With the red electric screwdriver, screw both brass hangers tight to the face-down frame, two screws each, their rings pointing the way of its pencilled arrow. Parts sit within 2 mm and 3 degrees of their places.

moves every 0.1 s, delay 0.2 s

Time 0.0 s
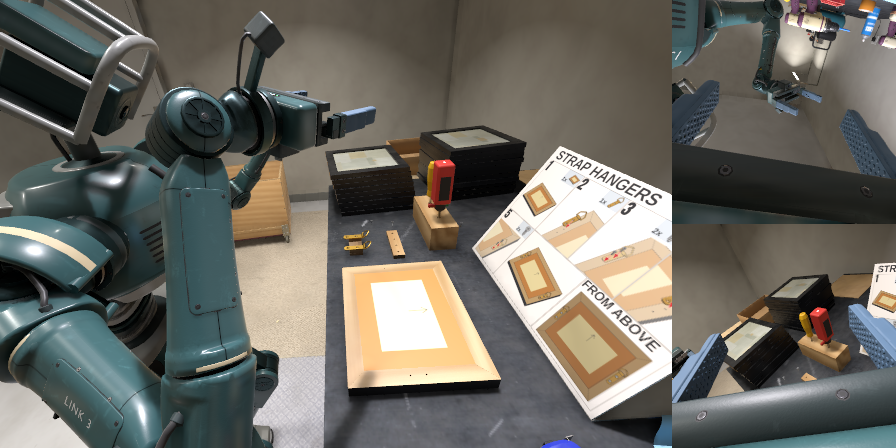C531 R499517360561507579577514438110e467574272 L460551439513507401599498513110e404605487

hold
R500498500 L500498500
R500492500e500492500 L500492500e500492500
R500484500e500484500 L500484500e500484500
R500477500e501478500 L500478500e501478501
R500475500e502476501 L500475500e502477502
R500478500e501478501 L500477500e501478501
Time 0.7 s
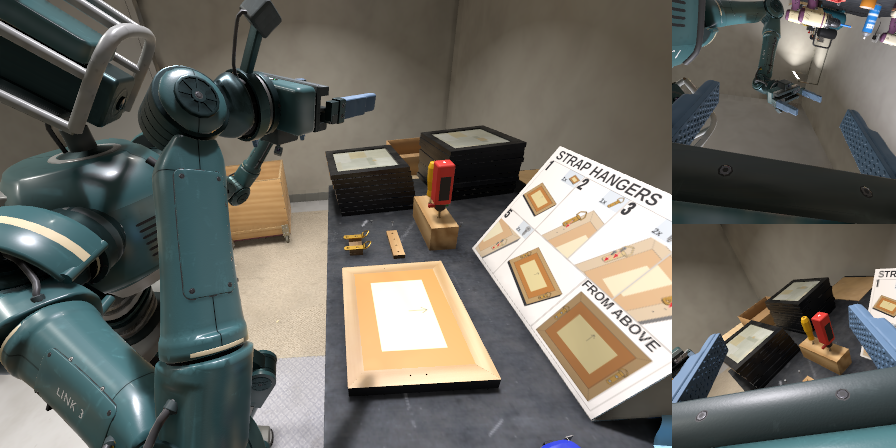C531 R499512360561507579577514438110e467570272 L460546439513507401599498513110e404601487

R500480500e500480500 L500480500e500480500
R500481500e500481500 L500481500e499481499
R500480500e500480500 L500480500e500480500
R500481500e500481500 L500481500e500481500
R500480500e500480500 L500481500e500481500
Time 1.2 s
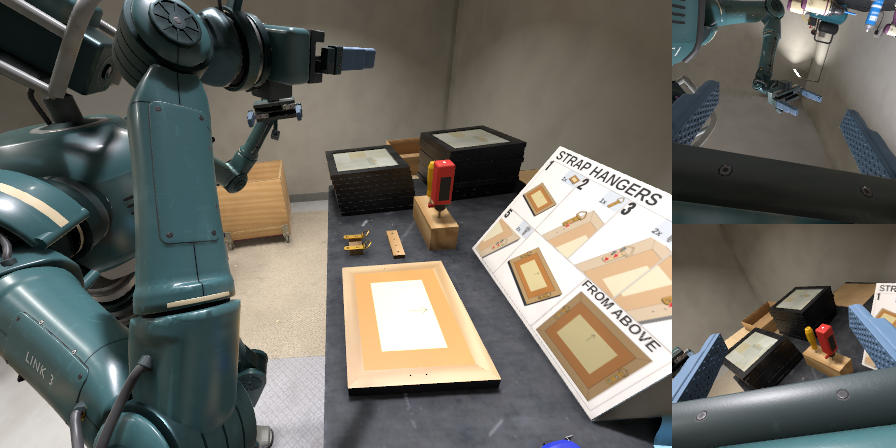C531 R499500360561507579577514438110e467558273 L460534439513507401599498513110e404589488

R500484500e499483499 L500484500e499483498
R500491500e497490498 L500491500e497488497
hold
hold
hold
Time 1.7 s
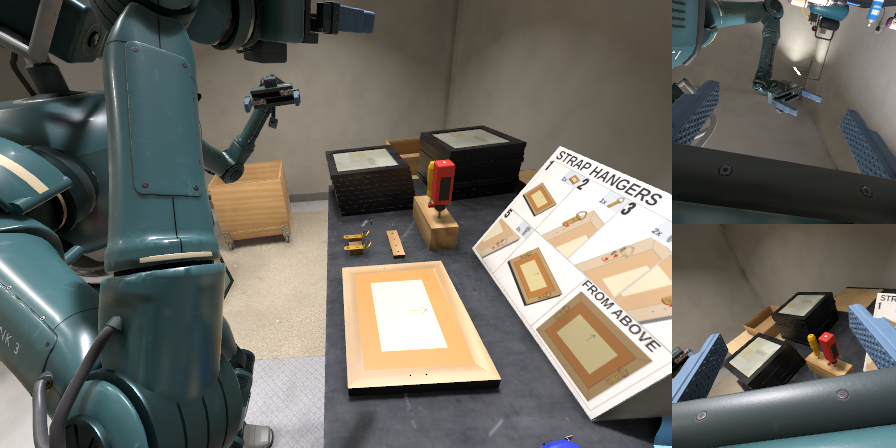C531 R499492360561507579577514438110e467549272 L460526439513507401599498513110e404580487

hold
hold
R500499500498500501500
R500499500496500502500
R500499500494501504500
R500499499491501505500
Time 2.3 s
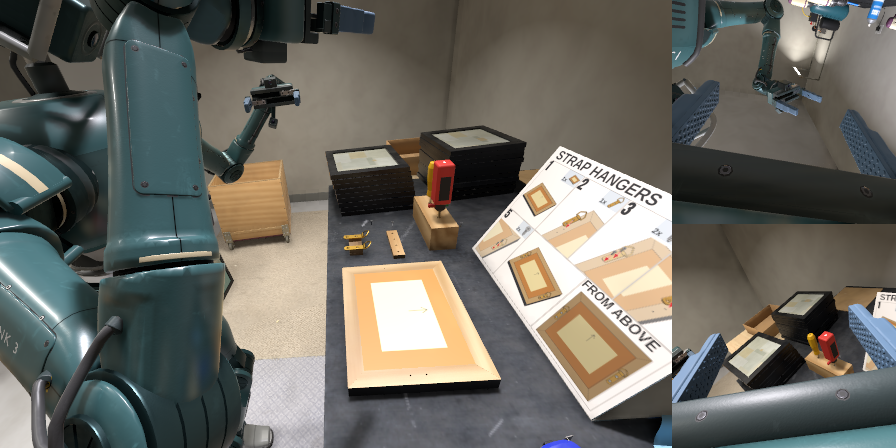C531 R499492360561507579577514438110e467548272 L460526439513507401599498513110e403580487

R500498499490501506500
R499497499489501507500
R499497499489501507500
R500498499489501507500
R500498499489501507500
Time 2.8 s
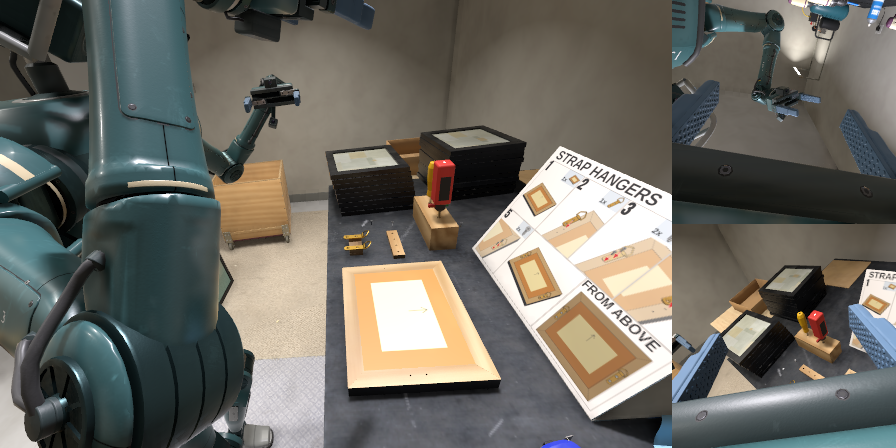C531 R499491359561527575575512435110e470537274 L460526439513507401599498513110e403580487

R500497498489501507500
R499497498489501506500
R499498499488501506500
R499497499488501507500
R499497498489501507500e498475507
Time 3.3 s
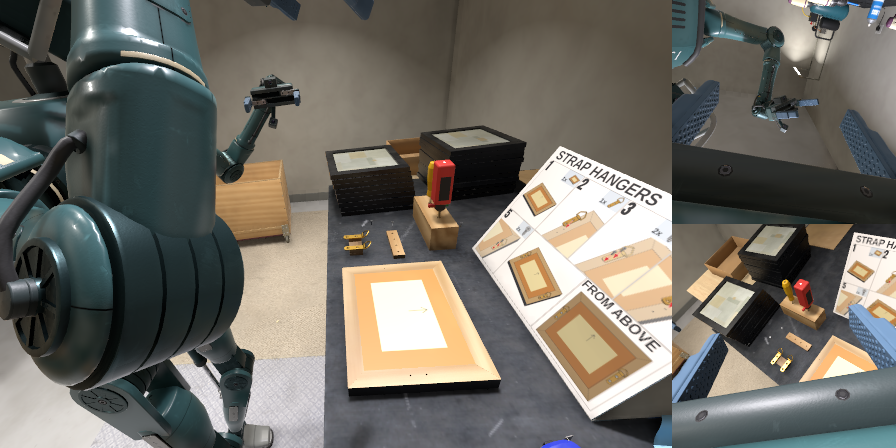C531 R499490359557548567572509432110e472523278 L460526439513507401599498513110e403580487

R499497498489501507500e494472502
R499497497489501506500e492471501
R499497498489501506500e492472504
R499497498489501507500e492473506
R499496498489501507500e491473507
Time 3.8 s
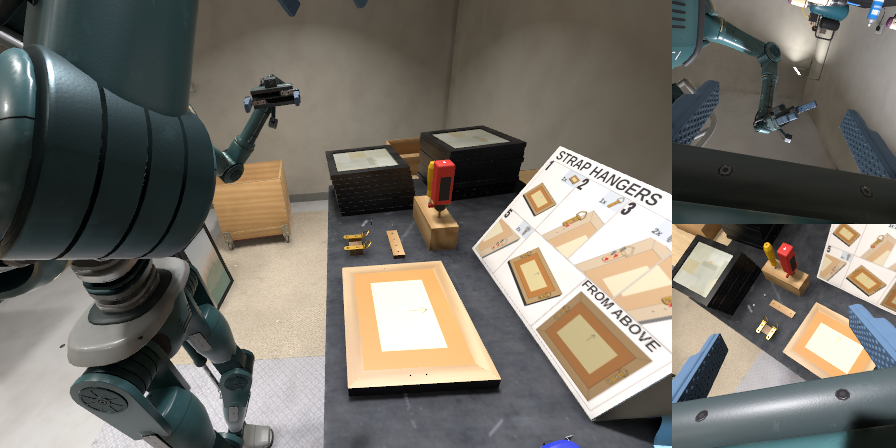C531 R498488357549570552570503429110e470508282 L460526439513507401599498513110e403580487

R499496497489501506500e491475508
R499497497490501506500e491476509
R499497498491501506500e491479509
R499497498493501504500
R500498499495501503500e494489505
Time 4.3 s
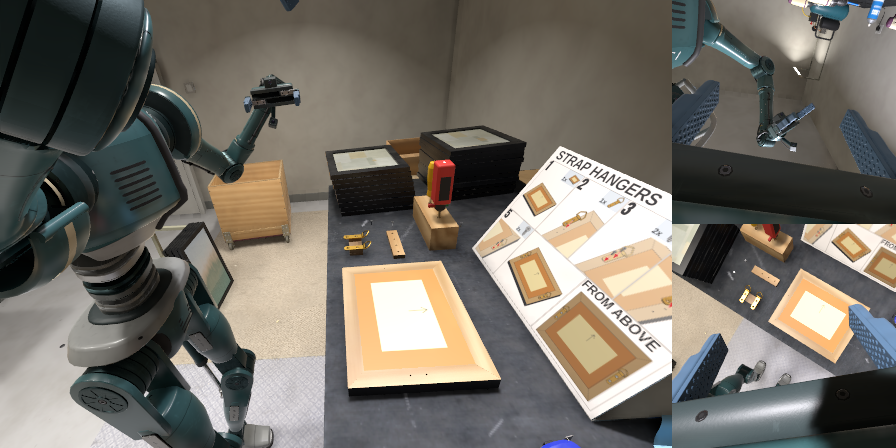C531 R498486356541584537569498428110e465494286 L460526439513507401599498513110e403580487

hold
hold
hold
B500500496
B501499483
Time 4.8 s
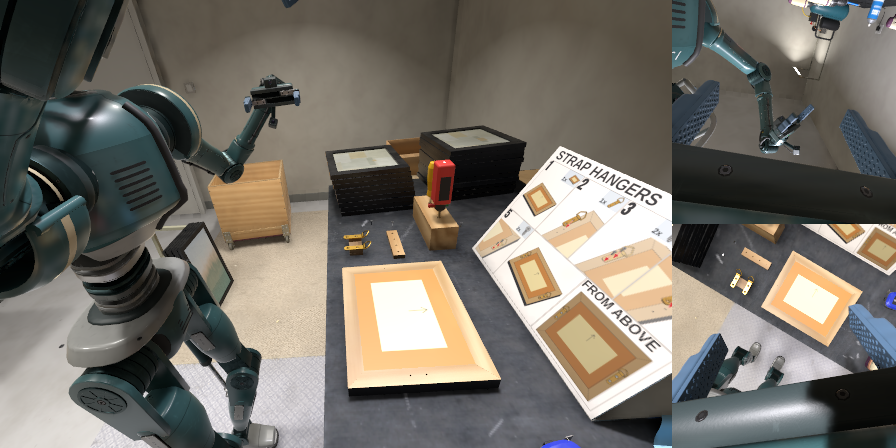C531 R497486356535589528568496427110e463489289 L460526439513507401599498513110e403580487

B501498465
B502497450
B502497441
B503497438
B502497440
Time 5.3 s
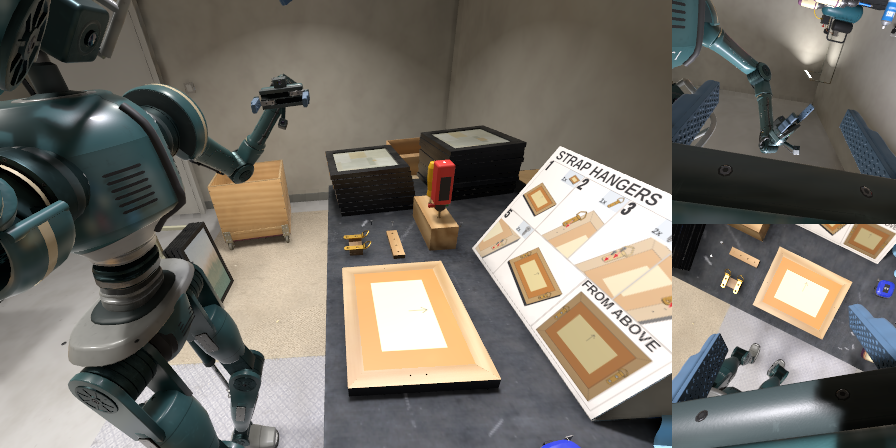C531 R496486345538589524561496421110e455489281 L467526431504507400600498503110e415580484

B502497449
B501498464
B501499481
hold
hold
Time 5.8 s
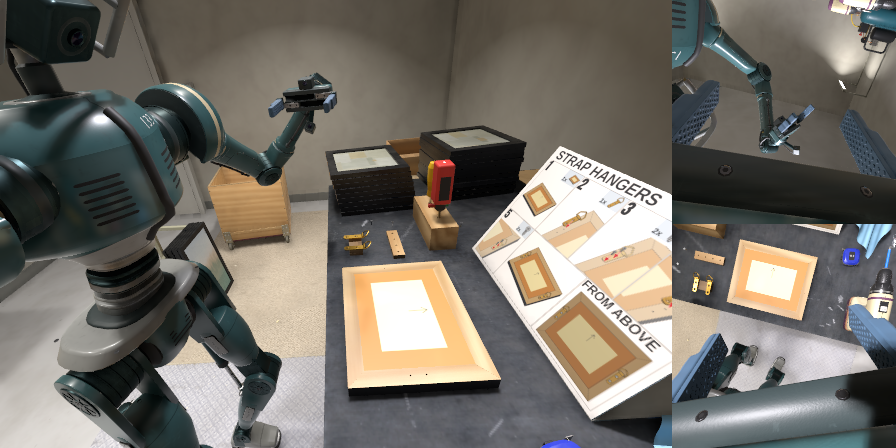C531 R490486321542589516544496410110e437489267 L479526412483507402599498483110e439580474

hold
hold
hold
hold
L500501500500500499460
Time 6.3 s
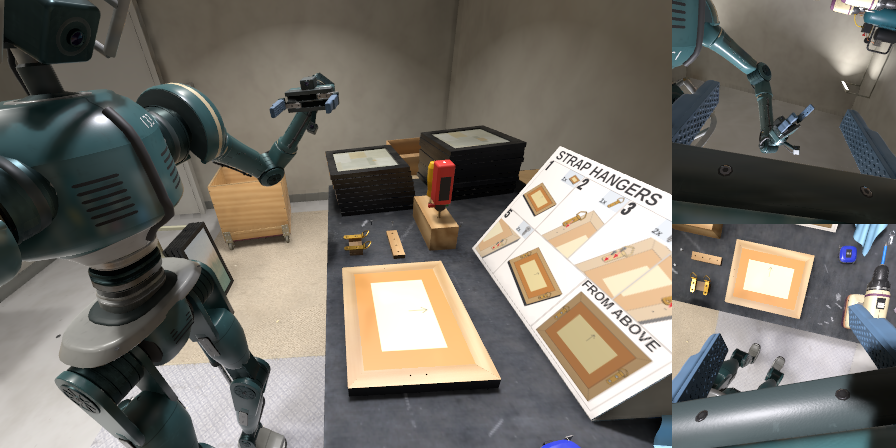C531 R490486320542589516543496410110e437489267 L480526411482507402598498482110e440580474

L501503500503500496460
L503507499506500492460
L506515498511500486460
L509522498515500480460
L511527498518501476460
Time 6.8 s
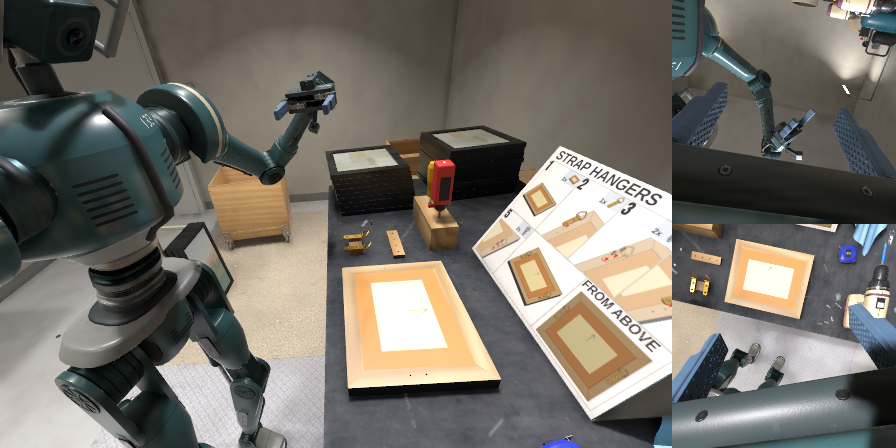C531 R490486320542589516543496410110e437489267 L480528411483512402598492482092e441579474

L513531498520503474460
L514534498521504475500e504489506
L514536499522505476500e496483513
L513539499523507476500e495484513
L514540499522509477500e498491507
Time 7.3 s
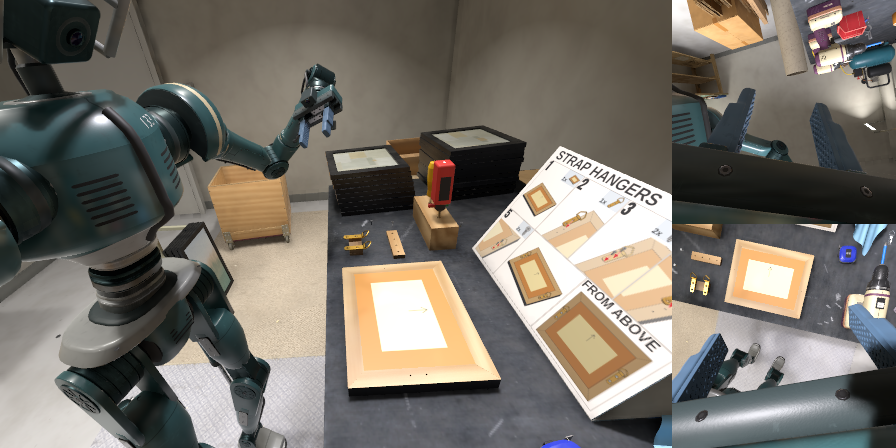C531 R490486320542589516543496410110e437489267 L487543409494548413585457470047e444574476

L515543500523510478500
L515543500523510479500
L514541500522510481500
L512538500521510483500
L509528500516508488500
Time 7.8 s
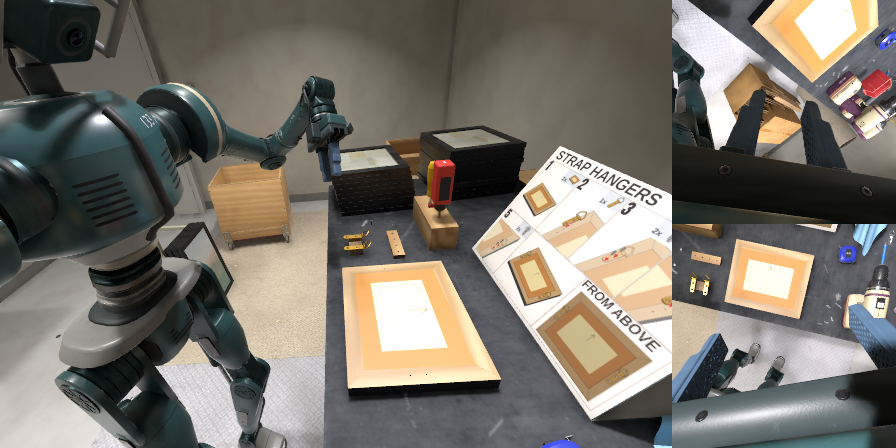C531 R490486320542589516543496410110e437489267 L495567409510579440554445436034e443569480

L506518500510505492500
L503509501505502496500
hold
L500500500
hold
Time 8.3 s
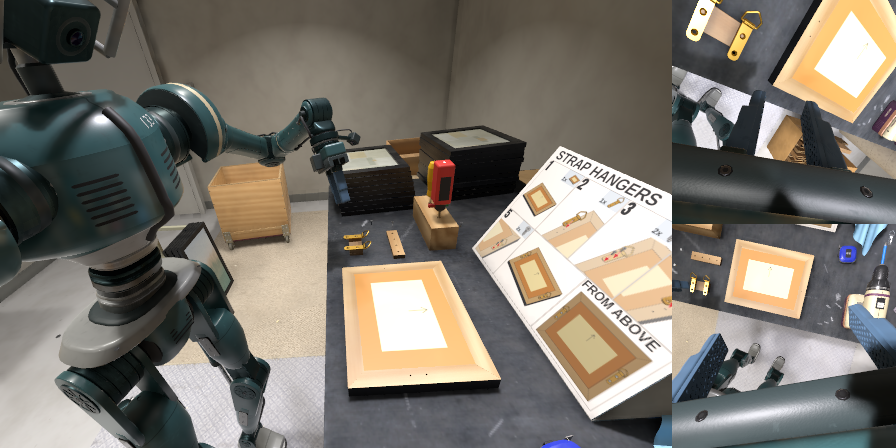C531 R490486320542589516543496410110e437489267 L499580409521589459533454418034e443567481

L501501500500500500500
L502508500504502498500
L504517500509505495500
L508529500516508491500e506505495
L511539500522511489500e509509491
L512544500524512488500e509512488
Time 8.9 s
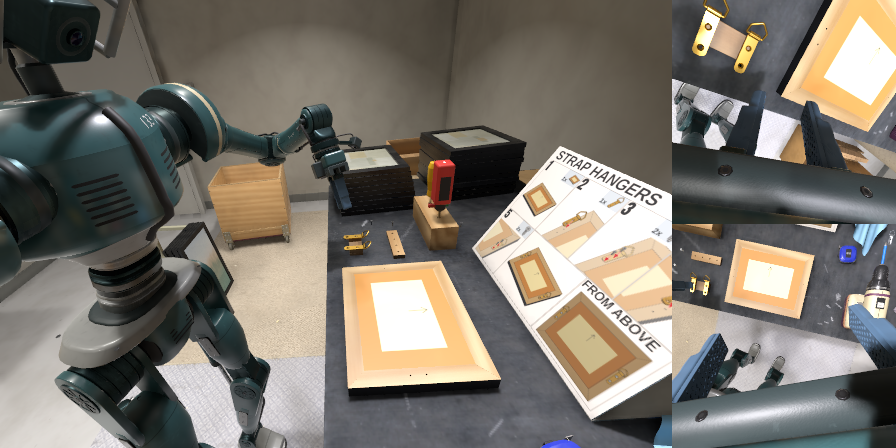C531 R490486320542589516543496410110e437489267 L500585409524591465529459413034e444567481

L511543501524512489500e508514487
L508533501519509492500e506513488
L505521501513506495500
L502511500
hold
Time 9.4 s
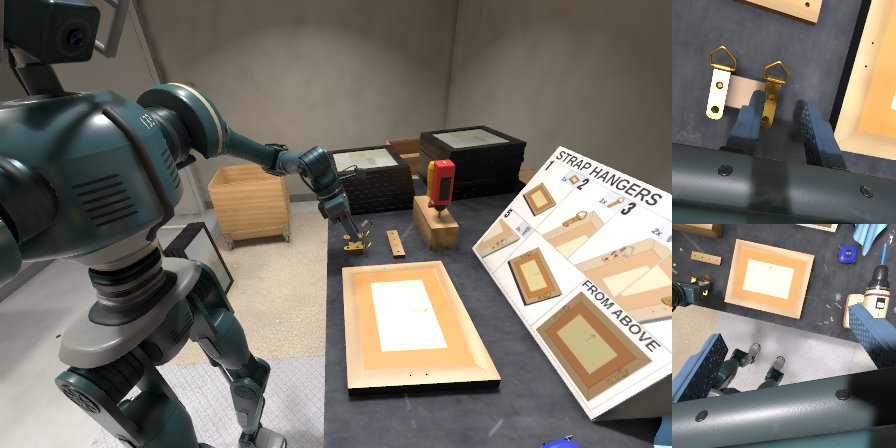C531 R490485320542589516543496410110e437489267 L506607409539592498503497400034e448573475

L500500500500500500500
hold
L500500500
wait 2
L500504502
L500508505
L499512506
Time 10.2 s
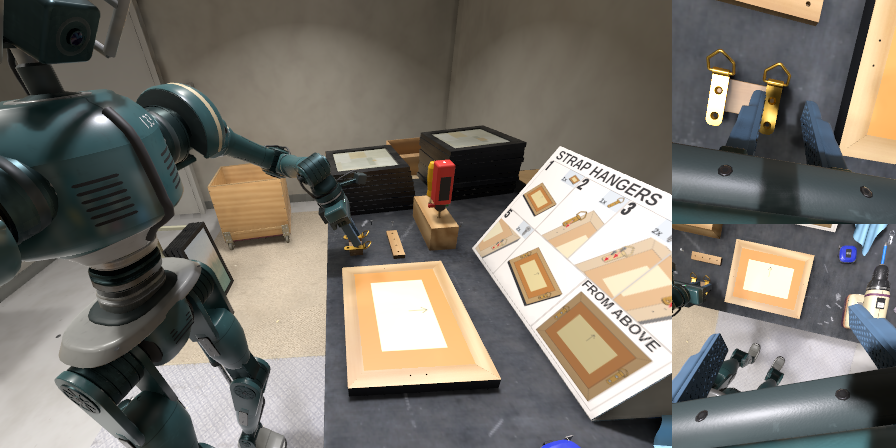C531 R490486320542589516543496410110e437489267 L506609409541591500501500400034e449574473

L499514505
L499512503
L501507501
hold
L500501500
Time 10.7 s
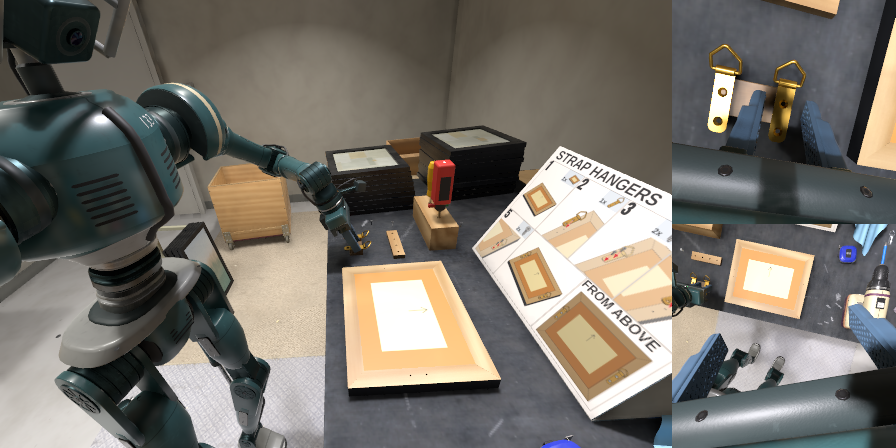C531 R490486320542589516543496410110e437489267 L506615412541591500501500400034e446574476

L499500500500499500466
hold
hold
hold
hold
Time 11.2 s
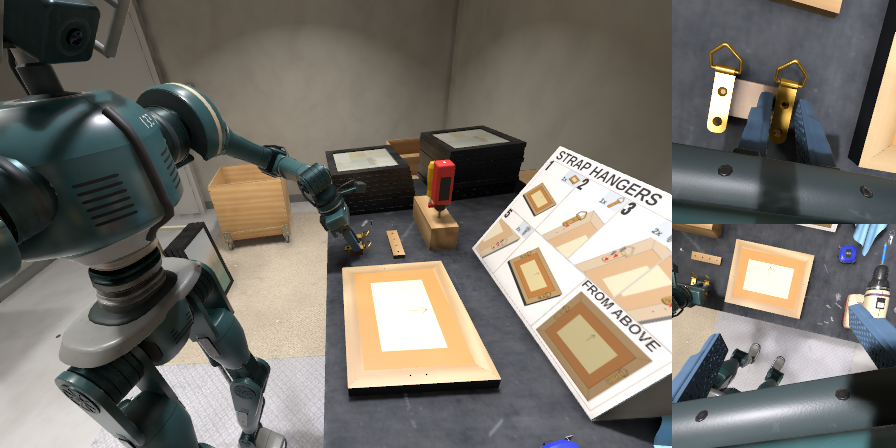C531 R490486320542589516543496410110e437489267 L506616412541591501502500400017e446574475

hold
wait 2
L502496499
L504490496
L510482488
L517476478
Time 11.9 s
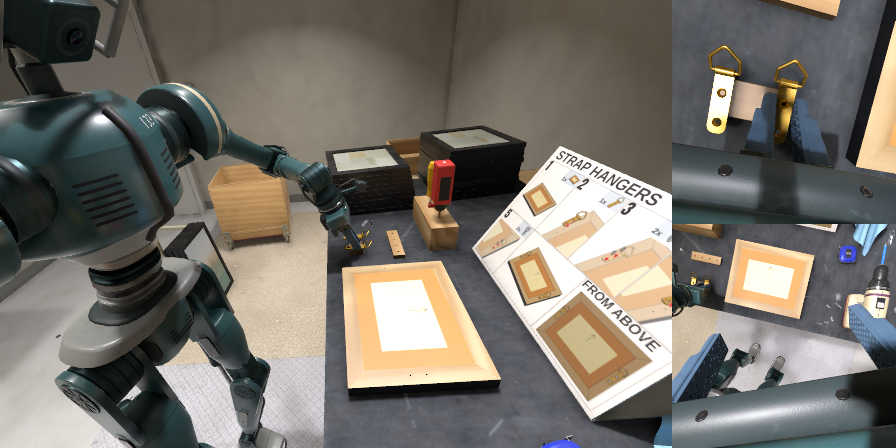C531 R490486320542589516543496410110e437489267 L506615412541591501502500400015e446574475

L521475468500501500500
L522475459e544498464
L521477453e549485464
L519481450e545480463
L516488448500501500500e540479461
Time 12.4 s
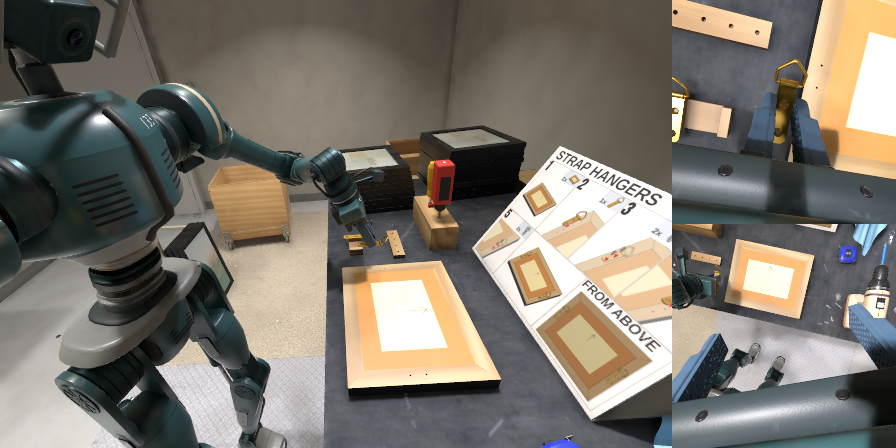C531 R490486320542589516543496410110e437489267 L516602395541591501502500400015e461577461

L514492446e535477460
L513497445e529480457
L511501445e523483455
L509506445e516490453
L508510445
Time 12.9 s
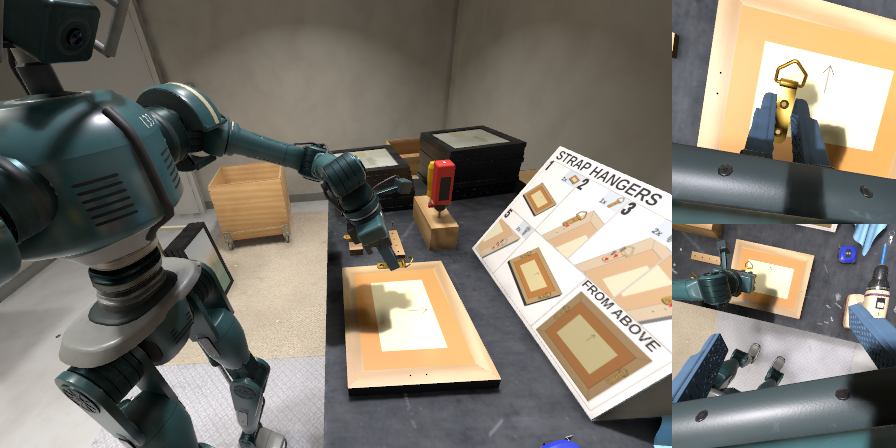C531 R490486320542589516543496410110e437489267 L524597365540591501502501400015e482565438

L506514445
L505516447
L504518449
L503518454
L501515465499501500500e490503464
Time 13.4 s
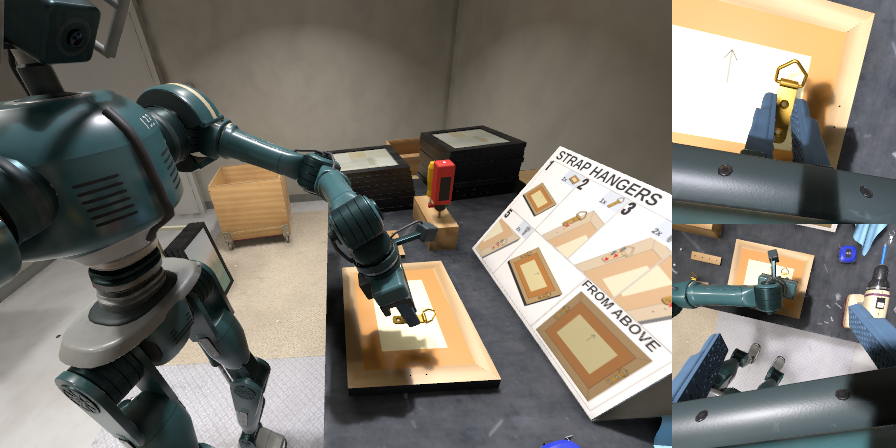C531 R490486320542589516543496410110e437489267 L527604336541591501502501400015e486562409

L500511477
L500507489
hold
hold
hold
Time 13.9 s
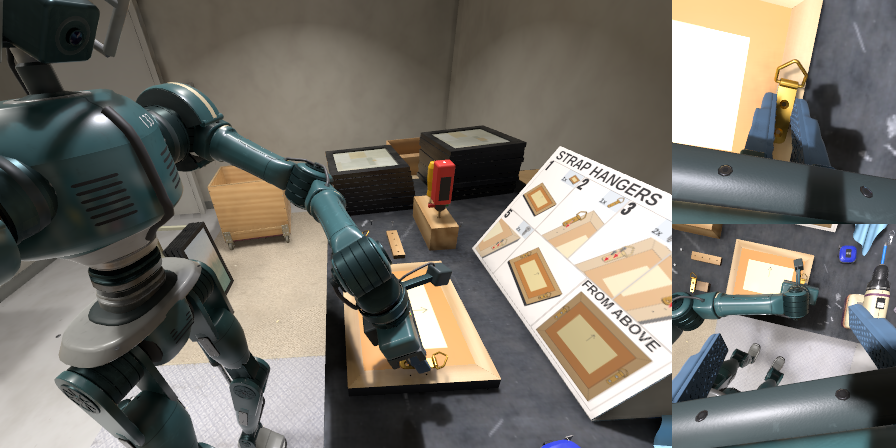C531 R490486320542589516543496410110e437489267 L527609322541591501501500400015e481562392

hold
L502504499500499500500
L503507498500498500500
L503510497500497500500
L503511497
L502509498500499500500
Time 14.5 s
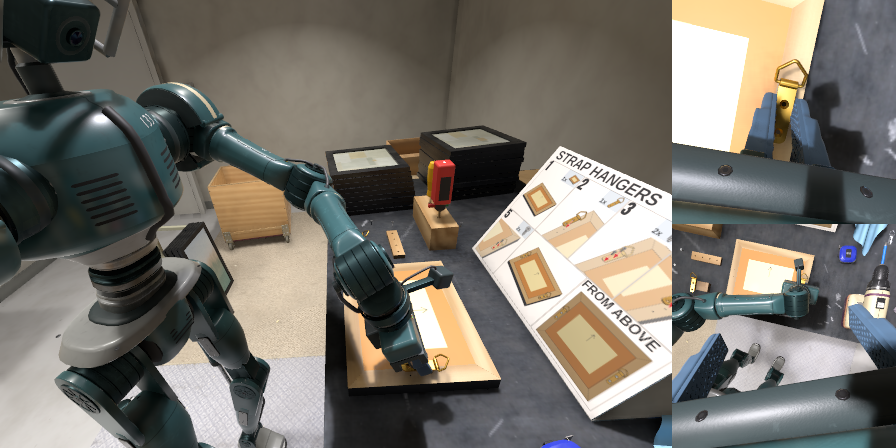C531 R490486320542589516543496410110e437489267 L528611322541591501502500400015e481562391

L500505499
hold
L500501500
hold
hold
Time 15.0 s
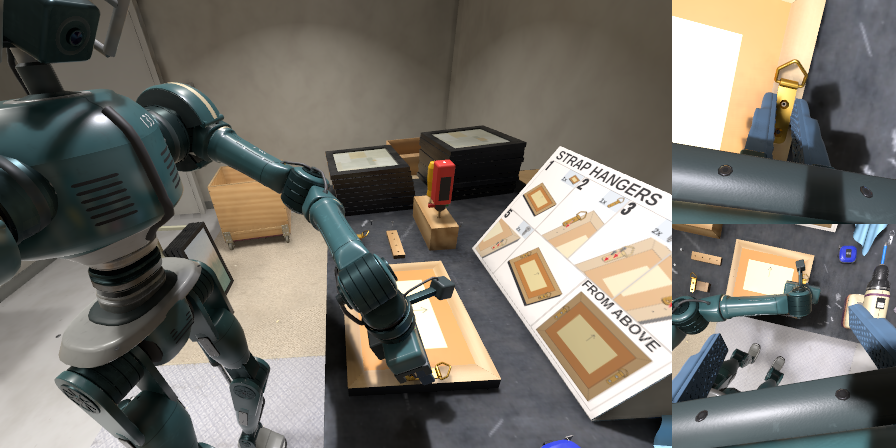C531 R490485320542589516543496410110e437489267 L529615321541591502505500400015e480563389

L500501500500500500515
L500501500500500500511
hold
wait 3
L500497502
L500493505500500500508
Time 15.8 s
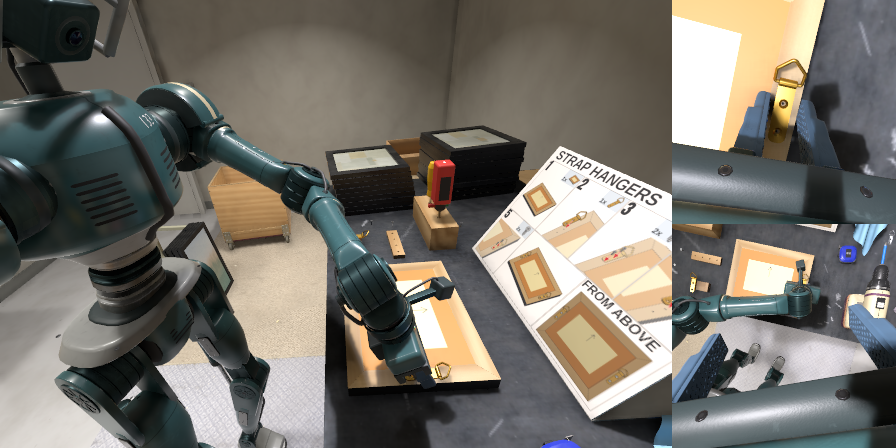C531 R490486320542589516543496410110e437489267 L529615320541591502505500400026e480563389

L498487513
L495484525
L491485538
L489488548e506508551
L488491553e502508554
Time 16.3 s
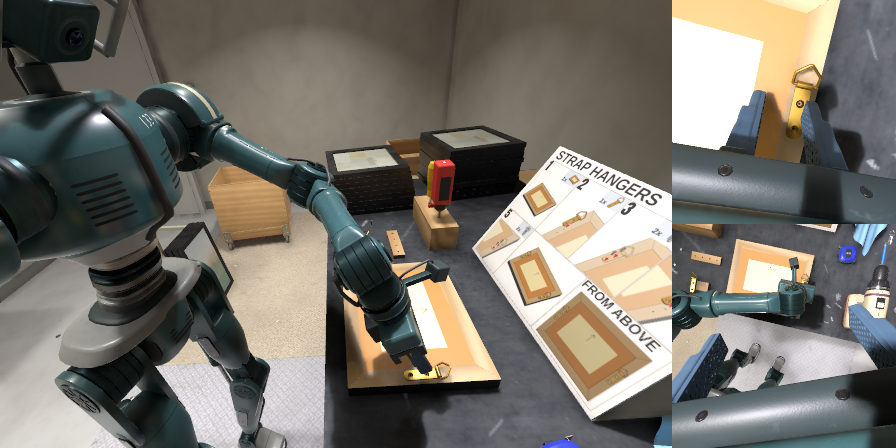C531 R490486320542589516543496410110e437489267 L528610327541591502505500400034e483563397

L488492554e498505555
L487494554500501500500e495502554
L487496554e491501554
L487498554e487499553
L488498555501500501500e483496553
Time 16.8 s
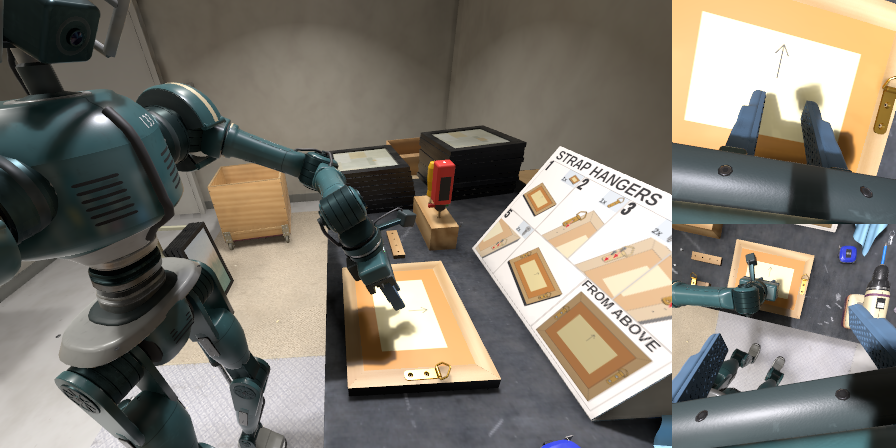C531 R490486320542589516543496410110e437489267 L522604355541591501504499400034e484565427

L488499555
L487501554
L487503554500501500500
L487504554
L487505554
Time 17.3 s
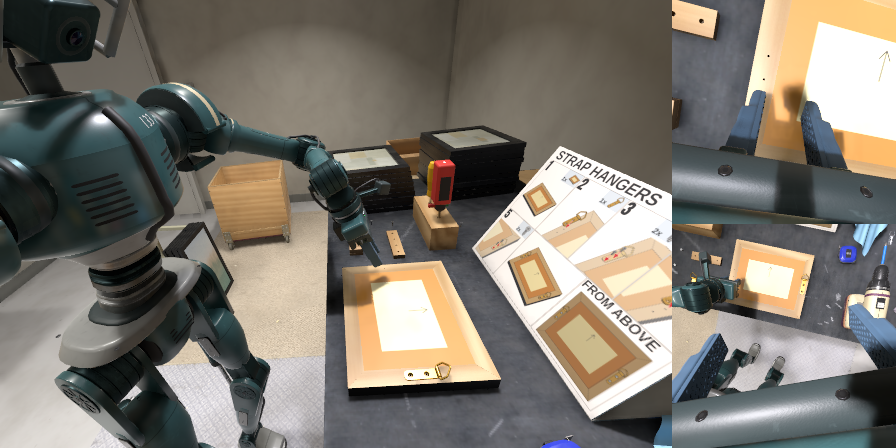C531 R490486320542589516543496410110e437489267 L516604382541591501503500400034e475563456

L487507552
L488509550501501501500
L489509546
L492507535
L495505522
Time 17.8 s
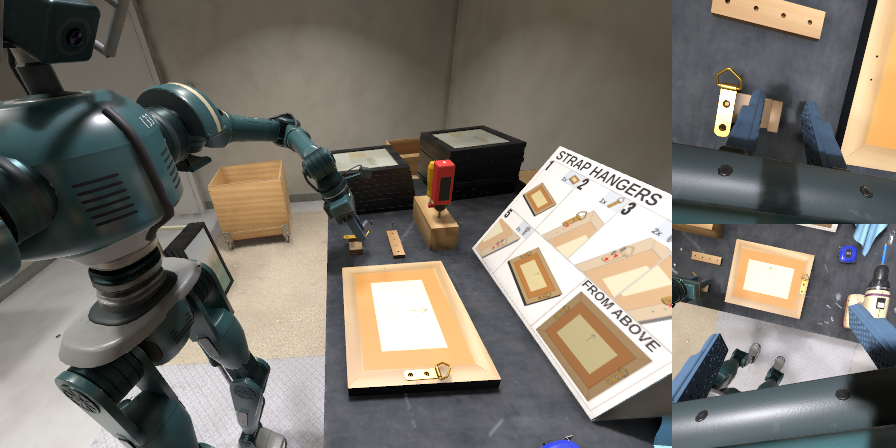C531 R490486320542589516543496410110e437489267 L509607414541591500502500400034e456550482

L498503511500500500500
hold
hold
L500500500
hold
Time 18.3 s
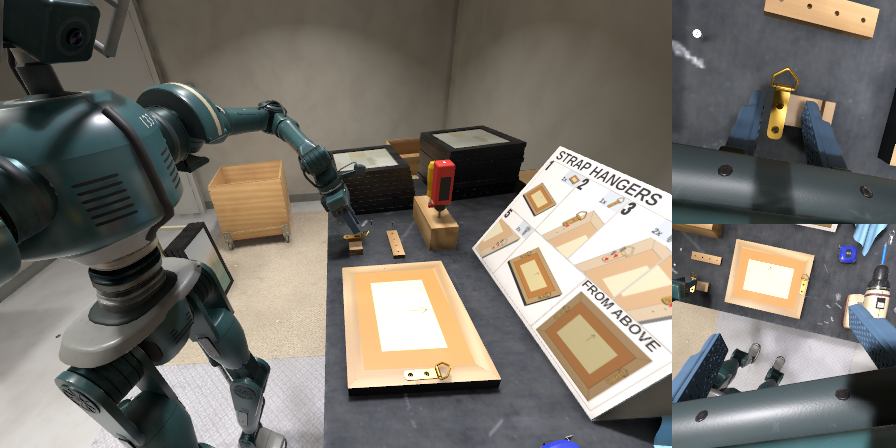C531 R490486320542589516543496410110e437489267 L507609426541591500501500400034e447543488

hold
L499504500
L498508500500499500500
L498512501
L498513501500499500500
L499510500
L500506499
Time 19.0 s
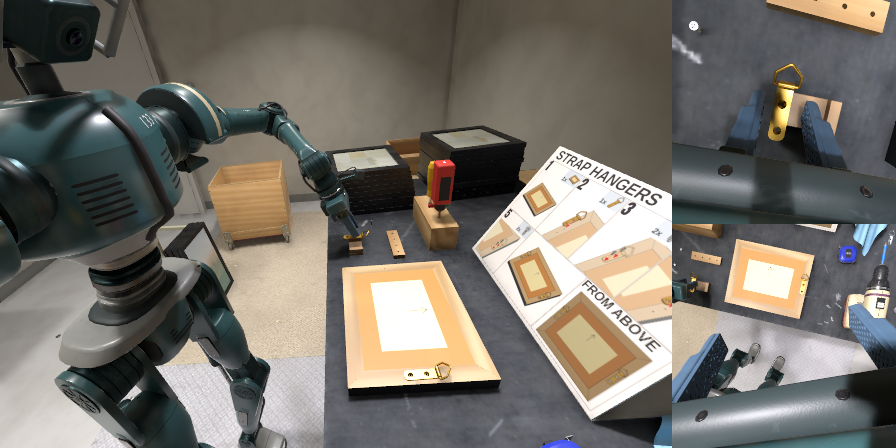C531 R490486320542589516543496410110e437489267 L506613426541591501502500400034e447544488

L500503500
hold
hold
L500500500500500500466
hold
hold
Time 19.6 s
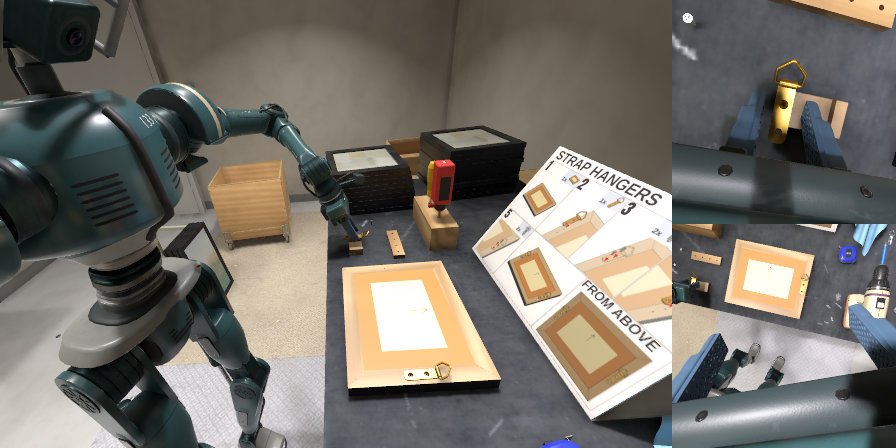C531 R490486320542589516543496410110e437489267 L506616426541591501503500400034e448545487

hold
hold
hold
hold
hold
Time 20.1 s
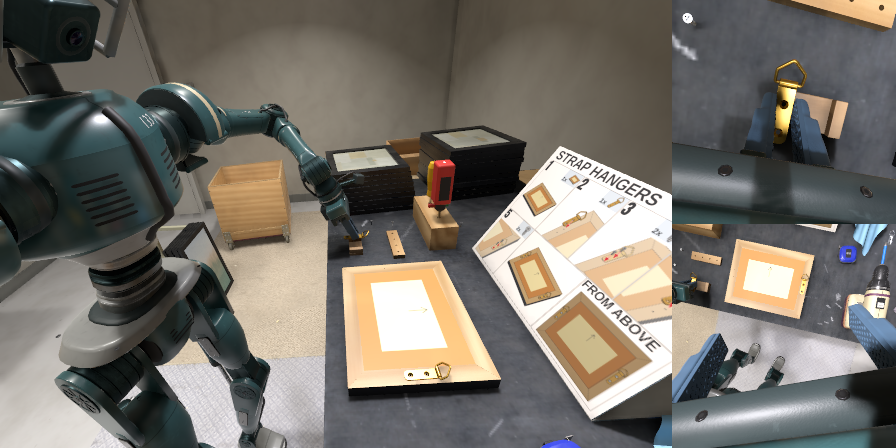C531 R490486320542589516543496410110e437489267 L506616426541591501503500400015e448545487

L501497499
L503493496
L508489489
L513487480
L519489471
L524490464
L527493459500501500500
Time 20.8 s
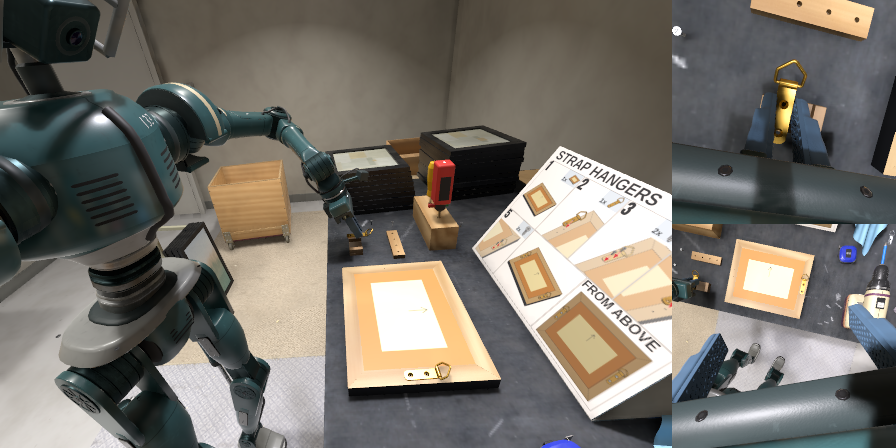C531 R490485320542589516543496410110e437489267 L509611421540591501503500400015e452548485

L527496458
L525500461
L522502465
L516502475
L510502484500501499500
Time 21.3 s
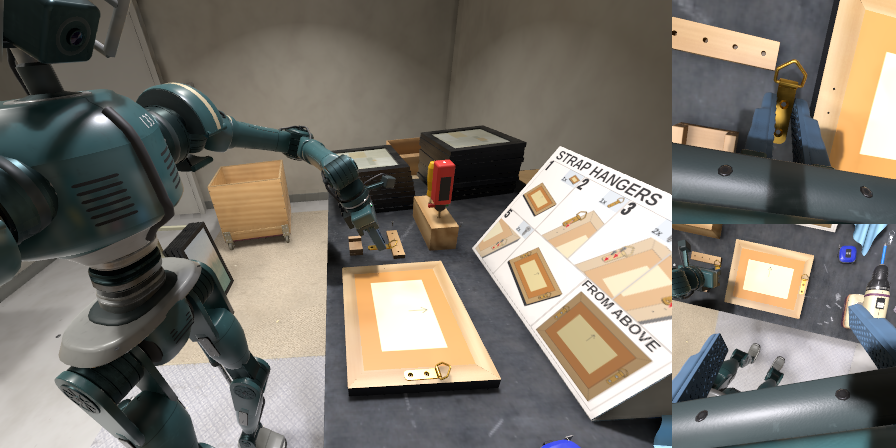C531 R490486320542589516543496410110e437489267 L521608401540592501502500400015e469560466

L505501492
hold
hold
hold
hold
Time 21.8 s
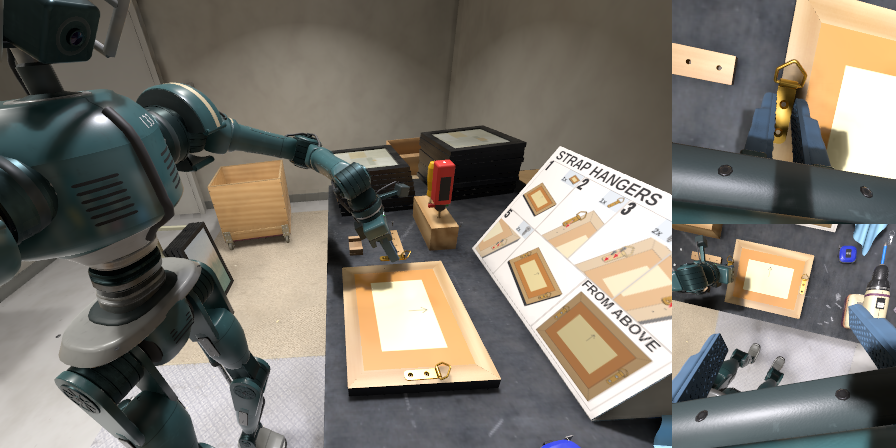C531 R490486320542589516543496410110e437489267 L527609391541591501501500400015e474563458

L500504498500499500500
L501508495500498500500
L501510494500497500500
L501510494
L500508496500499500500
L500505499
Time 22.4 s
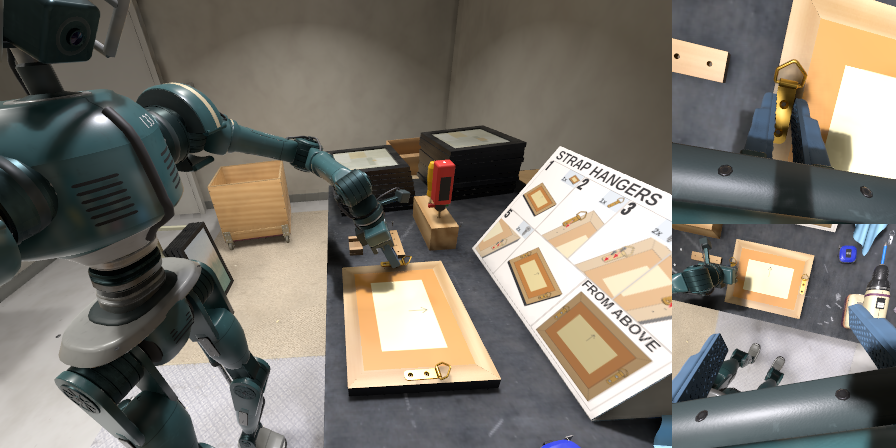C531 R490486320542589516543496410110e437489267 L528613389541591502504500400015e474564456

hold
L500501500
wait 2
L500501500500500500515
L500501500500500500511
hold
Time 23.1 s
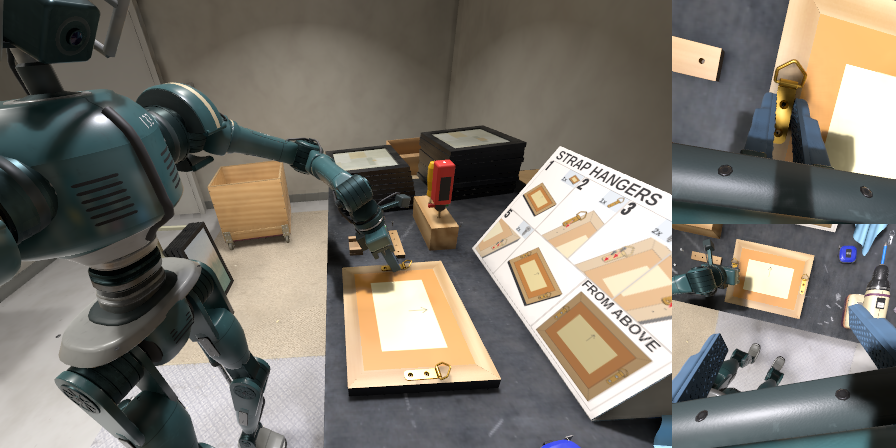C531 R490485320542589516543496410110e437489267 L528615388541591502505500400015e474565455

hold
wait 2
L500497502
L502491503500500501540
L506481505500500502540
L509472509500500502540
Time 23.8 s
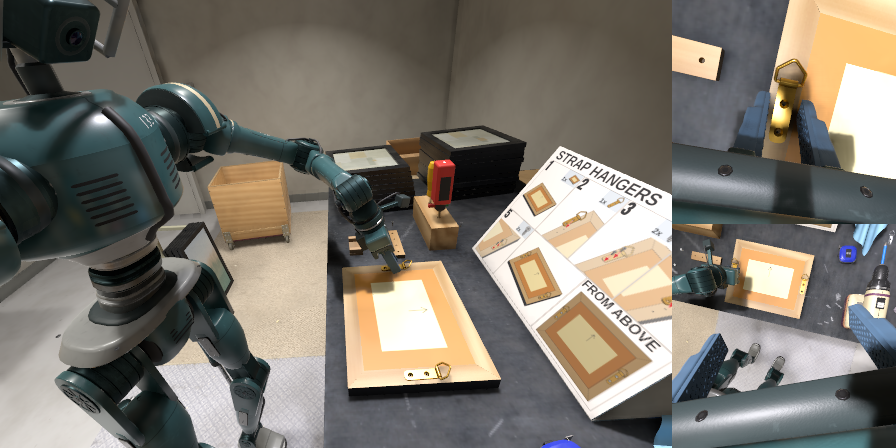C531 R490486320542589516543496410110e437489267 L528615388541591502505500400026e474565455

L514464515500501504537
L518459518500501505500
L519456520500500505500
L519456520500500505500
L519456520500501505500
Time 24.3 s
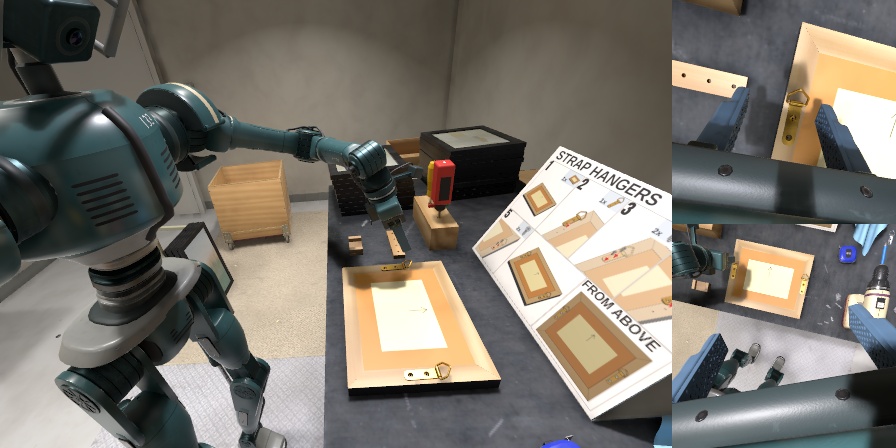C531 R490485320542589516543496410110e437489267 L534598394535594502504500400065e477557457

L519457520500501504500
L519459519500500504500
L518463518500500504500
L514473514500500503500
L509483509501500502500
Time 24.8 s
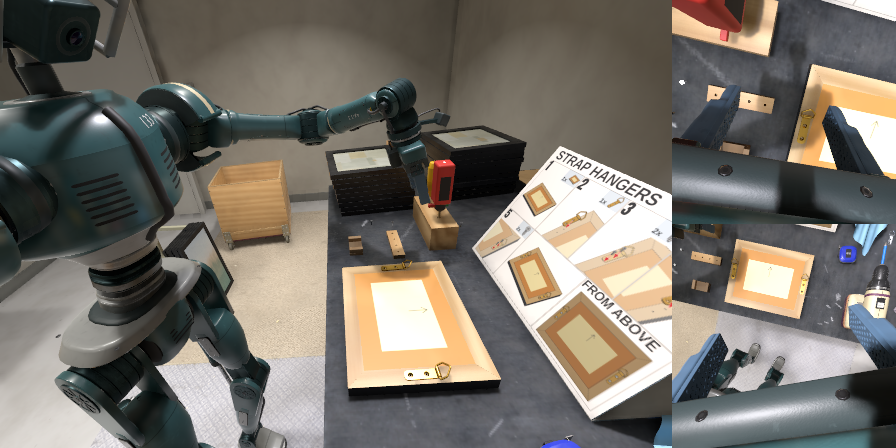C531 R490486320542589516543496410110e437489267 L545574405527596501503500400075e481545456

L504492504
L501498501500500500500
hold
hold
L504495505
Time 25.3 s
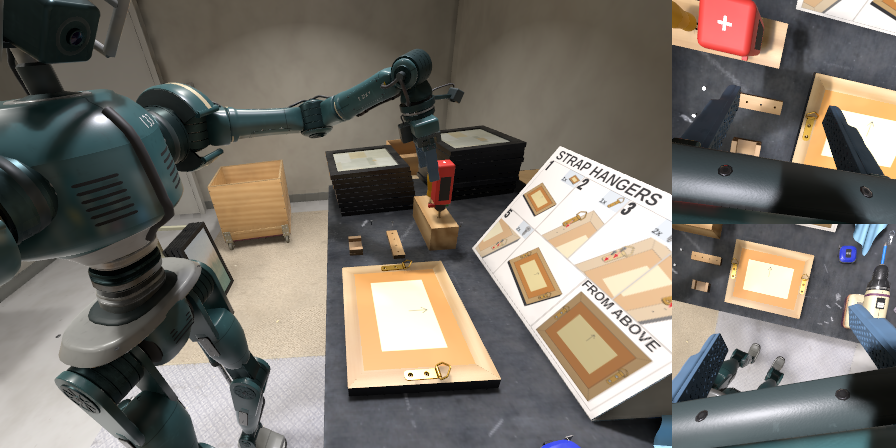C531 R490486320542589516543496410110e437489267 L549565409523597501502500400075e483540453

L509488510500500502500
L516483516500501504500
L523482522500501506500e509477485
L526493526500501506500e510478483
L524505525500501506500e508487479
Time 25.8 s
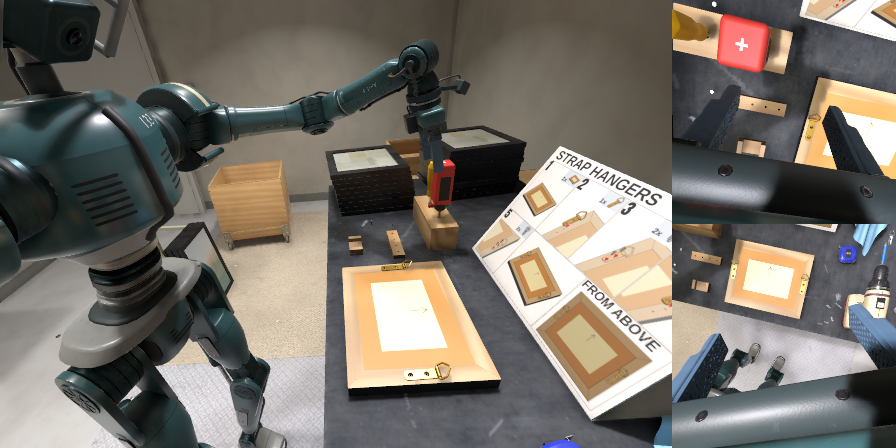C531 R490485320542589516543496410110e437489267 L553560413521598500502500400075e485536451

L517513519500500505500e507495482
L510514511500500503500e503500489
L505508505e502500495
Le501500499
L500500500
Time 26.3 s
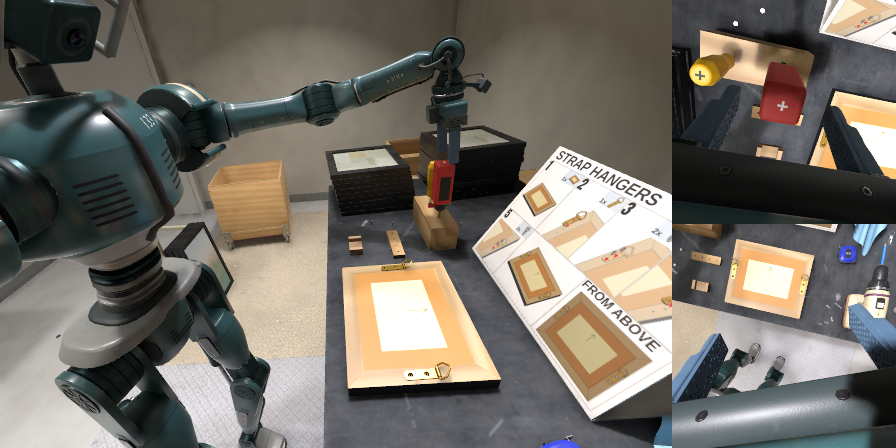C531 R490485320542589516543496410110e437489267 L564562424510599499501499400075e489530442

L500501500
hold
hold
L500504500
L499510499500499500500
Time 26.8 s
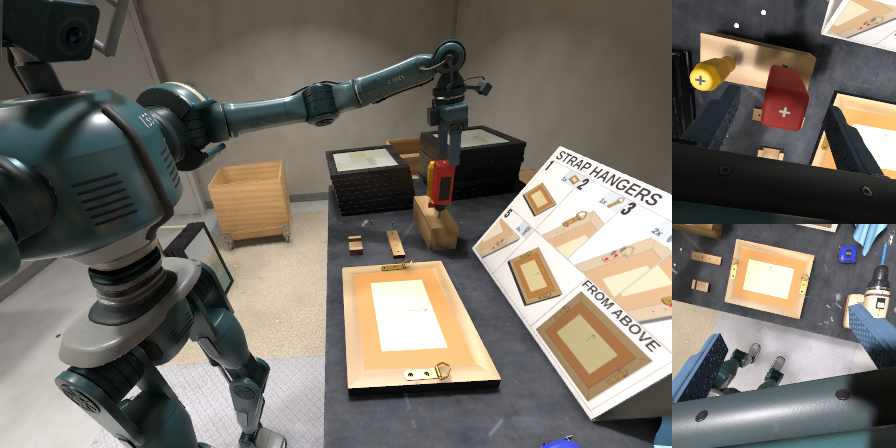C531 R490486320542589516543496410110e437489267 L564563424510599500501500400075e489530442

L498517499
L497523499500499500500
L497527499
L499527499500500500481
L499525499
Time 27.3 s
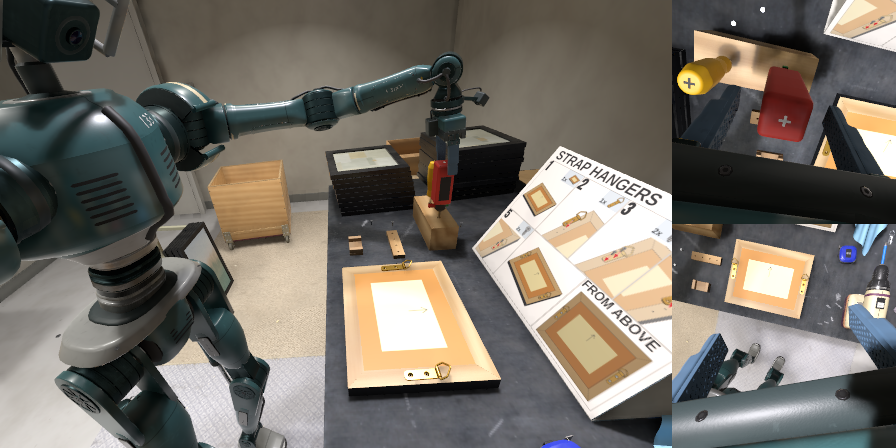C531 R490486320542589516543496410110e437489267 L563570424510599500502500400075e488534444

L500520499
L500513500
L500507500
hold
hold
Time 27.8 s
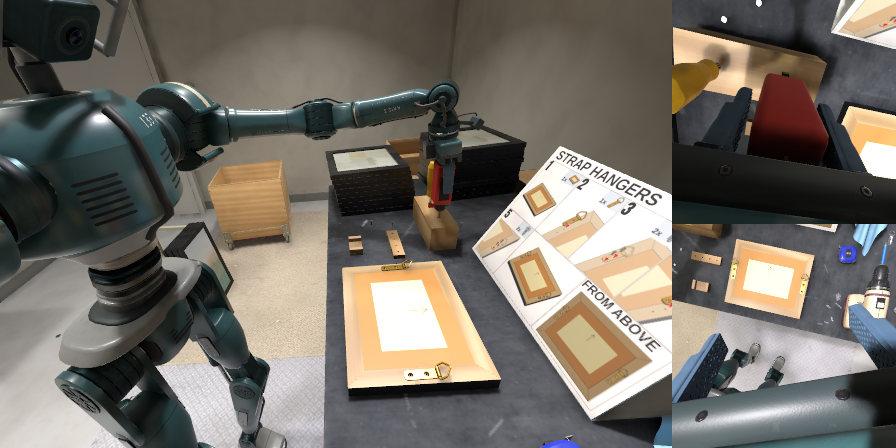C531 R490486320542589516543496410110e437489267 L563582424510599500503500400056e487540445

L500500500500500500460
L500500500500500500460
L500500500500500500460
L500500500500500500460
L500500500500500500490
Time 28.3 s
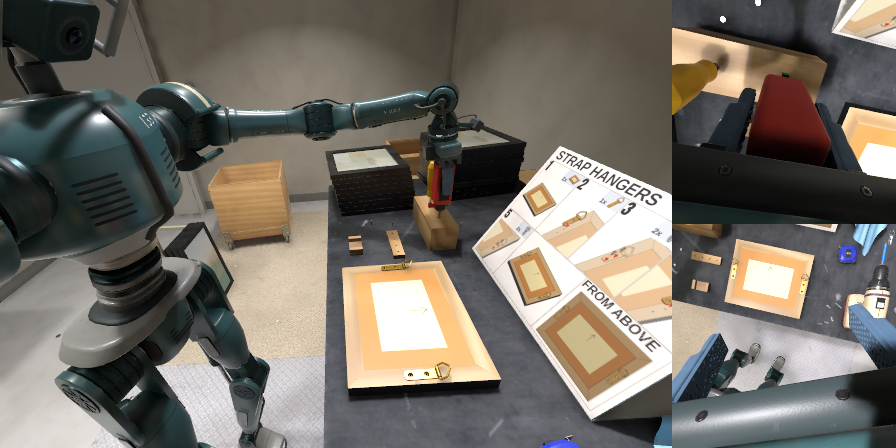C531 R490486320542589516543496410110e437489267 L563583424510599500503500400046e487540446

L500500500500500500490
L500500500500500500490
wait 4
L500493500
L500485500
L500473500
L499464500
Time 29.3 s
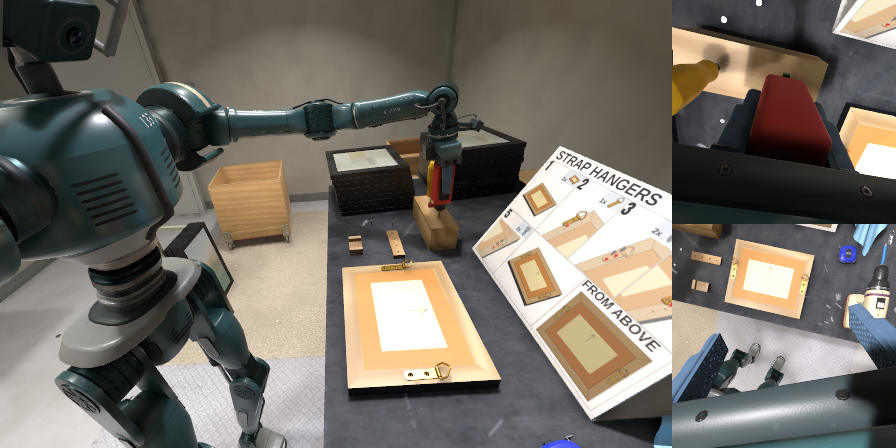C531 R490486320542589516543496410110e437489267 L563583424510599500503500400042e487540446

L497463501
L494468504
L483480511
L473492517
L466507524500501500500
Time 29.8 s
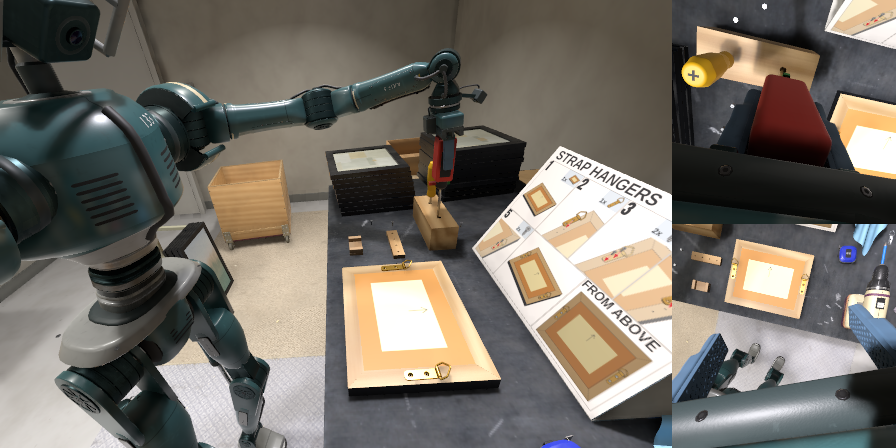C531 R490486320542589516543496410110e437489267 L562565425510599500503500400042e487532446

L463517528
L464524529
L469525527
L478519521
L486512514
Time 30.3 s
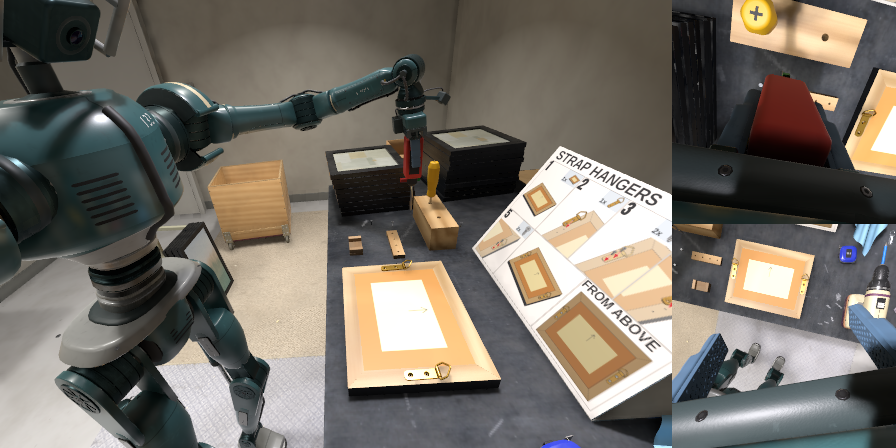C531 R490486320542589516543496410110e437489267 L545570438511599501501500400042e474538468

L493505506500501500500
hold
hold
hold
hold
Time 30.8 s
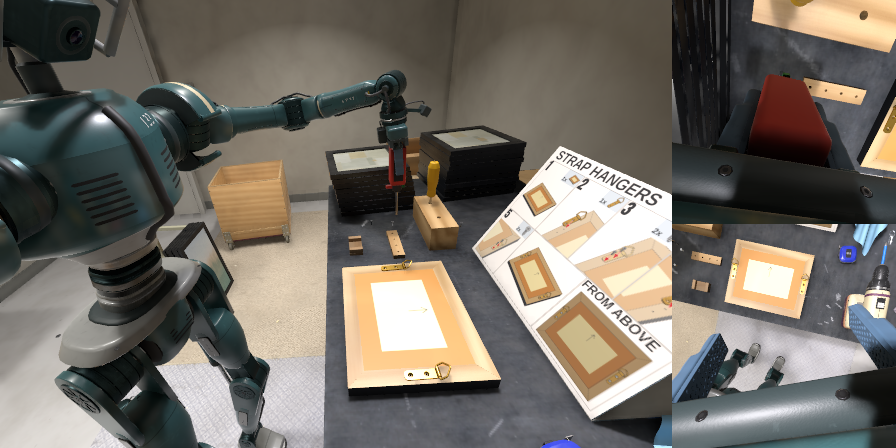C531 R490486320542589516543496410110e437489267 L538577445511599500501500400042e466540476

L496500500
L493501500
L493502500
L494502499
L496502499
L499502500
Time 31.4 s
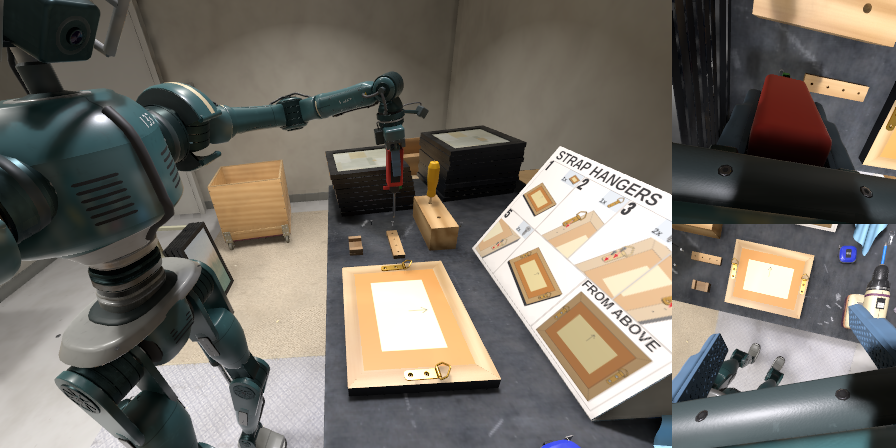C531 R490486320542589516543496410110e437489267 L536577445511599500501500400042e465540477

L500502500
L500501500
hold
hold
L500500500
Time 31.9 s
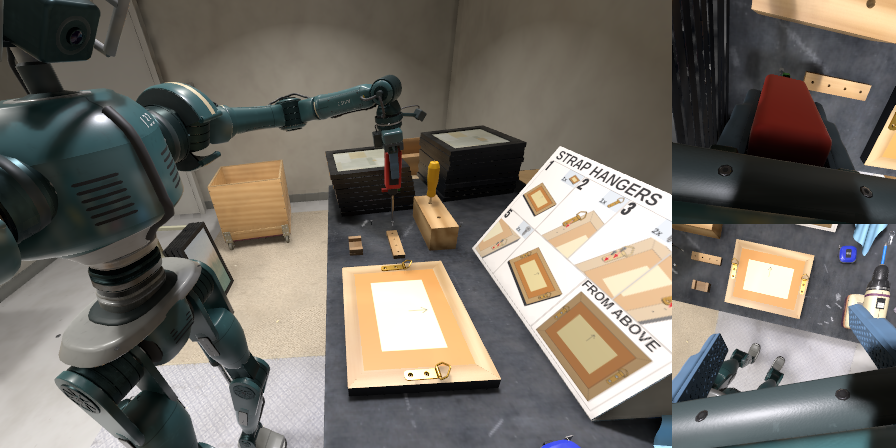C531 R490486320542589516543496410110e437489267 L535579445511599500501500400042e464540478

hold
L500500500
L500500499
L500500499
L500500500
L500500500
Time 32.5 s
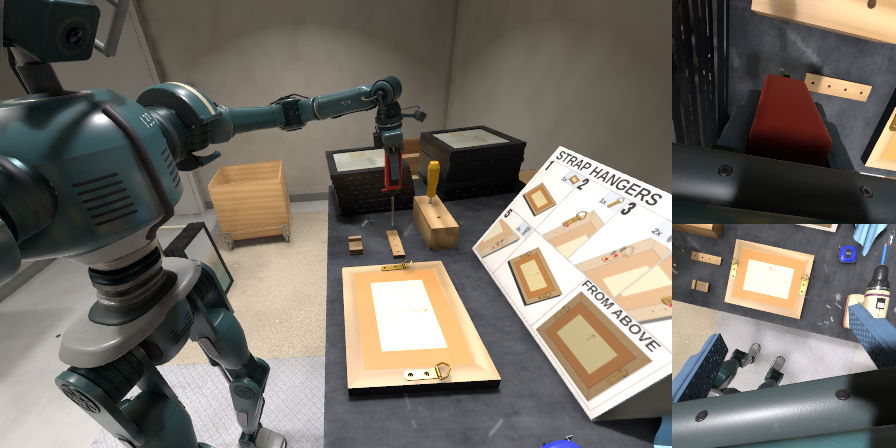C531 R490486320542589516543496410110e437489267 L535580445511599500501500400042e464540478

L500500500
L500500500
L500500500
hold
hold
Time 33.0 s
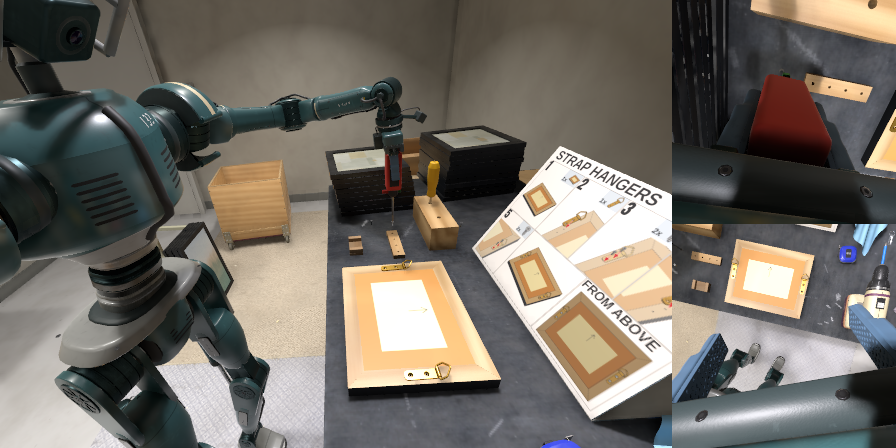C531 R490486320542589516543496410110e437489267 L535580445511599500501500400042e464540477

L500500500
hold
hold
hold
L500501500
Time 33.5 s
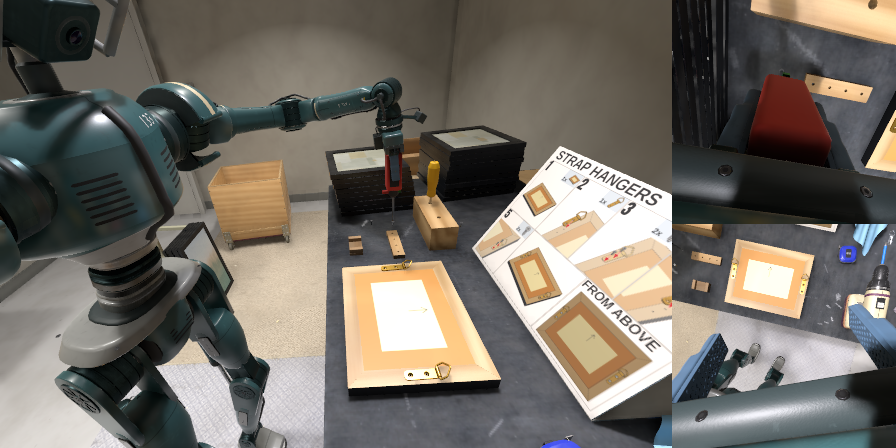C531 R490486320542589516543496410110e437489267 L535580445511599500501500400042e464540477

L500502500
L500503500
hold
hold
hold
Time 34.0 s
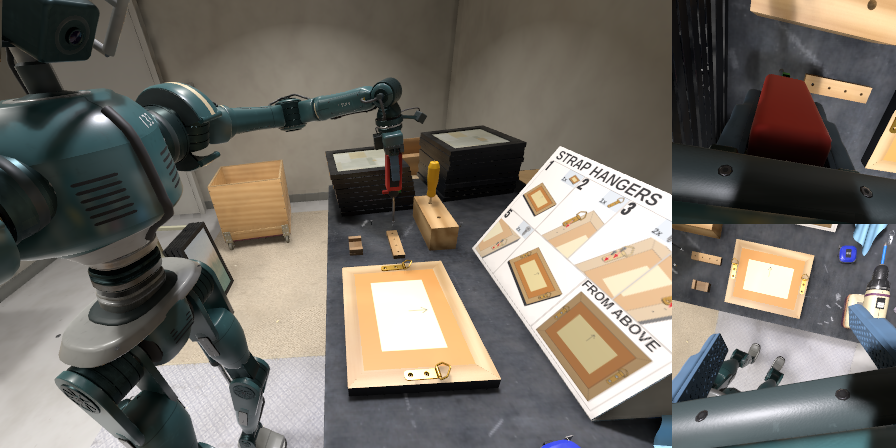C531 R490485320542589516543496410110e437489267 L536580445511599500501500400042e464541478

hold
hold
hold
L499502501
L499501501
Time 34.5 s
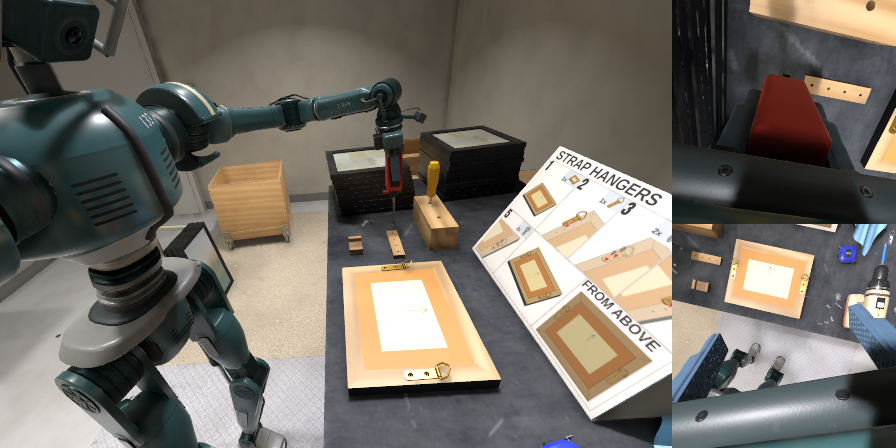C531 R490486320542589516543496410110e437489267 L536581444512599500501500400042e464541478

L499500501
hold
hold
hold
L500495498500501500500
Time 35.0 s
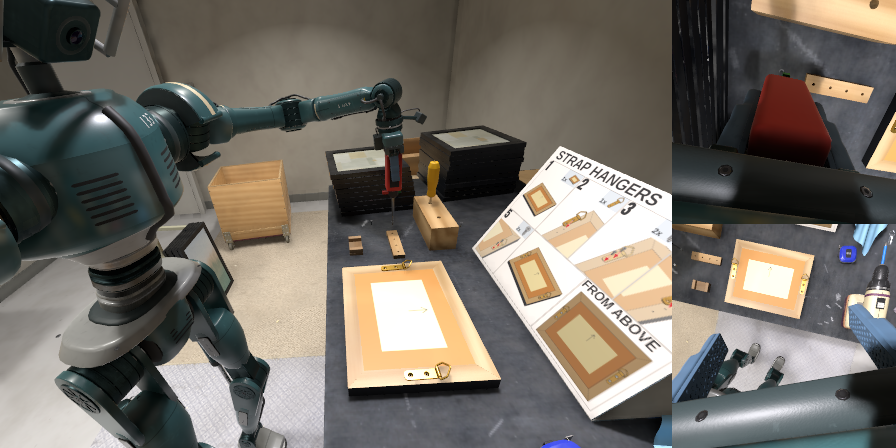C531 R490486320542589516543496410110e437489267 L535581445510599500501500400042e464541478

L499490495500502500500
L496485485500506500500
L493481473500510500500
L491481460500513500500
L489483451500515501500
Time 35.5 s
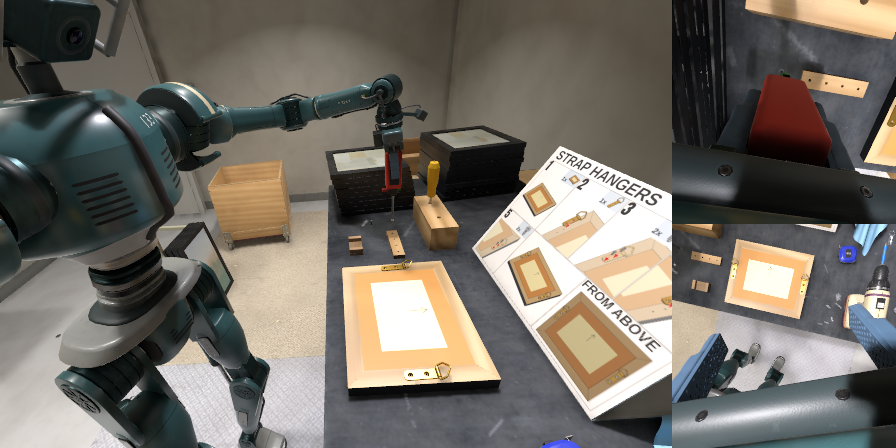C531 R490486320542589516543496410110e437489267 L535578442510599500496500400042e465540477

L489487446500515501500
L490491445500515500500
L492495445500515500500e520496478
L495498445499516500500e522495473
L499501447499518500500e522495470
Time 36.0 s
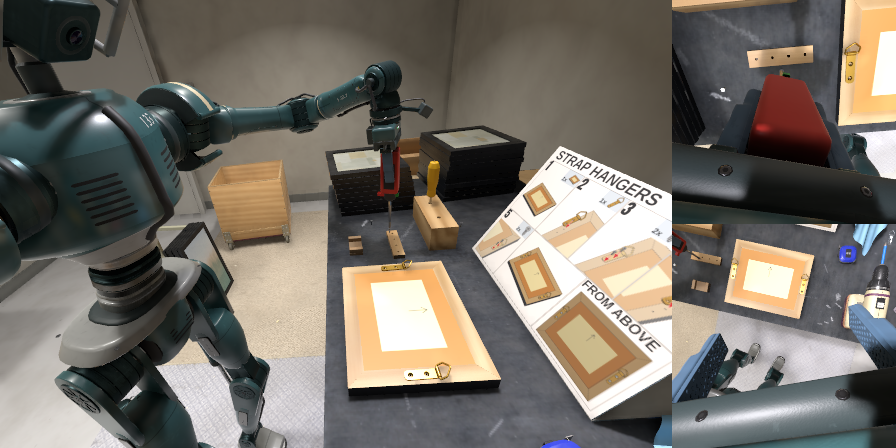C531 R490486320542589516543496410110e437489267 L528570415509600498469501405042e474540467

L502505452500519500500e520493470
L504505464500516500500e514494477
L504503477499511500500e508499485
L502501490499506500500
L500500497
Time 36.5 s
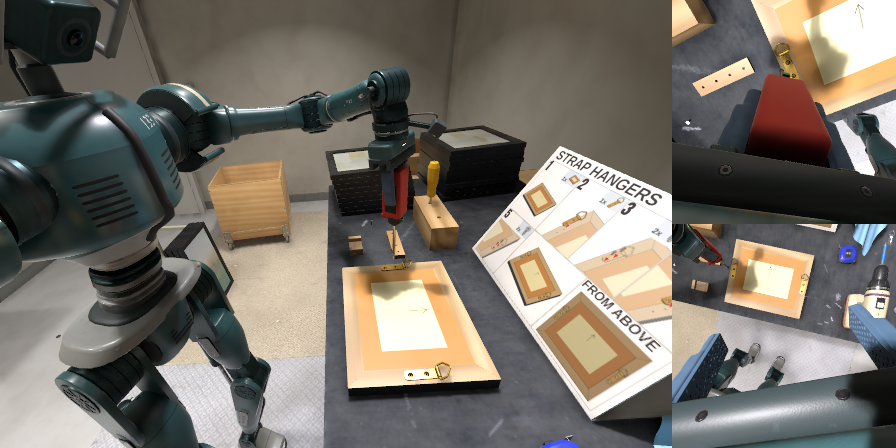C531 R490486320542589516543496410110e437489267 L528572389508600495441501420042e485537452

hold
hold
hold
L499500503
L499502505
L499503504
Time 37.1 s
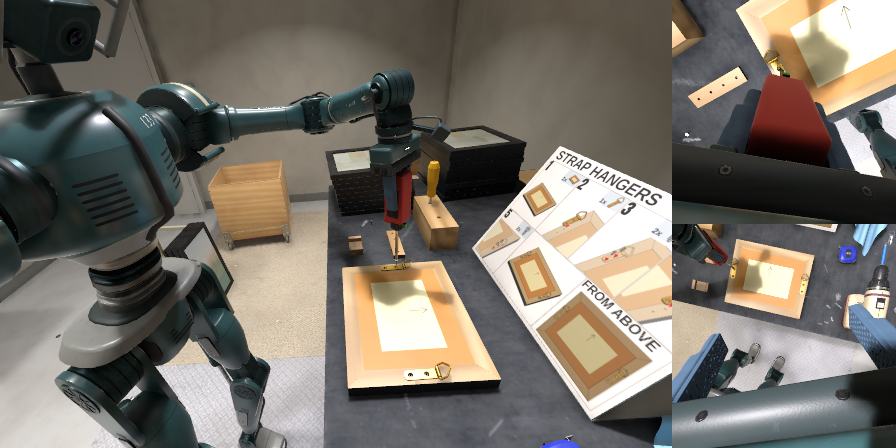C531 R490486320542589516543496410110e437489267 L528572386507600494436500423042e485537450

L500503501
hold
hold
hold
L499500500
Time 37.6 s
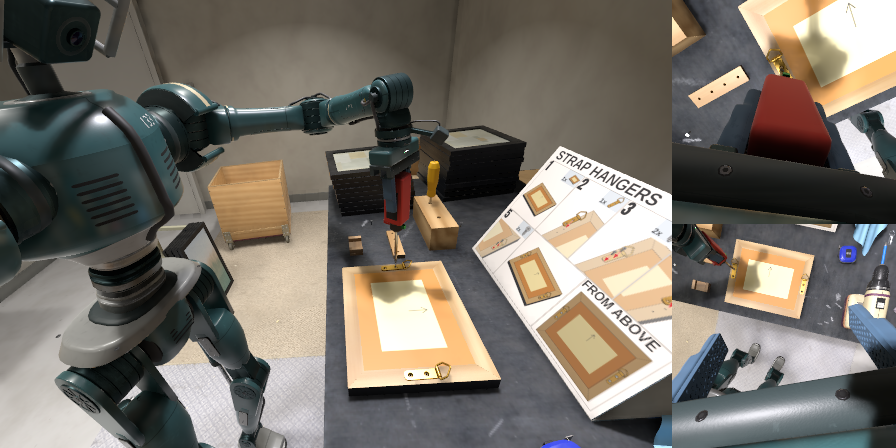C531 R490486320542589516543496410110e437489267 L528574387507600494436500423042e485538451

L500501500
L500502500
L500502500
L500502500
L500501500
hold
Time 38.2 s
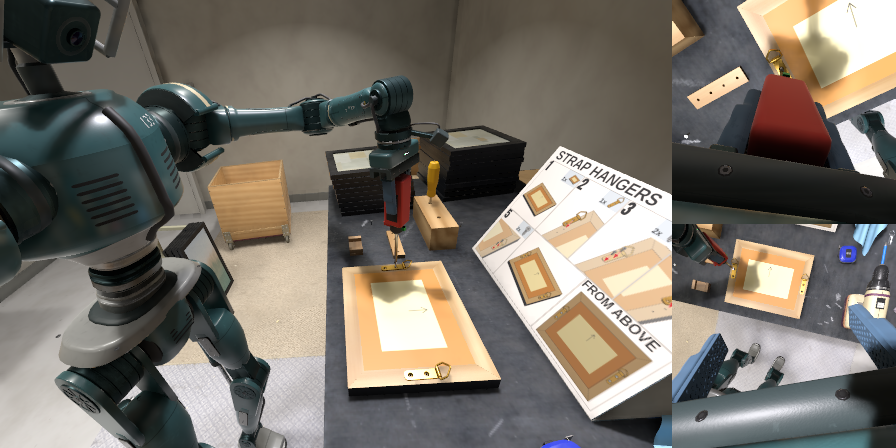C531 R490486320542589516543496410110e437489267 L528575387507600494436500423042e485539451

hold
L500500500
L500501500
hold
L499500500
hold
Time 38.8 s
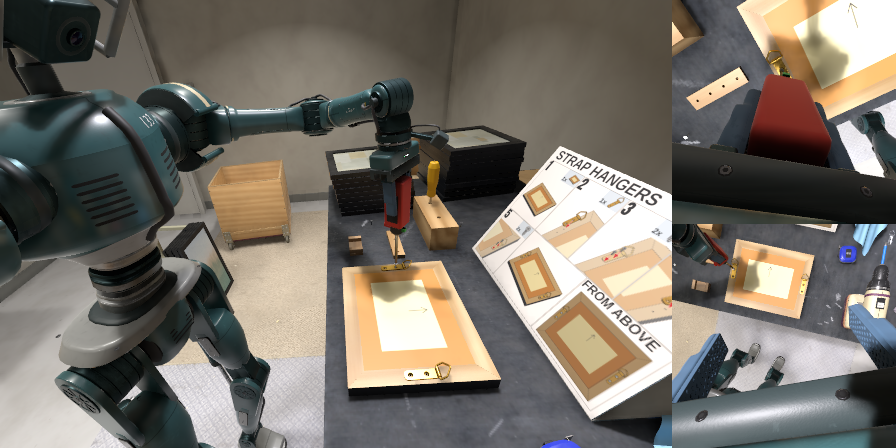C531 R490486320542589516543496410110e437489267 L528576387507600494436500423042e485539451

hold
hold
hold
L500501500
L500502500
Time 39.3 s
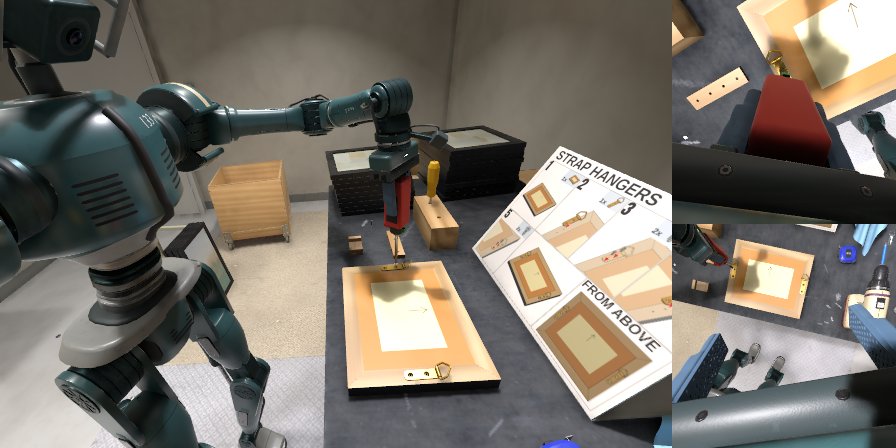C531 R490486320542589516543496410110e437489267 L528576387508600494436500423042e485539452

hold
L499503501
hold
hold
L500504500
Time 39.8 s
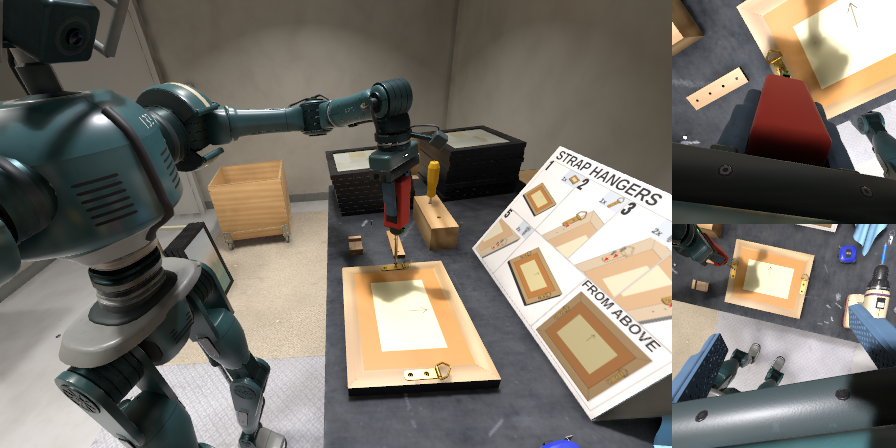C531 R490486320542589516543496410110e437489267 L528576387508600494436500423042e484539452

hold
hold
hold
hold
hold
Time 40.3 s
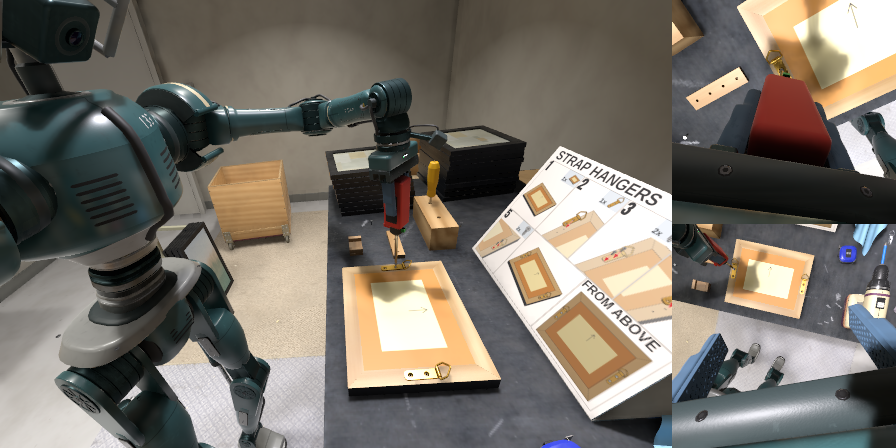C531 R490486320542589516543496410110e437489267 L528576387508599494437500423042e484539452

L500505501
hold
hold
hold
L500504500
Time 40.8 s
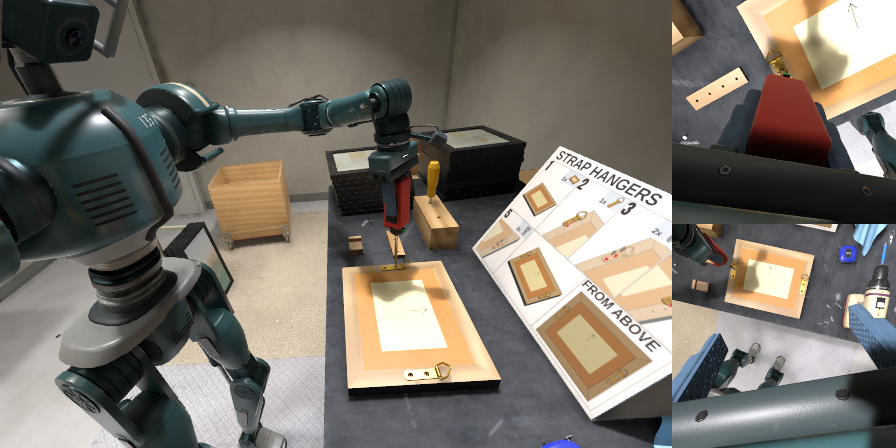C531 R490485320542589516543496410110e437489267 L528576387508599494437500423042e484539452

hold
hold
hold
L499506501
L499509501
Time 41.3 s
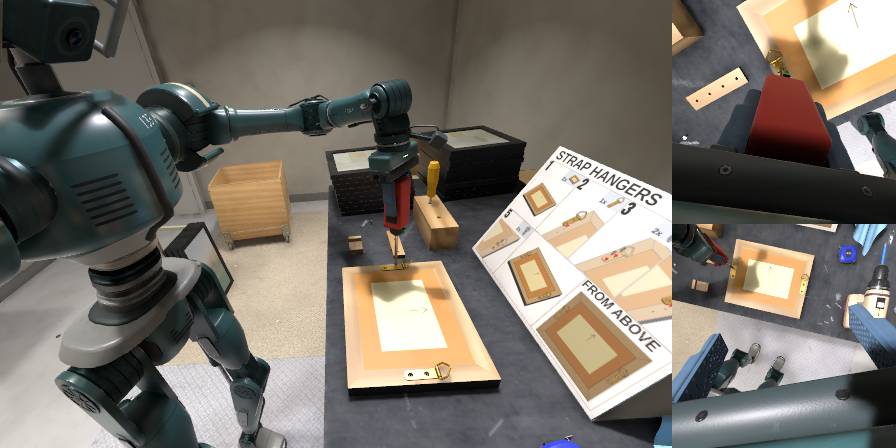C531 R490486320542589516543496410110e437489267 L528576387508599494437500423042e484539452

L499511501
L499513501
L499515501
L499516501
L500517501
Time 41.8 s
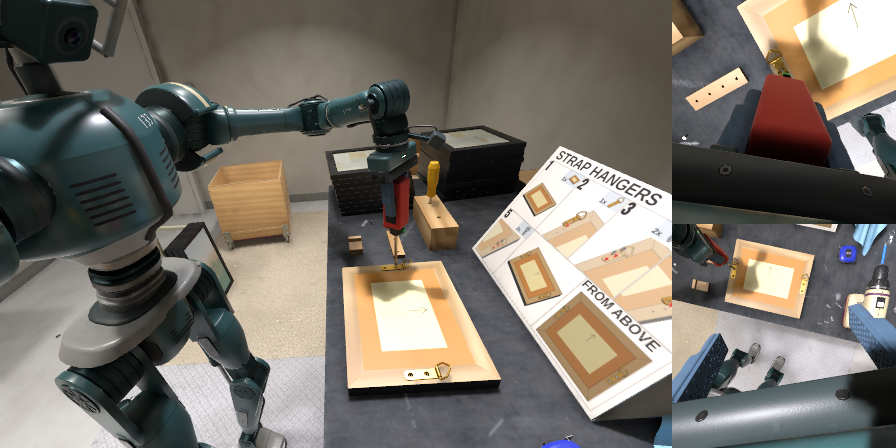C531 R489485320542589516543496410110e437489267 L528576387509599493437501423042e484539452

L500517502
L500517501
L500517501
L500517501
L500517501
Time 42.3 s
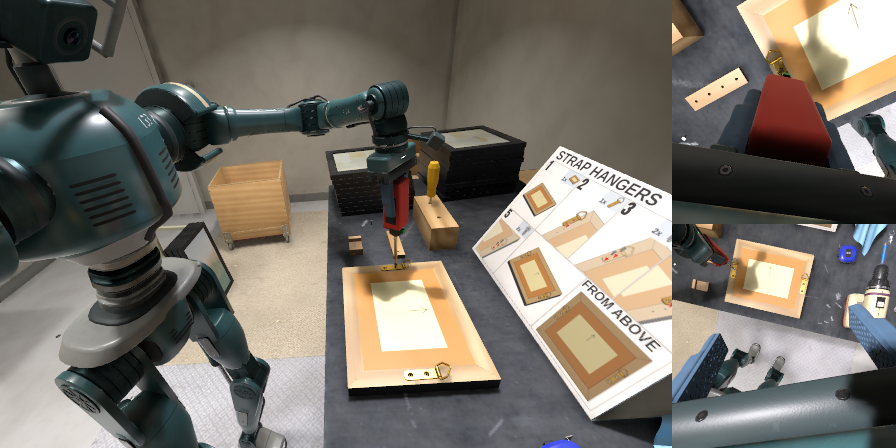C531 R489485320543589516543496410110e437489267 L527577388509599493437501422042e484540452

L500517501
L499517501
L499518501
hold
hold
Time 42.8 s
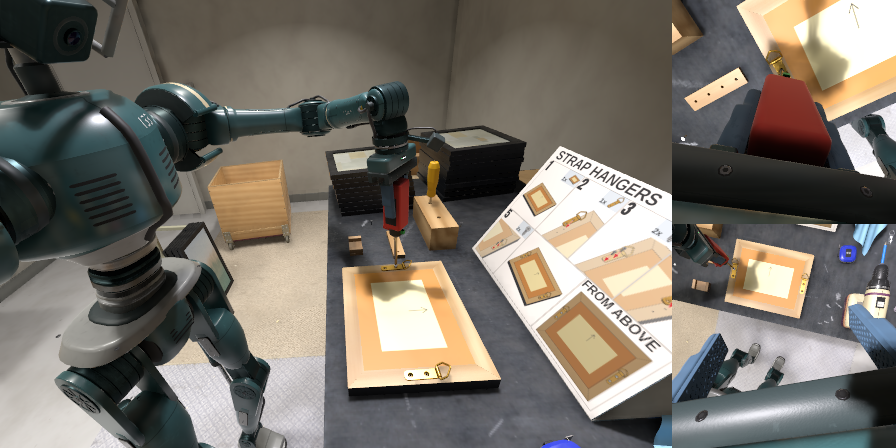C531 R489485320543589516543496410110e437489267 L527577387509599493437501422042e484540452

L500518502
hold
hold
L500518501
hold
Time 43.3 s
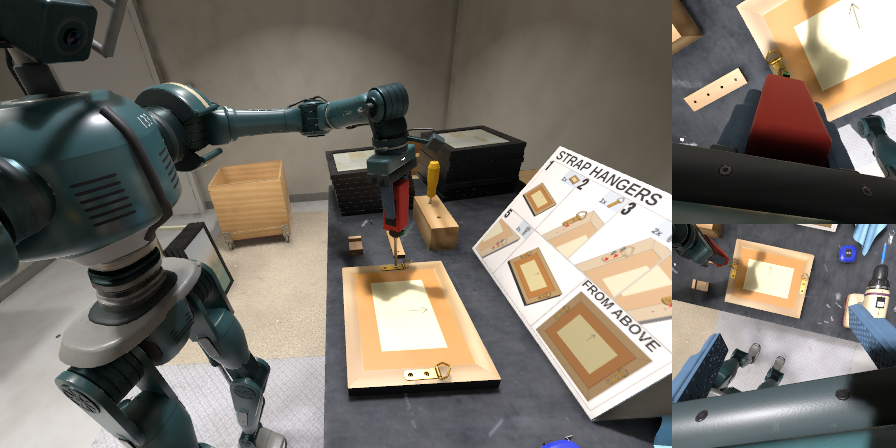C531 R489485320543589516543496410110e437489267 L527578388509599493437501422042e484540453

hold
L499518501
hold
hold
hold
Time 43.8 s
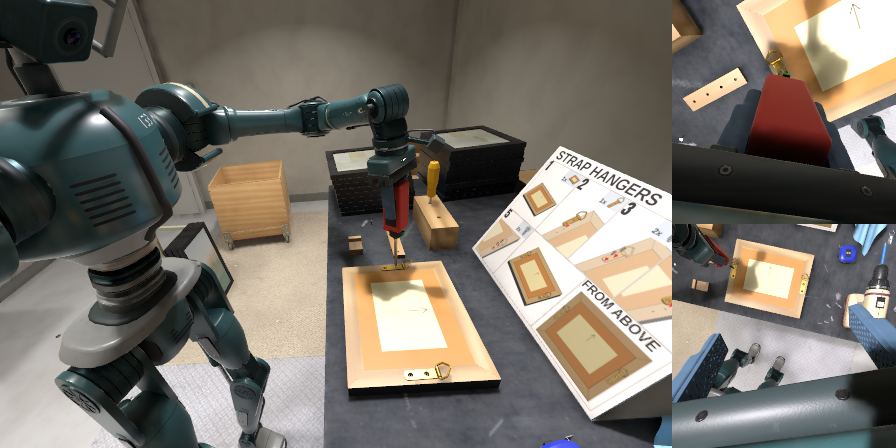C531 R489485320543589516543496410110e437489267 L528578388509599493438500422042e484540453

hold
hold
hold
hold
hold
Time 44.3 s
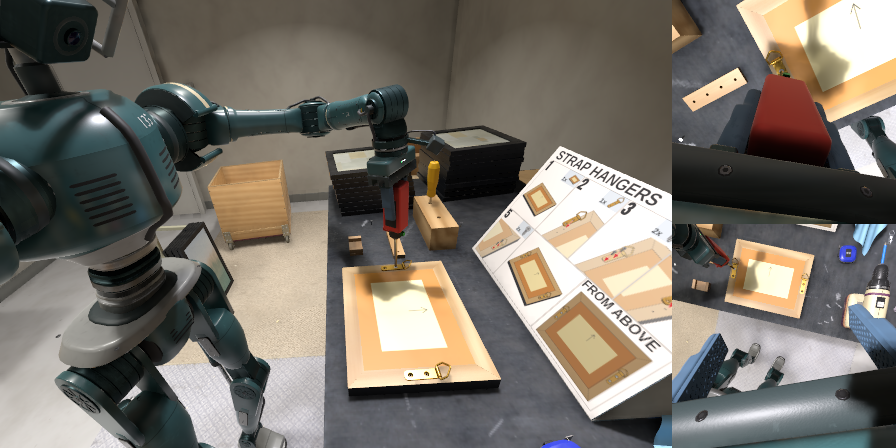C531 R489485320543589516543496410110e437489267 L527578387509599493438501422042e484540453

hold
L500515501
L500511501
L500504501
L500495504501501502500
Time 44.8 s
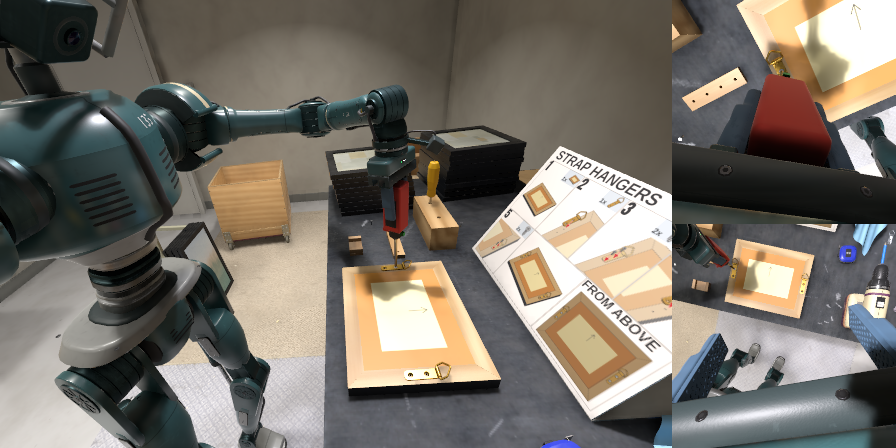C531 R489485320543589516543496410110e437489267 L528578388509599493438500421042e484540453

L499484510501497501500
L496479525501492501500
L494480536501488500500
L494488546500485500500
L494495552500483501500
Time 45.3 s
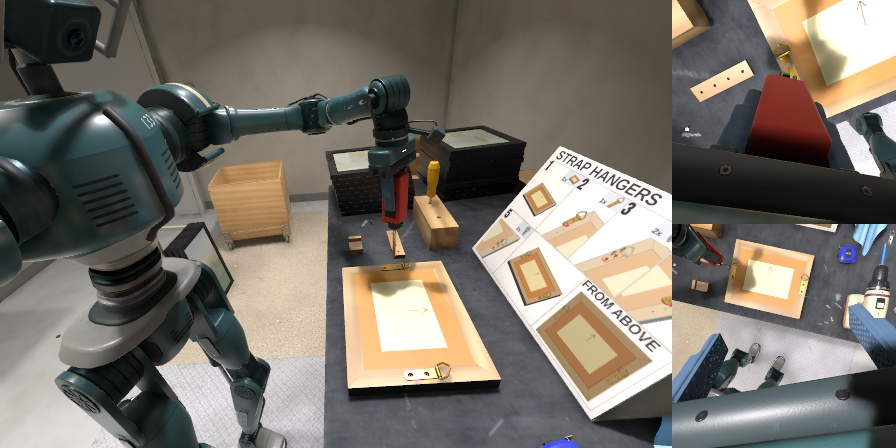C531 R490485320542589516543496410110e437489267 L527573393508600494442500419042e483538456

L494500554500483501500
L493503553501484500500
L494506553501484500500
L494508552500484500500
L494510551500484500500
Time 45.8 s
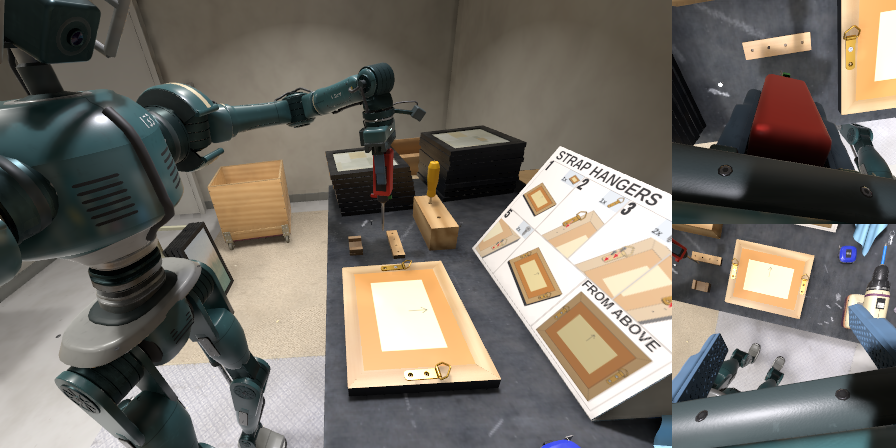C531 R490485320542589516543496410110e437489267 L524571421508600497469500405042e469536473

L494510546500485500500
L496507533500488500500
L497505521501492500500
L499502510501496500500
hold
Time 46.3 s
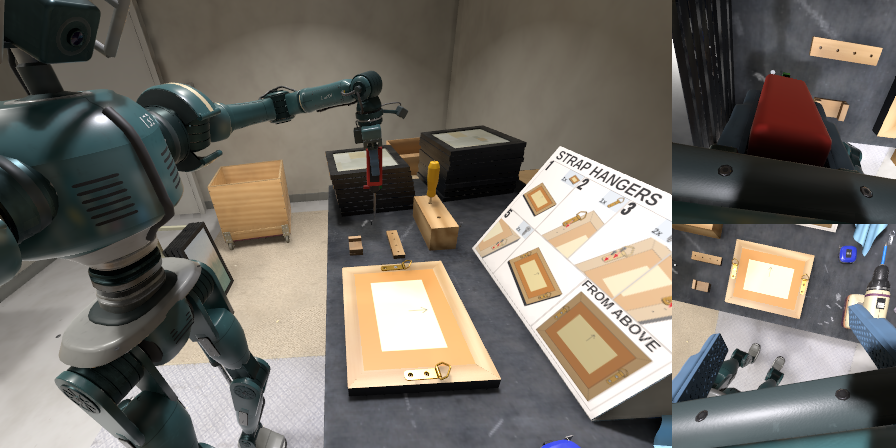C531 R490485320542589516543496410110e437489267 L522576446509600499497499400042e455535485

hold
hold
hold
L497500499
L495501499
L494502499
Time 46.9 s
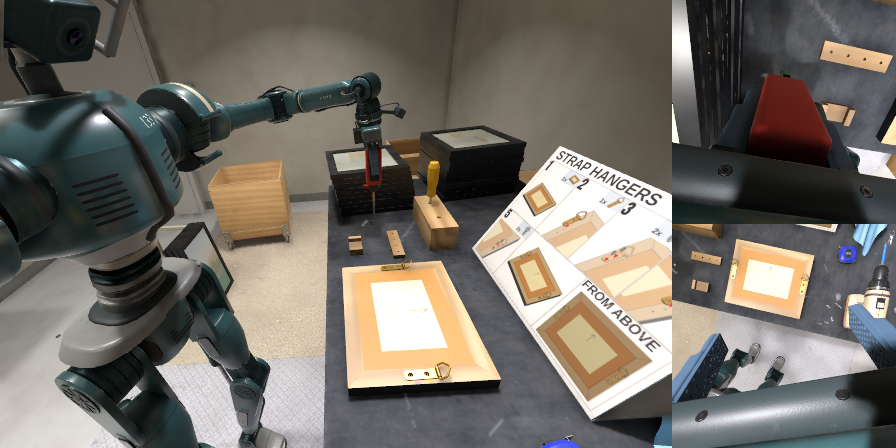C531 R490485320542589516543496410110e437489267 L522577449509600500501500400042e454535485

L495503499
L497503499
L499503499
hold
L500501500
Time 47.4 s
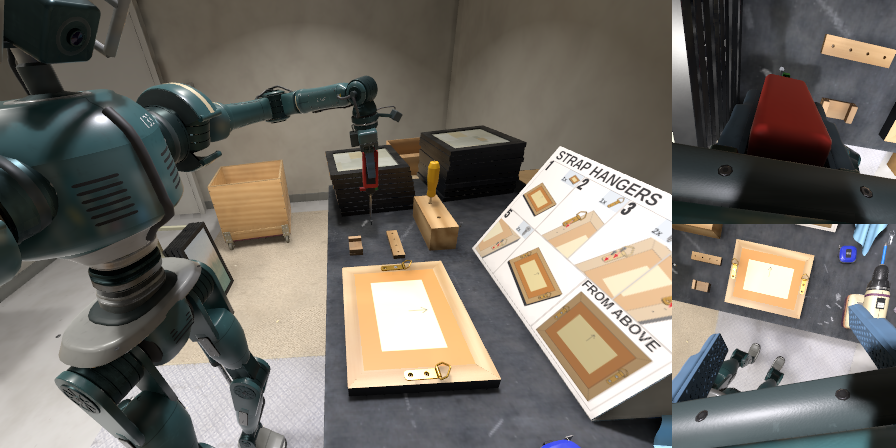C531 R490485320542589516543496410110e437489267 L520579448509600500500500400042e452535486

hold
hold
L500499500
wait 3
L501500499
hold
L500501500
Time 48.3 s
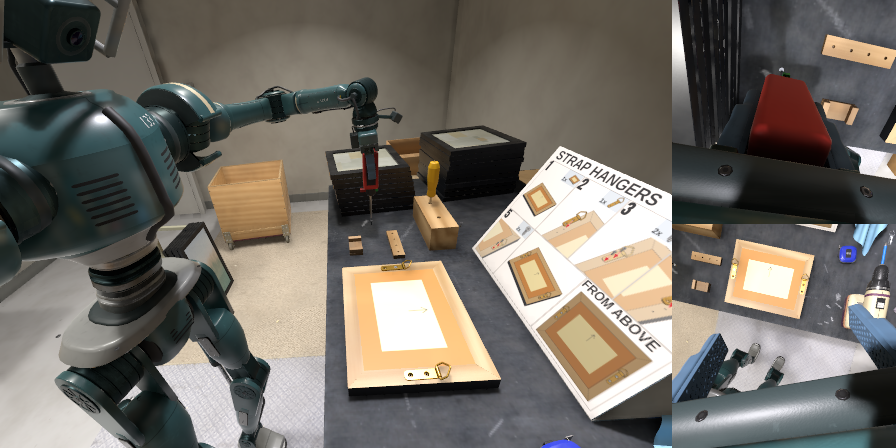C531 R490486320542589516543496410110e437489267 L520580448509600500500500400042e452535486

hold
hold
L500500500
hold
L500500500
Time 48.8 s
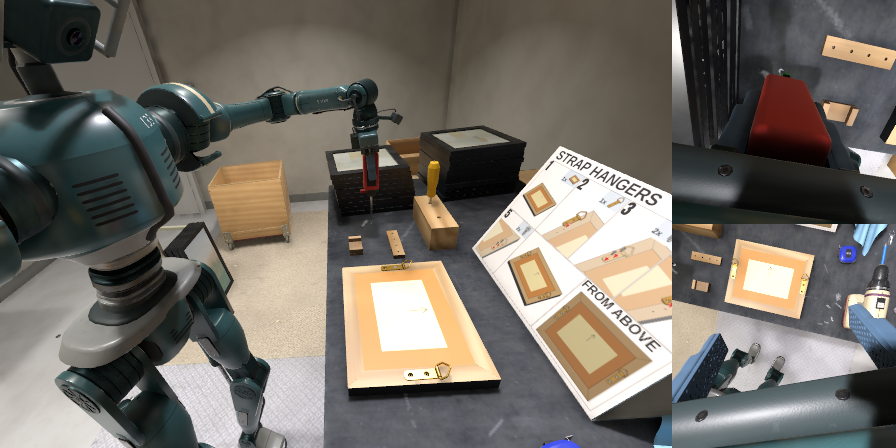C531 R490486320542589516543496410110e437489267 L520580448509600500500500400042e452535486

L500500500
hold
hold
L500500501
L500501501
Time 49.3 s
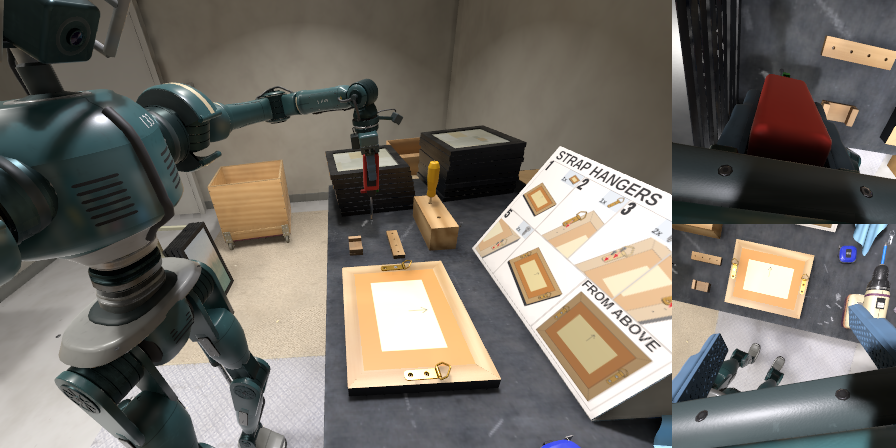C531 R490486320542589516543496410110e437489267 L520581448509600500500500400042e452535486

L500502501
L499503500
L499503500
hold
hold
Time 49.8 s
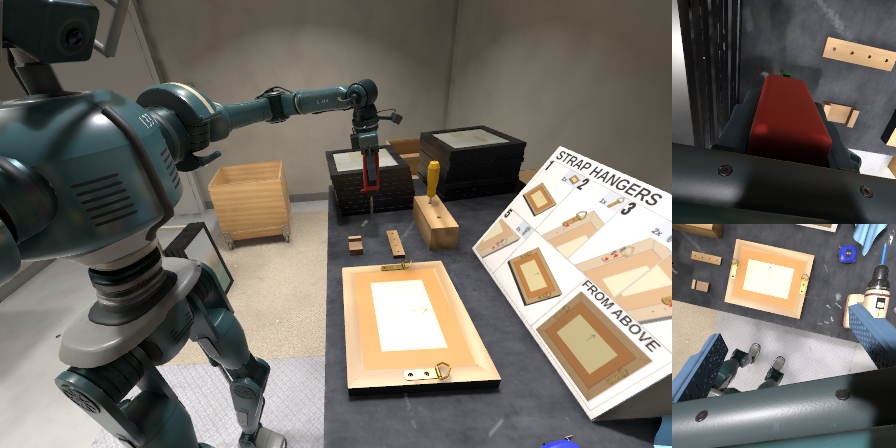C531 R490485320542589516543496410110e437489267 L520581449510600501501501400042e452535487

hold
hold
hold
L500502499
L500500499
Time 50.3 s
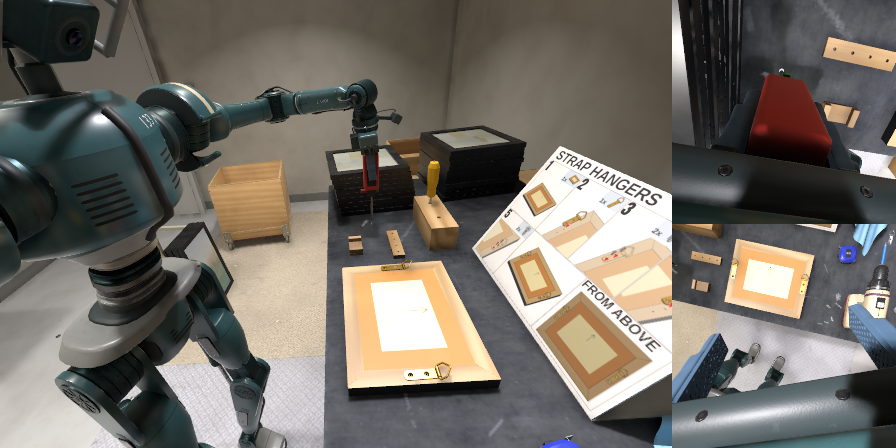C531 R490486320542589516543496410110e437489267 L520581449510600501501501400042e452535487

hold
L500500500499500500500
hold
hold
hold
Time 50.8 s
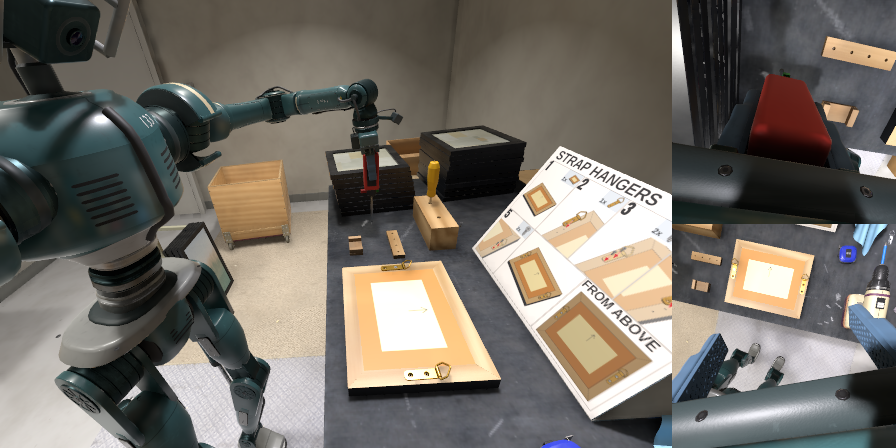C531 R490486320542589516543496410110e437489267 L520581449509600500501500400042e452535486

hold
L499502500
L499503500
hold
L499503500
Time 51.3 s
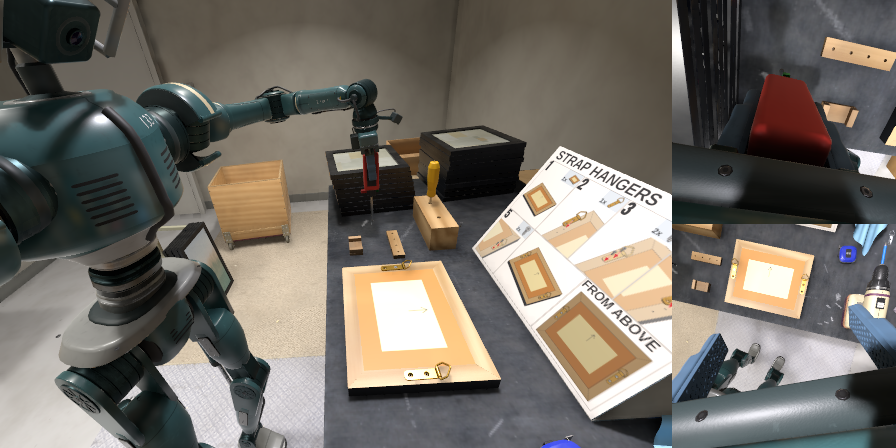C531 R490485320542589516543496410110e437489267 L520581448510599500501500400042e451535487

hold
hold
hold
hold
L499502501
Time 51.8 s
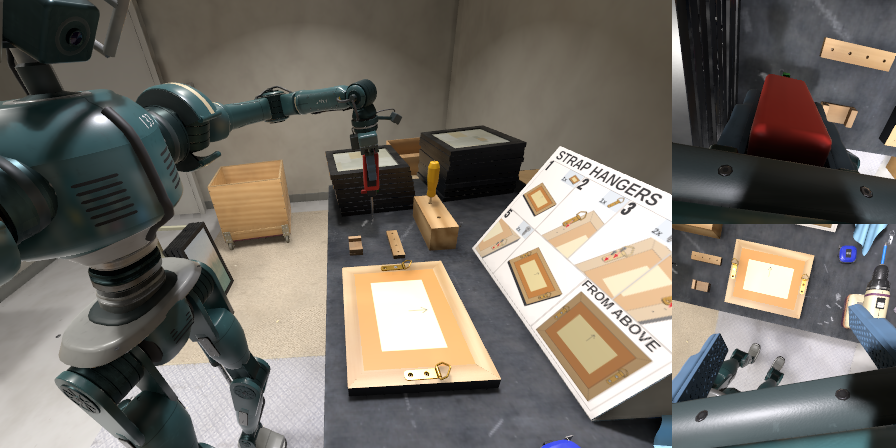C531 R490486320542589516543496410110e437489267 L520581448511599500501500400042e451535487

L499500501
hold
hold
hold
hold
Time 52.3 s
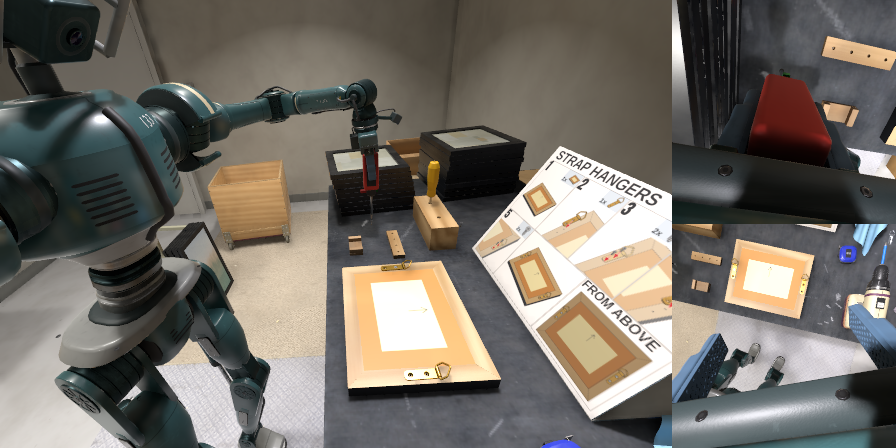C531 R490486320542589516543496410110e437489267 L520581449509600500501500400042e451535487

hold
L501500500
L501501500
L501502500
L500503500
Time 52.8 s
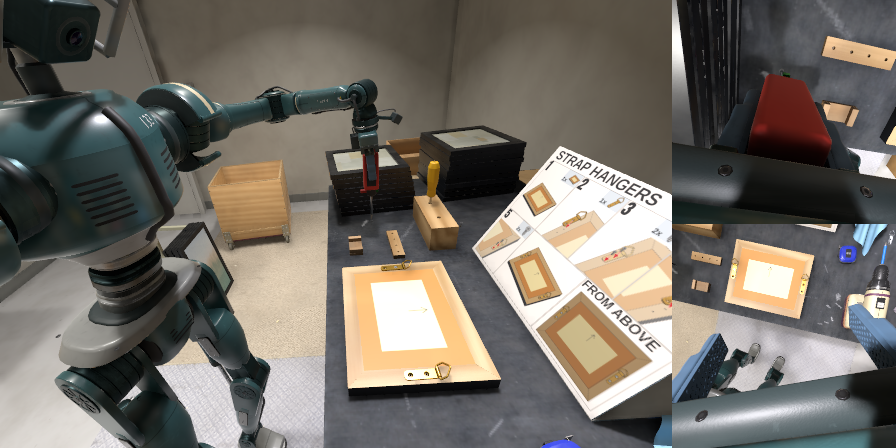C531 R490485320542589516543496410110e437489267 L520581449509600500501500400042e452535487

hold
hold
hold
hold
hold
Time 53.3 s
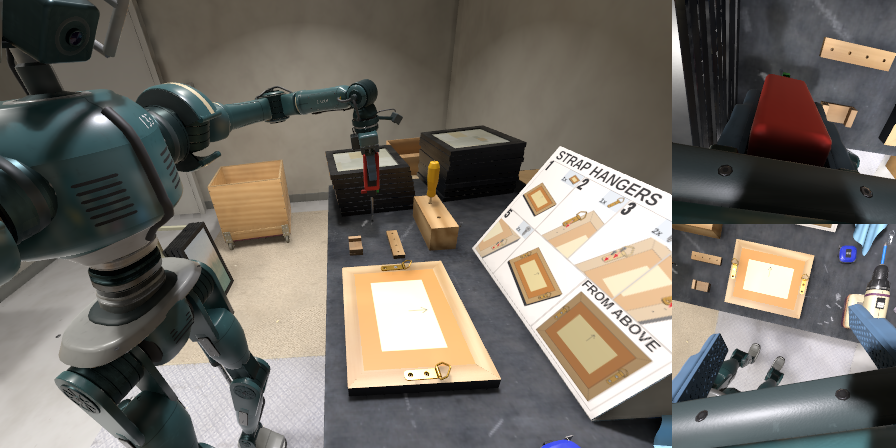C531 R490486320542589516543496410110e437489267 L520581448510600499500499400042e452535487

hold
L500501501
L500500501
hold
hold
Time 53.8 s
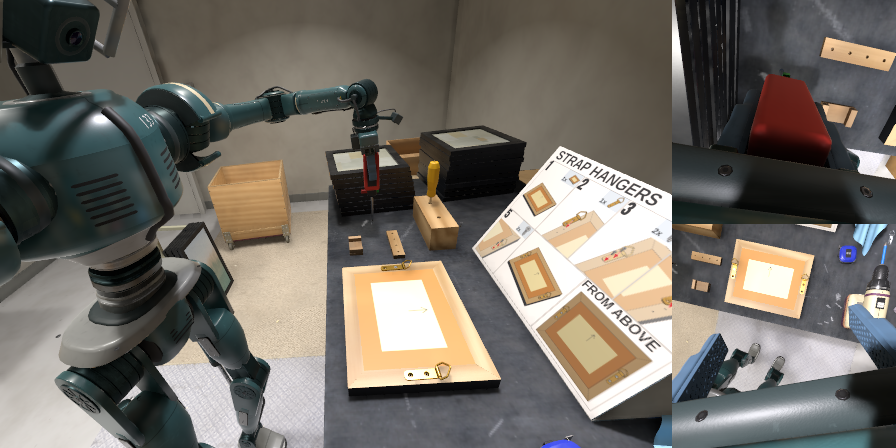C531 R490486320542589516543496410110e437489267 L520581448510600499500499400042e452535487

hold
L499500500
hold
L498500500
L498501500
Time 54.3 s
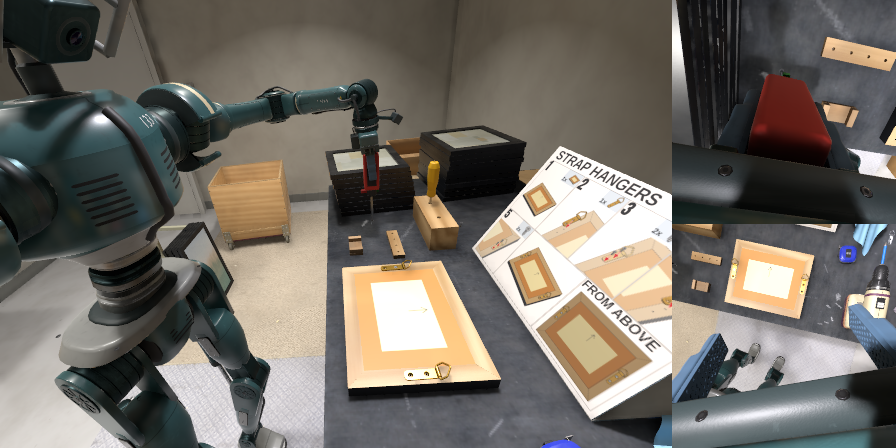C531 R490486320542589516543496410110e437489267 L520581449510600500501500400042e452535487

L499502500
L499504500
hold
hold
hold
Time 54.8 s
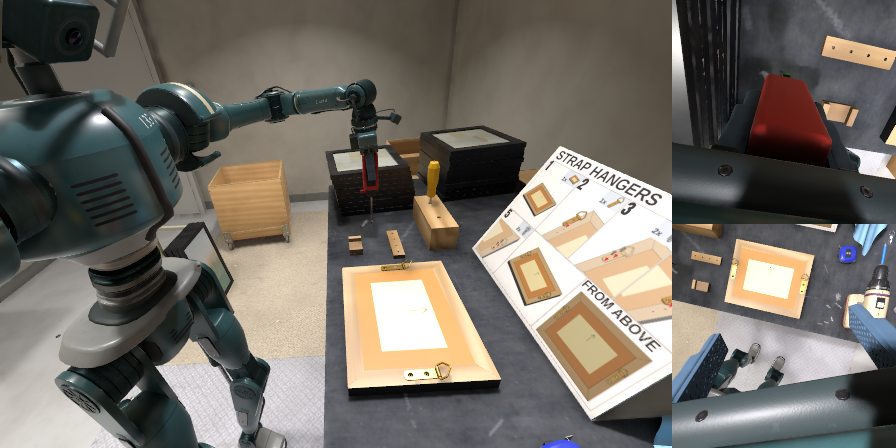C531 R490485320542589516543496410110e437489267 L520581448510599500500500400042e451535487

hold
hold
hold
L501500501
L501499501
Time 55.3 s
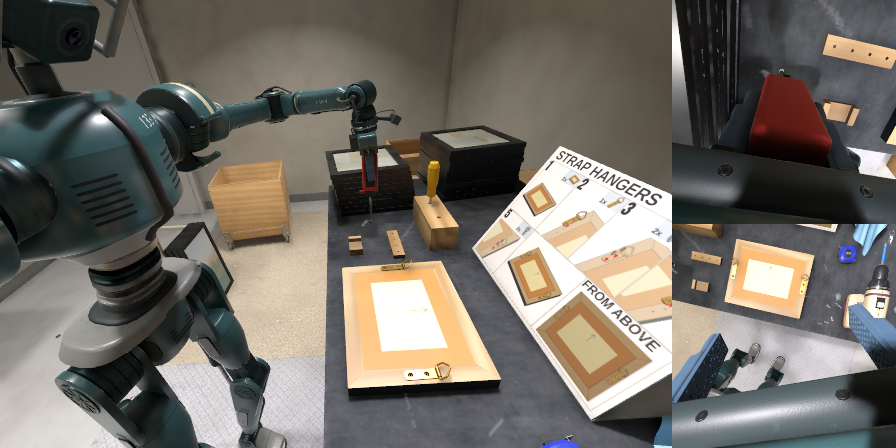C531 R490486320542589516543496410110e437489267 L519581448509600500501500400042e451535487

hold
hold
hold
L501495498
L501490493500502500500
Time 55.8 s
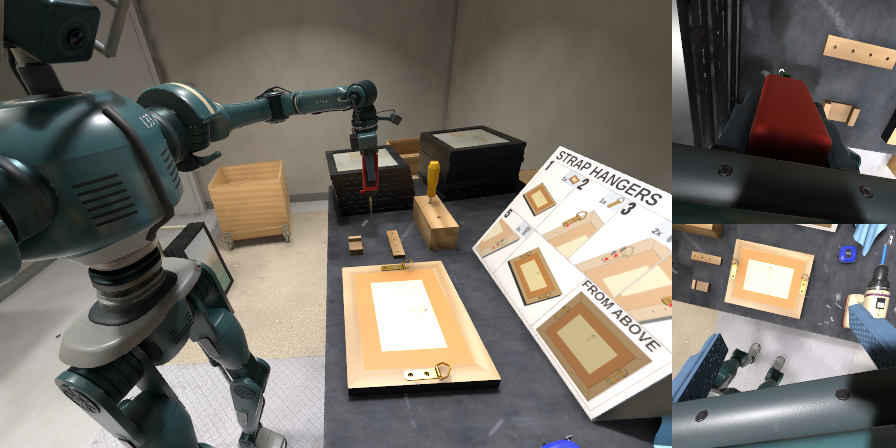C531 R490486320542589516543496410110e437489267 L520581449509600500500500400042e451535487

L501485480500507500500
L502483467500512500500
L503484456500514500500
L504487452500515500500e529500481
L503490460500513500500
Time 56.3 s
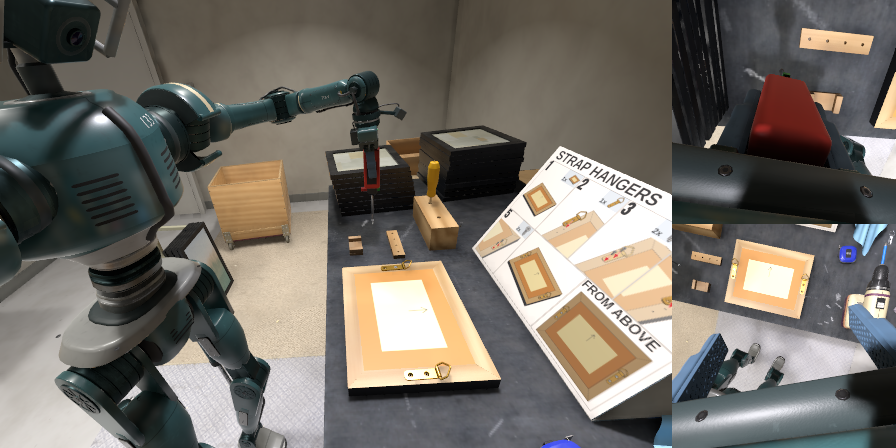C531 R490485320542589516543496410110e437489267 L520575438509600499488500401042e456536484

L502493474500508500500
L501496488500504500500
L500498497
hold
hold
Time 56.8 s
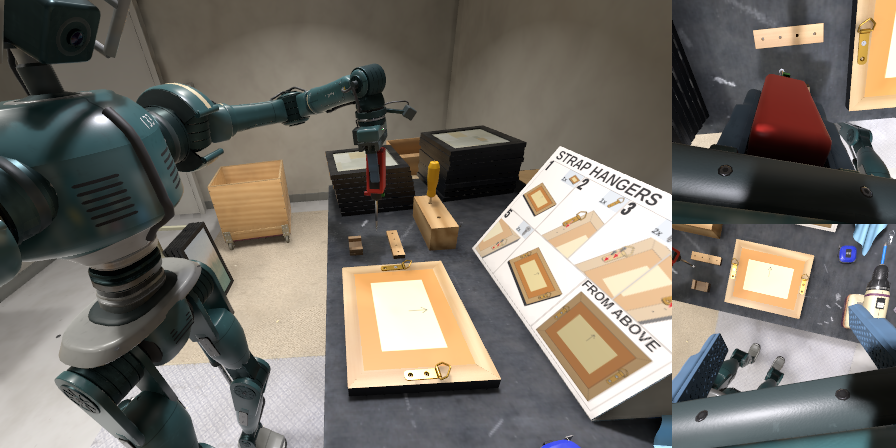C531 R490486320542589516543496410110e437489267 L521571423508600498471500404042e467536476

L500499493500502500500
L501498484500504500500
L502496472500507500500
L503496463500511500500
L503497456500514500500
L503499453499514500500
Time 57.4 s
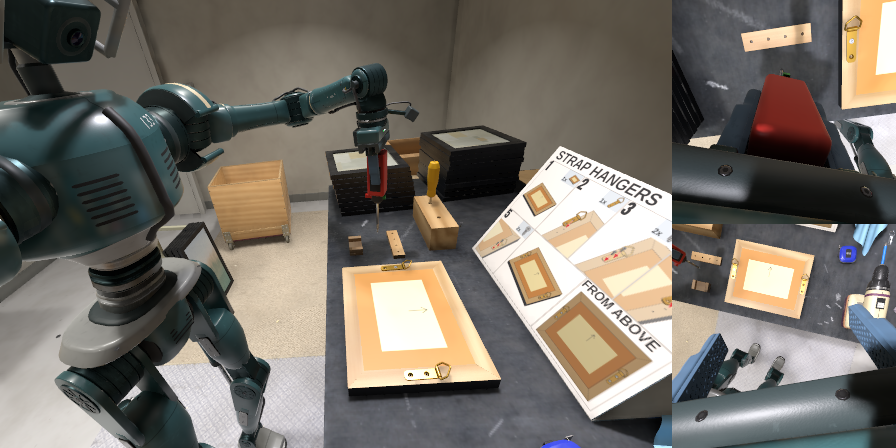C531 R490486320542589516543496410110e437489267 L521571416508600497465500406042e471537472

L503503454499514500500
L503505459500514499500
L502505470500511499500
L501504482499507500500
L500502492
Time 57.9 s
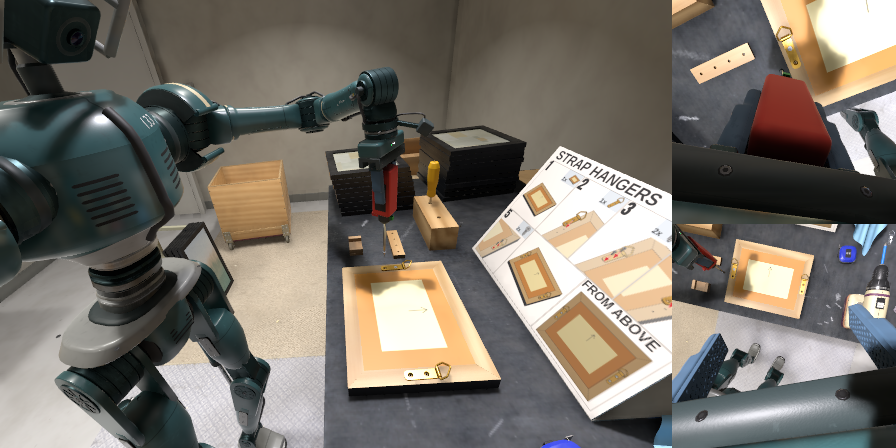C531 R490486320542589516543496410110e437489267 L523572391507600495441500419042e482538456

hold
hold
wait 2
L498500501
L496501503
L497502502
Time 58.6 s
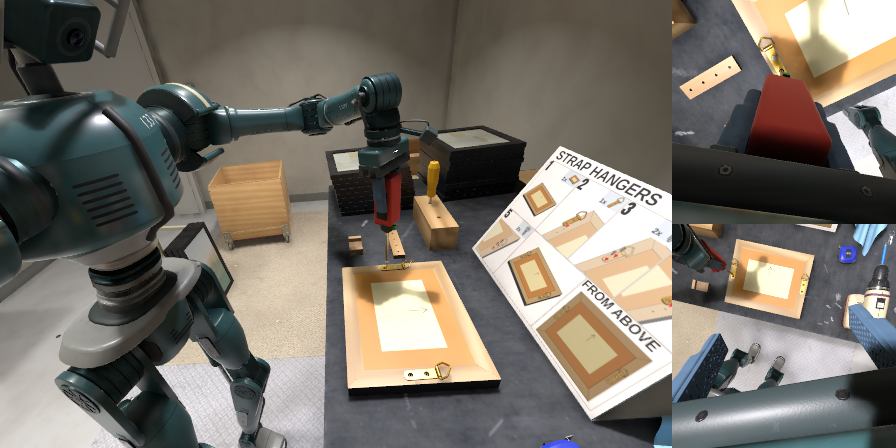C531 R490486320542589516543496410110e437489267 L523573386507600494437499423042e484539453

L499501501
L499500500
hold
hold
L500499500
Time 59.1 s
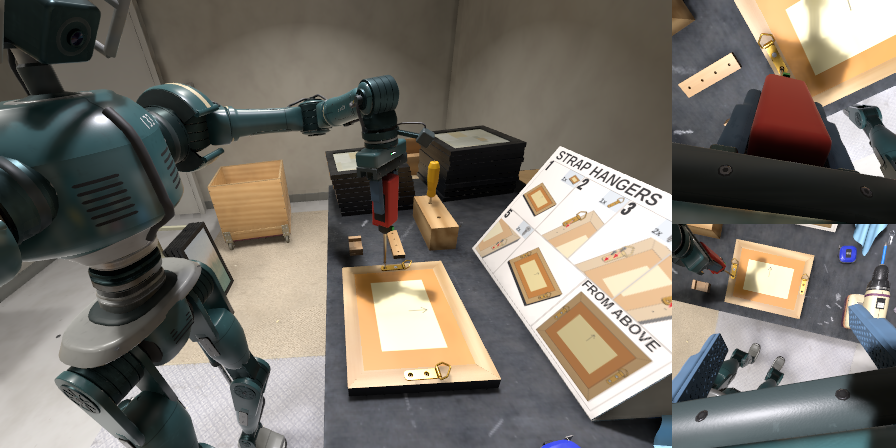C531 R490486320542589516543496410110e437489267 L522574387507600494437500423042e483539454

hold
L500500500
L500501500
L500501500
L500501500
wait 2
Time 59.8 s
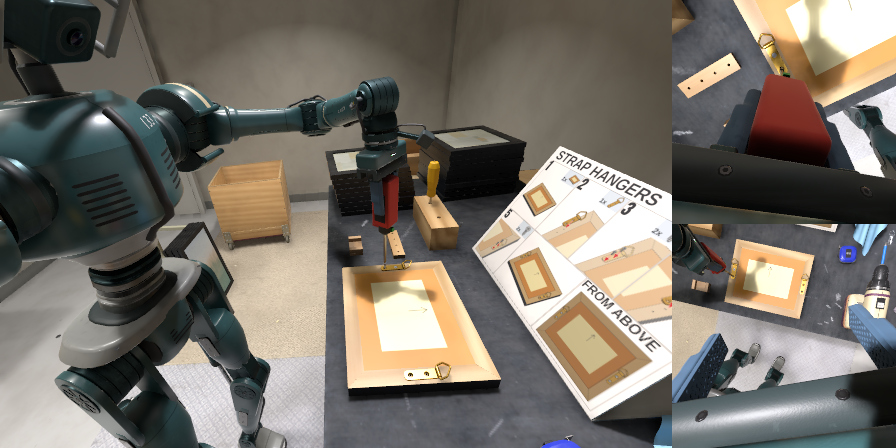C531 R490486320542589516543496410110e437489267 L522575387507600494437500423042e483540454

hold
L500500500
hold
L500500500
L500500500
L499501500
L499502500
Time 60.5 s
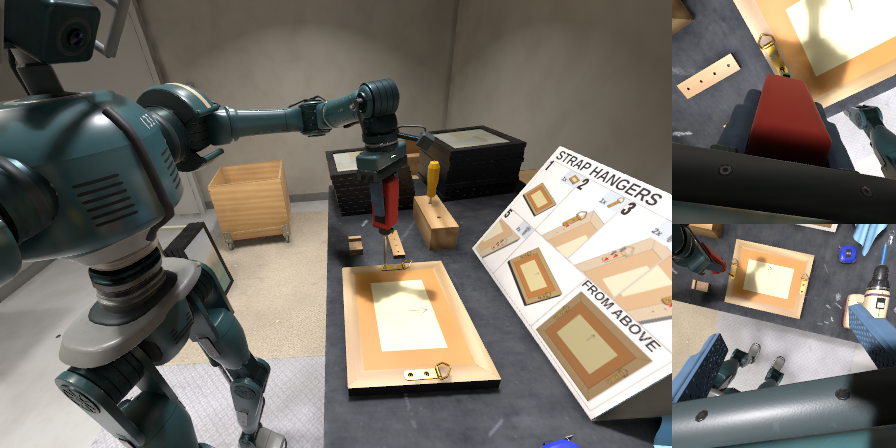C531 R490486320542589516543496410110e437489267 L522576387507600494437500423042e483540454

hold
hold
L500503500
hold
L499503500
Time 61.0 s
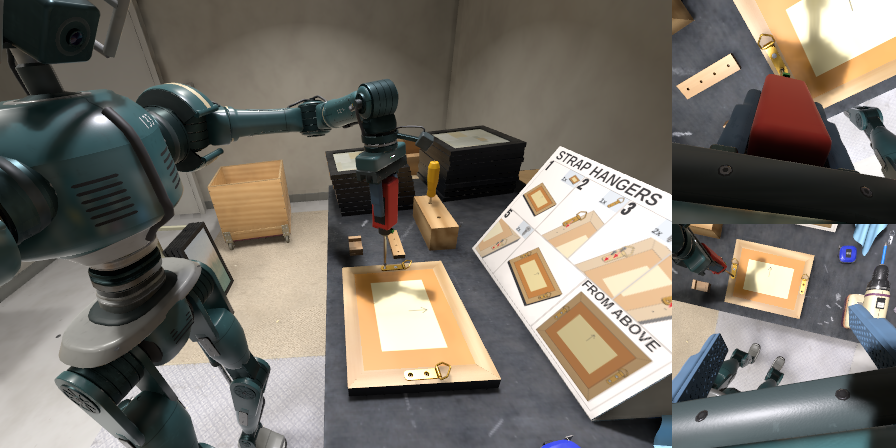C531 R490486320542589516543496410110e437489267 L522576387507600494437500423042e483540454

hold
L500504500
hold
hold
hold
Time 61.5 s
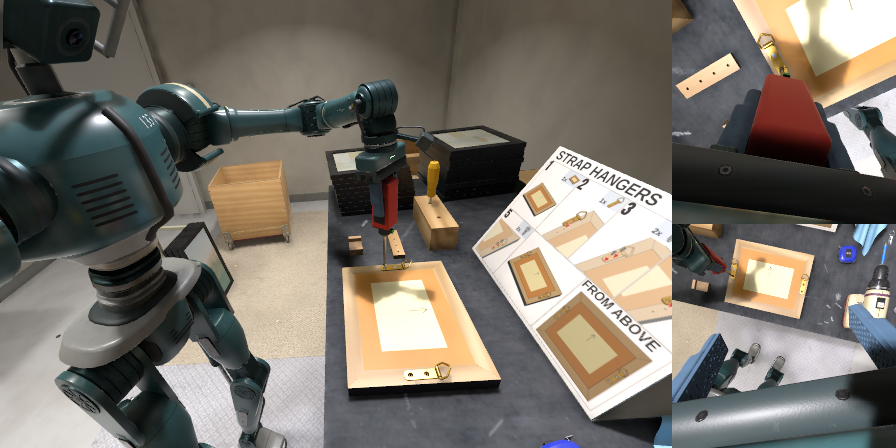C531 R490486320542589516543496410110e437489267 L522576387507600494437500422042e483540454

hold
hold
hold
L500504500
hold
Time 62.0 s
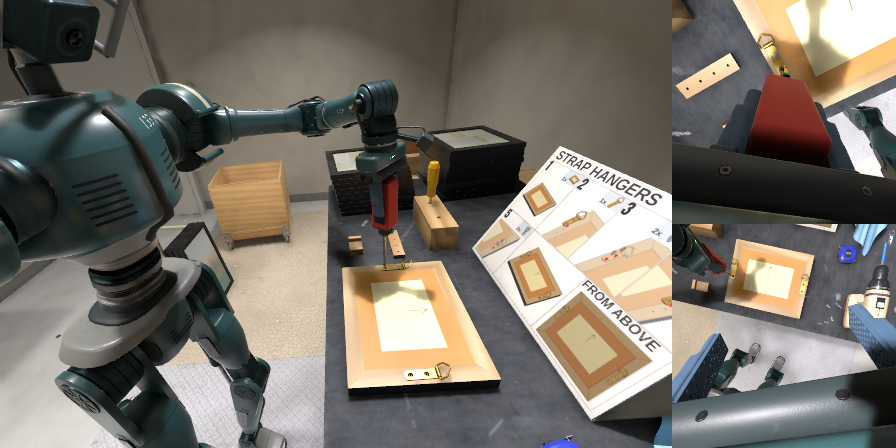C531 R490486320542589516543496410110e437489267 L522576387507600494437500422042e483540454

hold
hold
hold
L499506501
L499509501
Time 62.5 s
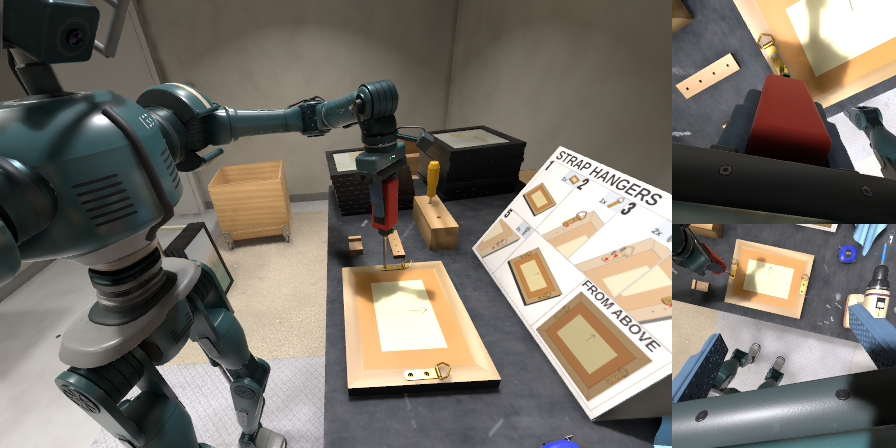C531 R490485320542589516543496410110e437489267 L522576387507600494437500422042e483540454

L499511501
L499513501
L499515501501501501500
L499516501
L499517502
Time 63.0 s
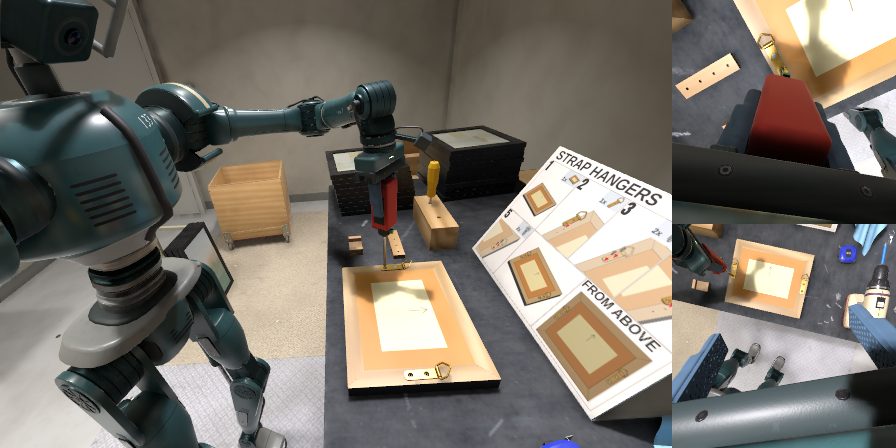C531 R489485320542589516543496410110e437489267 L521576387508599493437500422042e483540455

hold
L500517502
L500517501
L500517501
hold
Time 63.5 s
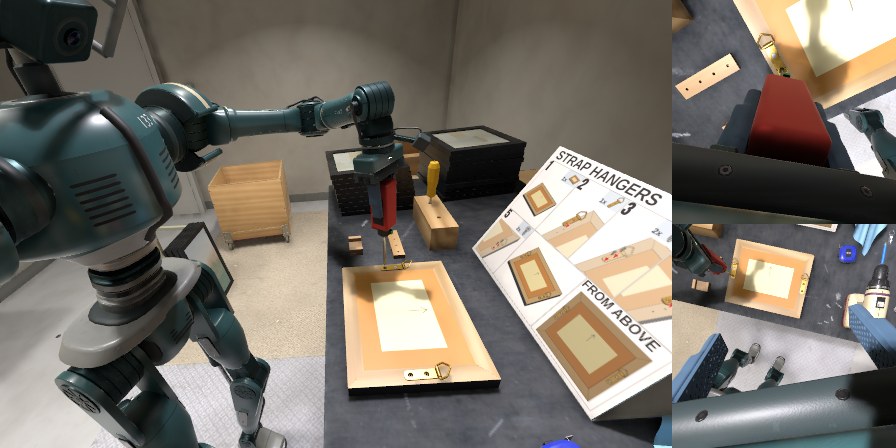C531 R489485320543589516543496410110e437489267 L521577387509599493437500422042e483541455

L500517502
L500517502
hold
L500517501
L499517501
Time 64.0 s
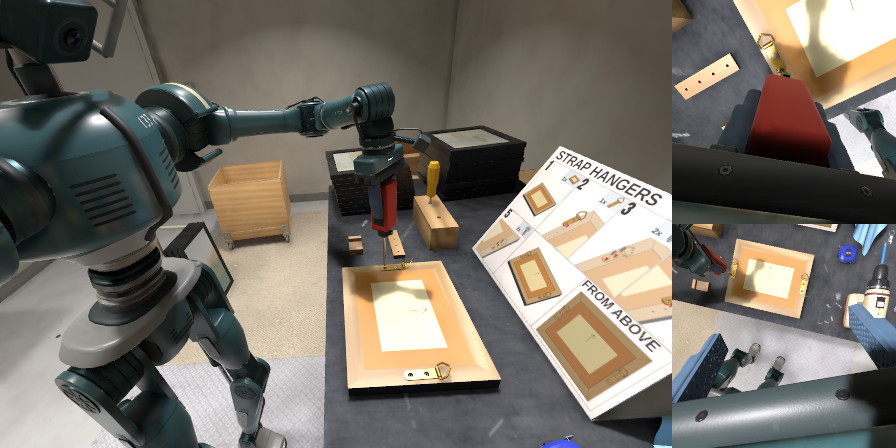C531 R489485320543589516543496410110e437489267 L521577387509599493437500422042e483541455

L499517501
L500517502
L500517502
L500517502
L500518501
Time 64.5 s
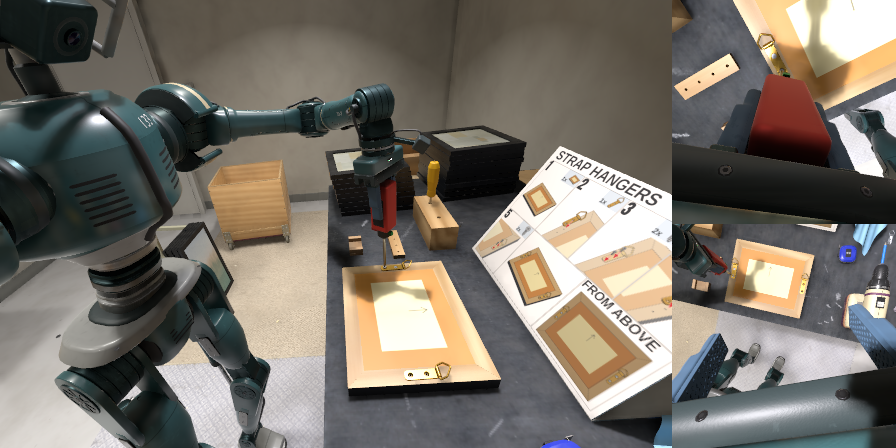C531 R489485320543589516543496410110e437489267 L521577387509599494437501422042e483541455

hold
hold
L499518502
hold
hold
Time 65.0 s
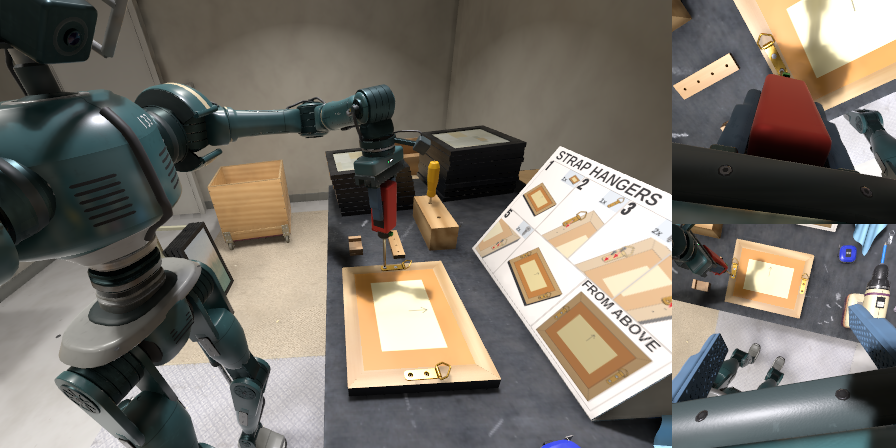C531 R489485320543589516543496410110e437489267 L521578387509599494438500422042e483541455

L500517501
hold
hold
hold
hold
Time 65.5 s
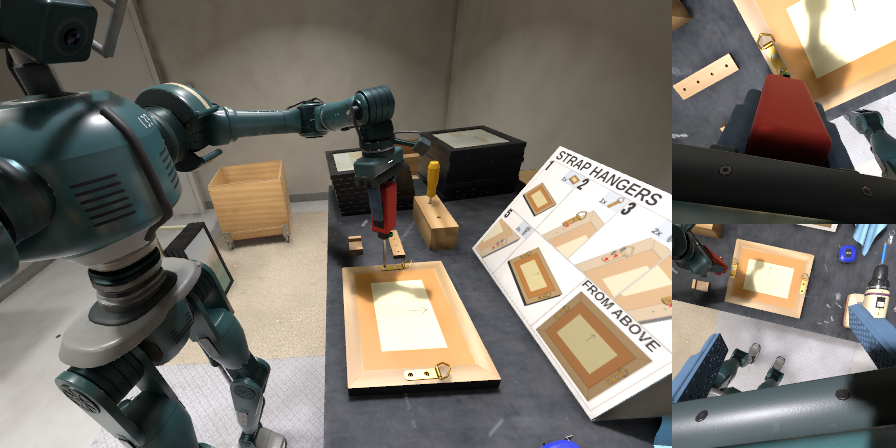C531 R489485320543589516543496410110e437489267 L521578387509599494438500422042e483541455

hold
hold
hold
hold
hold
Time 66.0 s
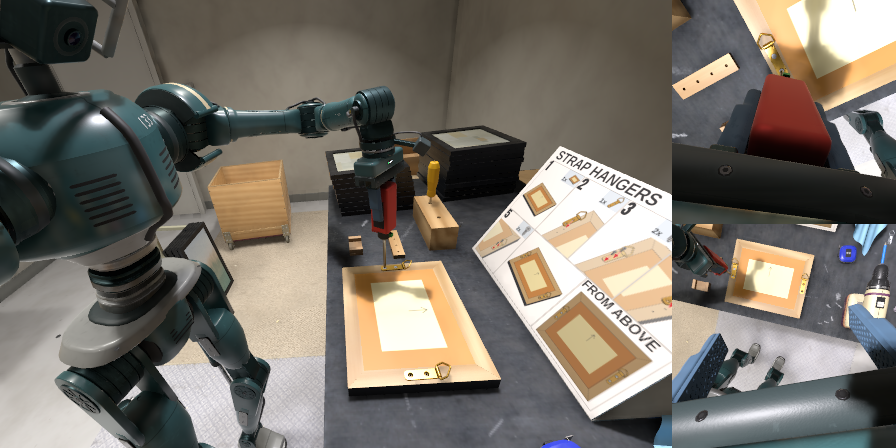C531 R489485320543589516543496410110e437489267 L521578387509599494438500422042e483541455

hold
hold
hold
L500511501
L500504501
L500494503
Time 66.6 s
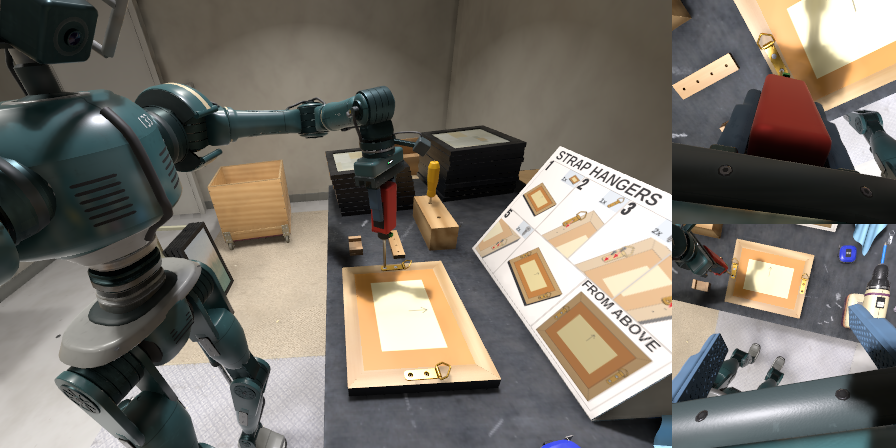C531 R489485320543589516543496410110e437489267 L521578387509599494438500421042e483541455

L498481507
L493471518
L489469526
L487474534
L487481536
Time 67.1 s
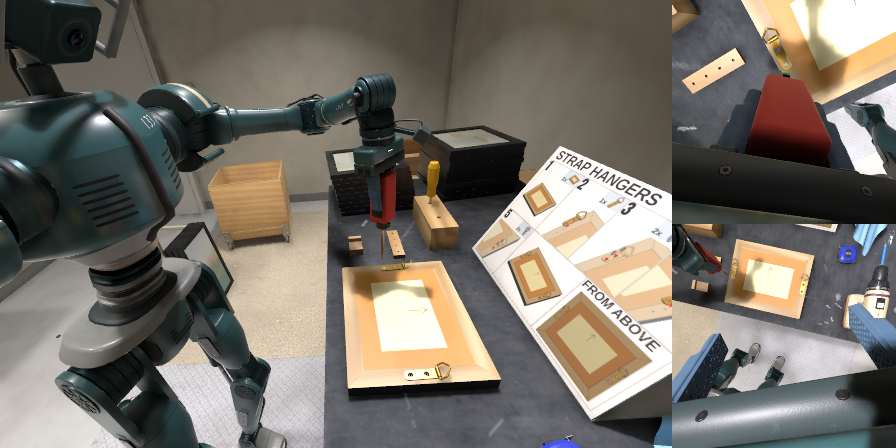C531 R490485320542589516543496410110e437489267 L520572391507600494436500423042e482538457

L490488529
L493493519
L496497509
hold
L500500500
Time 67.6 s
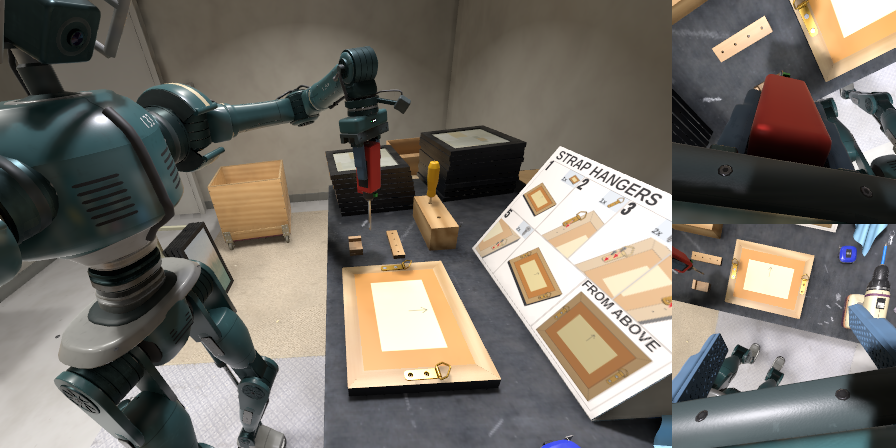C531 R490485320542589516543496410110e437489267 L515563407507600494436500423042e473535469

hold
hold
B501504495
B503511487
B505519478
B507525471
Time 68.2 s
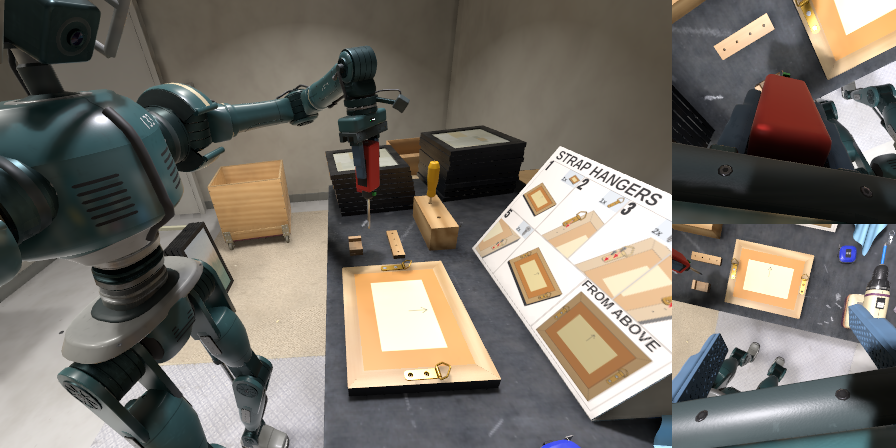C531 R490485320542589516542496409110e436489267 L515563407507600494436500423042e474535470

B508529466
B508531464
B509531464
B508529466
B507525470
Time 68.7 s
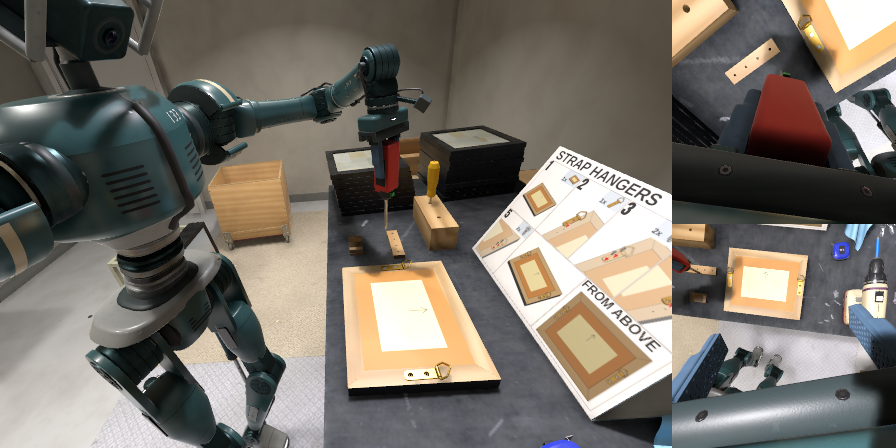C531 R492486321544589511532496405110e432489274 L526563405506600493428500431042e492535472

B505518477
B504512485
B501505494
hold
hold
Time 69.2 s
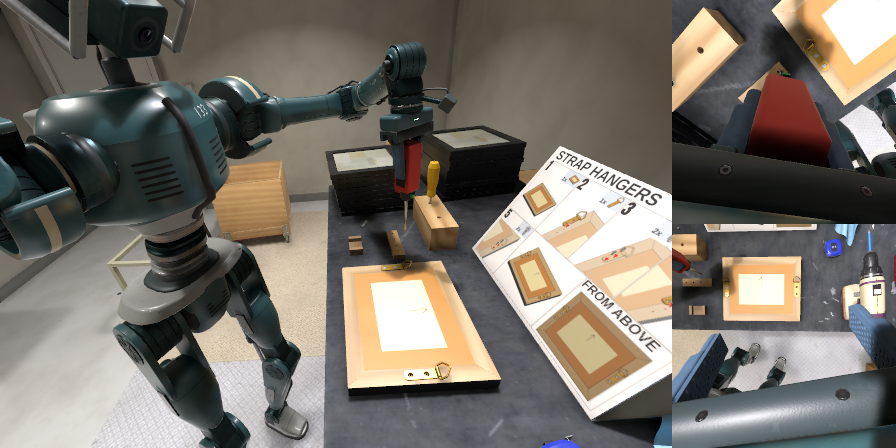C531 R494486322545589506522496403110e430489281 L536563402505600493421500439042e509535471

hold
hold
hold
hold
hold
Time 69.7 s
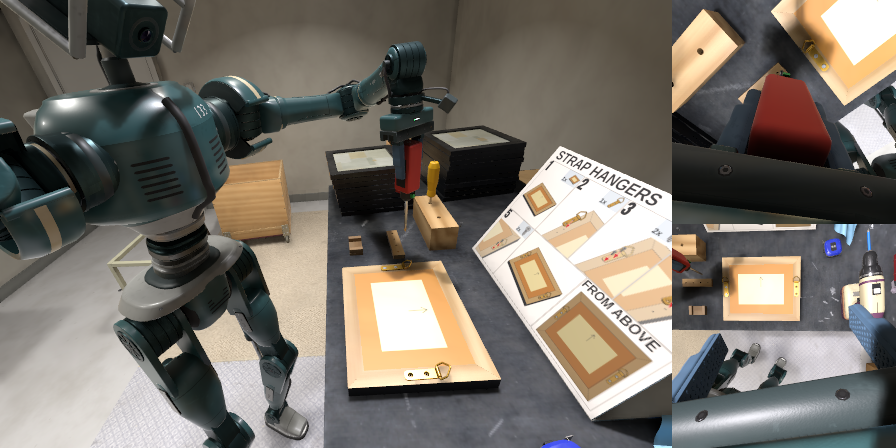C531 R493486322545589506522496403110e429489281 L536563402505600493421500439042e509535471

L506498505500496500500
L515497511500491500500
L527495520500485500500
L536493527501480500500
L541493531501477500500
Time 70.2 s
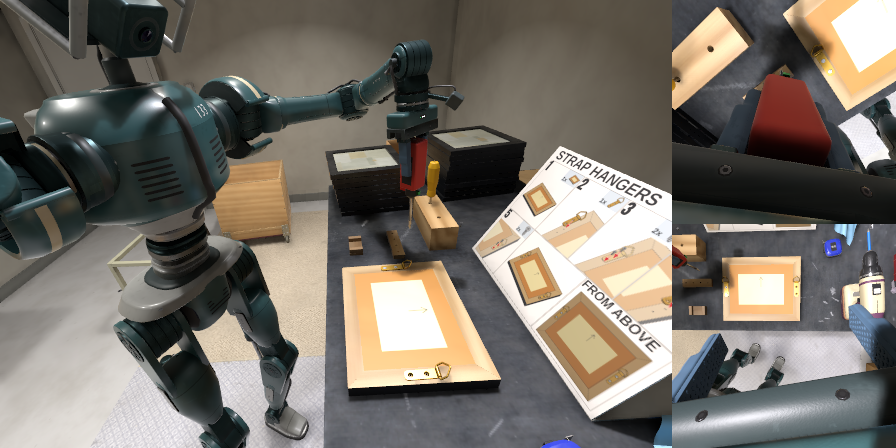C531 R493486322545589506522496403110e429489281 L539562404506600493425500434042e509535472

L544494532500477500500
L545498533500478500500
L545504532501478499500
L542512530501479499500
L540520529500479499500
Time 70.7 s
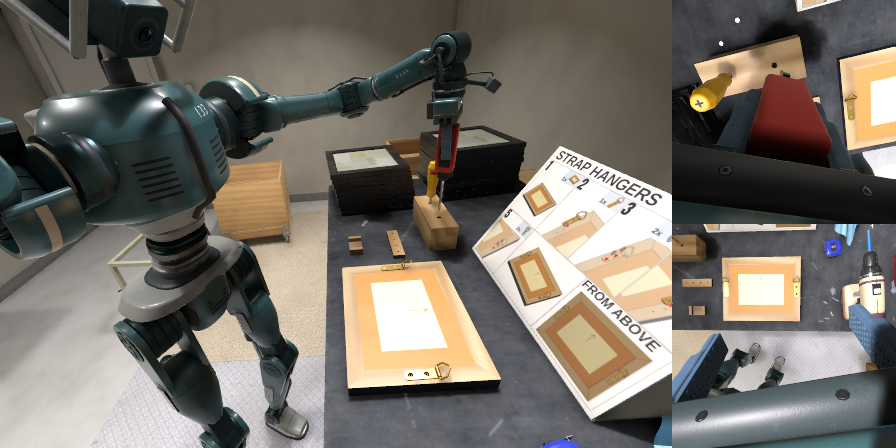C531 R493486322545589506522496403110e429489281 L562560420507600496458499409042e509533471

L535527526500481499500
L529531522501483499500
L520526514501488499500
L512518508500493499500
L505509503500497499500
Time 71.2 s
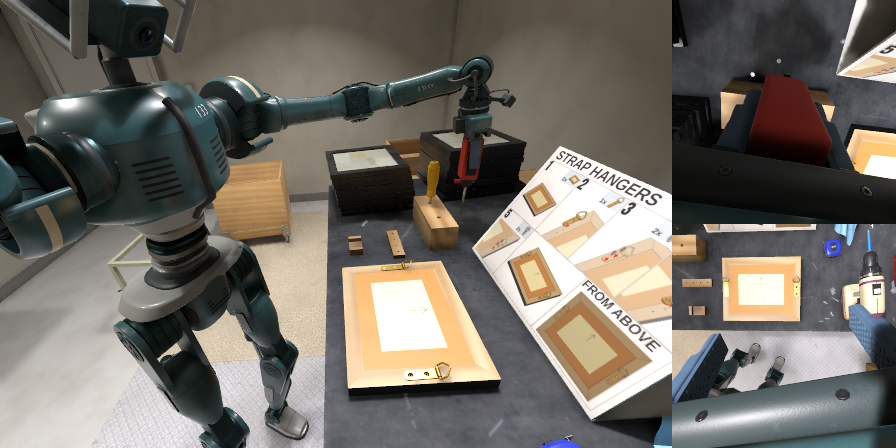C531 R493486322545589506522496403110e429489281 L583572435508600499494500400042e512535465

hold
hold
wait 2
L498500499
L496501499
L495501499
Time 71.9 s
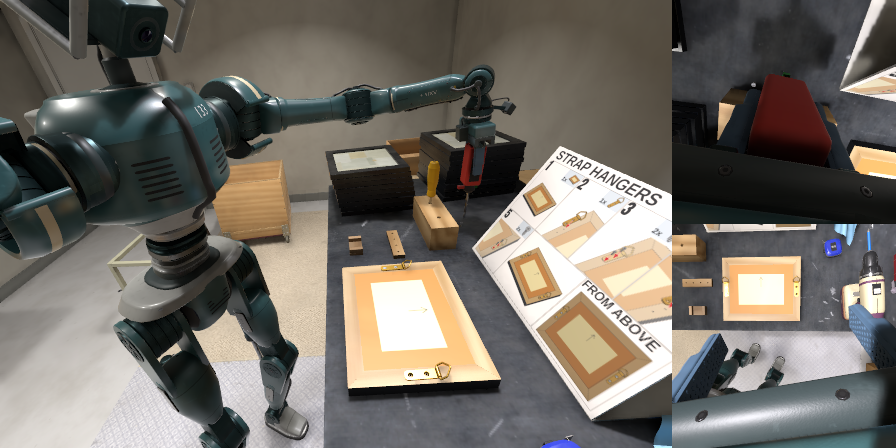C531 R493486322545589506522496403110e429489281 L586577437509600500501500400042e513536464

L496502499
L498503499
L499503499
hold
L500501500
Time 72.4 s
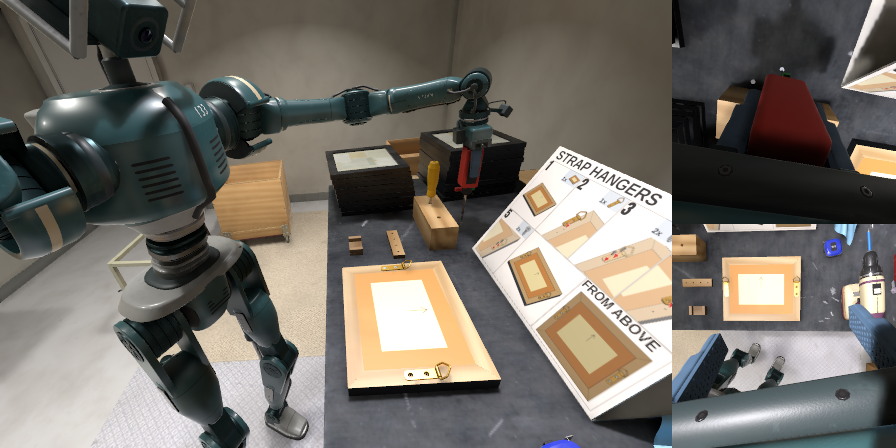C531 R493486322545589506522496403110e429489281 L585579437509600500501500400042e512537466

hold
hold
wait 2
L500499499
L500500500
L500500500
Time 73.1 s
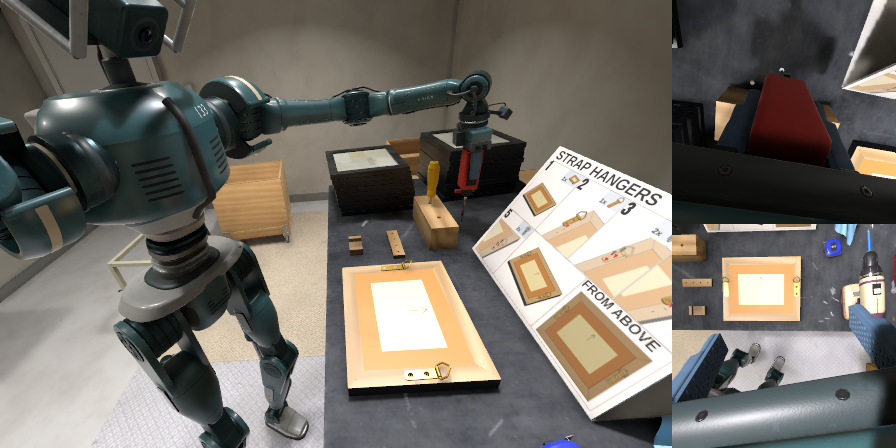C531 R493486322545589506522496403110e429489281 L585580436509600500501500400042e512538466

L500500500
L500500500
L500500500
L500501500
hold
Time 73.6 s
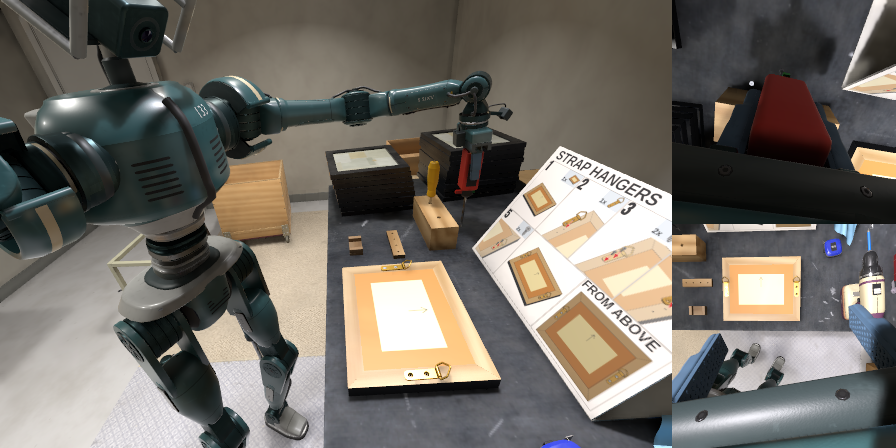C531 R493486322545589506522496403110e429489281 L585580436509600500501500400042e512538465

hold
L500500501
hold
L500502501
L500503500
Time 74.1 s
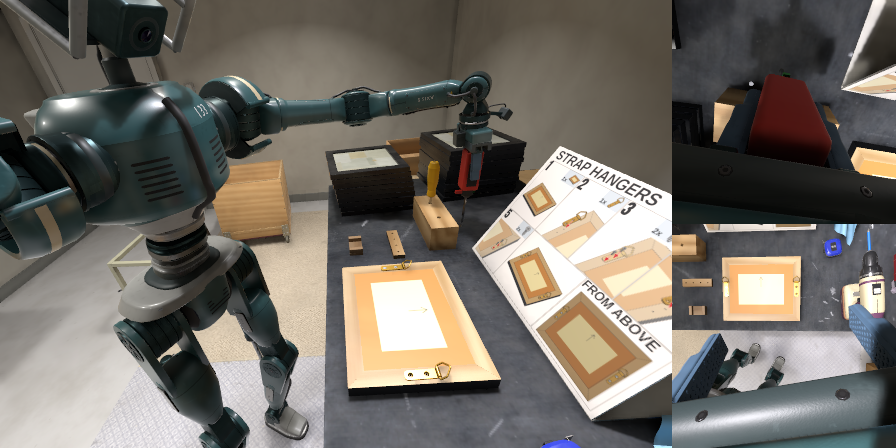C531 R493486322545589506522496403110e429489281 L585580436509600500501500400042e512538465

hold
hold
hold
hold
hold
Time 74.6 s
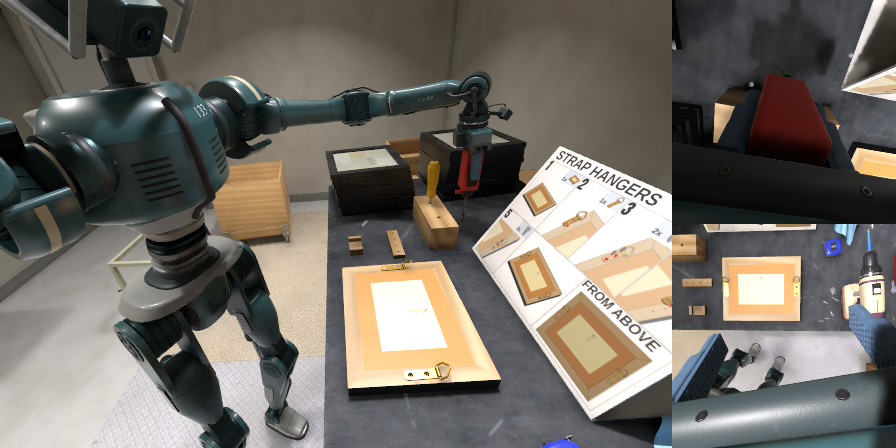C531 R493486322545589506522496403110e429489281 L585581436509600500501500400042e512538465

hold
L500500500
L501498500
hold
hold
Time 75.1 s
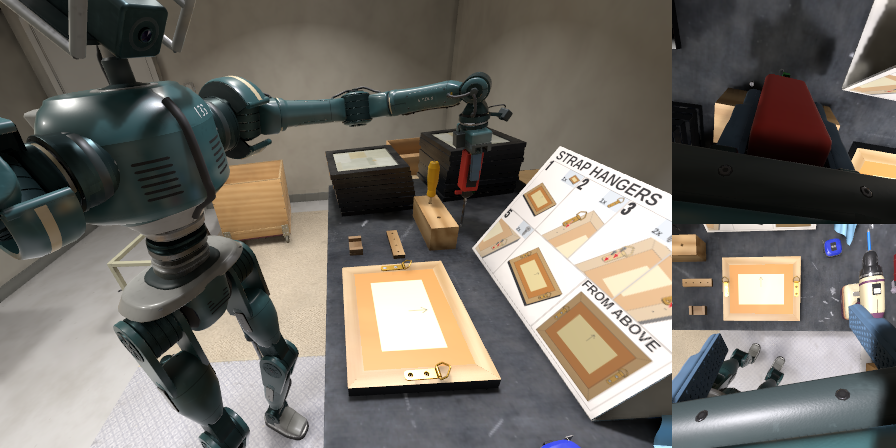C531 R493486322545589506522496403110e429489281 L585581436509600500501500400042e512538465

hold
hold
hold
L500495498
L500490495500501500500
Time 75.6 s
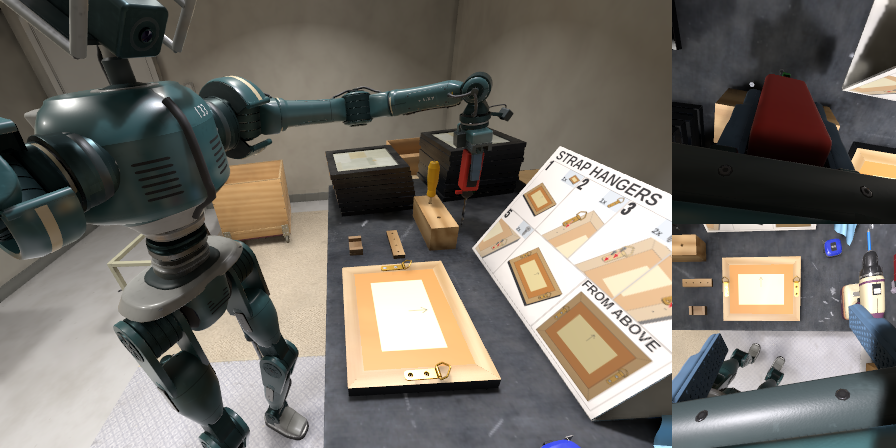C531 R493486322545589506522496403110e429489281 L585581436509600500501500400042e512538465

L500485484500503500500
L499481472500506500500
L496480459500508500500
L492481452500509500500
L487484449500509500500
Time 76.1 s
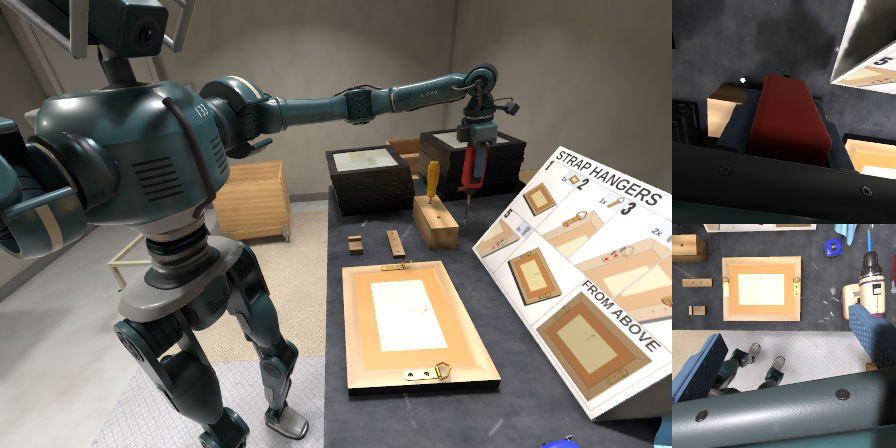C531 R493486322545589506522496403110e429489281 L585575430509600500496500400042e514536461

L483486448500508500500
L479488449500508500500
L476489450500507500500
L474491450500507501500
L473492451499507501500
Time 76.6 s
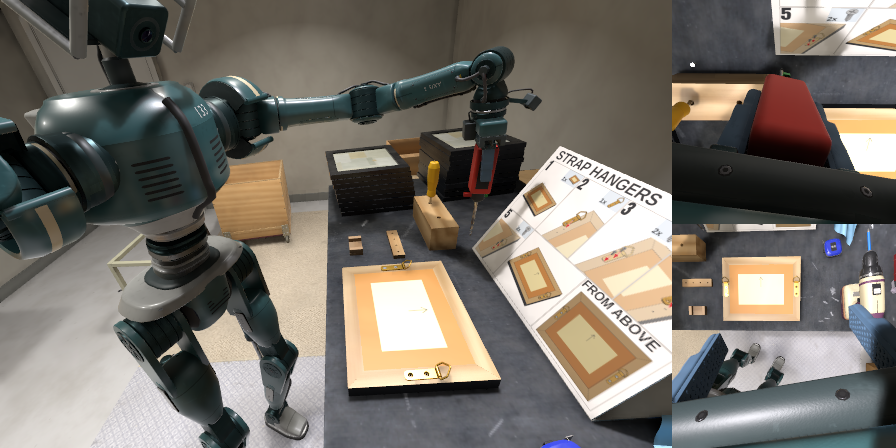C531 R493486322545589506522496403110e429489281 L577567402509600499480501402042e517533450

L471494452499506500500
L470495452500506500500e502492479
L469496453500506500500e502491476
L468497453499506500500e500495474
L469500454500506500500e499500471
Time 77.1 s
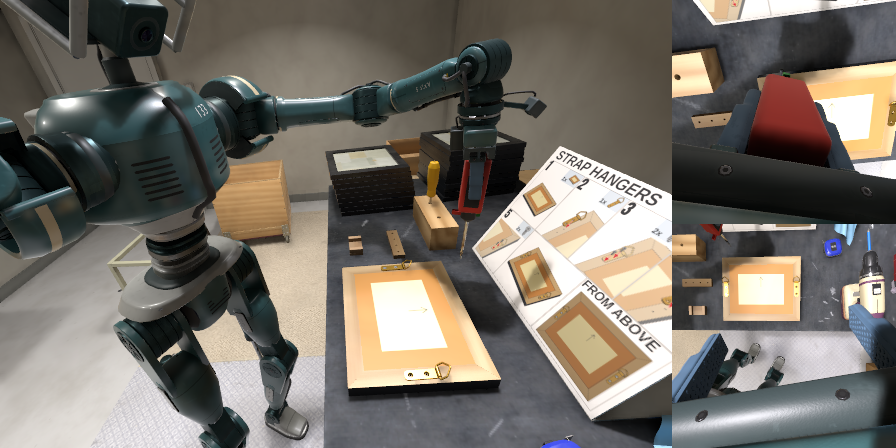C531 R493485322545589506522496403110e429489281 L561564375508600498468501405042e519531437

L469500453500506500500
L469501452500506500500
L470502453499507500500
L471505453499508500500
L474508452500509500500
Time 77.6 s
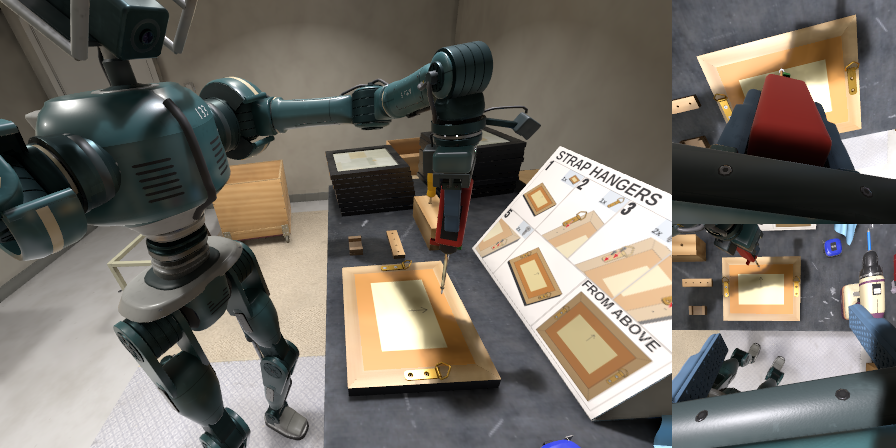C531 R493485322545589506522496403110e429489282 L543564350508600497457501410042e518530420

L480511453500510500500
L486513456499511500500
L493512467499509500500
L499509480500506500500
L501505491500504500500
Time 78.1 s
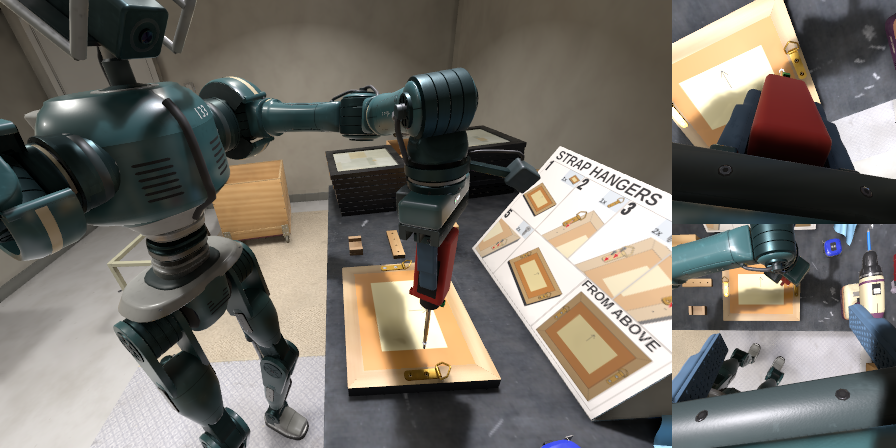C531 R493486322545589506522496403110e429489282 L529569324507600495441500419042e510530398

hold
hold
hold
hold
L500500501
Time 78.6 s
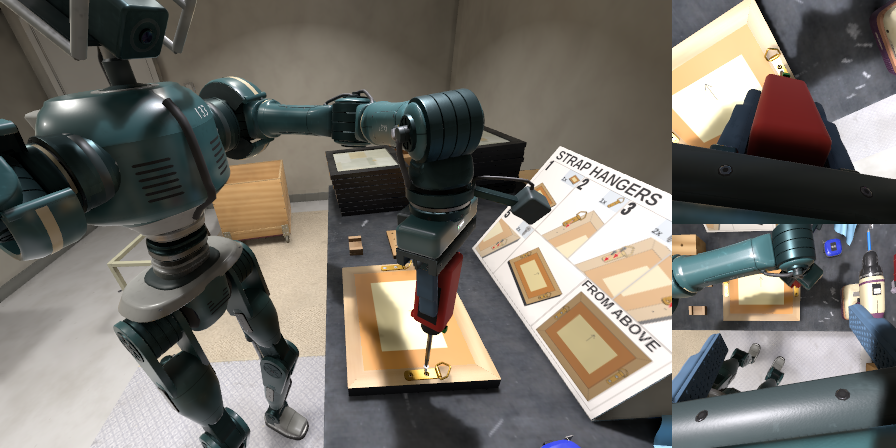C531 R493486322545589506522496403110e429489282 L529572318507600495436500423042e507531393

L501501503
L501502502
L501502501
hold
hold
hold
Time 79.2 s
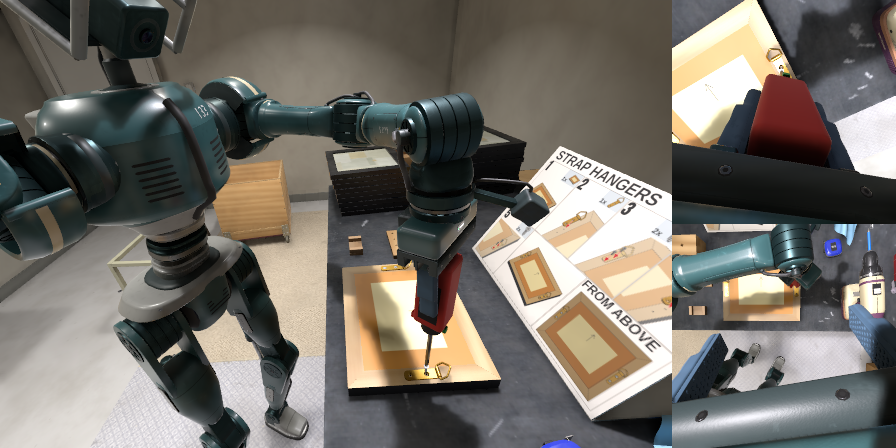C531 R493486322545589506522496403110e429489282 L529573319507600495436500423042e507532393

L500500500
L500501500
L500502500
L500502500
L500502500
L500501500
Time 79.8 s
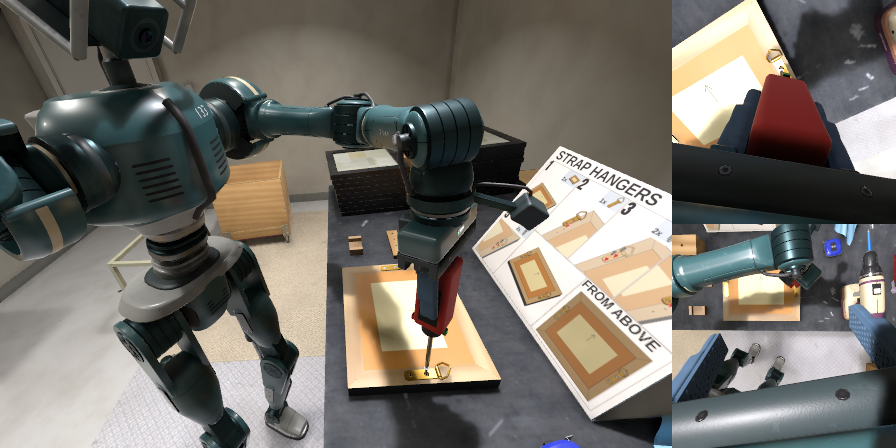C531 R493486322545589506522496403110e429489282 L530574319507600495436500423042e507532393

hold
hold
L499500500
L499499500
L499500501
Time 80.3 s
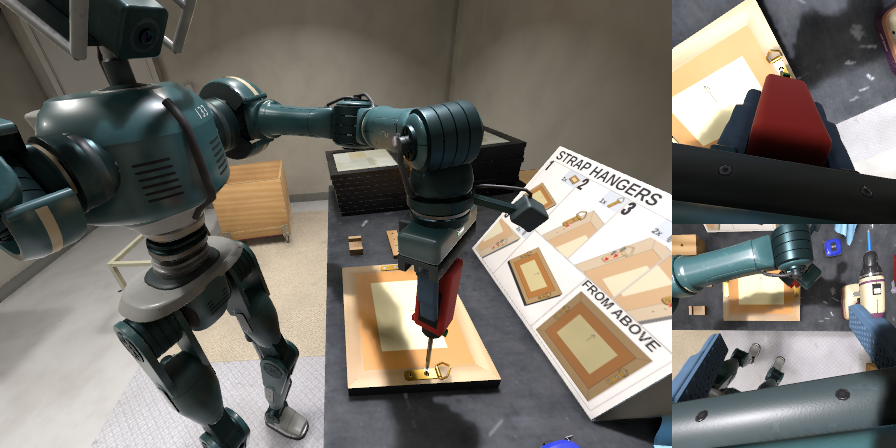C531 R493486322545589506522496403110e429489282 L530575319507600495436500423042e507532393

L500501501
L500502500
L500502500
hold
L500503500
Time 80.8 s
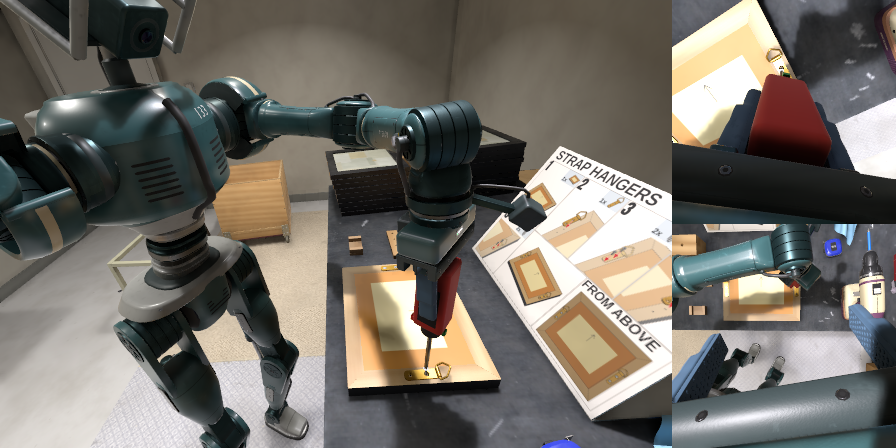C531 R493485322545589506522496403110e429489282 L529575319507600495436500423042e507532394

hold
hold
hold
hold
L500498500
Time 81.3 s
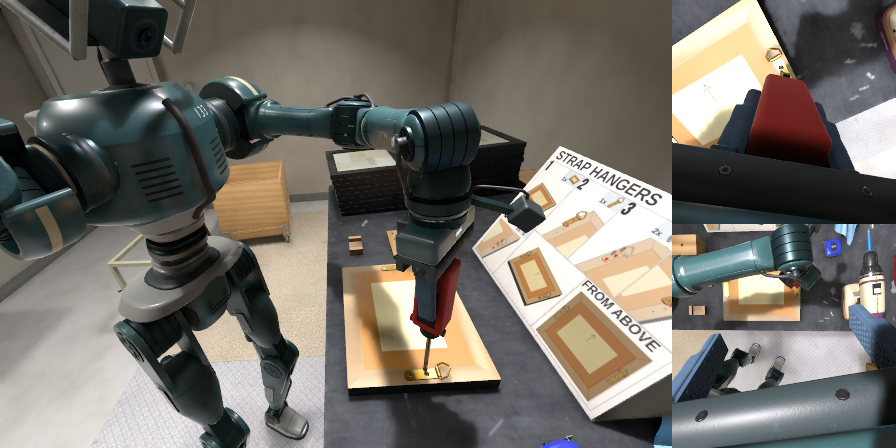C531 R493486322545589506522496403110e429489282 L529575319507600495437500423042e507532394

L501496500
L501497500
L500499500
hold
L500500500
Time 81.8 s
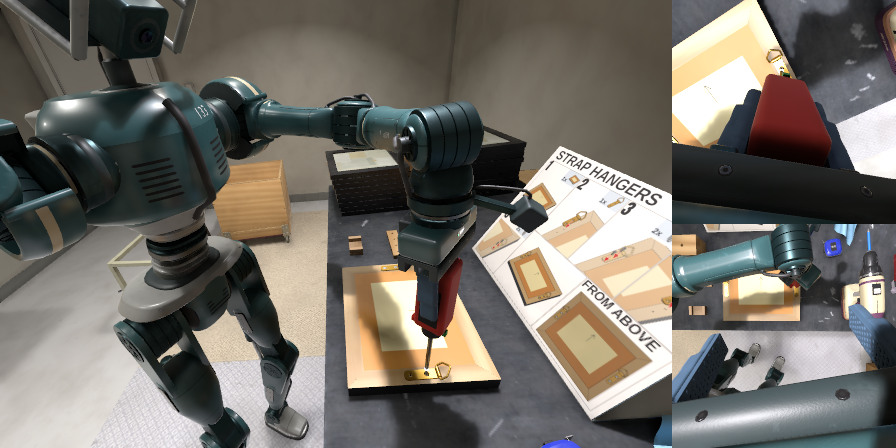C531 R493486322545589506522496403110e429489282 L530575319507600495436500423042e507532393

hold
L499500500
L499500501
hold
hold
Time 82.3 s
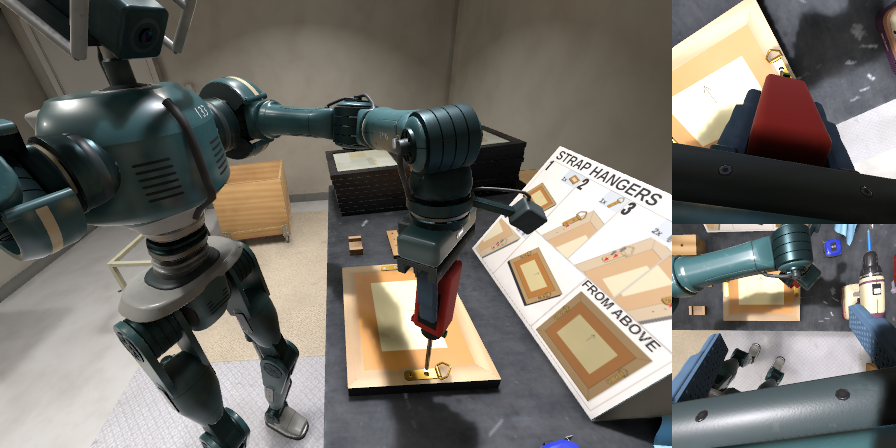C531 R493486322545589506522496403110e429489282 L529576319507600495436500423042e507533394

L500500500500500500500
hold
hold
L499504500
L498508501
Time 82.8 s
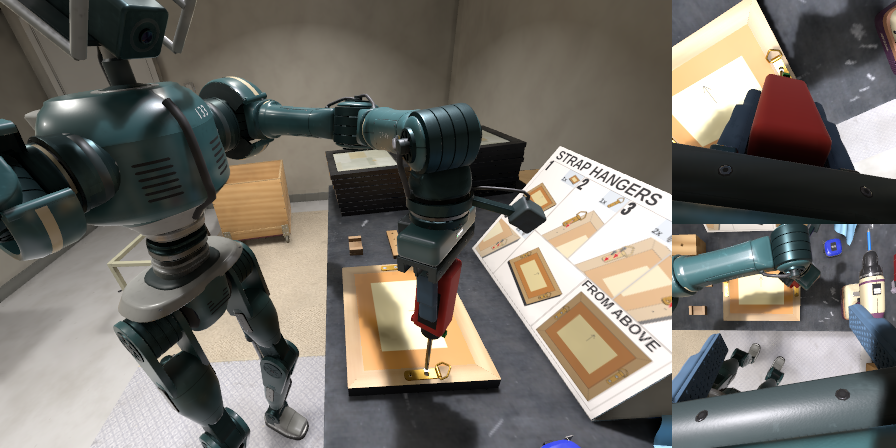C531 R493486322545589506522496403110e429489282 L530576319507600494437500423042e508533394

L498510501
L499513501
L500514501
L500516500
hold
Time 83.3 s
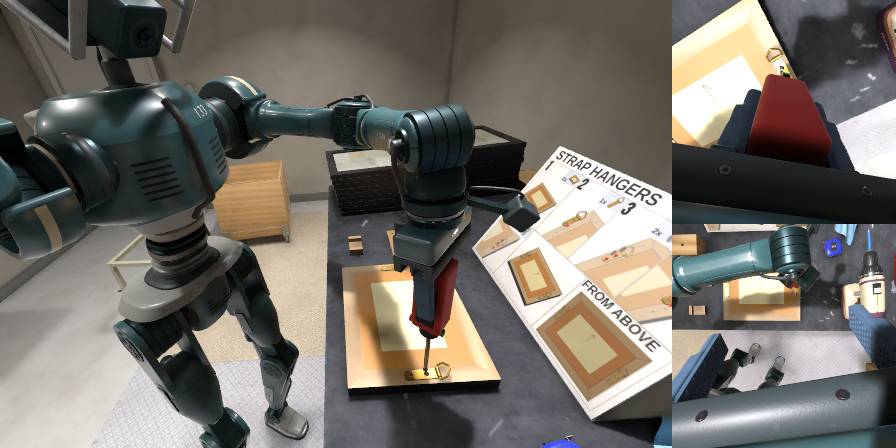C531 R493485322545589506522496403110e429489282 L529576320508600494437501423042e508533395

L499517499
L498517500
L499518501
hold
L500518499
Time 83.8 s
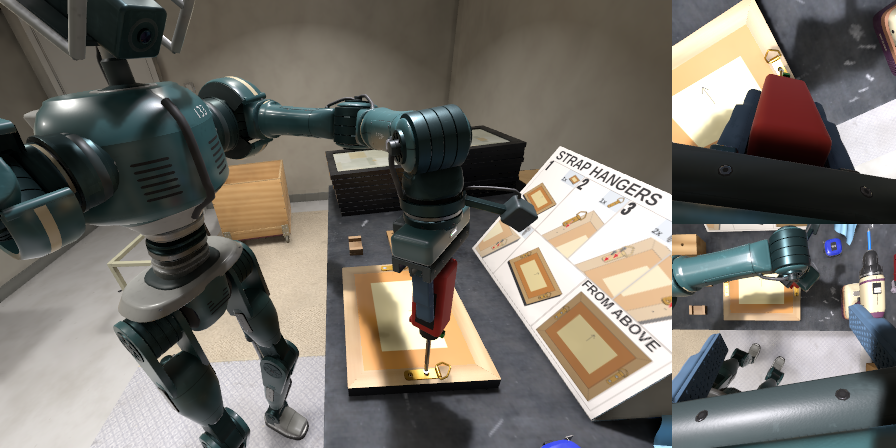C531 R492485322545589506522496403110e429489281 L529576320508599493437500423042e508533395

L500519499
hold
L499519499
L499520500
hold
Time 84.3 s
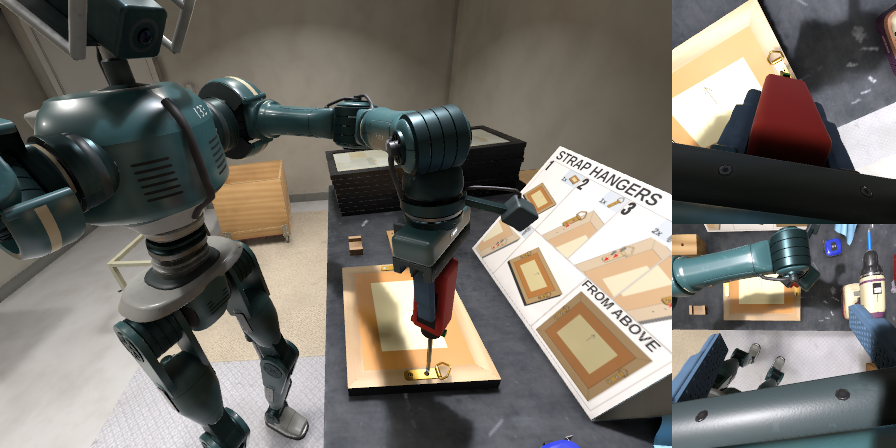C531 R492485322545589506522496403110e429489282 L529576320510599494437501422042e508533395

L500521501
hold
hold
L500522499
hold
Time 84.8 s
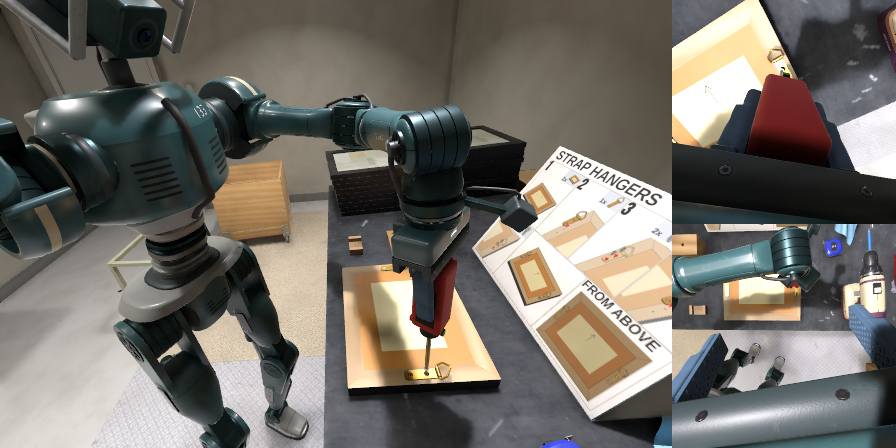C531 R492485323545589506522495403110e429489282 L529576320509599494437502422042e508533394

hold
hold
hold
hold
hold
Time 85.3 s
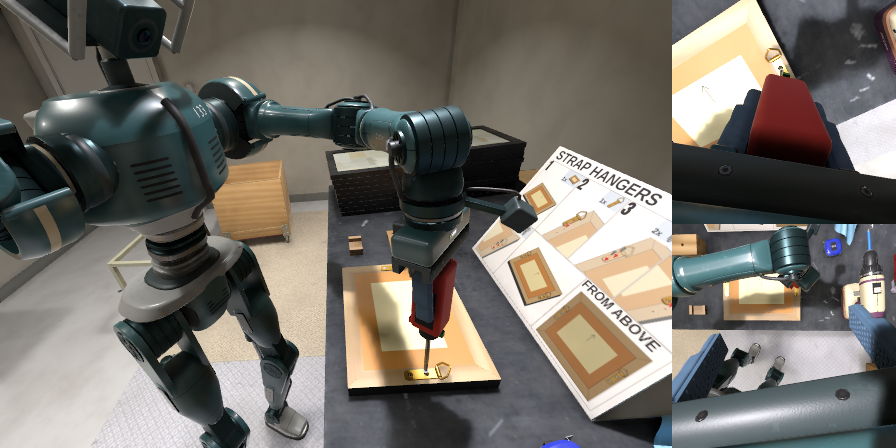C531 R492485322545589506522496403110e429489282 L529576320508599494437501422042e508533395

hold
hold
L501519501
L500516499
hold
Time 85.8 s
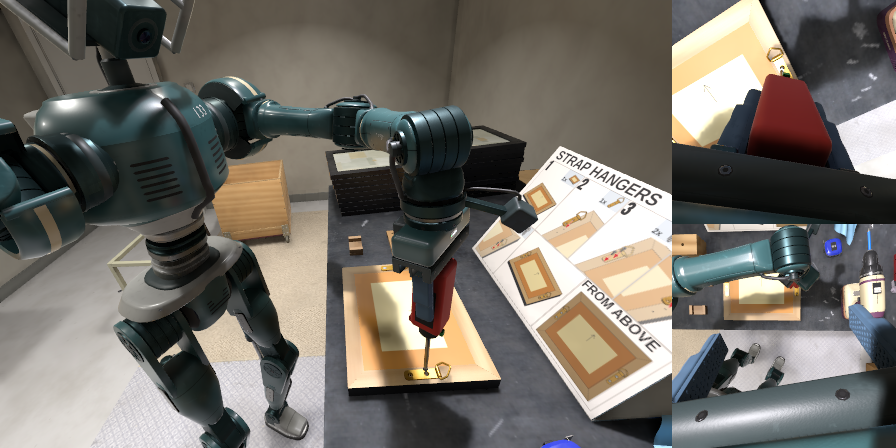C531 R492485322545589506522496403110e429489282 L529576320508599494437501422042e508533395

hold
hold
hold
hold
hold
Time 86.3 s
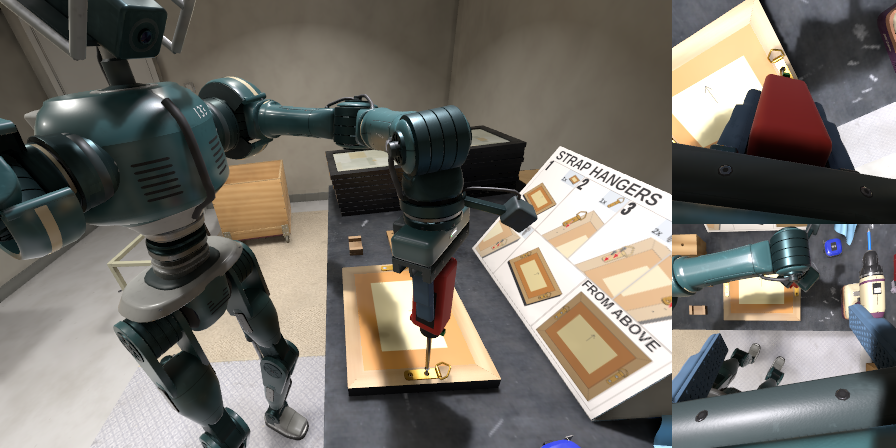C531 R493485322545589506522496403110e429489282 L529576320509599494437501422042e508533395

hold
L500516499
L499512498
L501504498
L501500498
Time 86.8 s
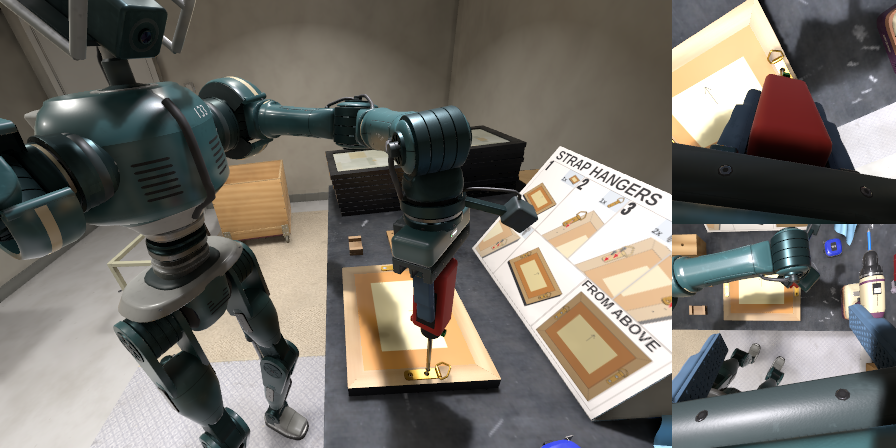C531 R493485322545589506522496403110e429489282 L529576320510599494437502422042e508533395

L501499499
hold
hold
hold
hold
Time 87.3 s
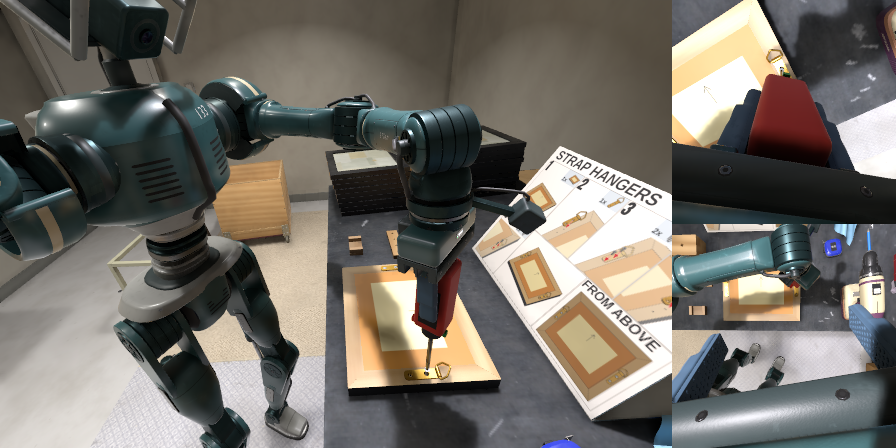C531 R493485322545589506522496403110e429489282 L530576319507600495437500423042e508533394

hold
L499500500
L499501500
L499502500
hold
hold
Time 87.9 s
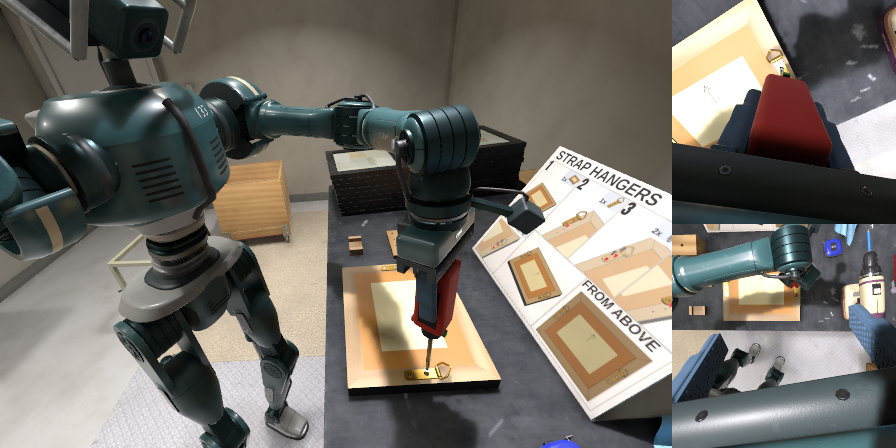C531 R493485322545589506522496403110e429489282 L529576319507600495437500423042e508533394

L500503500
hold
hold
hold
hold
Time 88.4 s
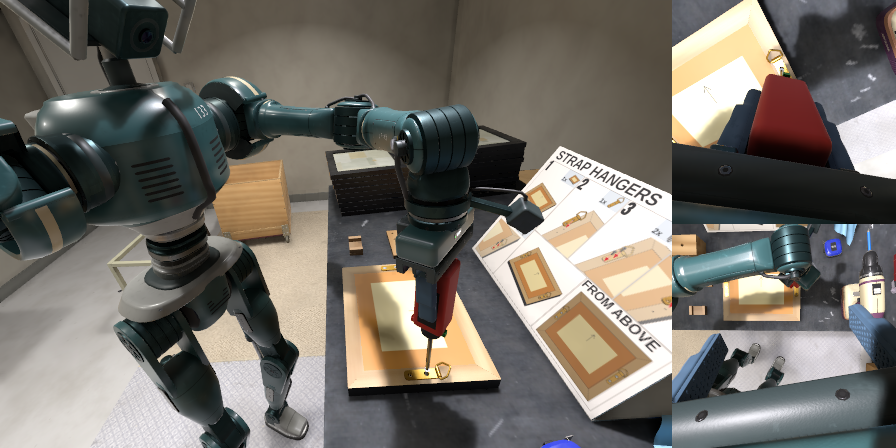C531 R493485322545589506522496403110e429489282 L529576319507600495437500423042e508533394

L499504500
hold
hold
L500504500
hold
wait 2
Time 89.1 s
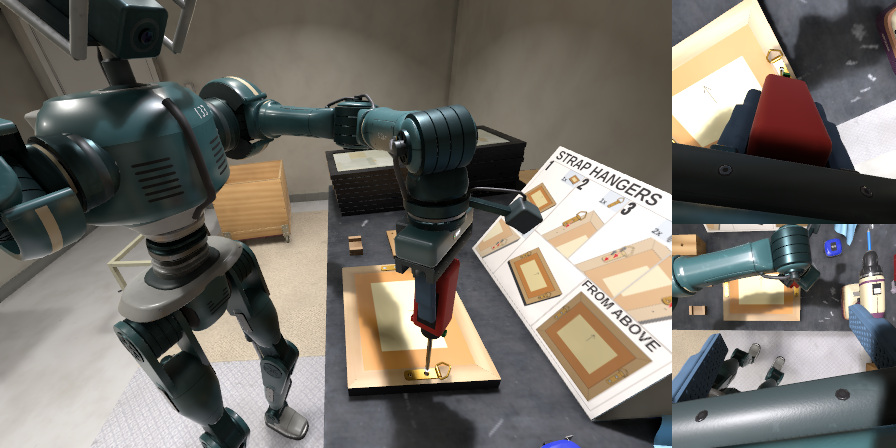C531 R493485322545589506522496403110e429489282 L529576319508600494437501423042e508533394

hold
hold
hold
hold
hold
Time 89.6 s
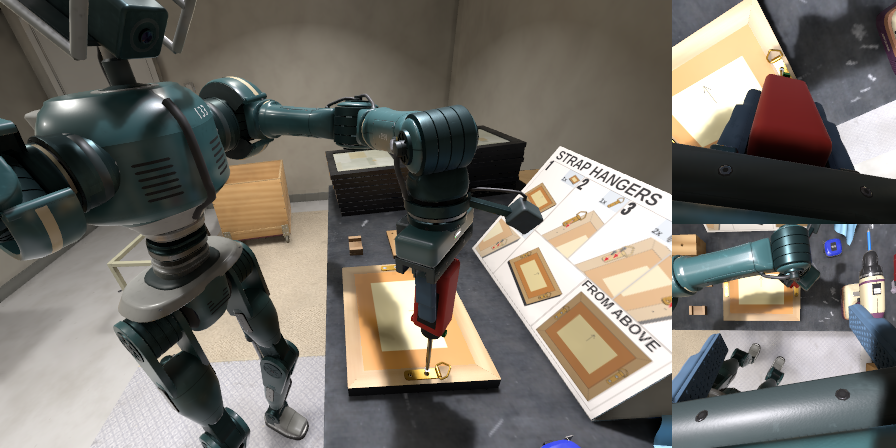C531 R493485322545589506522496403110e429489282 L529576320508600494437501423042e508533394

hold
hold
hold
hold
hold
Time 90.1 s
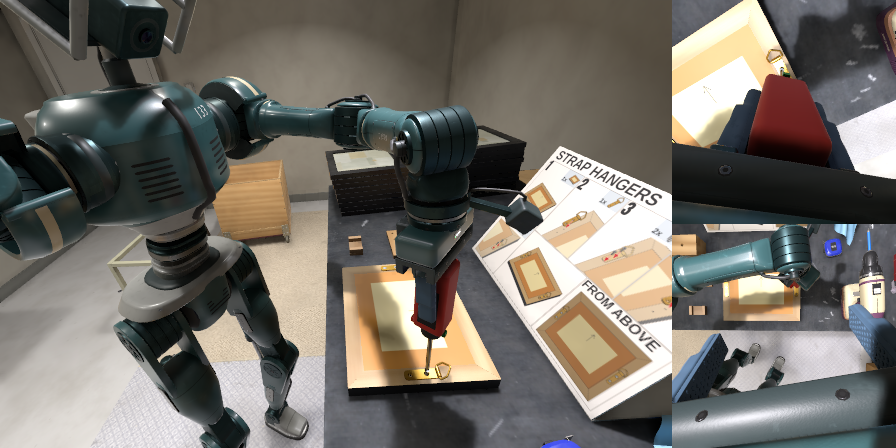C531 R493485322545589506522496403110e429489282 L529576320508600494437501423042e508533394

L499506500
L499508501
L499511501
L499513501
L499514501
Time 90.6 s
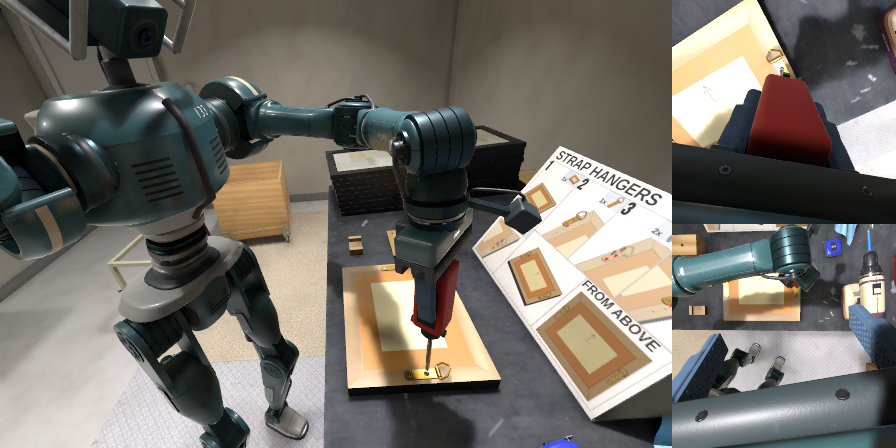C531 R493485322545589506522496403110e429489282 L529576320508599494437501423042e508533395

L499516501
hold
L500517500
hold
L500517500
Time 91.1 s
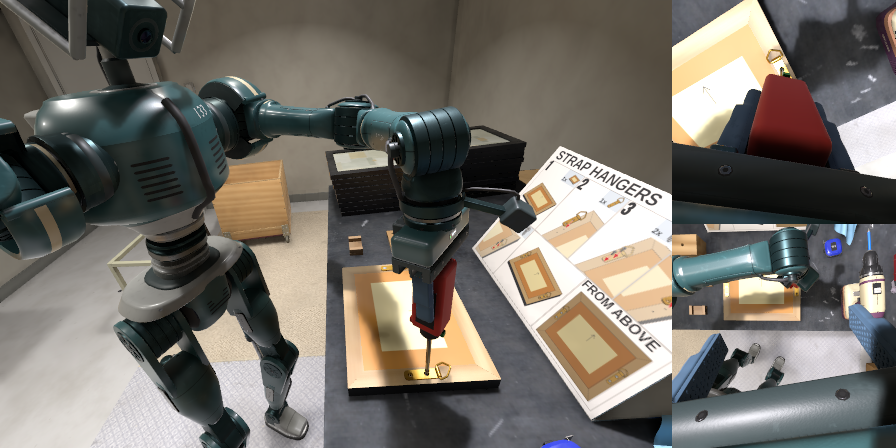C531 R493485322545589506522496403110e429489282 L529576320509599493437501422042e508533395

hold
L500517501
hold
L500517501
L500517500
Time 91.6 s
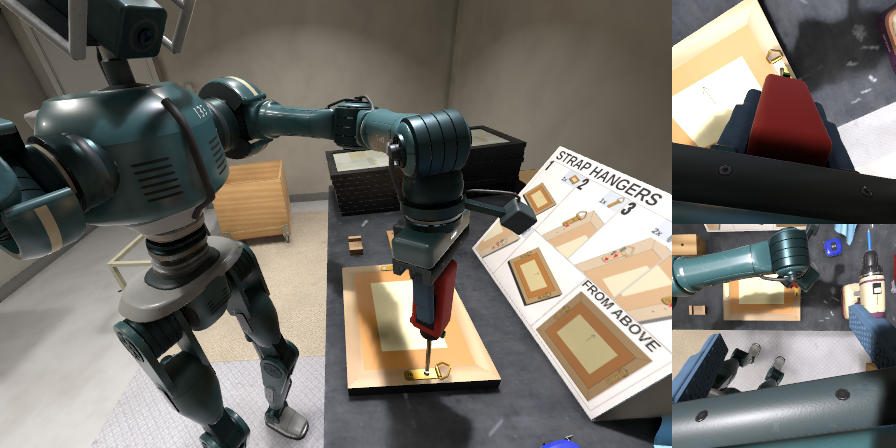C531 R493485322545589506522496403110e429489282 L529577320509599494437501422042e508534395

hold
L500517500
hold
L499517501
L499517501
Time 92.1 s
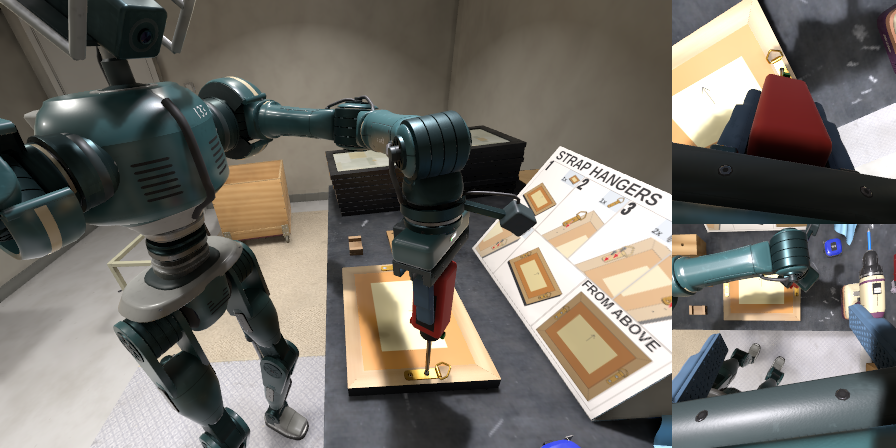C531 R493485322545589506522496403110e429489282 L529577320509599494437501422042e508534395

hold
L500517500
L500517500
hold
L500517501
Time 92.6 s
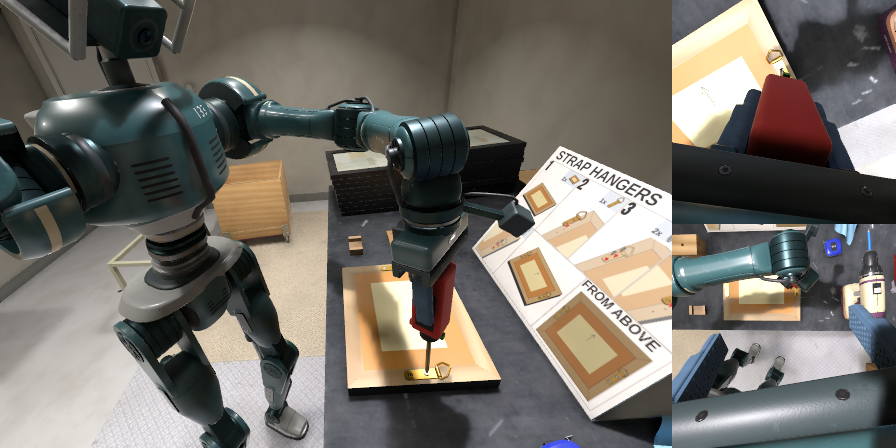C531 R493485322545589506522496403110e429489282 L529578320509599494437501422042e508534395

L500517501
hold
hold
hold
hold
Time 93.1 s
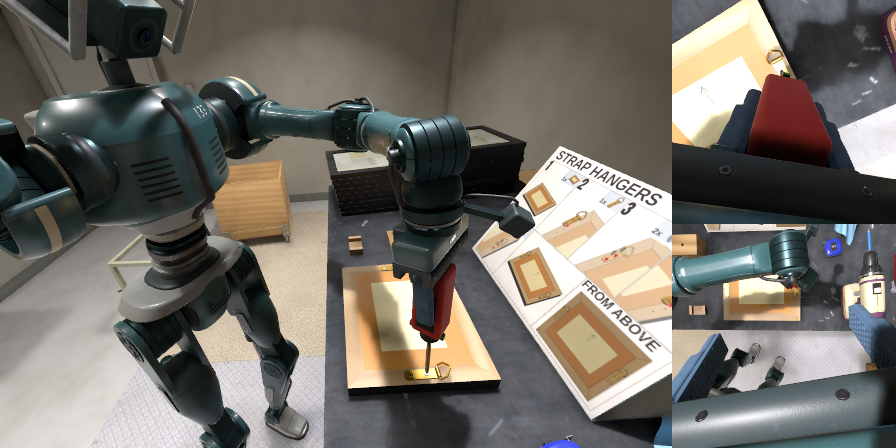C531 R493485322545589506522496403110e429489282 L529578320509599493438501422042e509534395

hold
hold
hold
hold
L499515500
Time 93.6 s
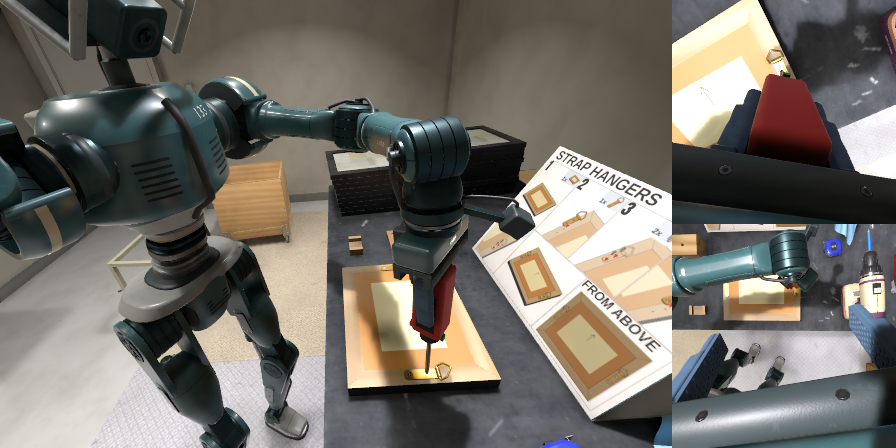C531 R493485322545589506522496403110e429489282 L529579320509599494438500422042e509534395

L499516500
hold
hold
hold
hold
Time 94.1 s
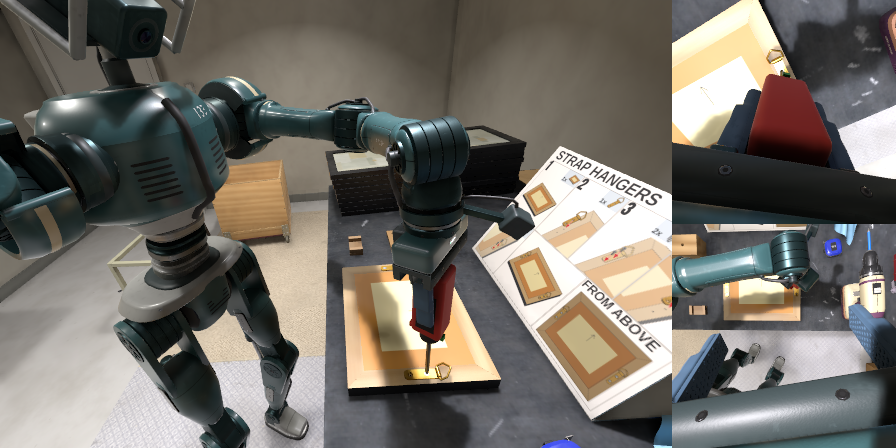C531 R493485322545589506522496403110e429489282 L529579320509599494438501421042e508534395

hold
L500510500
L501504500
L501493504501500502500
L500482510500496502500
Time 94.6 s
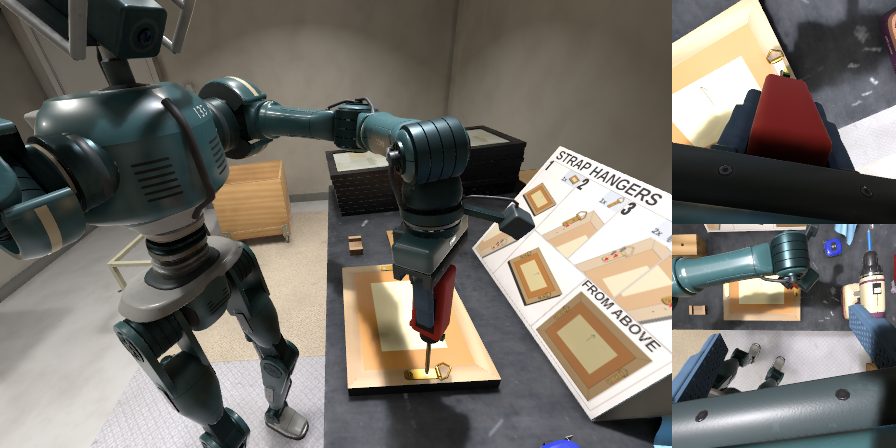C531 R493485322545589506522496403110e429489282 L529579320509599494438501421042e508534395

L500474524501488502500e509493518
L502473535500481501500e513495529
L509479543500477501500
L516484547500475501500e513492540
L521488549501474501500e510489542
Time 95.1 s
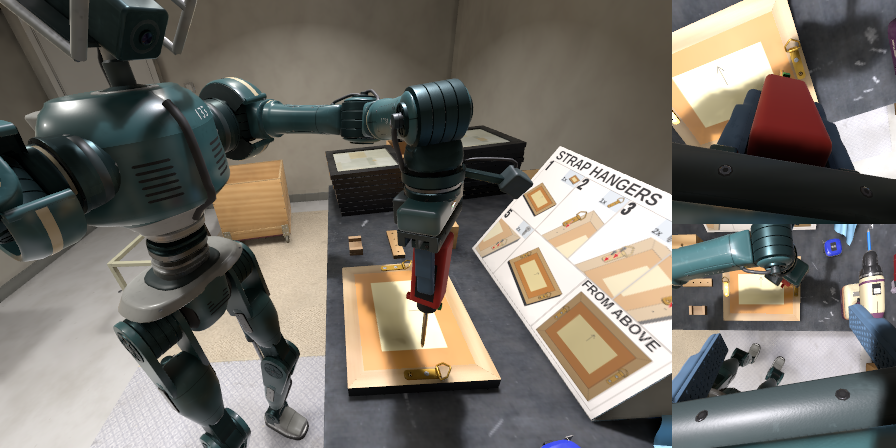C531 R493485322545589506522496403110e429489282 L530570329507600495451499413042e512532403

L525491550501474501500
L528495548500476501500e505493537
L530498546500477501500e502491537
L530500546501478500500e501494531
L530501547501479500500
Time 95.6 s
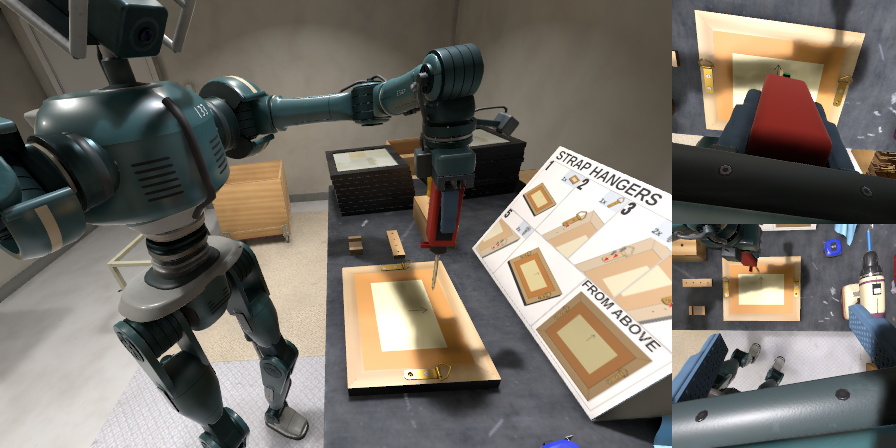C531 R493485322545589506522496403110e429489281 L542564355506600499497499400042e518528425

L531502546500480500500
L530504545500481500500
L529505546501481500500
L529505546501482500500
L527506547501483499500
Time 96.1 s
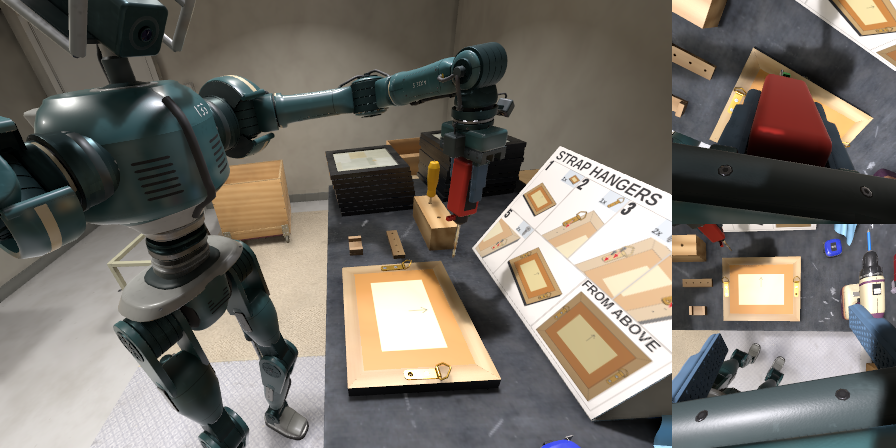C531 R493485322545589506522496403110e429489281 L560565380505600501536499407042e518527441

L525507547501483499500
L523508549500484499500
L521508550500485499500
L517508551501486500500
L512508551501487500500
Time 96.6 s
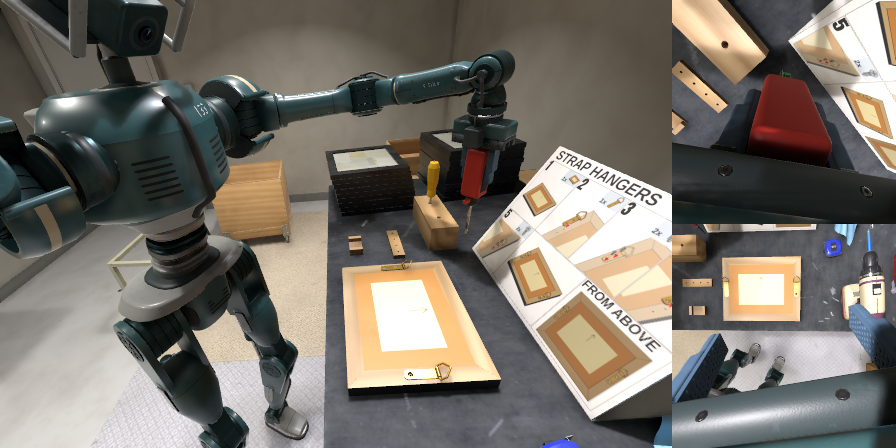C531 R493486322545589506522496403110e429489281 L575570406505600504565500424042e517529452

L506508552501489499500
L500508553501491499500
L493507549500493499500
L489505544500495500500
L489503532
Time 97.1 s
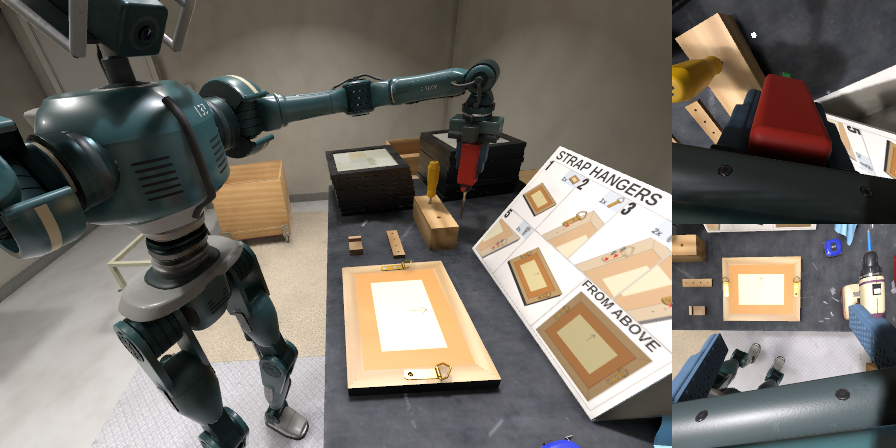C531 R493486322545589506522496403110e429489281 L582574432505600506580500440042e513531464

L491502521500499500500
L495501510
hold
hold
hold
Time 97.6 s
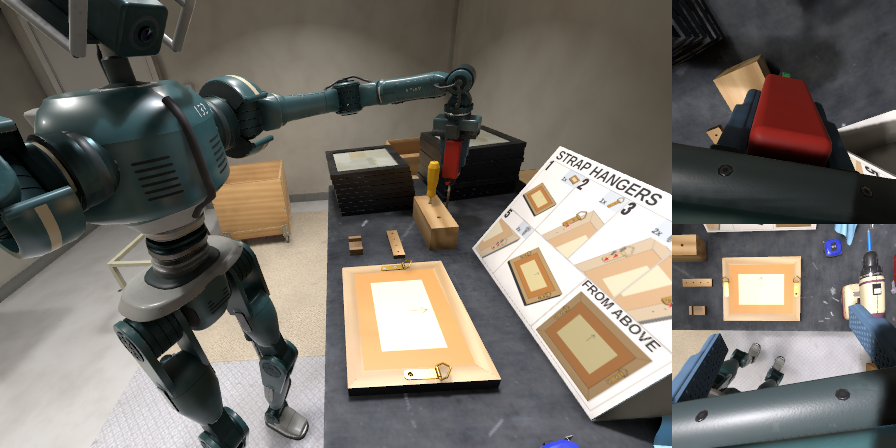C531 R493486322545589506522496403110e429489281 L577577451505600506583499445042e506532476

hold
L499499497
L498501495
L497502494
L497502495
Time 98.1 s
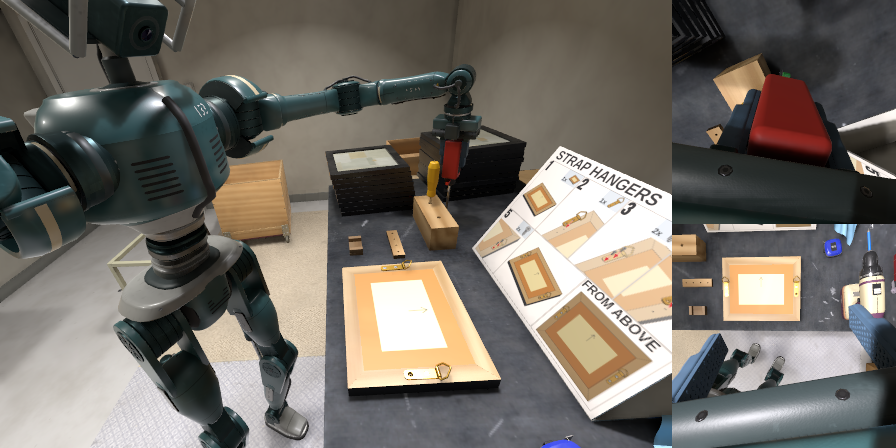C531 R493486322545589506522496403110e429489281 L577577450505600506583500445042e506532476

L499502497
L500503499
hold
L500501500
hold
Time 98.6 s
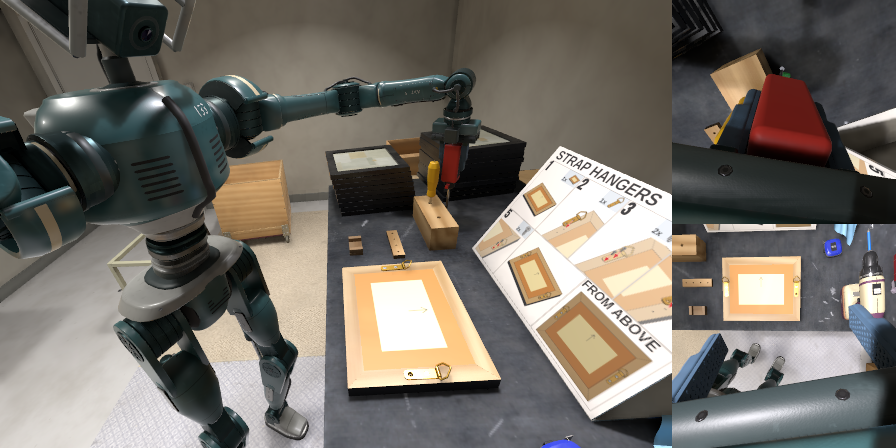C531 R493486322545589506522496403110e429489281 L576579448505600506583500445042e506533476

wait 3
L500500500
hold
L500500500
L499500500
L499501500
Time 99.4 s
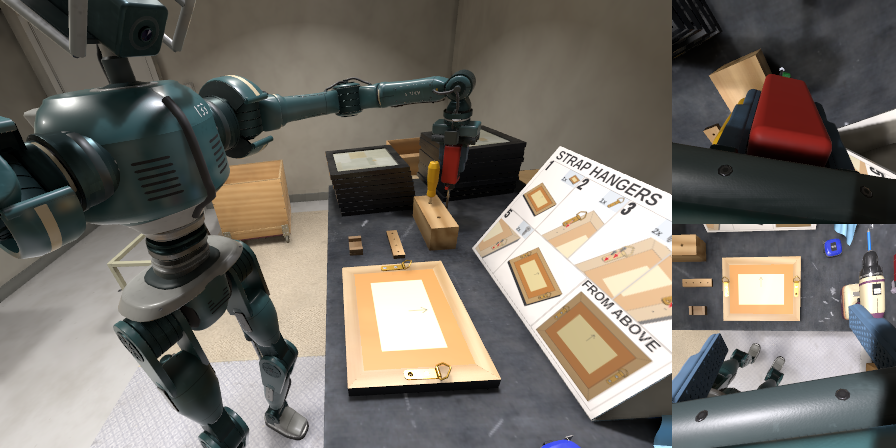C531 R493486322545589506522496403110e429489281 L576580449505600506583500445042e506533476

hold
L500500500
hold
hold
L500500500
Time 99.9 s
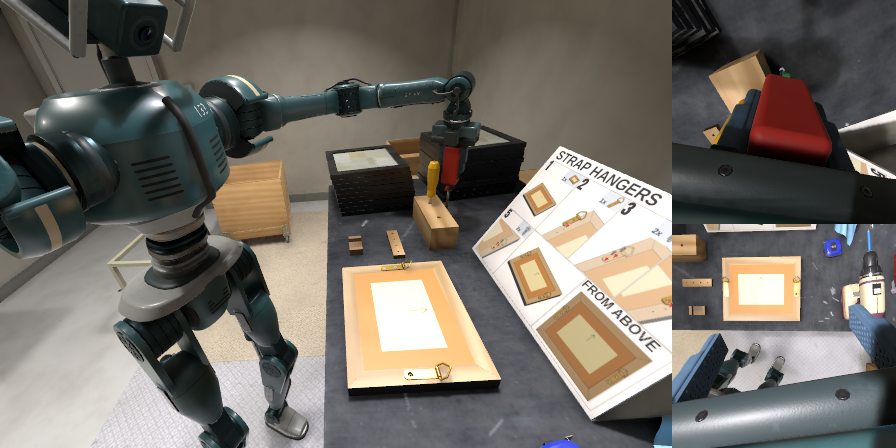C531 R493486322545589506522496403110e429489281 L576581449505600506583500445042e506533476

hold
hold
hold
hold
L500500501
L500501500
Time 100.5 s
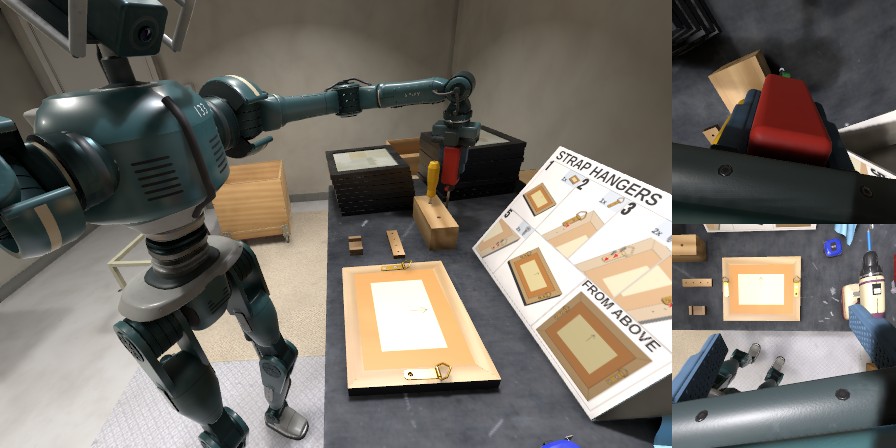C531 R493486322545589506522496403110e429489281 L576581449505600506583500445042e506533476

L500503500
hold
hold
hold
hold
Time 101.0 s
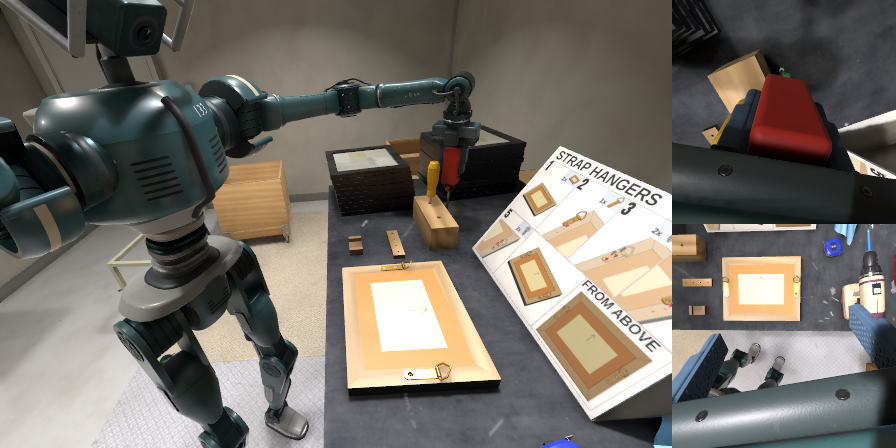C531 R493485322545589506522496403110e429489281 L576581448505600506583499445042e506533476

hold
hold
L500499500
L500498500
hold
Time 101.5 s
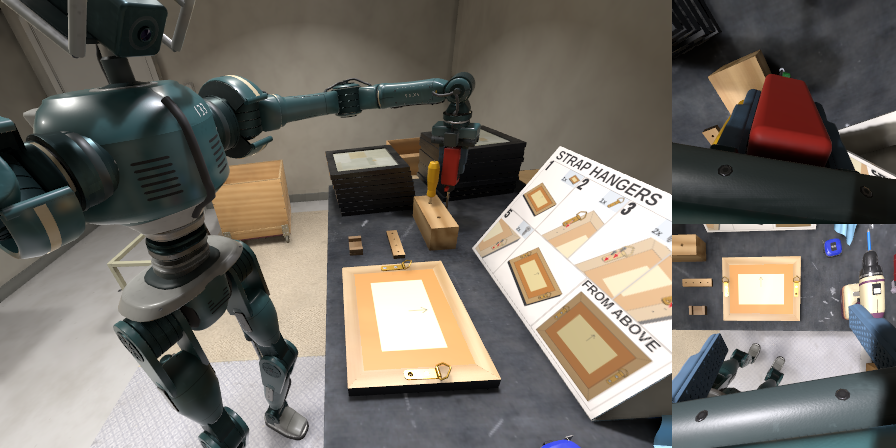C531 R493486322545589506522496403110e429489281 L576581449505600506583499445042e506533476

hold
L500498500
hold
L500498500
L501495499
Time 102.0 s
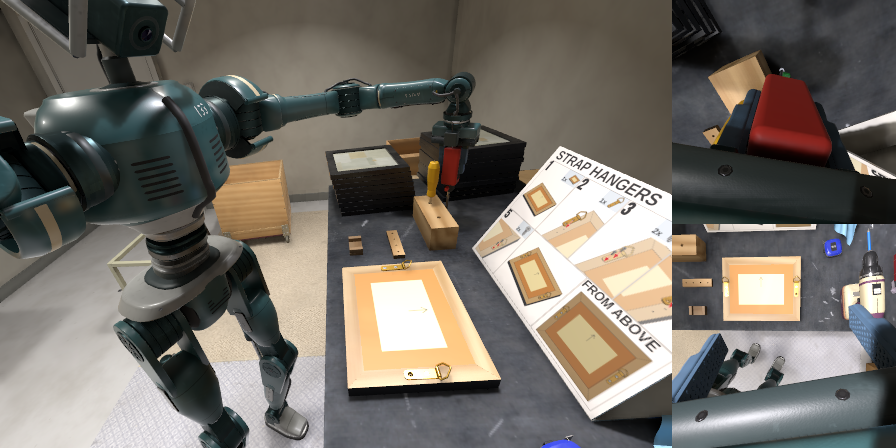C531 R493486322545589506522496403110e429489281 L576581449505600506583500445042e506533476

L502491495500501500500
L506485485500504500500
L510481474500507500500
L511481461500511500500
L511481451500513500500
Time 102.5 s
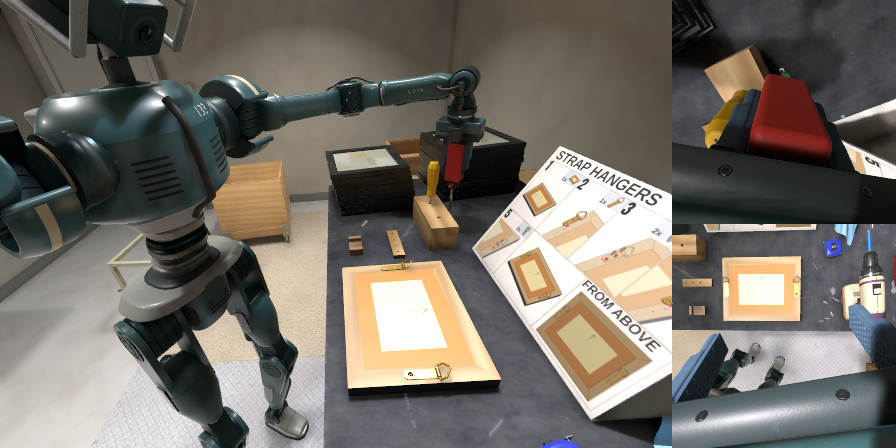C531 R493485322545589506522496403110e429489281 L578577444505600506581500441042e508532474

L506483447500514500500
L499486446500514500500
L493489447500514500500
L488490446499514501500
L483492447499513501500
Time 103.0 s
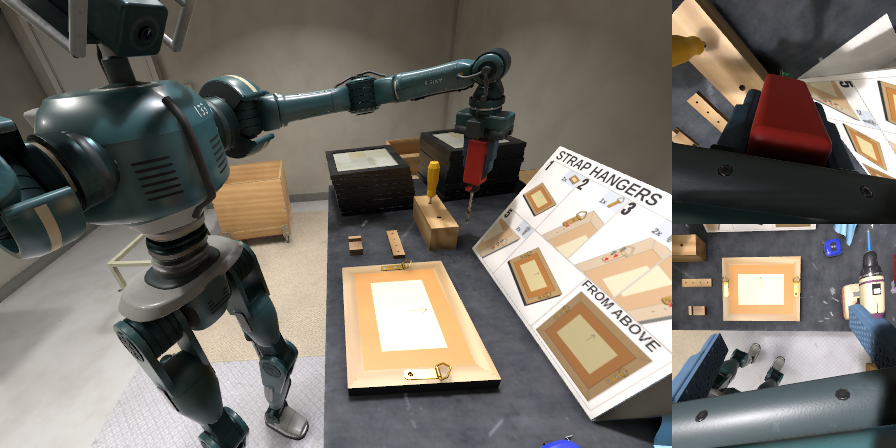C531 R493486322545589506522496403110e429489281 L580568417506600505564500423042e516529456

L479494448500513500500
L476495449500513500500
L474497450499513500500
L472499452499512500500
L470500452500512500500e501497479
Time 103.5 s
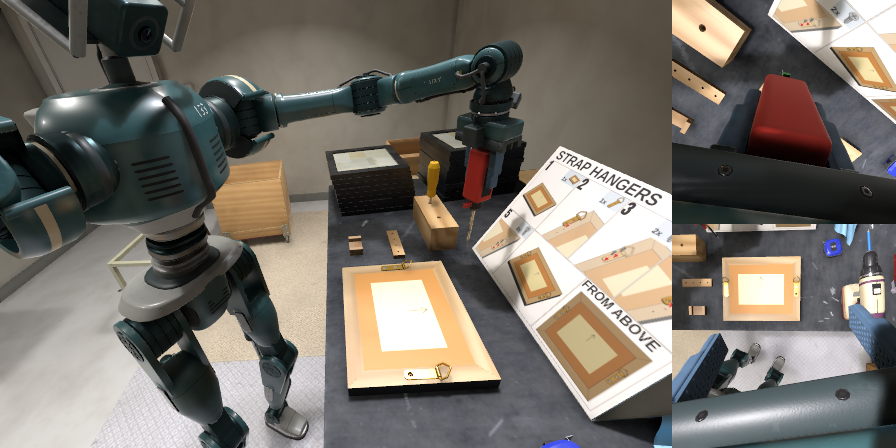C531 R493486322545589506522496403110e429489281 L569565388506600503542500409042e518527443

L469501453500512500500
L468501453499512500500
L467502455499512500500
L467503455500513500500
L467505455500513500500
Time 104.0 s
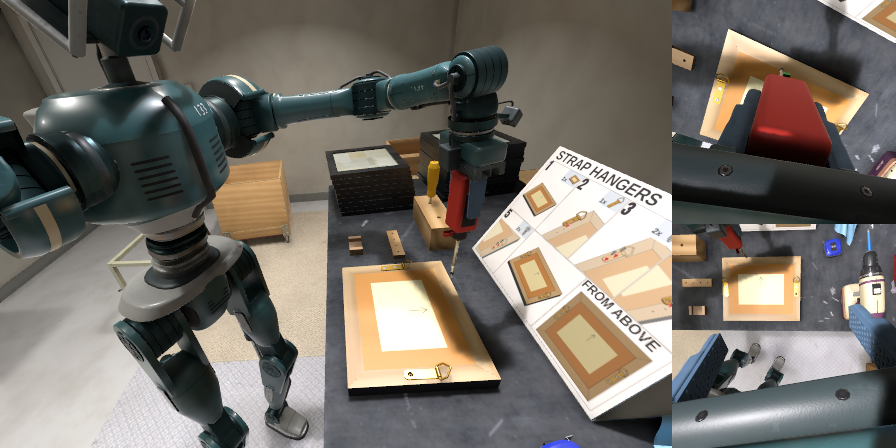C531 R493486322545589506522496403110e429489281 L551566362507600501520500402042e519527430

L467505455500513500500
L468506455500515500500
L470507454499516500500
L475508453499517500500
L480507456500517499500
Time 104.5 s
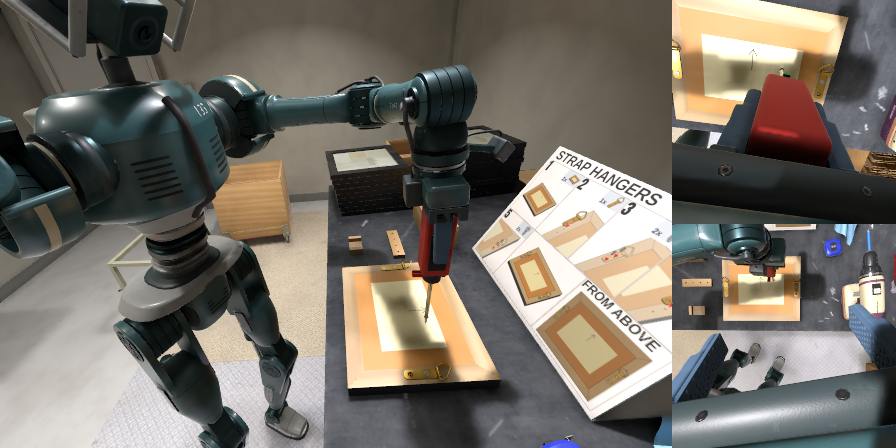C531 R493486322545589506522496403110e429489281 L533569338507600500493500400042e516528412

L487506467500515499500
L494504478500511499500
L499501490
hold
L501498501499500500500
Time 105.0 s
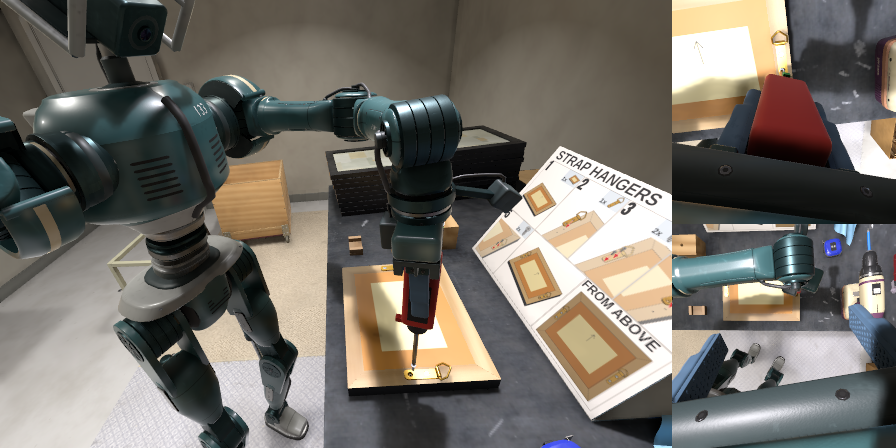C531 R493486322545589506522496403110e429489281 L525573320508600498468500405042e508528394

hold
hold
L499499500
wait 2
L497500501
L495501501
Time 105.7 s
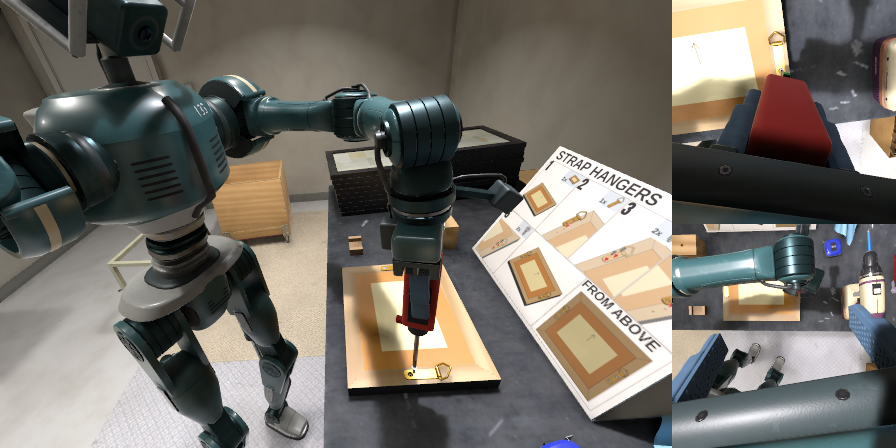C531 R493486322545589506522496403110e429489281 L525573319508600497467500406042e508528394

L496502501
L499502500
hold
hold
hold
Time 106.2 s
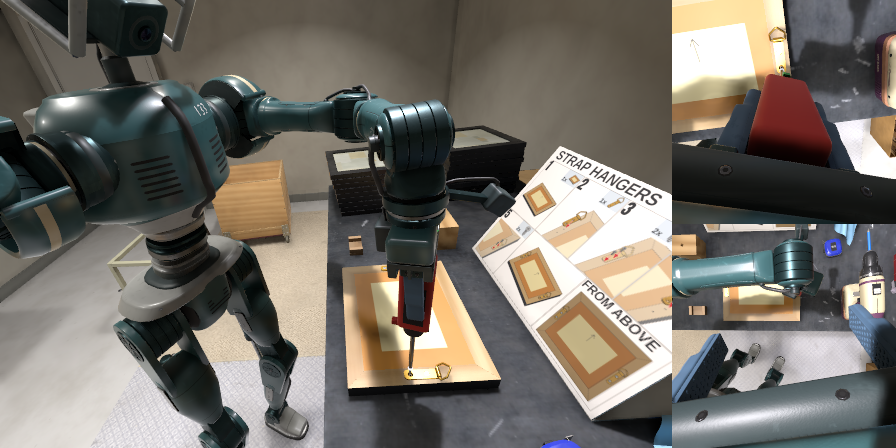C531 R493486322545589506522496403110e429489281 L523574320508600497467500405042e508529394

L499500500
L499501500
L499501501
L500501501
hold
L500500500
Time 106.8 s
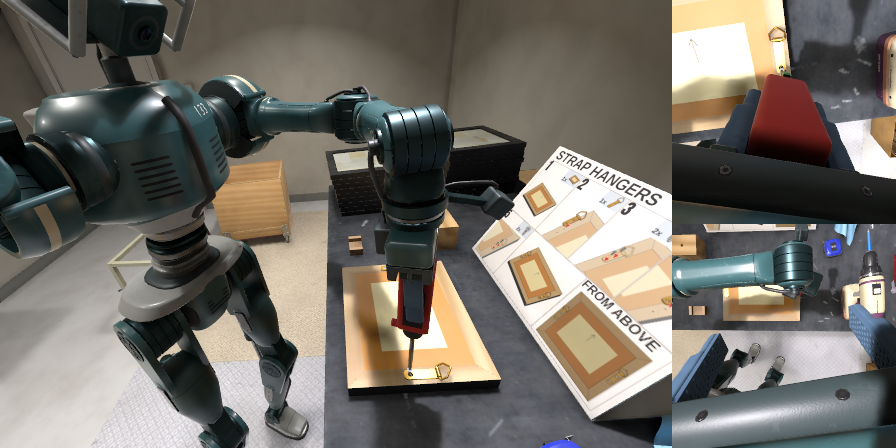C531 R493486322545589506522496403110e429489281 L523575320508600497467500406042e508529395

hold
hold
hold
L500499500
L500497500
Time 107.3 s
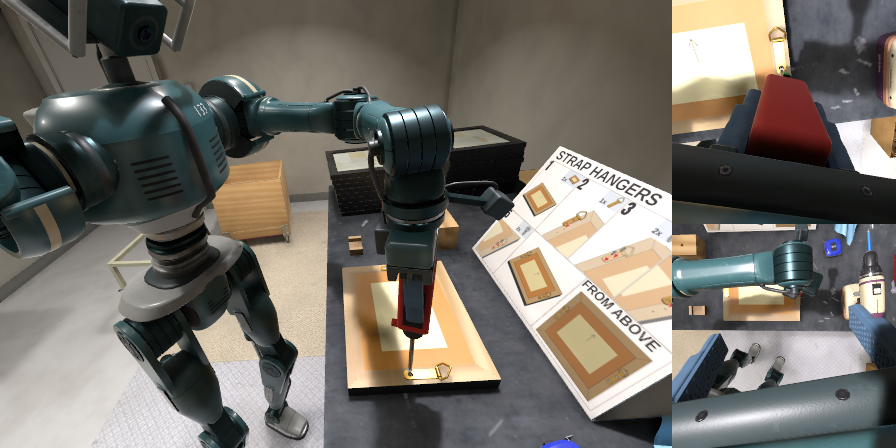C531 R493486322545589506522496403110e429489281 L523575320508600497467500405042e508529395

L500495500
L500493500
L500493500
L502496499
L505499499
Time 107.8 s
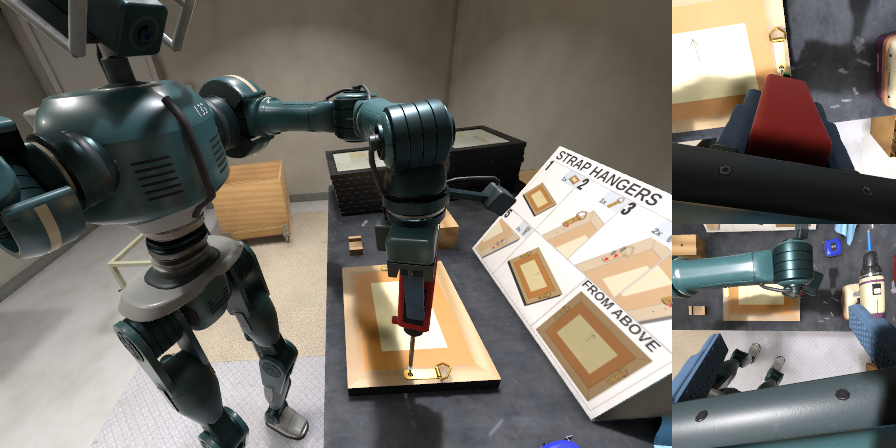C531 R493486322545589506522496403110e429489281 L523574320508600497467500405042e508529395

hold
L501499500
hold
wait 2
L497500501
L495501501
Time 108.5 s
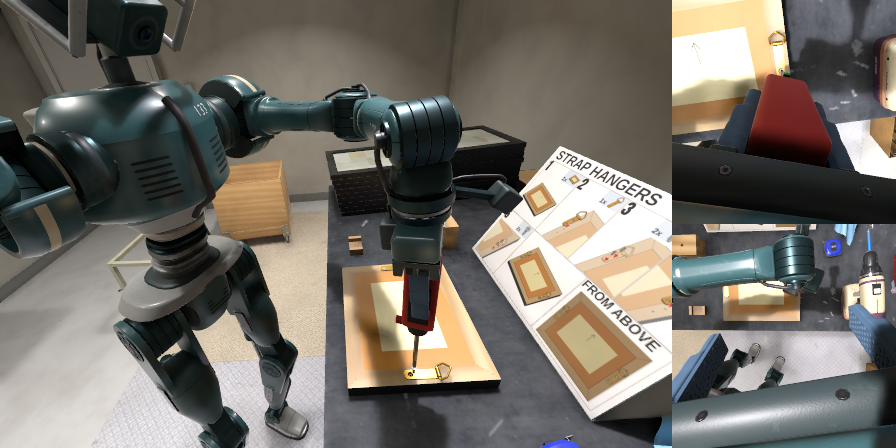C531 R493486322545589506522496403110e429489281 L525573319508600497467500406042e508528394

L496502501
hold
L499500500
hold
hold
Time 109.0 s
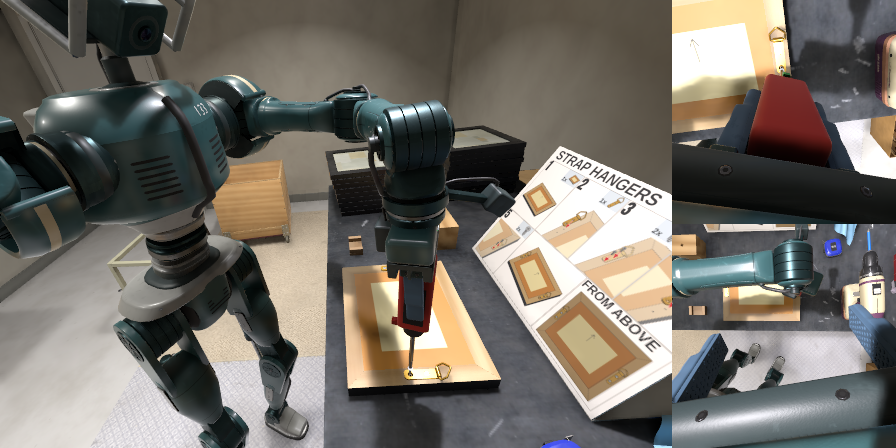C531 R493486322545589506522496403110e429489281 L523574320508600497467500405042e508529395

L500499500
hold
L500500500
L500501500
L500502500
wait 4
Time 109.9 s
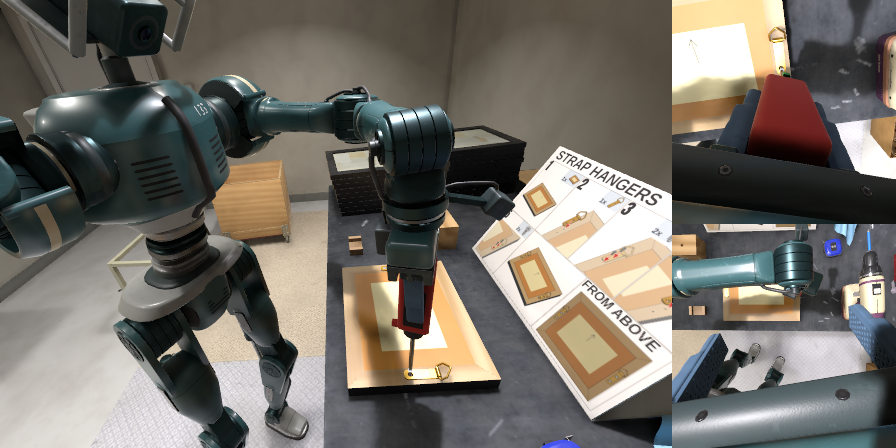C531 R493486322545589506522496403110e429489281 L523575319508600497467500406042e508529394

L499497500
L499495500
L500493500
L501493500
L503496500
L504499499
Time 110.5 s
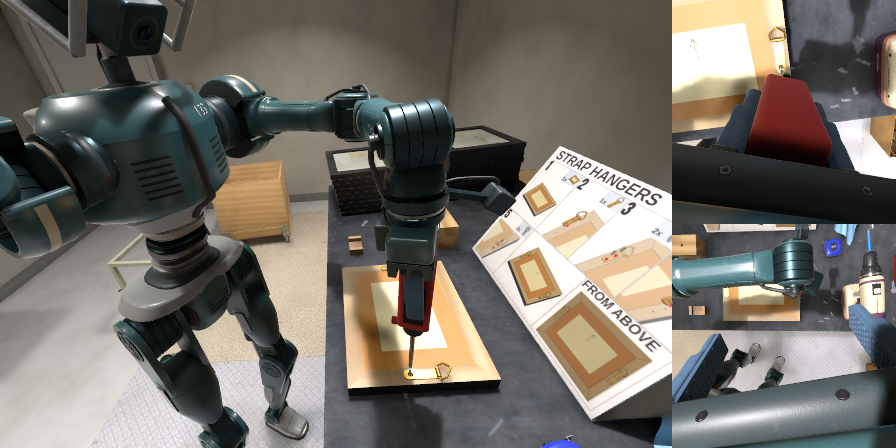C531 R493486322545589506522496403110e429489281 L523573319508600497467500405042e508529394

L503500499
L501499500
hold
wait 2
L497500500
L495501500
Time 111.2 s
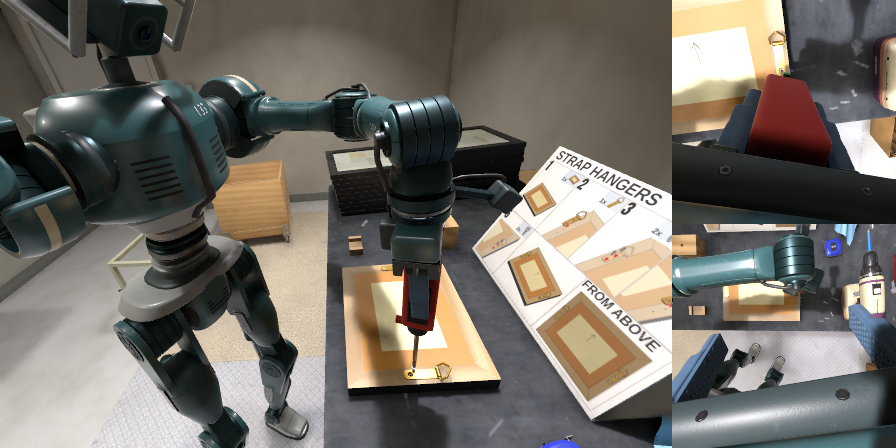C531 R493486322545589506522496403110e429489281 L525573319508600497467500406042e508528394

L496502501
L499502501
hold
hold
hold
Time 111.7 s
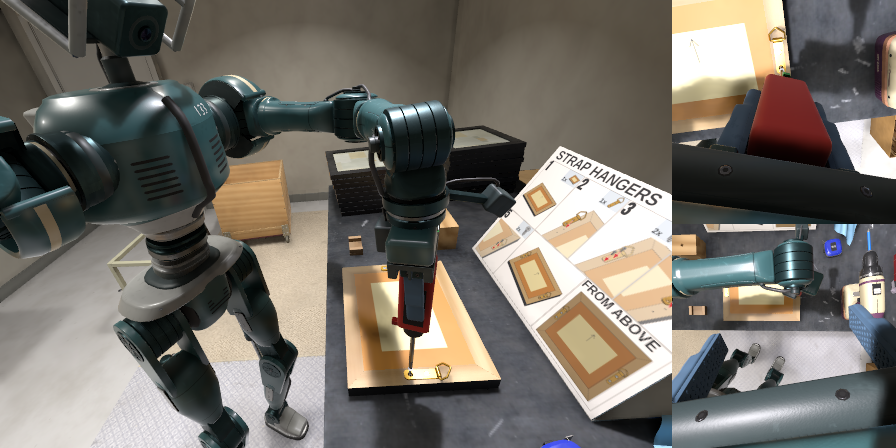C531 R493486322545589506522496403110e429489281 L523574319508600497467500405042e508529394

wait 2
L500500499
L500501499
L499501500
L500501501
hold
L500500500
hold
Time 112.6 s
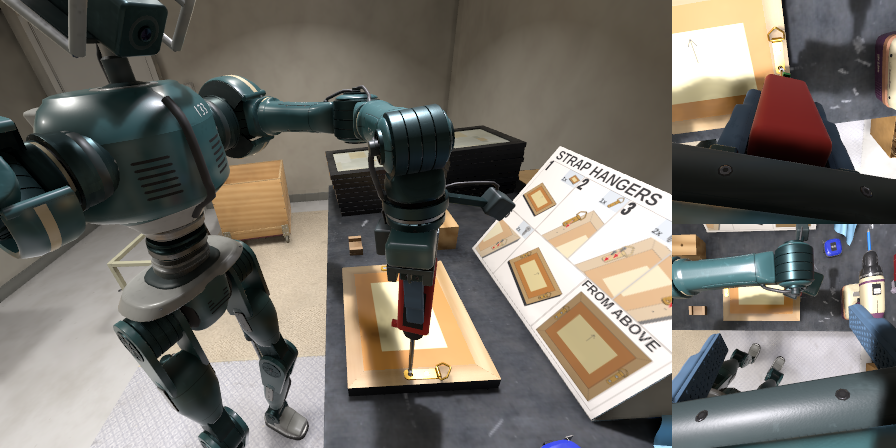C531 R493486322545589506522496403110e429489281 L523575319508600497467500406042e508529394

hold
hold
L500499500
L500497500
L500495500
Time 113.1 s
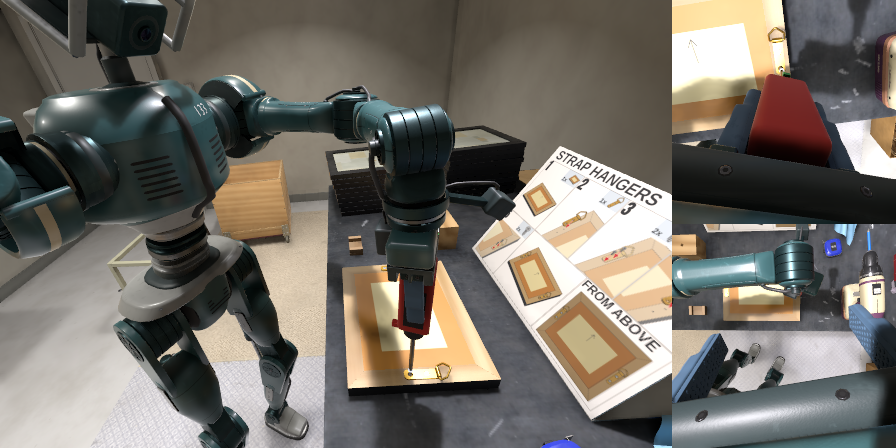C531 R493486322545589506522496403110e429489281 L523575319508600497467500405042e508529394

L500493500
L500493500
L502496500
L504499500
L503500500
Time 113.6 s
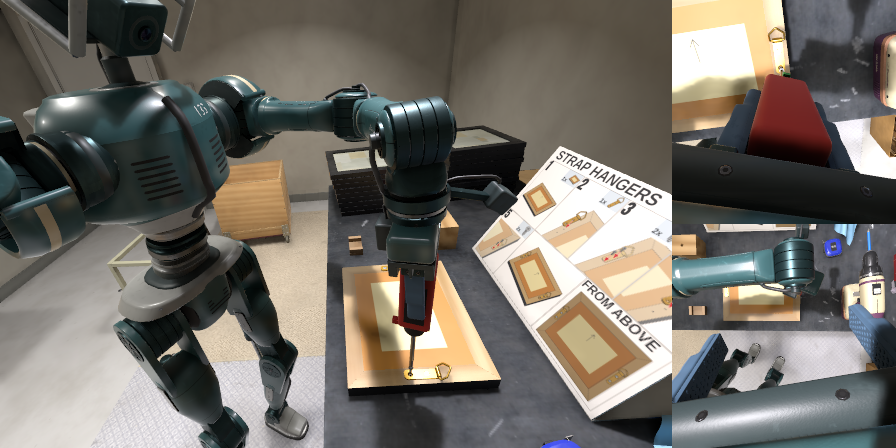C531 R493486322545589506522496403110e429489281 L523573319508600497467500406042e508528394

hold
L500499500
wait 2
L497500501
L494501501
L496502501
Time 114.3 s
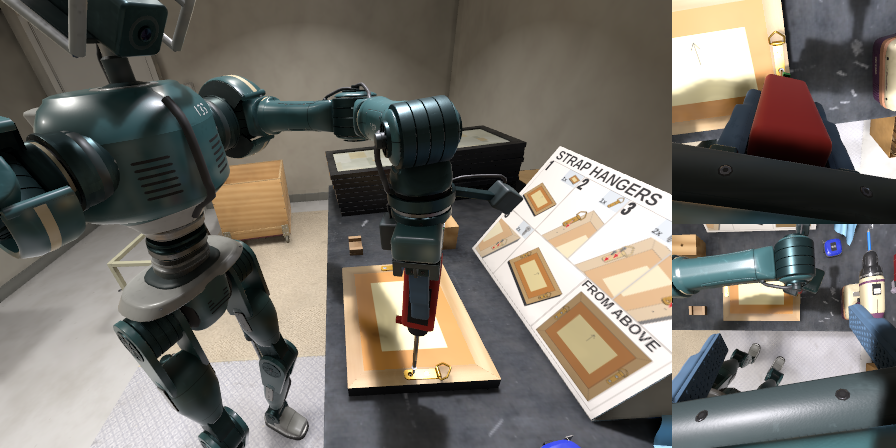C531 R493486322545589506522496403110e429489281 L525573319508600497467500406042e508528394

hold
L500500500
hold
hold
hold
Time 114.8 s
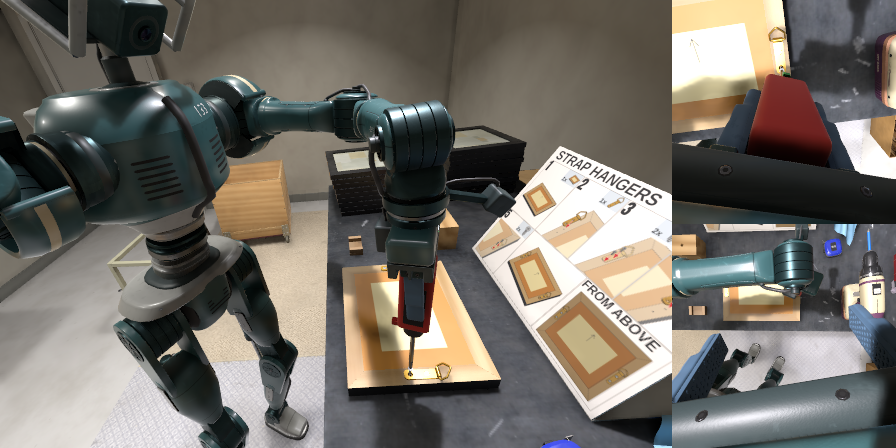C531 R493486322545589506522496403110e429489281 L523574319508600497467500405042e508529394

L499500500
L499501500
L499502501
hold
L500500500
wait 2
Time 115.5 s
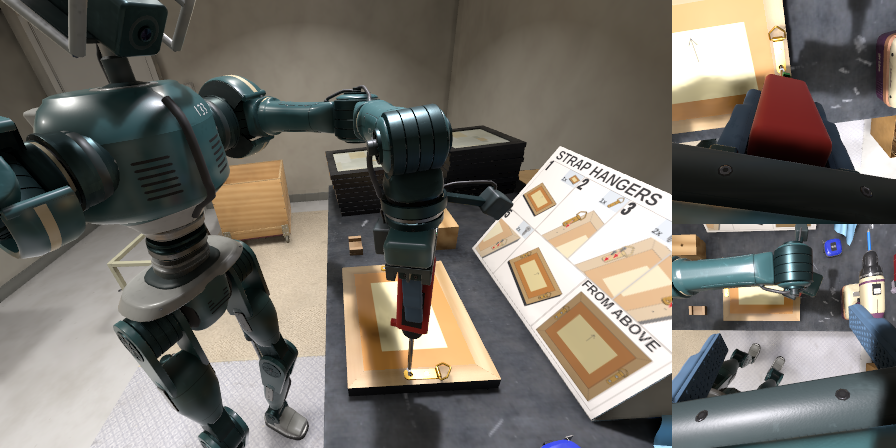C531 R493486322545589506522496403110e429489281 L523575320508600497467500406042e508529395

hold
hold
L500498500
L500497500
L500495500
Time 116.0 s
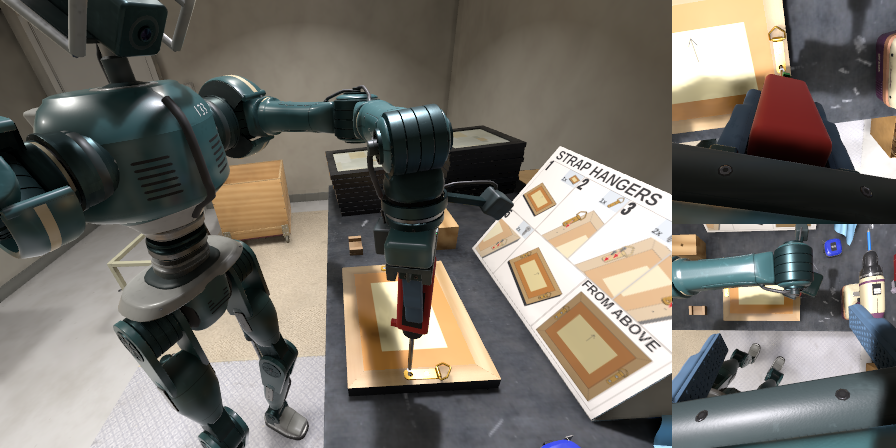C531 R493486322545589506522496403110e429489281 L523575320508600497467500405042e508529395

L500493500
L501493500
L503496499
L505499499
hold
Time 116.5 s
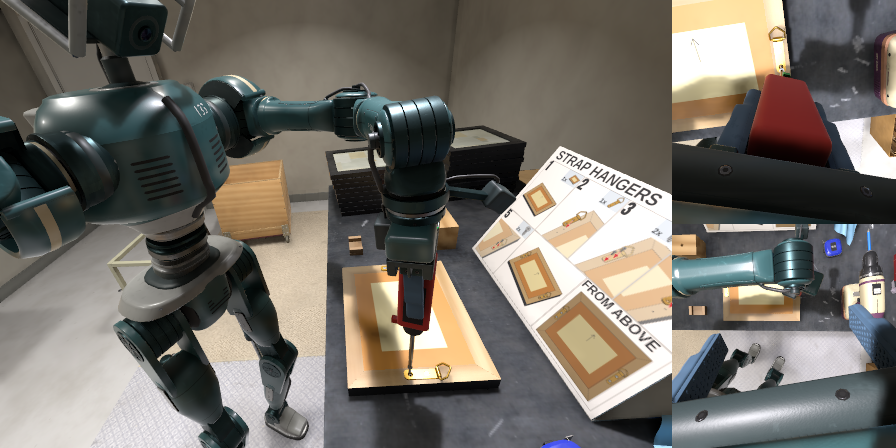C531 R493486322545589506522496403110e429489281 L523573319508600497467500406042e508528394

hold
hold
hold
hold
L498500501
L495501502
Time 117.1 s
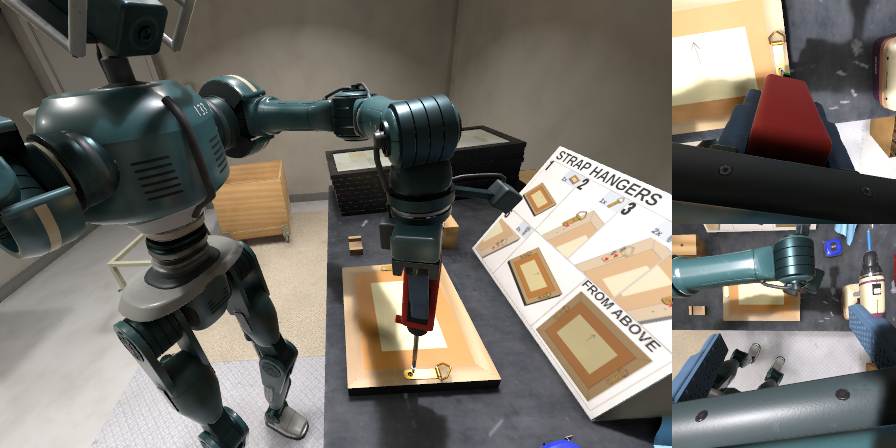C531 R493486322545589506522496403110e429489281 L524573319508600497467500406042e508528394

L496502502
L499502501
hold
hold
hold
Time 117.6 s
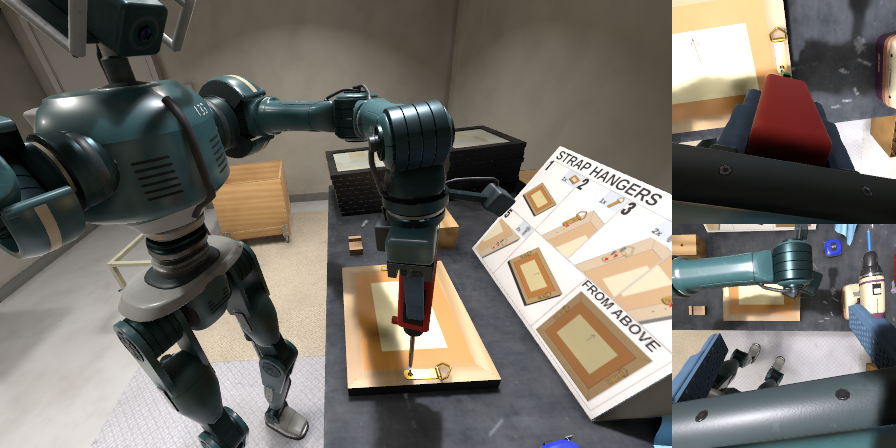C531 R493486322545589506522496403110e429489281 L523574320508600497467500405042e508529395

L499500499
L499501499
L499501500
L499501500
hold
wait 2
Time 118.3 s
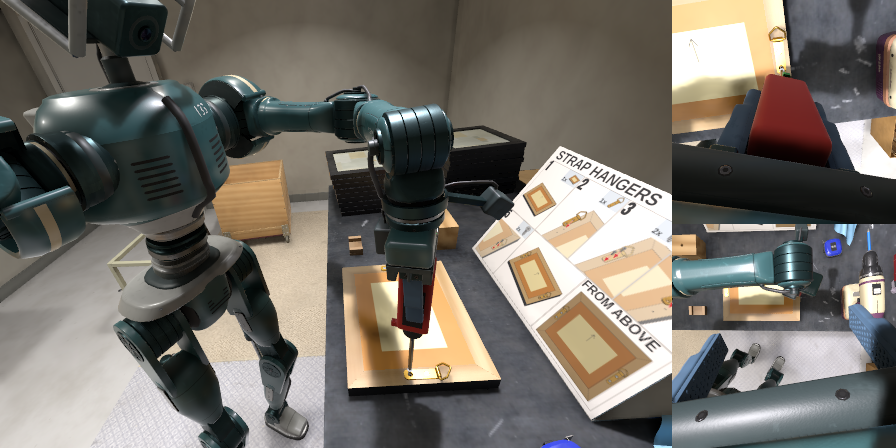C531 R493486322545589506522496403110e429489281 L523575320508600497467500406042e508529395

L500499500
L501498501
L500497501
L500495500
L500493500
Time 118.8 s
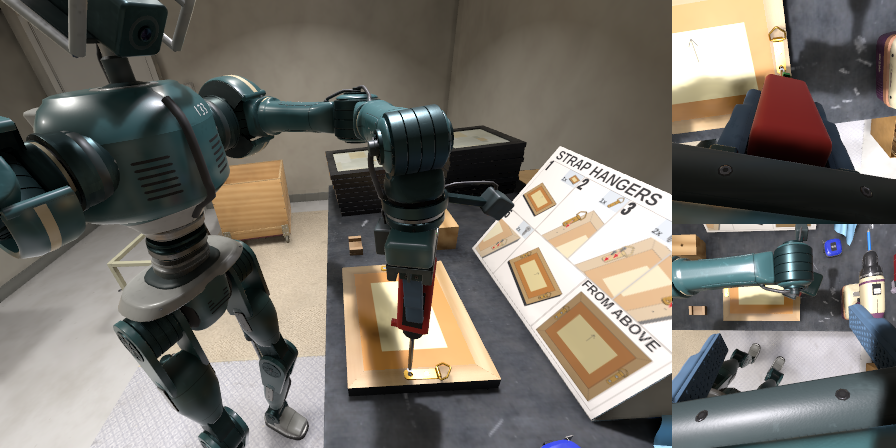C531 R493486322545589506522496403110e429489281 L523575320508600497467500406042e508529395

L500493500
L503496499
L505499498
hold
hold
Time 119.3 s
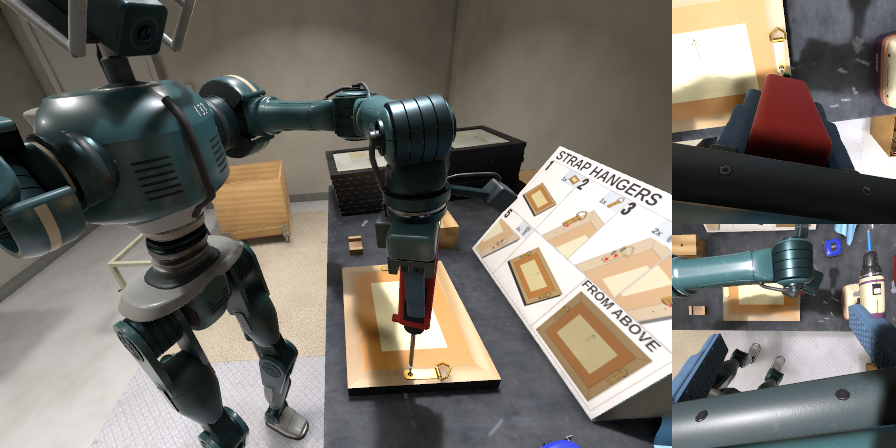C531 R493486322545589506522496403110e429489281 L524573320508600497467500405042e508528394

hold
hold
hold
L498500501
L496501501
L497502501
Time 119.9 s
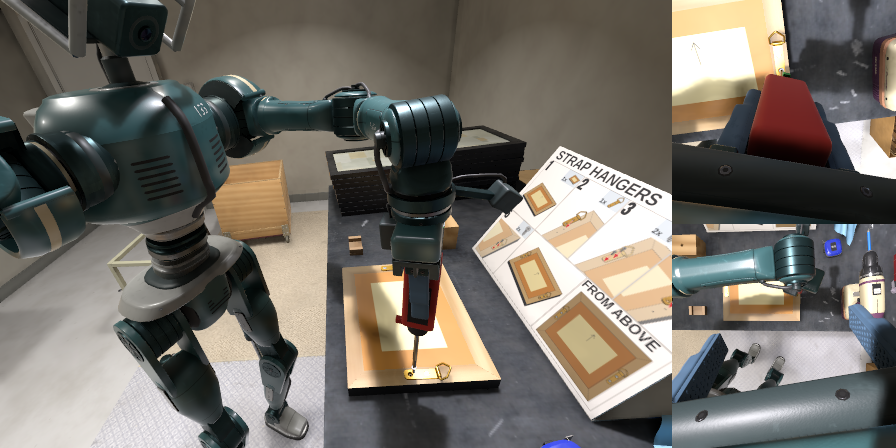C531 R493486322545589506522496403110e429489281 L525573319508600497467500406042e508528394

hold
L500500500
hold
hold
L499499500
hold
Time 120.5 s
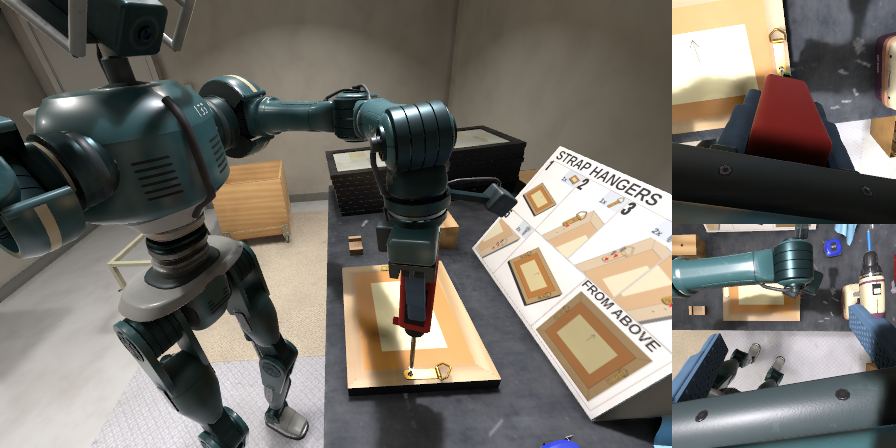C531 R493486322545589506522496403110e429489281 L524574319508600497467500405042e508529394

L499500500
L500501500
L500501500
L500501500
hold
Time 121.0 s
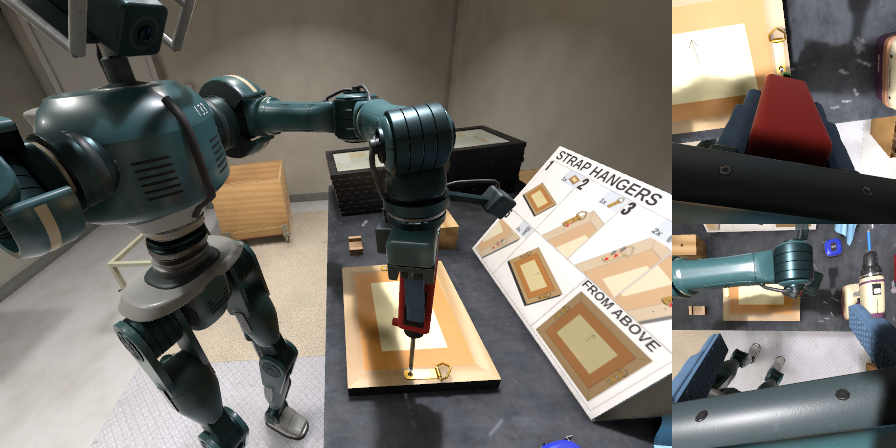C531 R493486322545589506522496403110e429489281 L524575319508600497467500405042e508529394

hold
hold
L499500500
hold
L500500501
L500500501
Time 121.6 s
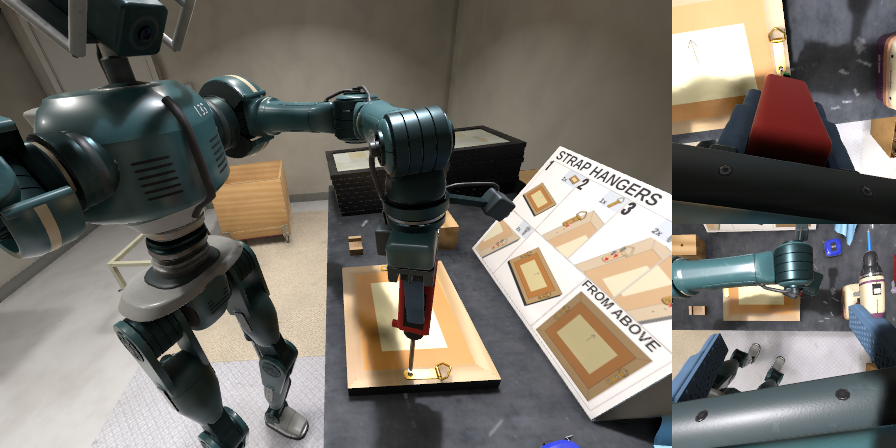C531 R493486322545589506522496403110e429489281 L523576319508600497467500406042e508529394

L500501500
L499502500
hold
hold
L500502500
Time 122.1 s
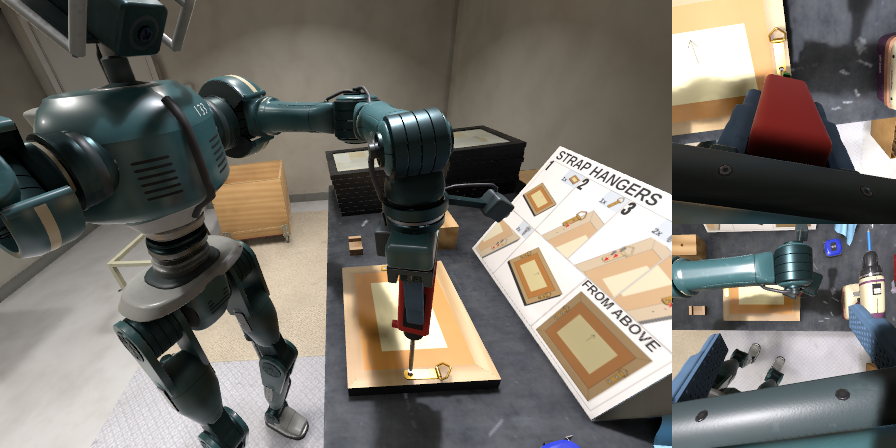C531 R493485322545589506522496403110e429489281 L523576320508600497467500406042e508529395

L500503500
hold
hold
hold
hold
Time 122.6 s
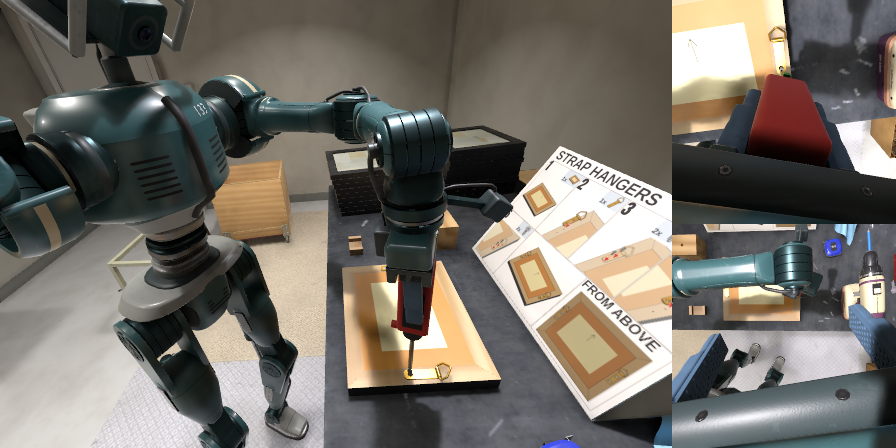C531 R493485322545589506522496403110e429489281 L523576320508600497467500405042e508530395

L501501500
L502499500
L501500500
L500501500
hold
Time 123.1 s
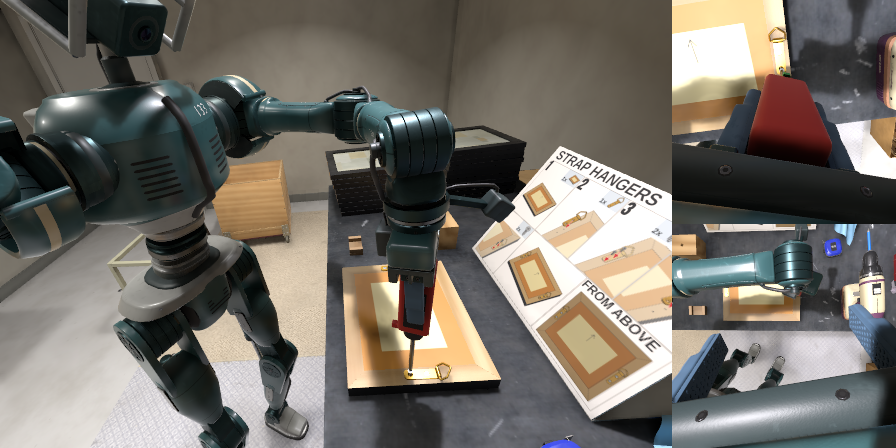C531 R493486322545589506522496403110e429489281 L523576320508600497467499405042e508530395

L500502500
hold
hold
L500503500
hold
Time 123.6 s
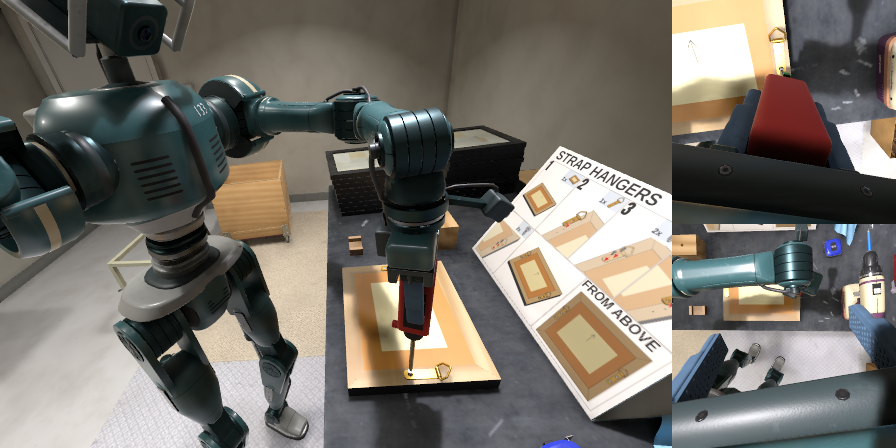C531 R493485322545589506522496403110e429489281 L523576320508600497467500405042e508530395

hold
hold
L499504500
hold
hold
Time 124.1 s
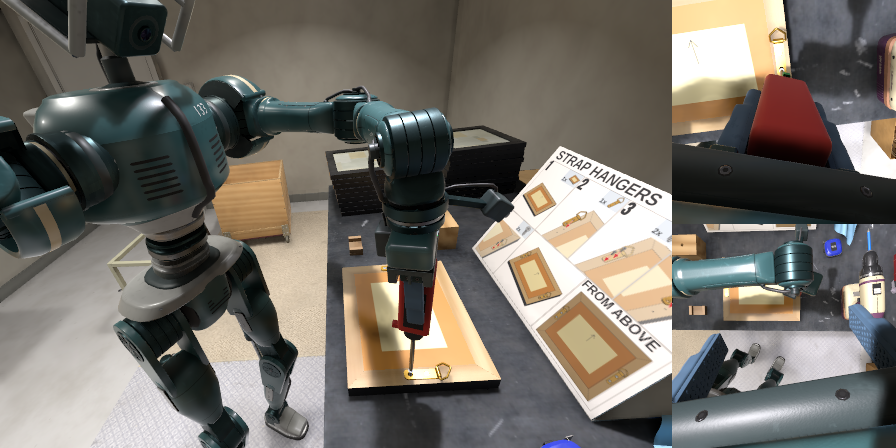C531 R493485322545589506522496403110e429489281 L523576320508600497468500405042e508529395

hold
hold
hold
hold
hold
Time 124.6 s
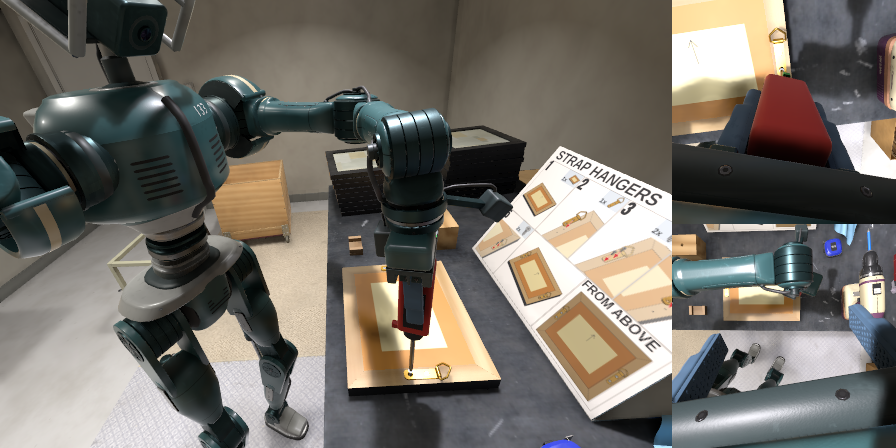C531 R493485322545589506522496403110e429489281 L523576320509600497468500405042e508530395

hold
hold
hold
hold
hold
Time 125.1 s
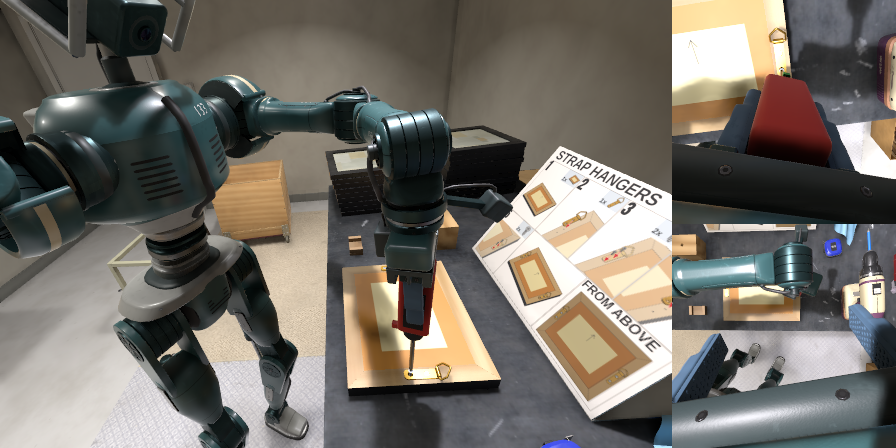C531 R493485322545589506522496403110e429489281 L523576320509600497468500405042e508530395

hold
hold
L499506500
L499508500
L499510500
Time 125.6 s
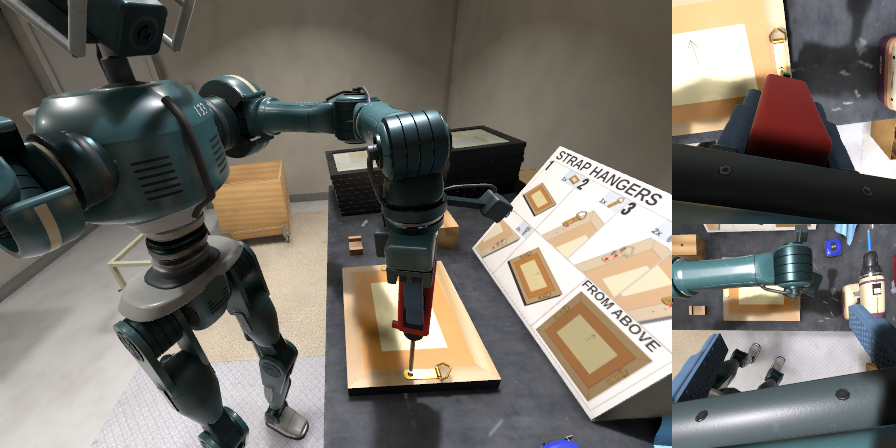C531 R493485322545589506522496403110e429489281 L523576320509600497468500405042e508530395

L499513500
L499514500
L499516500501501502500
L499516500
L499517500
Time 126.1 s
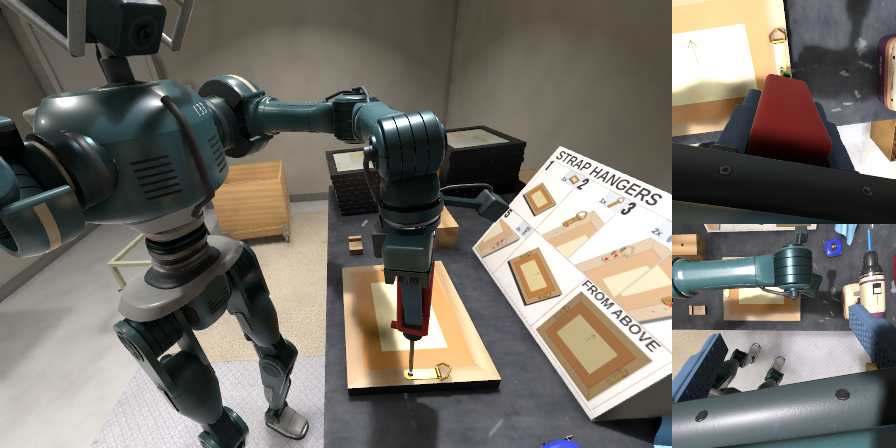C531 R493485322545589506522496403110e429489281 L523576320510599497468500405042e508530395

hold
hold
L499517500
hold
L499517500
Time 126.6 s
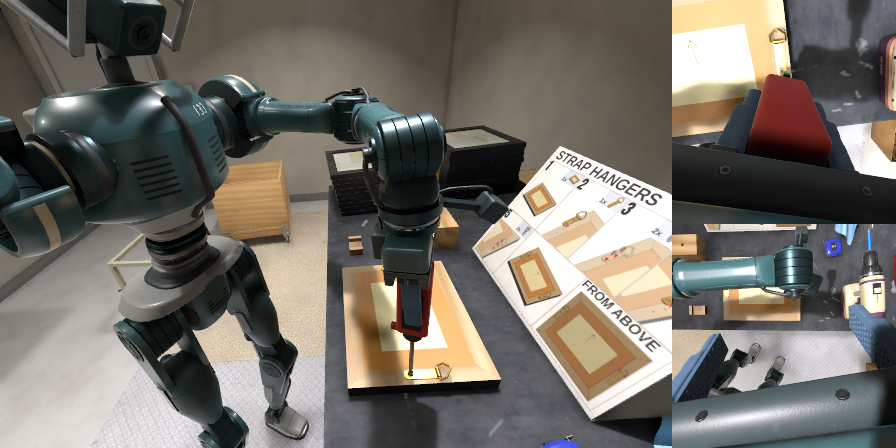C531 R493485322545589506522496403110e429489281 L523577320510599497468500405042e508530395

hold
L499517500
hold
L499517500
hold
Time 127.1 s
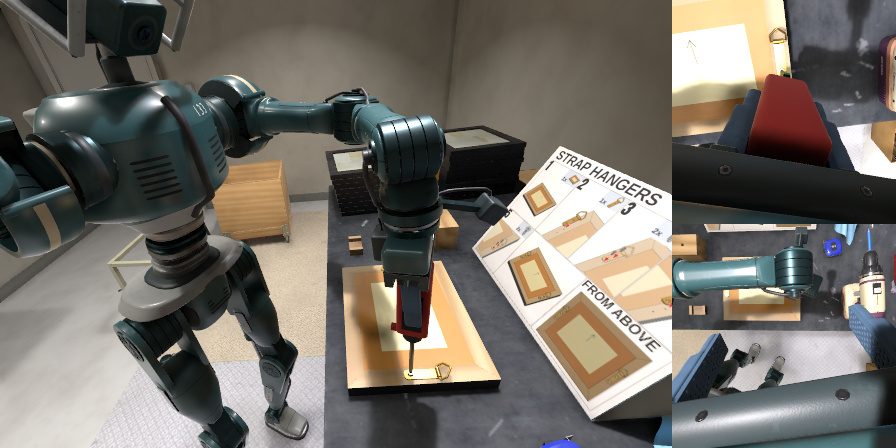C531 R493485322545589506522496403110e429489281 L523577320510599497468500405042e508530395

L499517500
hold
L499517500
hold
L499517500
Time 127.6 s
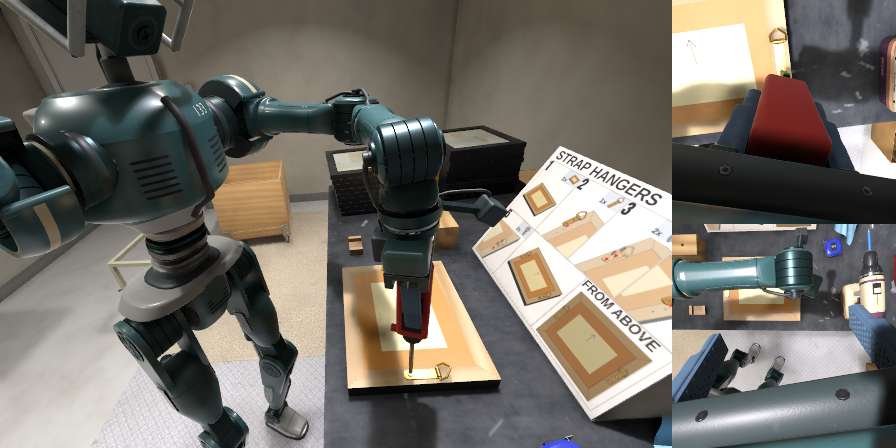C531 R493485322545589506522496403110e429489281 L523578320510599497468500405042e508530395

hold
L499517500
hold
L499517500
hold
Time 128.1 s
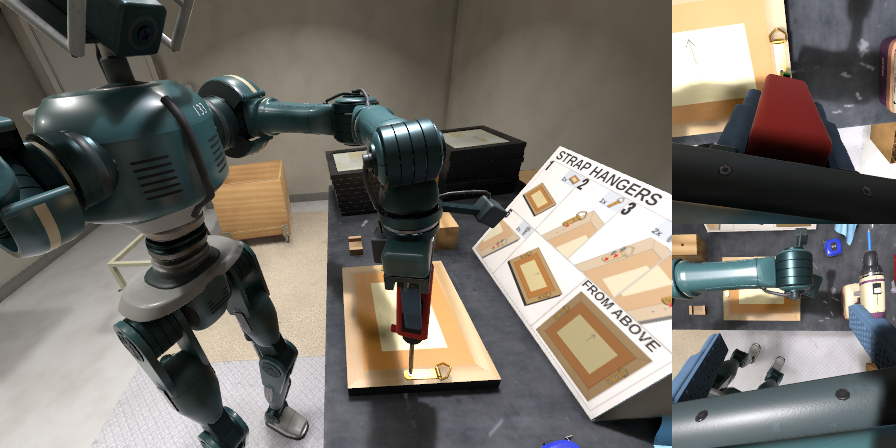C531 R493485322545589506522496403110e429489281 L523578320510599497469500405042e508531395

hold
hold
hold
hold
hold
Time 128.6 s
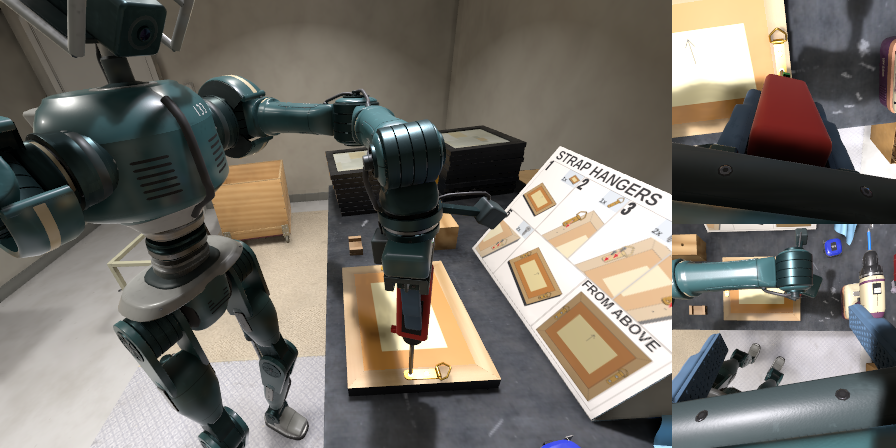C531 R493485322545589506522496403110e429489281 L523579320510599497469500405042e508531395

hold
hold
hold
hold
L499510500
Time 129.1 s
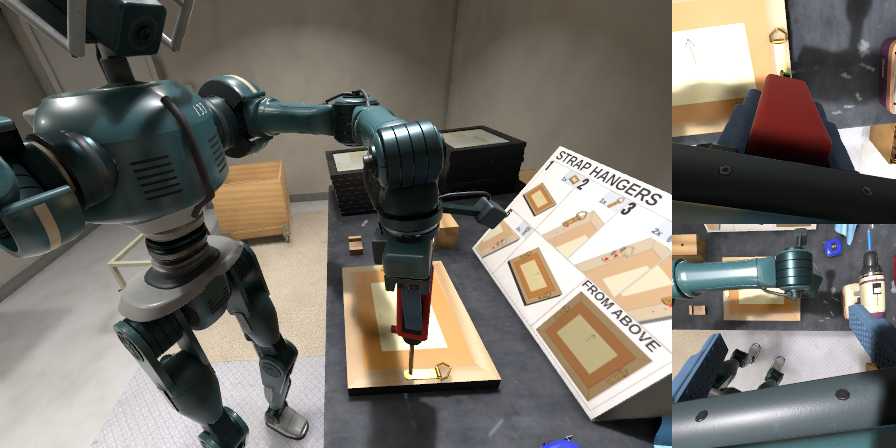C531 R493485322545589506522496403110e429489281 L523579320510599497469500405042e508531395

L500503501
L502493504500501502500
L504483511500499502500
L507478525501496501500
L510480535501495500500
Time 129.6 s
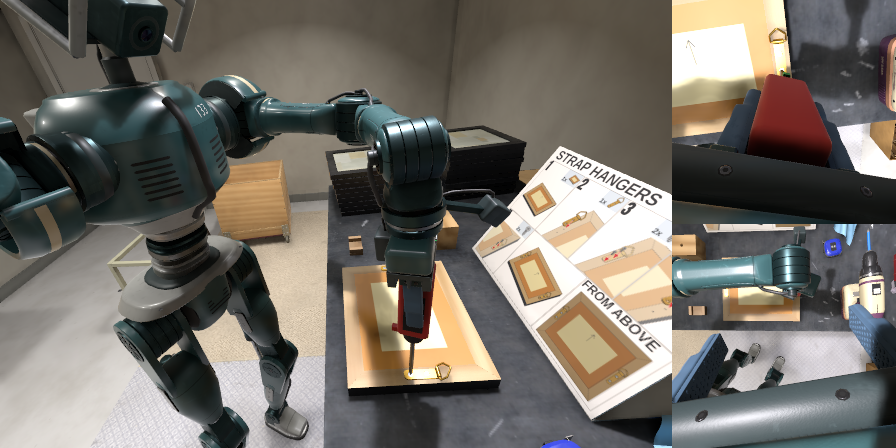C531 R493486321545589506522496403110e429489281 L524577321508600497468499405042e509530396

L516485545500494500500
L519488549500495500500e514501546
L519489552500495500500
L519491552500495500500
L519491551501496500500
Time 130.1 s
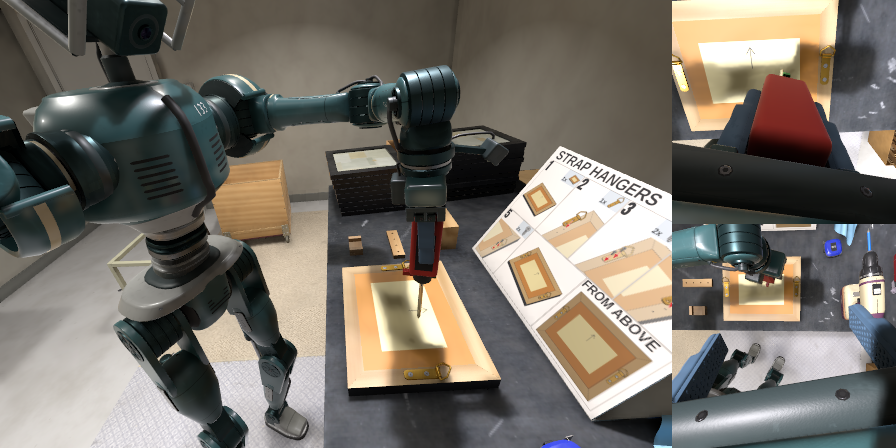C531 R493485322545589506522496403110e429489281 L532568343508600498477500403042e516528414

L519491551501496500500
L519492552500496500500
L519493552500496500500
L519493552501497500500
L519493552501497500500
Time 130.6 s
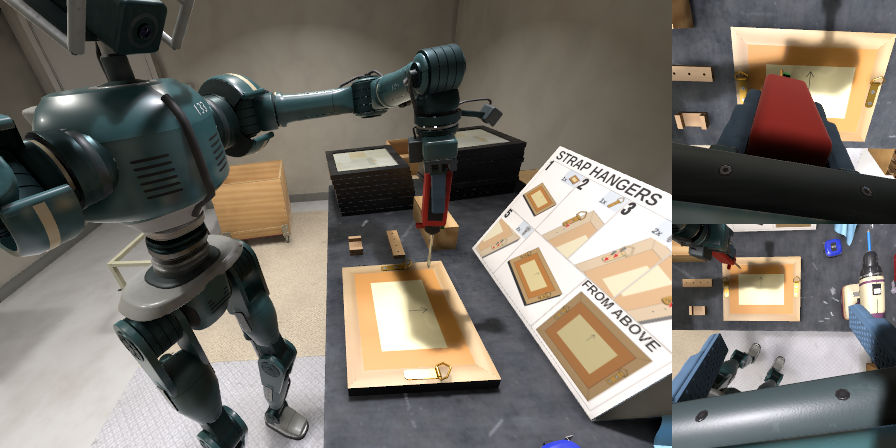C531 R493485322545589506522496403110e429489281 L543564371508600498485500401042e519527439

L519494552500496500500
L519495552500496500500
L519497552501495500500
L519498551501495500500
L518501548500495500500
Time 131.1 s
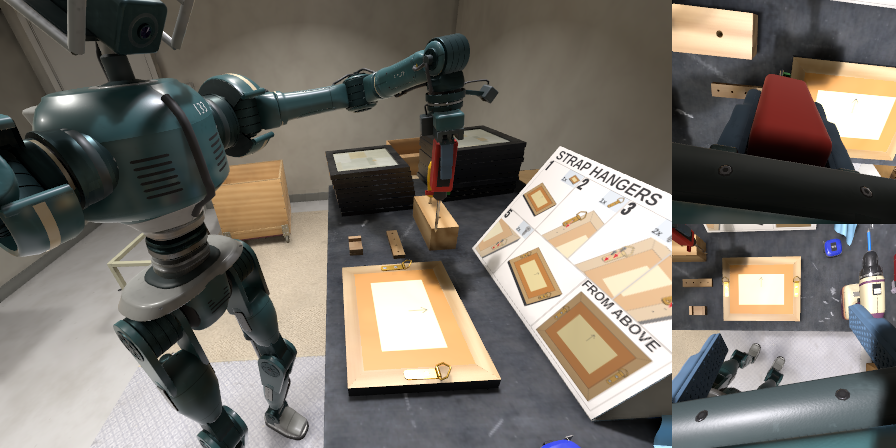C531 R493485322545589506522496403110e429489281 L554561400508600499492500400042e514527460

L516503544500494500500
L512504533500494500500
L507504521500496500500
L503502510
hold
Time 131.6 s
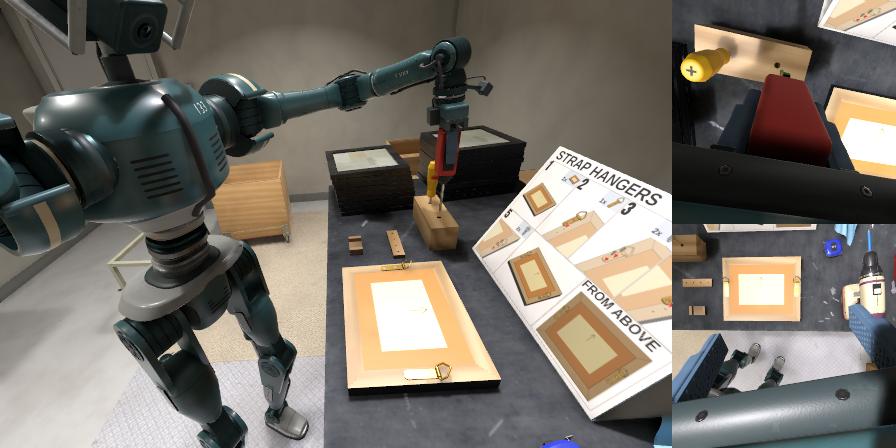C531 R493485322545589506522496403110e429489281 L563563421508600500501499400042e509528473

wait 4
L499499499
hold
hold
hold
R500497500 L499498499
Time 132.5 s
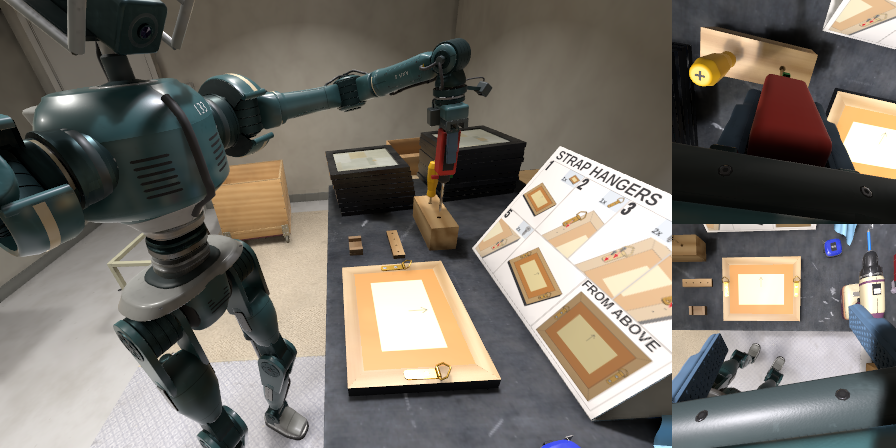C531 R493486322545589506522496403110e429489281 L564563424508600500503500400042e508529474

L499500499
L499505499
L498511499
L499515499
L500519500
L499524500
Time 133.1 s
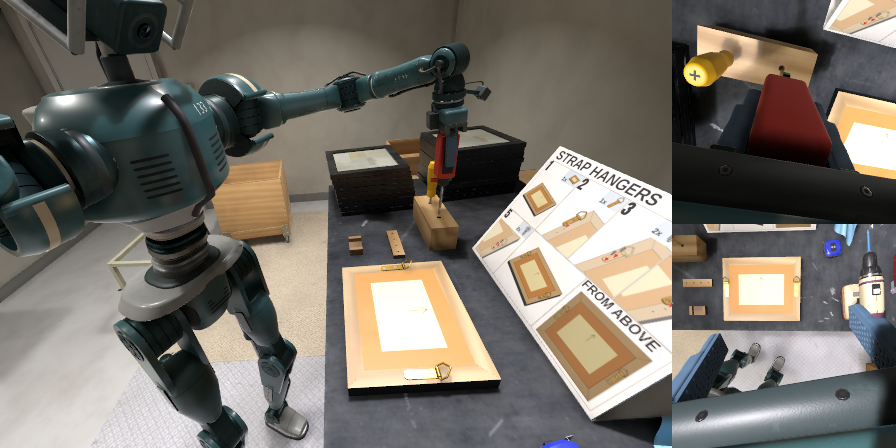C531 R493485322545589506522496403110e429488281 L563566423508600500503500400042e508530474

L499526500
L499523500
L499519499
L499511499
L499505499
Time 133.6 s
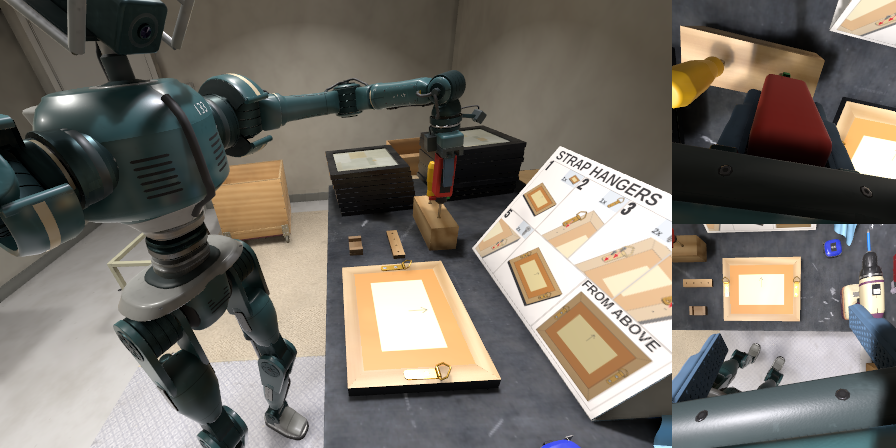C531 R493485322545589506522496403110e429488281 L563578423508600500503500400042e507534476

hold
hold
hold
L499495499500500500530
L499488499
L499477500
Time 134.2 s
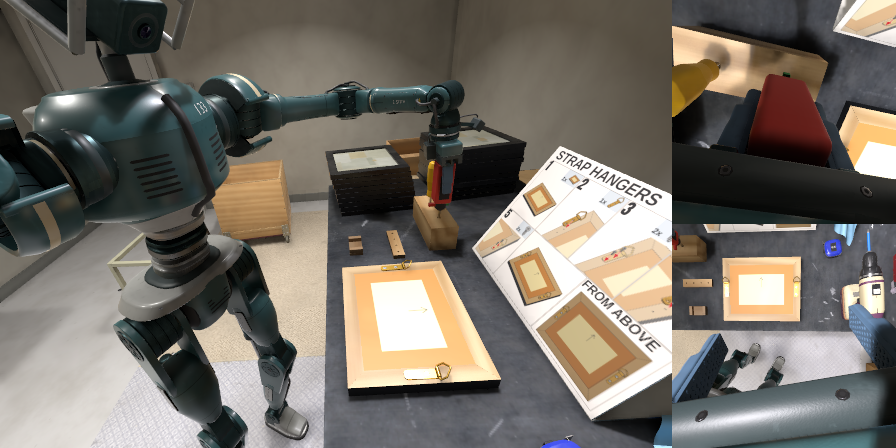C531 R493485322545589506522496403110e429488281 L563582423508600501503500400042e507535476

L499470501
L497467500
L493468498
L484474496
L474480494
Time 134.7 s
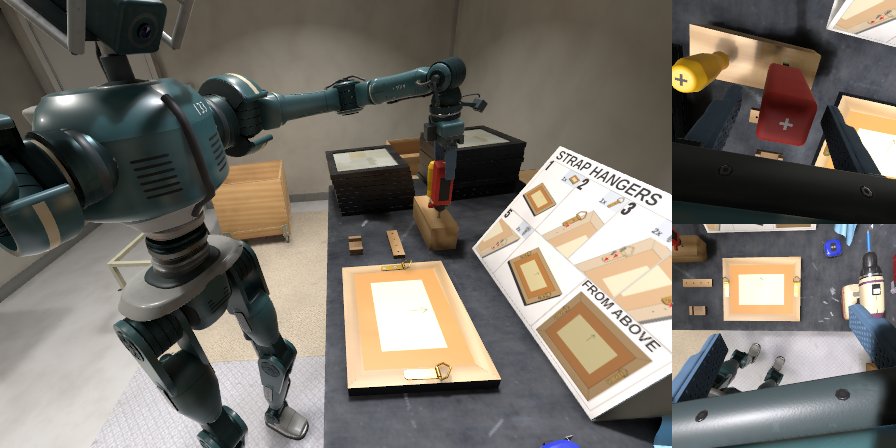C531 R493485322545589506522496403110e429488281 L562570423508600500503500400072e507531475

L468489493
L467495492
L473499493
L482500496
L491500498
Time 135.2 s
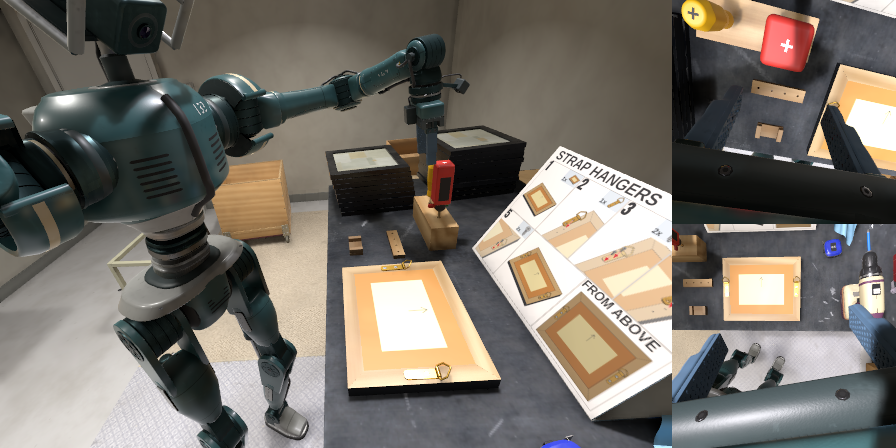C531 R493485322545589506522496403110e429488281 L550561420509600500503500400072e505529479

hold
hold
hold
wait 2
L500502500
L501503501
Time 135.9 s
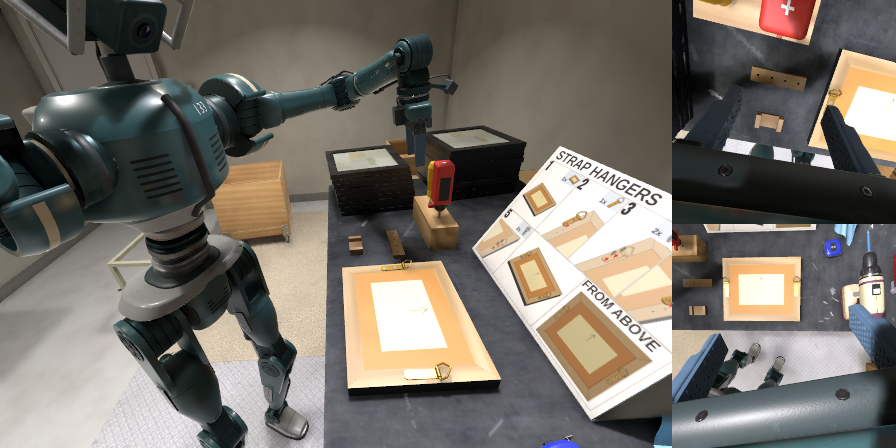C531 R493485322545589506522496403110e429488281 L543560419508600500503500400072e504529480

hold
L500500500
hold
hold
hold
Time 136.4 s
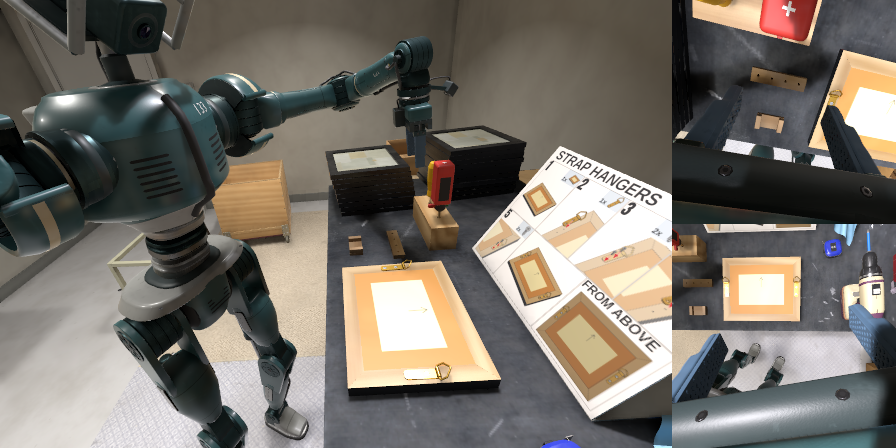C531 R493485322545589506522496403110e429488281 L544561419508600501503500400072e504529480

hold
hold
hold
hold
hold
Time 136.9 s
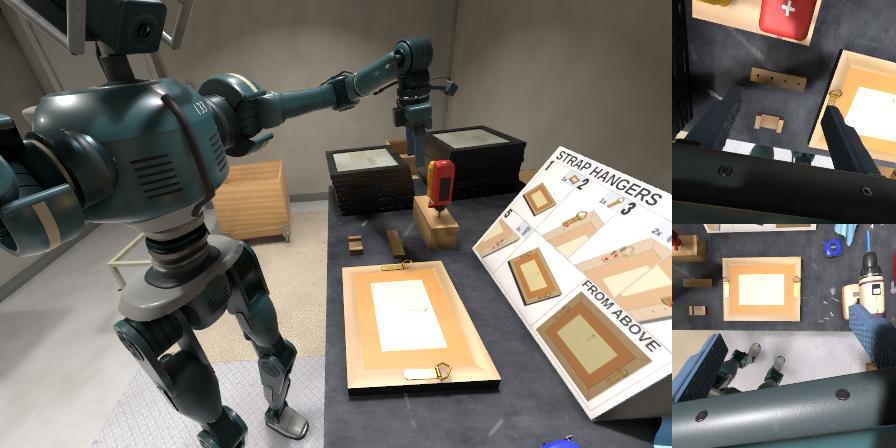C531 R493485322545589506522496403110e429488281 L543561419508600500503500400072e504529480

done
